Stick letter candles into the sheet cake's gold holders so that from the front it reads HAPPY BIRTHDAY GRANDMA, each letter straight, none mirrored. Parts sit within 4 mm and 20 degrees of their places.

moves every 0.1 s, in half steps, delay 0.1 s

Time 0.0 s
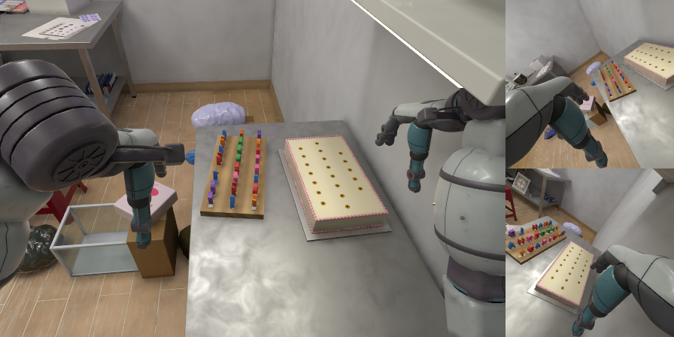C542 R575604370500600501490499600119t521486652i530630654m506630655e590641281 L457595331499600499509499400119t522514652i530370654m506370654e381592240

hold
B500501500
B500503498
B499506496
B499509495
B499512494
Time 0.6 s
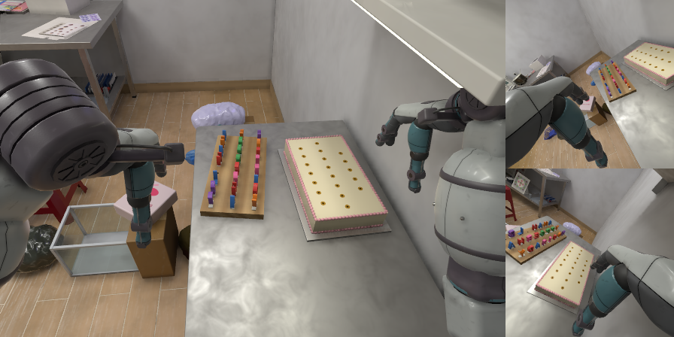C542 R576604370500600501491499600119t521486652i530630654m506630655e590641280 L457595331499600499509499400119t522514652i530370654m506370654e380592240

B498515492
B498518489
B498521488
B498524486
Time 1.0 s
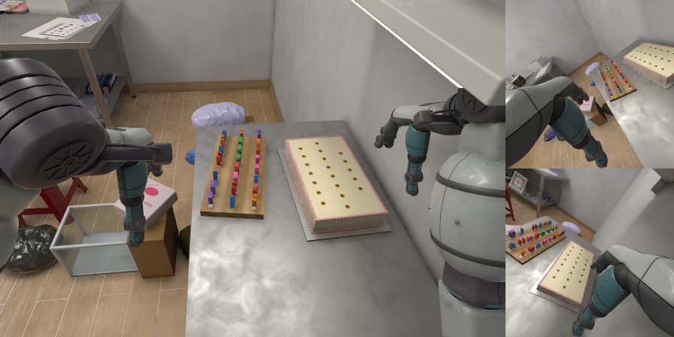C542 R574604368500600501493499600119t521486652i530630654m506630655e586641278 L455595332499600499506499400119t522514652i530370654m506370654e376592243

B497526485
B497529484
B497531483
B497533481
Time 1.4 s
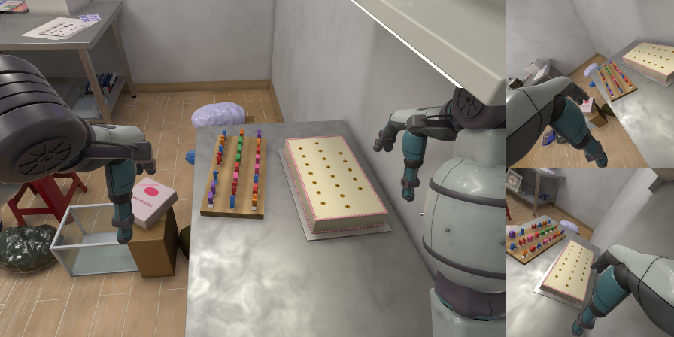C542 R571604364500600501497499600119t521486652i530630654m506630655e580641274 L451595333499600499502499400119t522514652i530370654m506370654e368592247

B497534480
B497536479
B496538478
B496540478
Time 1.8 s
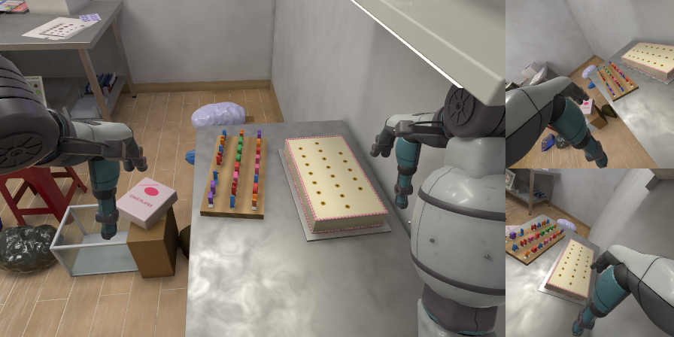C542 R567604360500600501503499600119t521486652i530630654m506630655e571641269 L445595335499600499497499400119t522514652i530370654m506370654e358592254

B496541477
B496541477
B496542476
B496542476
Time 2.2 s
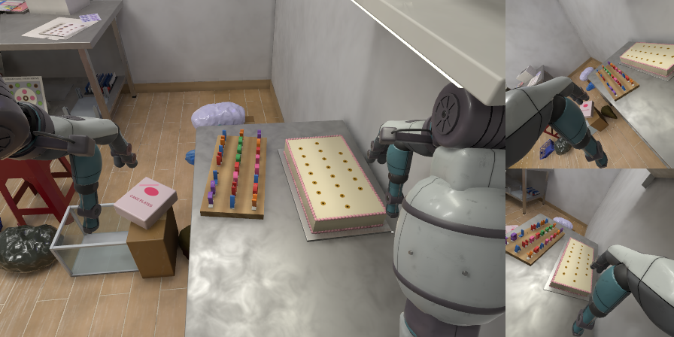C542 R562604354500600501509499600119t521486652i530630654m506630655e560641263 L439595338499600500490499400119t522514652i530370654m506370654e346592263

B496542476
B496542476
B496542476
B497542476
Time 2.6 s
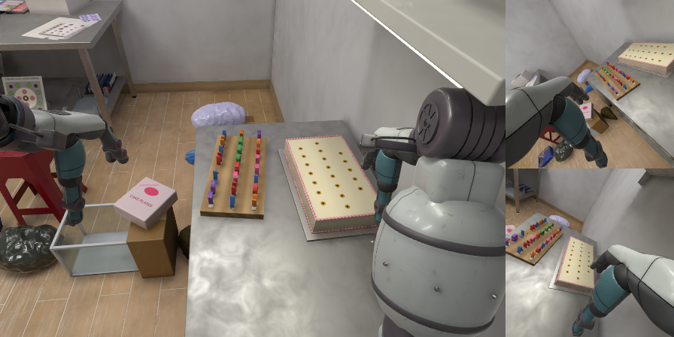C542 R557604349500600501516499599119t521486652i530630654m506630655e548641259 L432595341499600500483499401119t522514652i530370654m506370654e335592273

B497541477
B496540477
B496539478
B496537479
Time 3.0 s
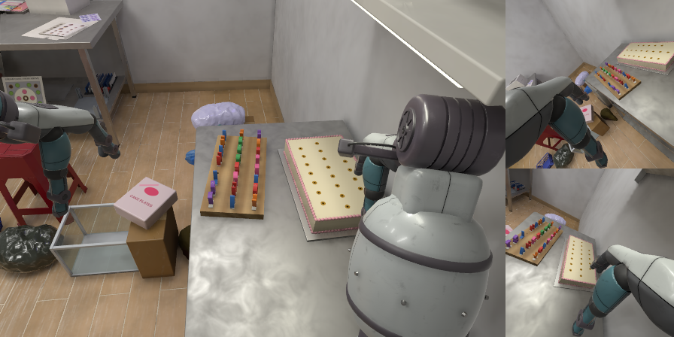C542 R551604345500600501522499597119t521486652i530630654m506630655e536641255 L426595346499600500477499403119t522514652i530370654m506370654e325592283

B497535480
B497534481
B497532482
B497530483
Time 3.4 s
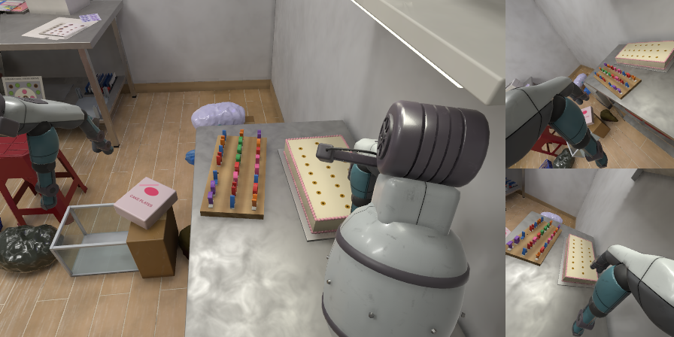C542 R545604341500600501529499596119t521486652i530630654m506630655e524641252 L421595349499600500471499404119t522514652i530370654m506370654e314592295

B497527484
B497525486
B498522487
B498519489
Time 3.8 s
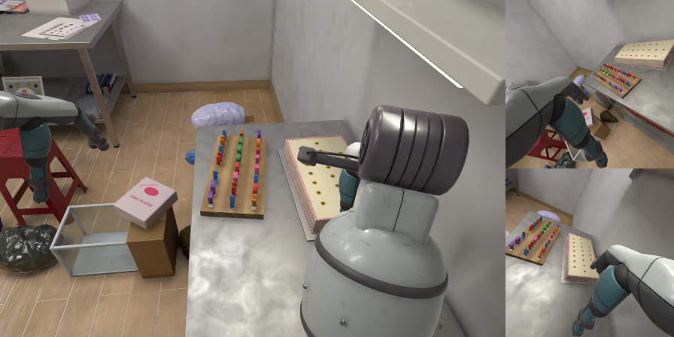C542 R541604338500600501533499594119t521486652i530630654m506630655e516641250 L417595352499600500467499406119t522514652i530370654m506370654e309592302

B499516490
B499514492
B499511494
B499507496
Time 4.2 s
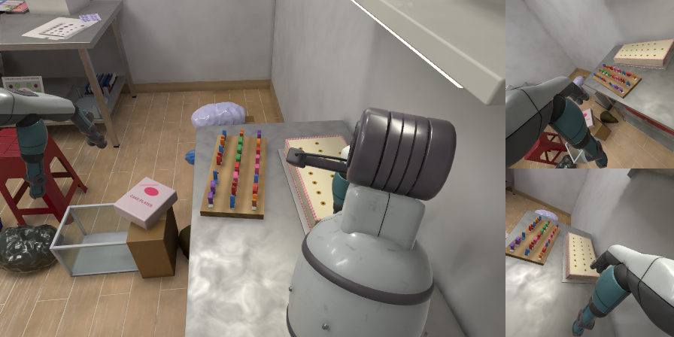C542 R539604337500600501535499594119t521486652i530630654m506630655e513641250 L416595354499600500464499407119t522514652i530370654m506370654e307592306

B499504498
hold
B500502499
B502503498
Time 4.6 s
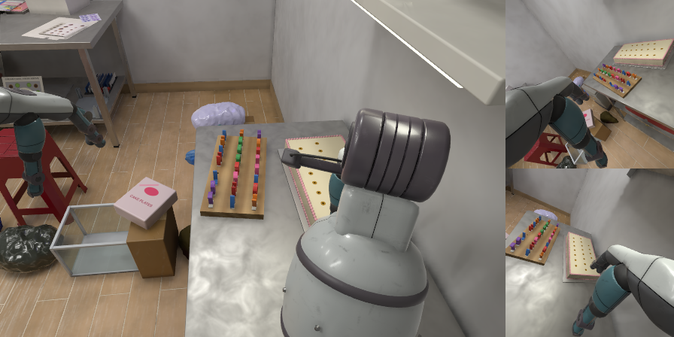C542 R538604337500600501536499593119t521486652i530630654m506630655e511641249 L415595354499600500463499407119t522514652i530370654m506370654e305592307

B503506496
B503508495
B503510494
B505511493
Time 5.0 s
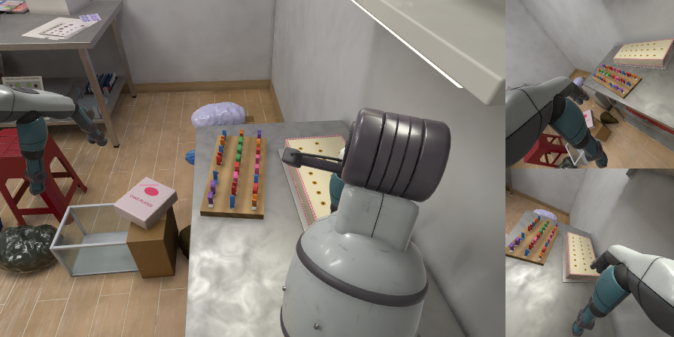C542 R538604337500600501537499593119t521486652i530630654m506630655e510641250 L415595356499600500463499407119t522514652i530370654m506370654e305592310

B506513491
B506516490
B507518489
B508519488
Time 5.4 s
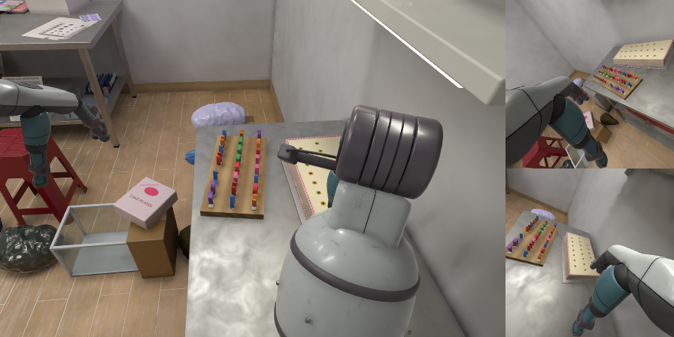C542 R537604338500600501539499592119t521486652i530630654m506630655e506641253 L415595361499600500460499408119t522514652i530370654m506370654e303592319

B509521486
B510523485
B510525484
B511526484
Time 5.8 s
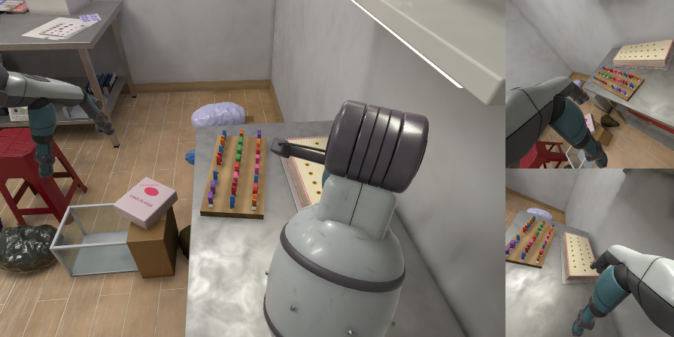C542 R536604340500600501542499591119t521486652i530630654m506630655e503641255 L415595366499600500457499410119t522514652i530370654m506370654e302592327

B512528482
B513529481
B513531480
B513532480
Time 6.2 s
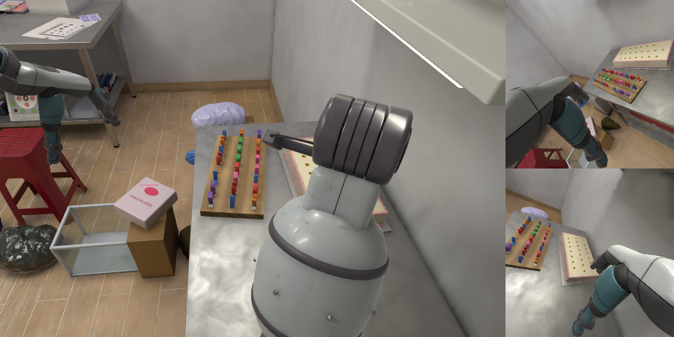C542 R535604342500600501547499588119t521486652i530630654m506630655e498641259 L415595375499600500453499412119t522514652i530370654m506370654e301592341

B514534478
B515535477
B516536477
B516537477
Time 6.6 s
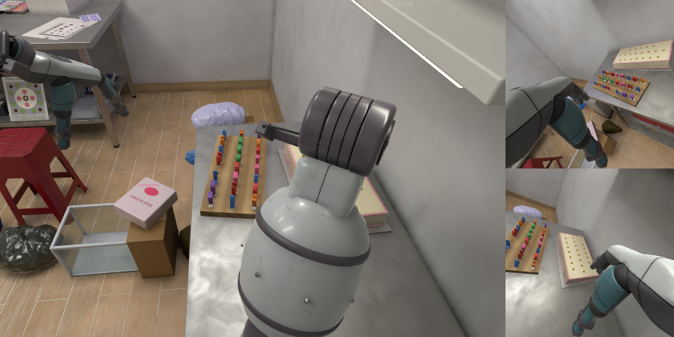C542 R534604345500600501552499585119t521486652i530630654m506630655e491641265 L416595385499600500447499415119t522514652i530370654m506370654e300592359

B516538476
B517539474
B517540474
B518541474
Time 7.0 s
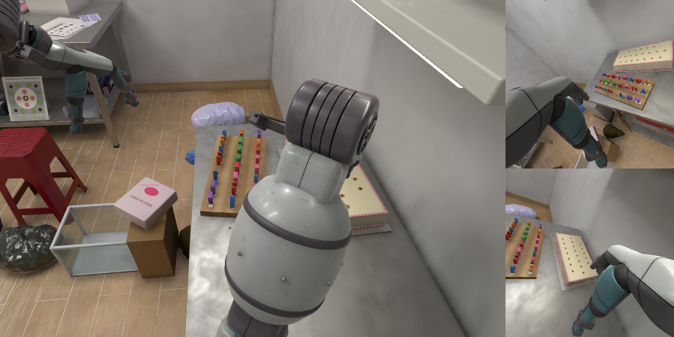C542 R532604349500600501558499582119t521486652i530630654m506630655e485641272 L418595397499600500442499419119t522514652i530370654m506370654e300592379

B518541474
B518542473
B518542472
B518543472
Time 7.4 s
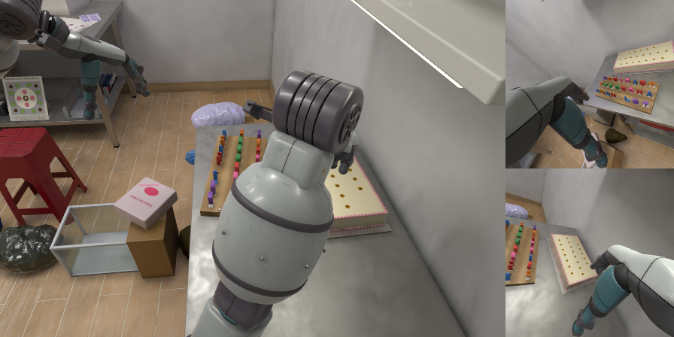C542 R531604354500600501564499577119t521486652i530630654m506630655e478641280 L421595410499600500436499424119t522514652i530370654m506370654e302592400

B519543472
B519543473
B519543472
B518543472
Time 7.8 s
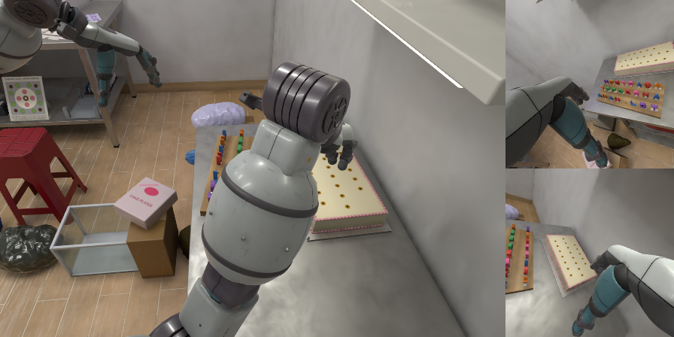C542 R531604358500600501570499572119t521486652i530630654m506630655e472641289 L425595423499600500430499429119t522514652i530370654m506370654e306592423

B518543472
B519543473
B519543473
B518542473
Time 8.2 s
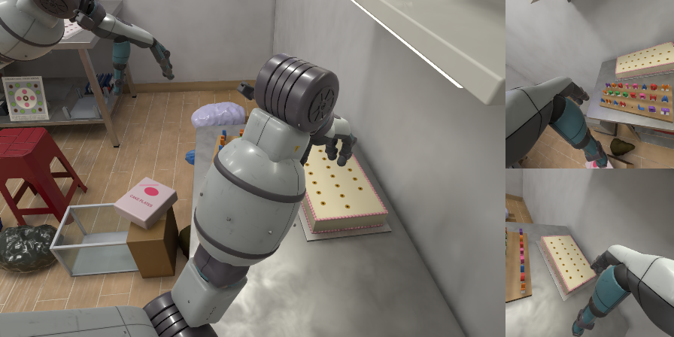C542 R530604362500600501575499566119t521486652i530630654m506630655e466641298 L430595435499600500424499435119t522514652i530370654m506370654e311592445

B518541473
B518541473
B517541474
B517540475
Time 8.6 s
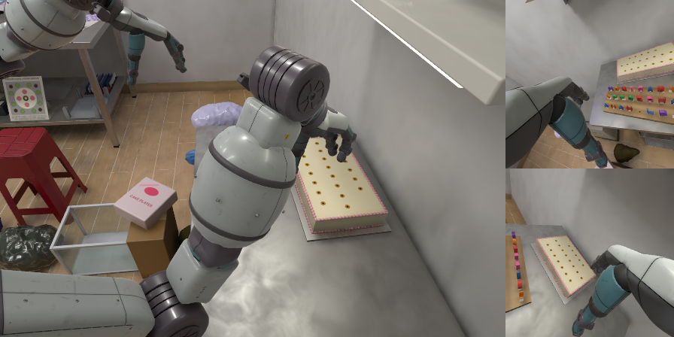C542 R531604367500600500580499560119t521486652i530630654m506630655e461641307 L436595447499600500420499441119t522514652i530370654m506370654e318592466

B517539475
B516537475
B515536476
B515535477
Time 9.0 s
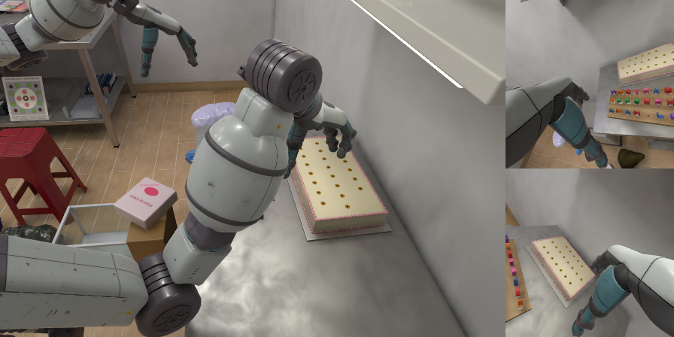C542 R531604371501600500584499554119t521486652i530630654m506630655e458641316 L442595458499600500415499447119t522514652i530370654m506370654e326592485

B515535478
B514533479
B513532480
B513530481
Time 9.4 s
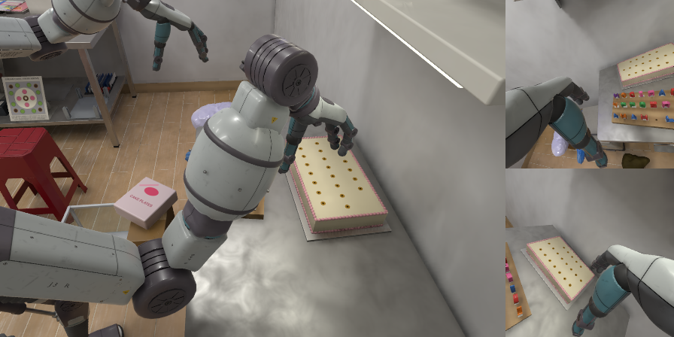C542 R531604374501600500587499549119t521486652i530630654m506630655e455641325 L448595467499600500412499452119t522514652i530370654m506370654e334592501

B513529481
B512527482
B511526484
B510524485
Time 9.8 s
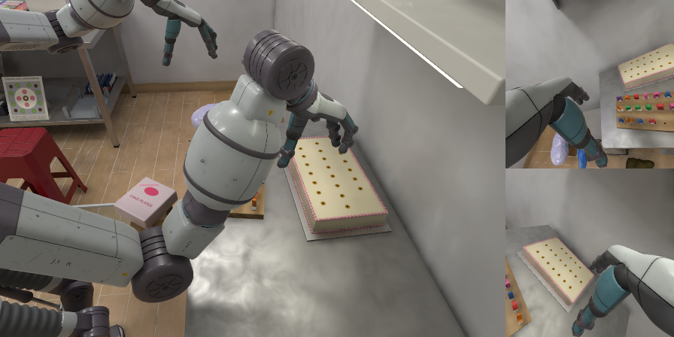C542 R532604377501600500590499544119t521486652i530630654m506630655e453641332 L454595474499600500410499457119t522514652i530370654m506370654e342592514

B509522486
B508520487
B507518488
B507517489
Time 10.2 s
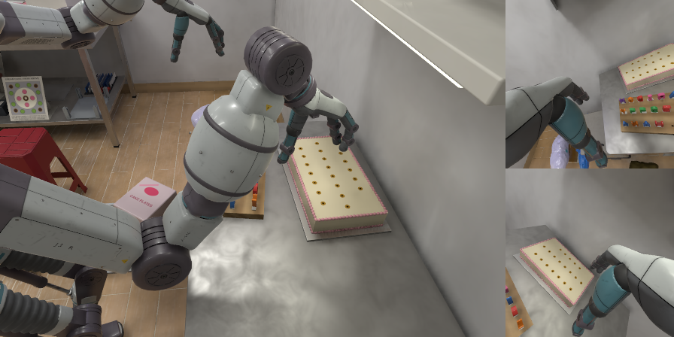C542 R533604380501600500592499540119t521486652i530630654m506630655e452641337 L459595480499600500408499461119t522514652i530370654m506370654e348592524

B506515491
B505513492
B504510493
B504508494
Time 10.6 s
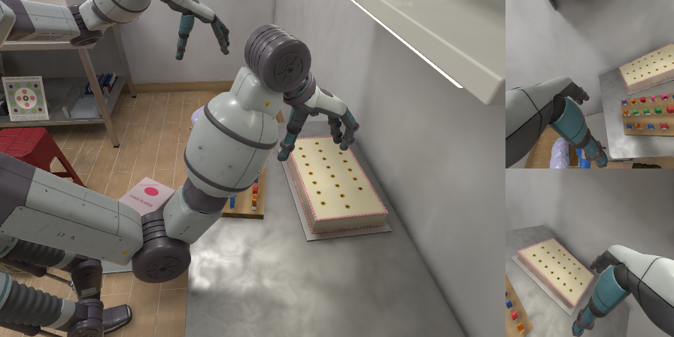C542 R533604381501600500593499538119t521486652i530630654m506630655e451641341 L462595483499600500407499463119t522514652i530370654m506370654e353592531

B503507496
B502505497
hold
hold
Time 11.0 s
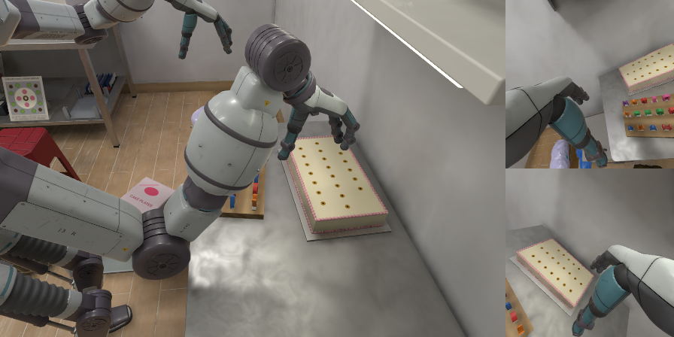C542 R533604382500600500593499536119t521486652i530630654m506630655e451641343 L464595485499600500407499464119t522514652i530370654m506370654e355592534

hold
hold
hold
hold
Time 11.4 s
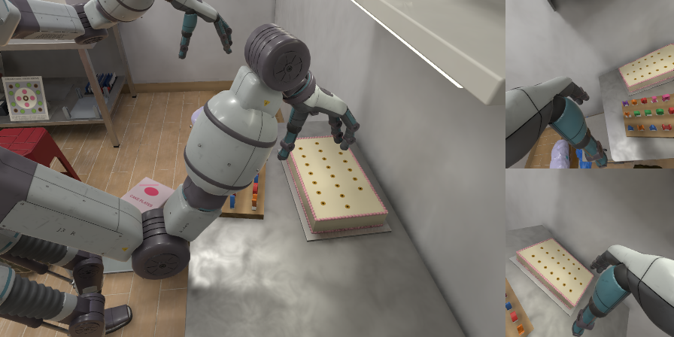C542 R533604381501600500593499536119t521486652i530630654m506630655e451641343 L464595484499600501407499464119t522514652i530370654m506370654e355592534

hold
Li499500500m500508500
Li496500500m500532494
Li493500499m501562471
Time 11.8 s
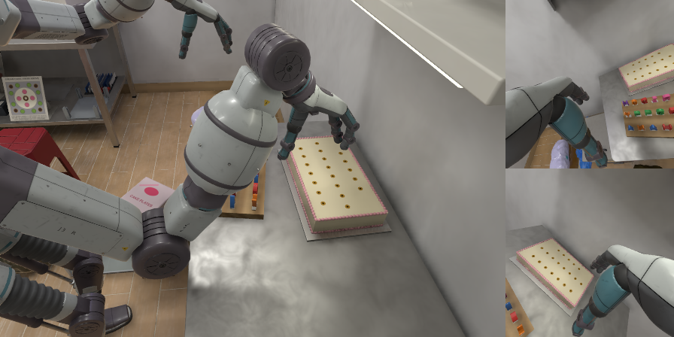C542 R533604382501600500593499536119t521486652i530630654m506630655e451641343 L464595485499600500407499464119t522514652i530370654m506372654e355592534

Li493500499m502563445
hold
hold
Lm501503491
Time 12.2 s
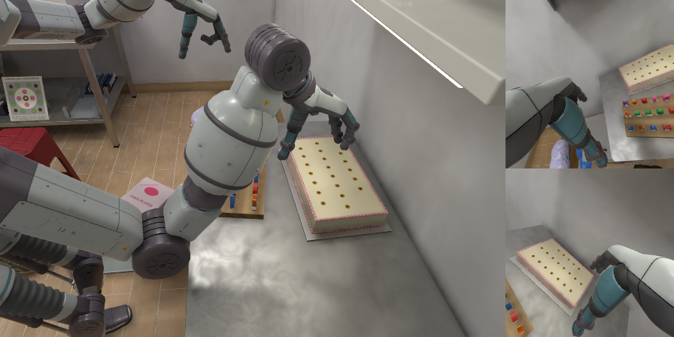C542 R533604382501600500593499536119t521486652i530630654m506630655e451641343 L464595485499600500407499464087t522514652i522371653m508443605e355592534

Lm501501493
hold
hold
hold
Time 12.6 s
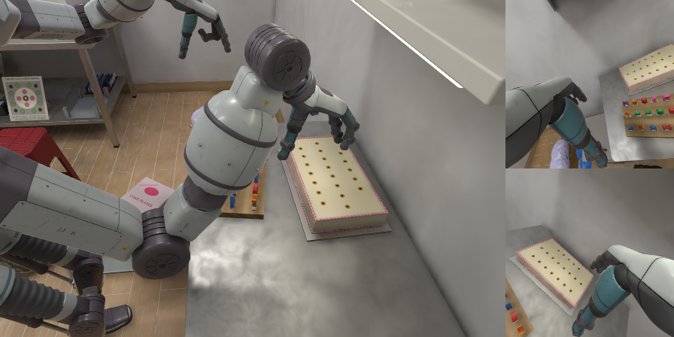C542 R533604382501600500593499536119t521486652i530630654m506630655e451641343 L464595485499600500407499464085t522514652i522371653m509445593e355592534

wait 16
R510504484500496500500e509498468 L506508482500502500500t500498501i500509502
R521508466500490500500e519496430 L511516462500504500500t500495501i500512502
R537514441500486500500e526490392 L519530434500508500500t500492501i500514501
R547518425502482500500e522488398 L527536414502510498500t500489501i500512500
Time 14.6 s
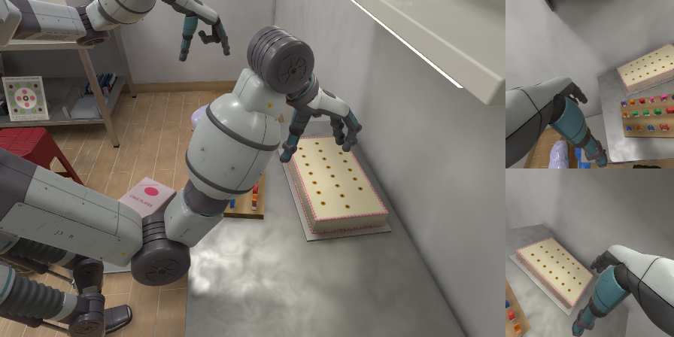C542 R535604379501600500592499539119t521486652i530630654m506630655e452641337 L464596482499600500406499466080t522512652i522379654m509445593e357593533

R553520417502480500500 L530544398502512498500t500488501i500511500
R551520419502478502500 L530546396500512498500i500510500
R551518421502478500500 L530548396500512498500t500495498i500510500
R551518419502478500500 L530548396500512498500t500494499i500511500
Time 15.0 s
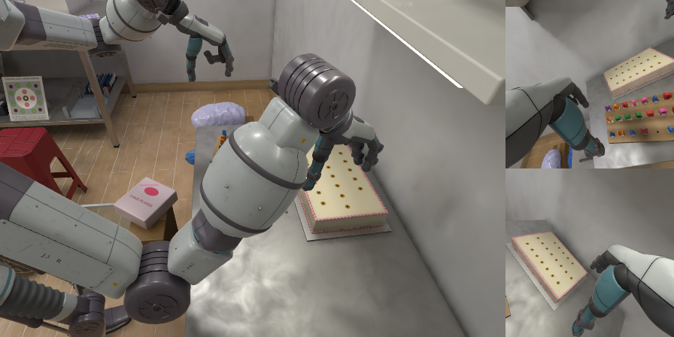C542 R545608363500600500586500551119t521486652i530630654m506630655e456638319 L470605462501600501404501473059t522498654i522393654m509445593e370602526

R551520417500480500500 L530548392500512498500t500492500i500511500
R553518417500480500500 L530546392500512498500t499490500i500511500e561540447
R551518419500480500500 L530548394500512498500t500489500i501511500e559536445
R551516421502478498500 L530548398500512496500t500489500i501511500e555536445
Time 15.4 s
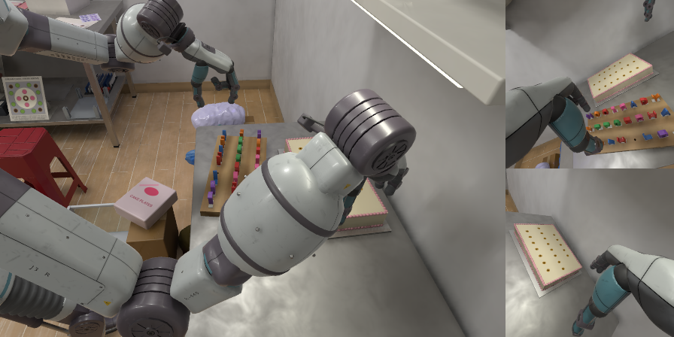C542 R555612347500600500577500564119t521486652i530630654m506630655e459635308 L476614440502600501402502481043t522490653i522407654m509445593e384612515

R551518421502478498500 L528550404500512498500t500489500i500504500e547538443
R551518419500480500500 L527550412500512498500t500489500i501504500e537536447
R551516419500480500500 L523548422500510498500t500489500i500502500e527532454
R547520425500480500500 L517554434498508498500t500489500e515530462
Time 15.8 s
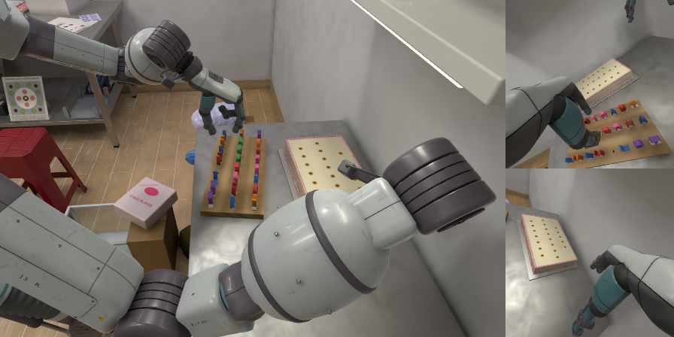C542 R566615331500600500566500575119t521486652i530630654m506630655e463628299 L482624421503600501401503490025t521477653i523416655m509446593e394618503

R537512439500484498500 L513550448498508498500t501493499i501508499m500500499
R527508458500490498500 L511548460498508498500t500501500i500501500m499500500
R514504480 L510546470500506498500t499500500
L506546476500506498500t500495499i500503499m500500499
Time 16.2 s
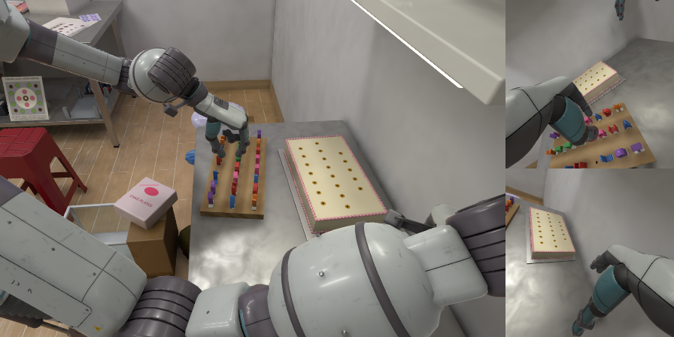C542 R573618318500600501557499582119t521486652i530630654m506630655e466621293 L485635409504600501400504495013t522467653i523422654m509446592e397624496

R500500500 L504542484t501483496i502515496m501500496
L502538490498504498500t500499500i500498500m501500500
L502534494i499493502m500500502
L500534498500504498500
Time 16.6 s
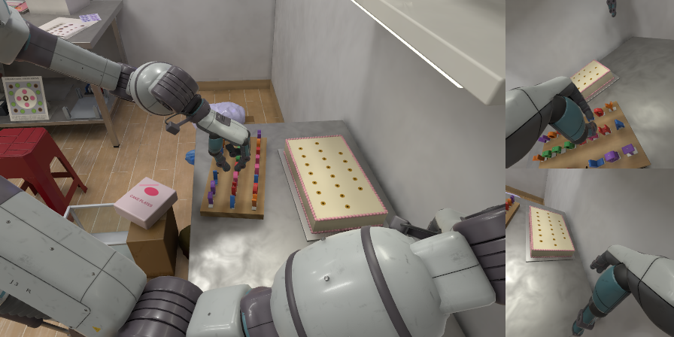C542 R574619317500600501557499582119t521486652i530630654m506630655e467621292 L486644405505600500400505499005t522460652i524425653m509446591e394628494

L500530500e488504504
L502526500
L500522500
L500518500
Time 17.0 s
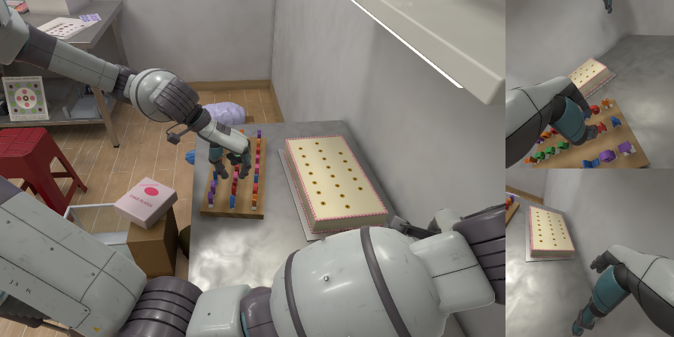C542 R574619317500600501557499582119t521486652i530630654m506630655e467621292 L486650405505600500400505500013t521466653i523419655m509445593e392630494

L500510500
hold
hold
hold
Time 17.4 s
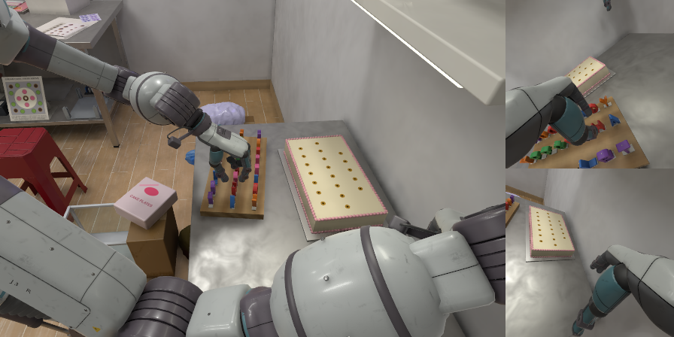C542 R574619317500600501557499582119t521486652i530630654m506630655e467621292 L486652404505600500400505500014t521466653i523419655m509445593e391630494

L500512500t500497500i500504500
L498526500t500499500i500502499
L498534500t500497500i500504499m500500497
L500530500i500501500m500501500
L500522500t500499500m500501500
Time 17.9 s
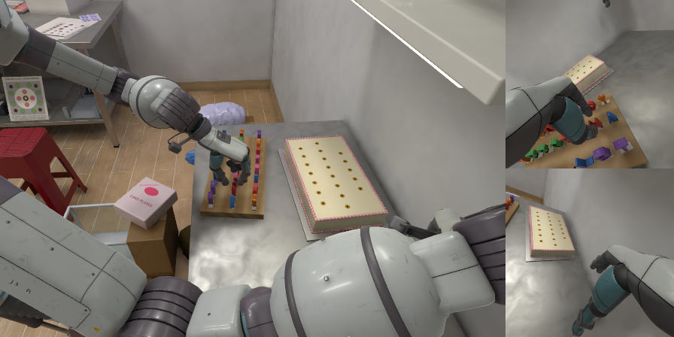C542 R574619317500600501557499582119t521486652i530630654m506630655e467621292 L486656404505600500400505500010t521464653i523422654m509445593e389632494

L500516500t500498500i500502500m500500499
L500510500i500502500m500499500
L500506500t500496500i501505500
Lt500496500
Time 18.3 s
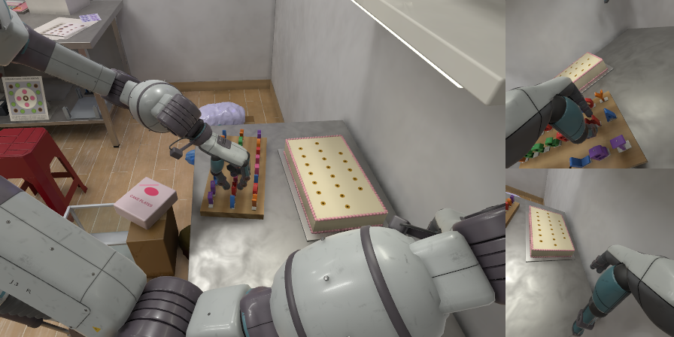C542 R574619317500600501557499582119t521486652i530630654m506630655e467621292 L486660404505600500400505500007t521462653i524424655m509446592e387633493

Lt500496500i501505500m500500501
Lt500496500i500504500
Lt500497500i500504500
Lt500496500i501505500
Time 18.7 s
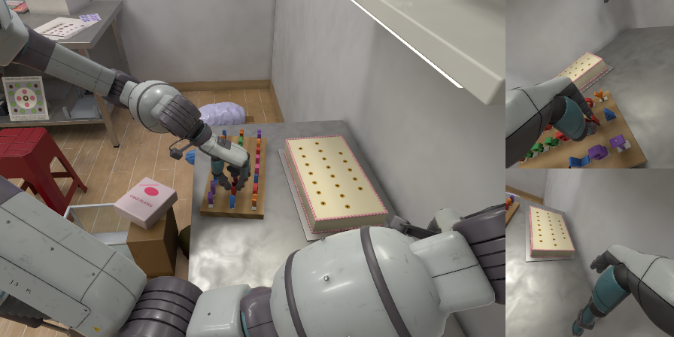C542 R574619317500600501557499582119t521486652i530630654m506630655e467621292 L486660404505600500400505500000t522457653i524429655m509445593e387633493

Lt500496500
Lt500499499i500502499m500500499
L500500500t500498499i500503498m500500497
L500486500m500501496e510492504
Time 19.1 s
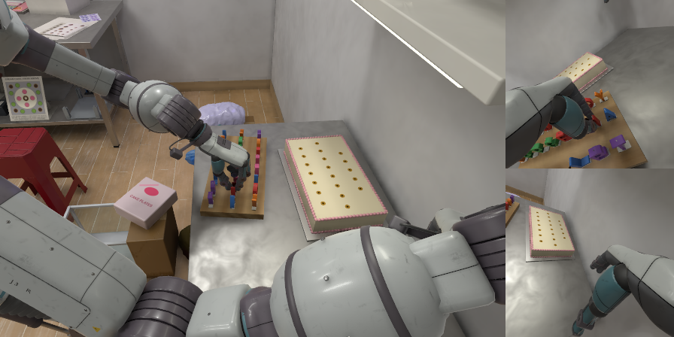C542 R574619317500600501557499582119t521486652i530630654m506630655e467621292 L486660404505600500400505500000t522456653i525431656m509445593e387633493

L500466500t500496499i500504499m500500496e516486506
L502446500m500500496e524482506
L504438502e528480502
L518434508500498502500e536474501
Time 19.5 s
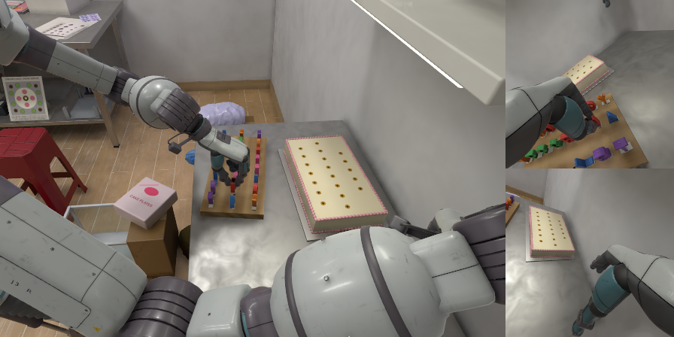C542 R574619317500600501557499582119t521486652i530630654m506630655e467621292 L486654405506600500400506500000t521456653i524431655m509445588e390631494

L536434515500496502500
R500500500 L562444527500494500500
L583460537500494500500
L599474542500492500500e546468493
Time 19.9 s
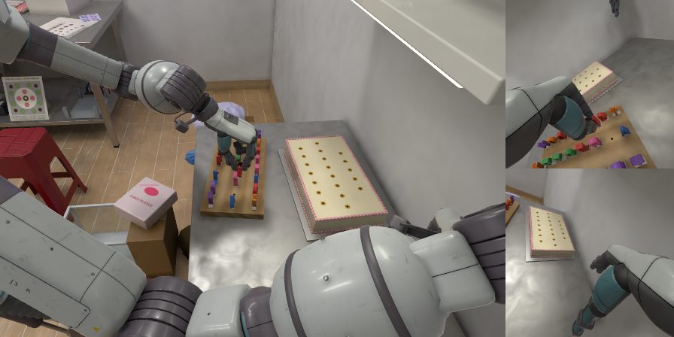C542 R574619317500600501557499582119t521486652i530630654m506630655e467621292 L495640409505600500400505497000t521456653i524431655m509446586e400624493

L607484546500492500500e546468491
L609494548500490500500e544472487
L609496548500490498500e544476483
L611494548500492498500e544474479
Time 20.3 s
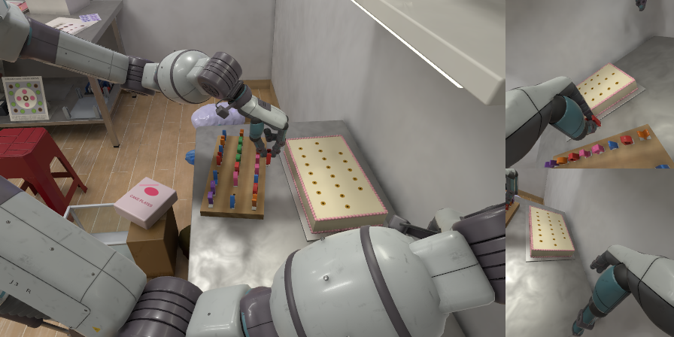C542 R574619317500600500557499582119t521486652i530630654m506630655e467621292 L514638417504600501400504492000t521456653i524431655m509446586e407619492

L611496548500492498500e546472477
L609496548500490498500e548470473
L609498548500490496500e550470471
L611496548502490496500e549466467
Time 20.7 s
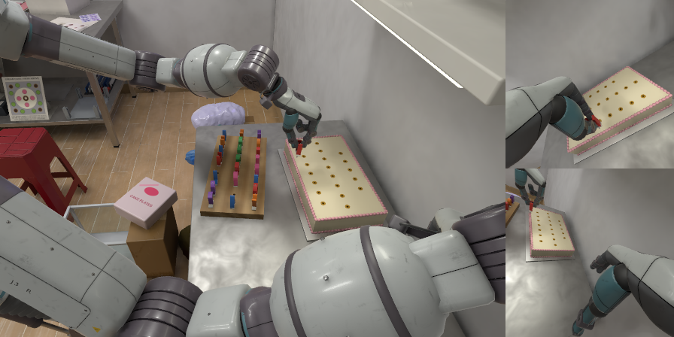C542 R574619317500600500557499582119t521486652i530630654m506630655e467621292 L537637426503600500401503486000t521456653i524431655m509446586e418613486

L609496548502492496500e553462461
L605496546502492498500t501496499m500500499e553460457
L597502544500492498500e549460457
L577512533500492496500e537472463
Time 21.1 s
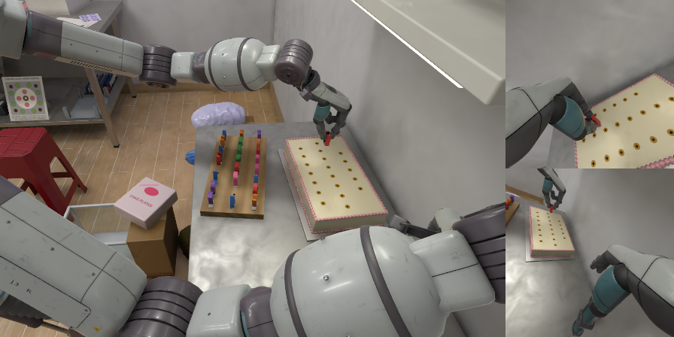C542 R574618317500600500557499582119t521486652i530630654m506630655e467621292 L559636436503600501402504480000t521456653i524431655m509446586e429604478

L554522525
L528532514
L512534506
L502524500
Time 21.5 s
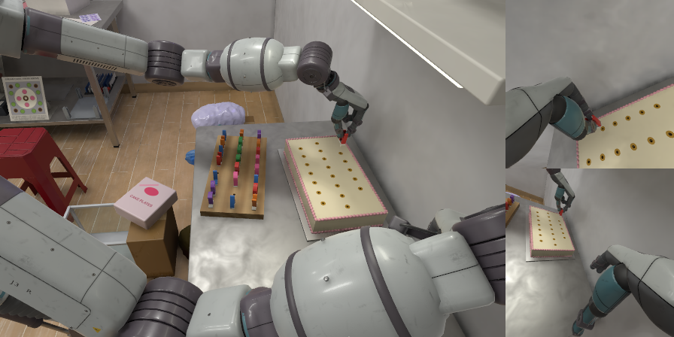C542 R574619317500600500557499582119t521486652i530630654m506630655e467621292 L571640441504600501403504477000t521456653i524431655m509446586e435600472

hold
hold
hold
L504506502
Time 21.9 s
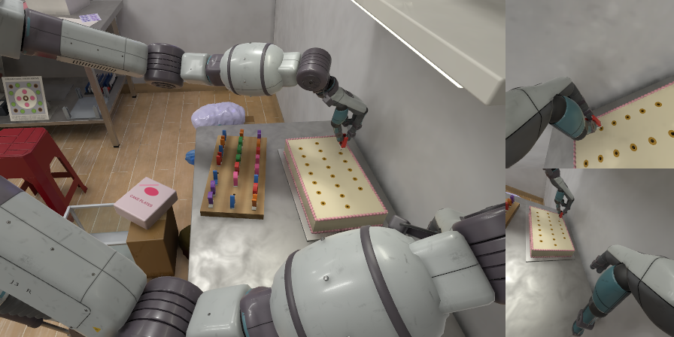C542 R574619317500600501557499582119t521486652i530630654m506630655e467621292 L571642441505600501403505477000t521456653i524431655m509446586e435602471

L508510504
L508510504
L504508502
L500508500
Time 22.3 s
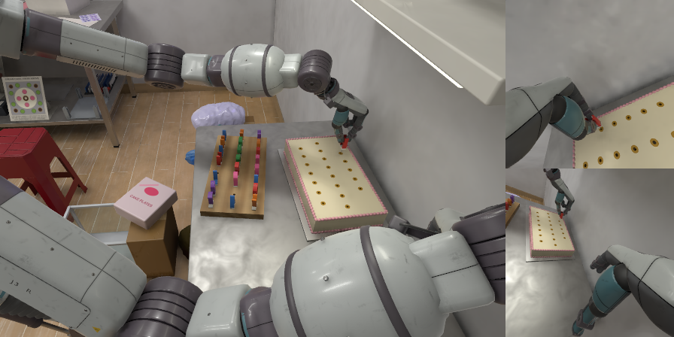C542 R574619317500600501557499582119t521486652i530630654m506630655e467621292 L573644442505600501403505477000t521456653i524431655m509446586e435602470

L498512500
L498514500
L500518500
L500520500
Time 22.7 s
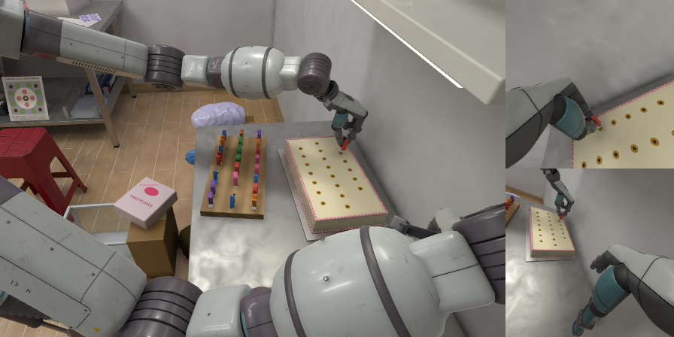C542 R574619317500600501557499582119t521486652i530630654m506630655e467621292 L572646442505600501403505477000t521456653i524431655m509446586e435602470

L500520500
L500512500
hold
L500500500
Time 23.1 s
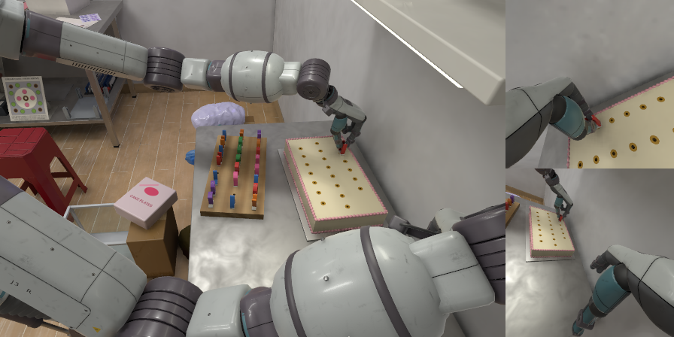C542 R574619317500600501557499582119t521486652i530630654m506630655e467621292 L573650442505600501403505477000t521456653i524431655m509446586e434604469

hold
Lt501497500i500503500
L500502500t500499500i500501500
L500504500t500501500i500500499
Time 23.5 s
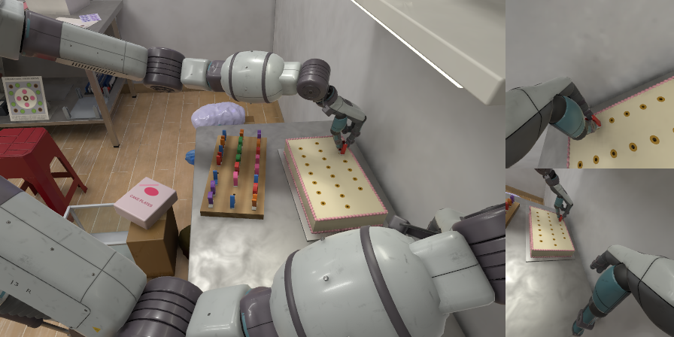C542 R574619317500600501557499582119t521486652i530630654m506630655e467621292 L573650442505600501403505477000t522456653i524431656m509446586e434604469

Li500499499
Lt500501500i500498500
Lt500501500
L500498500t500504500i499496500
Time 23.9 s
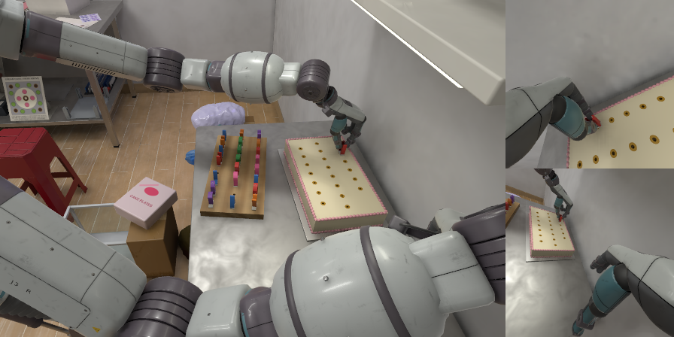C542 R574619317500600501557499582119t521486652i530630654m506630655e467621292 L573650442505600501403505477000t521457653i524430655m509446586e434604469

L500484500t500508500i499492500m500500502
L498466498t500510500i498489500m500501504
L488456494t500506500m500501504
L474458490500502500500t500502500m500501504
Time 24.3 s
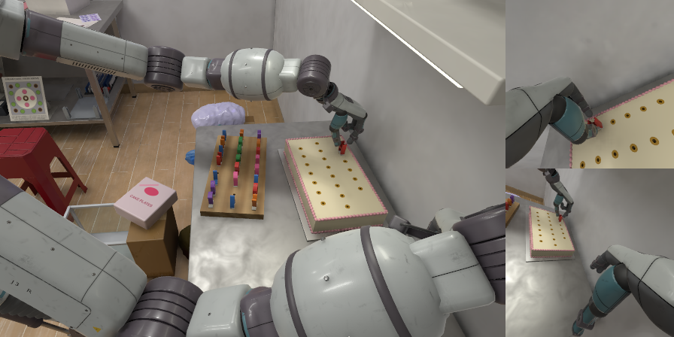C542 R574619317500600501557499582119t521486652i530630654m506630655e467621292 L572646442505600501403505477011t521465653i523421655m509446588e435603470

L452470483500506500500m500500503e475508538
L430484473500508502500
L411500465500510502500m500499502
L399508462500512502500
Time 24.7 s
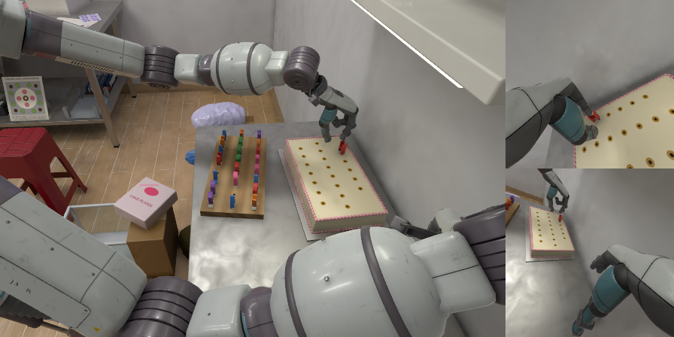C542 R574619317500600501557499582119t521486652i530630654m506630655e467621292 L561641437505600501402506481013t521466653i523418655m509447592e430605477

L395512460500514502500e441540547
L395512458500514502500e443534543
L395512458500512502500e443530539
L395512458498512502500
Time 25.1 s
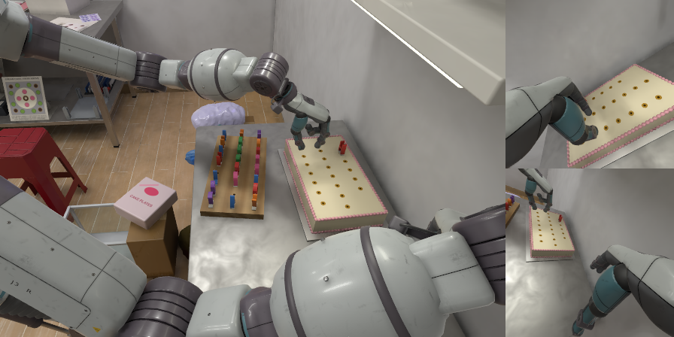C542 R574619317500600501557499582119t521486652i530630654m506630655e467621292 L537643428507600502401507491014t521466653i523418655m509446593e414615488

L393512458498512504500
L393514458500514504500
L397512458500514502500e450520527
L403514462500512502500e452518525
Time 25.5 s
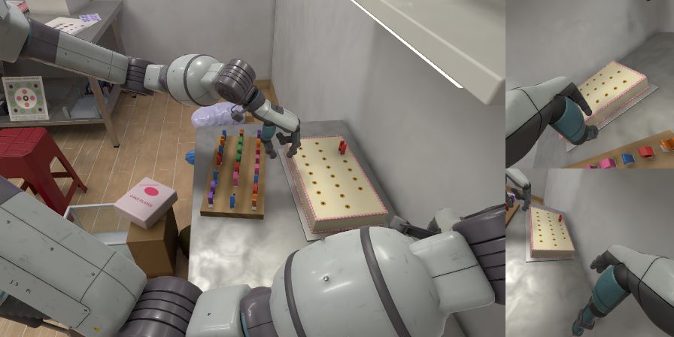C542 R574619317500600501557499582119t521486652i530630654m506630655e467621292 L518645421506600501400506498014t521466653i523418655m509446593e406620492

L420520469498510504500e460518517
L442526477e468518508
L468534487500504502500
L488532492
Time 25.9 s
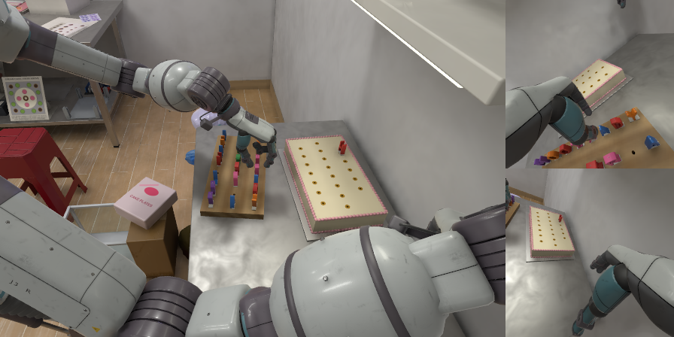C542 R574618317500600501557499582119t521486652i530630654m506630655e467621292 L503649415506600500400506504014t521466653i523418655m509446593e396625496

L496524496
hold
hold
hold
L500518502500494502500t500497500i501504500
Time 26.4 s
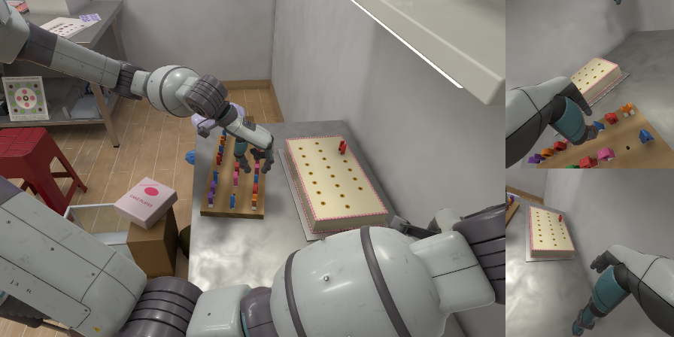C542 R574619317500600501557499582119t521486652i530630654m506630655e467621292 L502652414505600500400505505014t521466653i523418655m509446593e395626496

L500534502500490502500t500498500i500503500
L500544500t501496499i501505499m500500497
L500538500t500498500i500502500m499500500
L500528500i500503500
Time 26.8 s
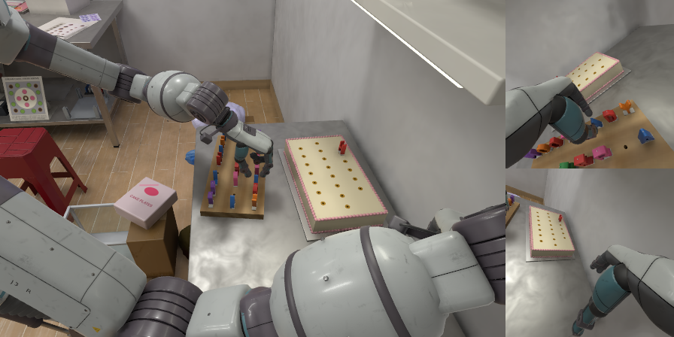C542 R574619317500600501557499582119t521486652i530630654m506630655e467621292 L502658415504600500400504500010t521464653i523421655m509446592e393628494

L500516500t500499500i500503500m500500498
L500510500t500499500i500502500m500500501
Lt500496500i501504500
L500504500i501504500m500500502
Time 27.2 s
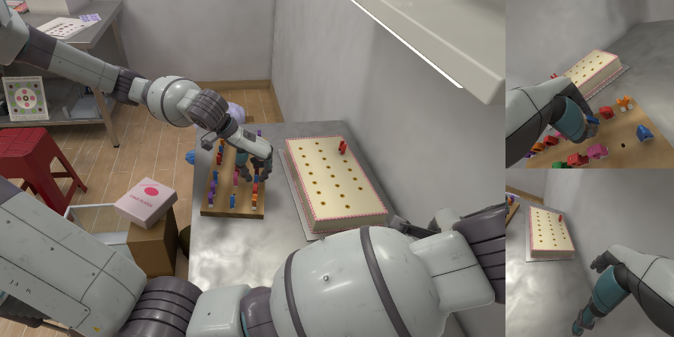C542 R574619317500600501557499582119t521486652i530630654m506630655e467621292 L502662415505600500400505501006t522462653i524425655m508446592e392630493

Lt500496500i501505500
Lt499496500i500505500
Lt499500500i500501500
Lt500498499i500503498m500500498
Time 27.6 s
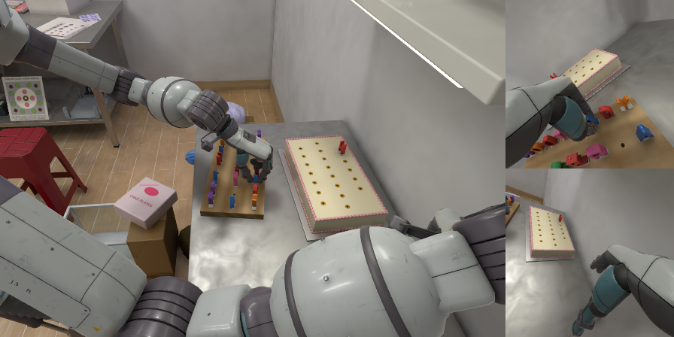C542 R574619317500600501557499582119t521486652i530630654m506630655e467621292 L502662415505600500400505501001t522458653i524428655m508446593e392630493

Lm500500496
Lt501495499i501505499
L500498502m500500496
L500484500m500500496
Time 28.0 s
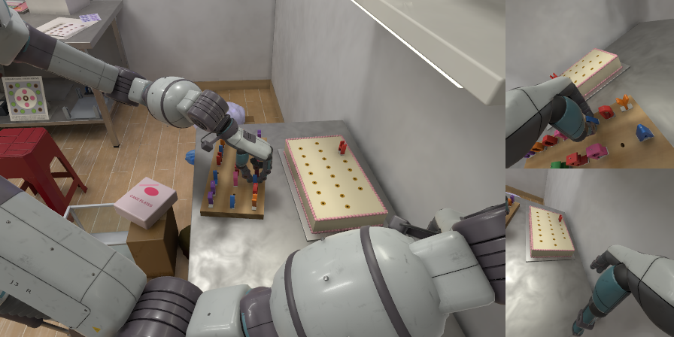C542 R574619317500600501557499582119t521486652i530630654m506630655e467621292 L502662415505600501400505501000t521458653i524429655m508446590e392630493

L500468500e510486508
L500454500e516482510
L504448502500498500500e520480508
L516446504
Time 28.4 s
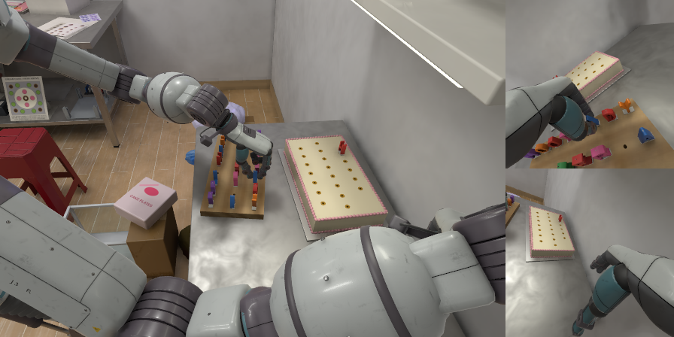C542 R574619317500600501557499582119t521486652i530630654m506630655e467621292 L502657415505600501400505500000t521458653i525430655m508446586e393628495

L534448507498496500500
L560460515500494500500
L582474519500492500500
L598480522500492500500e560472473
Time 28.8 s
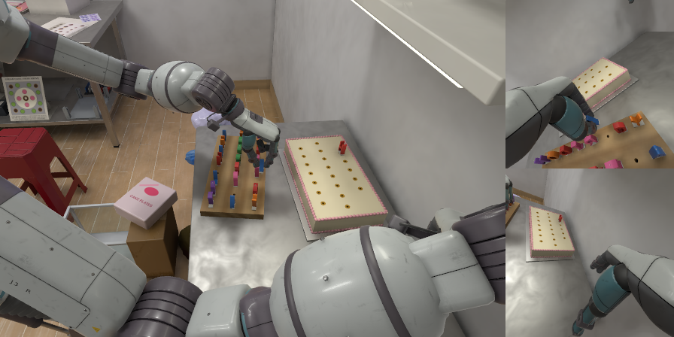C542 R574619317500600501557499582119t521486652i530630654m506630655e467621292 L509647416505600500400505498000t521458653i525430655m508446586e400624493

L604484524500490500500e562468471
L608484526500490498500e561468467
L608486526500490498500e561470461
L608486526500490498500e561468459
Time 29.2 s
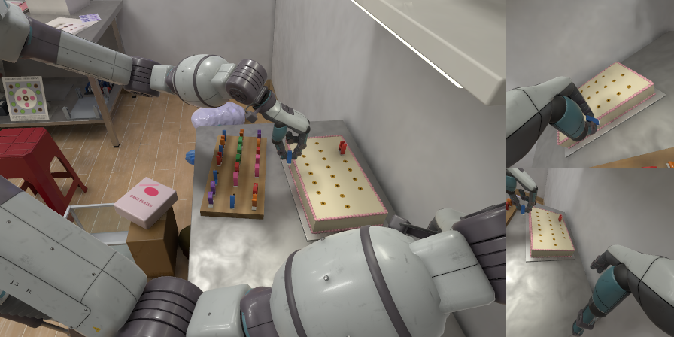C542 R574619317500600500557499582119t521486652i530630654m506630655e467621292 L530644421504600500400504491000t521458653i525430655m508446586e413618487

L608486526500488498500e561464457
L608486526502488498500e561460453
L606486526502490498500e559456451
L600488524502490496500e555456449
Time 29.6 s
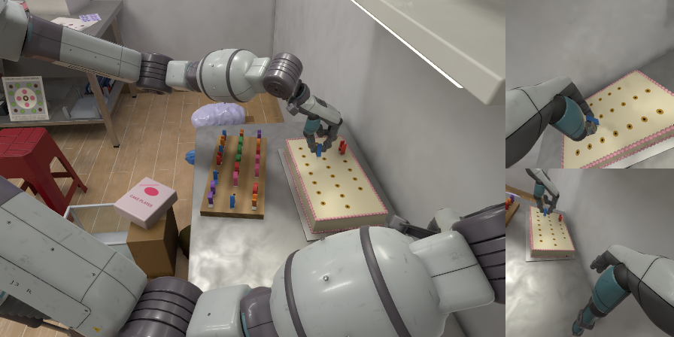C542 R574619317500600500557499582119t521486652i530630654m506630655e467621292 L552641426503600501401503484000t521458653i525430655m508446586e426610478

L590494523500490496500e549458451
L568506517
L544518513502496498500
L522530508
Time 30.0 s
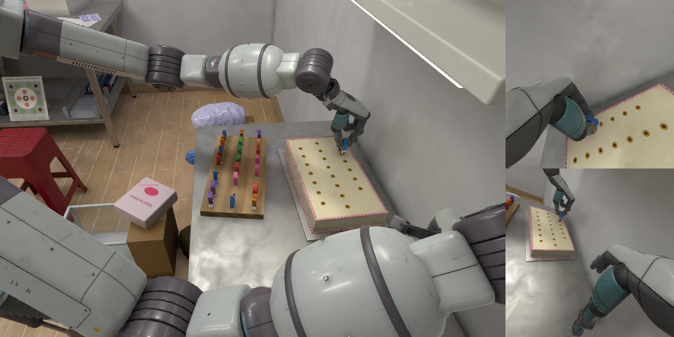C542 R574619317500600500557499582119t521486652i530630654m506630655e467621292 L571640431503600500403503478000t521458653i525430655m508446586e438601466

L510532504
L502524500
hold
hold
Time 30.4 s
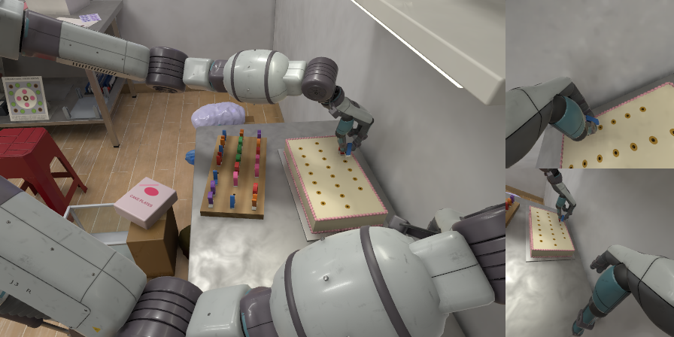C542 R574619317500600501557499582119t521486652i530630654m506630655e467621292 L573645432504600501403504477000t521458653i525430655m508446586e438602464

L500500500500500498500
hold
hold
L502504500
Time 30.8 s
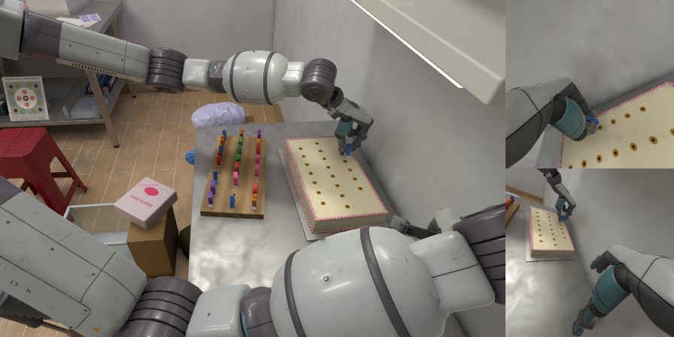C542 R574619317500600501557499582119t521486652i530630654m506630655e467621292 L573645432505600501403505477000t521458653i525430655m508446586e437602465

L502508500
L500512498
L500514500
L500518500
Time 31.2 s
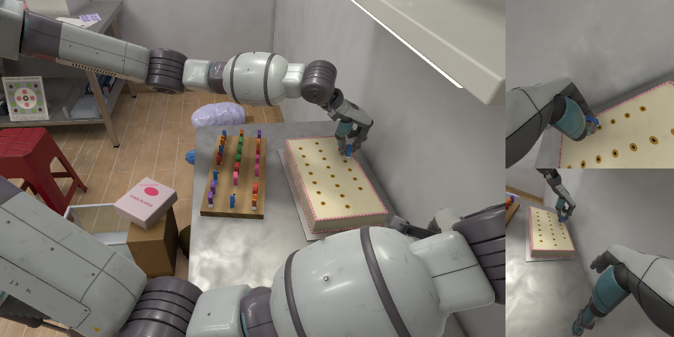C542 R574619317500600501557499582119t521486652i530630654m506630655e467621292 L573647432505600501403505477000t521458653i525430655m508446586e437603464

L500520500t502496499i500504499
L500520500
L500520500
hold
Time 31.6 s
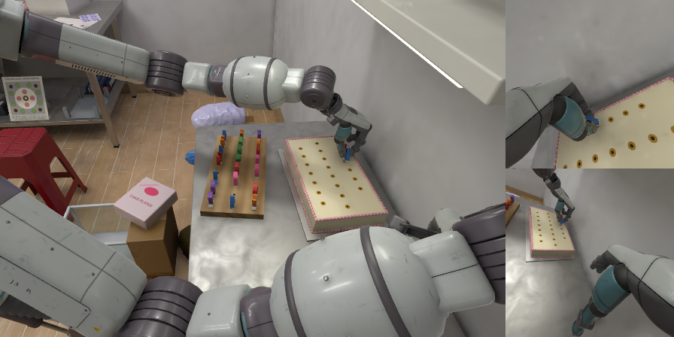C542 R574619317500600501557499582119t521486652i530630654m506630655e467621292 L574650432505600501403505477000t522458653i524429655m508446586e437604463

hold
hold
hold
L500504500t500497499i500503499
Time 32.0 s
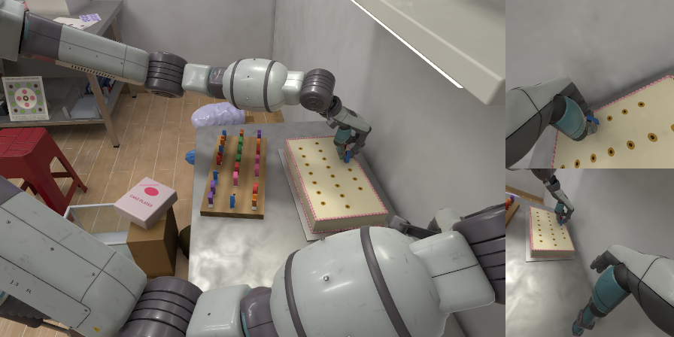C542 R574619317500600501557499582119t521486652i530630654m506630655e467621292 L574652431505600501403505477000t522458653i524429655m508446586e437605463

Lt500499500i500501500
L500504500t500501500i500499500
hold
Lt500501500i500499500
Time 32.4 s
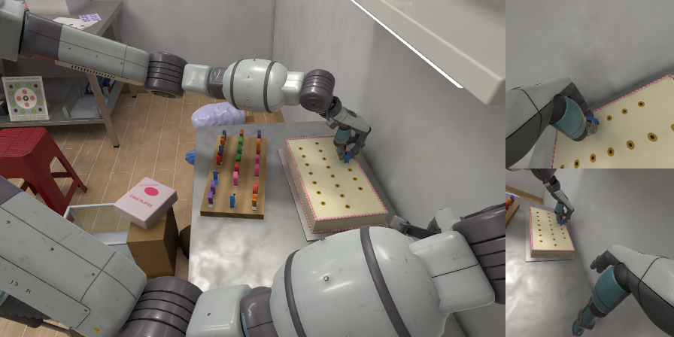C542 R574619317500600501557499582119t521486652i530630654m506630655e467621292 L574652431505600501403505477001t522459653i524428656m508446586e437605463

L500498500t500501500i500499500
L500482500t500503500i499497500
L498464502t500506500i499492499m500500502
L488450504t500508500i499490499m500500503
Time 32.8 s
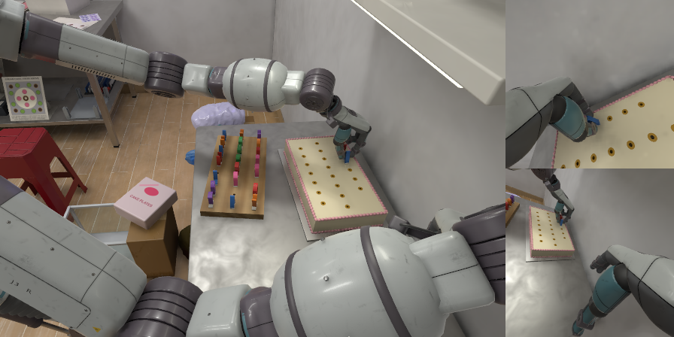C542 R574619317500600501557499582119t521486652i530630654m506630655e467621292 L574650432505600501403505477004t522461653i524426655m508446586e437605463

L472450504500502500500t499505500i499493500
L450458509500504500500m500500503e473504552
L430472515500508502500t500499500i500499500m500500503
L408488519498510502500t500499500
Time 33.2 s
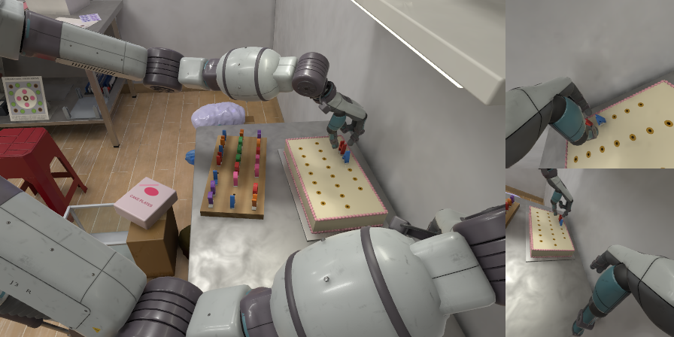C542 R574619317500600501557499582119t521486652i530630654m506630655e467621292 L566641433506600502402506479014t521467653i523418655m508446590e434604470

L396502522498510502500m500500503
L388510524498510502500
L388510524500512502500e417530577
L388512522500512502500e415522575
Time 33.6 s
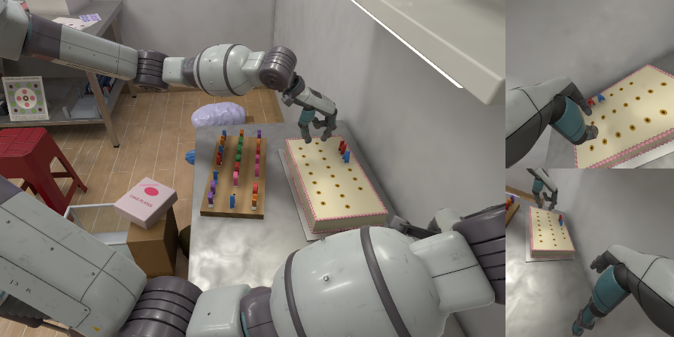C542 R574619317500600501557499582119t521486652i530630654m506630655e467621292 L543641438506600501401506487013t521466653i523418655m508446593e415613489

L388512522500512502500
L388512522498512504500
L388512524498512504500
L388512524498512504500
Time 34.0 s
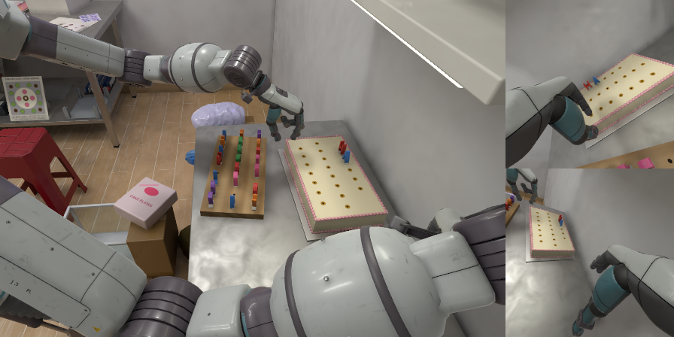C542 R574619317500600501557499582119t521486652i530630654m506630655e467621292 L523643442506600501400506494013t521466653i523418655m508446593e402616499

L388512522500512502500e405500559
L390512522500512502500e405492557
L396514522500510502500e409490551
L416520517498508502500
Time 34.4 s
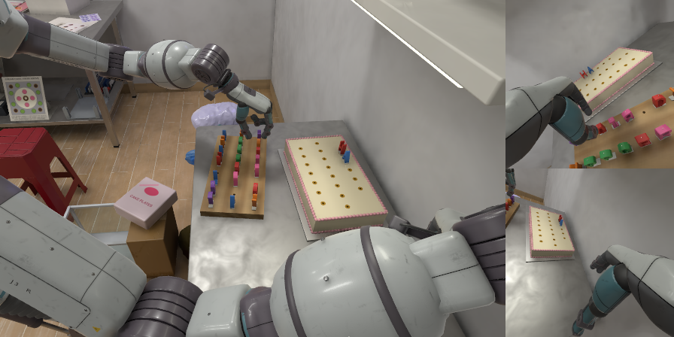C542 R574619317500600501557499582119t521486652i530630654m506630655e467621292 L500645446506600501400506502013t521466653i523418655m508446593e382617511

L438526513498506502500
L466532507
L484534504
L496522500
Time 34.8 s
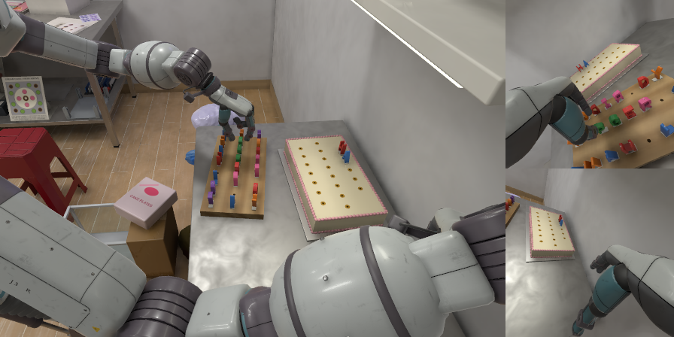C542 R574618317500600501557499582119t521486652i530630654m506630655e467621292 L489650449506600500400506506013t521466653i523418655m508446593e369617517

L500508500
hold
hold
L500514500500498502500t500498500i500501500
L500526498t500496500i500505500
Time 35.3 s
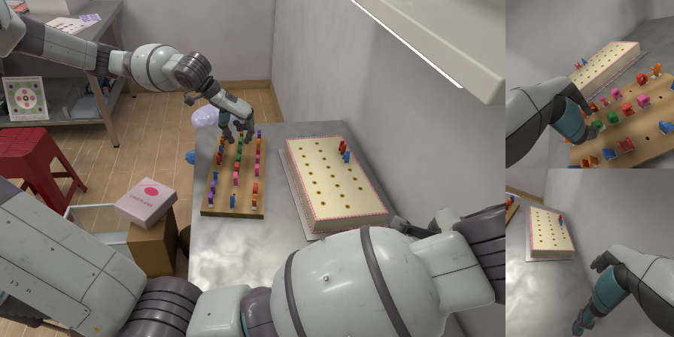C542 R574619317500600501557499582119t521486652i530630654m506630655e467621292 L489652449505600500400505506013t521466653i523418655m508446593e368618517

L500534498500498500500t500497499i500503499m500500499
L500530500t500499500i500501500m500499500
L500524500t500501500
L500516500t500498500i500503500m500500499
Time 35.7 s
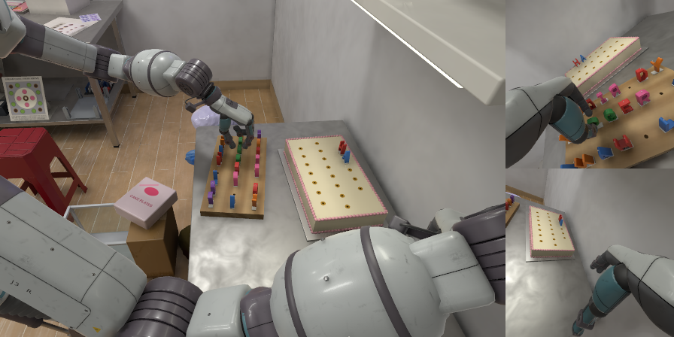C542 R574619317500600501557499582119t521486652i530630654m506630655e467621292 L489659449505600500400505504009t522463653i523421654m509446593e366620515

L500510500t499500500i500501500m500501500
L500508500t500496500i501503500
L500504500t500496500i501503500m500500501
Li500504500
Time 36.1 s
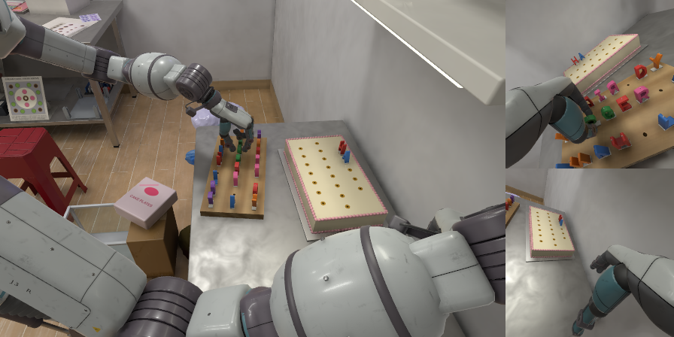C542 R574619317500600501557499582119t521486652i530630654m506630655e467621292 L489661448505600500400505504007t521462653i524422655m509446593e366621515

Lt500496500i500504500
Lt500496500i500504500
Li501504500
Lt500496500i501504500
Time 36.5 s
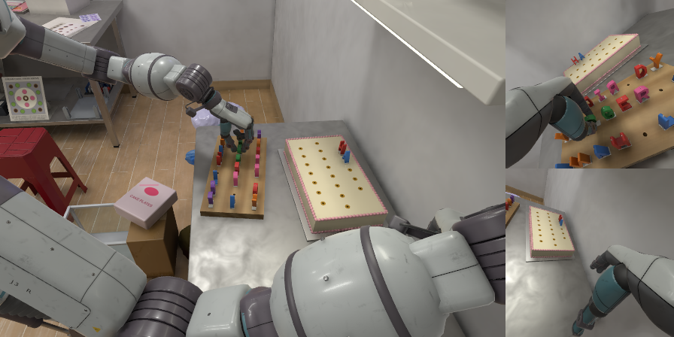C542 R574619317500600501557499582119t521486652i530630654m506630655e467621292 L489661448505600500400505504000t522457653i524427655m509446593e366621515

Lt500499500i500500501
L500498500t500498499i500502499m500500498
L500484500t500498499m500500496
L500466500t500496499i501505498
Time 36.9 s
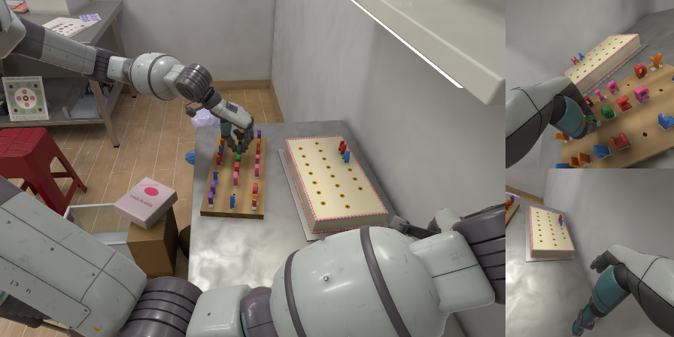C542 R574619317500600501557499582119t521486652i530630654m506630655e467621292 L489661448505600500400505504000t522455653i524428655m509446593e366621515

L502450500m500500496e516478512
L504440498m500500496
L516434494500498502500
L534434489500496502500
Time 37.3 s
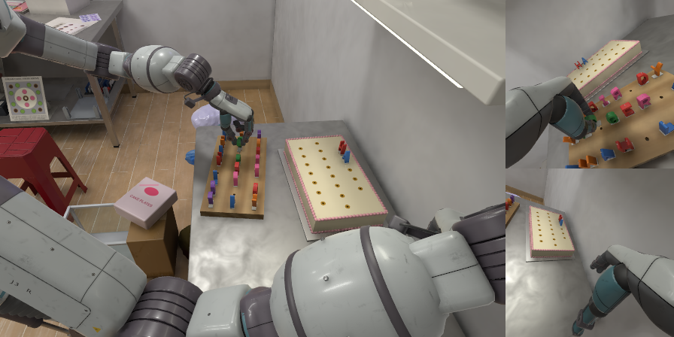C542 R574619317500600501557499582119t521486652i530630654m506630655e467621292 L489652448505600500400505504000t522455653i525429655m509446587e368617517

L560444481500494502500
L582458475500492500500
L599474466500492500500
L609486464502490500500e601496442
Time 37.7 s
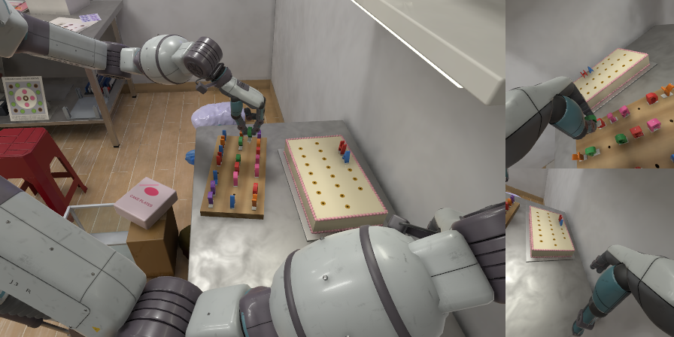C542 R574619317500600500557499582119t521486652i530630654m506630655e467621292 L500640445505600500400505500000t522455653i525429655m509446586e382616512

L613492464502490500500e601492438
L611494466500490498500e595490437
L611498466500490498500
L611496466502490498500
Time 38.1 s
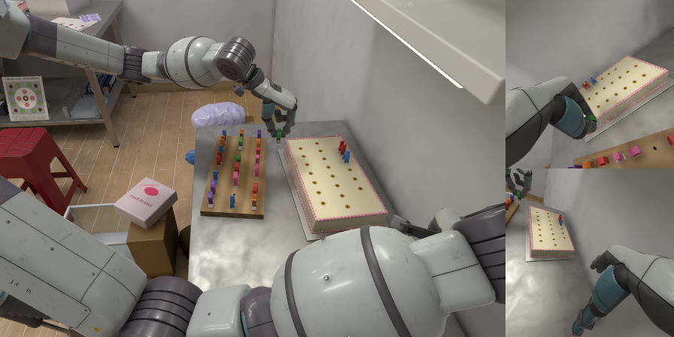C542 R574619317500600500557499582119t521486652i530630654m506630655e467621292 L523638438503600500400503493000t522455653i525429655m509446586e403615500

L611496464502490498500
L611498464502488496500
L613498464500488496500
L611496464500490496500e579460419
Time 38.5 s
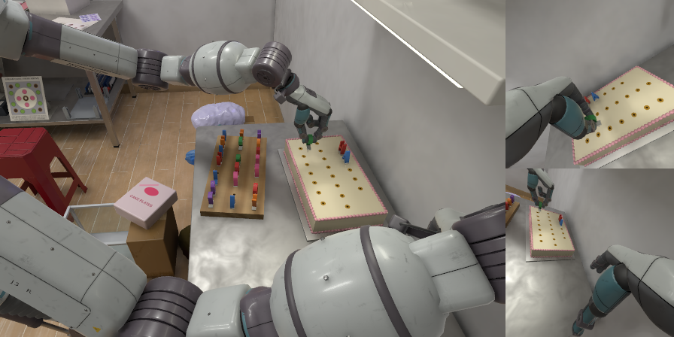C542 R574619317500600500557499582119t521486652i530630654m506630655e467621292 L545637431503600501401503486000t522455653i525429655m509446586e421611484

L607496466502490498500e575454419
L600500470502490496500e567456419
L576514477
L554520485502496496500
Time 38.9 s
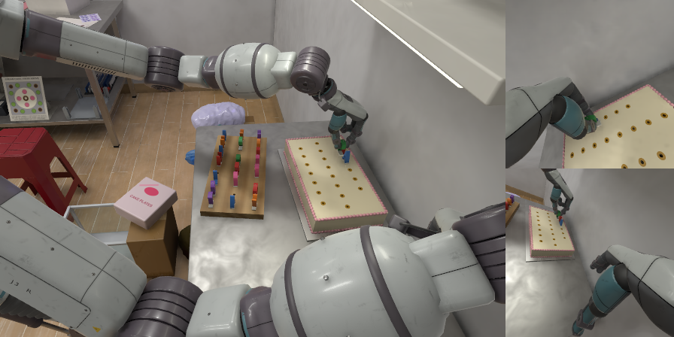C542 R574619317500600500557500582119t521486652i530630654m506630655e467621292 L567637424503600501402503479000t522455653i525429655m509446586e437602466

L528532494
L512534500500498496500
L502524504
L500510502t501496499
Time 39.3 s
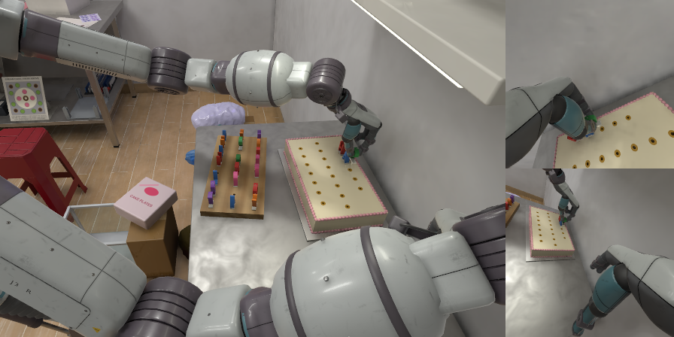C542 R574619317500600501557499582119t521486652i530630654m506630655e467621292 L575643422504600501403504477000t522455653i525429655m509446586e440601459

hold
hold
hold
hold
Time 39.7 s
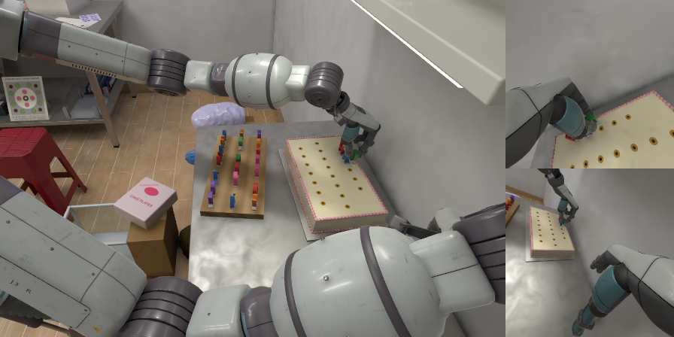C542 R574619317500600501557499582119t521486652i530630654m506630655e467621292 L575643422505600501403505477000t522455653i525429655m509446586e440601459

L500506500
L498510502
L498514502
L500514502
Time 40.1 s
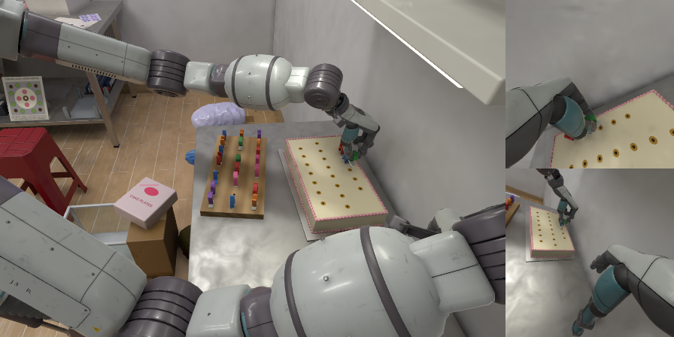C542 R574619317500600501557499582119t521486652i530630654m506630655e467621292 L574645422505600501403505477000t522455653i525429655m509446586e440602459

L500516500
L500518500
L500520500
L500520500
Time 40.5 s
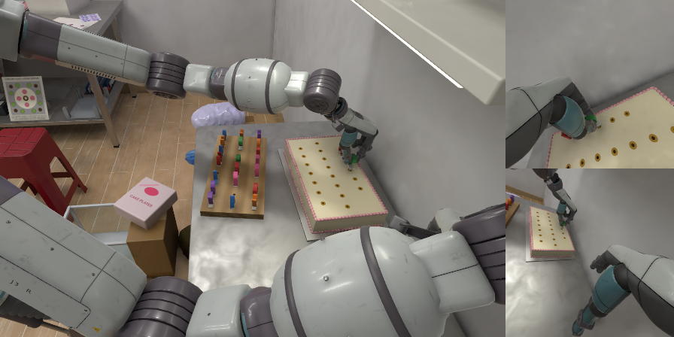C542 R574619317500600501557499582119t521486652i530630654m506630655e467621292 L574649422505600501403505477000t522455653i525429655m509446586e439603458

hold
L500504498
L500500498
hold
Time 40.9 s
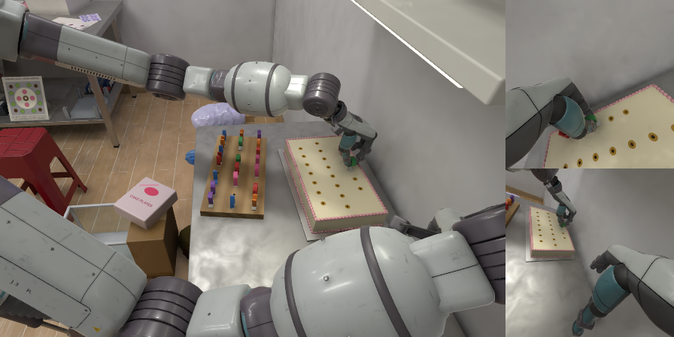C542 R574619317500600501557499582119t521486652i530630654m506630655e467621292 L574650422505600501403505477000t522455653i525429655m509446586e439604458

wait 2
L500502500t501498500i500502500
L500504500t500501500i500501500
Li500499500
hold
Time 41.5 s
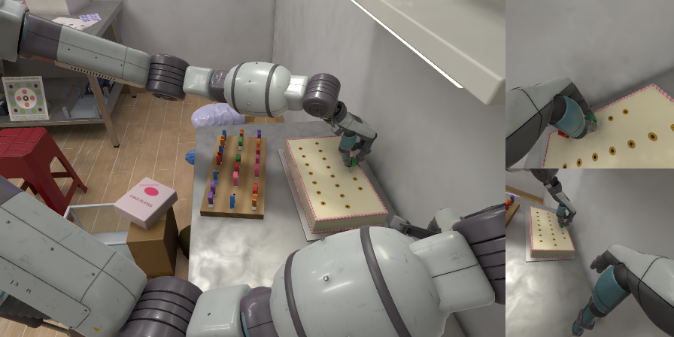C542 R574619317500600501557499582119t521486652i530630654m506630655e467621292 L574651422505600501403505477000t522455653i525429655m509446586e439604458

Lt500501500i500498500
L500498500t500502500i500498500
L500482500t500506500i499494500
L498464502t500509500i499491500m500500503
L486452506m500501504e498486526
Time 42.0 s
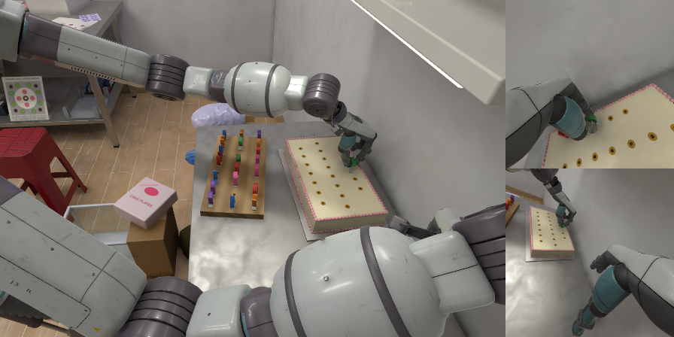C542 R574619317500600501557499582119t521486652i530630654m506630655e467621292 L574650422505600501403505477002t522458653i525426655m509446586e439604458

L468456514500502500500i499495500m500501504
L442468527500504500500m500500503
L421482539500508502500t500501500m500499503
L403496548500508502500
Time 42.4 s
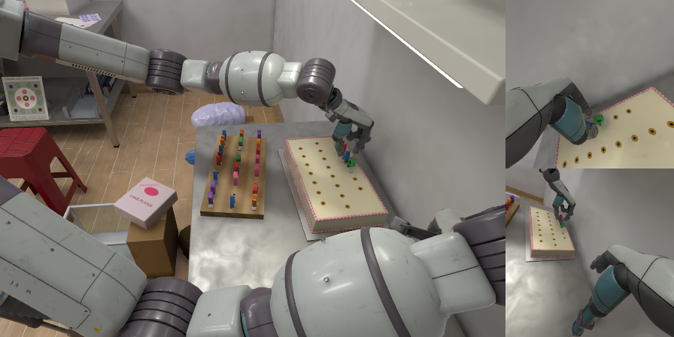C542 R574619317500600501557499582119t521486652i530630654m506630655e467621292 L568641424506600501403506478012t522465653i523418655m509447590e436604466

L395502550500508502500
L389508550500508502500e415532591
L389506550500510502500
L389506550498510502500
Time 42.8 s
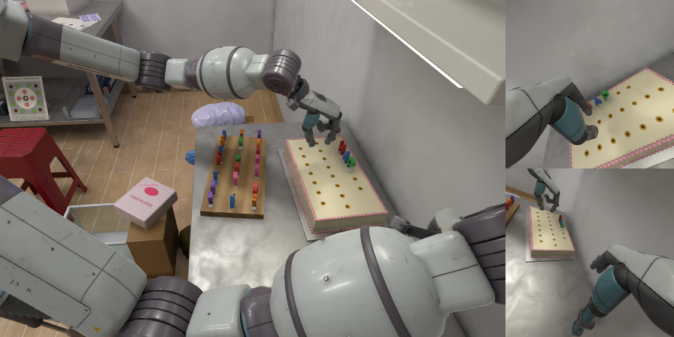C542 R574619317500600501557499582119t521486652i530630654m506630655e467621292 L545641435506600502401506485013t522466653i523418655m509446592e416613489

L389508550498510504500
L391506550500508504500
L391506550500508502500e403500574
L389506550500510502500
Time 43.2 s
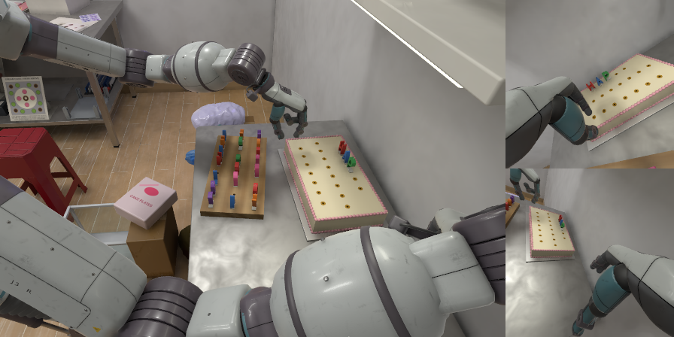C542 R574619317500600501557499582119t521486652i530630654m506630655e467621292 L525642444506600501401506490013t522466653i523418655m509446592e401616500

L389506552500510502500
L391510550498510504500
L399514546498508504500
L419526535500506502500
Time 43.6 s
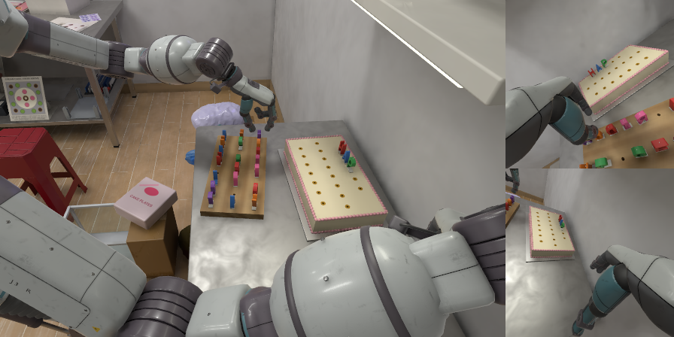C542 R574619317500600501557499582119t521486652i530630654m506630655e467621292 L503643454506600501400506497013t522466653i523418655m509446592e380615514

L442536527500504502500
L468544514
L486540508
L496528502
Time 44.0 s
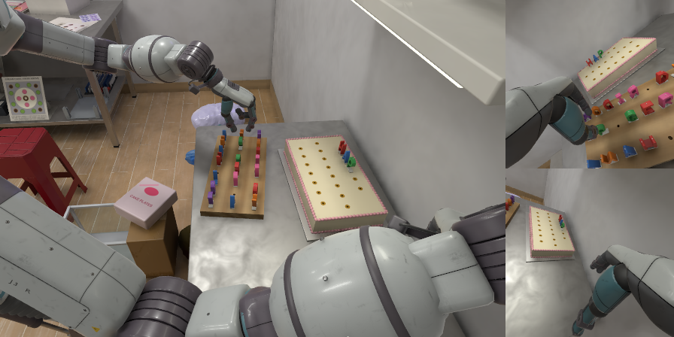C542 R574618317500600501557499582119t521486652i530630654m506630655e467621292 L490649459506600501400506500014t522466653i523418655m509446592e365614520

hold
L500500500
hold
L500502500t500498500i500502500
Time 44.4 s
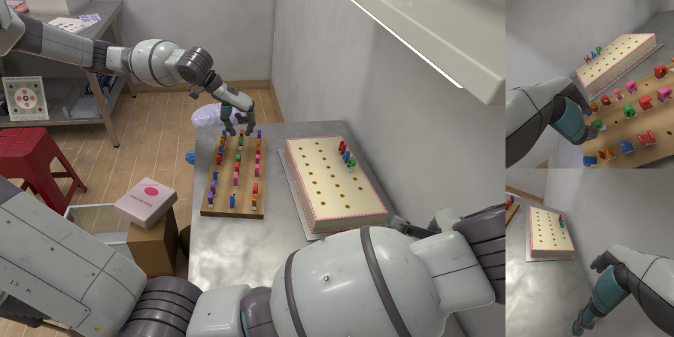C542 R574619317500600501557499582119t521486652i530630654m506630655e467621292 L490652460505600500400505500014t522466653i523418655m509446592e364615520

L500512500t500496500i500505500e498498502
L500524498500498498500t500496499i500503499m500500499
L500530500t500499500i500501500m500500501
L498530500i500501500
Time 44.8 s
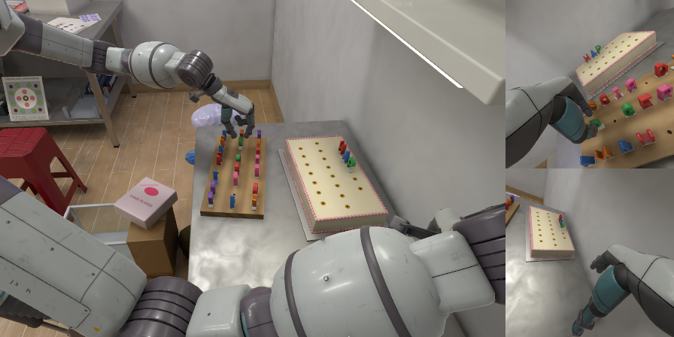C542 R574619317500600501557499582119t521486652i530630654m506630655e467621292 L490656459505600501400505499008t522462653i523421654m509446592e363616519

L500524500t500498500i500503500m500500498
L500516498t499500500i500501500m499500500
L500510500t499497500i500502500m500500501
L500506500t500496500i501503500m500500501
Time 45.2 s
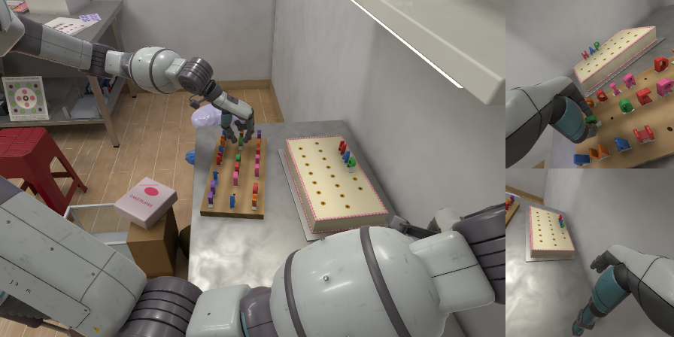C542 R574619317500600501557499582119t521486652i530630654m506630655e467621292 L490660459506600501400506499007t521462653i523423655m508446593e362618518

Li500504500
Lt500496500i500504500
Lt500496500i500504500
Li501504500
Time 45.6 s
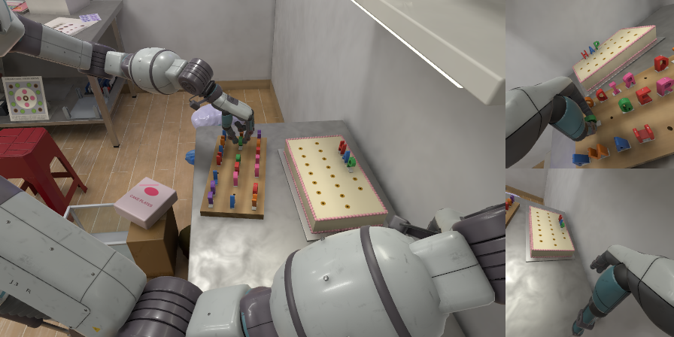C542 R574619317500600501557499582119t521486652i530630654m506630655e467621292 L490660459506600501400506499000t521457653i524427655m509446593e362618518

Lt500496500i500504500
Lt500501500i500501500
Lt500497499i500503499m500500498
L500498500m500500496
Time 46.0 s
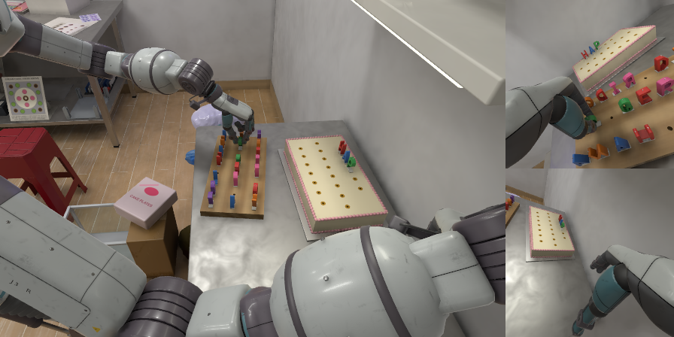C542 R574619317500600501557499582119t521486652i530630654m506630655e467621292 L490660459506600501400506499000t521456653i524429655m508446593e362618518

L500484500t501495499i501503499
L500468500m500500496
L500452500m500500497
L504444498i500504499m500500497
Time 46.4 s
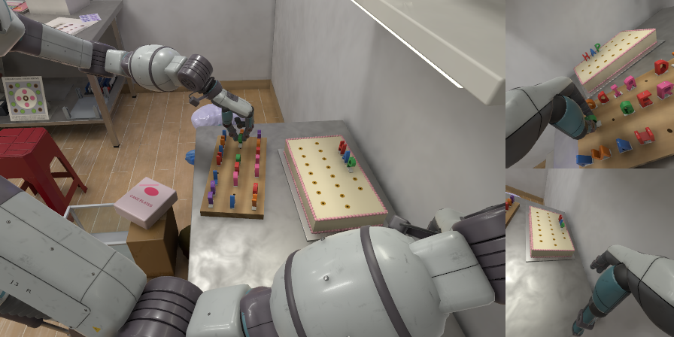C542 R574619317500600501557499582119t521486652i530630654m506630655e467621292 L490656459506600501400506499000t521455653i525429655m509445588e363617519

L516440492500498502500
L532442482e552486495
L556450469500496500500e576494479
L575462459500494500500e591504463
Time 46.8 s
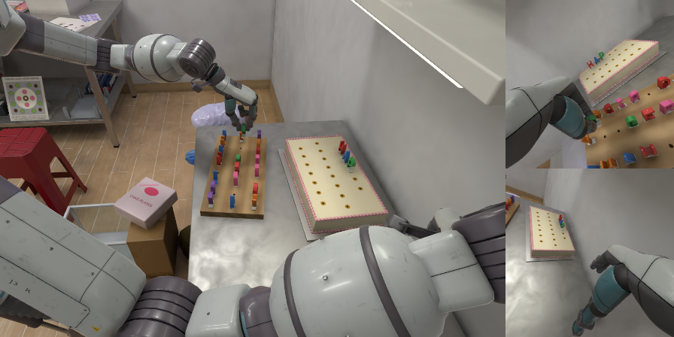C542 R574619317500600500557499582119t521486652i530630654m506630655e467621292 L494644457505600500400505498000t521455653i524429655m509445586e369614519

L591476449500494500500e603510446
L599484444500492500500e607508440
L601488444500492500500
L599490444500492500500
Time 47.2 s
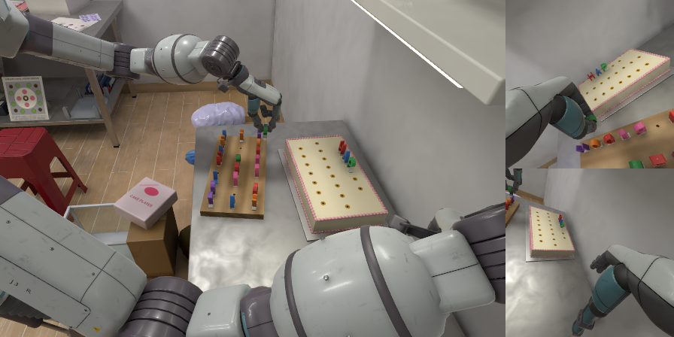C542 R574619317500600500557499582119t521486652i530630654m506630655e467621292 L512640447505600500400505493000t522455653i524429655m509445586e389615509

L601488444502492498500
L599490442502492498500
L601490444502492498500
L601490444500494498500e585476427
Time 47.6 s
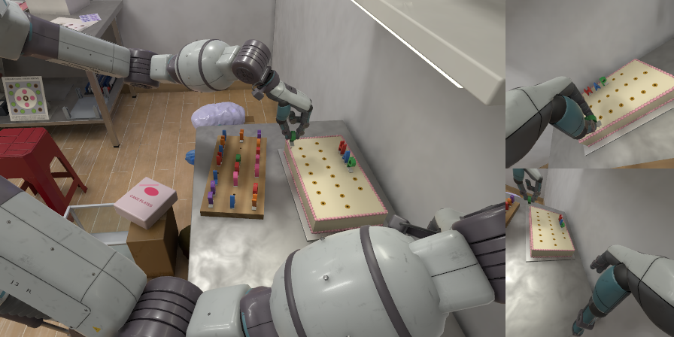C542 R574619317500600500557499582119t521486652i530630654m506630655e467621292 L533638435504600501401504487000t522455653i524429655m509445586e409614495

L601490444500494498500e581470425
L601490444500492498500e579468421
L599490444502492496500e577466415
L599492444502492496500
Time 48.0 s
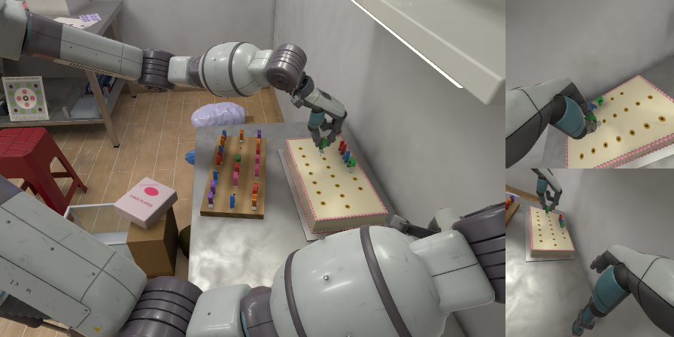C542 R574619317500600500557499582119t521486652i530630654m506630655e467621292 L553636424503600501402504482000t522455653i524429655m509445586e427608478

L593496449500492496500
L585504455500494498500
L563520467500496498500
L542532477502496496500
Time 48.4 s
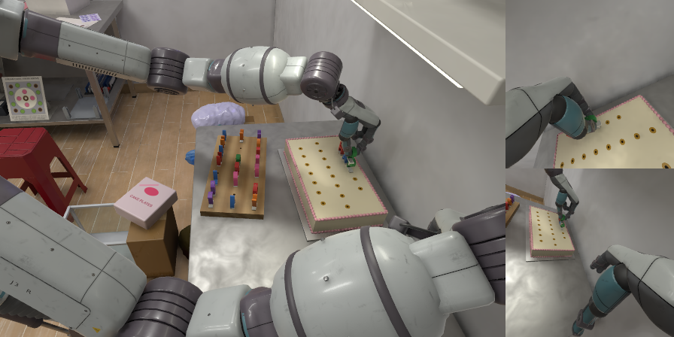C542 R574619317500600500557499582119t521486652i530630654m506630655e467621292 L572635414503600501402503478000t522455653i524429655m509445586e440600460

L520544492
L508538498
L502526504
hold
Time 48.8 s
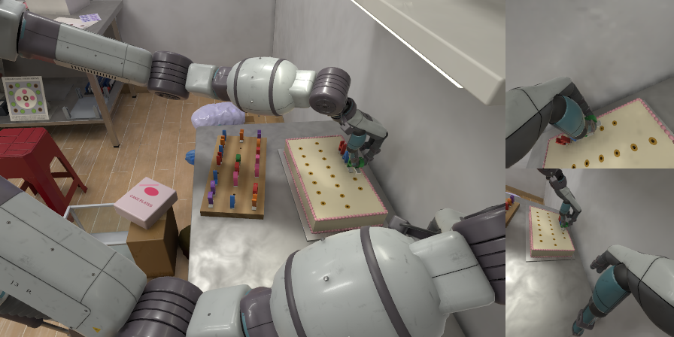C542 R574619317500600501557499582119t521486652i530630654m506630655e467621292 L576643412505600502403505477000t522455653i524430655m509445586e443600452

hold
hold
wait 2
L502506500
L502510502
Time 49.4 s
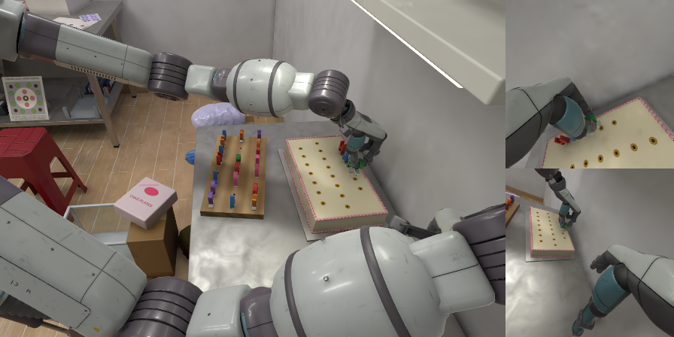C542 R574619317500600501557499582119t521486652i530630654m506630655e467621292 L576643412505600502403505477000t522455653i524430655m509445586e442601452

L502514500
L502514500
L500518500
L500520500
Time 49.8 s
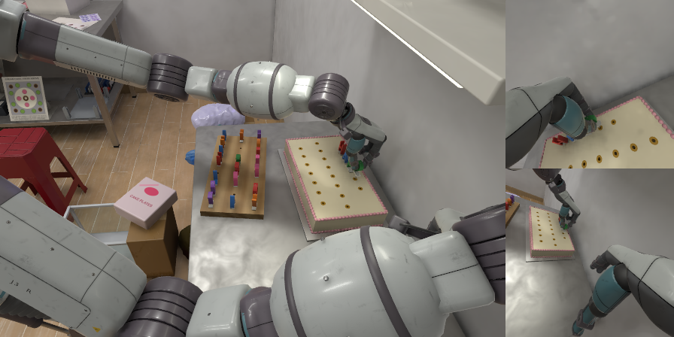C542 R574619317500600501557499582119t521486652i530630654m506630655e467621292 L576646412505600502403505477000t522455653i524430655m509445586e442601451

L500520500
L500516500e498500502
L500510500
L500504500
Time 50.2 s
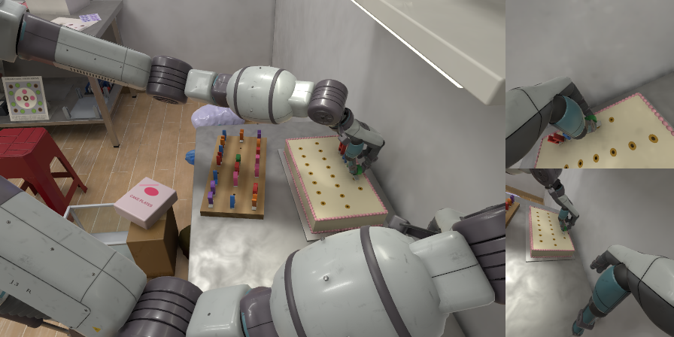C542 R574619317500600501557499582119t521486652i530630654m506630655e467621292 L576650412505600502403505477000t522455653i524430655m509445586e442602451

hold
hold
L500502500t500498499i500503499
L500504502t500499500i500501500
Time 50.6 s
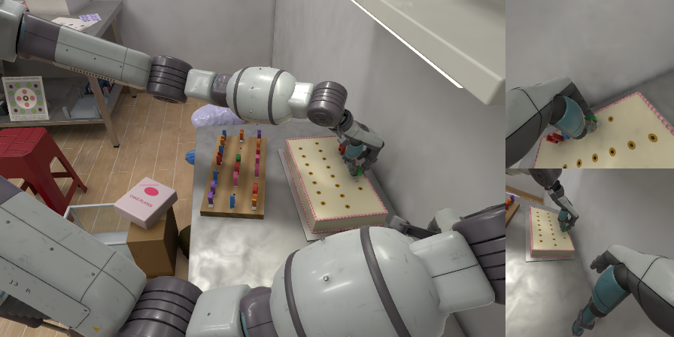C542 R574619317500600501557499582119t521486652i530630654m506630655e467621292 L576650412505600502403506477000t521455653i524429655m509445586e442602451

Lt500501500i500499500
hold
Lt500501500i500499500
L500498500t500501500i500498500
L500482500t500503500i499496500
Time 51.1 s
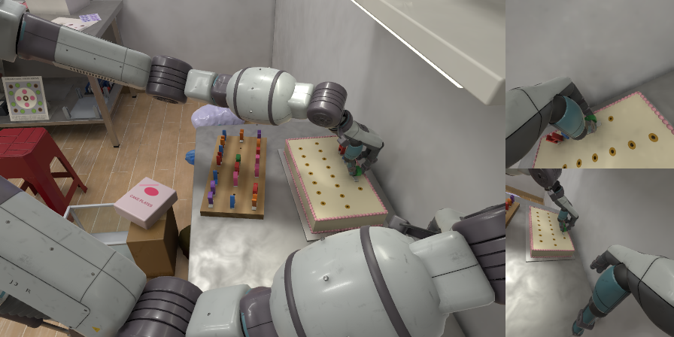C542 R574619317500600501557499582119t521486652i530630654m506630655e467621292 L576651412505600502403505477000t521456653i524428655m509445586e442602451

L498464498t500507500i499493500m500500502
L488454496500502500500t500509500i499491500m500500503
L474458492500504500500
L448472489500506500500m500500503
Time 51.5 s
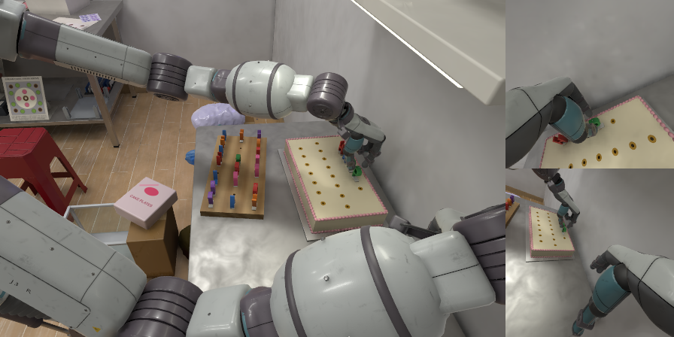C542 R574619317500600501557499582119t521486652i530630654m506630655e467621292 L574644411505600502403506477010t521464653i523420655m509446588e442601453

L426484481500508500500m500500503e465532553
L406500477500512502500e455542559
L396506474498514502500m500500503e449546557
L390512472498514502500e445548553
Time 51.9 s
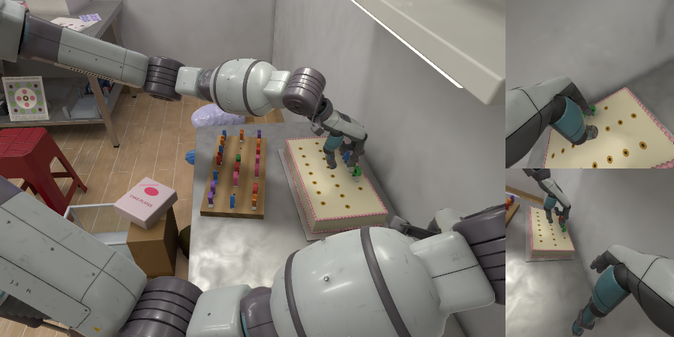C542 R574619317500600501557499582119t521486652i530630654m506630655e467621292 L559641408506600502402507484014t521466653i523418655m509446591e435607463

L388512470500514502500e445544547
L386512470500514504500e447540543
L388512470498514504500e449536539
L388512470498514504500e449532537
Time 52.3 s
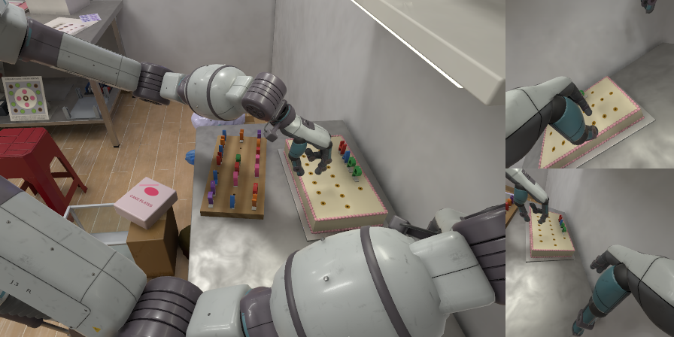C542 R574619317500600501557499582119t521486652i530630654m506630655e467621292 L536643402507600501400507493014t521466653i523418655m509446593e423617473

L390512470500514504500e449530533
L390512470500512502500e450528529
L394514472500512502500e452526527
L414520477500510504500
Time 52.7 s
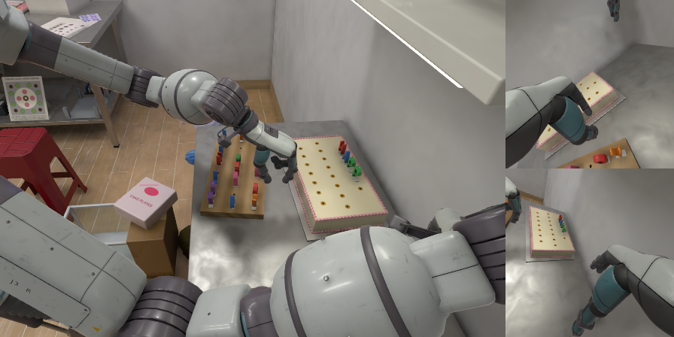C542 R574619317500600501557499582119t521486652i530630654m506630655e467621292 L513645396507600500400507502014t521466653i523418655m509446593e413624480

L438526483500508504500
L464534489
L484534494
L496522500
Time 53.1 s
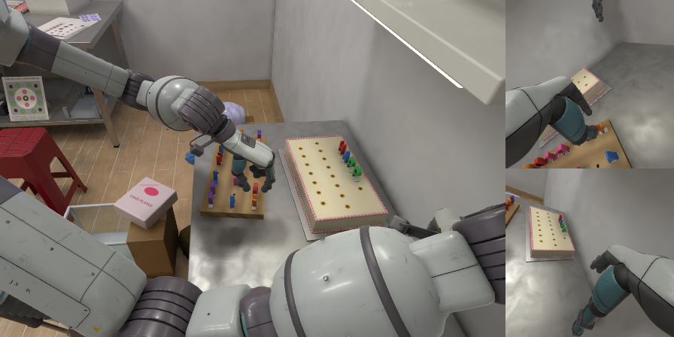C542 R574619317500600501557499582119t521486652i530630654m506630655e467621292 L501650393506600500400506507014t521466653i523418655m509446593e405628483

hold
L500502500500502500500
hold
hold
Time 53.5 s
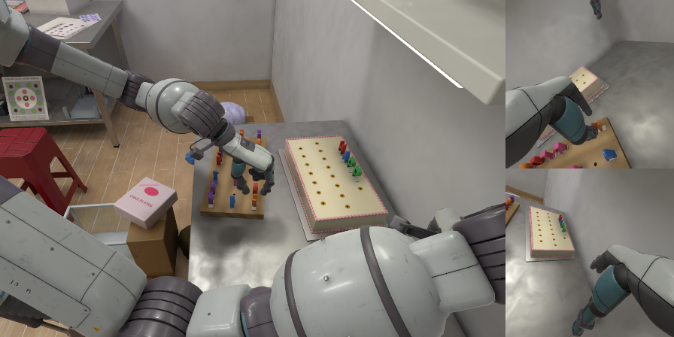C542 R574619317500600501557499582119t521486652i530630654m506630655e467621292 L501652393505600500400505508014t521466653i523418655m509446593e404629483

L498516500t500498500i500502500
L498532498500498500500t500499500i500501500
L496542498t500496499i500504499m500500498
L498534498t500499500i500502500m499500500e490508500
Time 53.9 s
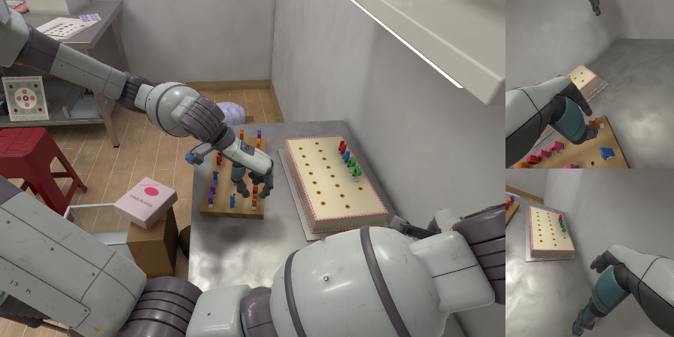C542 R574619317500600501557499582119t521486652i530630654m506630655e467621292 L501656393505600500400505507012t521465653i523419655m509446593e403631483

L500526500i500501500m500500501
L502518502t500498500i500502500m500500499
L500512500t500499500i500501500m500500501
L500506500t500496500i500505500
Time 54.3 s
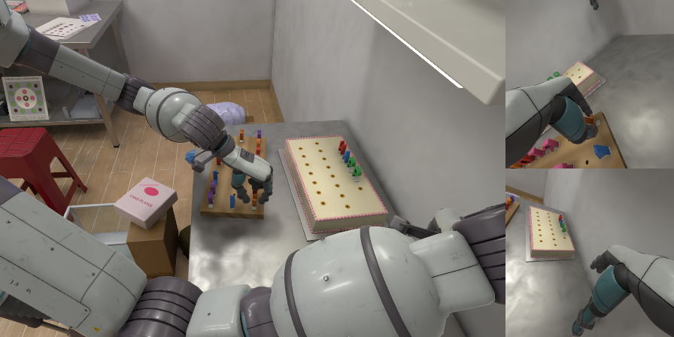C542 R574619317500600501557499582119t521486652i530630654m506630655e467621292 L501661393505600500400505507009t521463653i523421655m508446592e401632483

Lt500496500m500500501
L500500500t500496500i501505500
Lt500496500i501505500
Lt500496500i501505500
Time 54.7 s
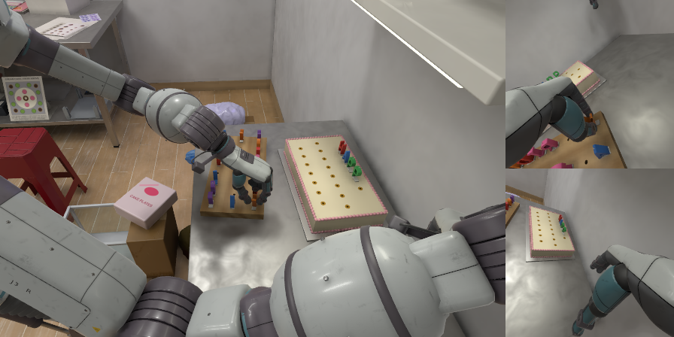C542 R574619317500600501557499582119t521486652i530630654m506630655e467621292 L501662393505600500400505507001t521458653i524427655m508446593e401632483

Lt500496500i501505500
Lt500498499i500503499m500500499
Li500504498m500500496
L500498500i500503498
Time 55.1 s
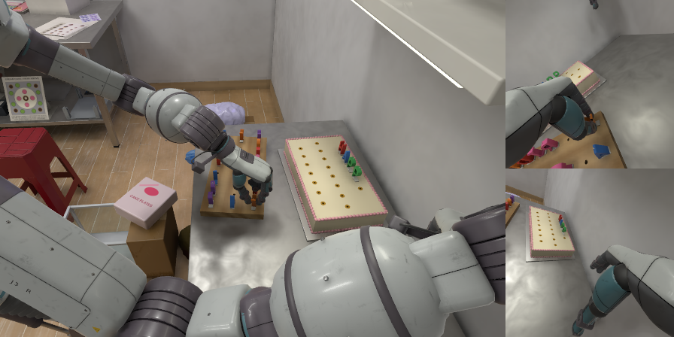C542 R574619317500600501557499582119t521486652i530630654m506630655e467621292 L501662393505600500400505507000t521458653i524429655m508446593e401632483

L500484500t500497499m500500496
L500468500m500500496
L502452500
L506446502
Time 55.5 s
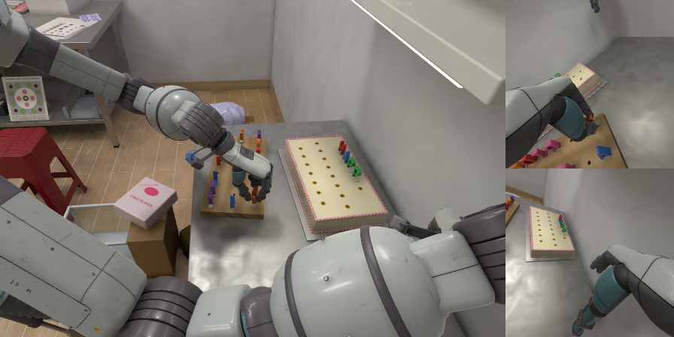C542 R574619317500600501557499582119t521486652i530630654m506630655e467621292 L501658393505600500400505507000t521458653i524429655m508446587e402632483

L520444502500498500500e532474497
L538452503500496502500e540472491
L566462509500492502500e548472481
L590474513500488500500e554474471
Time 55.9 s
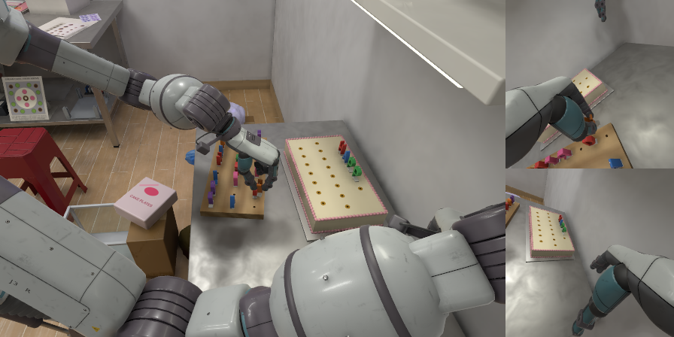C542 R574618317500600501557499582119t521486652i530630654m506630655e467621292 L506647393505600500400505505000t521458653i524429655m508446586e407627482

L606480512500488500500e557472463
L612484512500488500500e557468459
L614484514500486498500e557466455
L614488514500486498500e557464453
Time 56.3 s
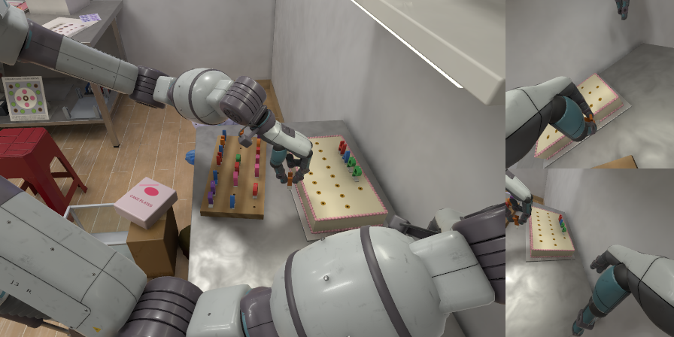C542 R574619317500600500557499582119t521486652i530630654m506630655e467621292 L528643396504600500400504496000t521458653i524429655m508446586e419621475

L612488514500486498500e557462451
L614486514500486496500e557458447
L614486514502486496500e557454443
L612488514502488496500e557450437
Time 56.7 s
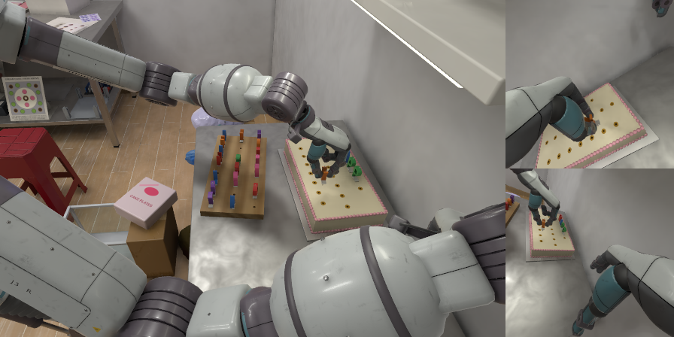C542 R574619317500600500557499582119t521486652i530630654m506630655e467621292 L551641399504600500401504487000t521458653i524429655m508446586e431613464

L608488512500488498500e553446435
L598492510500488496500e551436445
L576506509500490496500e539440463
L550518509502494496500e526452482
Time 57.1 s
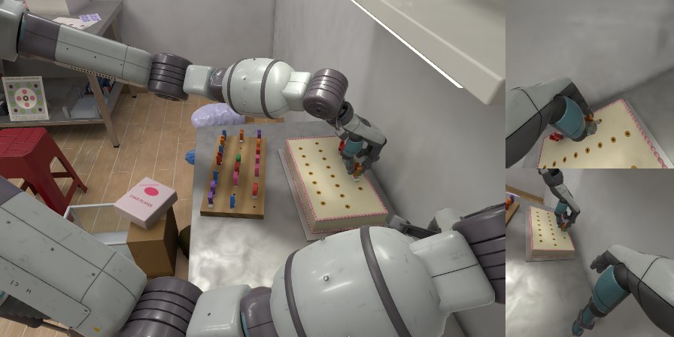C542 R574619317500600500557499582119t521486652i530630654m506630655e467621292 L572639401503600501402503478000t521458653i524429655m508446586e443601451

L526528506e514470496
L512530504e506482506
L502524502e502494508
hold
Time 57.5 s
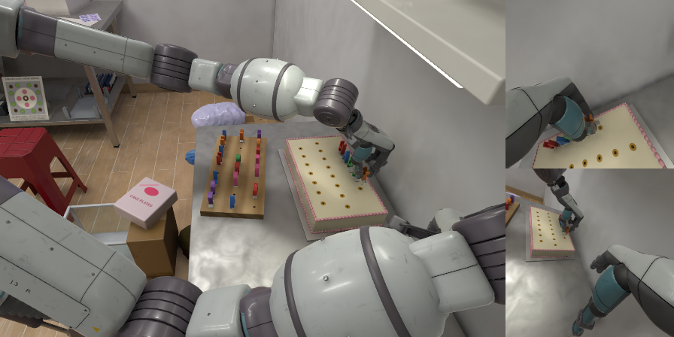C542 R574619317500600501557499582119t521486652i530630654m506630655e467621292 L577645402504600502403504477000t521458653i524429655m508446586e447593449

hold
L500500500t501497500i500502500m500500499
hold
L500506500
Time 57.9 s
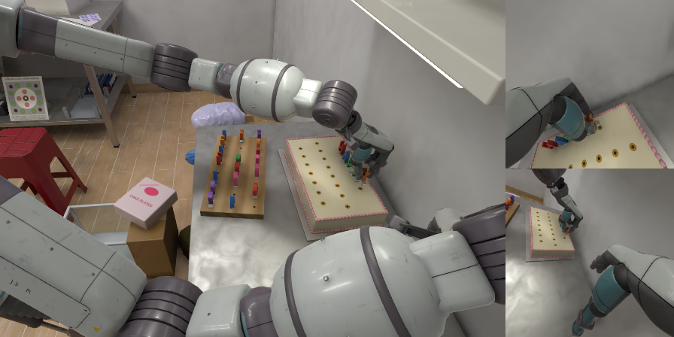C542 R574619317500600501557499582119t521486652i530630654m506630655e467621292 L577645402505600501403505477000t521458653i524428655m509446586e447593449

L500510500t501496499i500504499e502494506
L500514500e502488508
L500512502e502488508
L500516500e502492504
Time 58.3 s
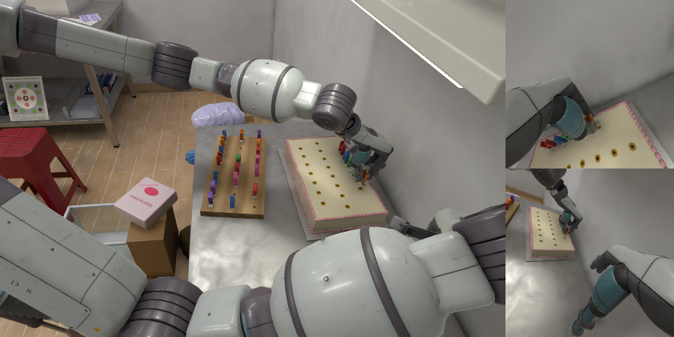C542 R574619317500600501557499582119t521486652i530630654m506630655e467621292 L577647402505600502403505477000t522457653i524428655m509446585e447592450

L500520500e502494502
L500520500e502494502
L500516500e502492502
L500512500e500496502
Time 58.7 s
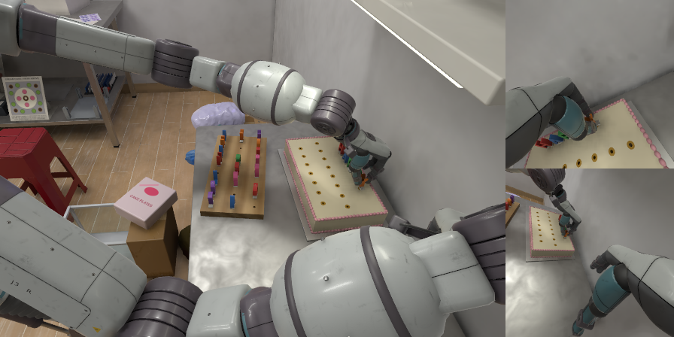C542 R574619317500600501557499582119t521486652i530630654m506630655e467621292 L577651402505600501403505477000t522457653i524428655m509446585e447590451

L500506500
hold
hold
L500502500i500503499
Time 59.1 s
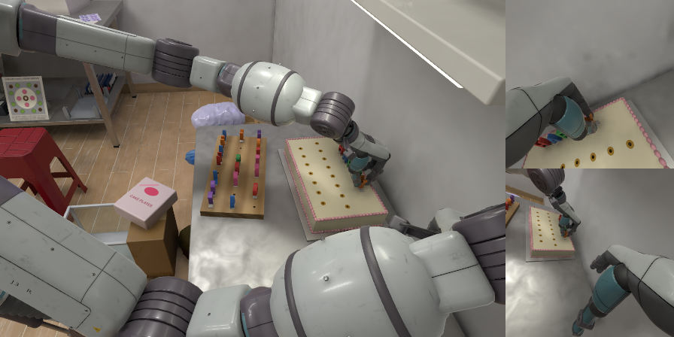C542 R574619317500600501557499582119t521486652i530630654m506630655e467621292 L577652402505600501403505477000t522457653i524428655m509446585e448590451

L500504500t500499500i500501500e502490502
Lt500501500i500499500e502490504
hold
Lt500501500i500499500
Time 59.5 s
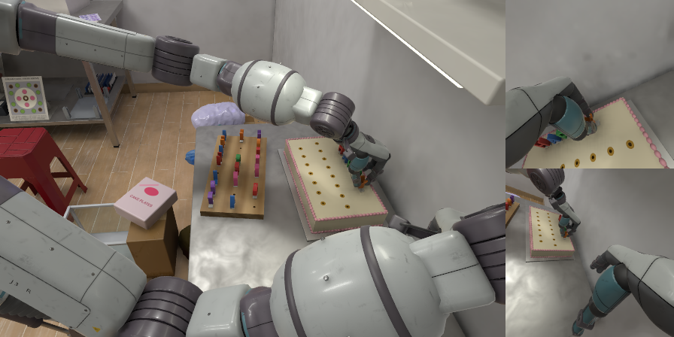C542 R574619317500600501557499582119t521486652i530630654m506630655e467621292 L577652402505600501403505477001t521458653i524427655m509446585e448588451

L500496500t500501500i500499500
L500480500t500503500i499497500
L496462500t500507500i499493500m500500502
L484446500t500507500i499492500m500501504
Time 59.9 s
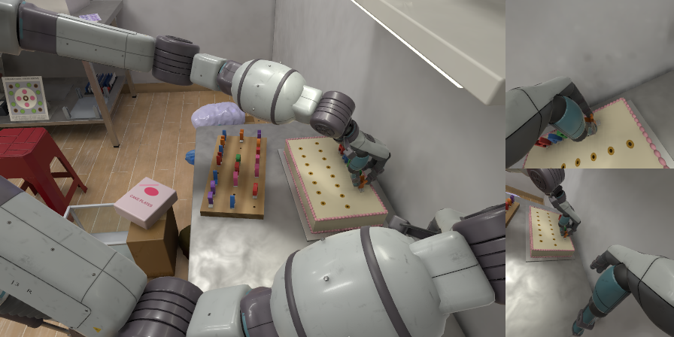C542 R574619317500600501557499582119t521486652i530630654m506630655e467621292 L577650402505600501403505477004t521460653i524425655m509446585e448588452

L468446503m500501504
L442460503m500501504e479494566
L416474503m500500503e469504580
L394492506500502502500e457518589
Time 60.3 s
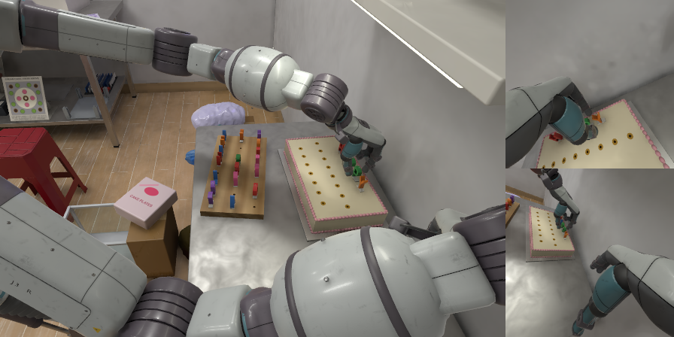C542 R574619317500600501557499582119t521486652i530630654m506630655e467621292 L569640402506600501403506477013t521466653i523418655m509447590e446586460

L384502506500504502500m500499502e449524585
L380510506e447526579
L380510504e447524573
L378516502498504504500e447524567
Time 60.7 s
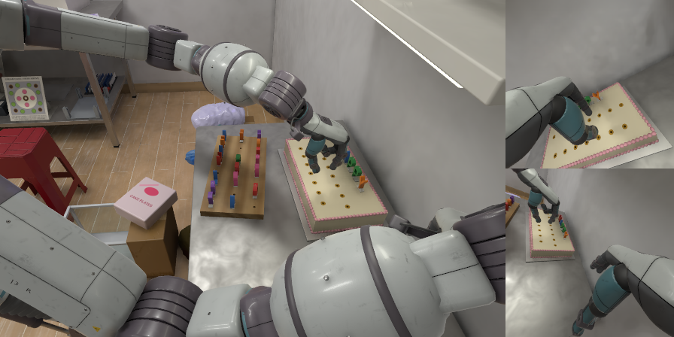C542 R574618317500600501557499582119t521486652i530630654m506630655e467621292 L546640403507600501403507478014t521466653i523418655m509446592e436590478

L378514504e447520563
L378512506500504504500e447518559
L376512504e449520553
L378510504e449518549
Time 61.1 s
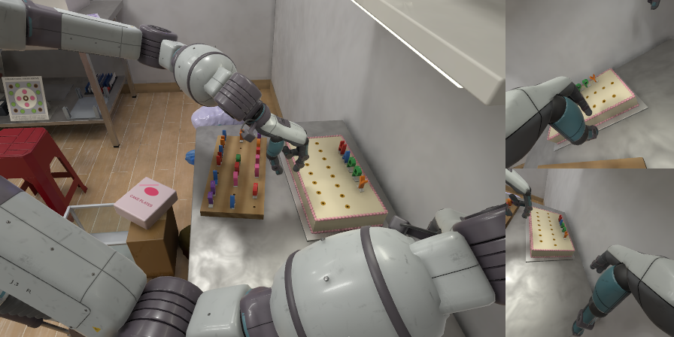C542 R574619317500600501557499582119t521486652i530630654m506630655e467621292 L521642404507600501402507481014t521466653i523418655m509446593e425595492

L378512504500502504500e447516545
L380514504500504504500e447516543
L378514504e447516541
L380514504e449516537
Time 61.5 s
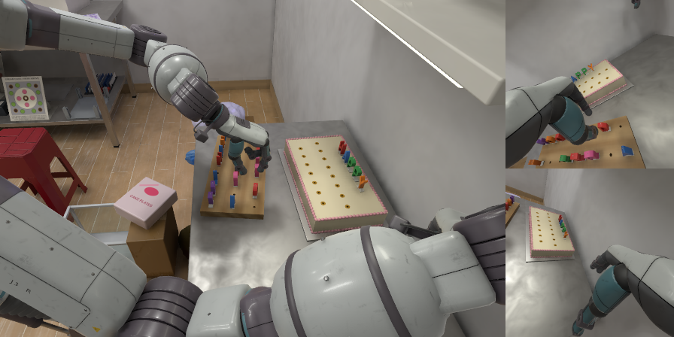C542 R574619317500600501557499582119t521486652i530630654m506630655e467621292 L496644405506600500402506482014t521466653i523418655m509446593e414598501

L386512504502502502500e451514533
L404520502e456516525
L428526501500502502500e464518517
L458534501
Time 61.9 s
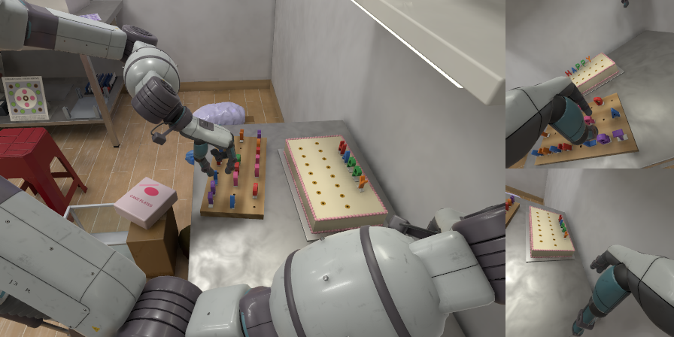C542 R574618317500600501557499582119t521486652i530630654m506630655e467621292 L475647406506600501402506483014t521466653i523418655m509446593e404602508

L480536500
L494524500
hold
hold
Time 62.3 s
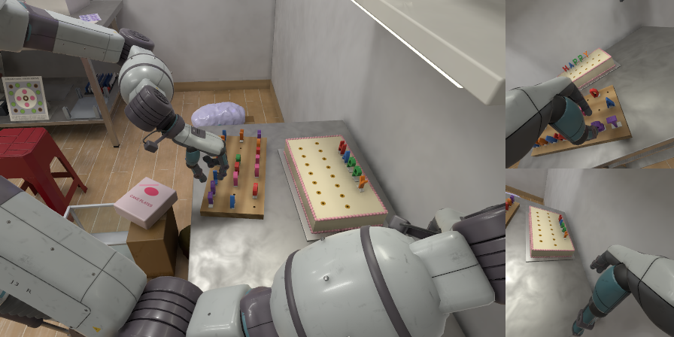C542 R574619317500600501557499582119t521486652i530630654m506630655e467621292 L471652406506600500401506484014t521466653i523418655m509446593e400605509

hold
L500512502502502502500t500496500i500504500
L500524502502504502500t500497500i500505499
L500532502t501496499i501506498m500500497
L498530500500502500500t500498500i500501500m500500501e492506502
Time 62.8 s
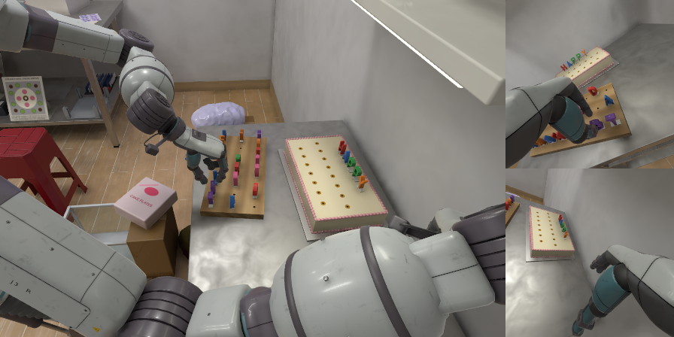C542 R574619317500600501557499582119t521486652i530630654m506630655e467621292 L471655406505600501401505486009t521463653i523422655m509446593e399606509

L500524500t500498500i500502500m499500500
L500516500t500498500i500502500m500500498
L500512500t500499500i500501500m500500501
L500506500t500496500i501503500m500500501
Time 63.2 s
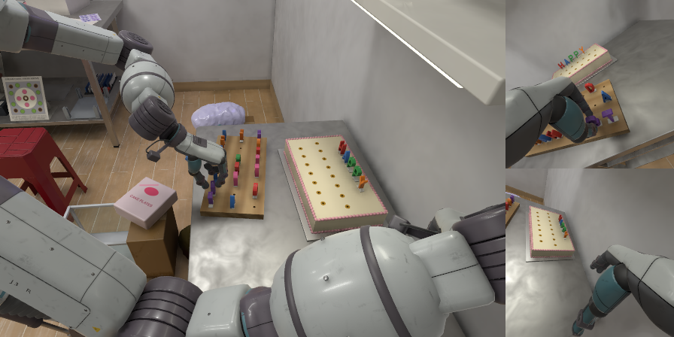C542 R574619317500600501557499582119t521486652i530630654m506630655e467621292 L470660406505600501401505486005t522461653i524425654m508446591e398607509

Lm500500502
Lt499496500i500504500
Lt500496500i500504500
Lt500496500
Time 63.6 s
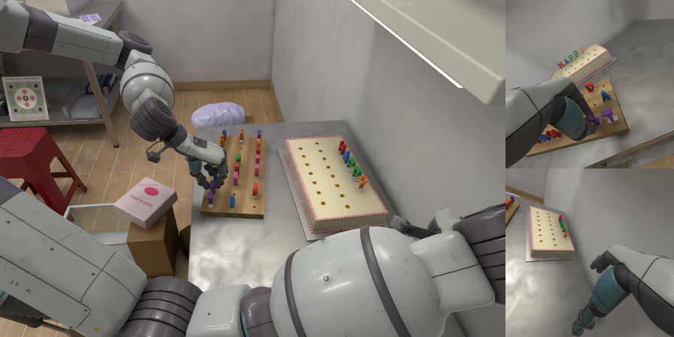C542 R574619317500600501557499582119t521486652i530630654m506630655e467621292 L471660406505600501401505486000t521457653i524428655m508446593e398607509

Lt500501500i500499500
Lt500497499i500503499m500500499
Lm500500496
L500498500
L500486500m500500496
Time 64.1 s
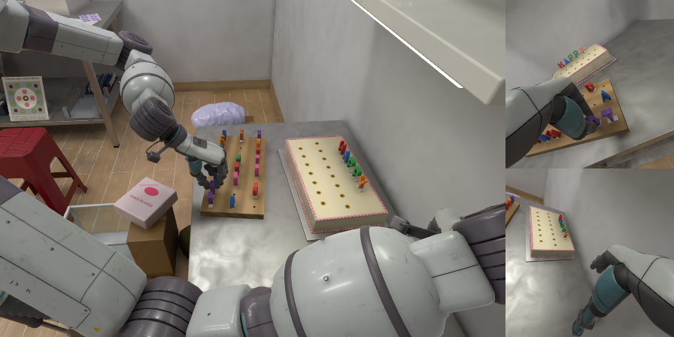C542 R574619317500600501557499582119t521486652i530630654m506630655e467621292 L471660406505600501401505486000t521456653i524429655m508446591e398607509

L500468500m500500497
L500452500m500500497
L502444502e518472506
L512438508e520464508
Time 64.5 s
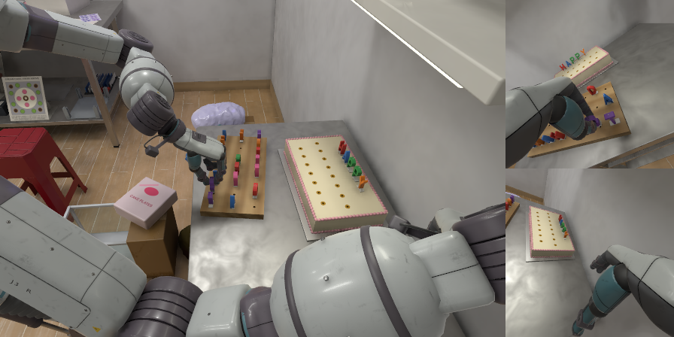C542 R574619317500600501557499582119t521486652i530630654m506630655e467621292 L471655406505600501401505486000t521456653i524429655m508446587e399606510

L528436516e520460510
L548444527e516462510
L567456539500498502500e512462512
L583470551500496500500e510466510
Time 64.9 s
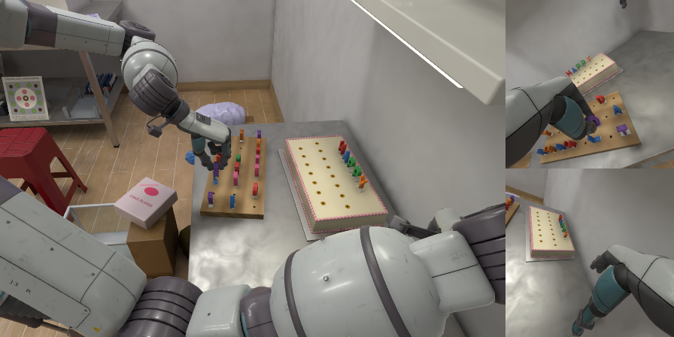C542 R574619317500600501557499582119t521486652i530630654m506630655e467621292 L476642409505600501401505486000t521456653i524429655m509446586e402598512

L593482555500496500500e508472508
L597492558500496500500e508480506
L599494558e510480502
L599496558500496498500e514482498
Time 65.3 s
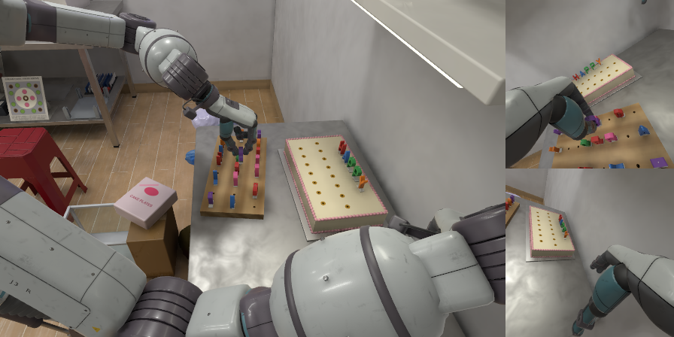C542 R574619317500600501557499582119t521486652i530630654m506630655e467621292 L494638420504600502401504484000t521456653i524429655m509446586e405592513

L599494556e516484494
L597496556500496498500e520486492
L597496558e522486490
L597498558500496498500e526488486
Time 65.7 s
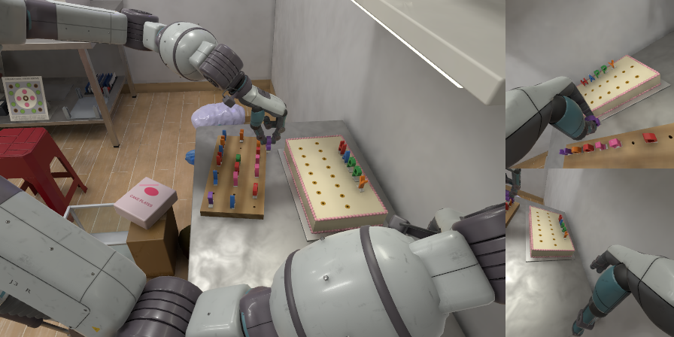C542 R574619317500600501557499582119t521486652i530630654m506630655e467621292 L514637431503600502402504481000t521456653i524429655m509446586e409588512

L599498556e528488482
L599498556500496498500e532488478
L597496556e534488475
L591500555500496498500e534490473
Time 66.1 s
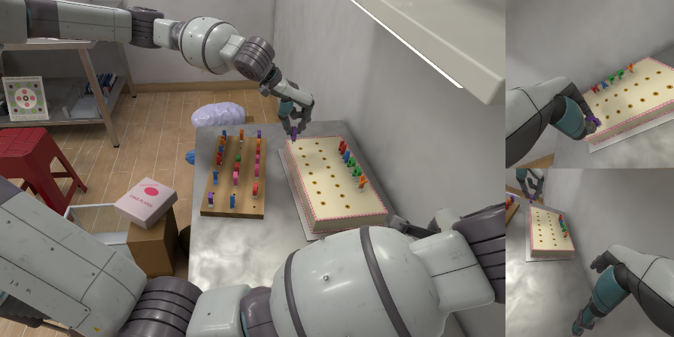C542 R574619317500600500557499582119t521486652i530630654m506630655e467621292 L534637443503600502402503479000t521456653i524429655m509446586e415585508

L585502551e534492471
L565510539500498496500e526498474
L542522525e516506480
L520534512e506512488
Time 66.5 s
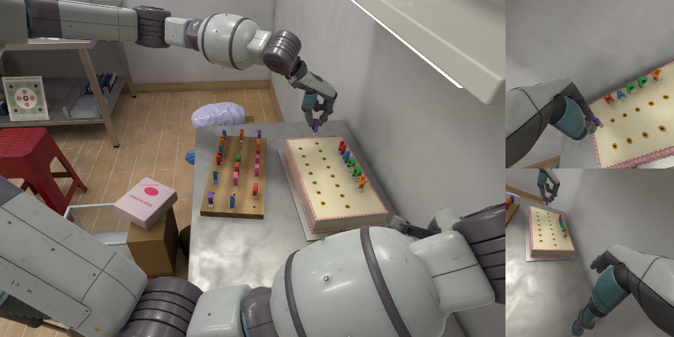C542 R574619317500600500557499582119t521486652i530630654m506630655e467621292 L551637453503600501403503477000t521456653i524429655m509446586e422583502

L508536504502498498500
L502524502
hold
hold
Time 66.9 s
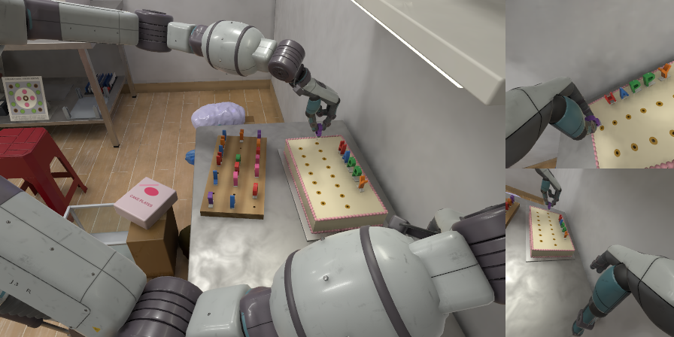C542 R574619317500600501557499582119t521486652i530630654m506630655e467621292 L554643455504600502403504476000t521456653i524429655m509446586e423585500

hold
L500508500
L502514500
L502518500
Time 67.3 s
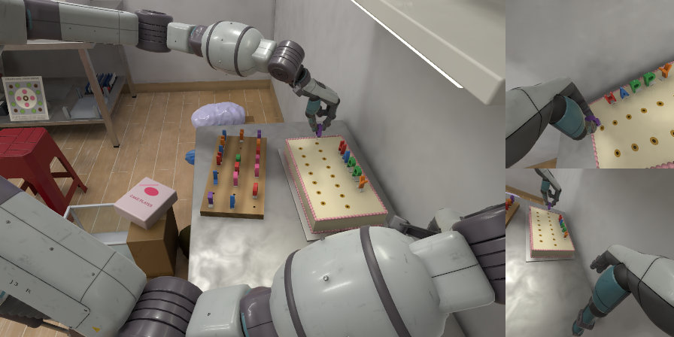C542 R574619317500600501557499582119t521486652i530630654m506630655e467621292 L554644455504600502403505476000t521456653i524429655m509446586e423586499

L502516500
L500518500
L500518500
L500520500
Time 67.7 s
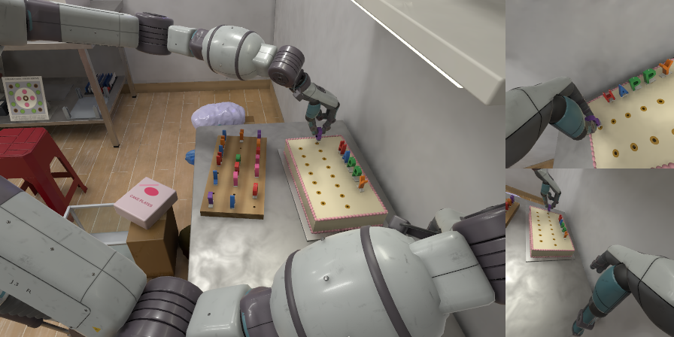C542 R574619317500600501557499582119t521486652i530630654m506630655e467621292 L554647455504600502403505476000t521456653i524429655m509446586e423587499

L500518498
L500512498
L500504500
hold
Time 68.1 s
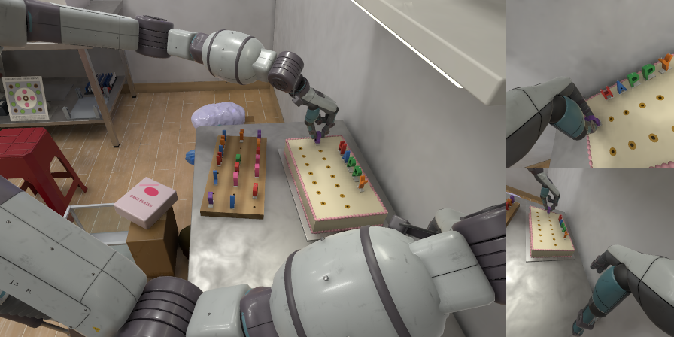C542 R574619317500600501557499582119t521486652i530630654m506630655e467621292 L554650455504600502403505476000t521456653i524429655m509446586e423589498

hold
L500502500t500498500i500501500
L500504500t501500500i500501500
Lt500501500i500499500
hold
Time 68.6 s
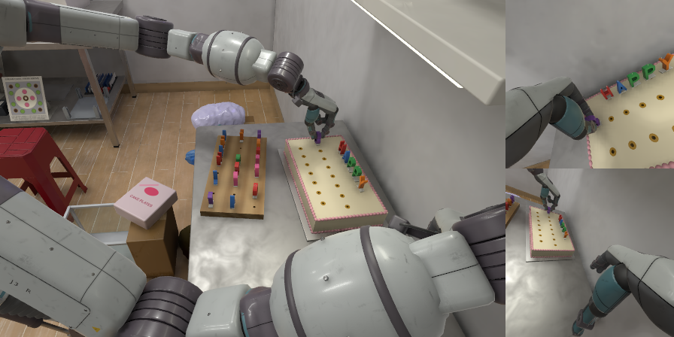C542 R574619317500600501557499582119t521486652i530630654m506630655e467621292 L554651455504600502403505476000t521456653i524429655m509446586e423589498

Lt500502500i500498500
L500498500
L500482500t500505500i499494500
L498464498t500508500i499491500m500500503
L486454494500502500500m500501504e494478518
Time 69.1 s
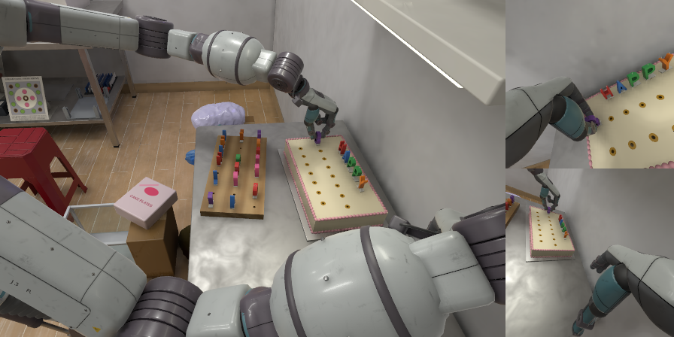C542 R574619317500600501557499582119t521486652i530630654m506630655e467621292 L554650455504600502403505476003t521459653i524426655m509446586e423589498

L470458488m500501504e484480526
L446470483500504500500m500500503e469490536
L424484473498506500500m500499503e457500543
L404498470498508500500e445508547
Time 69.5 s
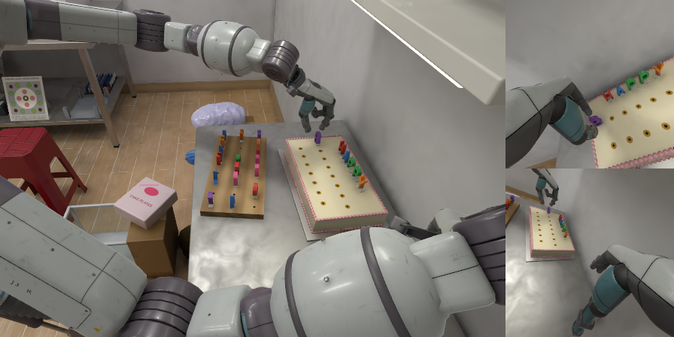C542 R574619317500600501557499582119t521486652i530630654m506630655e467621292 L549642452505600502403505478013t521466653i523418655m509447590e420586503

L393506464498510502500e441512545
L389508462500510502500e441512541
L389510460500510502500e443512539
L391516462500508502500e447514535
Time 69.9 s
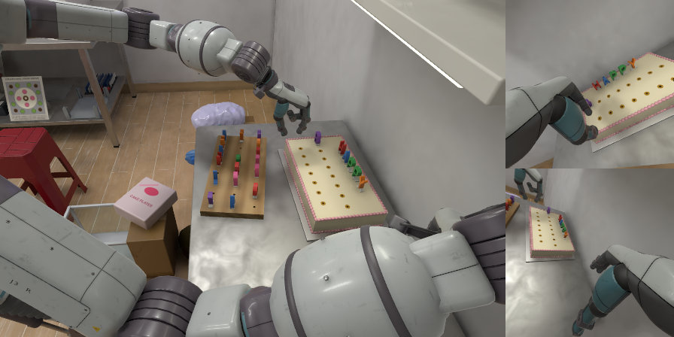C542 R574618317500600501557499582119t521486652i530630654m506630655e467621292 L528641446506600501401506484014t521466653i523418655m509446592e408588512

L399518464498508502500e450514529
L420528471498506502500e458516519
L444536481500506502500
L468546489
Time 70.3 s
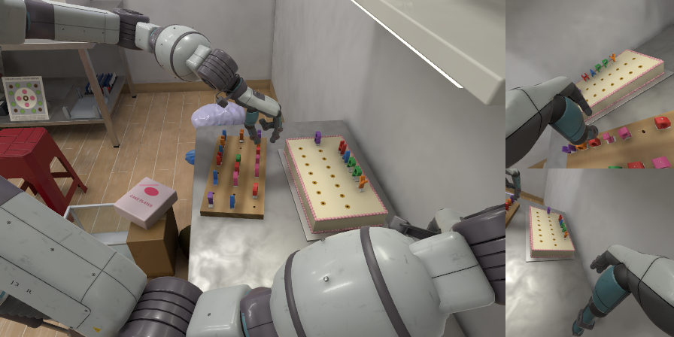C542 R574618317500600501557499582119t521486652i530630654m506630655e467621292 L508645438507600501401507489014t521466653i523418655m509446592e397591519

L486542494
L498526498
hold
hold
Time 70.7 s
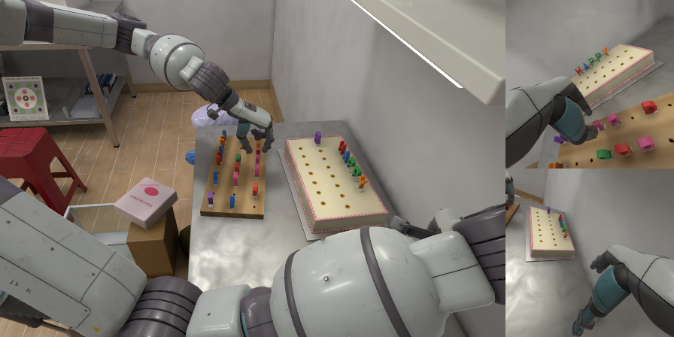C542 R574619317500600501557499582119t521486652i530630654m506630655e467621292 L504653437505600501401505491014t521466653i523418655m509446592e395595518

hold
L500510498498498500500t500498500i500502500
L500520498498496500500
L500526498t500496499i500504499m500500498
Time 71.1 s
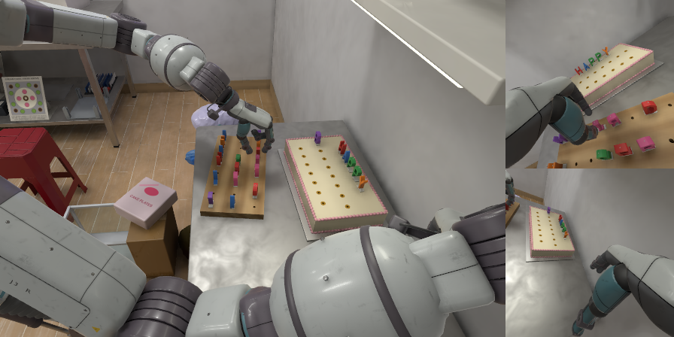C542 R574619317500600501557499582119t521486652i530630654m506630655e467621292 L504653437505600500401505490013t521466653i523418655m509446592e394595518

L500524500t500499500i500502500m500500501
L500520500t500499500m500500501
L500514502t500498500i500503500m500500499
L500508502t500498500i500502500m500500501e504496500
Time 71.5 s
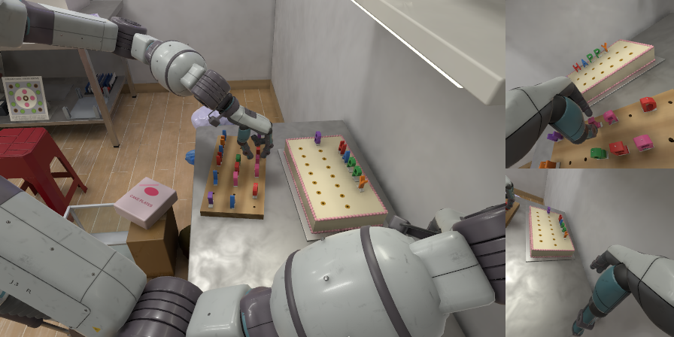C542 R574619317500600501557499582119t521486652i530630654m506630655e467621292 L503658436505600500401505489010t521463653i523421655m509446593e394598517

L500506500t500496500i501505500m500500501
Lt500496500i501504500m500500501
Lt500496500i501505500
Lt500496500i500505500
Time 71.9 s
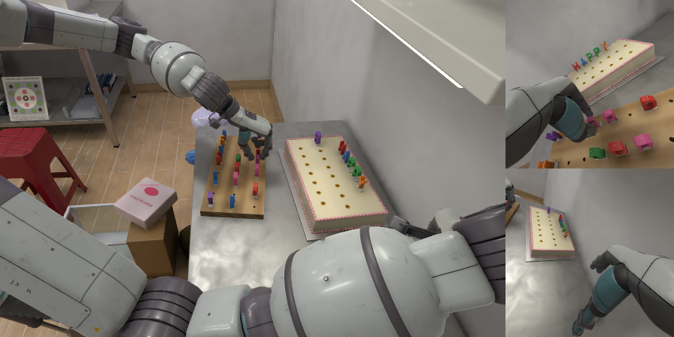C542 R574619317500600501557499582119t521486652i530630654m506630655e467621292 L504659437505600500401505489004t521460653i524426655m509446593e394598517

Lt500496500i500505500
Lt500499499i500502499
Lt500498499i500503499m500500497
Lm500501496
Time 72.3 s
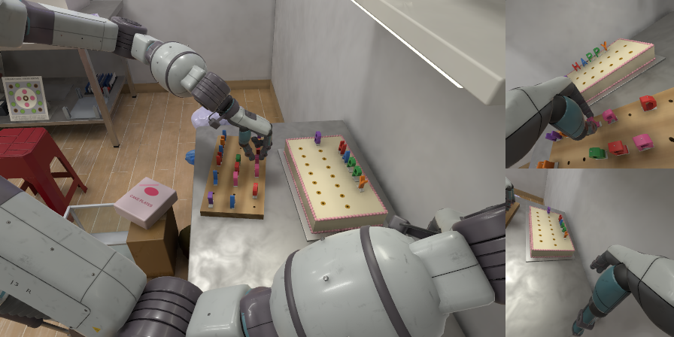C542 R574619317500600501557499582119t521486652i530630654m506630655e467621292 L504659437505600500401505489000t521458653i524428655m509446593e394598517

L500498500t501495499i501505499m500501496
L500484500m500500496
L500468500
L502452502
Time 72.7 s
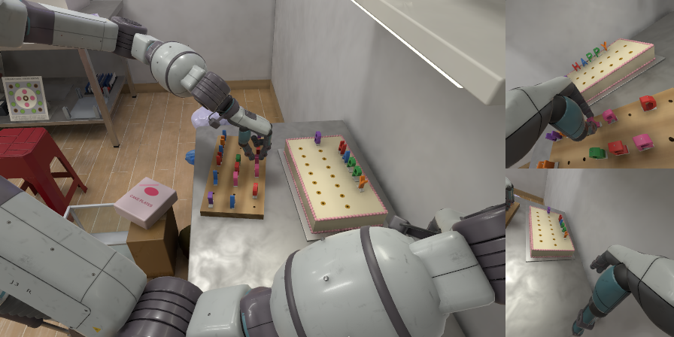C542 R574619317500600501557499582119t521486652i530630654m506630655e467621292 L504657436505600500401505489000t522457653i524429655m509446587e394596518

L504446502
L518444502500498502500
L538448505e532470493
L566458509500496500500e546472481
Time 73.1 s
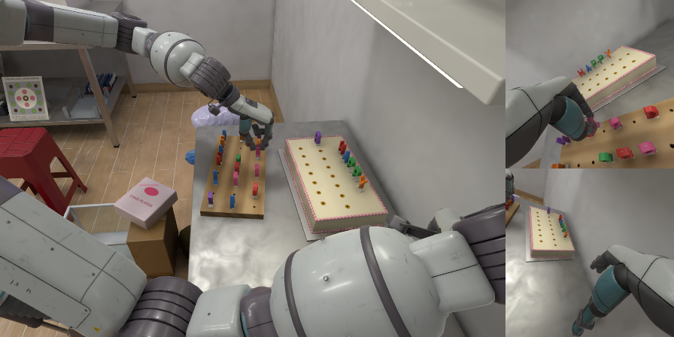C542 R574618317500600501557499582119t521486652i530630654m506630655e467621292 L505648437505600500401505488000t522457653i524429655m509446587e396593518

L590466513500494500500e556478471
L604478514500492500500e565486461
L610480516500492500500e567486457
L612480516500492498500e567484453
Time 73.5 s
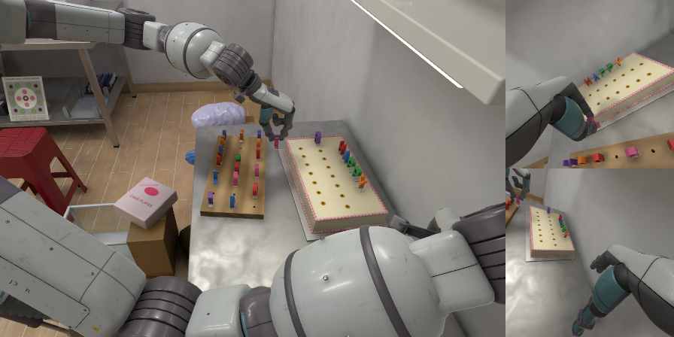C542 R574619317500600500557499582119t521486652i530630654m506630655e467621292 L521641439504600500401504484000t522457653i524429655m509446587e407589513

L612478516500492498500e565482449
L604482516502492498500e561484447
L594490515502492498500e555488449
L574502511e541494457
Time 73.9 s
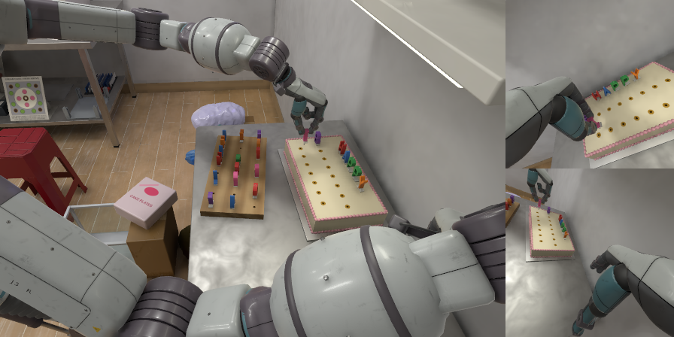C542 R574619317500600500557499582119t521486652i530630654m506630655e467621292 L544637443504600500402504479000t522457653i524429655m509446587e420585502

L550516507500496496500
L524526504
L508532502
L502524502
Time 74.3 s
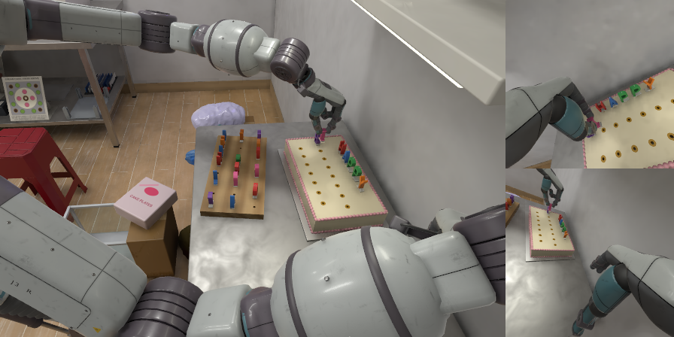C542 R574619317500600501557499582119t521486652i530630654m506630655e467621292 L555639444504600500403504476000t522457653i524429655m509446587e427585495

hold
hold
hold
L500504498
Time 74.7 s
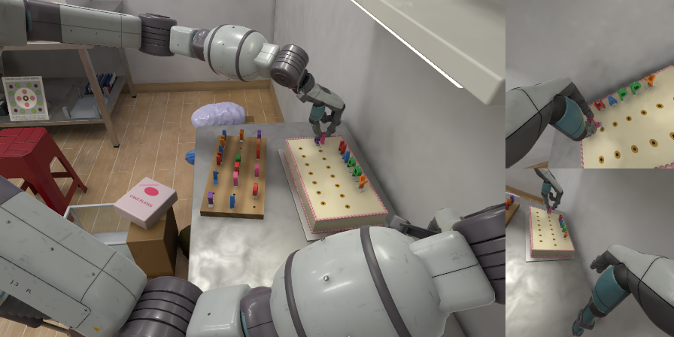C542 R574619317500600501557499582119t521486652i530630654m506630655e467621292 L556642444505600501403505476000t522457653i524429655m509446587e426587495

L500510498
L500514498
L500516500
L500516502
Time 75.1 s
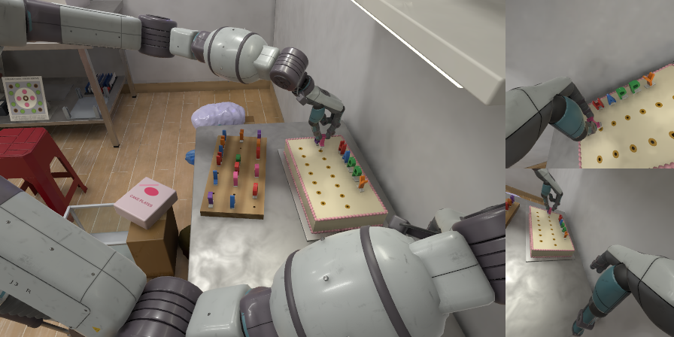C542 R574619317500600501557499582119t521486652i530630654m506630655e467621292 L556644444505600501403505476000t522457653i524429655m509446587e426588494

L500518502
L500520500
L500518500
L500512500
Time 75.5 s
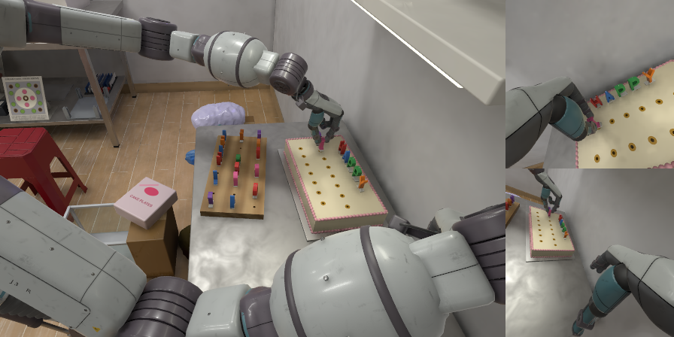C542 R574619317500600501557499582119t521486652i530630654m506630655e467621292 L556648444505600501403505476000t522457653i524429655m509446587e426589494

hold
hold
L500500500
Lt500497500i500503499m500500499
L500502500t500499500i500501500
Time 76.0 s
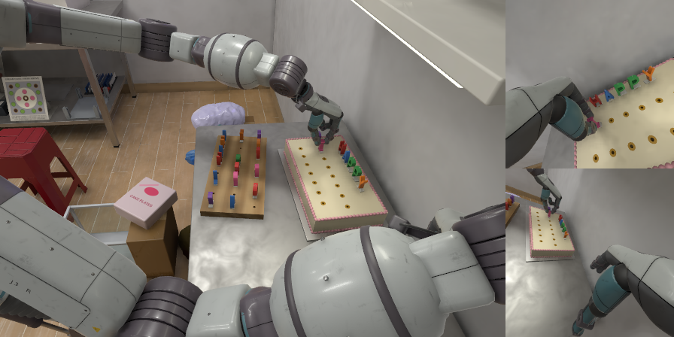C542 R574619317500600501557499582119t521486652i530630654m506630655e467621292 L556649444505600501403505476000t522457653i524429655m509446587e426590494

L500504500t500500499i500499500m500500501
Lt500501500m500500501
L500502500t500501500i500499500
Lt500502500i500499500
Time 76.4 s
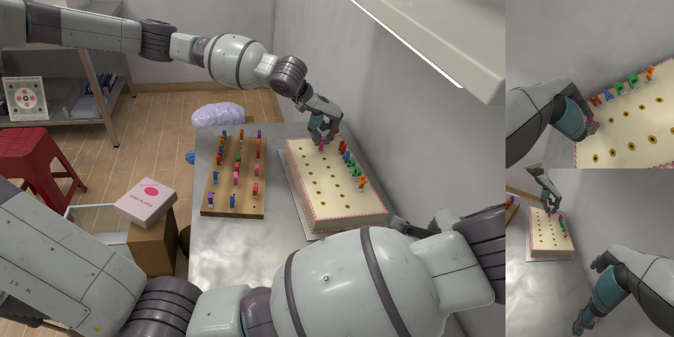C542 R574619317500600501557499582119t521486652i530630654m506630655e467621292 L556649444505600501403505476002t521459653i524428655m509446587e426590494

L500498500t500503500i499497500
L500482500t500506500i499492500m500500502e504484506
L498464498502506500500t500507500i499491499m500500503
L488456496502520500500t500505500
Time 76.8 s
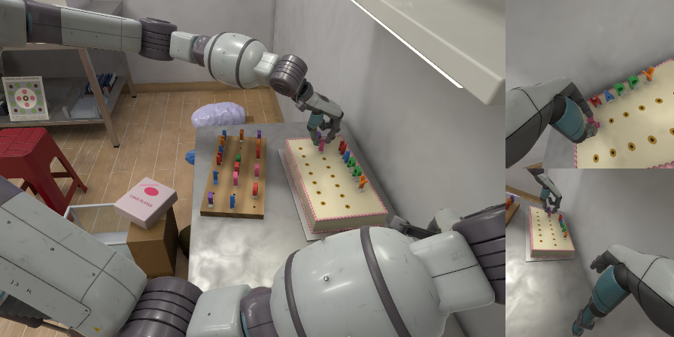C542 R574619317500600501557499582119t521486652i530630654m506630655e467621292 L556647444505600501403505476008t521463653i523423655m509446588e426590494

L476462492504538502500t500502500m500500503
L466474489506556500500m500500503
L462482487506570500500
L456496485506576498500e469480540
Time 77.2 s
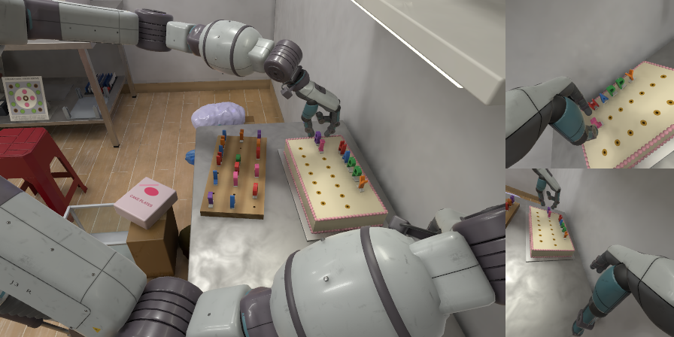C542 R574619317500600501557499582119t521486652i530630654m506630655e467621292 L551640442506600503400506506014t521466653i523418654m509446592e423585500

L456500485506578498500
L454506485506578496500
L454508485504580496500
L454508485504580496500
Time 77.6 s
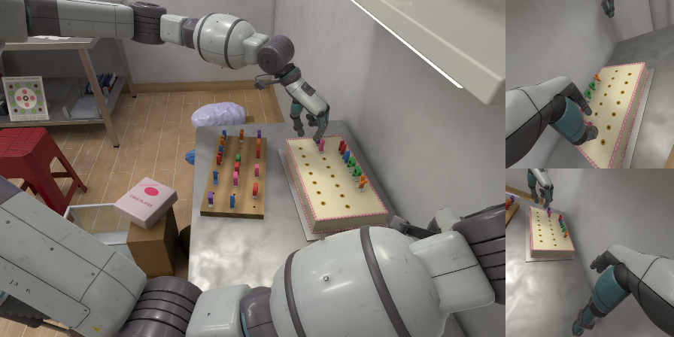C542 R574619317500600501557499582119t521486652i530630654m506630655e467621292 L541640439511599505418506557014t521466653i523418654m509446592e417582507

L456508485502580496500
L456508485502578496500
L456510485502578496500e508518486
L454508485502580494500e514514482
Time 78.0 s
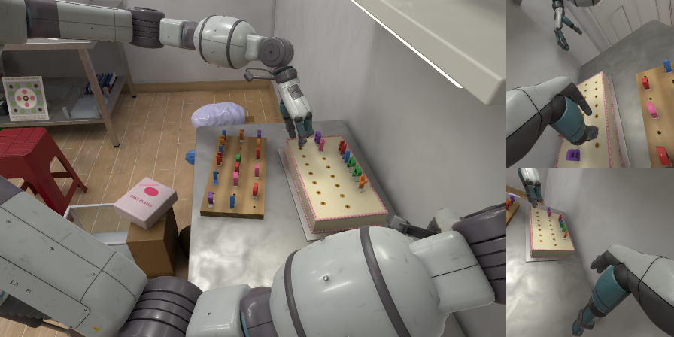C542 R574619317500600501557499582119t521486652i530630654m506630655e467621292 L532642436516599500461506592014t521466653i523418654m509446592e415585507

L456508485500580494500e520512476
L456508485500580494500e526510470
L456510487498580496500e529506468
L456510485498580496500e533502465
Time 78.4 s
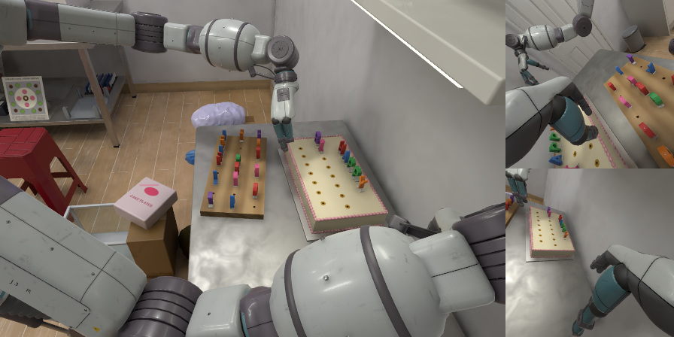C542 R574619317500600501557499582119t521486652i530630654m506630655e467621292 L522643433519597489523507597014t521466653i523418654m509446592e419588502

L458510487498578496500e535498463
L458508485498578496500e537494459
L458508485496580496500e539492457
L458510483496580498500e539492455
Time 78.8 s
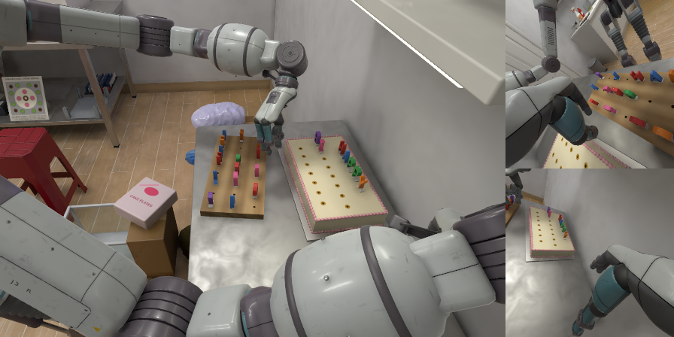C542 R574618317500600501557499582119t521486652i530630654m506630655e467621292 L514645430515596478565507575014t521466653i523418654m509446592e424588497

L460512487496578498500e537492457
L464516487496574498500e533496459
L468524487496566500500e531488466
L476532488498546502500e526482476
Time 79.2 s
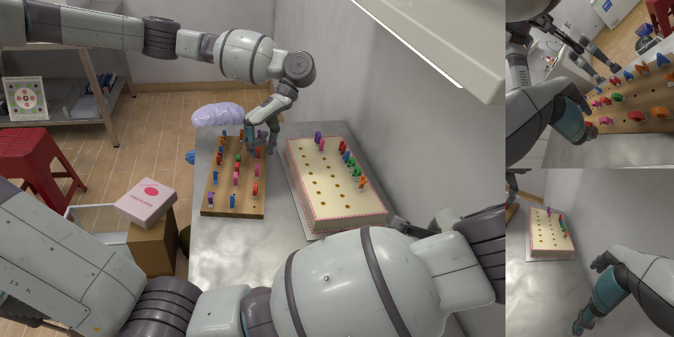C542 R574619317500600500557499582119t521486652i530630654m506630655e467621292 L506647427504595468595507531014t521466653i523418654m509446592e430587490

L488532494500526502500e518486482
L494524500
hold
hold
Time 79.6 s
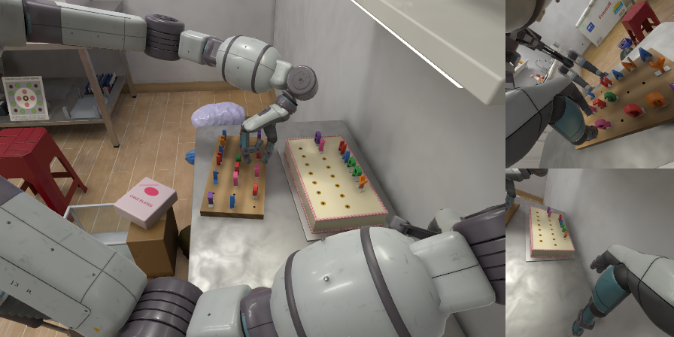C542 R574619317500600501557499582119t521486652i530630654m506630655e467621292 L503653426497594467598508515014t521466653i523418654m509446592e433585486

hold
L502512500502504500500t500498500
L506524502502506500500t500495500i500503500
L506532502
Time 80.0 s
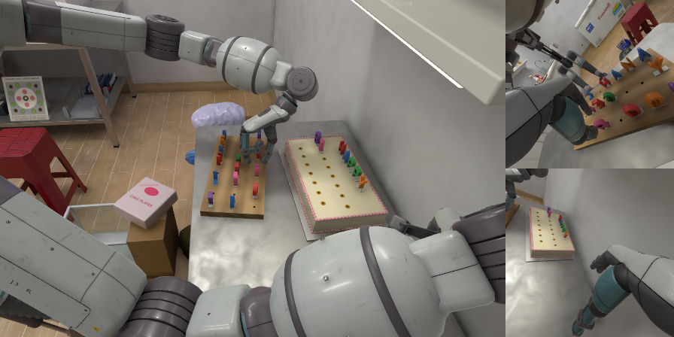C542 R574618317500600501557499582119t521486652i530630654m506630655e467621292 L503654426497595468599508514013t521465653i523418654m509446592e434585486

L502530502i500503500
L500524500502500498500i500501500
L500516500t500497499i500502499m500500498
L500508500t500498500i500501500m500500501
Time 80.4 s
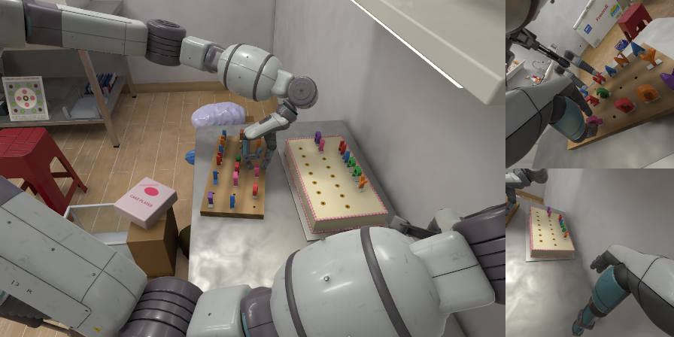C542 R574619317500600501557499582119t521486652i530630654m506630655e467621292 L504660426497595469599508513008t521462653i523421654m509446592e434588483

L500506500500500500500t500496500i500503500m500500501
Li500501501
Lt500496500i500503500
Lt500496500i500504500
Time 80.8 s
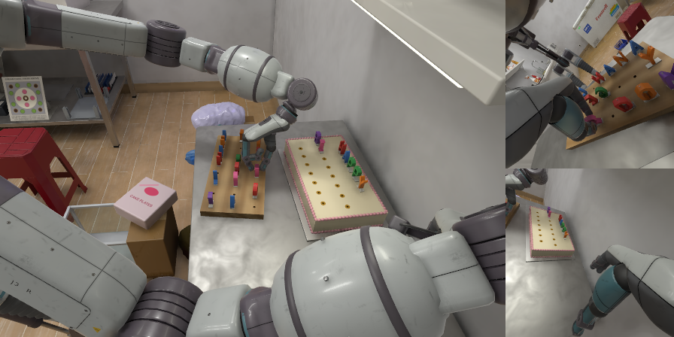C542 R574619317500600501557499582119t521486652i530630654m506630655e467621292 L504661426497595469599508513002t521457653i523423655m509446593e434589483

hold
Lt500496500i501504500
Lt500496500i501504500
Lt500501500i500500501
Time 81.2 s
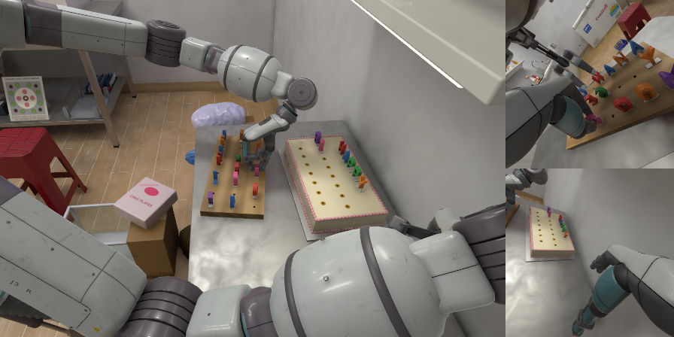C542 R574619317500600501557499582119t521486652i530630654m506630655e467621292 L504660426497595469599507513000t522454653i524427655m509446593e434589483

L500498500t500498499i500502499m500500498
L500484500m500500496
L500466500t500495499i500504499
L502450500500496500500m500500496e500474514
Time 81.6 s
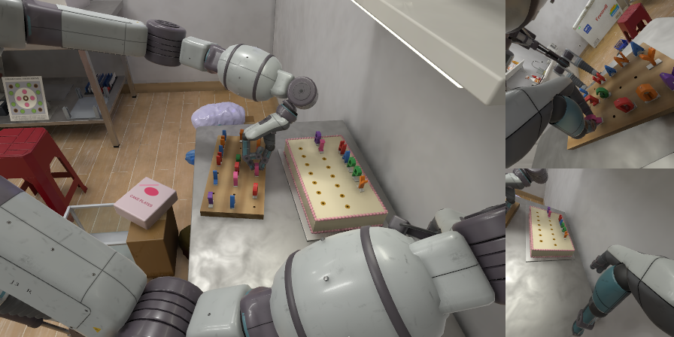C542 R574619317500600501557499582119t521486652i530630654m506630655e467621292 L504658426497595469599507513000t521453653i524427655m509446590e434588483

L504444502500490500500m500500497e498472518
L514446504500470500500m500500497e488480526
L526456506498448502500t501497499e479492534
L536468507498432502500e469502540
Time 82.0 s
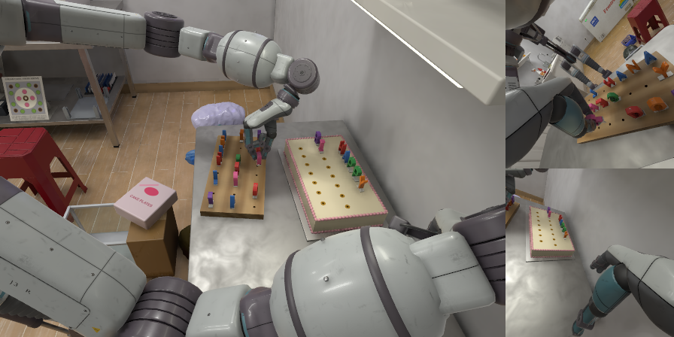C542 R574619317500600501557499582119t521486652i530630654m506630655e467621292 L507647426503595470594507532000t521453653i524427655m509446586e432583489

L540476507498424500500e463508547
L540484505498420498500e455512551
L540488505498420498500e453512551
L540490507496420498500e451512549
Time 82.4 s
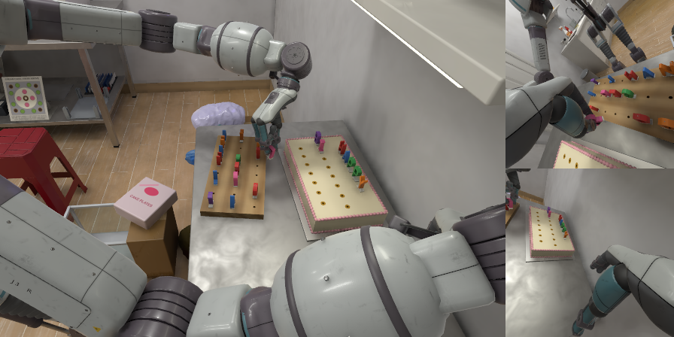C542 R574619317500600501557499582119t521486652i530630654m506630655e467621292 L515643428517595475569507572000t521453653i524428655m509446586e427584495

L542492505496420498500e453510547
L544492505496420498500e455504543
L542494503498420498500e461498539
L544492503498420498500e467490537
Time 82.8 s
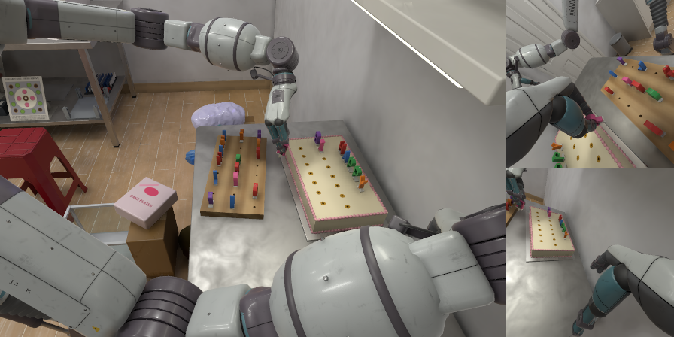C542 R574619317500600501557499582119t521486652i530630654m506630655e467621292 L524642429527595487521507598000t521453653i524428655m509446586e419585504

L542494501498422496500e476482530
L542494501498426496500
L540490503500430496500e494478512
L538494501500432498500e500508496
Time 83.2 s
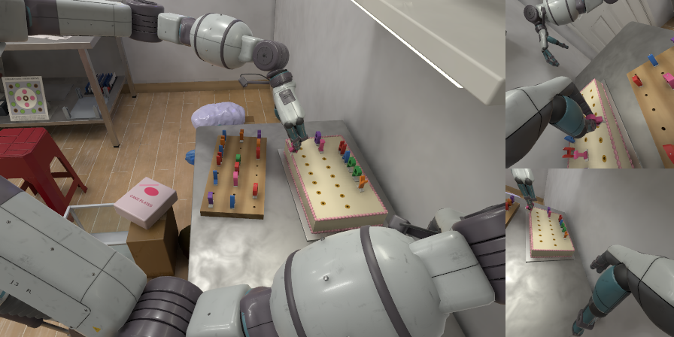C542 R574618317500600501557499582119t521486652i530630654m506630655e467621292 L534640431530595506463506593000t521453653i524428655m509446586e415580510

L538496499500432498500e506528486
L542496499500430498500e516528476
L546494501500426496500e525522468
L548490501500424496500
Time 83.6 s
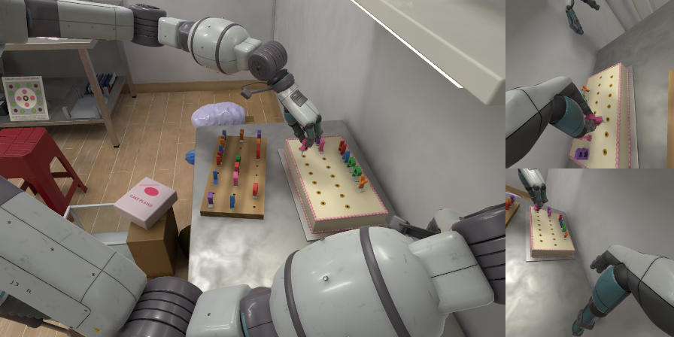C542 R574619317500600501557499582119t521486652i530630654m506630655e467621292 L541639432524596517428506569000t521453653i524428655m509446586e417584507

L548492501502422496500
L550494503502422498500
L550498503504420498500e563512419
L546504503504424500500e563504415
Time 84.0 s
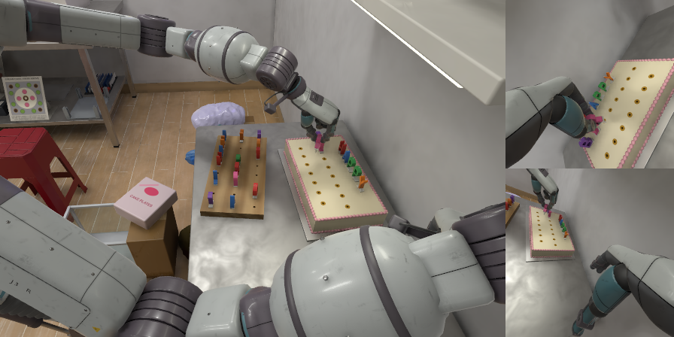C542 R574619317500600500557499582119t521486652i530630654m506630655e467621292 L550638433513596527403507522000t521453653i524428655m509446586e425588496

L540510501504436498500e555504417
L530518502504452498500e539508431
L516530502504472500500e521512456
L506532502504488500500e510514476
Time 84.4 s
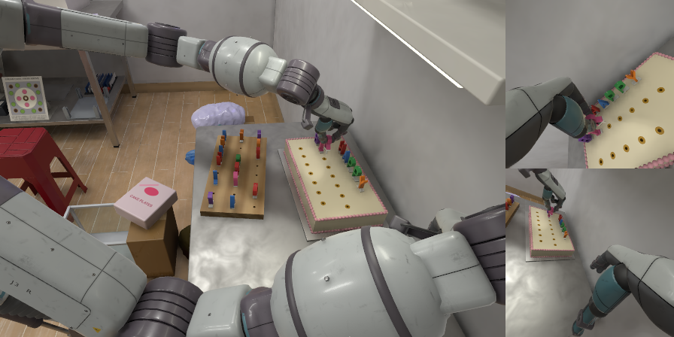C542 R574619317500600501557499582119t521486652i530630654m506630655e467621292 L557640433501595530402507481000t521453653i524428655m509446586e435589481

L502522502e502508492
hold
hold
hold
hold
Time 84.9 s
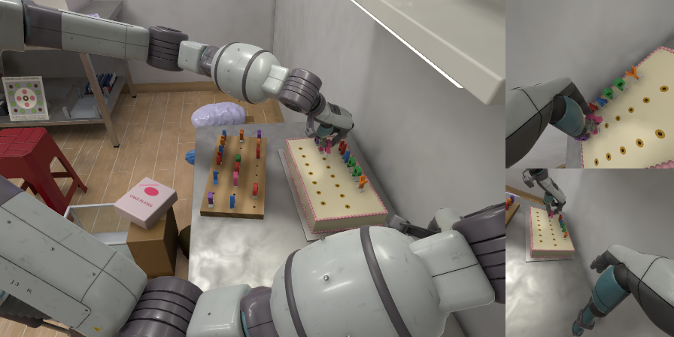C542 R574619317500600501557499582119t521486652i530630654m506630655e467621292 L557643434500595532403507479000t521453653i524428655m509446586e437590478

L498502498508500500500
L498504496516500500500
L498504494522500500500
L500504494522500500500
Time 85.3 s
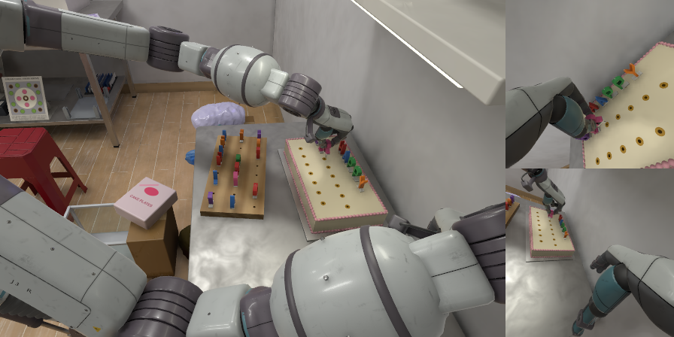C542 R574619317500600501557499582119t521486652i530630654m506630655e467621292 L557644434501592538403509480000t521453653i524428655m509446586e437590476

L498504494524500500500
L498504496522500500500
L498506496514500500500
L500508498
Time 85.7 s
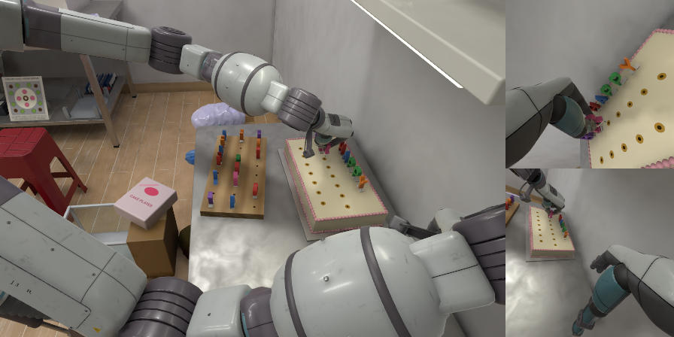C542 R574619317500600501557499582119t521486652i530630654m506630655e467621292 L557644433501586552403512481000t521453653i524428655m509446586e440589472

L500510500
L500512502
L500514500
L500518500
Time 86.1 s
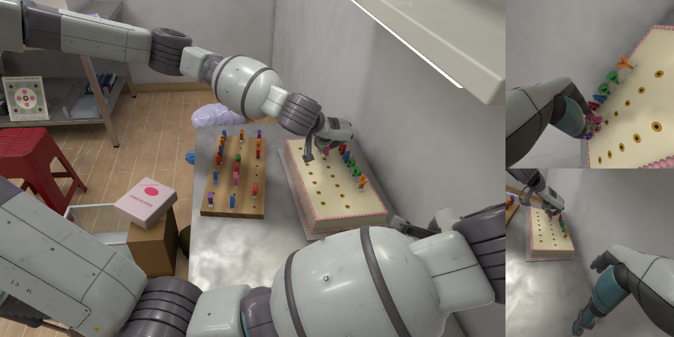C542 R574619317500600501557499582119t521486652i530630654m506630655e467621292 L557646433501585553403513481000t521453653i524428655m509446586e440590471

L500520500
L500520500
L500512500
hold
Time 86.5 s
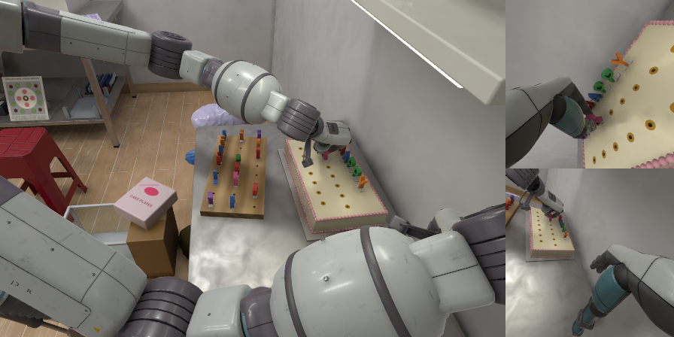C542 R574619317500600501557499582119t521486652i530630654m506630655e467621292 L557650433501585553403512481000t521453653i524428655m509446586e440592470

hold
hold
L500502500t500498499e504492498
L500504500t500499500i500501500e504494498
Lt500501500i500499500
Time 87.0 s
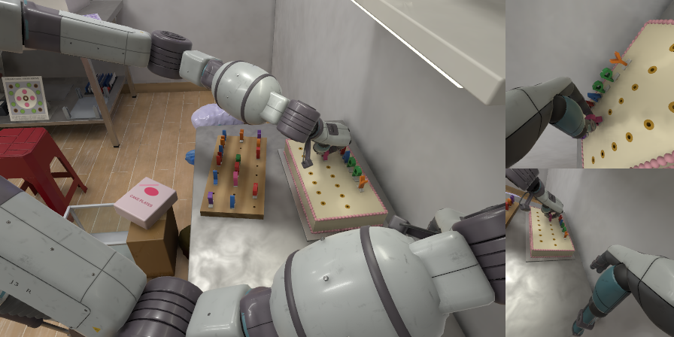C542 R574618317500600501557499582119t521486652i530630654m506630655e467621292 L557650433501585553403513481000t521453653i524428655m509446586e440591470

hold
Lt500501500i500499500
L500498500t500501500i500499500
L500482500t500503500i499496500
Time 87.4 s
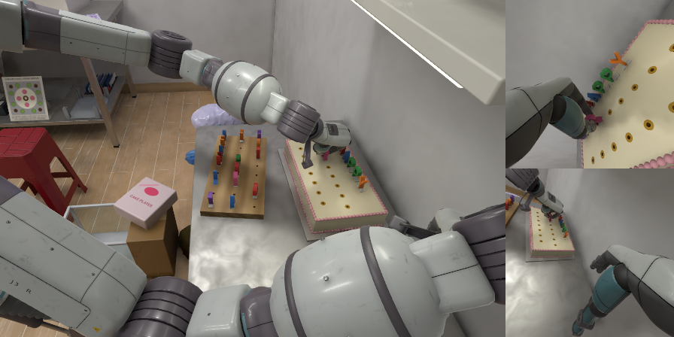C542 R574619317500600501557499582119t521486652i530630654m506630655e467621292 L557651433501585553403513481000t521454653i524426655m509446586e440592470

L496464500t500508500i499494500m500500502
L486452494498500500500t500510500i499492500m500500503
L470458486494500500500
L444470475490502500500m500500503e481500540
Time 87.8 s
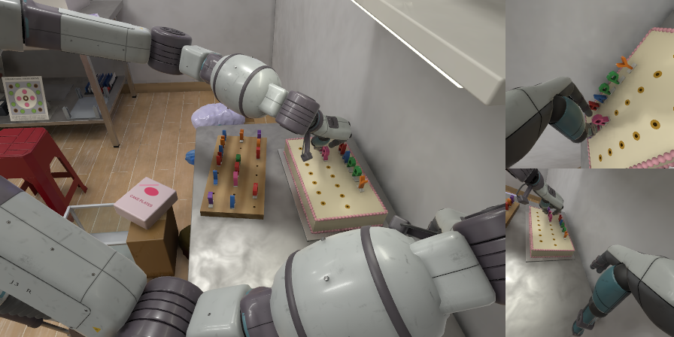C542 R574619317500600501557499582119t521486652i530630654m506630655e467621292 L555644432501586552403513481009t521462653i523420655m509446588e440590472

L419486467486504500500t501502500m500500503e469510550
L401498462482506500500e459524555
L393504456480504500500t500501500m500500503e453532549
L389508454480504500500e453536543
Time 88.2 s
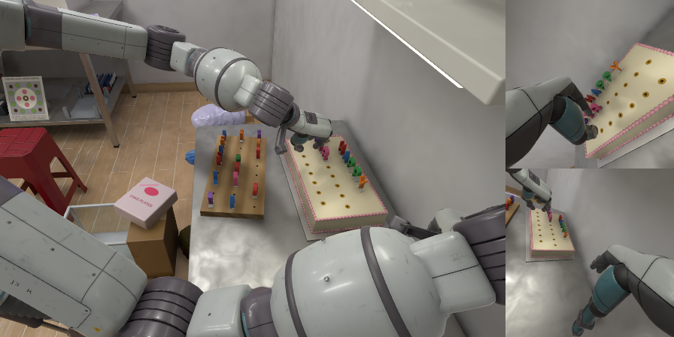C542 R574619317500600501557499582119t521486652i530630654m506630655e467621292 L535641424504591541402512484013t522465653i523417655m509446592e431593485

L391510452480506502500e453536539
L391510454480506502500e455536535
L389510454480506502500e454536531
L389510454480504502500e454536527
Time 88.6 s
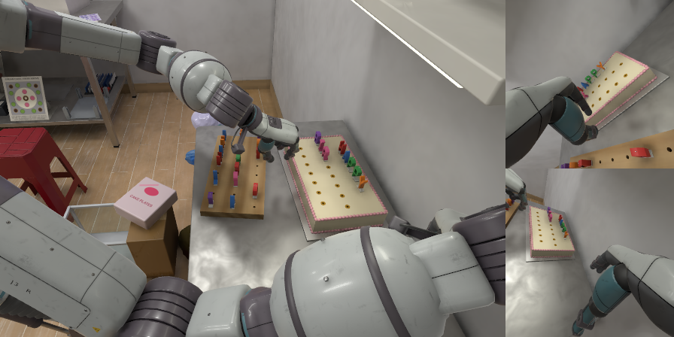C542 R574619317500600501557499582119t521486652i530630654m506630655e467621292 L516643415506595529402510486013t521466653i523417655m509446593e424599491

L389510454480504502500e454536523
L389510452480506504500e454538519
L391510452480506504500e454538517
L393510454480506502500e454538515
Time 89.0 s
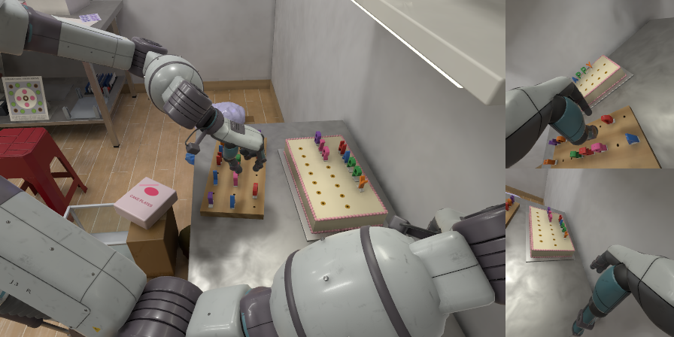C542 R574619317500600501557499582119t521486652i530630654m506630655e467621292 L493644405506599515401508489013t521466653i523417655m509446593e414606496

L397512456480506502500e454536513
L411518463484504504500e460534509
L436524471488504504500e466528503
L462534483e474524500
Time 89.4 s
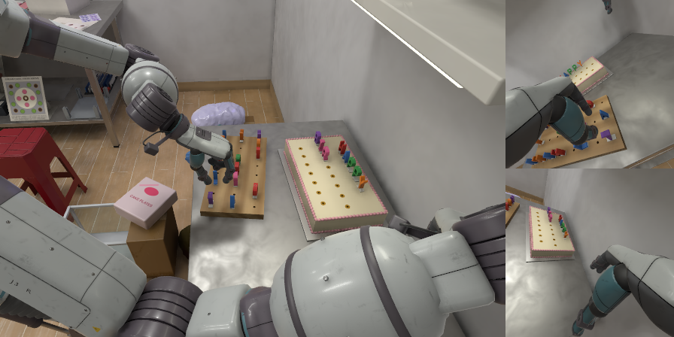C542 R574618317500600501557499582119t521486652i530630654m506630655e467621292 L474647397505600503401506491014t521466653i523417655m509446593e405614499

L484536492e482518500
L496524498498500500500e490510500
hold
L500500500
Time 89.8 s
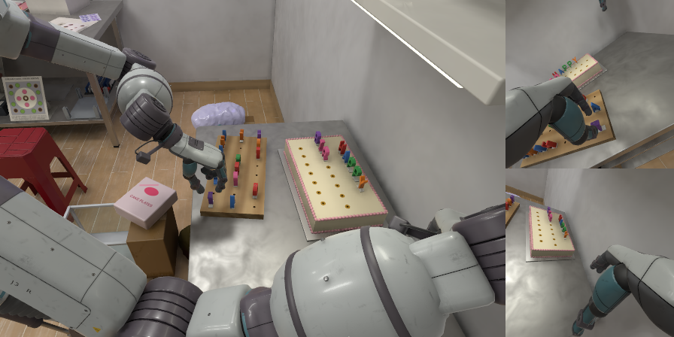C542 R574619317500600501557499582119t521486652i530630654m506630655e467621292 L470653395505600501400505492014t521466653i523417655m509446593e401617499

hold
Lt500499500i500504499
L498510500i500502499
L498518500t501497500i501505499m500500498
L498524500t500499500i500501500m499500500
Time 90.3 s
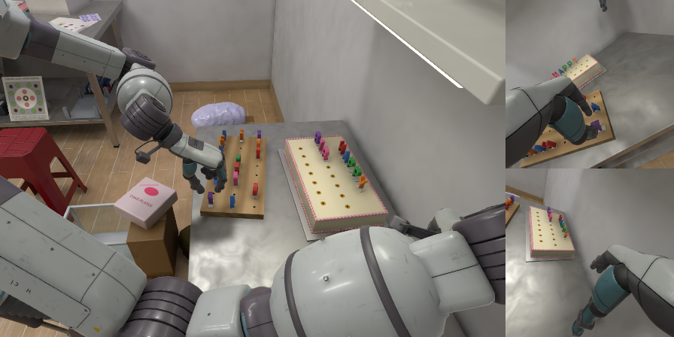C542 R574619317500600501557499582119t521486652i530630654m506630655e467621292 L470654395505600501400505492011t521465653i523420654m509446593e400618499

L498522500i500499500
L498520500t500497500i500501500m500500499
L500514500t500499500i500500501m501500500
L502508500t500496500i500503500
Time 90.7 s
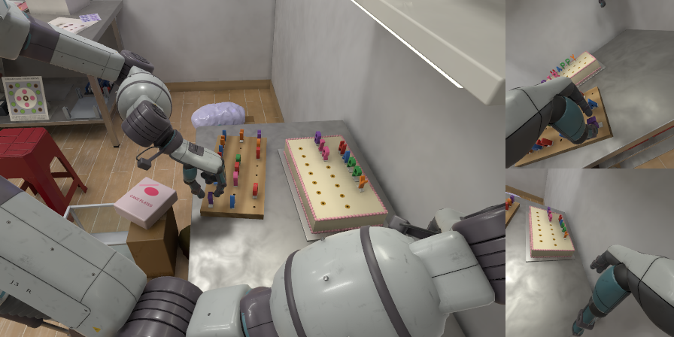C542 R574619317500600501557499582119t521486652i530630654m506630655e467621292 L470658395505600501400505492010t522463653i523421654m508446593e398620499

L500504500t499496500i500504500m500500501
L500502500t500496500i501506500
Lt500496500
Lt500496500i501505500
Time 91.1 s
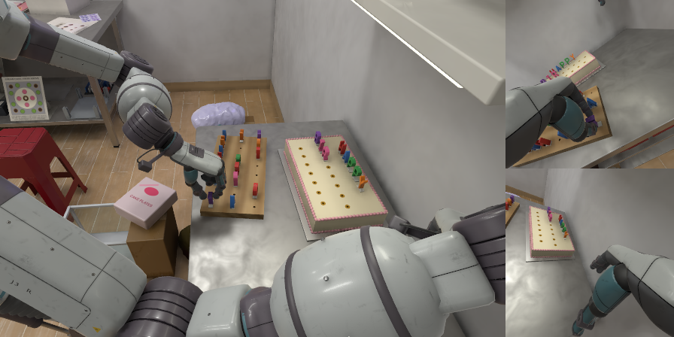C542 R574619317500600501557499582119t521486652i530630654m506630655e467621292 L470659395505600501400505492002t521458653i524426655m509446593e398620499

Lt500496500i501505500
Lt500499499i500503499
Lt500498499i500504499m500500497
Lm500501496
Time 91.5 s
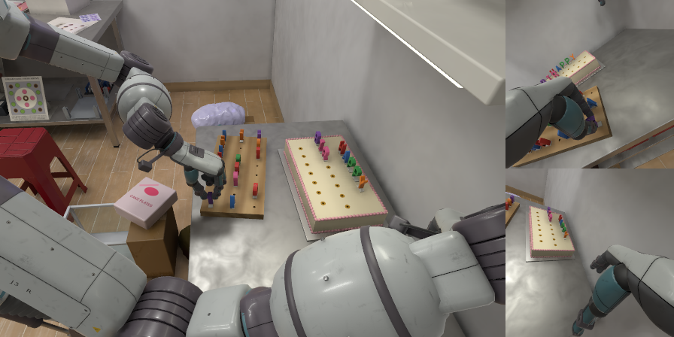C542 R574619317500600501557499582119t521486652i530630654m506630655e467621292 L470659395505600501400505492000t521457653i524428656m509446593e398620499

L500498500t501495499i501505499
L500484500m500500496
L500466500e514484502
L502448500e522478502
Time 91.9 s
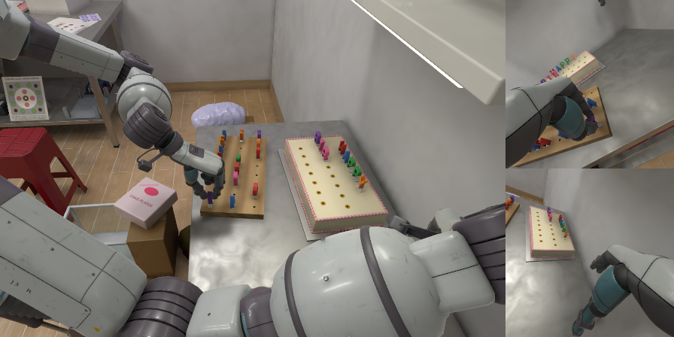C542 R574619317500600501557499582119t521486652i530630654m506630655e467621292 L470658395505600501400505492000t521457653i524429655m509446588e398620499

L506440502e526474502
L518440506e528474500
L538442513500498500500e530470500
L566456523500496502500e530468500
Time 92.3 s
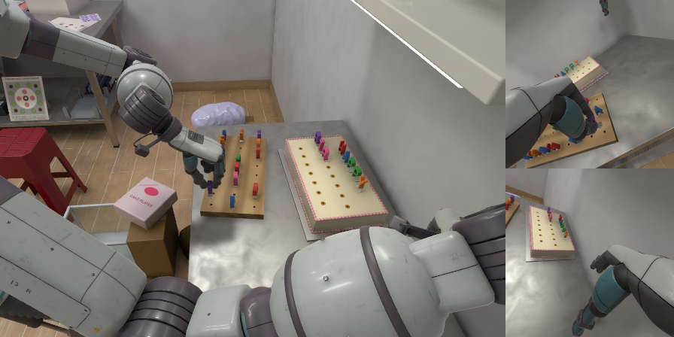C542 R574619317500600501557499582119t521486652i530630654m506630655e467621292 L471646395505600500400505492000t522457653i524429655m509446586e403615500

L590466531500494500500e532468499
L607480536500494500500e530470498
L611490538500494500500e528476494
L613490540500494500500e528476490
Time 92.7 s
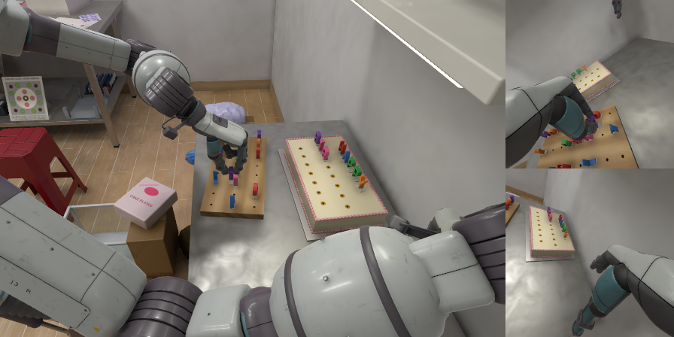C542 R574619317500600500557499582119t521486652i530630654m506630655e467621292 L488639401504600501401504489000t522457653i524429655m509446586e409609499

L613492540500494498500e530478488
L613492538500494498500e532478484
L613492538500494498500e534478481
L615492540500494496500e536478477
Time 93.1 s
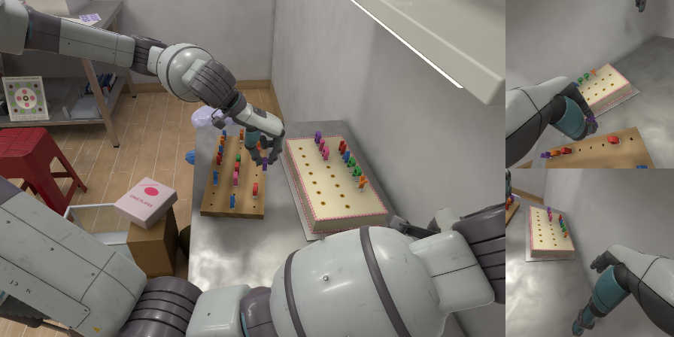C542 R574619317500600500557499582119t521486652i530630654m506630655e467621292 L514638409503600501401503484000t522457653i524429655m509446586e418602495

L615494540500494496500e538478473
L613494540500494498500e540478469
L613490538500494498500e541474465
L609496536500494498500e541476461
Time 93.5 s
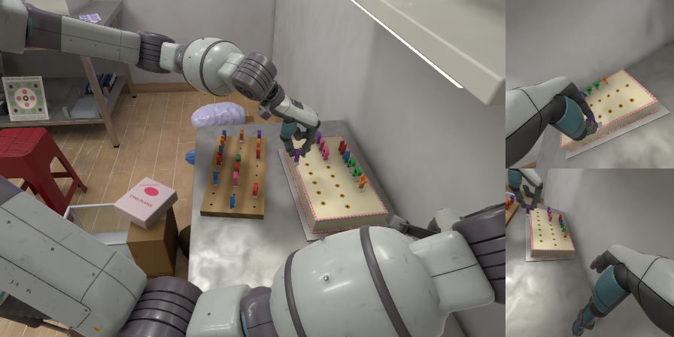C542 R574618317500600500557499582119t521486652i530630654m506630655e467621292 L534636416503600501402504481000t522457653i524429655m509446586e424598491

L601496534500494496500e539478461
L578508527e529488466
L554520519500496496500e518498474
L528532512
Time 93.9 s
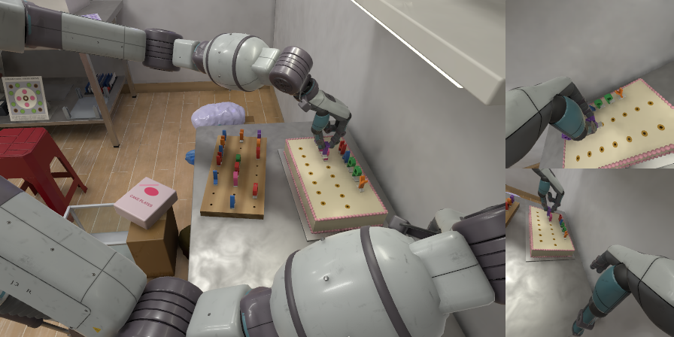C542 R574619317500600500557499582119t521486652i530630654m506630655e467621292 L554636423503600501403503477000t522457653i524429655m509446586e432594482

L512534506
L502526502
hold
hold
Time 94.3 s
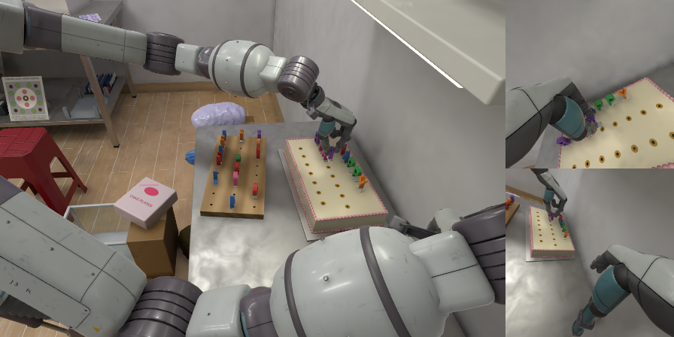C542 R574619317500600501557499582119t521486652i530630654m506630655e467621292 L558642425504600501403505476000t522457653i524429655m509446586e433596480

hold
L500508500
L502512502
L502516502
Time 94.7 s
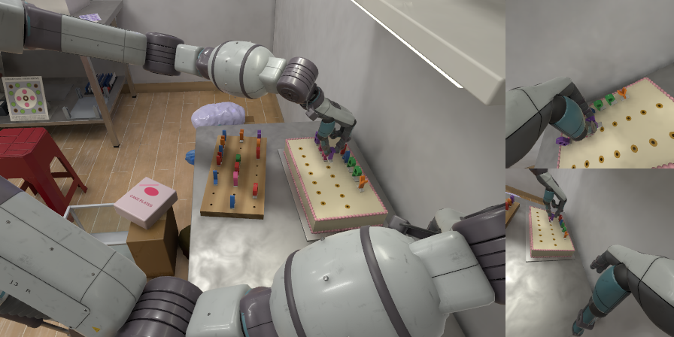C542 R574619317500600501557499582119t521486652i530630654m506630655e467621292 L558642424505600501403505476000t522457653i524429655m509446586e433596480

L502514500
L500518500
L500518500
L500520500
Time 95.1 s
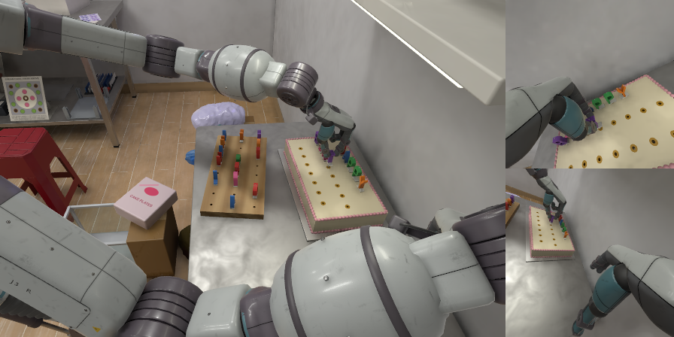C542 R574619317500600501557499582119t521486652i530630654m506630655e467621292 L559646425505600501403505476000t522457653i524429655m509446586e432598479

L500520500
L500514500
hold
hold
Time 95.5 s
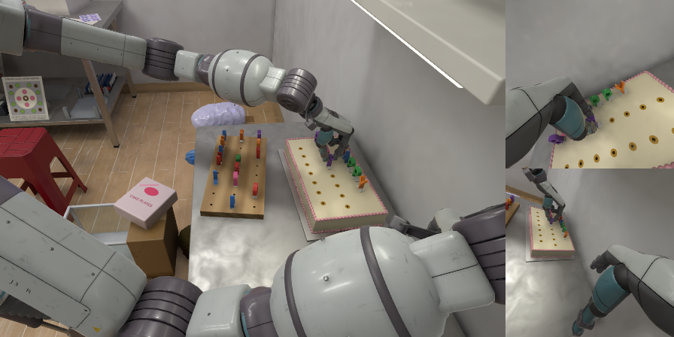C542 R574619317500600501557499582119t521486652i530630654m506630655e467621292 L559649425505600501403505476000t522457653i524429655m509446586e432599479

hold
L500502498t500497499i500503499m500500499
L500504500t500499500i500501500
L500504500t500501500i500499500m500500501
Lm500500501
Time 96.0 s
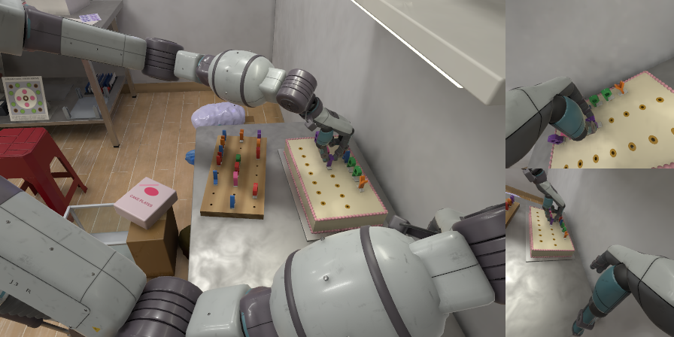C542 R574619317500600501557499582119t521486652i530630654m506630655e467621292 L559649425505600501403505476000t521457653i524428655m509446586e432599478

Lt500501500i500499500
L500498500t500501500i500499500
L500482500t500503500i499497500
L498466500t500507500i499492500m500500502e504482510
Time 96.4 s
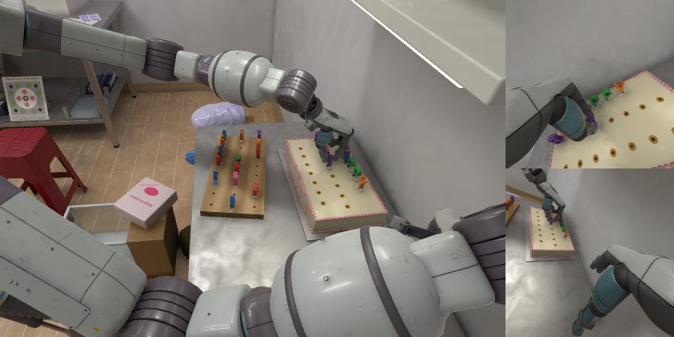C542 R574619317500600501557499582119t521486652i530630654m506630655e467621292 L559649425505600501403505476002t521459653i524427656m509446587e432599478

L486456502500502500500t500508500i499491499m500500503e498478520
L470460504t500505500
L448470511500504500500m500500503
L426484513500506500500m500500503
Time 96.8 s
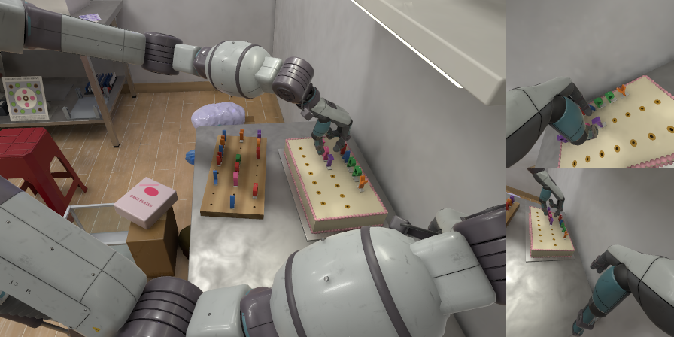C542 R574619317500600501557499582119t521486652i530630654m506630655e467621292 L553640425505600501403506478014t521466653i523418655m509446590e429596484

L404498518500510502500
L392506518500510502500e431514573
L388510520500510502500e425512575
L386512518500510502500m500500501e423512569
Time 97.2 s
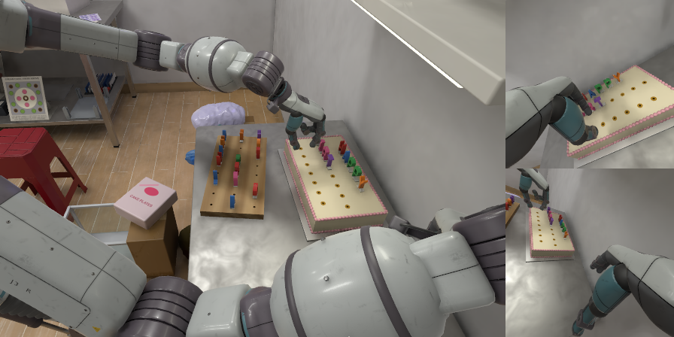C542 R574619317500600501557499582119t521486652i530630654m506630655e467621292 L535640428506600501402506483014t521466653i523417655m509446592e420599495

L386514518500510502500e421512565
L388512518500510502500e419506561
L388514520500510504500e417504557
L388512520500512504500e415500555
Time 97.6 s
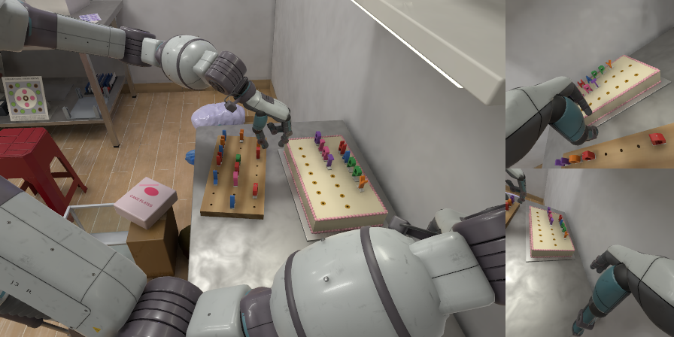C542 R574618317500600501557499582119t521486652i530630654m506630655e467621292 L510643433506600501401507491014t521466653i523417655m509446593e399602512

L386514518500512502500e413498553
L386514518500510502500e411494551
L388512518498510502500e411490547
L394514518498510502500e411488541
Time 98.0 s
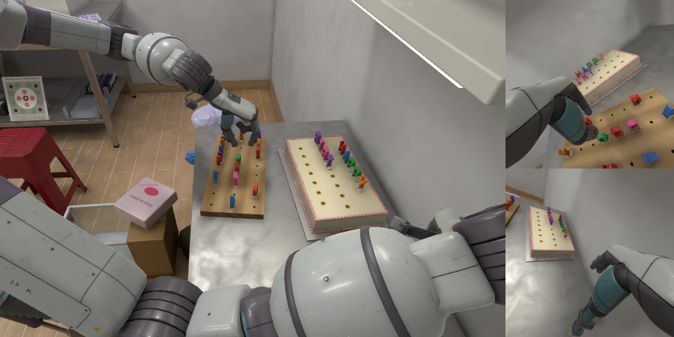C542 R574619317500600501557499582119t521486652i530630654m506630655e467621292 L490644436506600501400507497014t521466653i523417655m509446593e386601520

L414520513500508502500e426492531
L438526511500506502500
L466534507
L486534504
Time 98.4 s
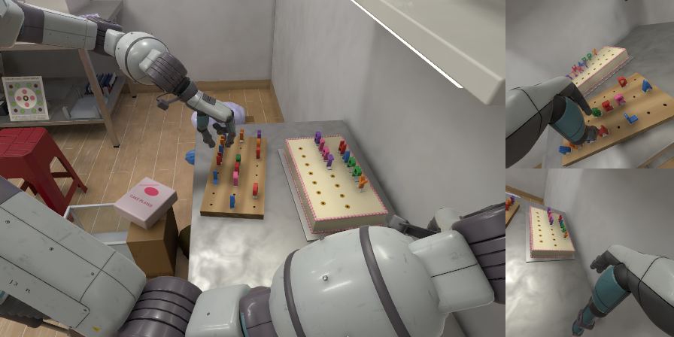C542 R574618317500600501557499582119t521486652i530630654m506630655e467621292 L473649438506600500400506503014t521466653i523417655m509446593e370600527

L498522500
hold
hold
hold
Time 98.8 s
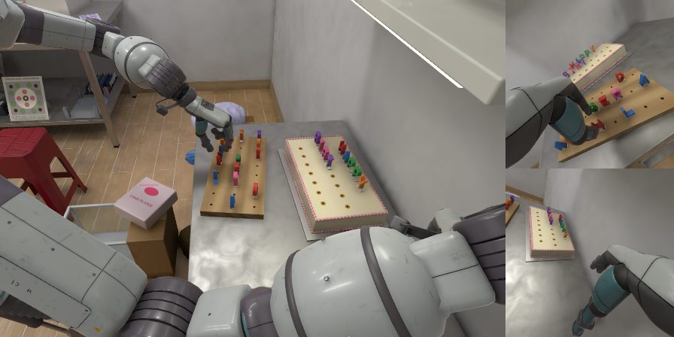C542 R574619317500600501557499582119t521486652i530630654m506630655e467621292 L473652439506600500400506503014t521466653i523417655m509446593e367601527

L500512500500502502500t500496500i500502500
L500524500500504502500t500495500i500504500
L500530500
L500528500t500499500i499500500
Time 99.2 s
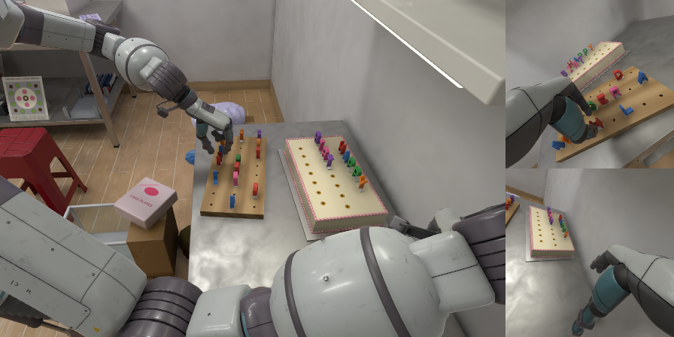C542 R574619317500600501557499582119t521486652i530630654m506630655e467621292 L473655439505600500400505504009t521463653i523420655m509446593e367602527

L500522500t500497499i500502499m500500498
L500516500t500499500i500501500m500499500
L500508500t500496500i500503500
L500506500i500502501m500500501
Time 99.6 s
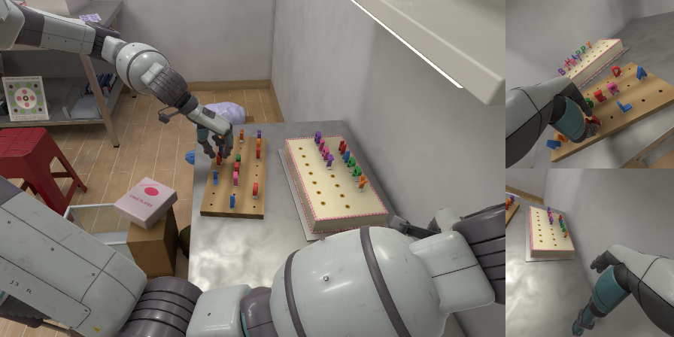C542 R574619317500600501557499582119t521486652i530630654m506630655e467621292 L473659439505600500400505504007t521461653i523421654m509446592e366604526

Lt500496500i500503500
Lt500496500i501504500
Lt500496500i501505500
Lt500496500
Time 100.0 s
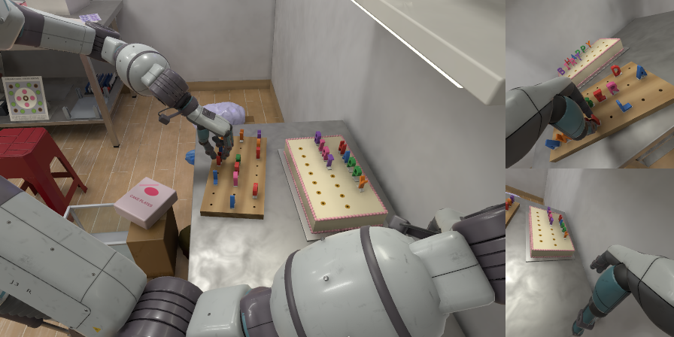C542 R574619317500600501557499582119t521486652i530630654m506630655e467621292 L473660439505600500400505505000t522456653i524425655m509446593e366604526

Lt500496500i500504500
Lt500496500i500505500
Lt500499499i500503499m500500499
L500498500t500498499m500500497
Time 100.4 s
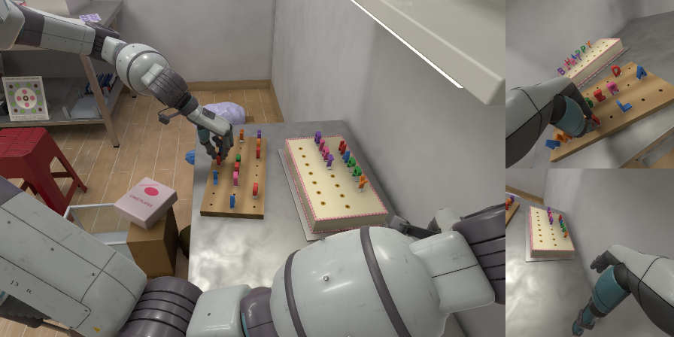C542 R574619317500600501557499582119t521486652i530630654m506630655e467621292 L473660439505600500400505505000t521453654i524429656m509446593e366604526

L500484500m500501496
L500466500t500495499i500504499m500500496e506480508
L500450500i501504499m500500496e510474510
L504442498e516474508
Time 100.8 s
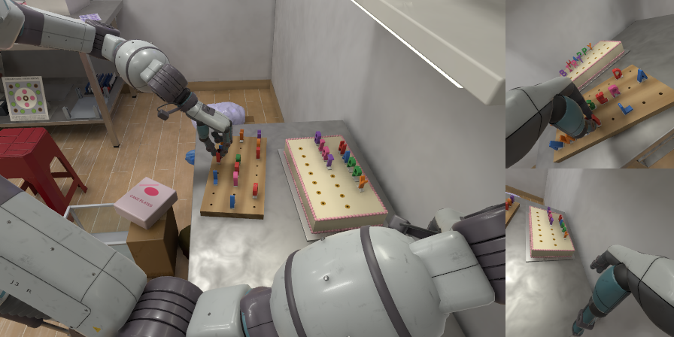C542 R574618317500600501557499582119t521486652i530630654m506630655e467621292 L473655439505600500400505505000t521453653i524429655m509446588e367603526

L518436494500498500500e530480502
L536434489e548482493
L562444483500494500500e570492481
L584458479500492502500
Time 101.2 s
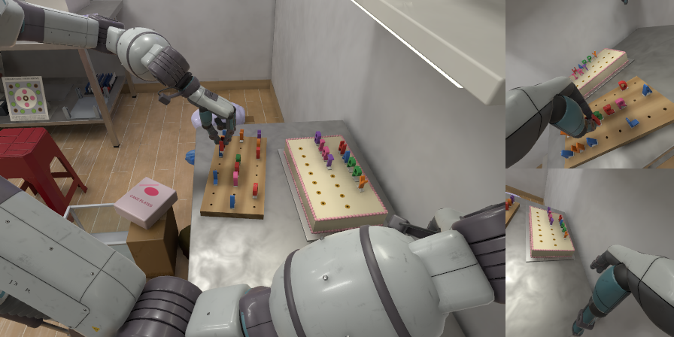C542 R574619317500600500557499582119t521486652i530630654m506630655e467621292 L479641437505600500400505502000t521453653i525429655m509446586e376598526

L602474472500490502500
L610484470500490500500
L614492468500490498500e597506442
L614494468500490498500e593502441
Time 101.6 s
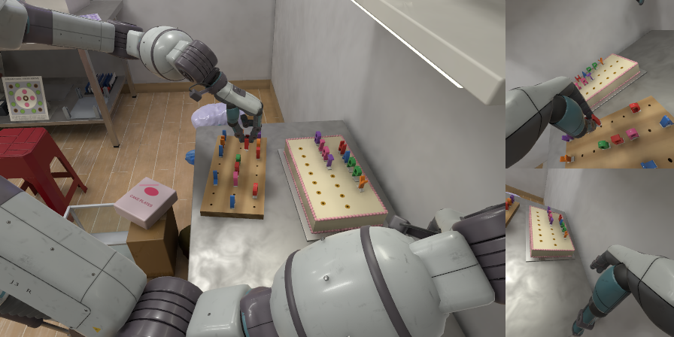C542 R574619317500600500557499582119t521486652i530630654m506630655e467621292 L498638432504600500400504496000t521453653i525429655m509446586e391599518

L614496468500488498500e591500437
L614498468502488498500
L616496470502488498500
L614496468500490498500
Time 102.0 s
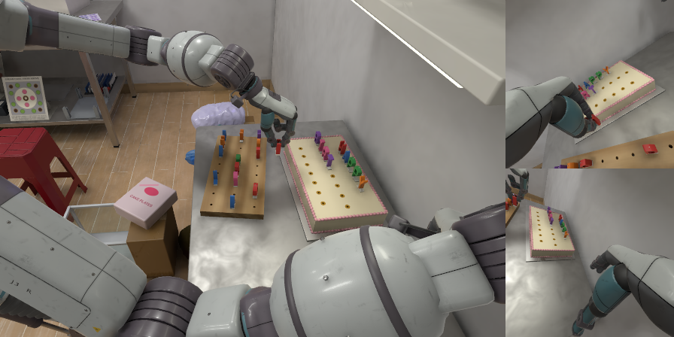C542 R574619317500600500557499582119t521486652i530630654m506630655e467621292 L521637425504600501401504489000t521453653i525429655m509446586e410599505

L614496468500490498500e577486425
L612498470500490496500e575482423
L610498472502490496500e569480421
L600504472502490496500e561484421
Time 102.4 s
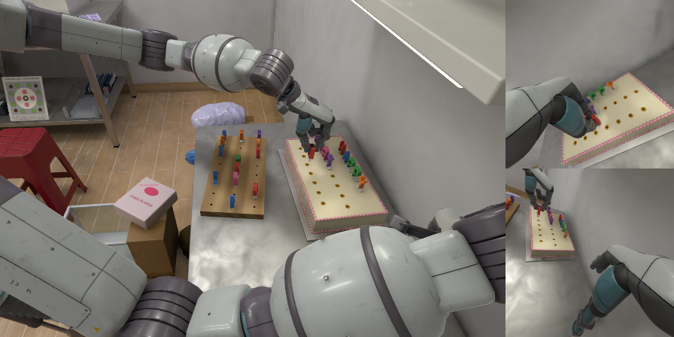C542 R574619317500600500557499582119t521486652i530630654m506630655e467621292 L544636419503600501402503482000t521453653i525429655m509446586e426596489

L580510479502492496500
L554522487500494496500
L528534496
L512536500t501496499i500504499m500500499
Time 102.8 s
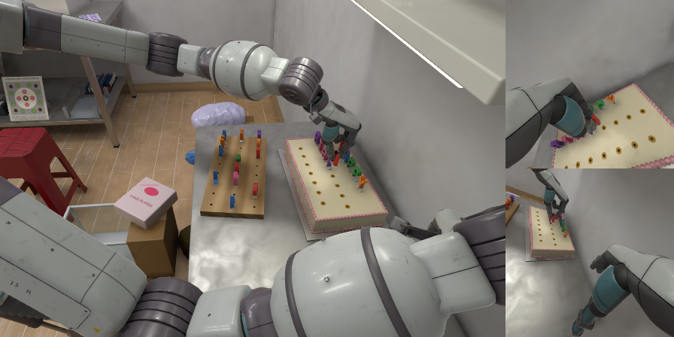C542 R574619317500600501557499582119t521486652i530630654m506630655e467621292 L559639415504600501403504477000t521453653i525429655m509446586e436594475

L502526502
hold
hold
hold
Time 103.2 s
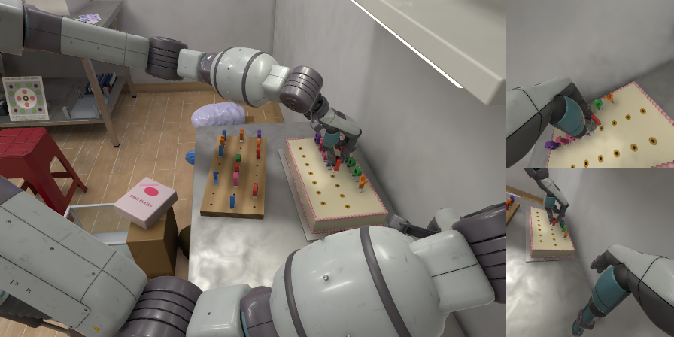C542 R574619317500600501557499582119t521486652i530630654m506630655e467621292 L560643415505600501403505477000t521453653i524429655m509446586e436596473

L500506500
L500510502
L500514502
L500514502
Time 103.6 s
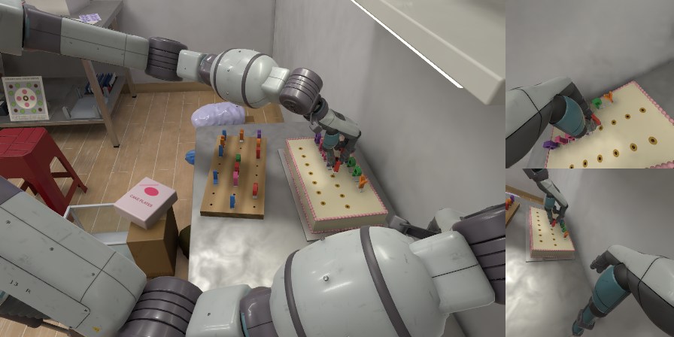C542 R574619317500600501557499582119t521486652i530630654m506630655e467621292 L560644415505600501403505477000t521453653i524429655m509446586e436597473

L500516500
L500520500
L500520500
L500520500
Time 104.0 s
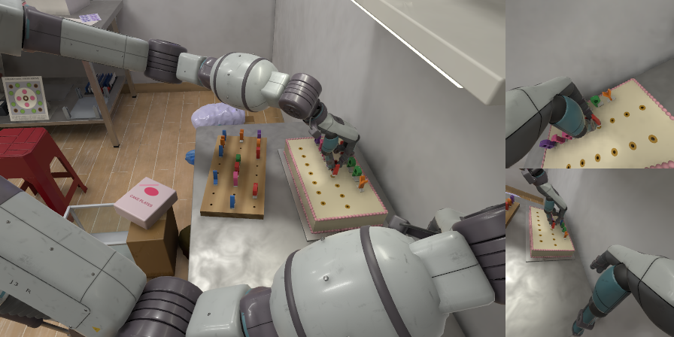C542 R574619317500600501557499582119t521486652i530630654m506630655e467621292 L560648415505600501403505477000t521453653i524429655m509446586e435598473

L500512500
hold
hold
L500502500t501497499i500503499
L500504500t500499500i500501500
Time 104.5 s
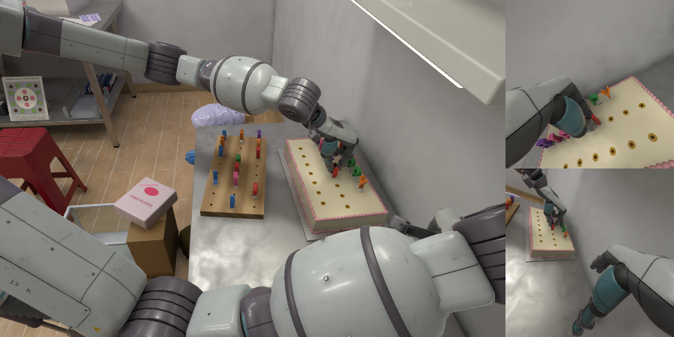C542 R574619317500600501557499582119t521486652i530630654m506630655e467621292 L560650415505600501403505477000t521453653i524429655m509446586e435600472

Lt500501500i500499500
hold
Lt500501500i500499500
L500500500t500501500i500498500
L500486500t500504500i499496500e506486504
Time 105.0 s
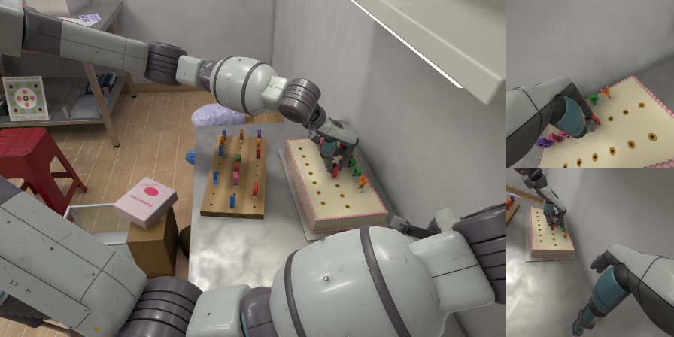C542 R574619317500600501557499582119t521486652i530630654m506630655e467621292 L560650415505600501403505477000t521454653i524428655m509446586e435600472

L498468500t500508500i499492500m500500502
L490456498t500510500i499491500m500500503
L476460494500504500500t500508500i499494500
L456470491500508500500m500500503
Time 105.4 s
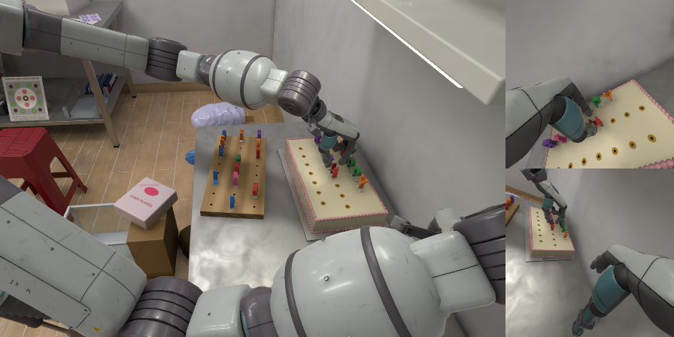C542 R574619317500600501557499582119t521486652i530630654m506630655e467621292 L558644414505600501403505477010t521463653i523419655m509446588e435597474

L436480489500510502500m500500503
L414500485500512502500e461514551
L402508482500516502500m500500503e455518557
L396514480500518502500e449522555
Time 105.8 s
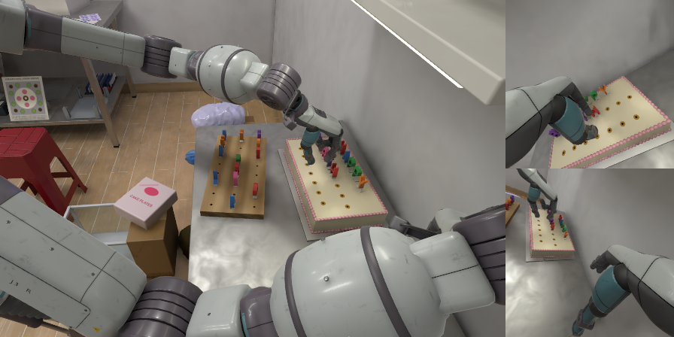C542 R574619317500600501557499582119t521486652i530630654m506630655e467621292 L544641412506600501401506484013t521465653i523418655m509446591e430599482

L394514480500518502500e449522551
L394514480500516502500e449518547
L394518480500516502500e449518543
L398516480500518502500e451516539
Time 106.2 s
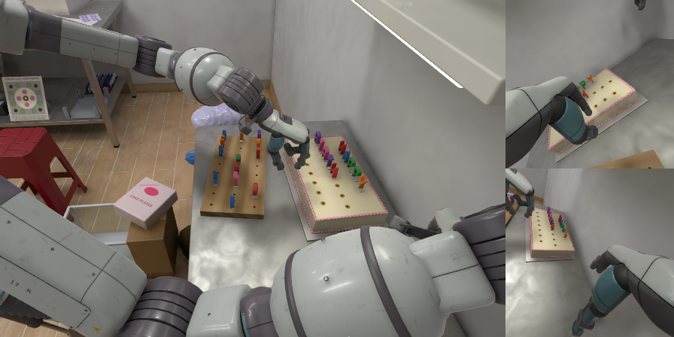C542 R574619317500600501557499582119t521486652i530630654m506630655e467621292 L523644408506600501400506496013t521465653i523418655m509446593e419603493

L404516482500516502500e455514535
L422522485500512504500
L444530489500510504500
L470532494
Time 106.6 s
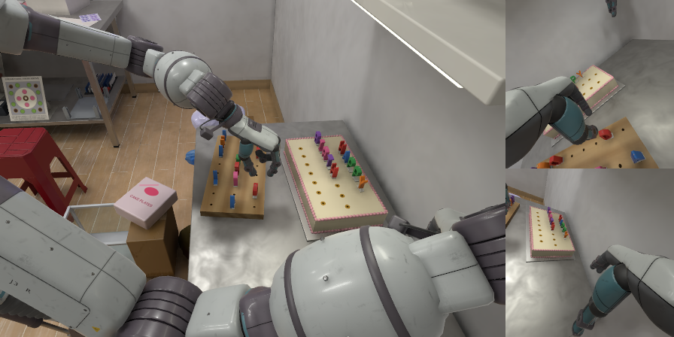C542 R574619317500600501557499582119t521486652i530630654m506630655e467621292 L505647405506600501400506506013t521465653i523418655m509446593e410606500

L486534496
L496522498
hold
hold
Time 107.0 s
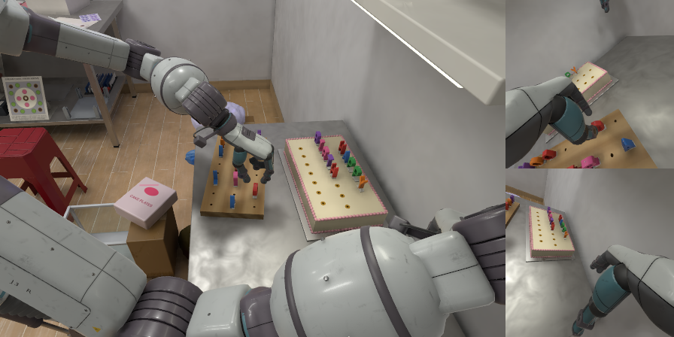C542 R574619317500600501557499582119t521486652i530630654m506630655e467621292 L502652404505600500400505508013t521465653i523418655m509446593e407610501

hold
L500514502498498500500t500498500i500503500
L500526502498496498500
L498536502t501496499i501505499m500500498
L500532500t500497500i500502500m499500500e494510498
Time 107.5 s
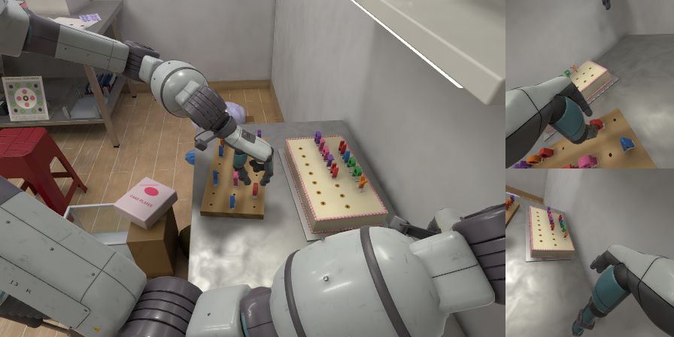C542 R574619317500600501557499582119t521486652i530630654m506630655e467621292 L502656404505600500400505506010t521464653i523420655m509446593e406611500

L500526500500500500500t500497499i500504499m500500499
L500516500t500501500i500500501m500500501
L500510500t500498500i500503500
L500506500t500497500i501504500
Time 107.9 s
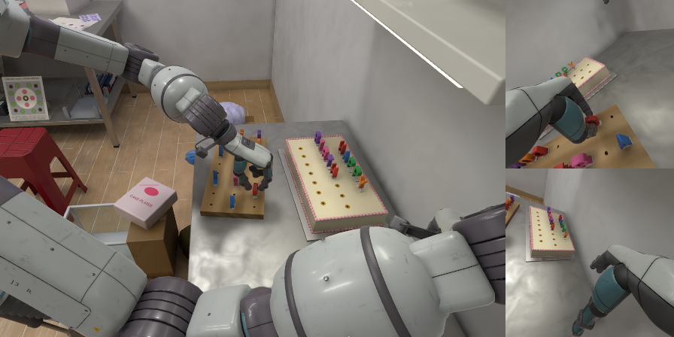C542 R574619317500600501557499582119t521486652i530630654m506630655e467621292 L502660404505600500400505506007t521462653i523423655m509446592e404613500

Li501506500
Lt500497500i501505500
Lt500497500i500505500
Li501506500
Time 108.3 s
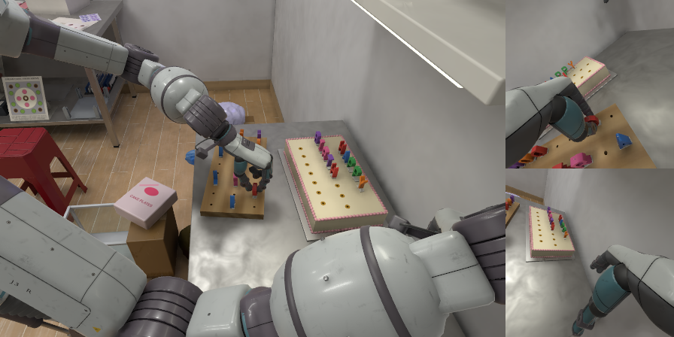C542 R574619317500600501557499582119t521486652i530630654m506630655e467621292 L502661404505600500400505506000t522458653i524429655m509446593e404613500

Lt500497500
Lt500498500i500503499m500500499
Li500503498m500500497
L500498500t500497499m500500496
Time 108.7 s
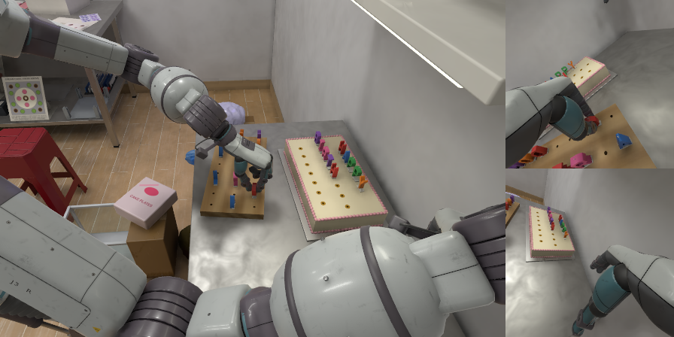C542 R574619317500600501557499582119t521486652i530630654m506630655e467621292 L502661404505600500400505506000t521458653i525432655m509446592e404613500

L500486500t501495499i501505499m500500496
L500470500m500500496
L500454500
L504448500
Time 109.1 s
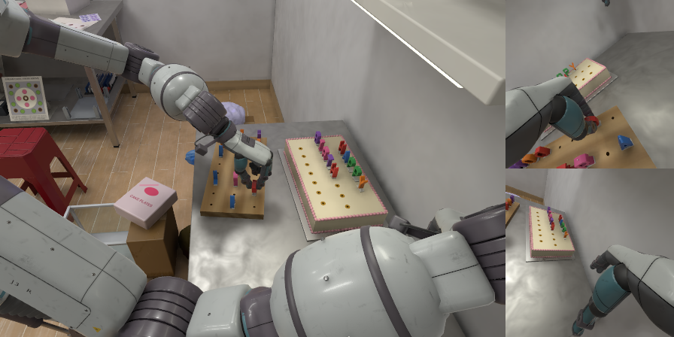C542 R574619317500600501557499582119t521486652i530630654m506630655e467621292 L502656404506600499400506506000t521457653i525432655m509446586e405612500

L516446500500498500500e524472500
L532452499500496502500e534470491
L558458501500492500500e544474479
L580468501500488500500e551480465
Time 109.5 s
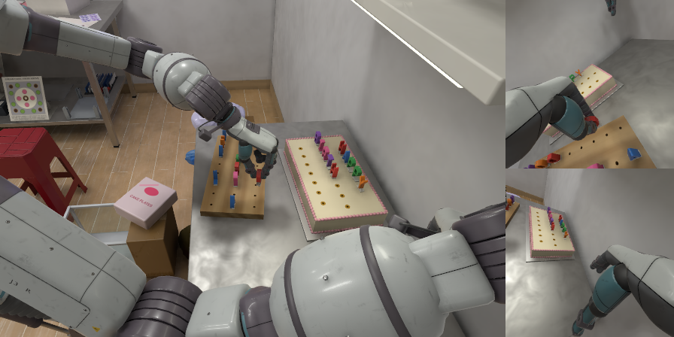C542 R574618317500600501557499582119t521486652i530630654m506630655e467621292 L508646404505600499400505503000t521457653i525432655m509446586e411606499

L598476502500486500500e557482455
L606480500500484500500e559480447
L608484502500484500500e559480443
L610482502500484498500e559478441
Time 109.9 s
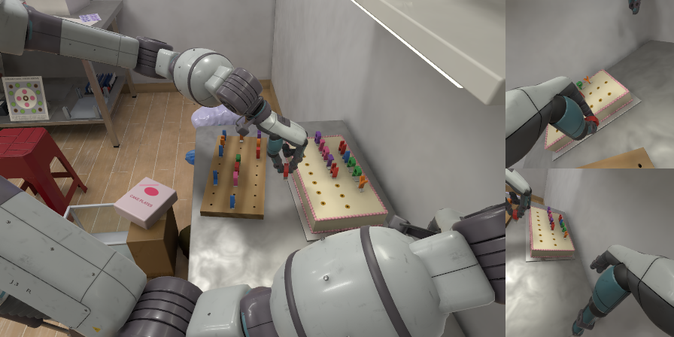C542 R574619317500600500557499582119t521486652i530630654m506630655e467621292 L529642405504600500400504492000t521457653i525432655m509446586e423602488

L610484502500484498500e559478439
L608484500502484498500e557474435
L600486500502486498500e551474435
L590490501502486496500e543476439
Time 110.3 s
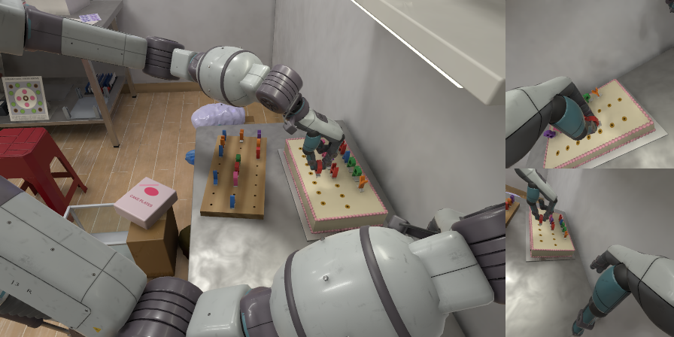C542 R574619317500600500557499582119t521486652i530630654m506630655e467621292 L548639405504600501402504483000t521457653i525432655m509446586e433598479

L568504503500490496500e529488454
L544518501500494496500e517498468
L522528504
L508530500
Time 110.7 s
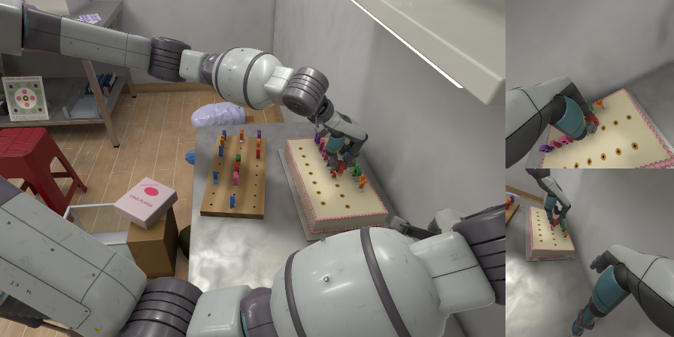C542 R574619317500600501557499582119t521486652i530630654m506630655e467621292 L561640405504600501403504477000t521457653i525432655m509446586e439595468

L502522502
hold
L500500500
hold
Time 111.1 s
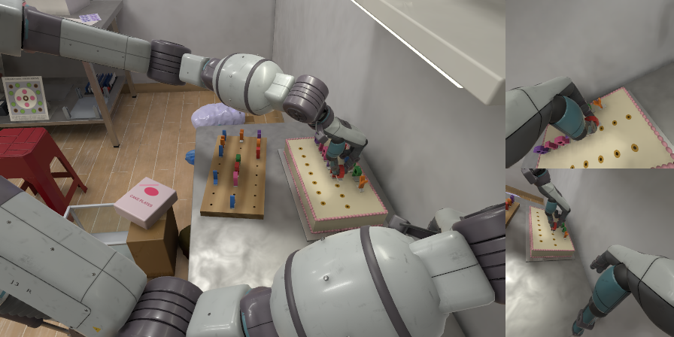C542 R574619317500600501557499582119t521486652i530630654m506630655e467621292 L561644405505600501403505477000t521457653i525432655m509446586e439597467

L500502500500498500500
L502506500
L502512498
L500516498
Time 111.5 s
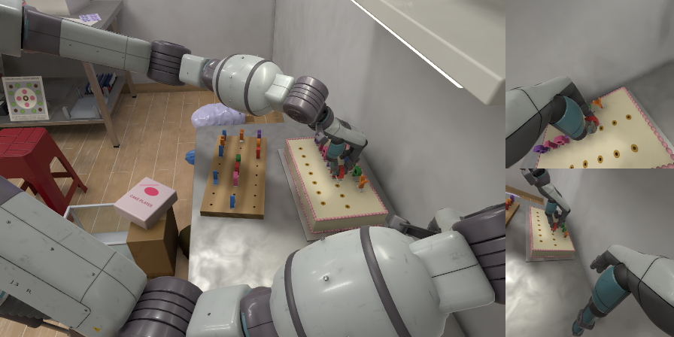C542 R574619317500600501557499582119t521486652i530630654m506630655e467621292 L561645405505600501403505476000t521457653i525432655m509446586e439597466

L500516500
L500516502
L500518500
L500520500
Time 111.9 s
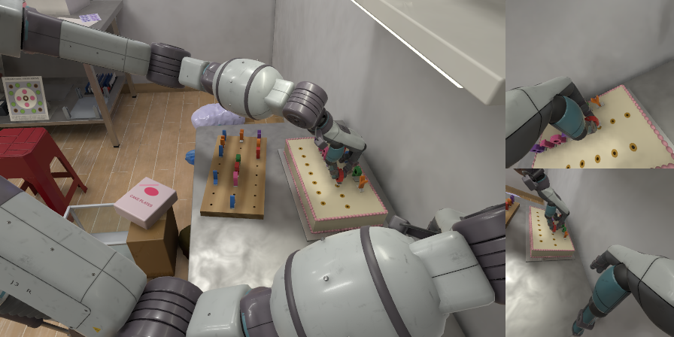C542 R574619317500600501557499582119t521486652i530630654m506630655e467621292 L561648405505600501403505476000t521457653i525432655m509446586e439599466

L500520500
L500512500
hold
hold
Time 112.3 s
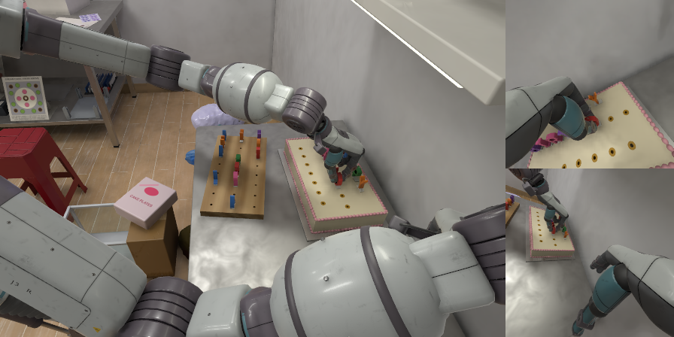C542 R574619317500600501557499582119t521486652i530630654m506630655e467621292 L561651405505600501403505476000t521457653i525432655m509446586e438600465

hold
L500502500t501496499i500502499
L500504500t500499500i500501500
L500504500t500501500i500499500
hold
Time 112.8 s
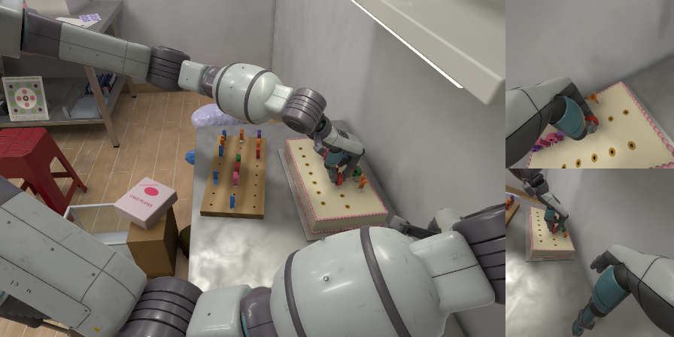C542 R574619317500600501557499582119t521486652i530630654m506630655e467621292 L561651405505600501403505476000t521457653i525431656m509446586e438600465

Lt500501500i500499500
L500498500t500502500
L500482500t500503500i500497500
L498464500t500506500i499492500m500500502
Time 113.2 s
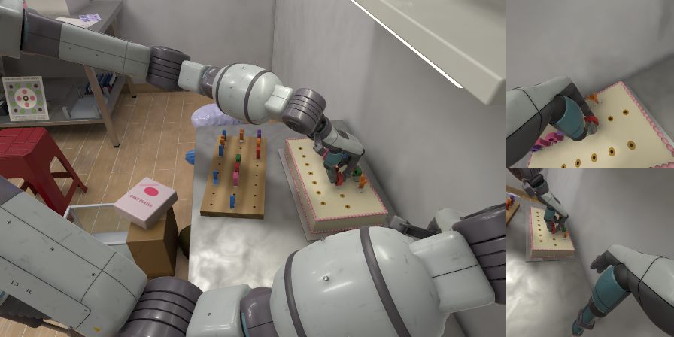C542 R574619317500600501557499582119t521486652i530630654m506630655e467621292 L561650405505600501403505476001t521460653i525430656m509446586e438600465

L488454498500502500500t500508500i498489499m500500504e502478518
L472458496t500508500i498490500m500500505
L446468493500504500500t500504500i499494500m500500503
L422482487500508500500t500501500i500497500m500500503
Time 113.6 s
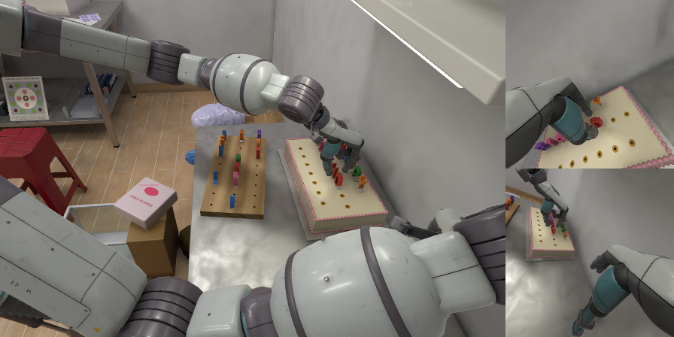C542 R574619317500600501557499582119t521486652i530630654m506630655e467621292 L558642404506600501403506477014t521467653i523420655m509446591e438597468

L402496486500510502500t500498500e459520557
L390502484500510502500e457520557
L386504484500510502500e453522553
L384506482500510502500e453524547
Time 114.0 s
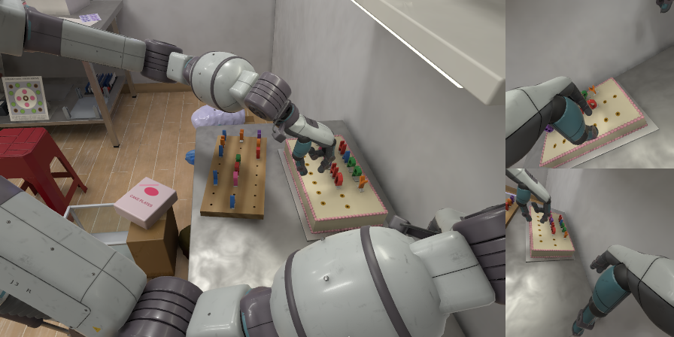C542 R574619317500600501557499582119t521486652i530630654m506630655e467621292 L537641401507600501402507483014t521466653i523418655m509446593e430601479

L384506482500510504500e455522543
L384508482500510504500e457522541
L384508482500510504500e457520537
L386508484502510502500e459518533
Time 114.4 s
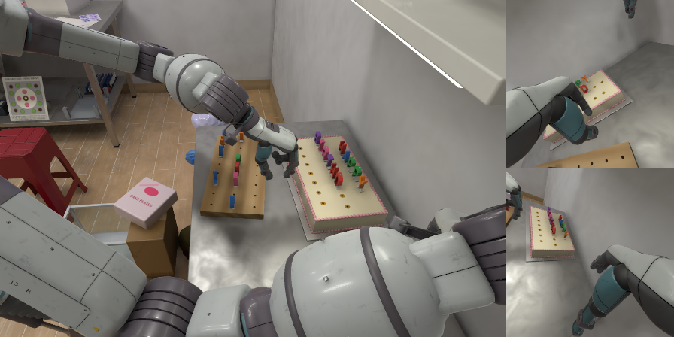C542 R574619317500600501557499582119t521486652i530630654m506630655e467621292 L514642398506600500401506490014t521466653i523418655m509446593e421606489

L388510484502510502500e458518529
L394516484500508504500e460520525
L416526487500506504500e466520519
L442538489500506502500e472520510
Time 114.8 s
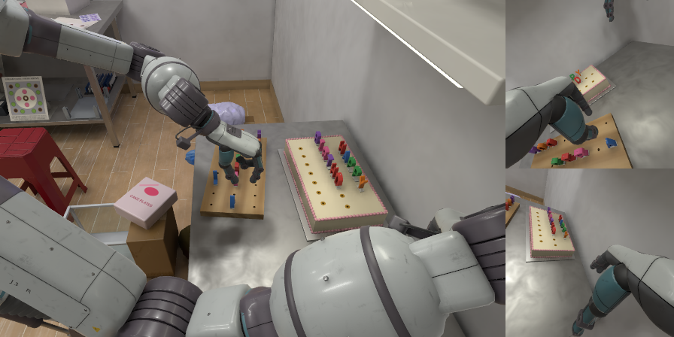C542 R574618317500600501557499582119t521486652i530630654m506630655e467621292 L491644395506600500400506496013t521466653i523418655m509446593e412610496

L470544494
L488538496
L496526500
hold
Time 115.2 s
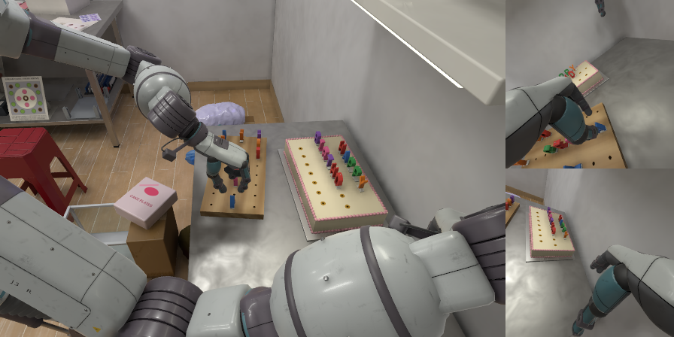C542 R574619317500600501557499582119t521486652i530630654m506630655e467621292 L486652394506600500400506499014t521466653i523418655m509446593e407614497

hold
hold
L500518500t500496500i500504500
L500534500500498502500t500496499i500503499m500500499
L500544500t500495499i500504499m500500497
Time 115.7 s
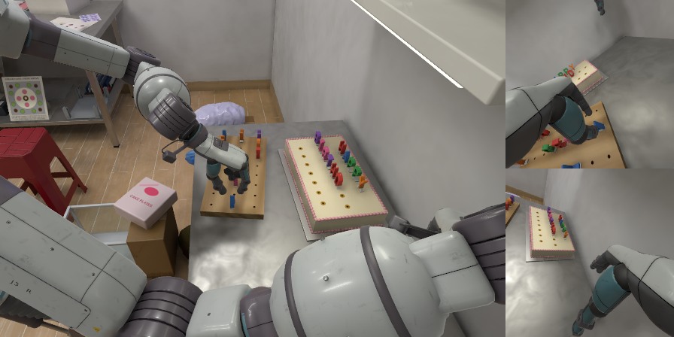C542 R574619317500600501557499582119t521486652i530630654m506630655e467621292 L485653394506600500400506498012t521465653i523418655m509446593e406615497

L502536500t500500499i500501500m499500500e492510498
L500528500t500498500i500503500m500500499e494504500
L500516502t500501501i500499501m500500502
L500510500t500498501i500502501
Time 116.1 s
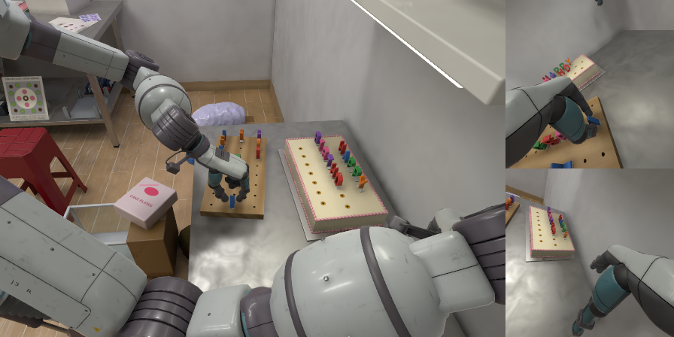C542 R574619317500600501557499582119t521486652i530630654m506630655e467621292 L486661394505600501400505498007t521462653i523422655m508446592e404618496

Lt500496500i500504500
Lt500495500i501507500
L500500500t500495500i501507500
Lt500496500i501506500
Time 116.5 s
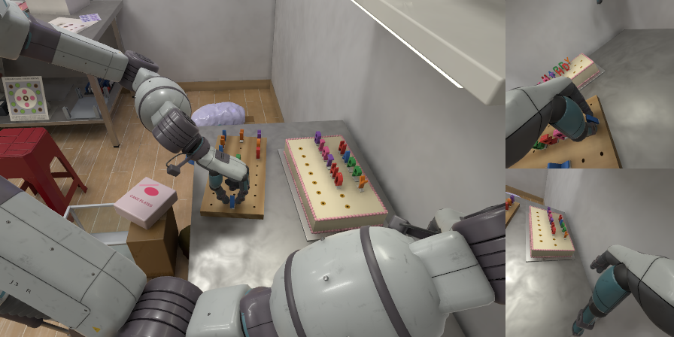C542 R574619317500600501557499582119t521486652i530630654m506630655e467621292 L486662394505600500400505498001t521458653i524427655m509446593e403618496

Lt500499499i500503499
Lt500497499i500504498m500500497
Lm500500496
Lt501494499i501505499
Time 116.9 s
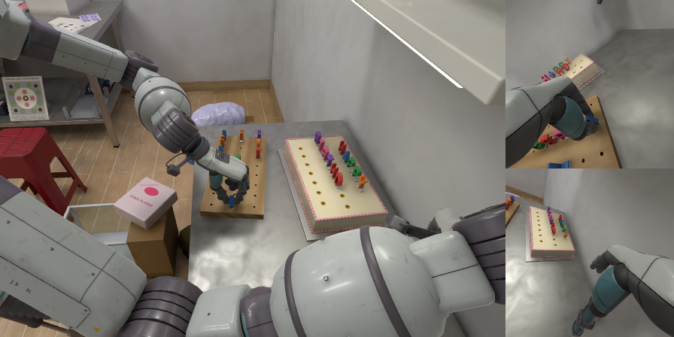C542 R574619317500600501557499582119t521486652i530630654m506630655e467621292 L485662394505600500400505498000t521458653i524429655m509446592e403618496

L500498500m500500496
L500484500
L500468500
L502454500
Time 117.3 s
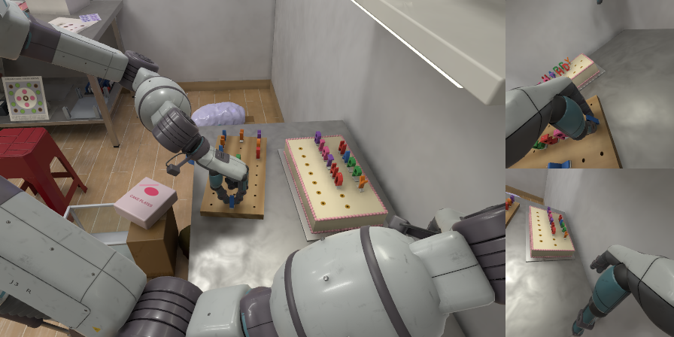C542 R574619317500600501557499582119t521486652i530630654m506630655e467621292 L485662394505600500400505498000t521457653i524429656m509446587e404618496

L506450500
L520454500500498500500e526476498
L540462499500496500500
L570472501500494500500
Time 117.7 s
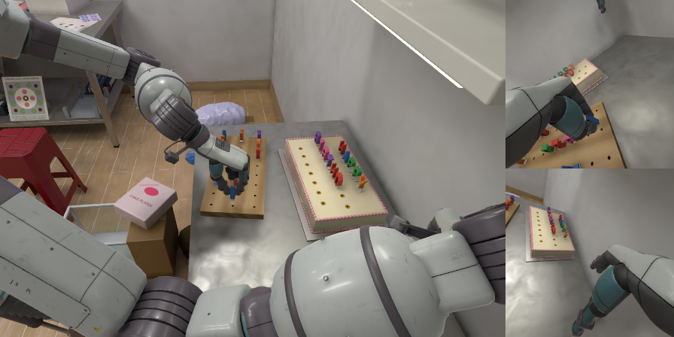C542 R574619317500600501557499582119t521486652i530630654m506630655e467621292 L487652394505600500400505497000t521457653i524429656m509446586e407615496

L594480501500494502500
L610480502500492500500e555476463
L614480502500490500500e557472459
L614482502500490498500e555472455
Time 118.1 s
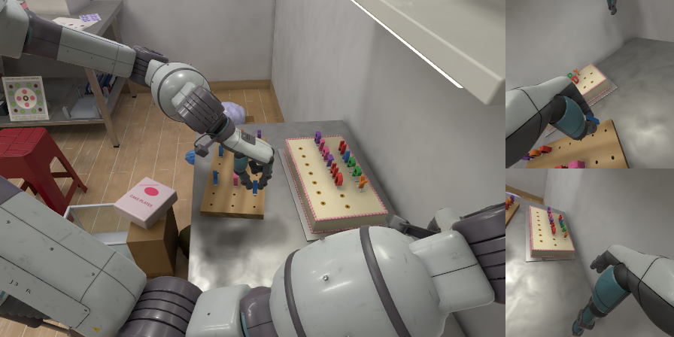C542 R574619317500600500557499582119t521486652i530630654m506630655e467621292 L504647394504600501400504493000t521457653i524429656m509446586e416611490

L614482502500490498500e553474451
L614482502500490498500e551474449
L614482502500492498500e551472445
L614482502500492496500e551470443
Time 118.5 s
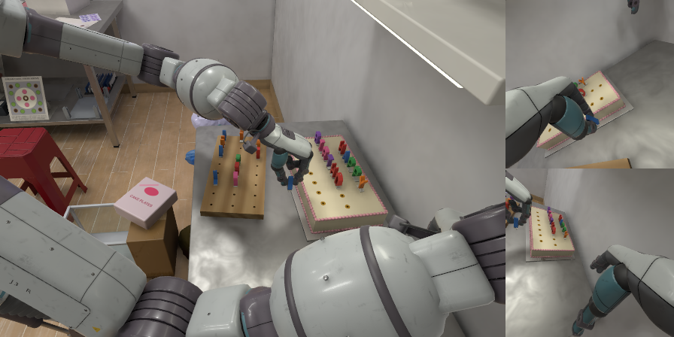C542 R574619317500600500557499582119t521486652i530630654m506630655e467621292 L528644394503600501401503486000t521457653i524429656m509446586e428605480

L614482502500490496500e551468439
L608484502500490496500e549468437
L598488500500492496500
L574502501500494498500
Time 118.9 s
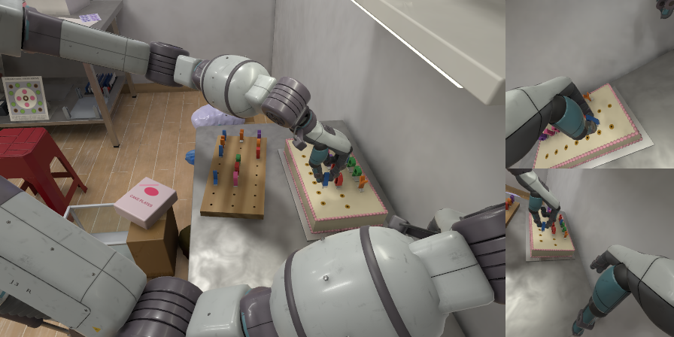C542 R574619317500600500557499582119t521486652i530630654m506630655e467621292 L551640395503600501402503479000t521457653i524429656m509446586e438598467

L550516501
L526528502502498496500
L512532502
L502524500
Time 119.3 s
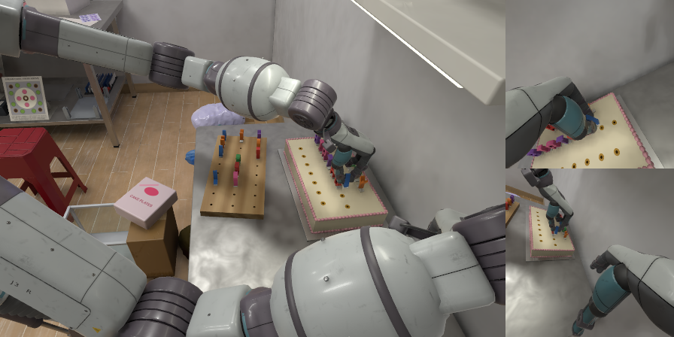C542 R574619317500600501557499582119t521486652i530630654m506630655e467621292 L562643395504600502403504476000t521457653i524429656m509446586e443596458

hold
hold
hold
L500506500
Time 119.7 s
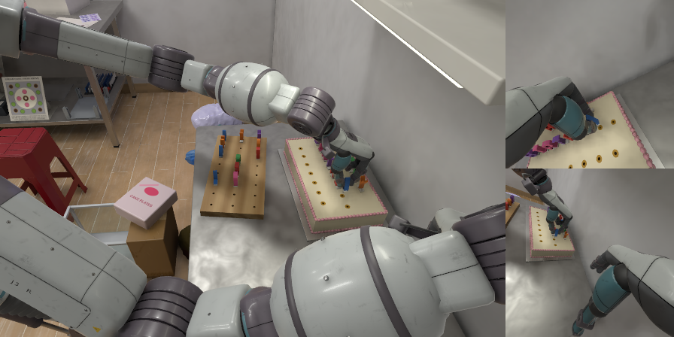C542 R574619317500600501557499582119t521486652i530630654m506630655e467621292 L563645395505600502403505476000t521457653i524429656m509446586e442597458

L502510500
L502514500
L500514500
L500516500
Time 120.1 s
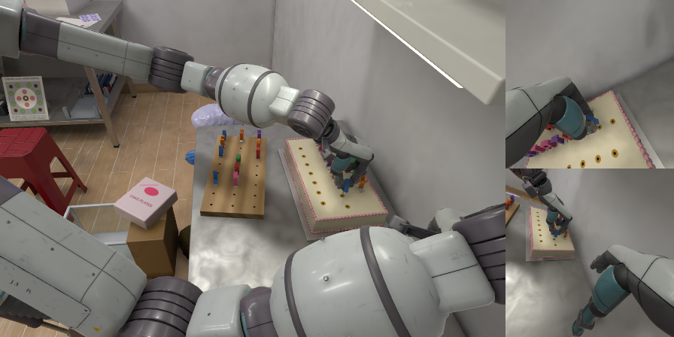C542 R574619317500600501557499582119t521486652i530630654m506630655e467621292 L563647395505600502403505476000t521457653i524429656m509446586e442598457

L500518500
L500520500e498502500
L500522500
hold
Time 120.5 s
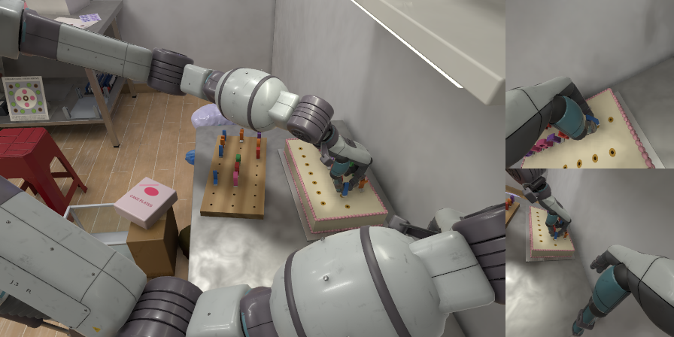C542 R574619317500600501557499582119t521486652i530630654m506630655e467621292 L563651395505600502403505476000t521457653i524429656m509446586e442599457

hold
hold
hold
L500502500t501497499i500504499m500500499
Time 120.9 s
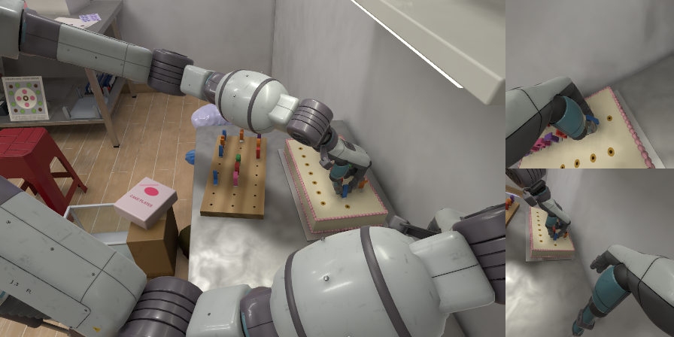C542 R574619317500600501557499582119t521486652i530630654m506630655e467621292 L563652395505600502403505476000t521457653i524429656m509446586e442599457

L500504500t500499500i500501500
L500504500t500501500i500499500m500500501
Lm500500501
Lt500501500i500499500
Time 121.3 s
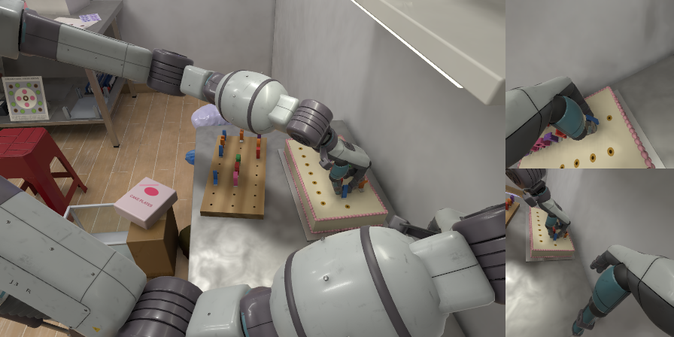C542 R574619317500600501557499582119t521486652i530630654m506630655e467621292 L563653395505600502403505476000t521458654i524428656m509446586e442599457

L500498500t500501500i500499500
L500482500t500503500i500497500
L498462502t500506500i499493500m500500502
L490448510t500509500i499491499m500500504
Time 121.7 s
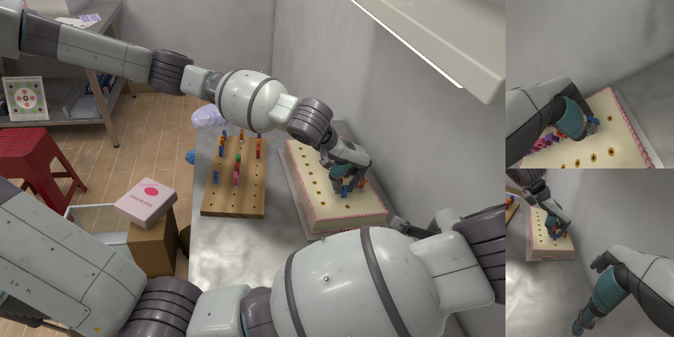C542 R574619317500600501557499582119t521486652i530630654m506630655e467621292 L563649395505600502403505476005t521461654i524424656m509446587e442598458

L476448524500502500500t500506500m500500503
L459458543500504500500t500502500m500500503e477492566
L443472561500506502500m500500503e463498587
L429488577498506502500e448508599
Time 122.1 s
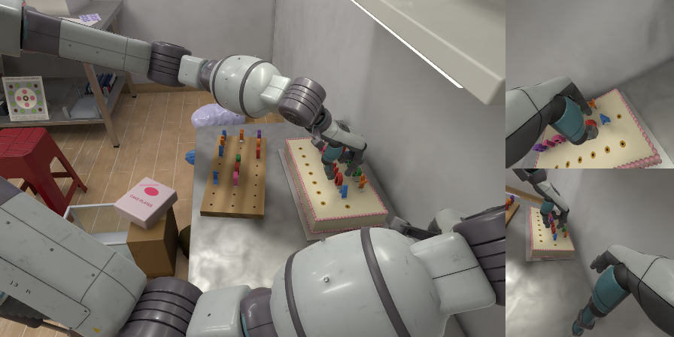C542 R574619317500600501557499582119t521486652i530630654m506630655e467621292 L557641401506600502403506478014t521466654i523418655m509446591e440597465

L421502585498508502500e434516603
L417508589500508502500i500501500e424516603
L415510587500508502500e422512597
L415510587500508502500e417508595
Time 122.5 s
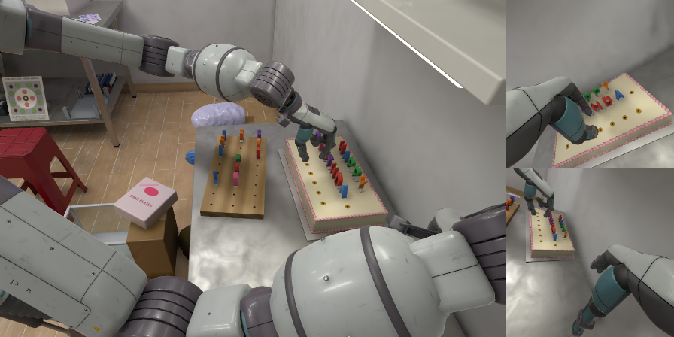C542 R574619317500600501557499582119t521486652i530630654m506630655e467621292 L541641418506600501402506483014t521466654i523418655m509446593e427599486

L417510587498508502500e413504591
L417512587498508502500e409500585
L417510587500508502500e405494581
L415510587500508502500e401490578
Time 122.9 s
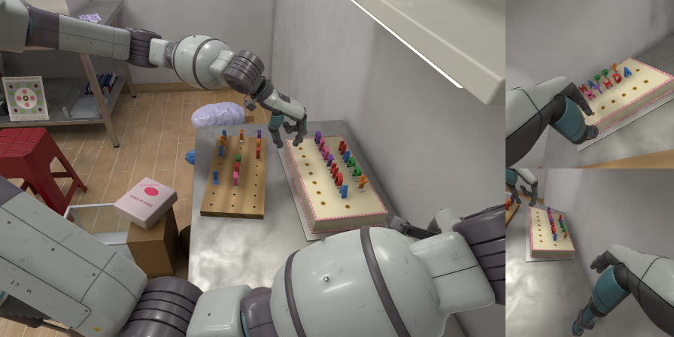C542 R574619317500600501557499582119t521486652i530630654m506630655e467621292 L524643435506600501401506489013t521466654i523418655m509446593e410601504

L415510587500508502500e399486576
L415512589498508502500e395482572
L417512589498508502500e393478566
L417510587500508502500e393472558
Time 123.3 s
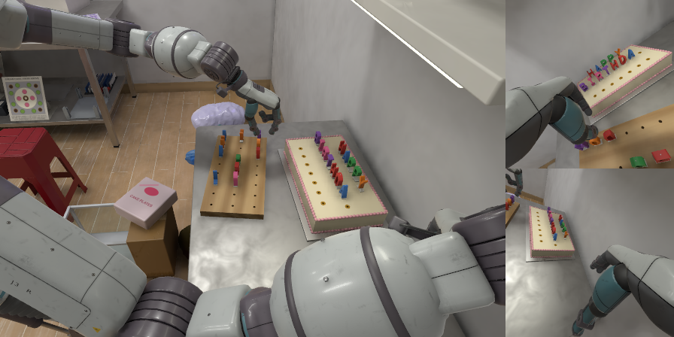C542 R574619317500600501557499582119t521486652i530630654m506630655e467621292 L505645455506600500400506495013t521466654i523418655m509446593e384597523

L421510581500508502500e395470552
L435516567498506502500e413474539
L451526551498504502500
L472532528
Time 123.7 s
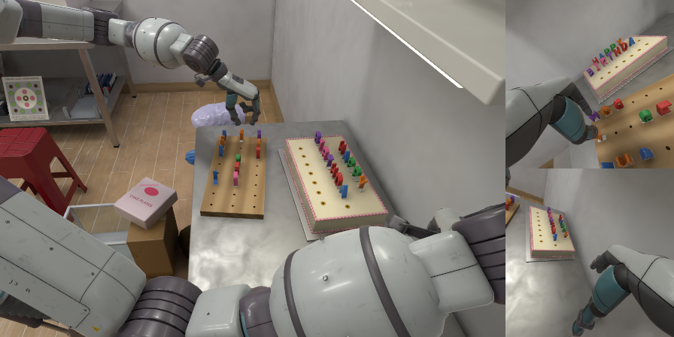C542 R574619317500600501557499582119t521486652i530630654m506630655e467621292 L492647468505600500400505499013t521466654i523418655m509446593e369593530

L488532514500502500500
L498524504
hold
hold
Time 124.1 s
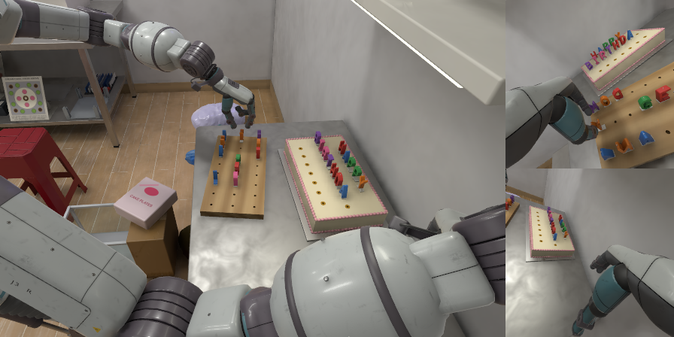C542 R574619317500600501557499582119t521486652i530630654m506630655e467621292 L490652471505600500400505501013t521466654i523418655m509446593e363593532

hold
L500516500t500497500i500502500
L502532498t500498500i499501500
L500540498t500495499i500504499m500500498
L500536500502500500500t500498500i500501500m500499500
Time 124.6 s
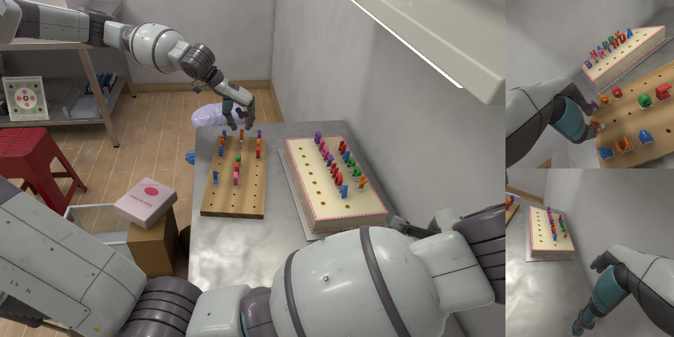C542 R574619317500600501557499582119t521486652i530630654m506630655e467621292 L490655471505600500400505501011t521464654i523419655m509446593e363595531

L500526500i500501500
L500518500t500497500i500502500m500500499
L500510500t500498500i500502500m500500501
L500508500t500495500i500504500
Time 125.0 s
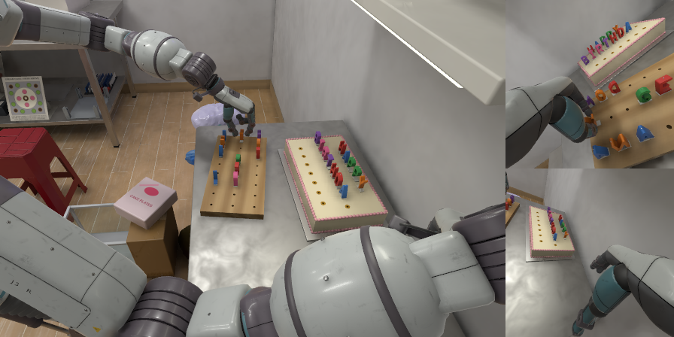C542 R574619317500600501557499582119t521486652i530630654m506630655e467621292 L490661471505600500400505501008t521462653i523421655m509445592e363597530

Lt500495500i500504500
Lt500495500i501504500
Lt500495500i501504500
Lt500499500i500500501
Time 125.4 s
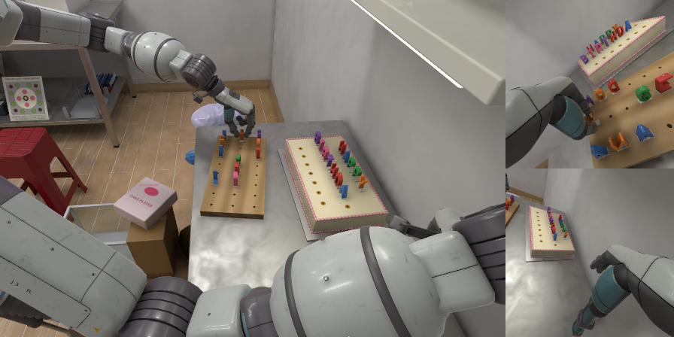C542 R574619317500600501557499582119t521486652i530630654m506630655e467621292 L490662471505600501400505501001t522456653i524425655m509445593e363598530

Lt500497499i500503499m500500498
Lm500501496
Lt500495499i501506499
L500498500i501505499m500500496
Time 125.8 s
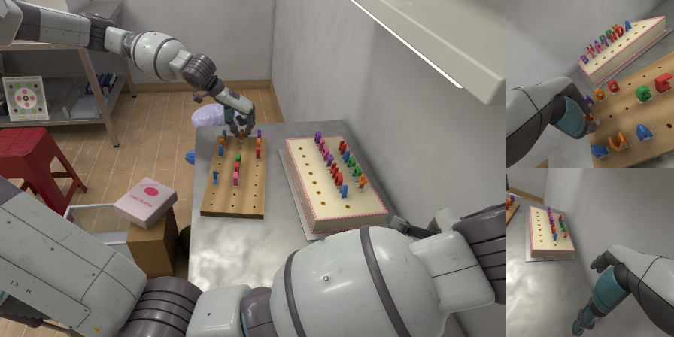C542 R574619317500600501557499582119t521486652i530630654m506630655e467621292 L490662471505600501400505501000t521455653i524426655m509445591e363598530

L500484500m500500496
L500466500
L500450498e504474510
L504442496
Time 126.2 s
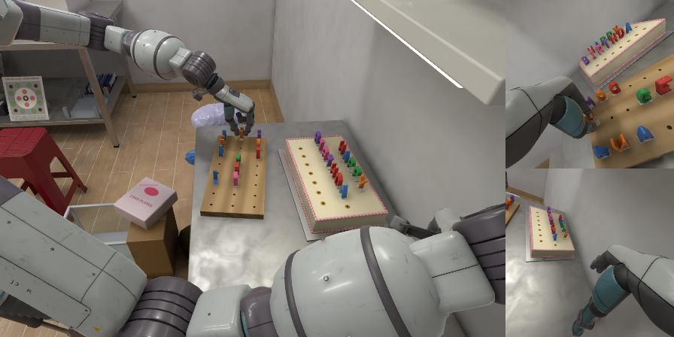C542 R574619317500600501557499582119t521486652i530630654m506630655e467621292 L490659471505600501400505501000t521455654i524427655m509446586e363597530

L514436486500498500500
L526442470
L545450447500496502500
L561462431500494502500
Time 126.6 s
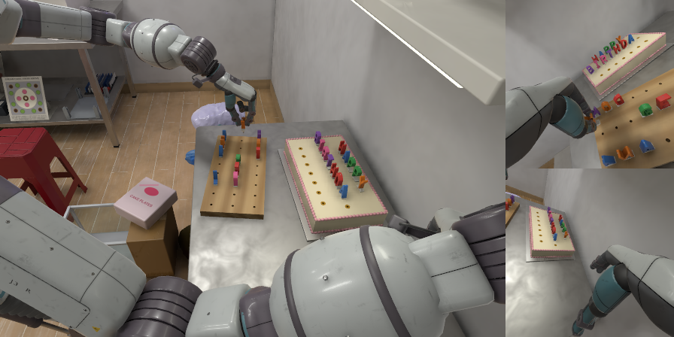C542 R574619317500600501557499582119t521486652i530630654m506630655e467621292 L493647468506600501400506500000t521455654i524427655m509446586e367593531

L571474417500494500500e603518454
L575484411500492500500e605518446
L577486411500492500500e607516438
L577486411500492500500e605516432
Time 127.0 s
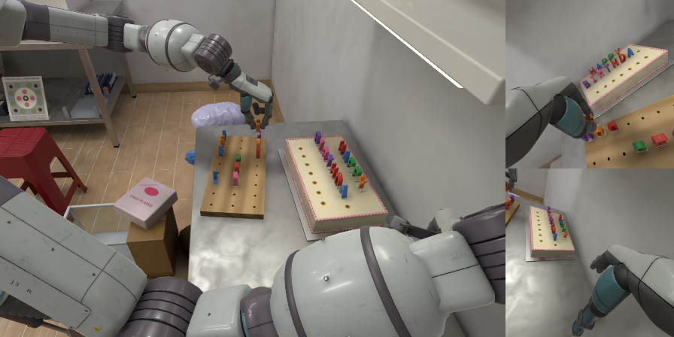C542 R574619317500600500557499582119t521486652i530630654m506630655e467621292 L508641450504600500400504494000t521455654i524427655m509446586e392597519

L577488411502494498500e601512428
L577490409502494498500t501495499e597510424
L579486411500492498500e593504421
L577488411500492500500e589500417
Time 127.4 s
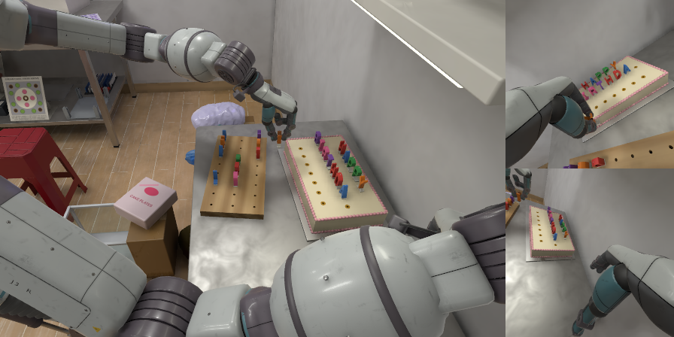C542 R574619317500600500557499582119t521486652i530630654m506630655e467621292 L522638434504600501401505490000t521455654i524427655m509446586e407599508

L577486411500492498500e585496413
L575488411502494498500e581494411
L577490411502492498500e577490407
L577488411500492498500e572486403
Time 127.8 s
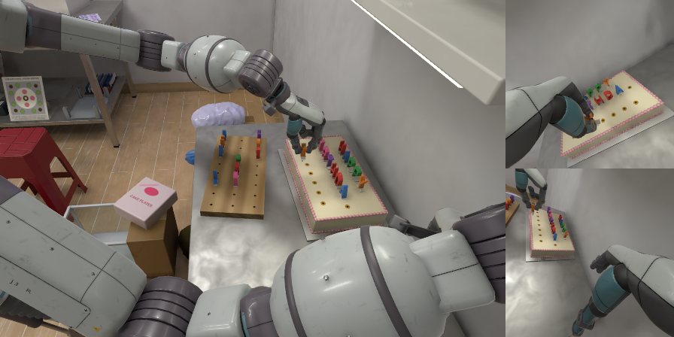C542 R574619317500600500557499582119t521486652i530630654m506630655e467621292 L537636416504600501401504485000t521455654i524427655m509446586e425598490

L577488411500492498500e568482399
L575490413500494498500e562480397
L571502419500494498500e552482399
L563512429500494498500e543486407
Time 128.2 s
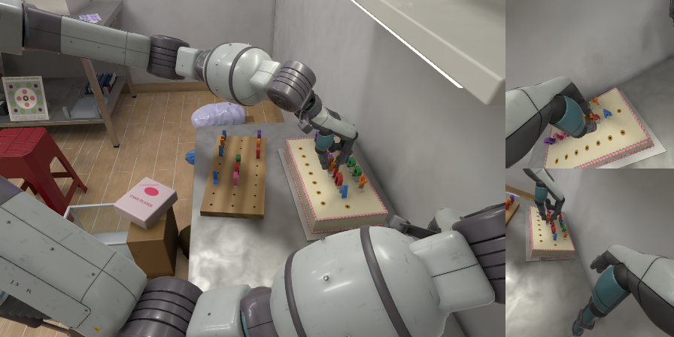C542 R574619317500600500557500582119t521486652i530630654m506630655e467621292 L553634397504600501402504480000t521455654i524427655m509446586e440594469

L547532447
L531546466500498496500
L516550486500498496500
L506544496t502495498i500504499e500506492
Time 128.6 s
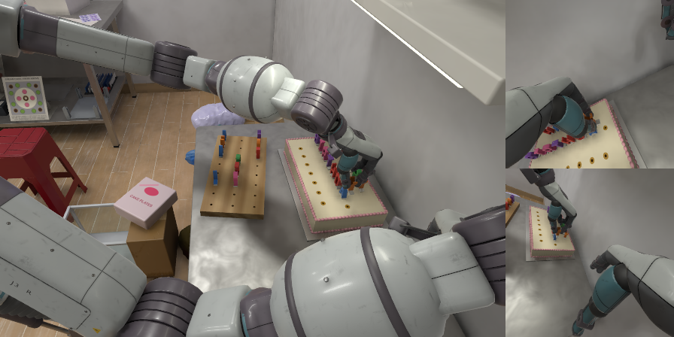C542 R574619317500600501557499582119t521486652i530630654m506630655e467621292 L563639385504600501403504477000t521455654i524427655m509446586e446593452

L500528502e500496504
hold
L498504502500500500500
L500502500
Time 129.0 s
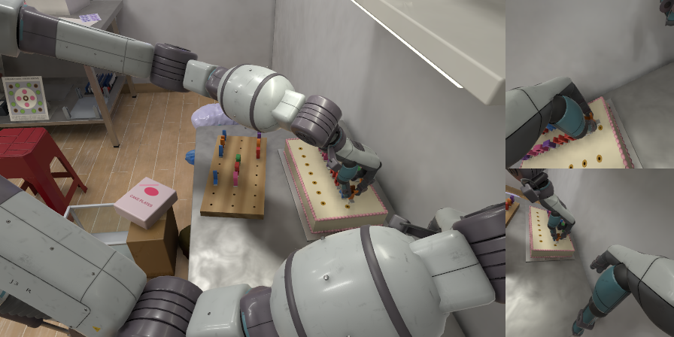C542 R574619317500600501557499582119t521486652i530630654m506630655e467621292 L564645385505600501403505476000t522455653i524426655m509446586e446593452

hold
L500502500502506496500
L496506500502510492500
L496510502502508492500
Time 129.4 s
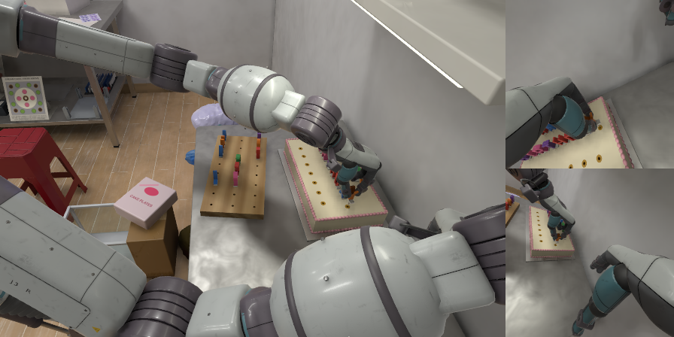C542 R574619317500600501557499582119t521486652i530630654m506630655e467621292 L564645385506600502403507479000t522455653i524426655m509446586e445594453

L498508502
L500510500
L500512498
L500516500
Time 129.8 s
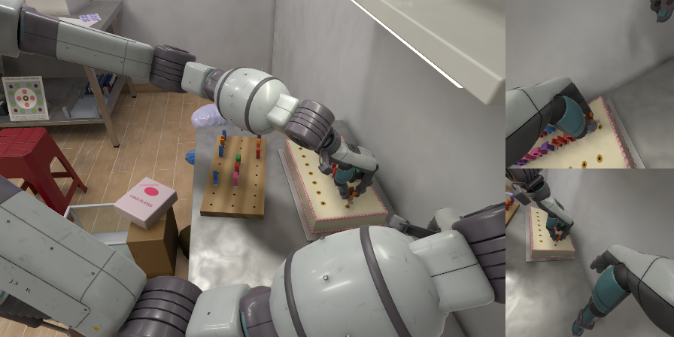C542 R574619317500600501557499582119t521486652i530630654m506630655e467621292 L563647385509600503402509481000t522455653i524426655m509446586e444596454

L500518500
L500520502
L500518500t500496499
L500512500
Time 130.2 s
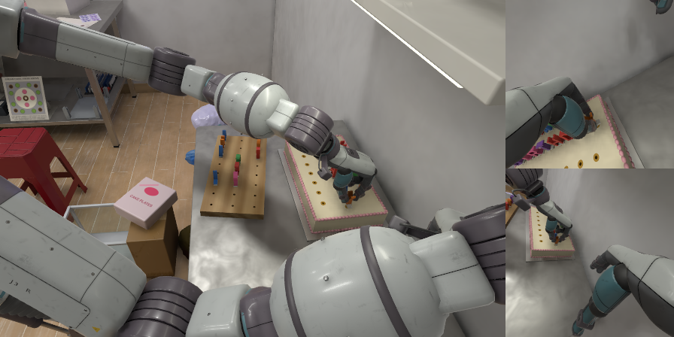C542 R574619317500600501557499582119t521486652i530630654m506630655e467621292 L563650385509600503402509481000t522455653i524426655m509446586e444597453

hold
hold
hold
L500502500t500498499i500502499
Lt500499500i500501500
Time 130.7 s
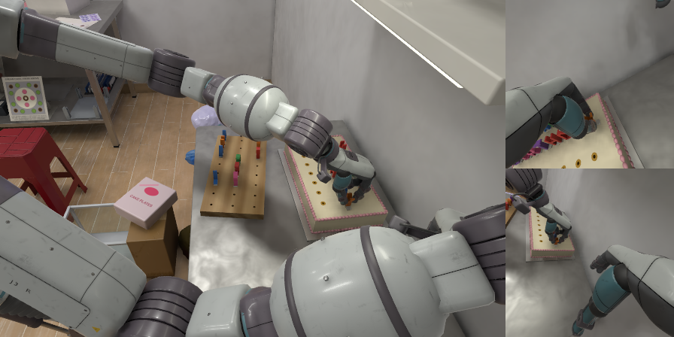C542 R574619317500600501557499582119t521486652i530630654m506630655e467621292 L563652385509600503402509481000t522455653i524426655m509446586e443598453

L500502500t500501500i500499500
L500502500i500499500
Lt500501500i500499500
L500498500t500502500i500498500
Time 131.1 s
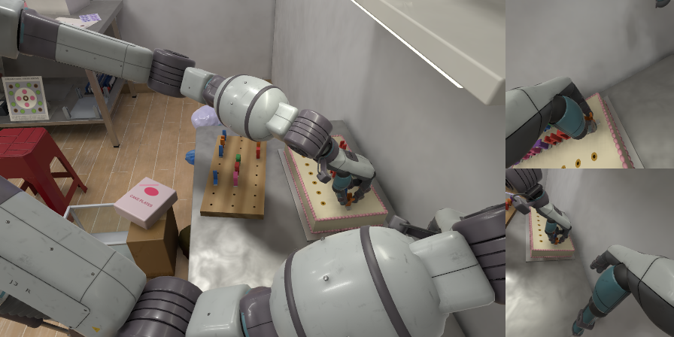C542 R574619317500600501557499582119t521486652i530630654m506630655e467621292 L563652385509600503402509481000t522456653i524425655m509446586e443598453

L500480500t500505500i499495500
L498462502t500509500i499493500m500500503
L488448508500502500500e502476526
L474450518500504502500e497478542
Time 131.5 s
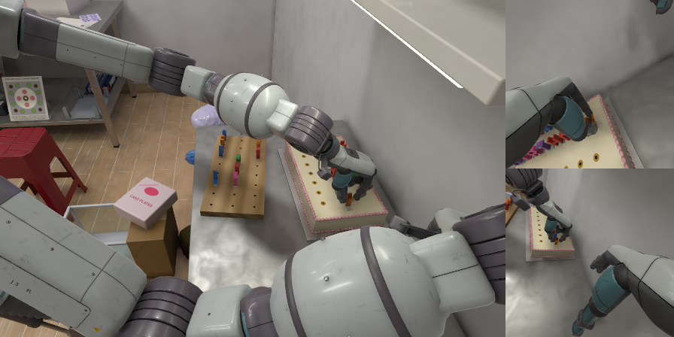C542 R574619317500600501557499582119t521486652i530630654m506630655e467621292 L563648385509600502402510481007t522461653i523420655m509446587e444597454

L455458533500506502500m500500503e483492564
L435474547500506502500e467506583
L417490561500508502500m500500503e450514597
L407502567500508504500e440516601
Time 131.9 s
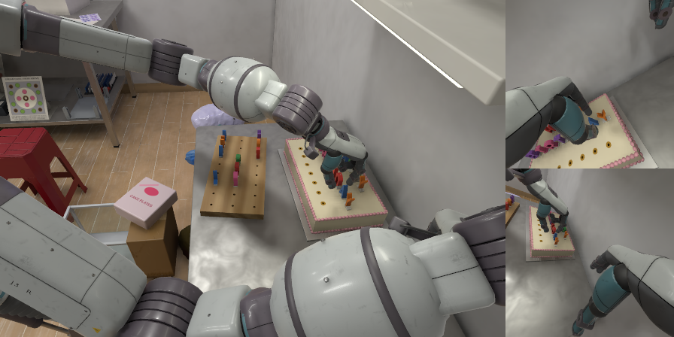C542 R574619317500600501557499582119t521486652i530630654m506630655e467621292 L553640392509600502402510485013t522465653i523417655m509446591e438596471

L403510570498510504500e432516601
L401516568498510504500e428516599
L403512570500510504500
L403514570500510504500
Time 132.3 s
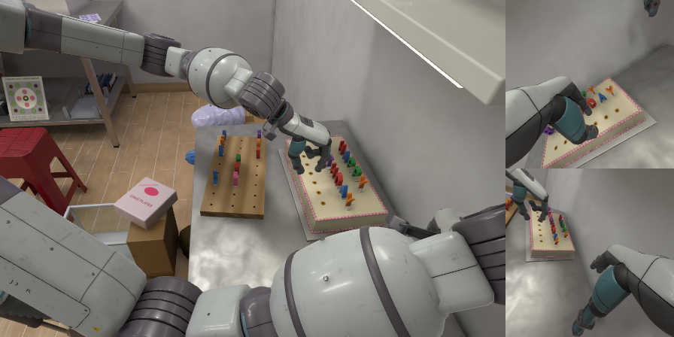C542 R574619317500600501557499582119t521486652i530630654m506630655e467621292 L536641404509600501401509491013t522465653i523417655m509446592e427598487

L403512570500510504500e415504587
L403512570500510504500e413496585
L401512570498510504500e409492581
L403512570498510504500e403490578
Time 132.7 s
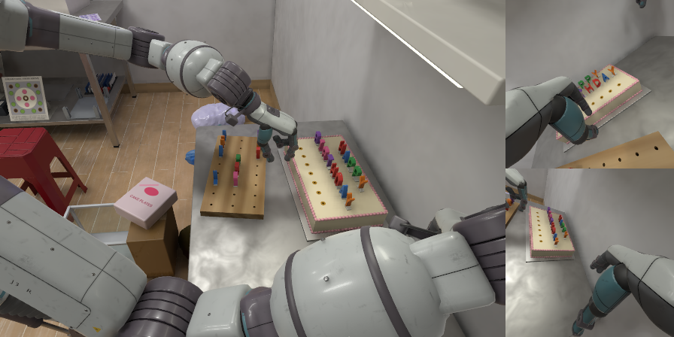C542 R574619317500600501557499582119t521486652i530630654m506630655e467621292 L516643418508600501400508498013t522465653i523417655m509446592e410600505

L403512568500510504500e401486572
L407514565500510504500e403484564
L423520555500508504500e417488551
L445526541e435494535
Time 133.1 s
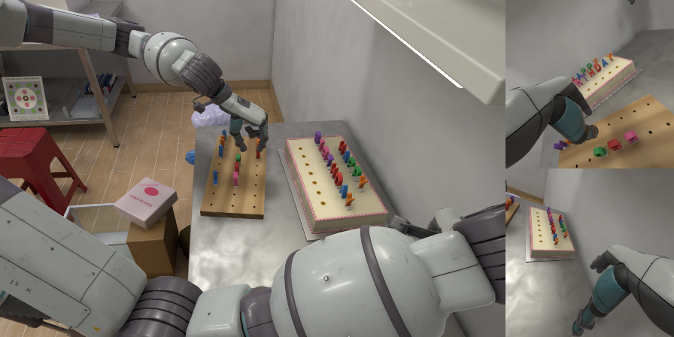C542 R574619317500600501557499582119t521486652i530630654m506630655e467621292 L497645432507600500400507504013t522465653i523417655m509446592e390597520

L468532522
L486534510500502502500
L494526502
L500510502
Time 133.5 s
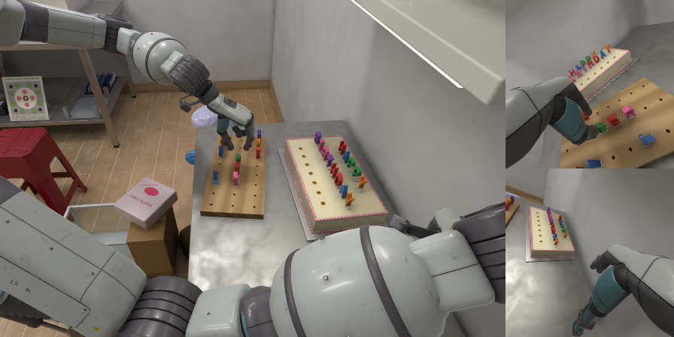C542 R574618317500600501557499582119t521486652i530630654m506630655e467621292 L489651438505600500400505507013t522465653i523417655m509446592e380597524

hold
hold
L498514500500498500500t500498500i501504500
L498526500498496500500i501504499
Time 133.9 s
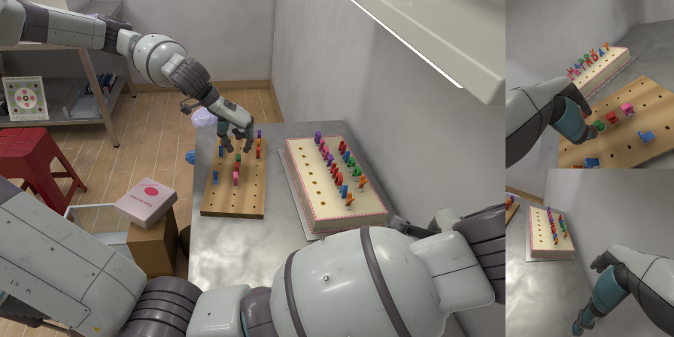C542 R574619317500600501557499582119t521486652i530630654m506630655e467621292 L488652438505600500400505507013t522465653i523417655m509446592e380598524

L498536500498496500500t500496499i501506499m500500498
L500532500t500497500i500502500m500500501
L500524498t500497499i500503499m499500500
L500516500t500501500i499500500m500500501
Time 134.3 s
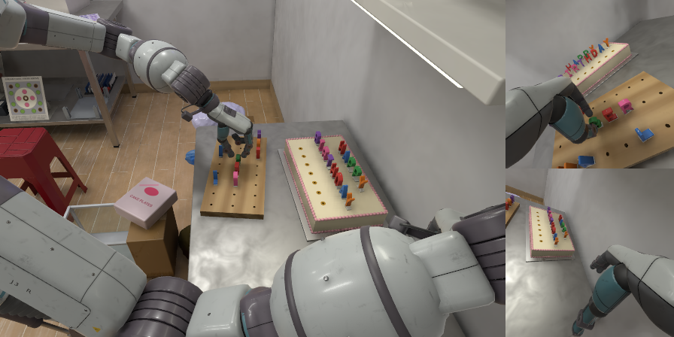C542 R574619317500600501557499582119t521486652i530630654m506630655e467621292 L488658438505600499400505505007t522462653i524423655m509446591e379601523

L498512500t499498500i500503500
Lt499497501
L500504500i501504500
Lt500495500i501505500
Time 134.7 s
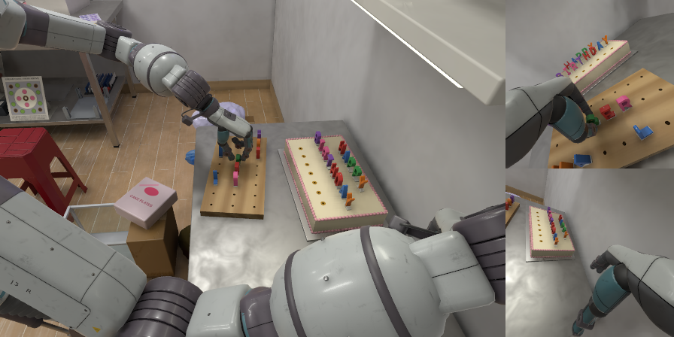C542 R574619317500600501557499582119t521486652i530630654m506630655e467621292 L488661438505600499400505505004t521460653i524425655m509446592e378602523

Lt500494499
Lt500494500i500504500
Lt500498500
Lt500498499i500504499m500500499
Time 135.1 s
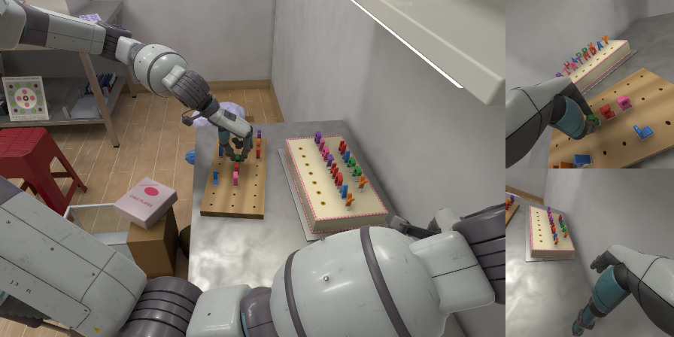C542 R574619317500600501557499582119t521486652i530630654m506630655e467621292 L488661438505600499400505505000t521455653i524429655m509446592e378603523

Lm500500497
L500498500t501495499i501505499m500500496
L500484500m500500496
L500466500m500500497e508480506
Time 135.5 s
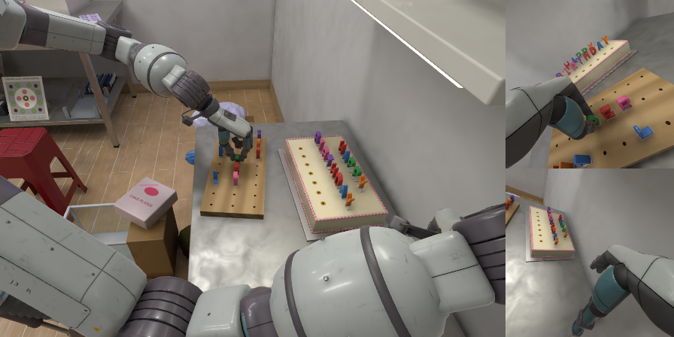C542 R574619317500600501557499582119t521486652i530630654m506630655e467621292 L488661438505600499400505505000t521455653i524430655m509446590e378603523

L500452500e512474508
L504446500e514474508
L518446502500496502500e522478502
L538448507500494502500m500500499e534480495
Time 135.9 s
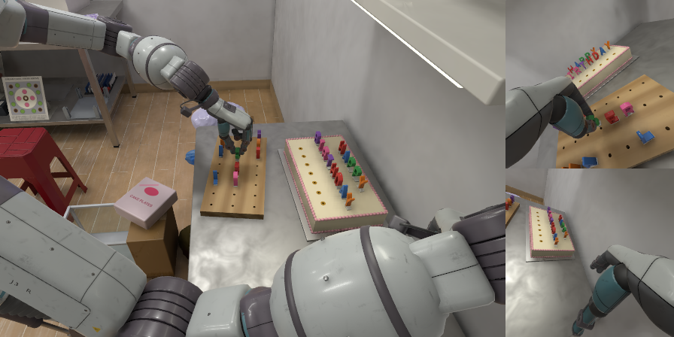C542 R574619317500600501557499582119t521486652i530630654m506630655e467621292 L488653438505600499400505505000t521454654i525430655m509446587e380598524

L566456513500490500500e550484485
L586470517500486500500e562492475
L602474518500482500500e569492467
L608478520502482500500e573494461
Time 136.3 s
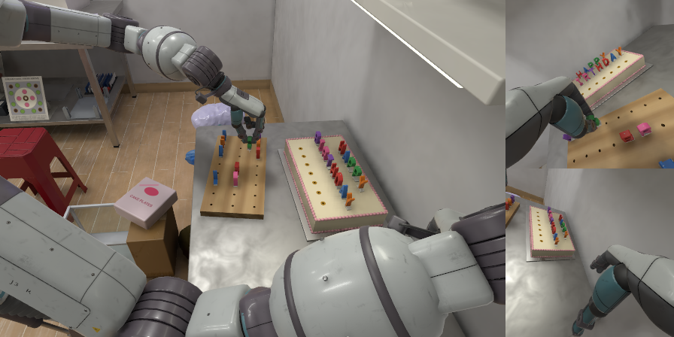C542 R574619317500600500557499582119t521486652i530630654m506630655e467621292 L500644440505600500400505498000t521455654i525430655m509446586e389595521

L610480520502482500500e573492457
L610480520500482498500e571492455
L604482518500482498500e567490455
L592490519502484498500e559492457
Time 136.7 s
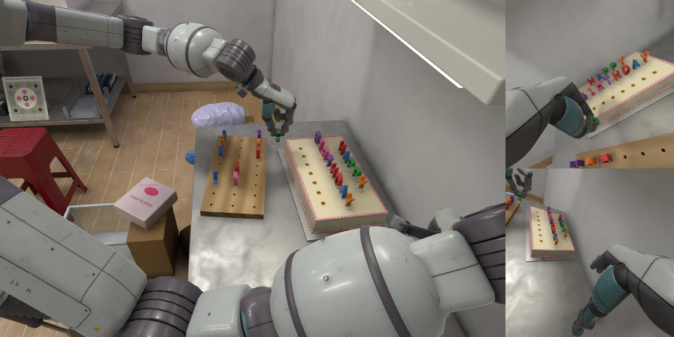C542 R574618317500600500557499582119t521486652i530630654m506630655e467621292 L523639444504600500401504485000t521454654i525430655m509446586e404593513

L570502513502488498500e543498465
L548514509502492498500
L524528506
L508530504
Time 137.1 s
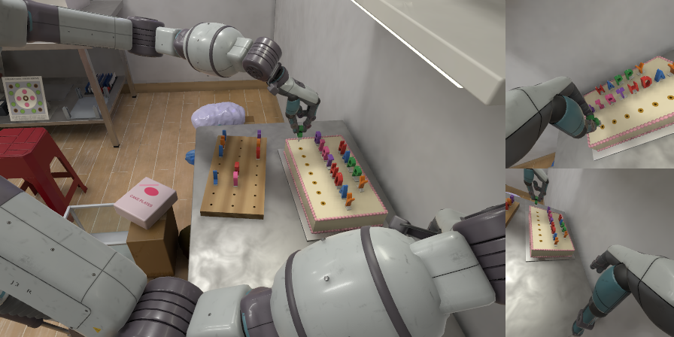C542 R574619317500600500557499582119t521486652i530630654m506630655e467621292 L538639447504600501403504477000t521454654i525430655m509446586e414592505

L500522502
L500510500
L500502500500500498500
hold
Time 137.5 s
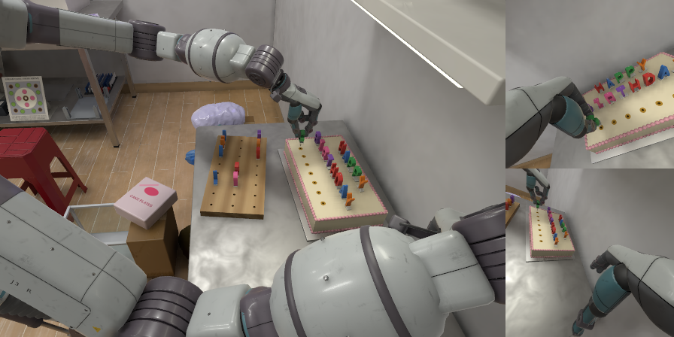C542 R574619317500600501557499582119t521486652i530630654m506630655e467621292 L539643447504600501403505476000t521454654i525430655m509446586e414594504

hold
L502506502
L504512504
L504516504
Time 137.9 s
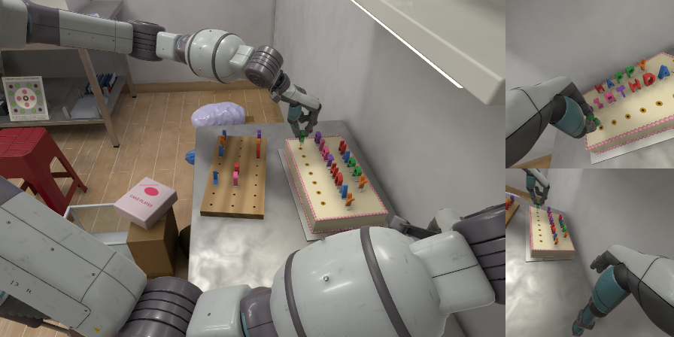C542 R574619317500600501557499582119t521486652i530630654m506630655e467621292 L539644447505600501403505476000t521454654i525430655m509446586e414595504

L502514502
L500516500
L500518500
L500520500
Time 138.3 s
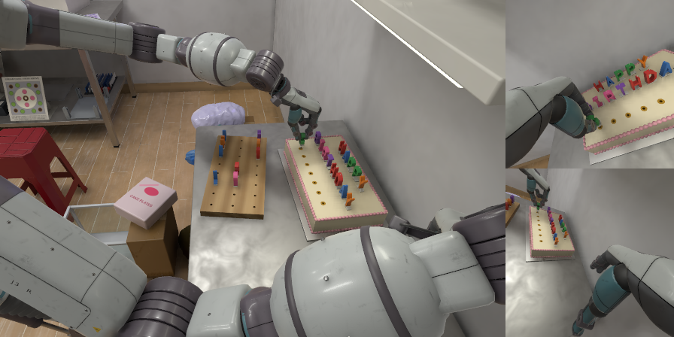C542 R574619317500600501557499582119t521486652i530630654m506630655e467621292 L540647448505600501403505476000t521454654i525430655m509446586e414596503

L500518498
L500512498
hold
hold
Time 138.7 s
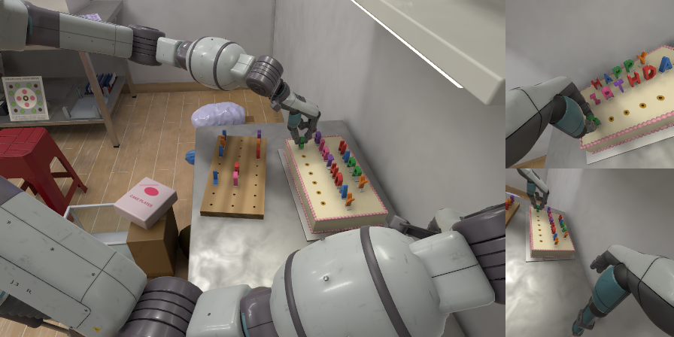C542 R574619317500600501557499582119t521486652i530630654m506630655e467621292 L540651448505600501403505476000t521454654i525430655m509446586e413598503

hold
L500502500t500498499i500502499
L500504500t500501500i500501500
Li500499500
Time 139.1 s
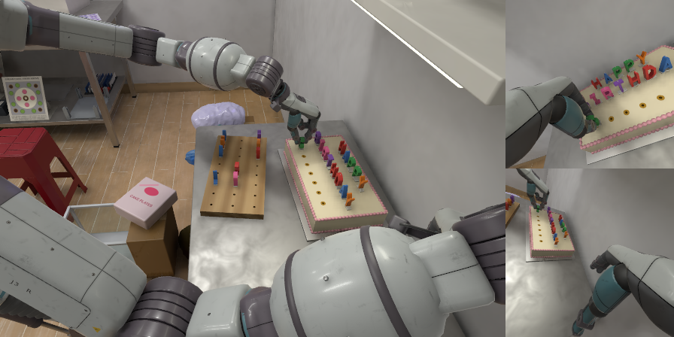C542 R574619317500600501557499582119t521486652i530630654m506630655e467621292 L540651448505600501403505476000t521455653i524430655m509446586e413598503

Lt500501500i500499500
Lt500501500i500498500
L500500502t500501500
L500484500t500505500i499494500e502486506
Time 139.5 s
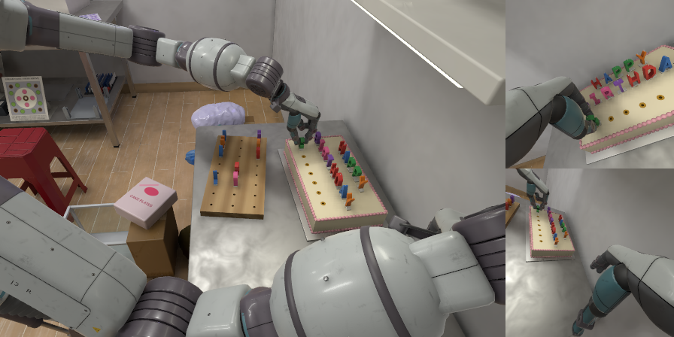C542 R574619317500600501557499582119t521486652i530630654m506630655e467621292 L540651448505600501403505476000t521456654i524428655m509446586e413598503

L498466498t500507500i499492500m500500503
L490454494t501509500i499491500m500500505
L478456488500502500500t500506500m500500505
L458468475500504500500
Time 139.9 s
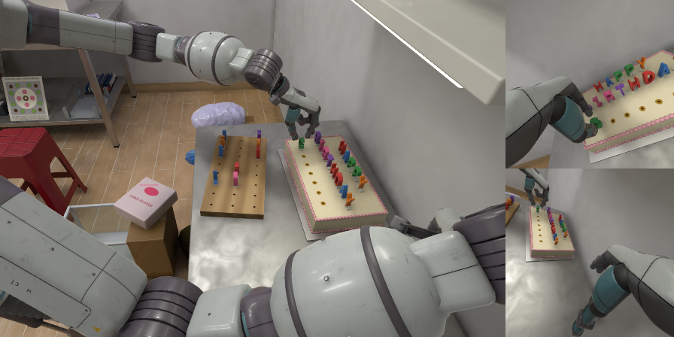C542 R574619317500600501557499582119t521486652i530630654m506630655e467621292 L538645447505600501403505476011t521464654i523420655m509446590e414595504

L437480463500506502500i500499499m499500502e478498520
L419496449500508502500e470506522
L409502445500508500500e466510523
L403508442500508502500e466516519
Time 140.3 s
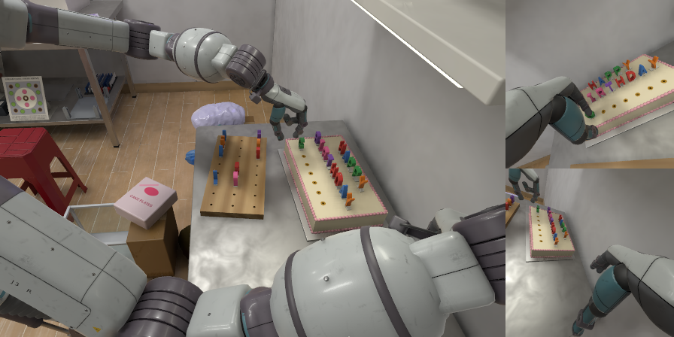C542 R574619317500600501557499582119t521486652i530630654m506630655e467621292 L525641439506600501402506481013t521466654i523418655m508446592e409595508

L403508442500508502500e468516514
L405508439500510502500e472516510
L405508439500510502500e474516508
L407512443500508502500e476518506
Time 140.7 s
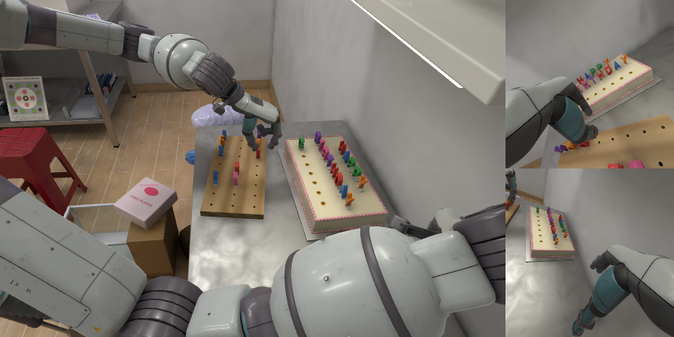C542 R574619317500600501557499582119t521486652i530630654m506630655e467621292 L505642427506600501401506487013t521466654i523418654m508446592e402599511

L413516447500508502500e480520502
L431528457500506502500e482522500
L452540471500504502500
L476540484
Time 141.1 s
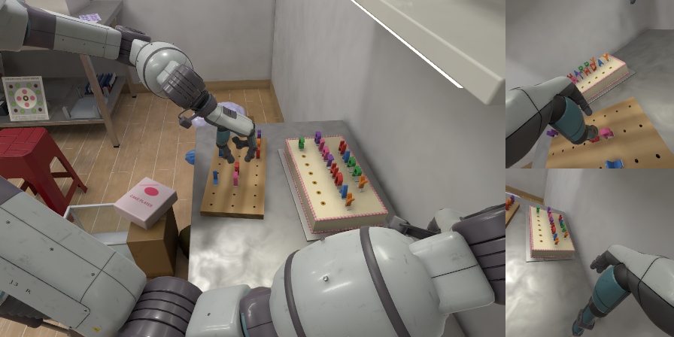C542 R574619317500600501557499582119t521486652i530630654m506630655e467621292 L489646417506600501401506491013t521466654i523418654m508446592e398603512

L490538492500502502500
L498524498
hold
hold
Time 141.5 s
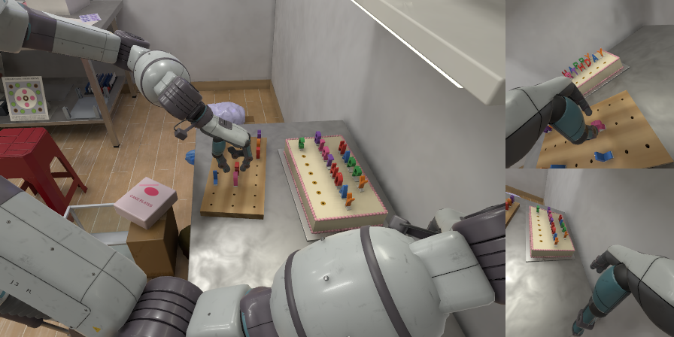C542 R574619317500600501557499582119t521486652i530630654m506630655e467621292 L487653416505600501400505492013t521466654i523418654m508446592e395607511

hold
L500512500498498500500t500496500i499502501
L500524498498496500500i500503501
L500532498500496500500t500498500i500501500
L500528500t501495499i501505499m500500499
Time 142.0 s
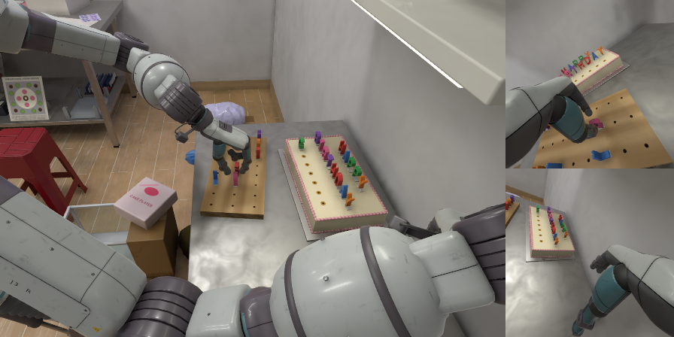C542 R574619317500600501557499582119t521486652i530630654m506630655e467621292 L487656416505600500401505491009t521463654i523420655m508446592e394608511

L500524500t500499500i500502500m500500501e498504498
L500516500t500498500
L500508500t500496500i500504500
L500508500t500495500i501506500
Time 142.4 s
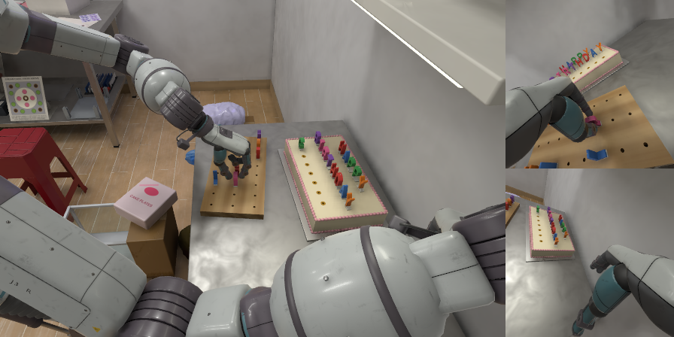C542 R574619317500600501557499582119t521486652i530630654m506630655e467621292 L487660416505600501401505490005t522460653i524423655m508446593e394610510

L500504500t500495500i501506500
Lt500495500i501506500
Lt500495500i501506500
Lt500499499i500502499
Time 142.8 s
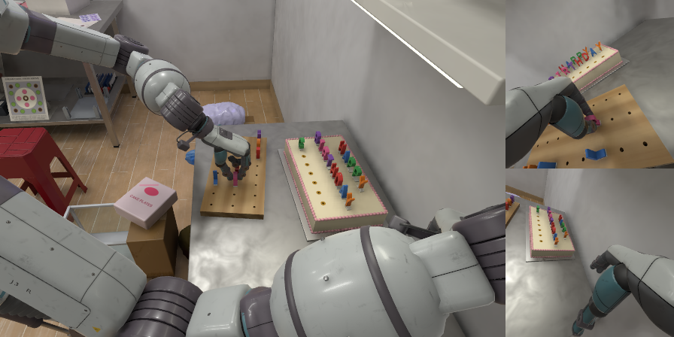C542 R574619317500600501557499582119t521486652i530630654m506630655e467621292 L487660416505600501401505490000t522455654i524429656m508446593e394610510

Lt500497498i500504498m500500497
Lm501500496
Lt501494499i501505499
L500498500m500500496
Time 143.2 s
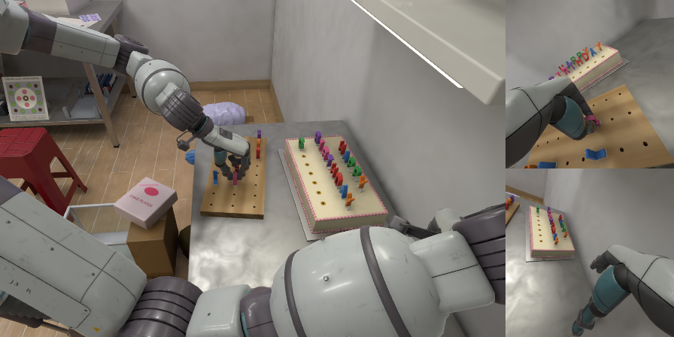C542 R574619317500600501557499582119t521486652i530630654m506630655e467621292 L487660416505600501401505490000t521455653i524430655m509446590e394610510

L500486500
L500470500
L500456500m500500498
L502452500
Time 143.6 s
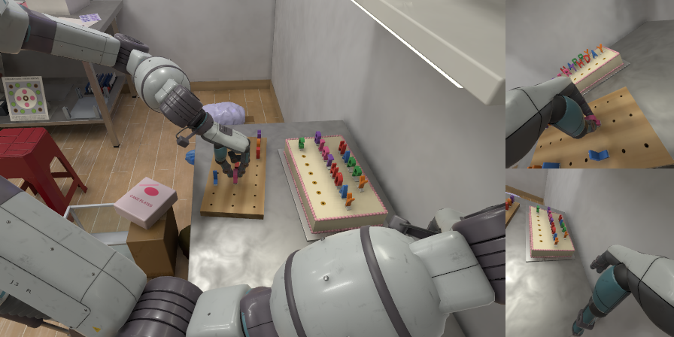C542 R574619317500600501557499582119t521486652i530630654m506630655e467621292 L487655416505600501401505490000t522454653i525429656m508446587e395608511

L514454506500498500500e518476504
L530460512e524474502
L556468521500496502500e528474498
L576474531500494502500e532478492
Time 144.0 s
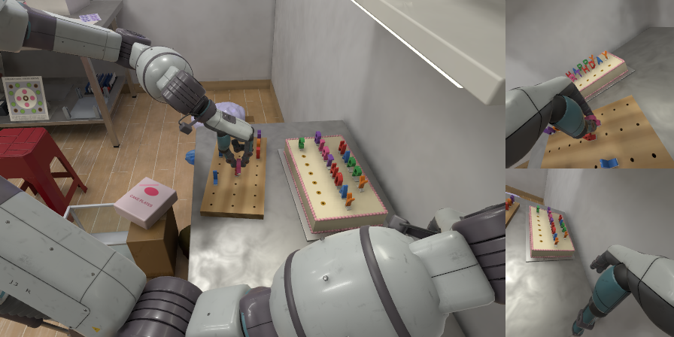C542 R574619317500600501557499582119t521486652i530630654m506630655e467621292 L491648417505600501401505489000t522454653i525430656m508446586e397605511

L591476537500494500500e536478487
L597478538500492500500e538480485
L599478540500492498500e540478483
L601474540500492498500e540476481
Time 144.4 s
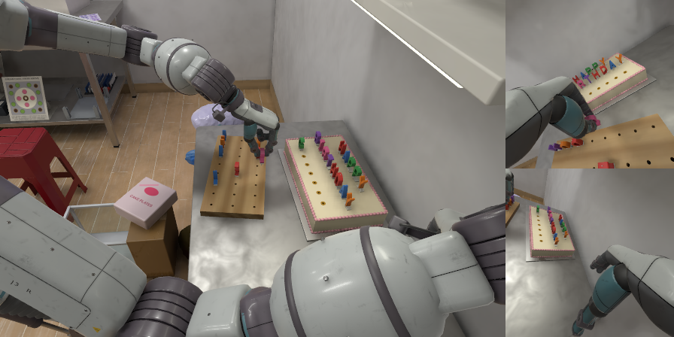C542 R574619317500600500557499582119t521486652i530630654m506630655e467621292 L509643425504600501401504484000t522454653i525430656m508446585e405601509

L597480540500492498500e540478479
L597478538500494498500e542478475
L591482537500494498500e538482475
L581486533500494498500e534484475
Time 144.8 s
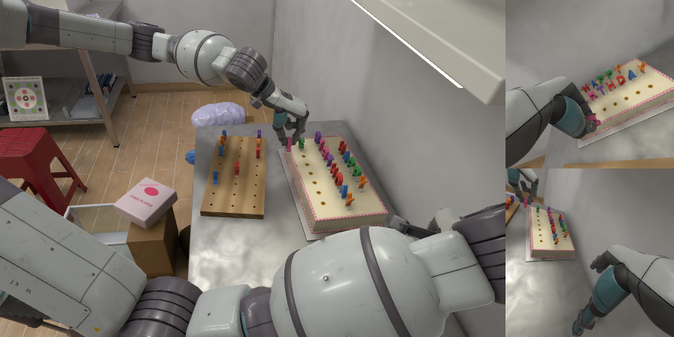C542 R574619317500600500557499582119t521486652i530630654m506630655e467621292 L532638434504600501402504479000t522454653i525430656m508446585e416594502

L558502523
L538516515502496498500
L518528508
L506530504
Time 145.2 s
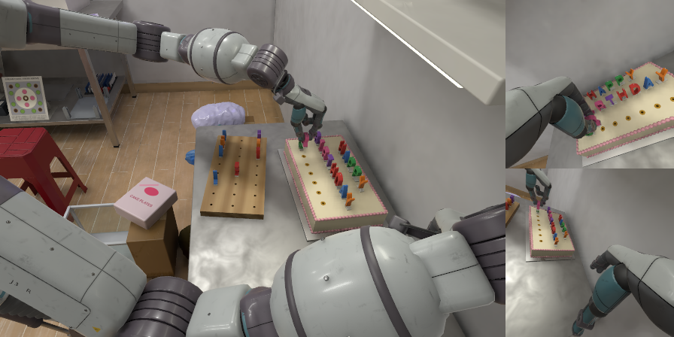C542 R574619317500600500557499582119t521486652i530630654m506630655e467621292 L541640437504600501403504476000t522454653i525430656m508446585e419593499

L500520502500500498500
L500508500
L500502500
hold
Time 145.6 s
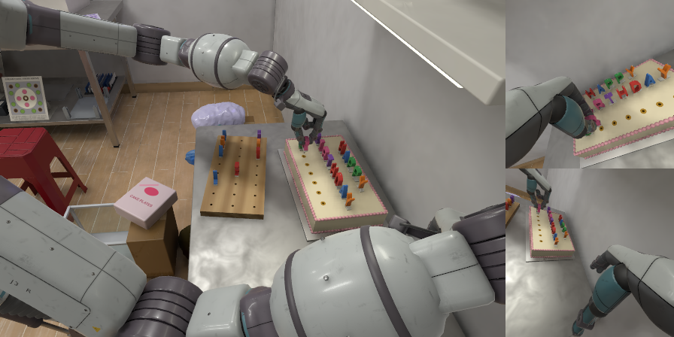C542 R574619317500600501557499582119t521486652i530630654m506630655e467621292 L541643437505600501403505476000t522454653i525430656m508446585e419596498

hold
hold
L500504500
L500510502
L500514502
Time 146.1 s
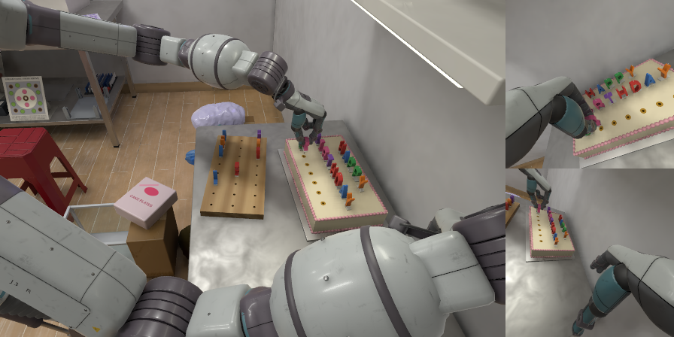C542 R574619317500600501557499582119t521486652i530630654m506630655e467621292 L541644437505600501403505476000t522454653i525430656m508446585e419596498

L502516500
L502516500
L500518500
L500518500
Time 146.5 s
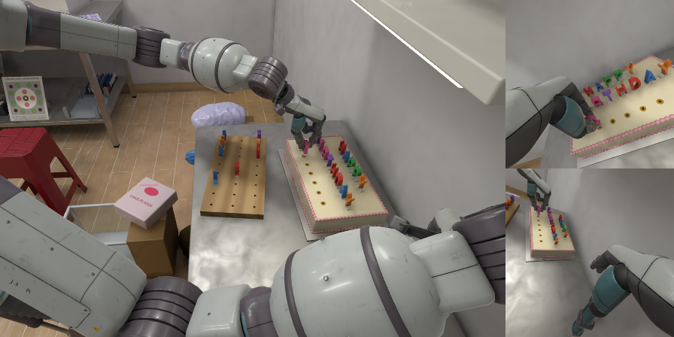C542 R574619317500600501557499582119t521486652i530630654m506630655e467621292 L541647438505600501403505476000t522454653i525430656m508446585e419597498

L500518500
L500512498
hold
hold
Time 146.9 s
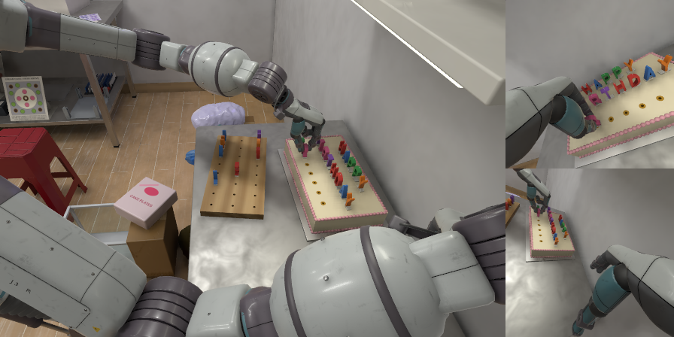C542 R574619317500600501557499582119t521486652i530630654m506630655e467621292 L541650437505600501403505476000t522454653i525430656m508446585e418599497

hold
L500502502t500498499i500503499
L500504502t501500500i500501500e500496504
L500504500t500501500i500499500
hold
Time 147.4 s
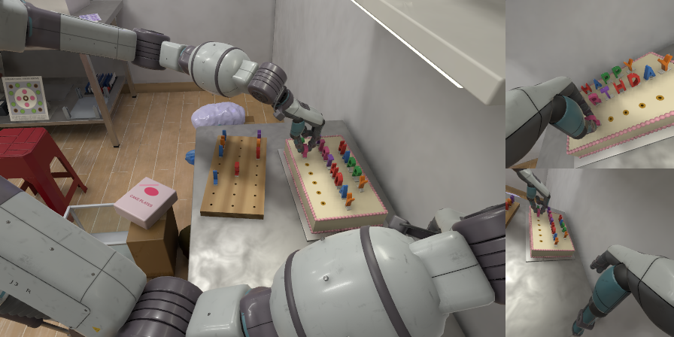C542 R574619317500600501557499582119t521486652i530630654m506630655e467621292 L541651437505600501403505476000t522455654i524429656m508446585e418599497

Lt500501500i500498500
L500498500t500501500
L500482500t500505500i499494500
L498464502t500508500i499492500m500500503
L486454502500502500500t500509499i499491499m500501504
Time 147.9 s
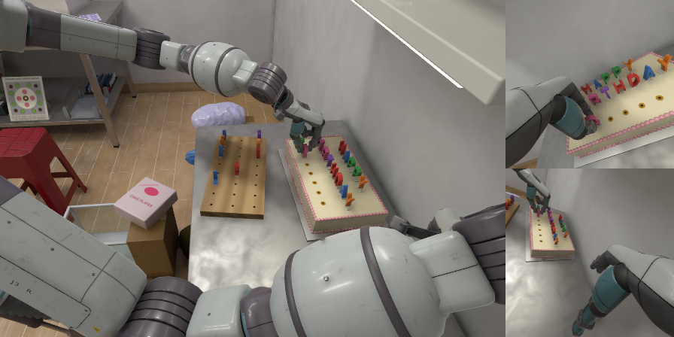C542 R574619317500600501557499582119t521486652i530630654m506630655e467621292 L541649437505600501403505476003t521459654i524425656m508446586e418597498

L470458504500504500500t500506500m500500506
L442472511500508500500t500503500m500500503e461488545
L418486515500512500500m500499503e441492559
L396502522500516500500e421498567
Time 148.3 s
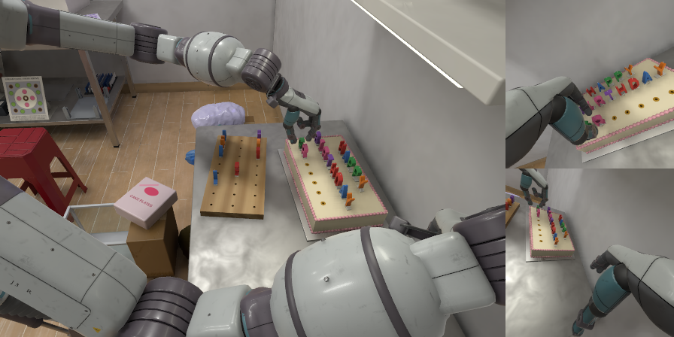C542 R574619317500600501557499582119t521486652i530630654m506630655e467621292 L535641438505600501402505479013t521466653i523418655m509446591e415595503

L386510522500518500500e411502567
L382512522500518502500e405500565
L382514520500516502500e403496562
L382514520498518502500e399490558
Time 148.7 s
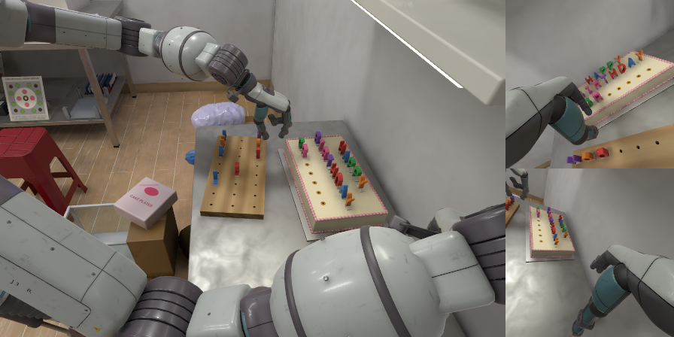C542 R574619317500600501557499582119t521486652i530630654m506630655e467621292 L513642443506600501401506490014t521466653i523417655m509446592e397595517

L380514522498518502500e395486554
L382514522500518502500e395480550
L386514520500516502500
L406520517498514502500i500501500
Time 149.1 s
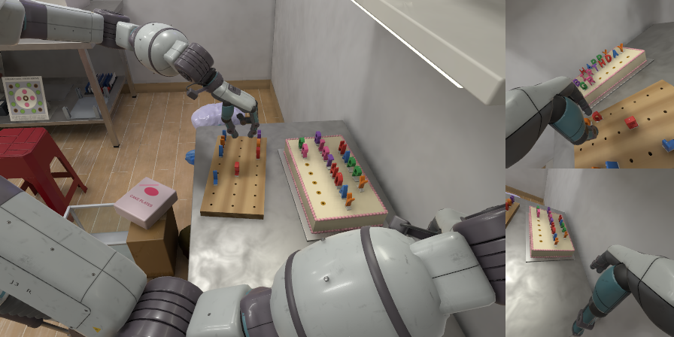C542 R574619317500600501557499582119t521486652i530630654m506630655e467621292 L486645447507600501400507504014t521466653i523417655m509446593e371592530

L430528513498510504500
L460534507500506502500
L482534502500504502500
L494524500
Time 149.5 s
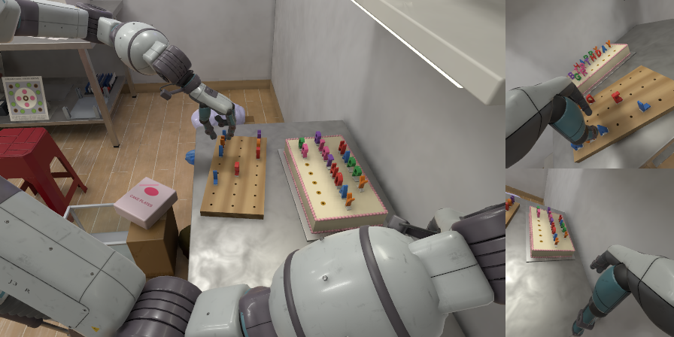C542 R574618317500600501557499582119t521486652i530630654m506630655e467621292 L474649450506600500401506510014t521466653i523418655m509446593e362591533

hold
hold
hold
L502518500500488500500t500496500i500503500
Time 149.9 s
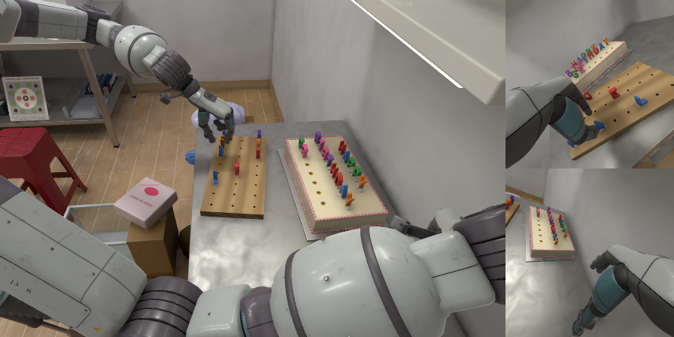C542 R574619317500600501557499582119t521486652i530630654m506630655e467621292 L473652450505600500401505511014t521466653i523418655m509446593e361592533

L502538500500478500500t500498500i500501500
L502546498t500496499i500503499m500500498e506528488
L502538500500494500500t500498500i500502500m500500501e502516494
L500526500t500498500m500500501e500508496
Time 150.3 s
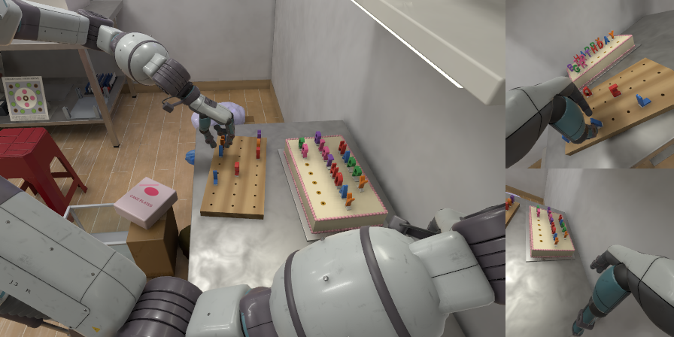C542 R574619317500600501557499582119t521486652i530630654m506630655e467621292 L473658450505600500400505501010t521463653i523420654m509446592e361597531

L498518500t500498500i500502500m500500498
L500510500t500499500i500501500m500500501
L500508500t500496500i500504500m500500501
Lt500496500
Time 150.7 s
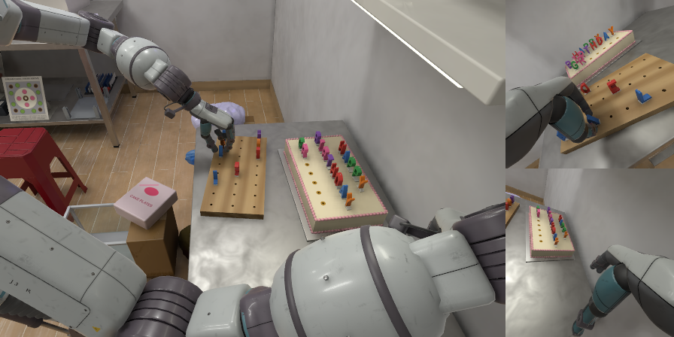C542 R574618317500600501557499582119t521486652i530630654m506630655e467621292 L473662450505600500400505501007t522461653i524422654m509446591e361598530

Lt500496500i501504500
Lt500496500i501504500
Lt500496500i501504500
Lt499500500i499500500
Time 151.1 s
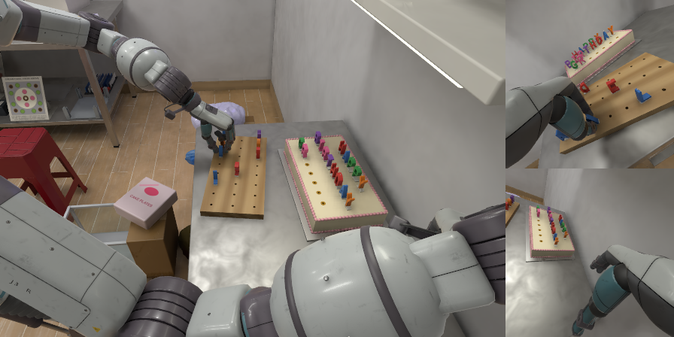C542 R574619317500600501557499582119t521486652i530630654m506630655e467621292 L474663450505600500400505501001t522457653i524426655m509446593e361598530

Lt500498499i500503499m500500498
Lm500501496
L500498500t501495499i501504499
L500484500t500496499m500500496
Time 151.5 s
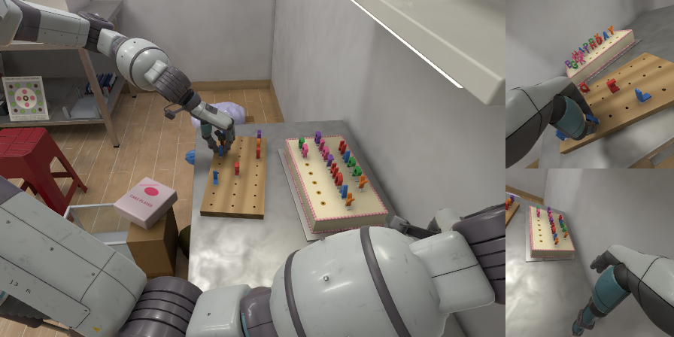C542 R574619317500600501557499582119t521486652i530630654m506630655e467621292 L474663450505600500400505501000t521457653i524427655m509446591e361598530

L500468500m500500497
L500456498m500500497
L504452496m500500498
L518454494500498500500
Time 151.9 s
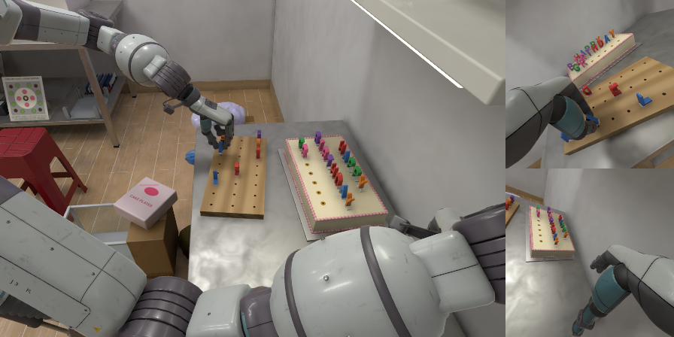C542 R574619317500600501557499582119t521486652i530630654m506630655e467621292 L474657450505600500400505501000t521456653i524427655m509446587e361596531

L536458489500496500500
L562468481500492502500e570502481
L586474473500490502500e592508469
L599478466500490500500e601512458
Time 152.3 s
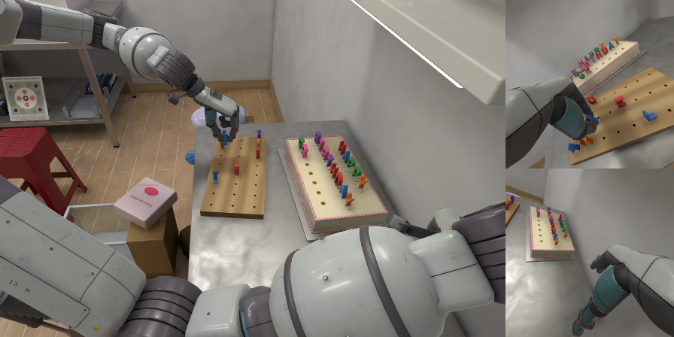C542 R574618317500600500557499582119t521486652i530630654m506630655e467621292 L480649448505600500400505498000t521456653i524427655m509446586e369595529

L605478466500490500500e601512452
L605476466500490498500e601508448
L603476464502490498500e597504444
L603476464502488498500e595502443
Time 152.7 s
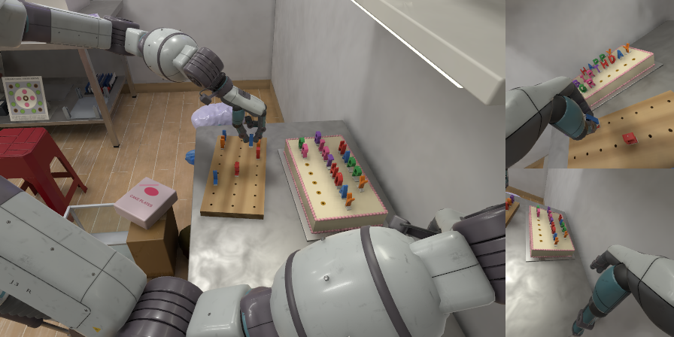C542 R574619317500600500557499582119t521486652i530630654m506630655e467621292 L501644441504600500401504491000t521456653i524427655m509446586e390597520

L605476466500488498500e593498439
L605478466500490498500e589494437
L603478466502490498500e583490433
L594484469502490498500e575490435
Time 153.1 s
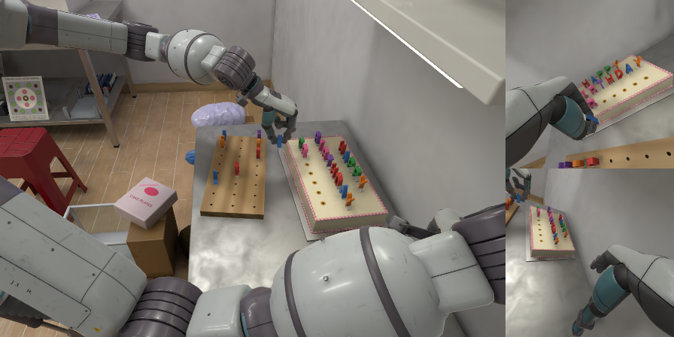C542 R574619317500600500557500582119t521486652i530630654m506630655e467621292 L523640434504600500402504483000t521456653i524427655m509446586e409597507

L582498473500492498500e561494441
L562516481500494498500
L542528489500496498500
L520538496t501497499
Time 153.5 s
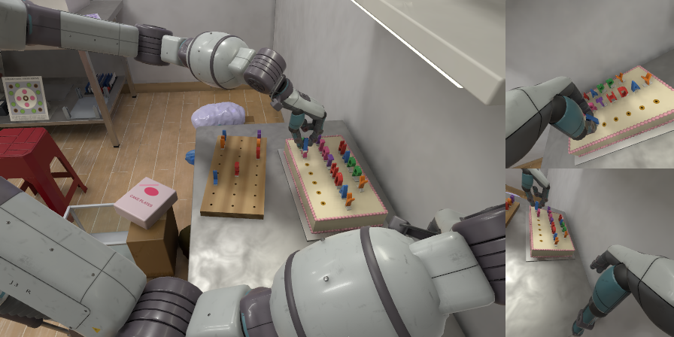C542 R574619317500600501557499582119t521486652i530630654m506630655e467621292 L540639428504600501403504477000t521456653i524427655m509446586e422595495

L506538500
L500524500
L498510500
hold
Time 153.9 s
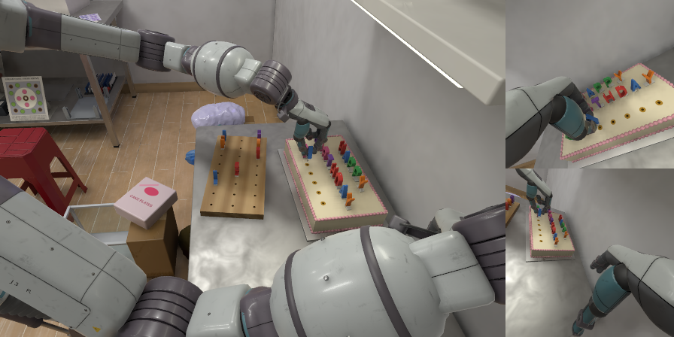C542 R574619317500600501557499582119t521486652i530630654m506630655e467621292 L542646427504600501403505477000t522456653i524427655m509446586e423598492

hold
L502506502
L504512504
L502516504
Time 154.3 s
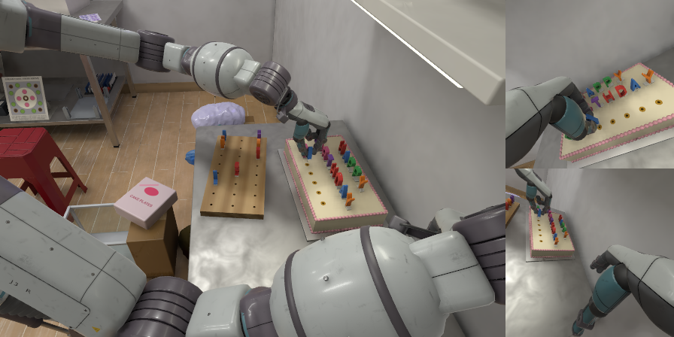C542 R574619317500600501557499582119t521486652i530630654m506630655e467621292 L542646427505600501403505477000t522456653i524427655m509446586e423599492

L500514502
L500516500
L500518500
L500520500
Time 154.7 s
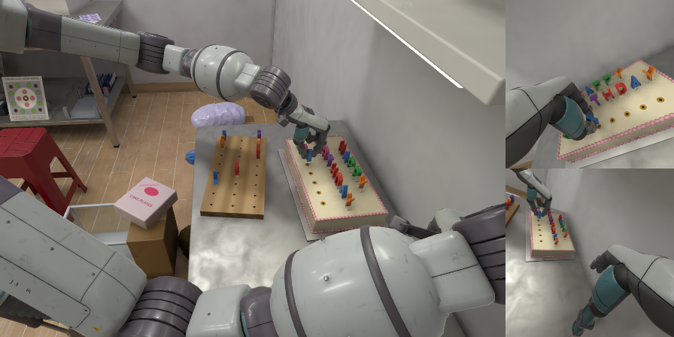C542 R574619317500600501557499582119t521486652i530630654m506630655e467621292 L543649428505600501403505477000t522456653i524427655m509446586e422600492

L500520500
Le500500500
hold
L500498500
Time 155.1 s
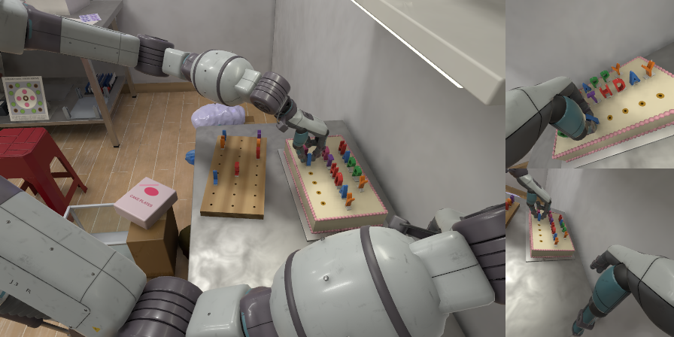C542 R574619317500600501557499582119t521486652i530630654m506630655e467621292 L543653428505600501403505477000t522456653i524427655m509446586e422601491

L498502498500498500500
L500502500
hold
hold
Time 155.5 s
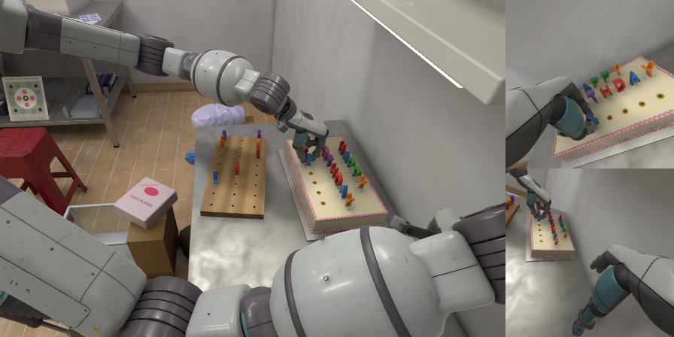C542 R574619317500600501557499582119t521486652i530630654m506630655e467621292 L543653428505600501403505476000t522456653i524427655m509446586e422601491

hold
L500502500t501498500i500502500
Lt500501500i500501500
L500504500i500499500
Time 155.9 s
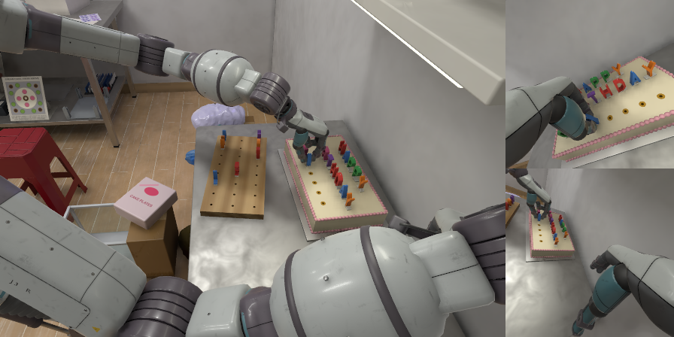C542 R574619317500600501557499582119t521486652i530630654m506630655e467621292 L543653428505600501403505476000t522456653i524427655m509446586e422601491

hold
Lt500501500i500498500
L500496500i500498500
L500480500500502500500t500505500i499495500
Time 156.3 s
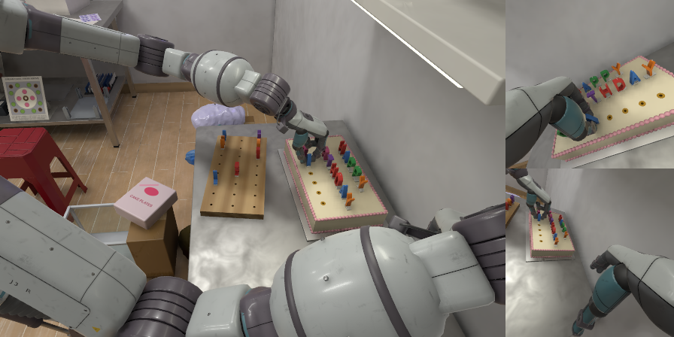C542 R574619317500600501557499582119t521486652i530630654m506630655e467621292 L543653428505600501403505476001t522458653i524426655m509446586e422601491

L498462500500504500500t500508500i499493500m500500503
L488450506502516500500i499494500m500501504
L474448512504532500500m500500505e481464546
L462456521506552500500e463460567
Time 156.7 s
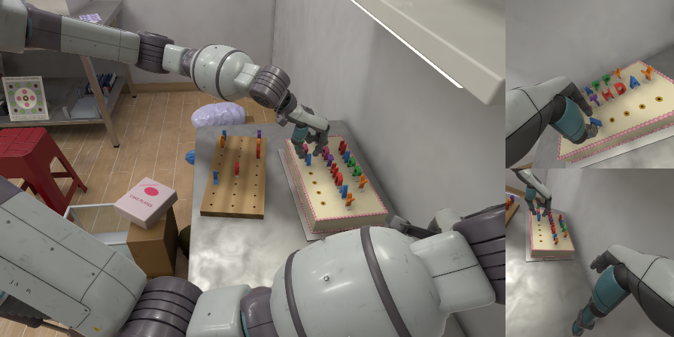C542 R574619317500600501557499582119t521486652i530630654m506630655e467621292 L541646428505600502402505483012t522465653i523419655m509447589e420597496

L452468525506566500500m500499502e451460573
L446486527506574500500m500499502e443466571
L446492529504576498500e445466565
L444500527504578498500
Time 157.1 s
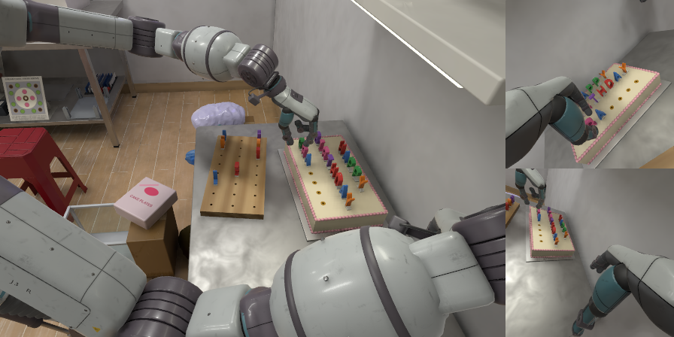C542 R574619317500600501557499582119t521486652i530630654m506630655e467621292 L533640433507600505403506523013t522466653i523418655m509446592e413591507

L444502529504576498500
L446502527502576496500
L446504529502574496500
L446506529502576496500
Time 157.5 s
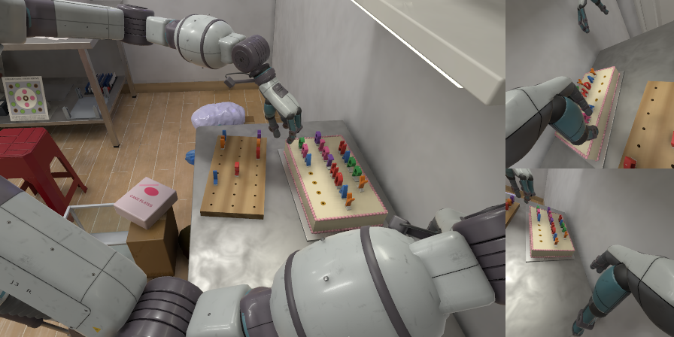C542 R574619317500600501557499582119t521486652i530630654m506630655e467621292 L522640438512599504428506569013t522466653i523418655m509445593e404586517

L446504529502576496500
L446504527500578496500
L446506529500576496500e496506500
L444506531500576496500e502502498
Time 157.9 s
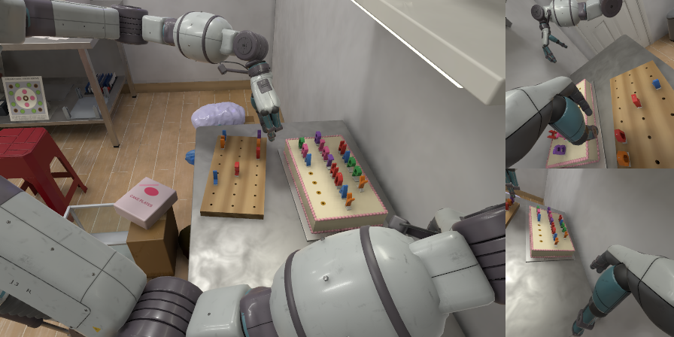C542 R574619317500600501557499582119t521486652i530630654m506630655e467621292 L511641443517598498474507596013t522466653i523418655m509445593e398588519

L444506531500578496500e508500494
L446506529500578496500e514500490
L448504529498578496500e520496490
L448504529498578496500e522494490
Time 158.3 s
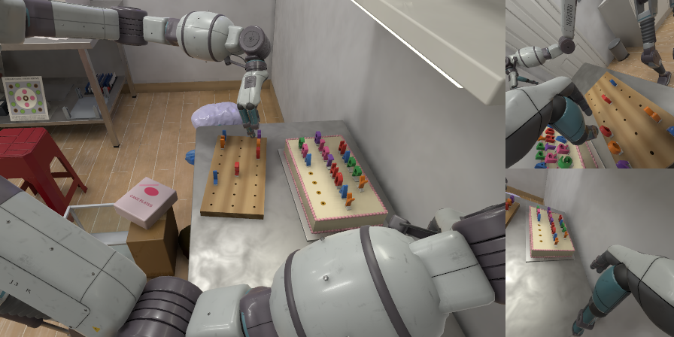C542 R574618317500600501557499582119t521486652i530630654m506630655e467621292 L498642450518597486534507594013t522466653i523418655m509445593e399588519

L446506529498578498500e522494488
L448506529498578498500e524492488
L448506529496576498500e522490490
L448510529496576500500e522480494
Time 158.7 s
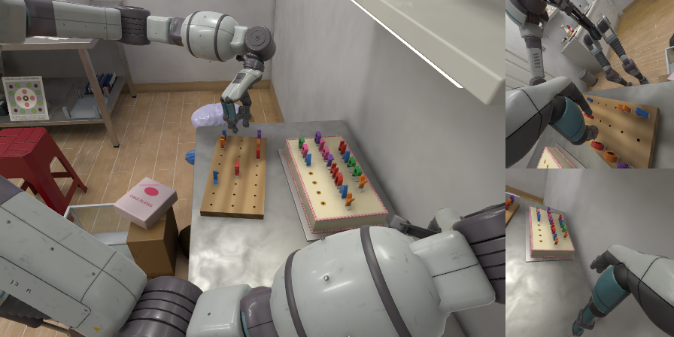C542 R574618317500600501557499582119t521486652i530630654m506630655e467621292 L489642455513596476573507568013t522466653i523418655m509445593e402587517

L450512527496576500500e526454500
L456524525498570500500e526448500
L462534521498560500500e522458498
L474540514500540502500e518472496
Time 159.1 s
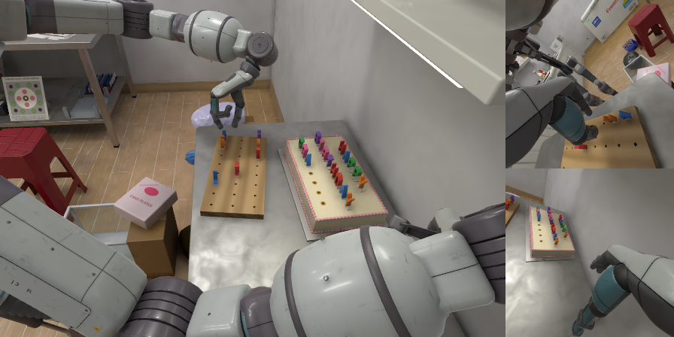C542 R574619317500600501557499582119t521486652i530630654m506630655e467621292 L478645460500595469597507523013t522466653i523418655m509445593e405580518

L488540508500520502500e514488494
L496528502
L500510500
hold
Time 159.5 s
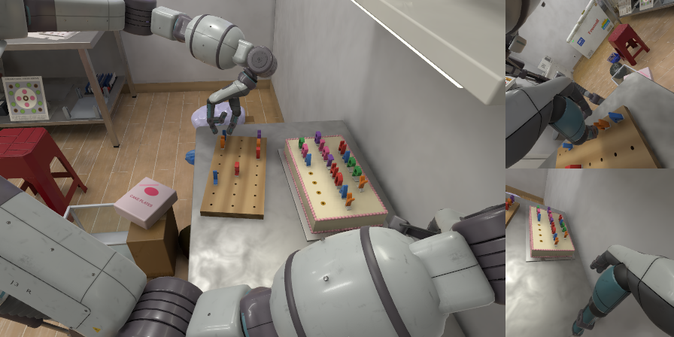C542 R574619317500600501557499582119t521486652i530630654m506630655e467621292 L475652462494595468600508504013t522466653i523418655m509445593e407577517

hold
L500512500502504500500t500499500i500502500
L502526500t500496500i500504500
L502536500500504500500t500497499i500504499m500500499
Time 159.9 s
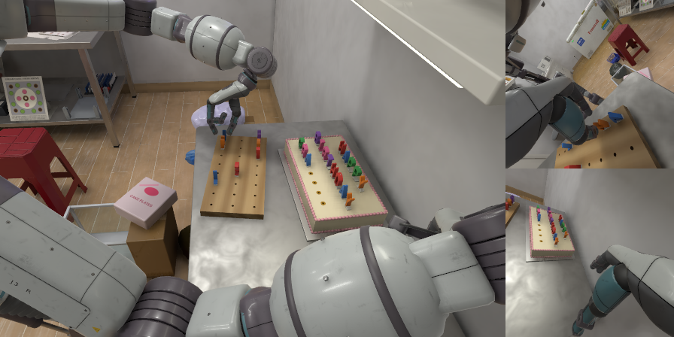C542 R574618317500600501557499582119t521486652i530630654m506630655e467621292 L475653462493595469600508503013t522466653i523419655m509445593e408577516

L500534502t499500500i500502500m500501500
L498526500
L498518500t500498500i500503500m500500499
L500508500t500500501i500501500m500499500
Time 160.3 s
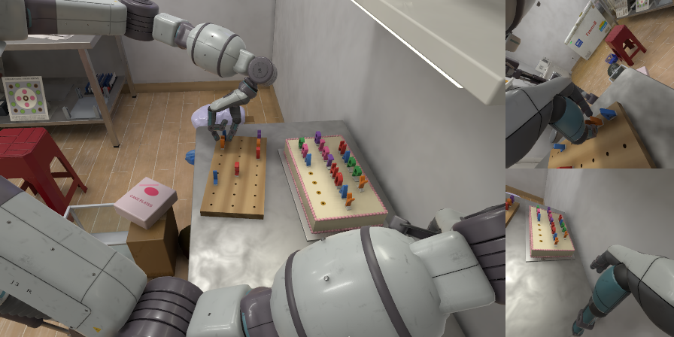C542 R574619317500600501557499582119t521486652i530630654m506630655e467621292 L475660462493595469600508502009t521464653i523422655m509446593e408581515

L500506500t500497500i500504500
Lt500496500i501504500m500500501
Lt500494500i501505500
Li501505500
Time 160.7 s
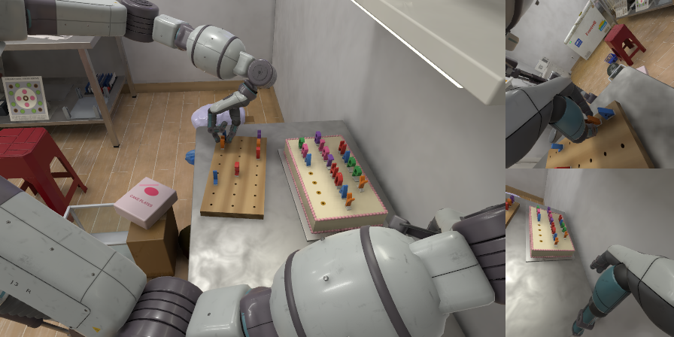C542 R574619317500600501557499582119t521486652i530630654m506630655e467621292 L475661462493595469600508502006t521461653i524426655m509445593e408582515

Lt500496500i500505500
Lt500499500i500501500
Lt500496499i500503499m500500498
Lm500501496
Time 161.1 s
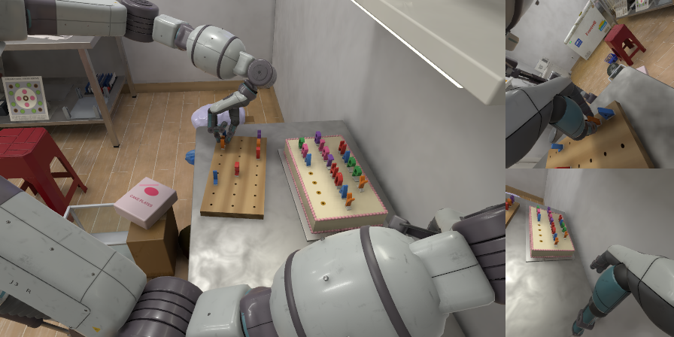C542 R574619317500600501557499582119t521486652i530630654m506630655e467621292 L475661462493595469600508502001t521458654i524429656m509446593e408582515

L500498500t501494499i501505499
L500484500m500500496
L500466500m500500497e500478506
L502452500500498500500t500496499m500499497e500472510
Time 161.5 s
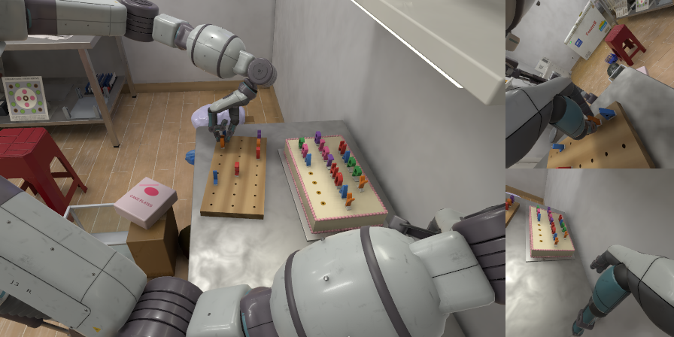C542 R574619317500600501557499582119t521486652i530630654m506630655e467621292 L475659462493595469600508502000t521457654i524429656m509446588e408581515

L504444496500492500500e498474510
L514448488500476500500e494484510
L530448482500458500500e492486508
L540464473498442502500e490498508
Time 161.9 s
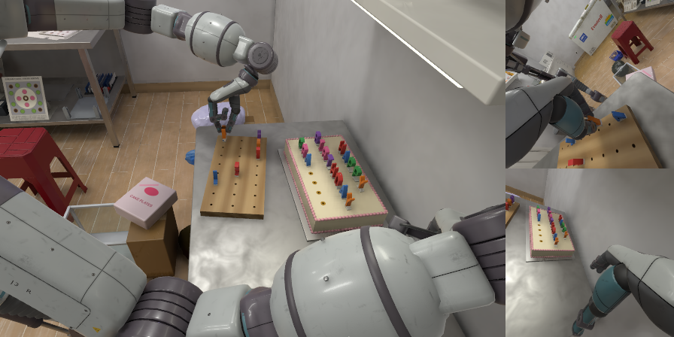C542 R574618317500600501557499582119t521486652i530630654m506630655e467621292 L477648460497595469599507513000t521457654i524429656m509445586e408576517

L545476467498430500500e484504510
L549486465498424500500e476510514
L551488463498422500500e472508516
L551492463496422500500e470510518
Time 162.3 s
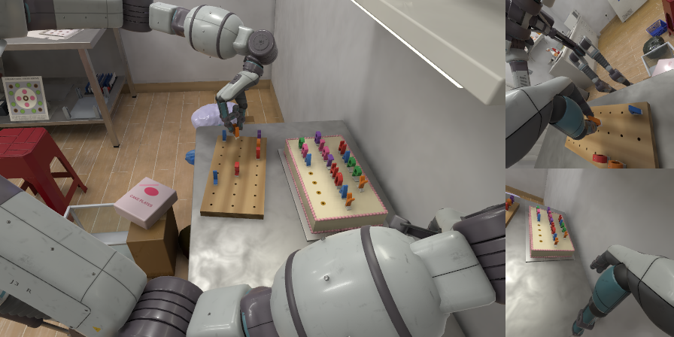C542 R574618317500600501557499582119t521486652i530630654m506630655e467621292 L487643454511595472581508557000t521457654i524429656m509445586e405576519

L553490461498422498500e466506519
L553488461498422498500e466504519
L551490461498422496500e470500518
L551492459496422496500e474494516
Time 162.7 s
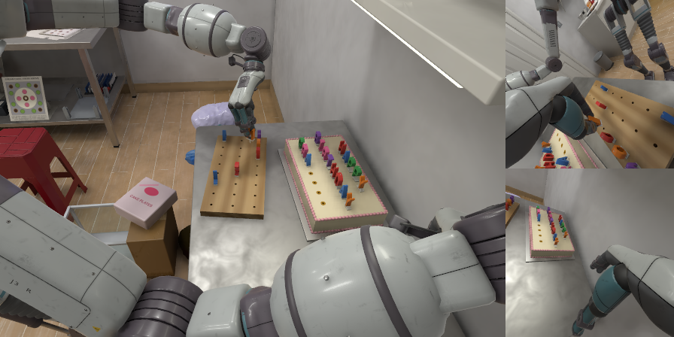C542 R574619317500600501557499582119t521486652i530630654m506630655e467621292 L500641445525596484534507594000t521457654i524429656m509445586e399576522

L553490459498422496500e482484514
L551488461498426496500e496474508
L545494463498432498500e510456504
L543494467498438496500e520446500
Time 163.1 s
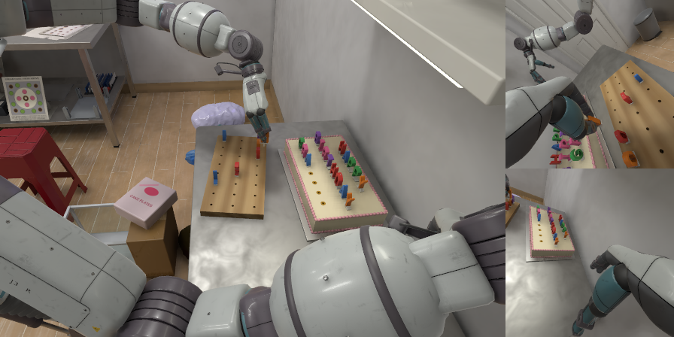C542 R574619317500600501557499582119t521486652i530630654m506630655e467621292 L509640439530595497488507599000t521457654i524429656m509445586e399573524

L542492469498444496500e524456494
L536496469498448498500e522494488
L538492469500448498500e522532480
L539494467500444498500e524568470
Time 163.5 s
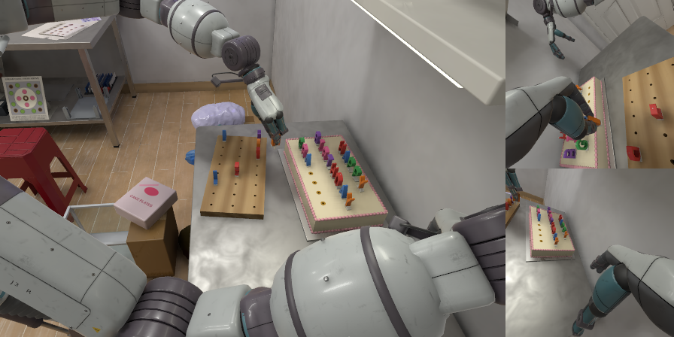C542 R574619317500600501557499582119t521486652i530630654m506630655e467621292 L517638434529595509451507587000t521457654i524429656m509445586e404565522

L545496467500440496500e533574459
L551492465502432496500e549562445
L557490461502426498500e567548429
L559490457502422498500e581538415
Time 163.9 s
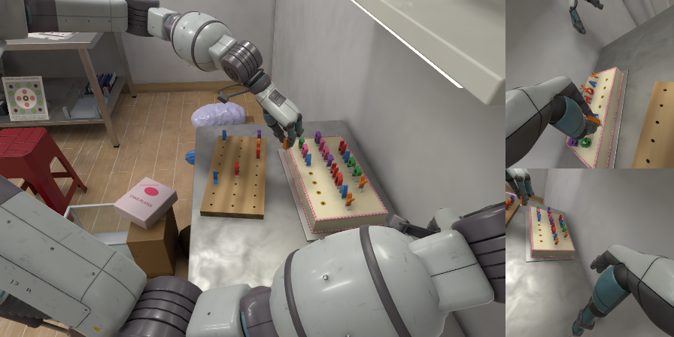C542 R574619317500600500557499582119t521486652i530630654m506630655e467621292 L526637428522595520419507558000t521457654i524429656m509445586e411578514

L559494457502422498500e588530403
L559498459504422498500e588524391
L559502463504426498500t502496499e584518385
L547518467504438498500e568518395
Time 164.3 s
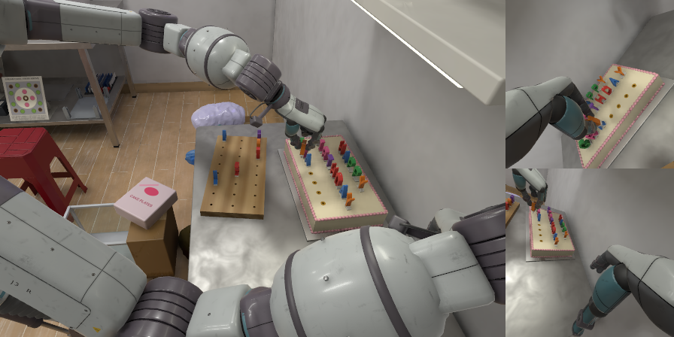C542 R574618317500600500557499582119t521486652i530630654m506630655e467621292 L538636420508595528400507508000t521457654i524429656m509445586e427584496

L536534475504454498500
L520540488504472498500
L510536496
L500526500
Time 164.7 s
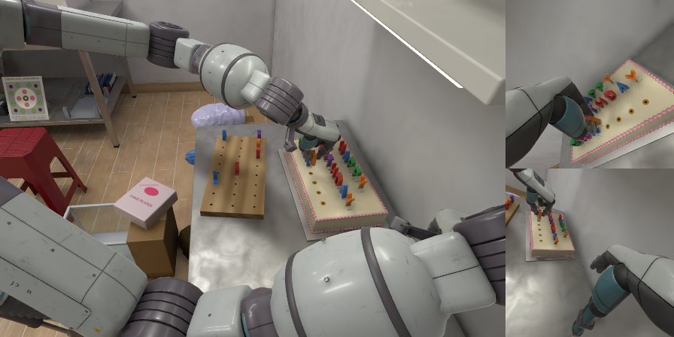C542 R574619317500600501557499582119t521486652i530630654m506630655e467621292 L544642416500595531402507479000t522457654i524429656m509445586e437588478

L500510500
hold
hold
hold
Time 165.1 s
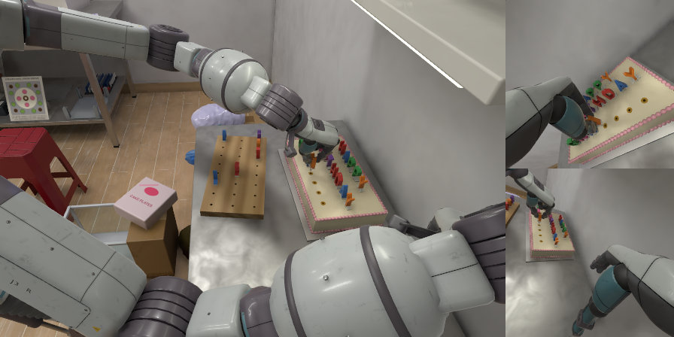C542 R574619317500600501557499582119t521486652i530630654m506630655e467621292 L544644416501595531402508479000t522457654i524429656m509445586e437589477

hold
L502504502500498500500
L504508502
L502512502
L500514500
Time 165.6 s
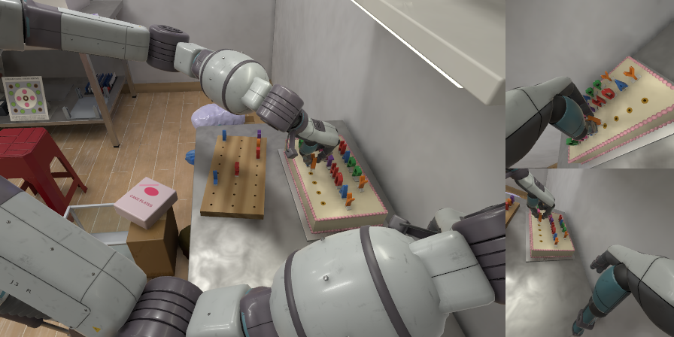C542 R574619317500600501557499582119t521486652i530630654m506630655e467621292 L544645416501595532403508478000t522457654i524429656m509445586e437590476

L500518500
L500520500
L500520500
L500518500
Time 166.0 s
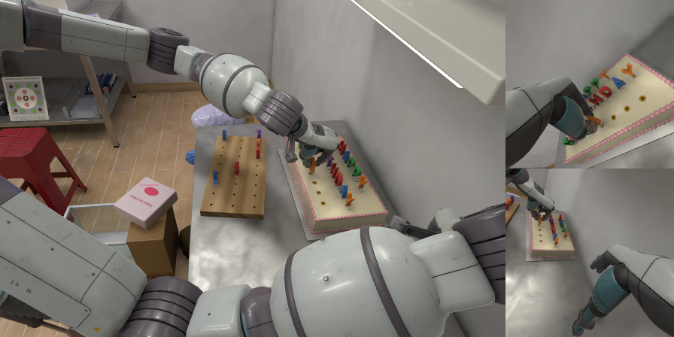C542 R574619317500600501557499582119t521486652i530630654m506630655e467621292 L544649416500595531403508478000t522457654i524429656m509445586e437592476

hold
L500504500
Lt500496499i501505498
hold
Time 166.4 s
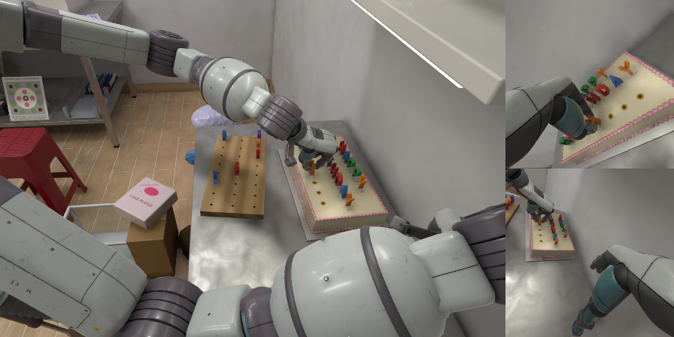C542 R574619317500600501557499582119t521486652i530630654m506630655e467621292 L544650416501595532403508478000t522457654i524429656m509445586e437593476

L500502500t500497499i501504499
Lt500499500i500501500
L500504500t501500500i499500500e502494500
Lt500501500i499499500
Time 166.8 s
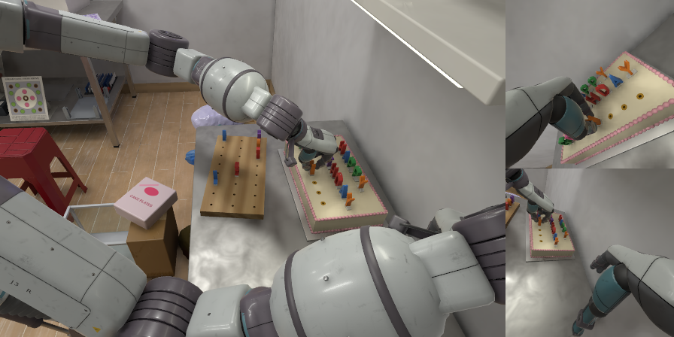C542 R574619317500600501557499582119t521486652i530630654m506630655e467621292 L544651416501595531403508478000t522458654i525429656m509445586e437593476

Li500499500
Lt500501500i500498500
L500498500t500503500i500497500
L500480500500502500500t500506500i499492500m500500502
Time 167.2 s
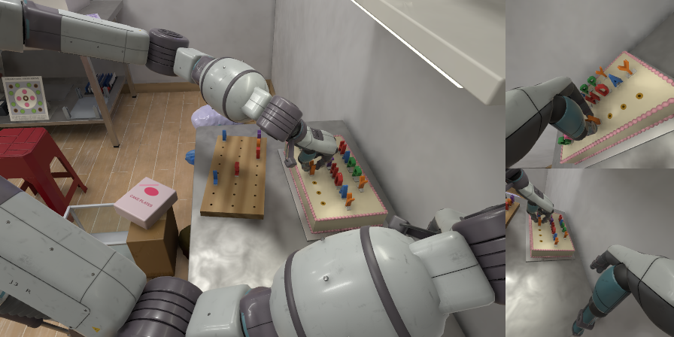C542 R574619317500600501557499582119t521486652i530630654m506630655e467621292 L544651416501595532403508478002t522459654i524428656m509445586e437592476

L498462502500506500500t500508499i499491499m500500504
L490450508500522500500m500501504
L478454514500542500500t499502500m500501504
L470466522500560500500m500500503e451470593
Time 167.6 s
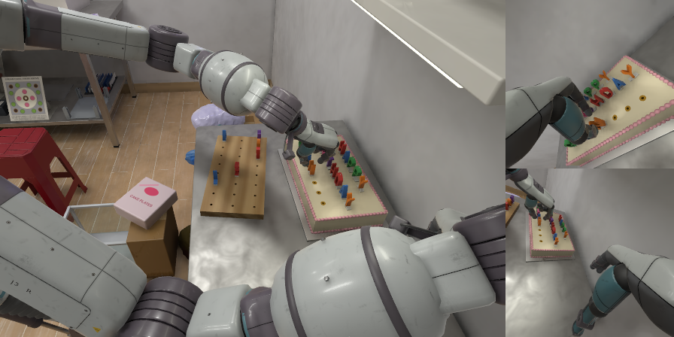C542 R574619317500600501557499582119t521486652i530630654m506630655e467621292 L543644417504595532401508489014t522467653i523418655m509446590e434589483

L464478529500570500500t500499500e440468601
L462488531498576500500e432468601
L462496531498580502500m500500501e431468591
L462502531498580502500e437462579
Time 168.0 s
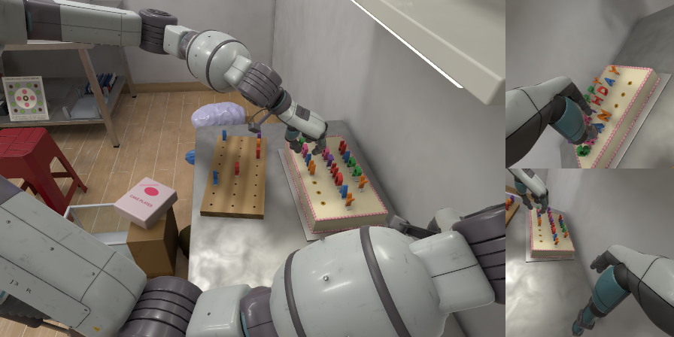C542 R574619317500600501557499582119t521486652i530630654m506630655e467621292 L537640422519594527407508537014t521466653i523418655m509446592e422582502

L464504529498578502500e449442567
L470506526496570500500e463440551
L476504526496560500500
L476506522496554502500
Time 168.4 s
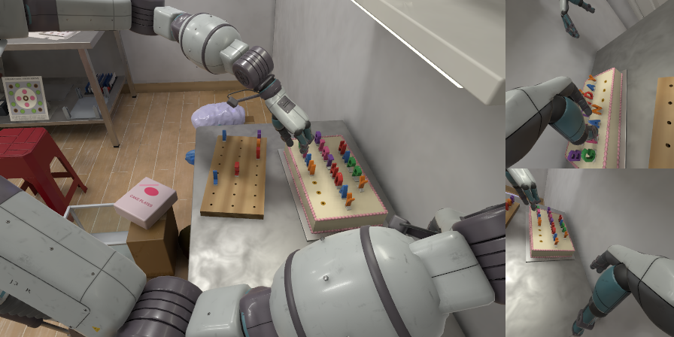C542 R574618317500600501557499582119t521486652i530630654m506630655e467621292 L531640426529594517434507575014t521466653i523418655m509446593e415573511

L478506522498552502500
L478506522498554502500e490510508
L478508524498556502500e494520500
L476506524500562502500e500530492
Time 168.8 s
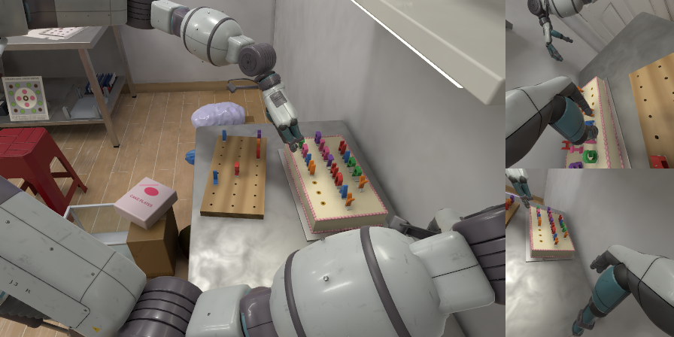C542 R574619317500600501557499582119t521486652i530630654m506630655e467621292 L526642431532595503471507595014t521466653i523418655m509446593e411573515

L472506526500568502500e508534484
L468512526500574502500e520532476
L470510528500578502500e533520467
L472508528500580502500e543508459
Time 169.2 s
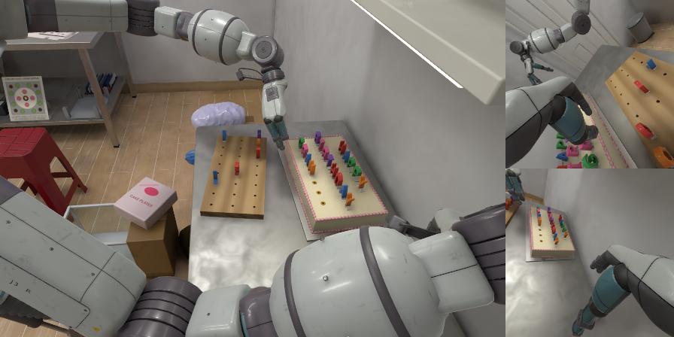C542 R574619317500600501557499582119t521486652i530630654m506630655e467621292 L521643435531594489512507599014t521466653i523418655m509446593e412578513

L470512526500580504500e551500453
L470512526502580504500e555494451
L470510526504580502500e555490449
L472510526504580502500e553488447
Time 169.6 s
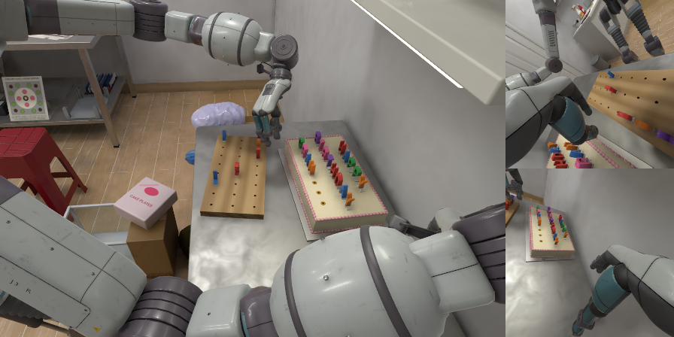C542 R574619317500600500557499582119t521486652i530630654m506630655e467621292 L513644441519594472568508573014t521466653i523418655m509446593e422579503

L472510526504580502500e551484447
L472520524504576504500e545488449
L474526520504568502500e537492457
L482532514504550502500e525498468
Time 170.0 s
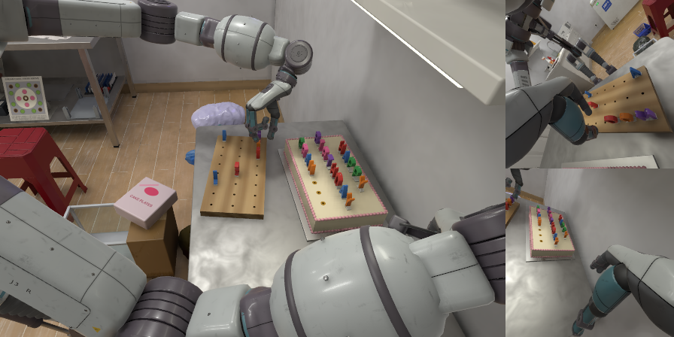C542 R574619317500600500557499582119t521486652i530630654m506630655e467621292 L507647446502594467596508528014t521466653i523418655m509446593e430576494

L490534510504530502500
L496526504
L500510502
hold
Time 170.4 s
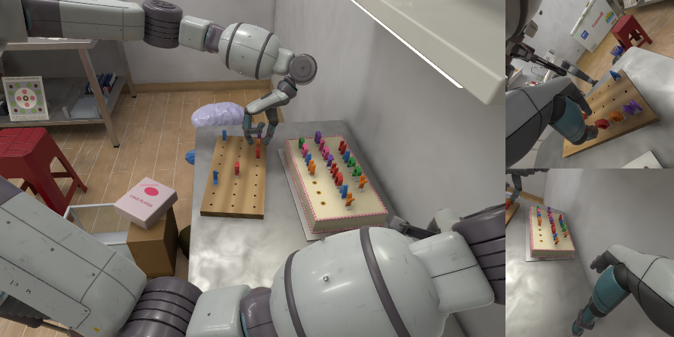C542 R574619317500600501557499582119t521486652i530630654m506630655e467621292 L505652448495595468599508509014t521466653i523418655m509446593e432578491

L498502500500500500500
hold
Lt500499500
L502510500t500496500i500504500
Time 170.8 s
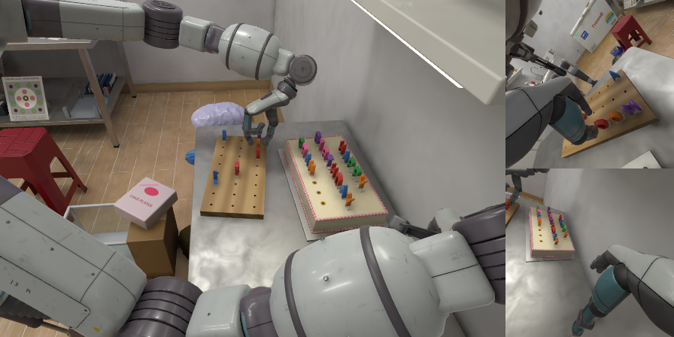C542 R574619317500600501557499582119t521486652i530630654m506630655e467621292 L505653448495595468599508509014t521466653i523418655m509446593e432578491

L500524500
L500534498i500504500
L500532498t500498499m500500499
L500524500t500501500i500500501m499500500
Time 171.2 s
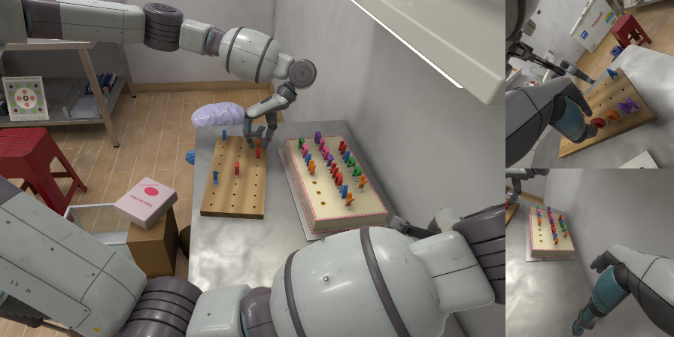C542 R574619317500600501557499582119t521486652i530630654m506630655e467621292 L505657448495595468599508509008t522462653i523421655m509446593e433580490

L500518500t500499500i500501500
L500510500t500498500i501503499m500500498
L500506500t500499501i501504500m500500501
Lt499497500i500504500m500500501
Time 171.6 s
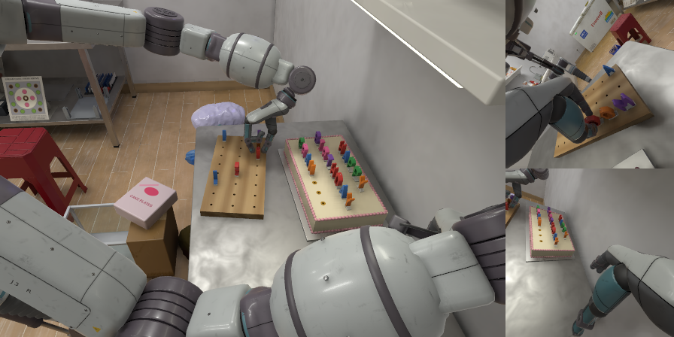C542 R574619317500600501557499582119t521486652i530630654m506630655e467621292 L505661448495595468599508509005t522461653i524424654m508446592e433582489

L500502500t500496500
Lt500495500i500505500
Lt500496500i501504500
Lt500496500i501505500
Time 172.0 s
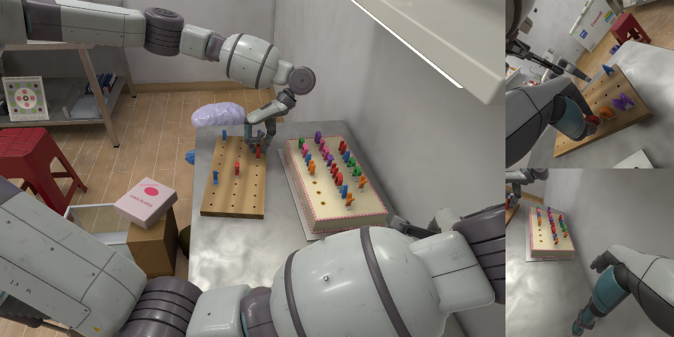C542 R574619317500600501557499582119t521486652i530630654m506630655e467621292 L505661448495595468599508509000t522457653i524427655m508446593e433582489

Lt499500500i500501500
Lt500497499i500504499m500500498
L500498500m500500496
L500486500t501495499i501505499
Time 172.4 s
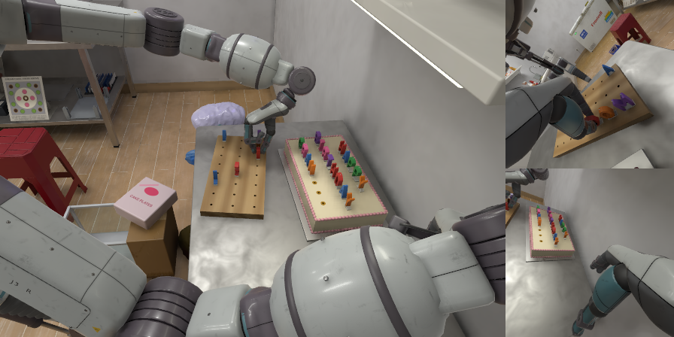C542 R574619317500600501557499582119t521486652i530630654m506630655e467621292 L505661448495595468599508509000t521456653i524430655m508446593e433582489

L500470500m501500496e500480510
L500454500500498500500m501500496e498472514
L502446498500494500500
L508446490500476500500
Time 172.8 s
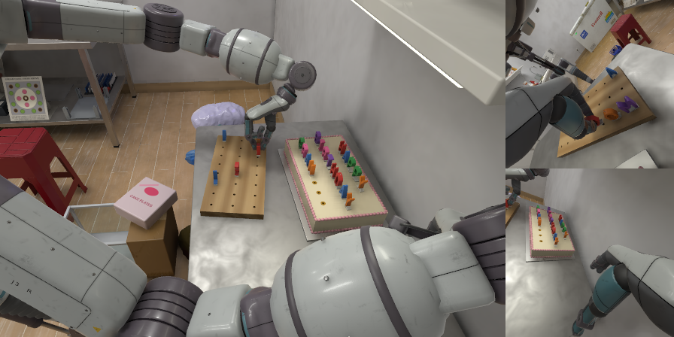C542 R574619317500600501557499582119t521486652i530630654m506630655e467621292 L505656448496595469599508510000t521455653i525430655m509446587e433579491

L516450482500456500500
L524458476498440500500e475496534
L528468470496430500500e469500538
L528478470496426500500e461506543
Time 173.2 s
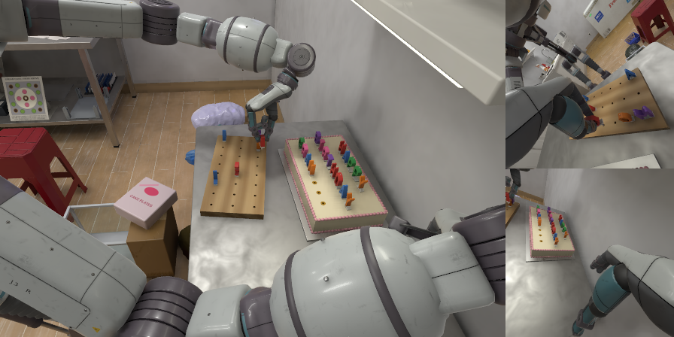C542 R574619317500600501557499582119t521486652i530630654m506630655e467621292 L508646444504595469593507535000t521455653i525430655m509446586e429576496

L527482468498424500500e457512545
L527486468498424500500e455512547
L527488466496424498500e453508547
L527488466496424498500e453504543
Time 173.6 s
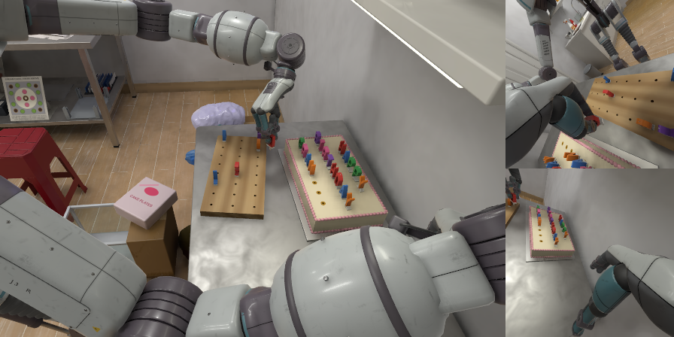C542 R574619317500600501557499582119t521486652i530630654m506630655e467621292 L515642437520595478558507581000t521455653i525430655m509446586e420578506

L529486466496424498500e459498537
L529488466496426498500e467490533
L529490466498426496500e474478528
L527488466498430496500e486460522
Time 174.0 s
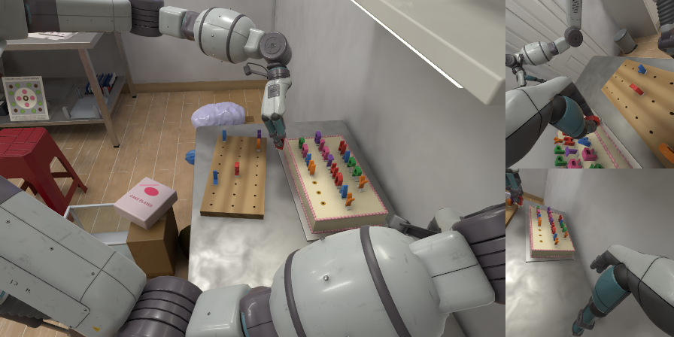C542 R574619317500600501557499582119t521486652i530630654m506630655e467621292 L521640432528595489515507599000t521455653i525430655m509446586e415576511

L525488468498438496500e500442514
L524490472498444498500e512438504
L522492474498448498500
L522492474498450498500e516472490
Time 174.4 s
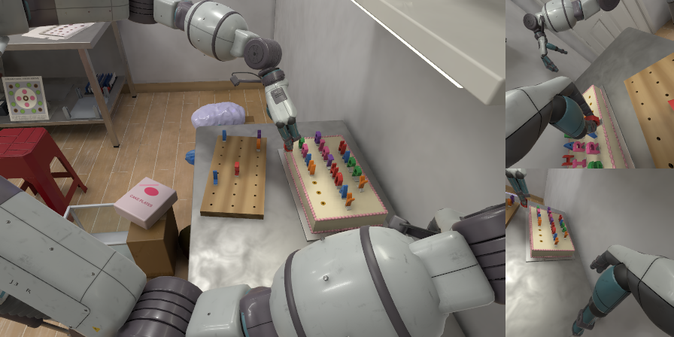C542 R574619317500600501557499582119t521486652i530630654m506630655e467621292 L527637426531595503471507595000t521455653i525430655m509446586e415565513

L522494472500448498500e514514486
L524494470500444498500e516560476
L528494470500440498500e521574466
L534488469500432498500
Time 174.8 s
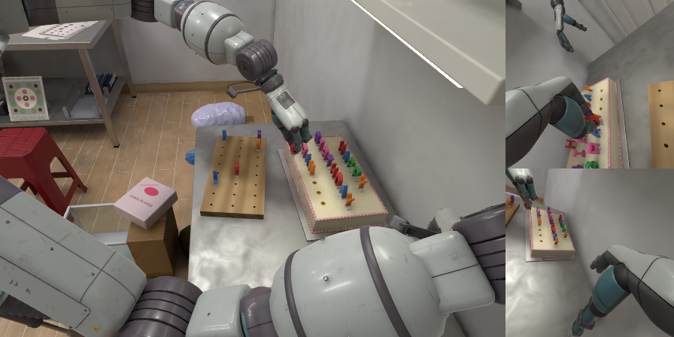C542 R574619317500600501557499582119t521486652i530630654m506630655e467621292 L531636421527595513438507578000t521455653i525430655m509446586e419567510

L535488467502428496500
L537494463502424496500
L537498463502424498500e569526409
L535504463504426498500e570518399
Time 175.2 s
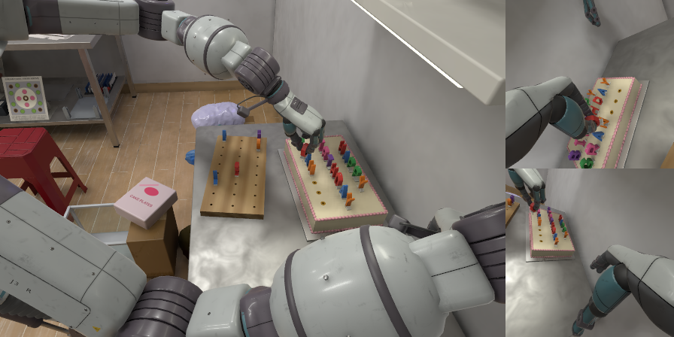C542 R574619317500600500557499582119t521486652i530630654m506630655e467621292 L537634415518595524409507540000t521455653i525430655m509446586e427576499

L535510465504430498500e566516393
L530524470504438498500e554522399
L524538478504450500500e543524411
L514544486504468500500
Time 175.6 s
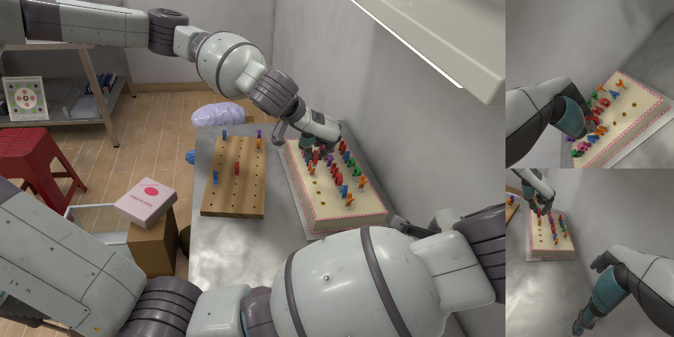C542 R574619317500600500557499582119t521486652i530630654m506630655e467621292 L544636409505595530401507493000t521455653i525430655m509446586e439580479

L508540494
L502526500502496498500
hold
hold
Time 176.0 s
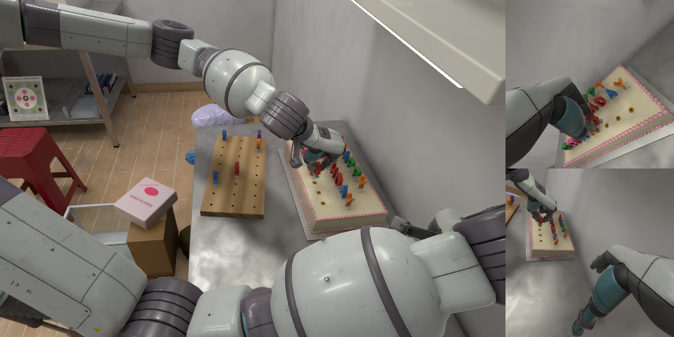C542 R574619317500600501557499582119t521486652i530630654m506630655e467621292 L545644407500595532403507479000t521455653i525430655m509446586e442585471

hold
hold
hold
L500506500
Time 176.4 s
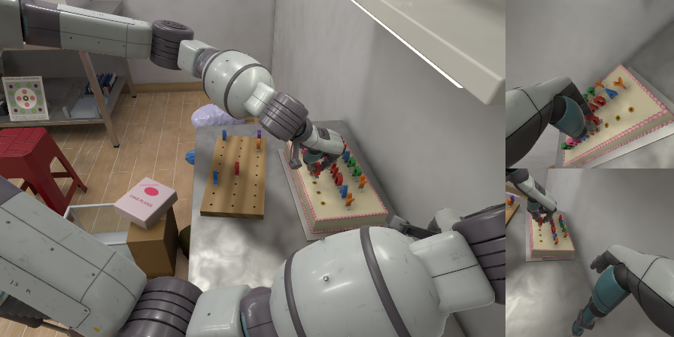C542 R574619317500600501557499582119t521486652i530630654m506630655e467621292 L545644407501595532403508479000t521455653i525430655m509446586e442585471

L502510500
L502514498
L502514498
L500518500
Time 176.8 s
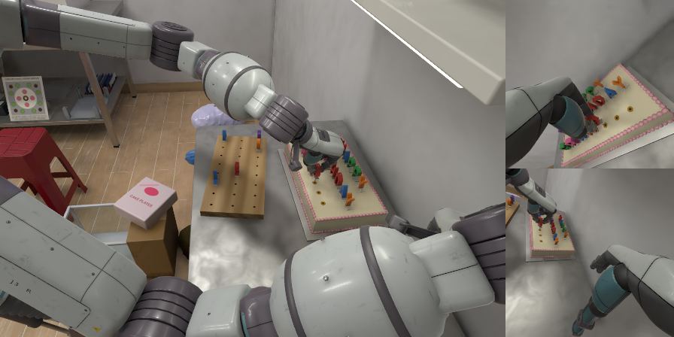C542 R574619317500600501557499582119t521486652i530630654m506630655e467621292 L546645407501595532403508479000t521455653i525430655m509446586e442586470

L500518500
L500520500
L500518500
L500514500
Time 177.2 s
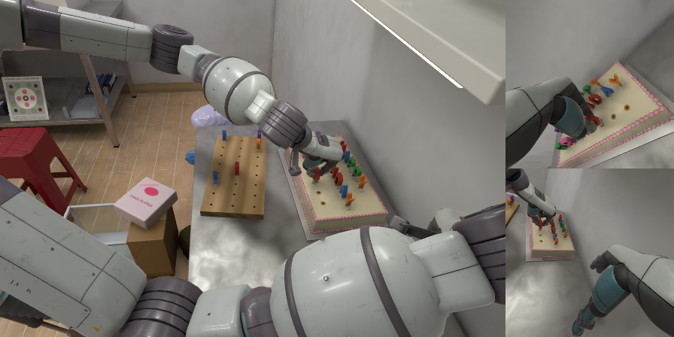C542 R574619317500600501557499582119t521486652i530630654m506630655e467621292 L546649407501595532403508479000t521455653i525430655m509446586e442588469

L500504500
hold
hold
L500502500t501498499i500502499
L500504500t501500500i500501500
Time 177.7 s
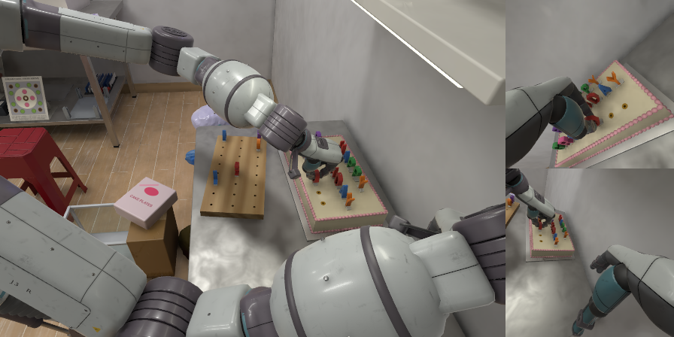C542 R574619317500600501557499582119t521486652i530630654m506630655e467621292 L545651407501595532403508479000t521455653i525430655m509446586e441589469

Lt500501500i500499500
Li500499500
Lt500501500i500499500
L500498500t500502500i500498500e502492500
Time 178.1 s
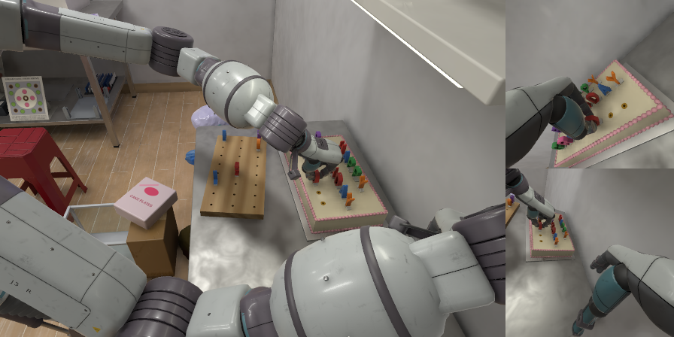C542 R574619317500600501557499582119t521486652i530630654m506630655e467621292 L545651407501595532403508479000t522457654i524429655m509446586e441589469

L500482500t500505500i500495500e504484504
L500464502t500508500i499491500m500500503e504478508
L492454510498500500500t500509500i499490500m500500505
L484450522496502500500t500505500m499500506
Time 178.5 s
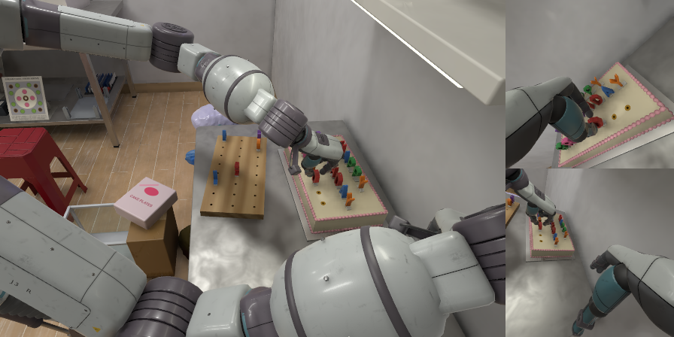C542 R574619317500600501557499582119t521486652i530630654m506630655e467621292 L545647407501595532403508479008t521463654i524423655m509446587e442586470

L473456544494504500500
L463472563492504500500e459490581
L451490583488504500500m500500501e440498597
L443504593486506500500e424506607
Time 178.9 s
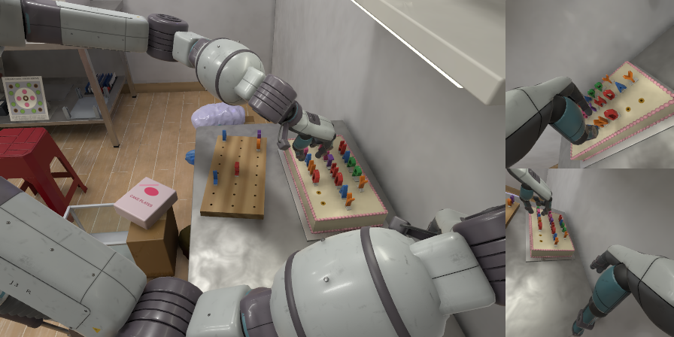C542 R574619317500600501557499582119t521486652i530630654m506630655e467621292 L539639417502596528402508481014t521466653i524418655m508446592e437584481

L438512601486508500500e410510609
L436516599486508500500e404510604
L438512599486506498500e399504596
L440514599486506500500e397502590
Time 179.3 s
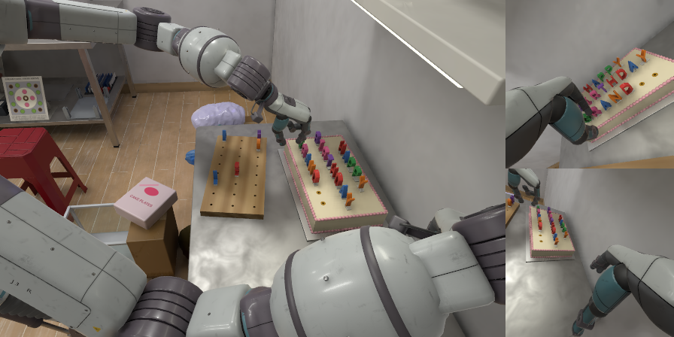C542 R574618317500600501557499582119t521486652i530630654m506630655e467621292 L527641436504598518401507485014t521466653i524417655m508446593e420585503

L440516599486508500500e395500584
L440516599484508500500e391496576
L440514597484506500500e391490568
L443514593486506500500e399486558
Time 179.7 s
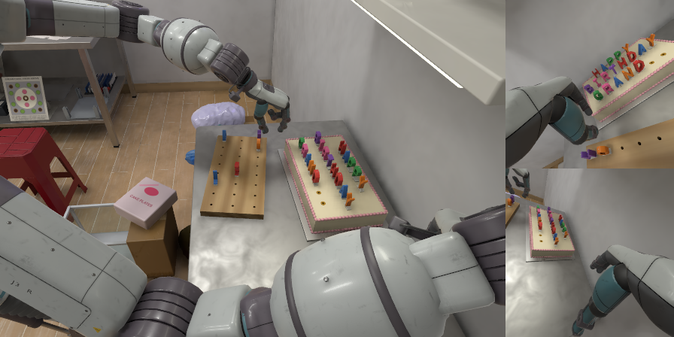C542 R574619317500600501557499582119t521486652i530630654m506630655e467621292 L515644455506599508401506490014t521466653i524417655m508446593e399585520

L453524575490506502500
L467528555492504500500
L482532530494502500500
L492534514
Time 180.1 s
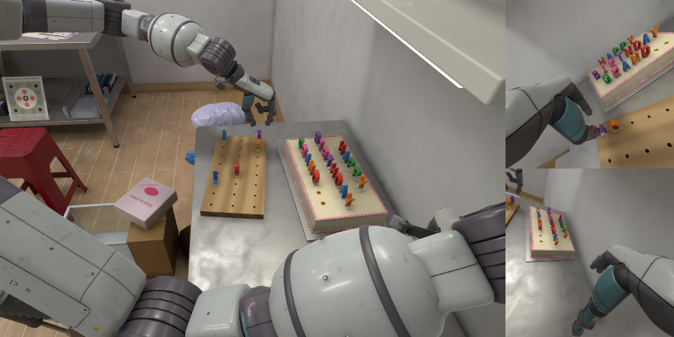C542 R574618317500600501557499582119t521486652i530630654m506630655e467621292 L506649469506600501400506493014t521466653i524417655m508446593e382584529

L500520504
L500508500
hold
hold
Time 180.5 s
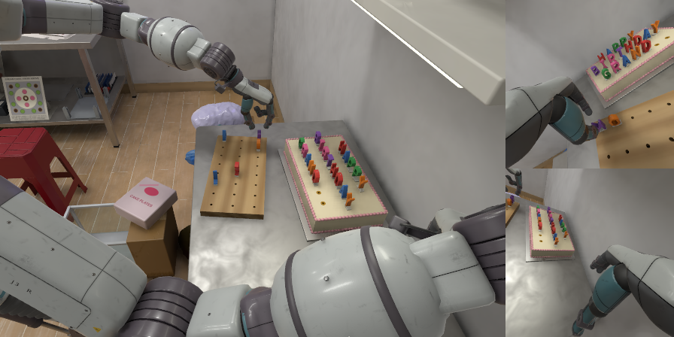C542 R574619317500600501557499582119t521486652i530630654m506630655e467621292 L506652470505600501400505493014t521466653i524417655m508446593e380585530

hold
L500518500t500497500i500504500
L500536498500498502500i500504499
L500546498t500495499i500506499m500500498
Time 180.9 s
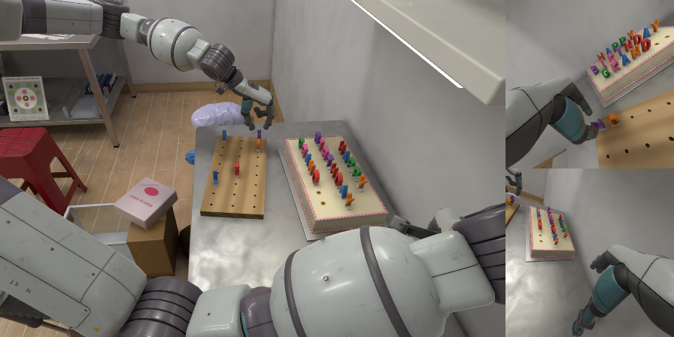C542 R574619317500600501557499582119t521486652i530630654m506630655e467621292 L506654470505600501400505493012t521465654i524419655m508446593e380586529

L502536500500498500500t500497500i500502500m500500501e504512494
L500526500t500497499i500503499m500500499
L500516500t500501500i500501500m500500501
L500512500t499497500i500504500
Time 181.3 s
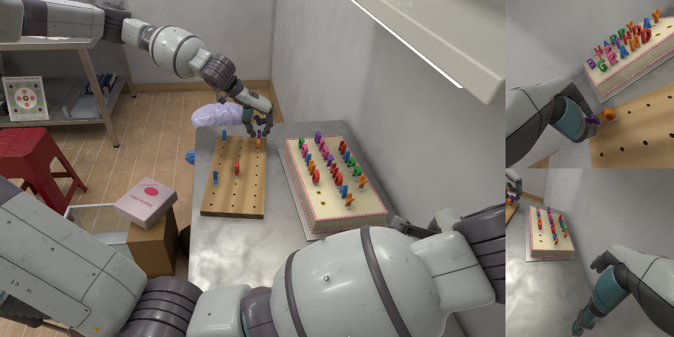C542 R574619317500600501557499582119t521486652i530630654m506630655e467621292 L506661470505600501400505492006t522461653i524424654m508446592e380589528

L500508500
Lt500496500i501504500
Lt500496500i500505500
Lt500496500i500505500
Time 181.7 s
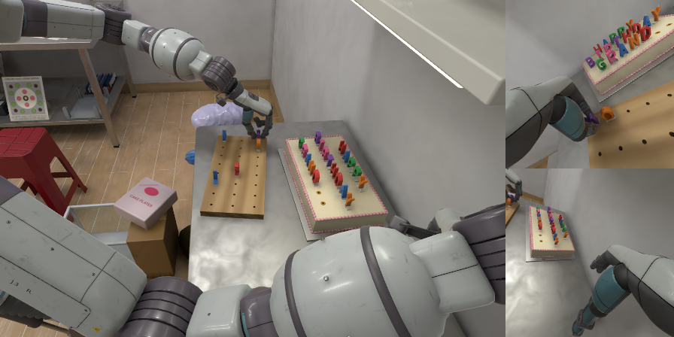C542 R574619317500600501557499582119t521486652i530630654m506630655e467621292 L506662469505600501400505492001t521458653i524427655m508446593e380590528

Lt500499500i500501500
Lt501498499i501503499m500500498
Lm500500496
Lt501494499i501505499
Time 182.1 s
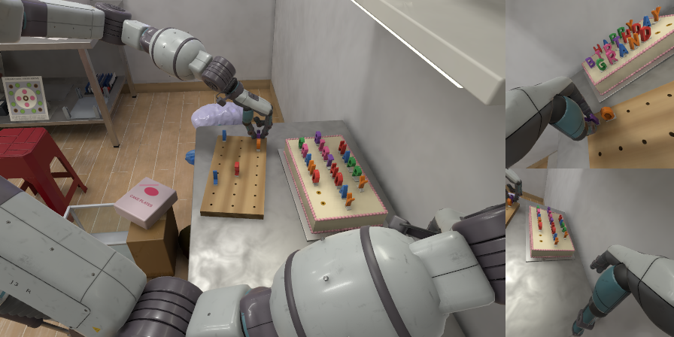C542 R574619317500600501557499582119t521486652i530630654m506630655e467621292 L506662469505600501400505492000t521458653i524428655m508446592e380590528

L500498500m500500496
L500484500t500495499m500500497
L500468500i500505498m500500497
L500452500
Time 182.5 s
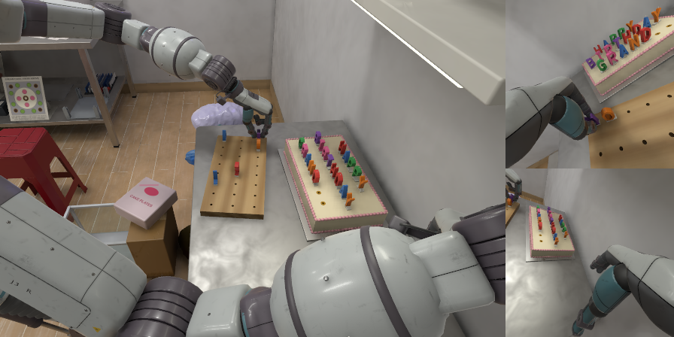C542 R574619317500600501557499582119t521486652i530630654m506630655e467621292 L506660470505600501400505492000t521457653i524428656m509446587e380589528

L500444496
L508438484e516474504
L517438468500498500500e532476495
L531446446e554486481
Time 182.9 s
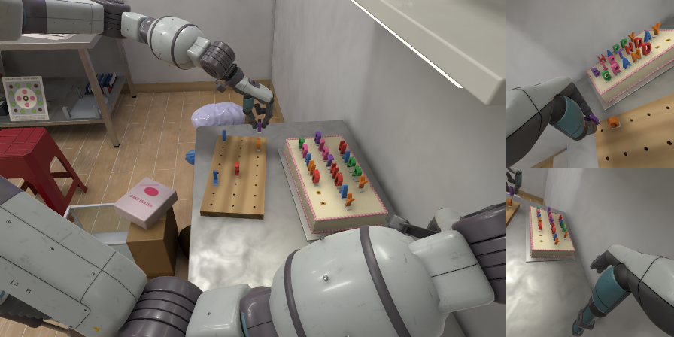C542 R574619317500600501557499582119t521486652i530630654m506630655e467621292 L507648467505600501401505491000t521457653i524429655m509446586e383584529

L543454425500496500500e571496467
L551466411500494502500e585504455
L555474405500494502500e591508445
L556480403500494500500e591508439
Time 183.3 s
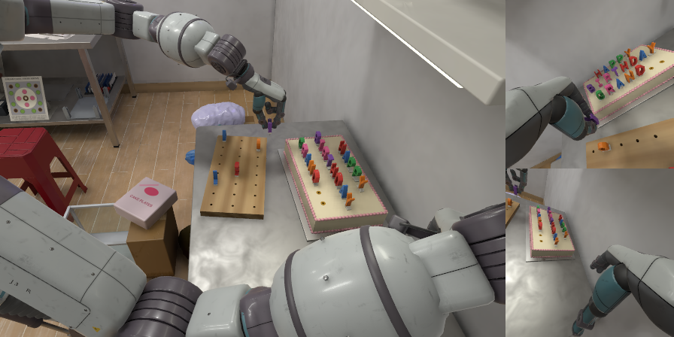C542 R574619317500600500557499582119t521486652i530630654m506630655e467621292 L515640452505600500401505488000t521457653i524429655m509446586e394584523

L556480401502494500500e591506435
L556480401502494500500e589504431
L554478401500494498500e585502427
L554480403500494498500e581498425
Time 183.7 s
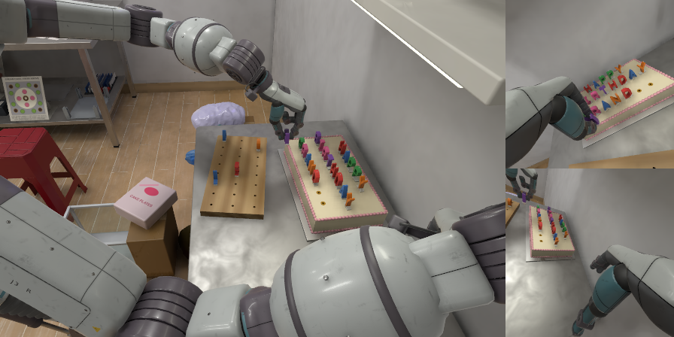C542 R574619317500600500557499582119t521486652i530630654m506630655e467621292 L528636430504600501402504483000t521457653i524429655m509446586e417585506

L554480403500494498500e579496419
L556484401500494500500e577496413
L554488403500494500500e571496411
L549504413502494498500e559502417
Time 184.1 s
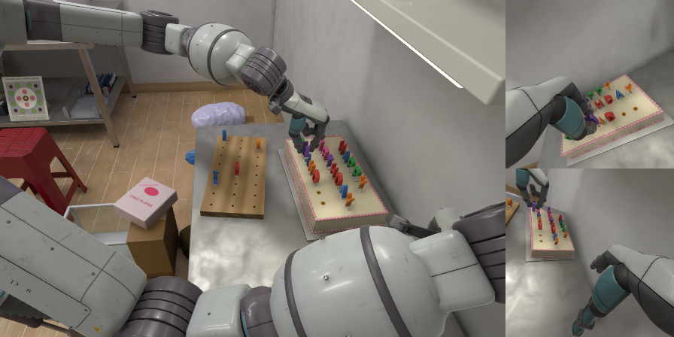C542 R574618317500600500557499582119t521486652i530630654m506630655e467621292 L538633412504600501402504479000t521457653i524429655m509446586e429584493

L541520429502496498500e543510427
L529540450500498498500e525518446
L519552468
L508554486500498498500
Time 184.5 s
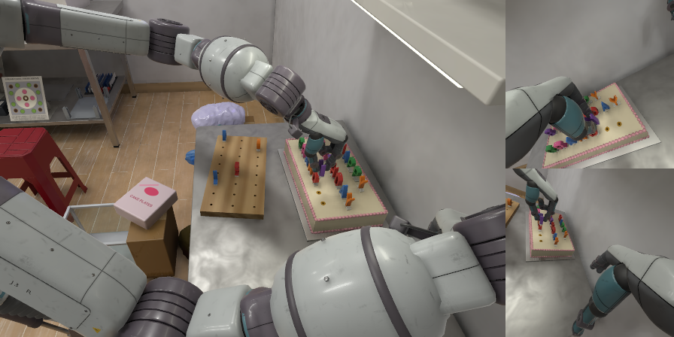C542 R574619317500600501557499582119t521486652i530630654m506630655e467621292 L546638399504600501403504477000t521457653i524429655m509446586e438585478

L502544496
L502524500
L500510500
hold
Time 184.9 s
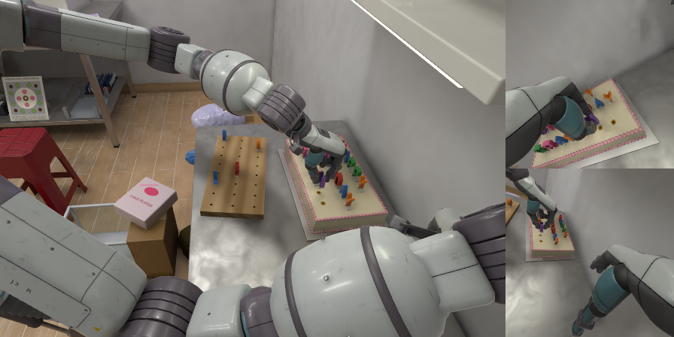C542 R574619317500600501557499582119t521486652i530630654m506630655e467621292 L547645398505600502403505476000t521457653i524429655m509446586e438590475

hold
L498506502
L498510502
L498514502
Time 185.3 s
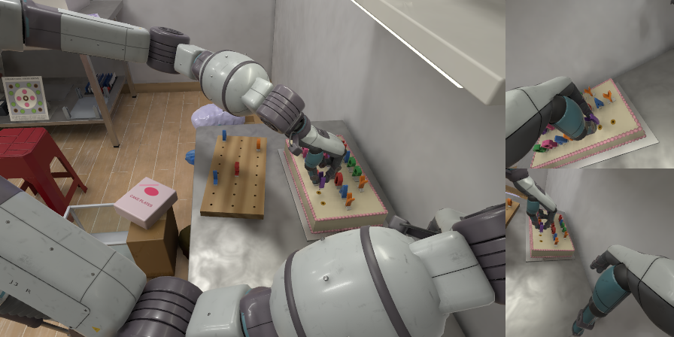C542 R574619317500600501557499582119t521486652i530630654m506630655e467621292 L546646398505600501403505476000t521457653i524429655m509446586e438590475

L500514500
L500516500
L500518500
L500520500e500504500
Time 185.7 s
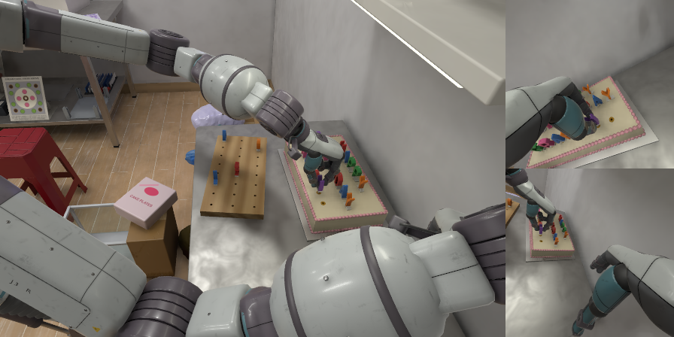C542 R574619317500600501557499582119t521486652i530630654m506630655e467621292 L546649398505600502403505476000t521457653i524429655m509446586e437593474

L500520500
L500512500
hold
L500500500
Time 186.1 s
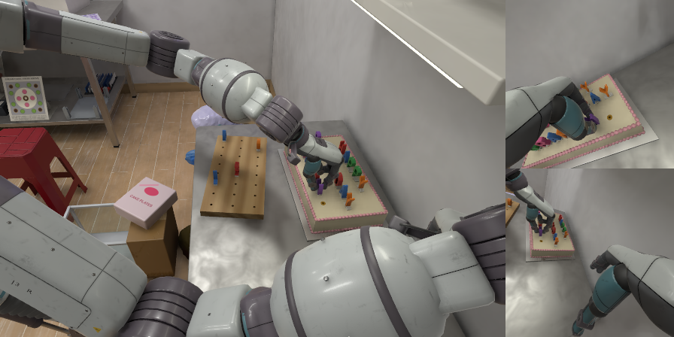C542 R574619317500600501557499582119t521486652i530630654m506630655e467621292 L546652398505600501403505476000t521457653i524429655m509446586e437593474

hold
Lt501496499i501504499
L500502500t500499500i500501500
L500504500t500501500i500499500
hold
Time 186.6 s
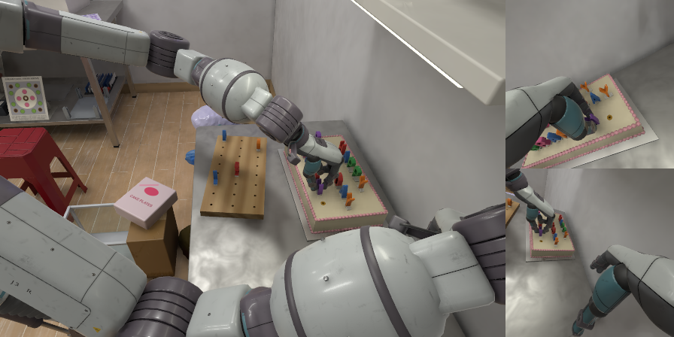C542 R574619317500600501557499582119t521486652i530630654m506630655e467621292 L546652398505600501403505476000t521457653i524428655m509446586e437593474

Lt500501500i500499500
Lt500501500i500499500
L500498500t500503500i499497500
L500482500t500506500i499493500m500500502
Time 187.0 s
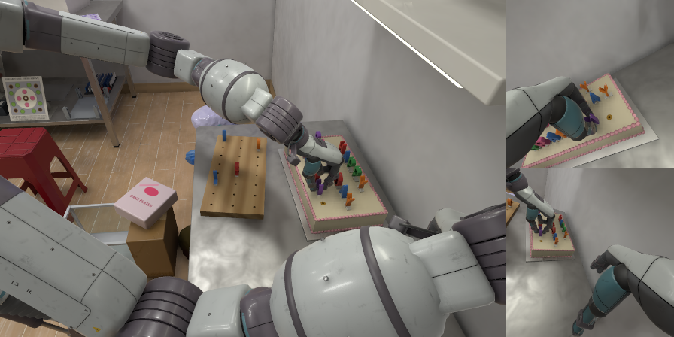C542 R574619317500600501557499582119t521486652i530630654m506630655e467621292 L546653398505600501403505476002t521459653i524427655m509446586e437593474

L498464502t501507500i499491500m500500503
L490448510i499494500
L478446520500502500500m500500503e491474534
L463456541500504500500m500500503e477476556
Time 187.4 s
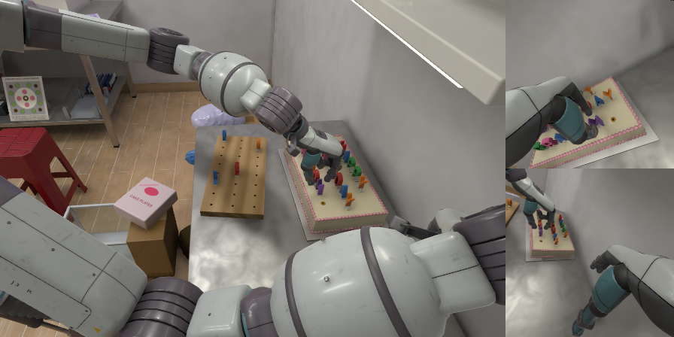C542 R574619317500600501557499582119t521486652i530630654m506630655e467621292 L544644400505600502403505477013t522466653i523419655m509446589e437590478

L445472557e459486573
L429492573500504502500m500500503e441500585
L423500581500506502500e429502591
L419510585500506502500e421502591
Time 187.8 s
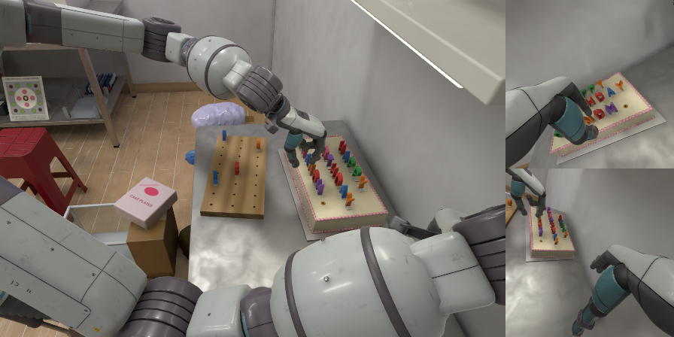C542 R574619317500600501557499582119t521486652i530630654m506630655e467621292 L531640413506600502402506480013t522466653i523418655m509446592e426588495

L417512585500506502500e415500589
L417510585e411496585
L417512585500504502500e407494581
L417512585500506502500e403492578
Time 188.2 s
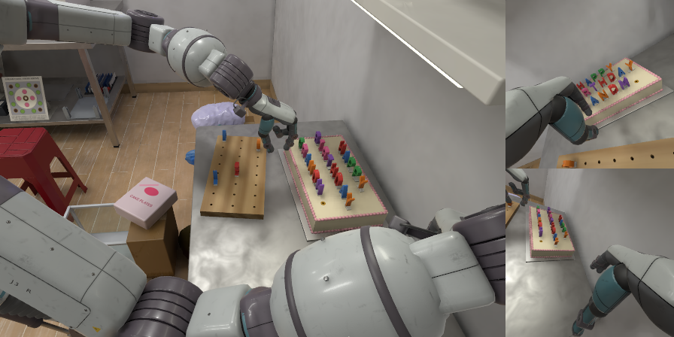C542 R574619317500600501557499582119t521486652i530630654m506630655e467621292 L517642428506600501402506482013t522466653i523418655m509446593e413588508

L417512585498506502500e399490574
L417510585498506502500e395486568
L417510585500506502500e393480562
L417510585e389476558
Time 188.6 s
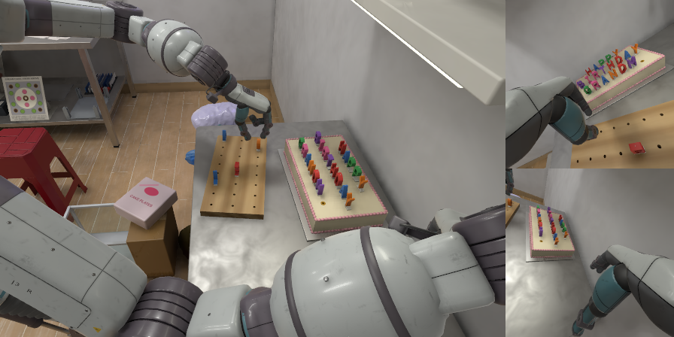C542 R574619317500600501557499582119t521486652i530630654m506630655e467621292 L500644446506600501401506487013t522466653i523418655m509446593e393587523

L415512583500504502500e387474552
L419512581500506502500e387472546
L425510579e393470538
L437518565498504502500e408476527
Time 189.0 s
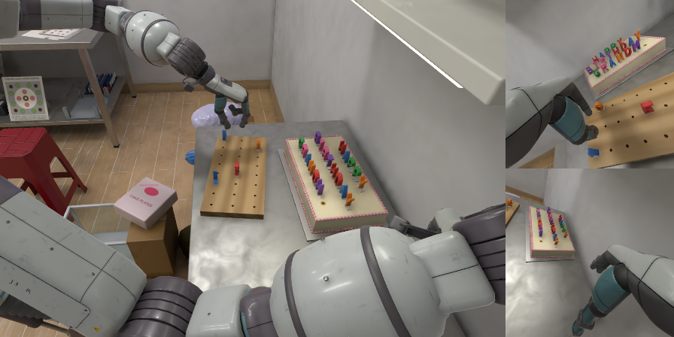C542 R574619317500600501557499582119t521486652i530630654m506630655e467621292 L482646465505600501401505491013t522466653i523418655m509446593e364580536

L453524549
L474530528500502500500
L490534512
L498524502
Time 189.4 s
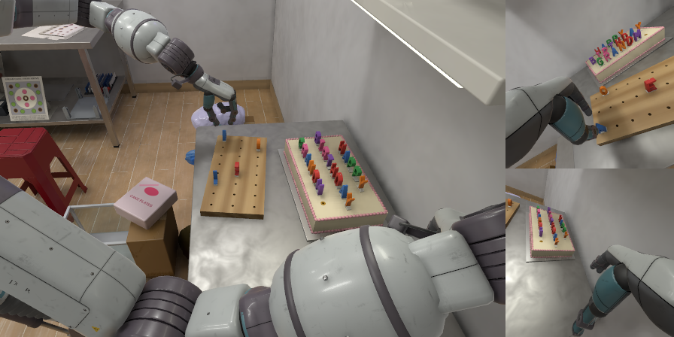C542 R574618317500600501557499582119t521486652i530630654m506630655e467621292 L475651471505600501400505492013t522466653i523418655m509446593e355578538

hold
hold
hold
L500518502500504500500t500496500i501504500
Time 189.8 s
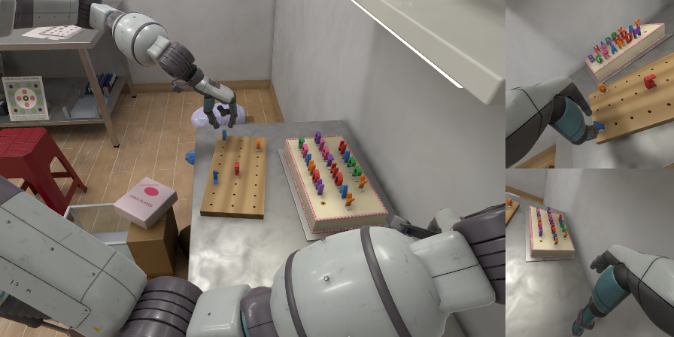C542 R574619317500600501557499582119t521486652i530630654m506630655e467621292 L475653471505600501400505492013t522466653i523418655m509446593e355580538

L500534502500508500500t500496499i501504499m500500499
L498544502500508500500t500496499i501505499m500500497
L500536500t500498500i500501500m500499500
L500528500t500499500i500502500m500499500
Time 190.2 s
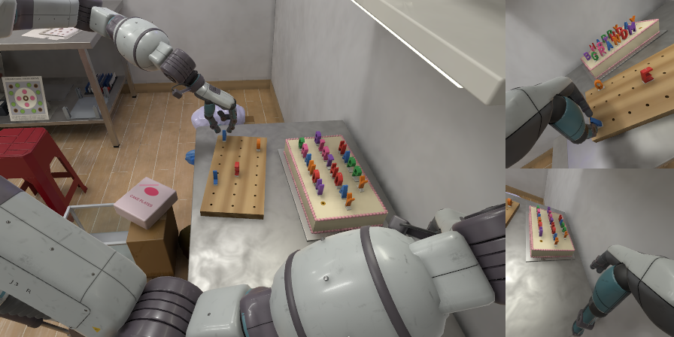C542 R574619317500600501557499582119t521486652i530630654m506630655e467621292 L475659472505600501400505496007t522462653i524423654m509446591e354581537

L500518500t500501500i500499500m500500502
L500510500t500498500i500503500
L500506500t499497500i500503500
hold
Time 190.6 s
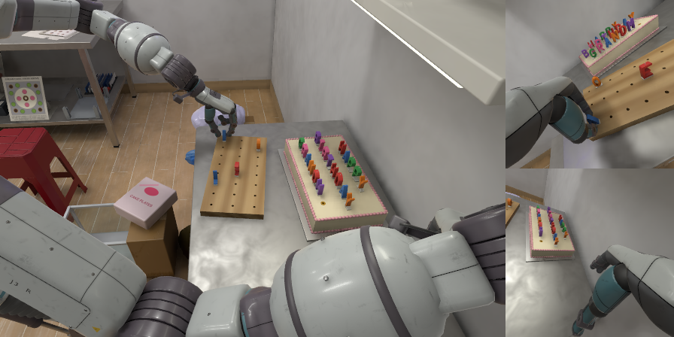C542 R574619317500600501557499582119t521486652i530630654m506630655e467621292 L475662472505600501400505496006t522461653i524424655m509446593e354583537

Lt500496500i501504500
Lt500497500i500504500
Lt500497500i500504500
Lt500499500i500501500
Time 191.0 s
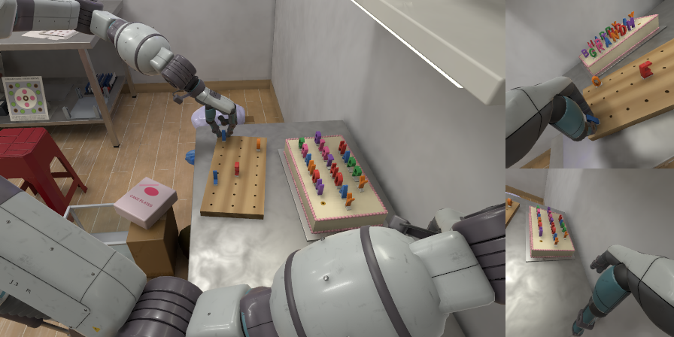C542 R574619317500600501557499582119t521486652i530630654m506630655e467621292 L475663472505600500400505496000t521458653i524428655m509446593e354583537

Lt500498499i500502499m500500497
Lt501496499i501504499m500501496
L500498500
L500484500m500500496e504486504
L500468498
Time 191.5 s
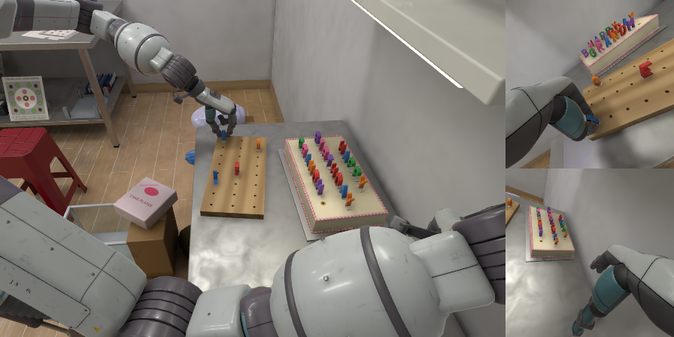C542 R574619317500600501557499582119t521486652i530630654m506630655e467621292 L475662472505600500400505496000t522457653i524428655m509447589e354583537

L502454498t500496499
L504450496
L514452484500498502500
L526462470
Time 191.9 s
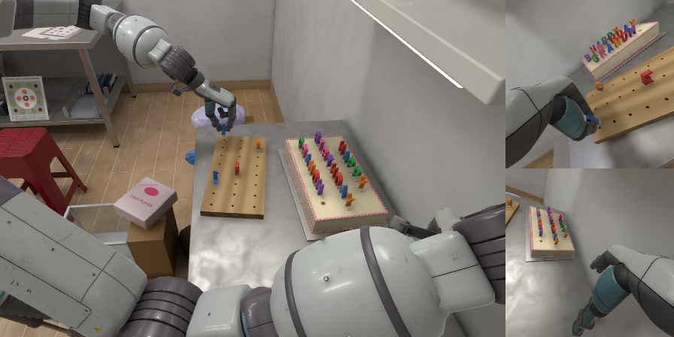C542 R574619317500600501557499582119t521486652i530630654m506630655e467621292 L475654471506600500400506496000t521457653i525428655m509446587e354580538

L547470445500496500500
L565478429500494500500e594520473
L575482415500494500500e611522464
L577480413500494500500e613522456
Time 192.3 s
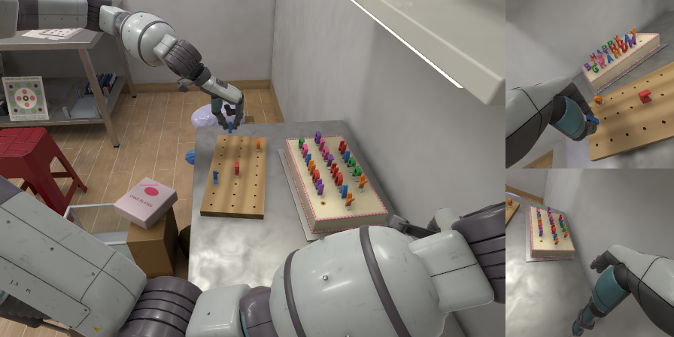C542 R574619317500600500557499582119t521486652i530630654m506630655e467621292 L483648462505600500400505493000t521457653i525428655m509446587e367582535

L575484413500494500500e611524450
L575478413e609518444
L575480413500496500500e607516440
L575482413500494500500e603514434
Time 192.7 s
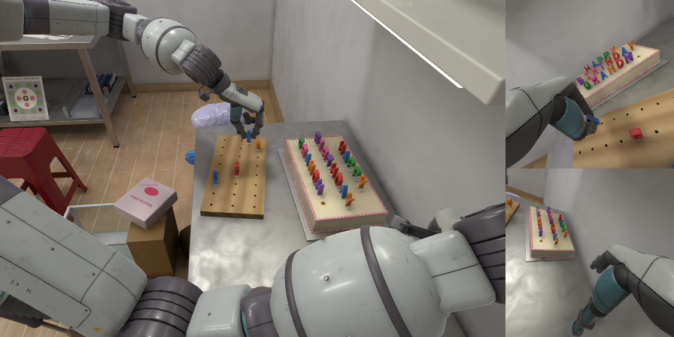C542 R574619317500600500557499582119t521486652i530630654m506630655e467621292 L499644444505600500401505490000t521457653i525428655m509446587e390586525

L575482413502494498500e601510430
L577480413502494498500e597504426
L575482415500494500500e593504423
L575480415500494498500e587500419
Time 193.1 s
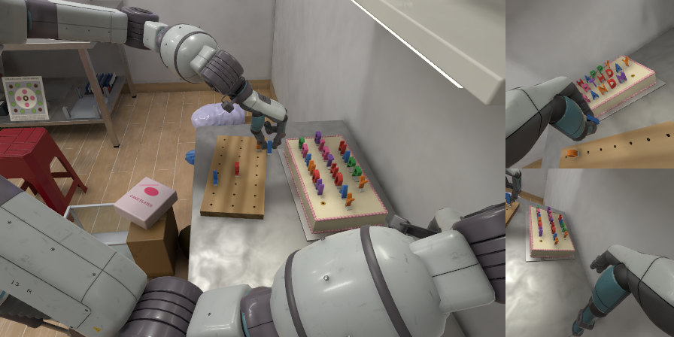C542 R574619317500600500557500582119t521486652i530630654m506630655e467621292 L516640424504600501401504485000t521457653i525428655m509446587e415588506

L575480415500494498500e583496415
L575482413500494498500e579494411
L575484413500494498500e575492407
L575486415500494498500e569492405
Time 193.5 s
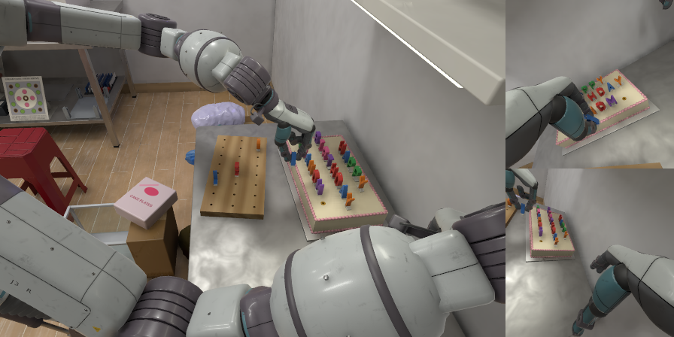C542 R574618317500600500557499582119t521486652i530630654m506630655e467621292 L530637409504600501402504481000t521457653i525428655m509446587e428587493

L569494423502494498500e559494409
L559508433e547500417
L543530449500498498500e529512438
L529542468500498498500e515518458
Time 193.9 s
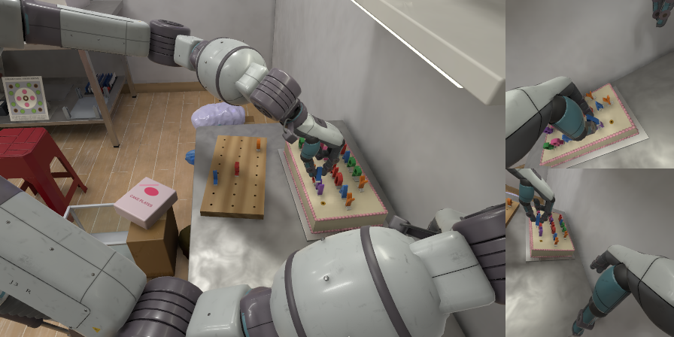C542 R574619317500600500557499582119t521486652i530630654m506630655e467621292 L545636391504600501403504478000t521457653i525428655m509446587e442586471

L514548486500498498500e502522478
L506542496
L502524502
L498512502
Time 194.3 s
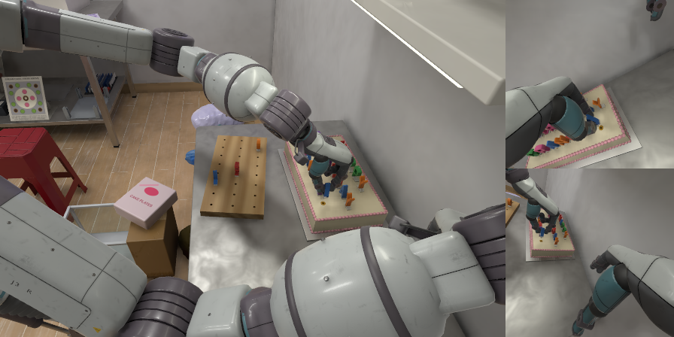C542 R574619317500600501557499582119t521486652i530630654m506630655e467621292 L548644388504600502403504477000t521457653i525428655m509446587e442589467

hold
hold
L502506502
L504512502
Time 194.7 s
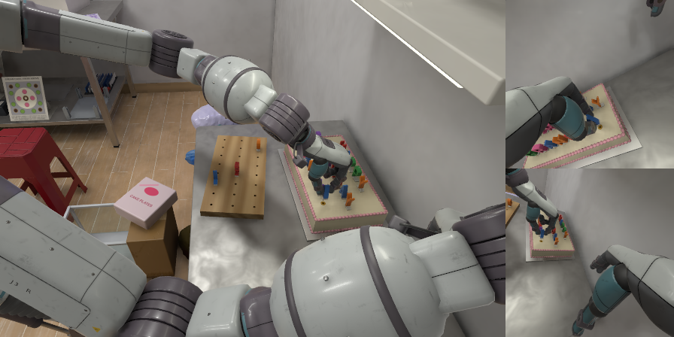C542 R574619317500600501557499582119t521486652i530630654m506630655e467621292 L548645388505600501403505477000t521457653i525428655m509446587e442590467

L504516502
L502516500
L500516500
L500518500
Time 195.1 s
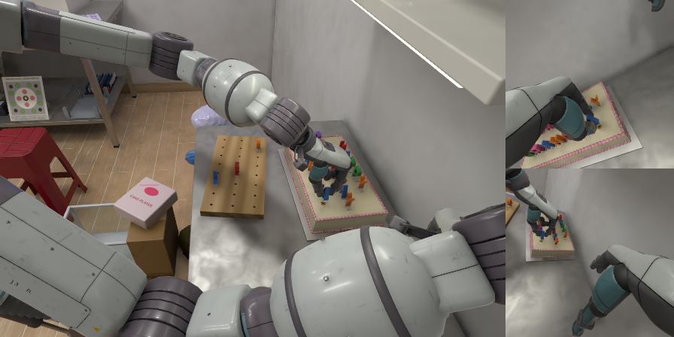C542 R574619317500600501557499582119t521486652i530630654m506630655e467621292 L548648388505600501403505477000t521457653i525428655m509446587e441592467

L500520502
L500520500
Lt501497500i500504499m500500499
hold
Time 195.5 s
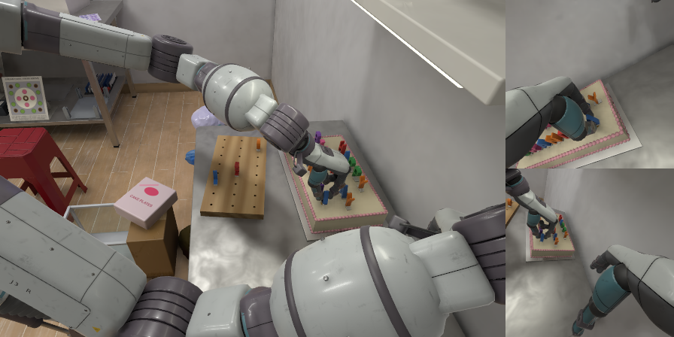C542 R574619317500600501557499582119t521486652i530630654m506630655e467621292 L548652388505600501403505477000t521457653i525428655m509446587e441594466

L500500500
hold
Lt501497499i501503499
L500502500t500499500i500501500
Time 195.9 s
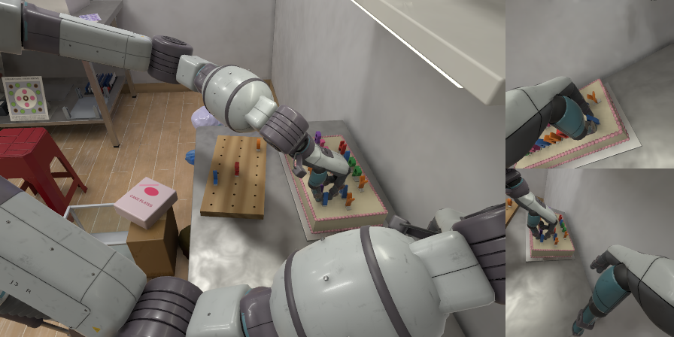C542 R574619317500600501557499582119t521486652i530630654m506630655e467621292 L548652388505600501403505477000t521457654i524429655m509446586e441594466

L500504500t500501500i500499500
hold
Lt500501500i500499500
Lt500501500i500499500
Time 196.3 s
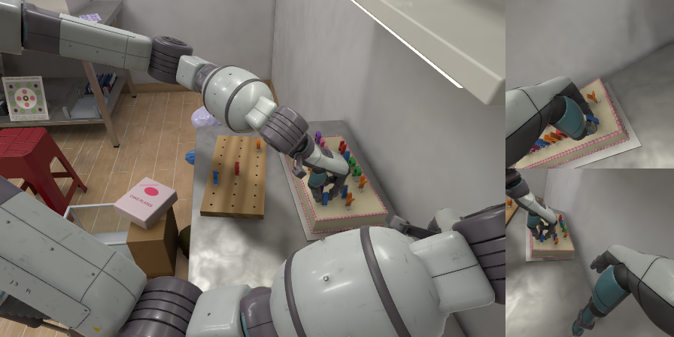C542 R574619317500600501557499582119t521486652i530630654m506630655e467621292 L548653388505600501403505477001t521458654i524428655m509446586e441594466

L500498500t500503500i499497500
L500484500t500506500i499493500m500500502e504486504
L500464500t500508500i499491500m500500503e506478508
L500436502t500505500m500501504e508468512
L498418506t500498500i500501500m500501504e508462516
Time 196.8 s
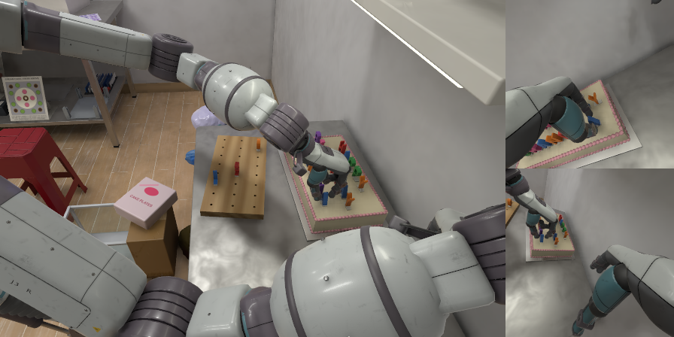C542 R574619317500600501557499582119t521486652i530630654m506630655e467621292 L548650388505600501403505477010t521464654i523421655m509446587e441592467

L494412520t500499500i500500499m500500503e504458526
L489420532t500503499i499497499m500499502e497462536
L483436552t500508500i499492500m500499502e485470550
L481448572t500511500i498489500e475476562
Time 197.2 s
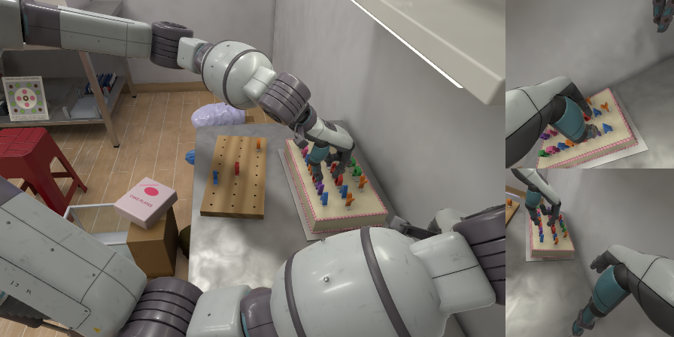C542 R574619317500600501557499582119t521486652i530630654m506630655e467621292 L547633392505600501403505477012t521465654i523419654m509446592e442585472

L475462588t500511500i499489500e463482575
L472474598t500512500i499489500e453488581
L470476604500500500500t500512500i499489500e447488581
L470476604t500512500i500489500e445488579
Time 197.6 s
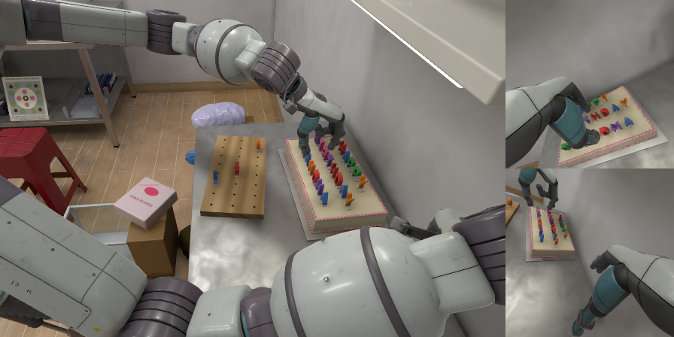C542 R574619317500600501557499582119t521486652i530630654m506630655e467621292 L542624411505600501403506477034t521480653i521404655m509446593e432580491

L468476603e443486575
L470478602e441486571
L470476604e439484569
L470478604e439484565
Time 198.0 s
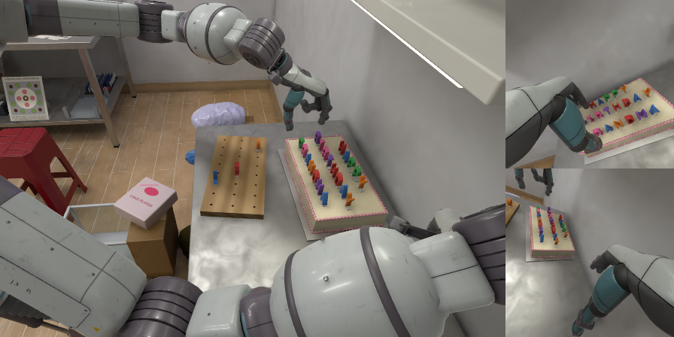C542 R574619317500600501557499582119t521486652i530630654m506630655e467621292 L536620430506600501403506477048t521489653i522395655m509446593e423578502

L472480598e441486559
L475478586e447484549
L479486566
L487490544
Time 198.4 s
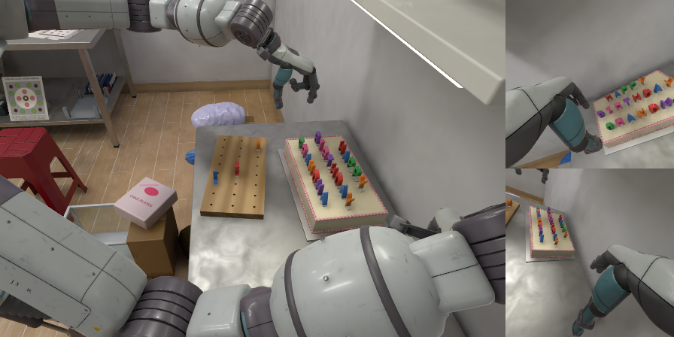C542 R574619317500600501557499582119t521486652i530630654m506630655e467621292 L530616450505600501403506476049t521490653i522395655m509446593e411575514

L494498522
hold
hold
L500500498
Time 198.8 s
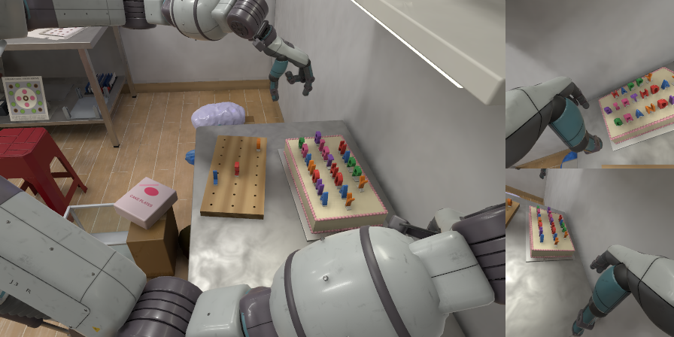C542 R574619317500600501557499582119t521486652i530630654m506630655e467621292 L528614456505600501403505476049t521490653i522395655m509446593e407574517

hold
hold
hold
hold
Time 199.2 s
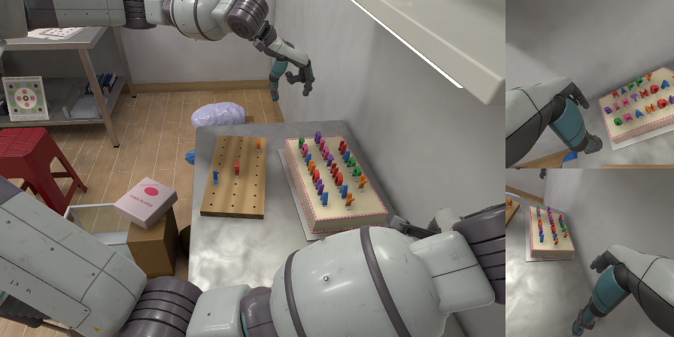C542 R574619317500600501557499582119t521486652i530630654m506630655e467621292 L528614456505600501403505476049t521490653i522395655m509446593e408574517

hold
hold
hold
hold
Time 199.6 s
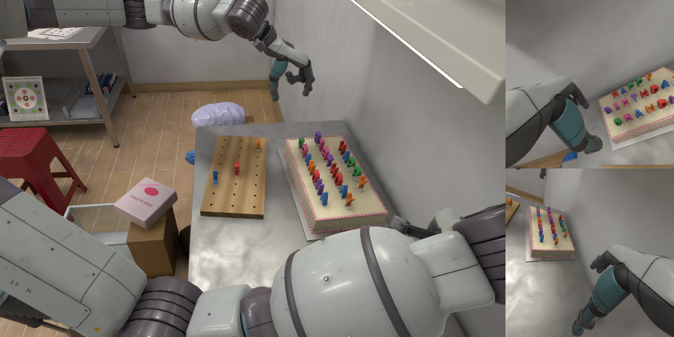C542 R574619317500600501557499582119t521486652i530630654m506630655e467621292 L528614455505600501403505476049t521490653i522395655m509446593e408574517

done
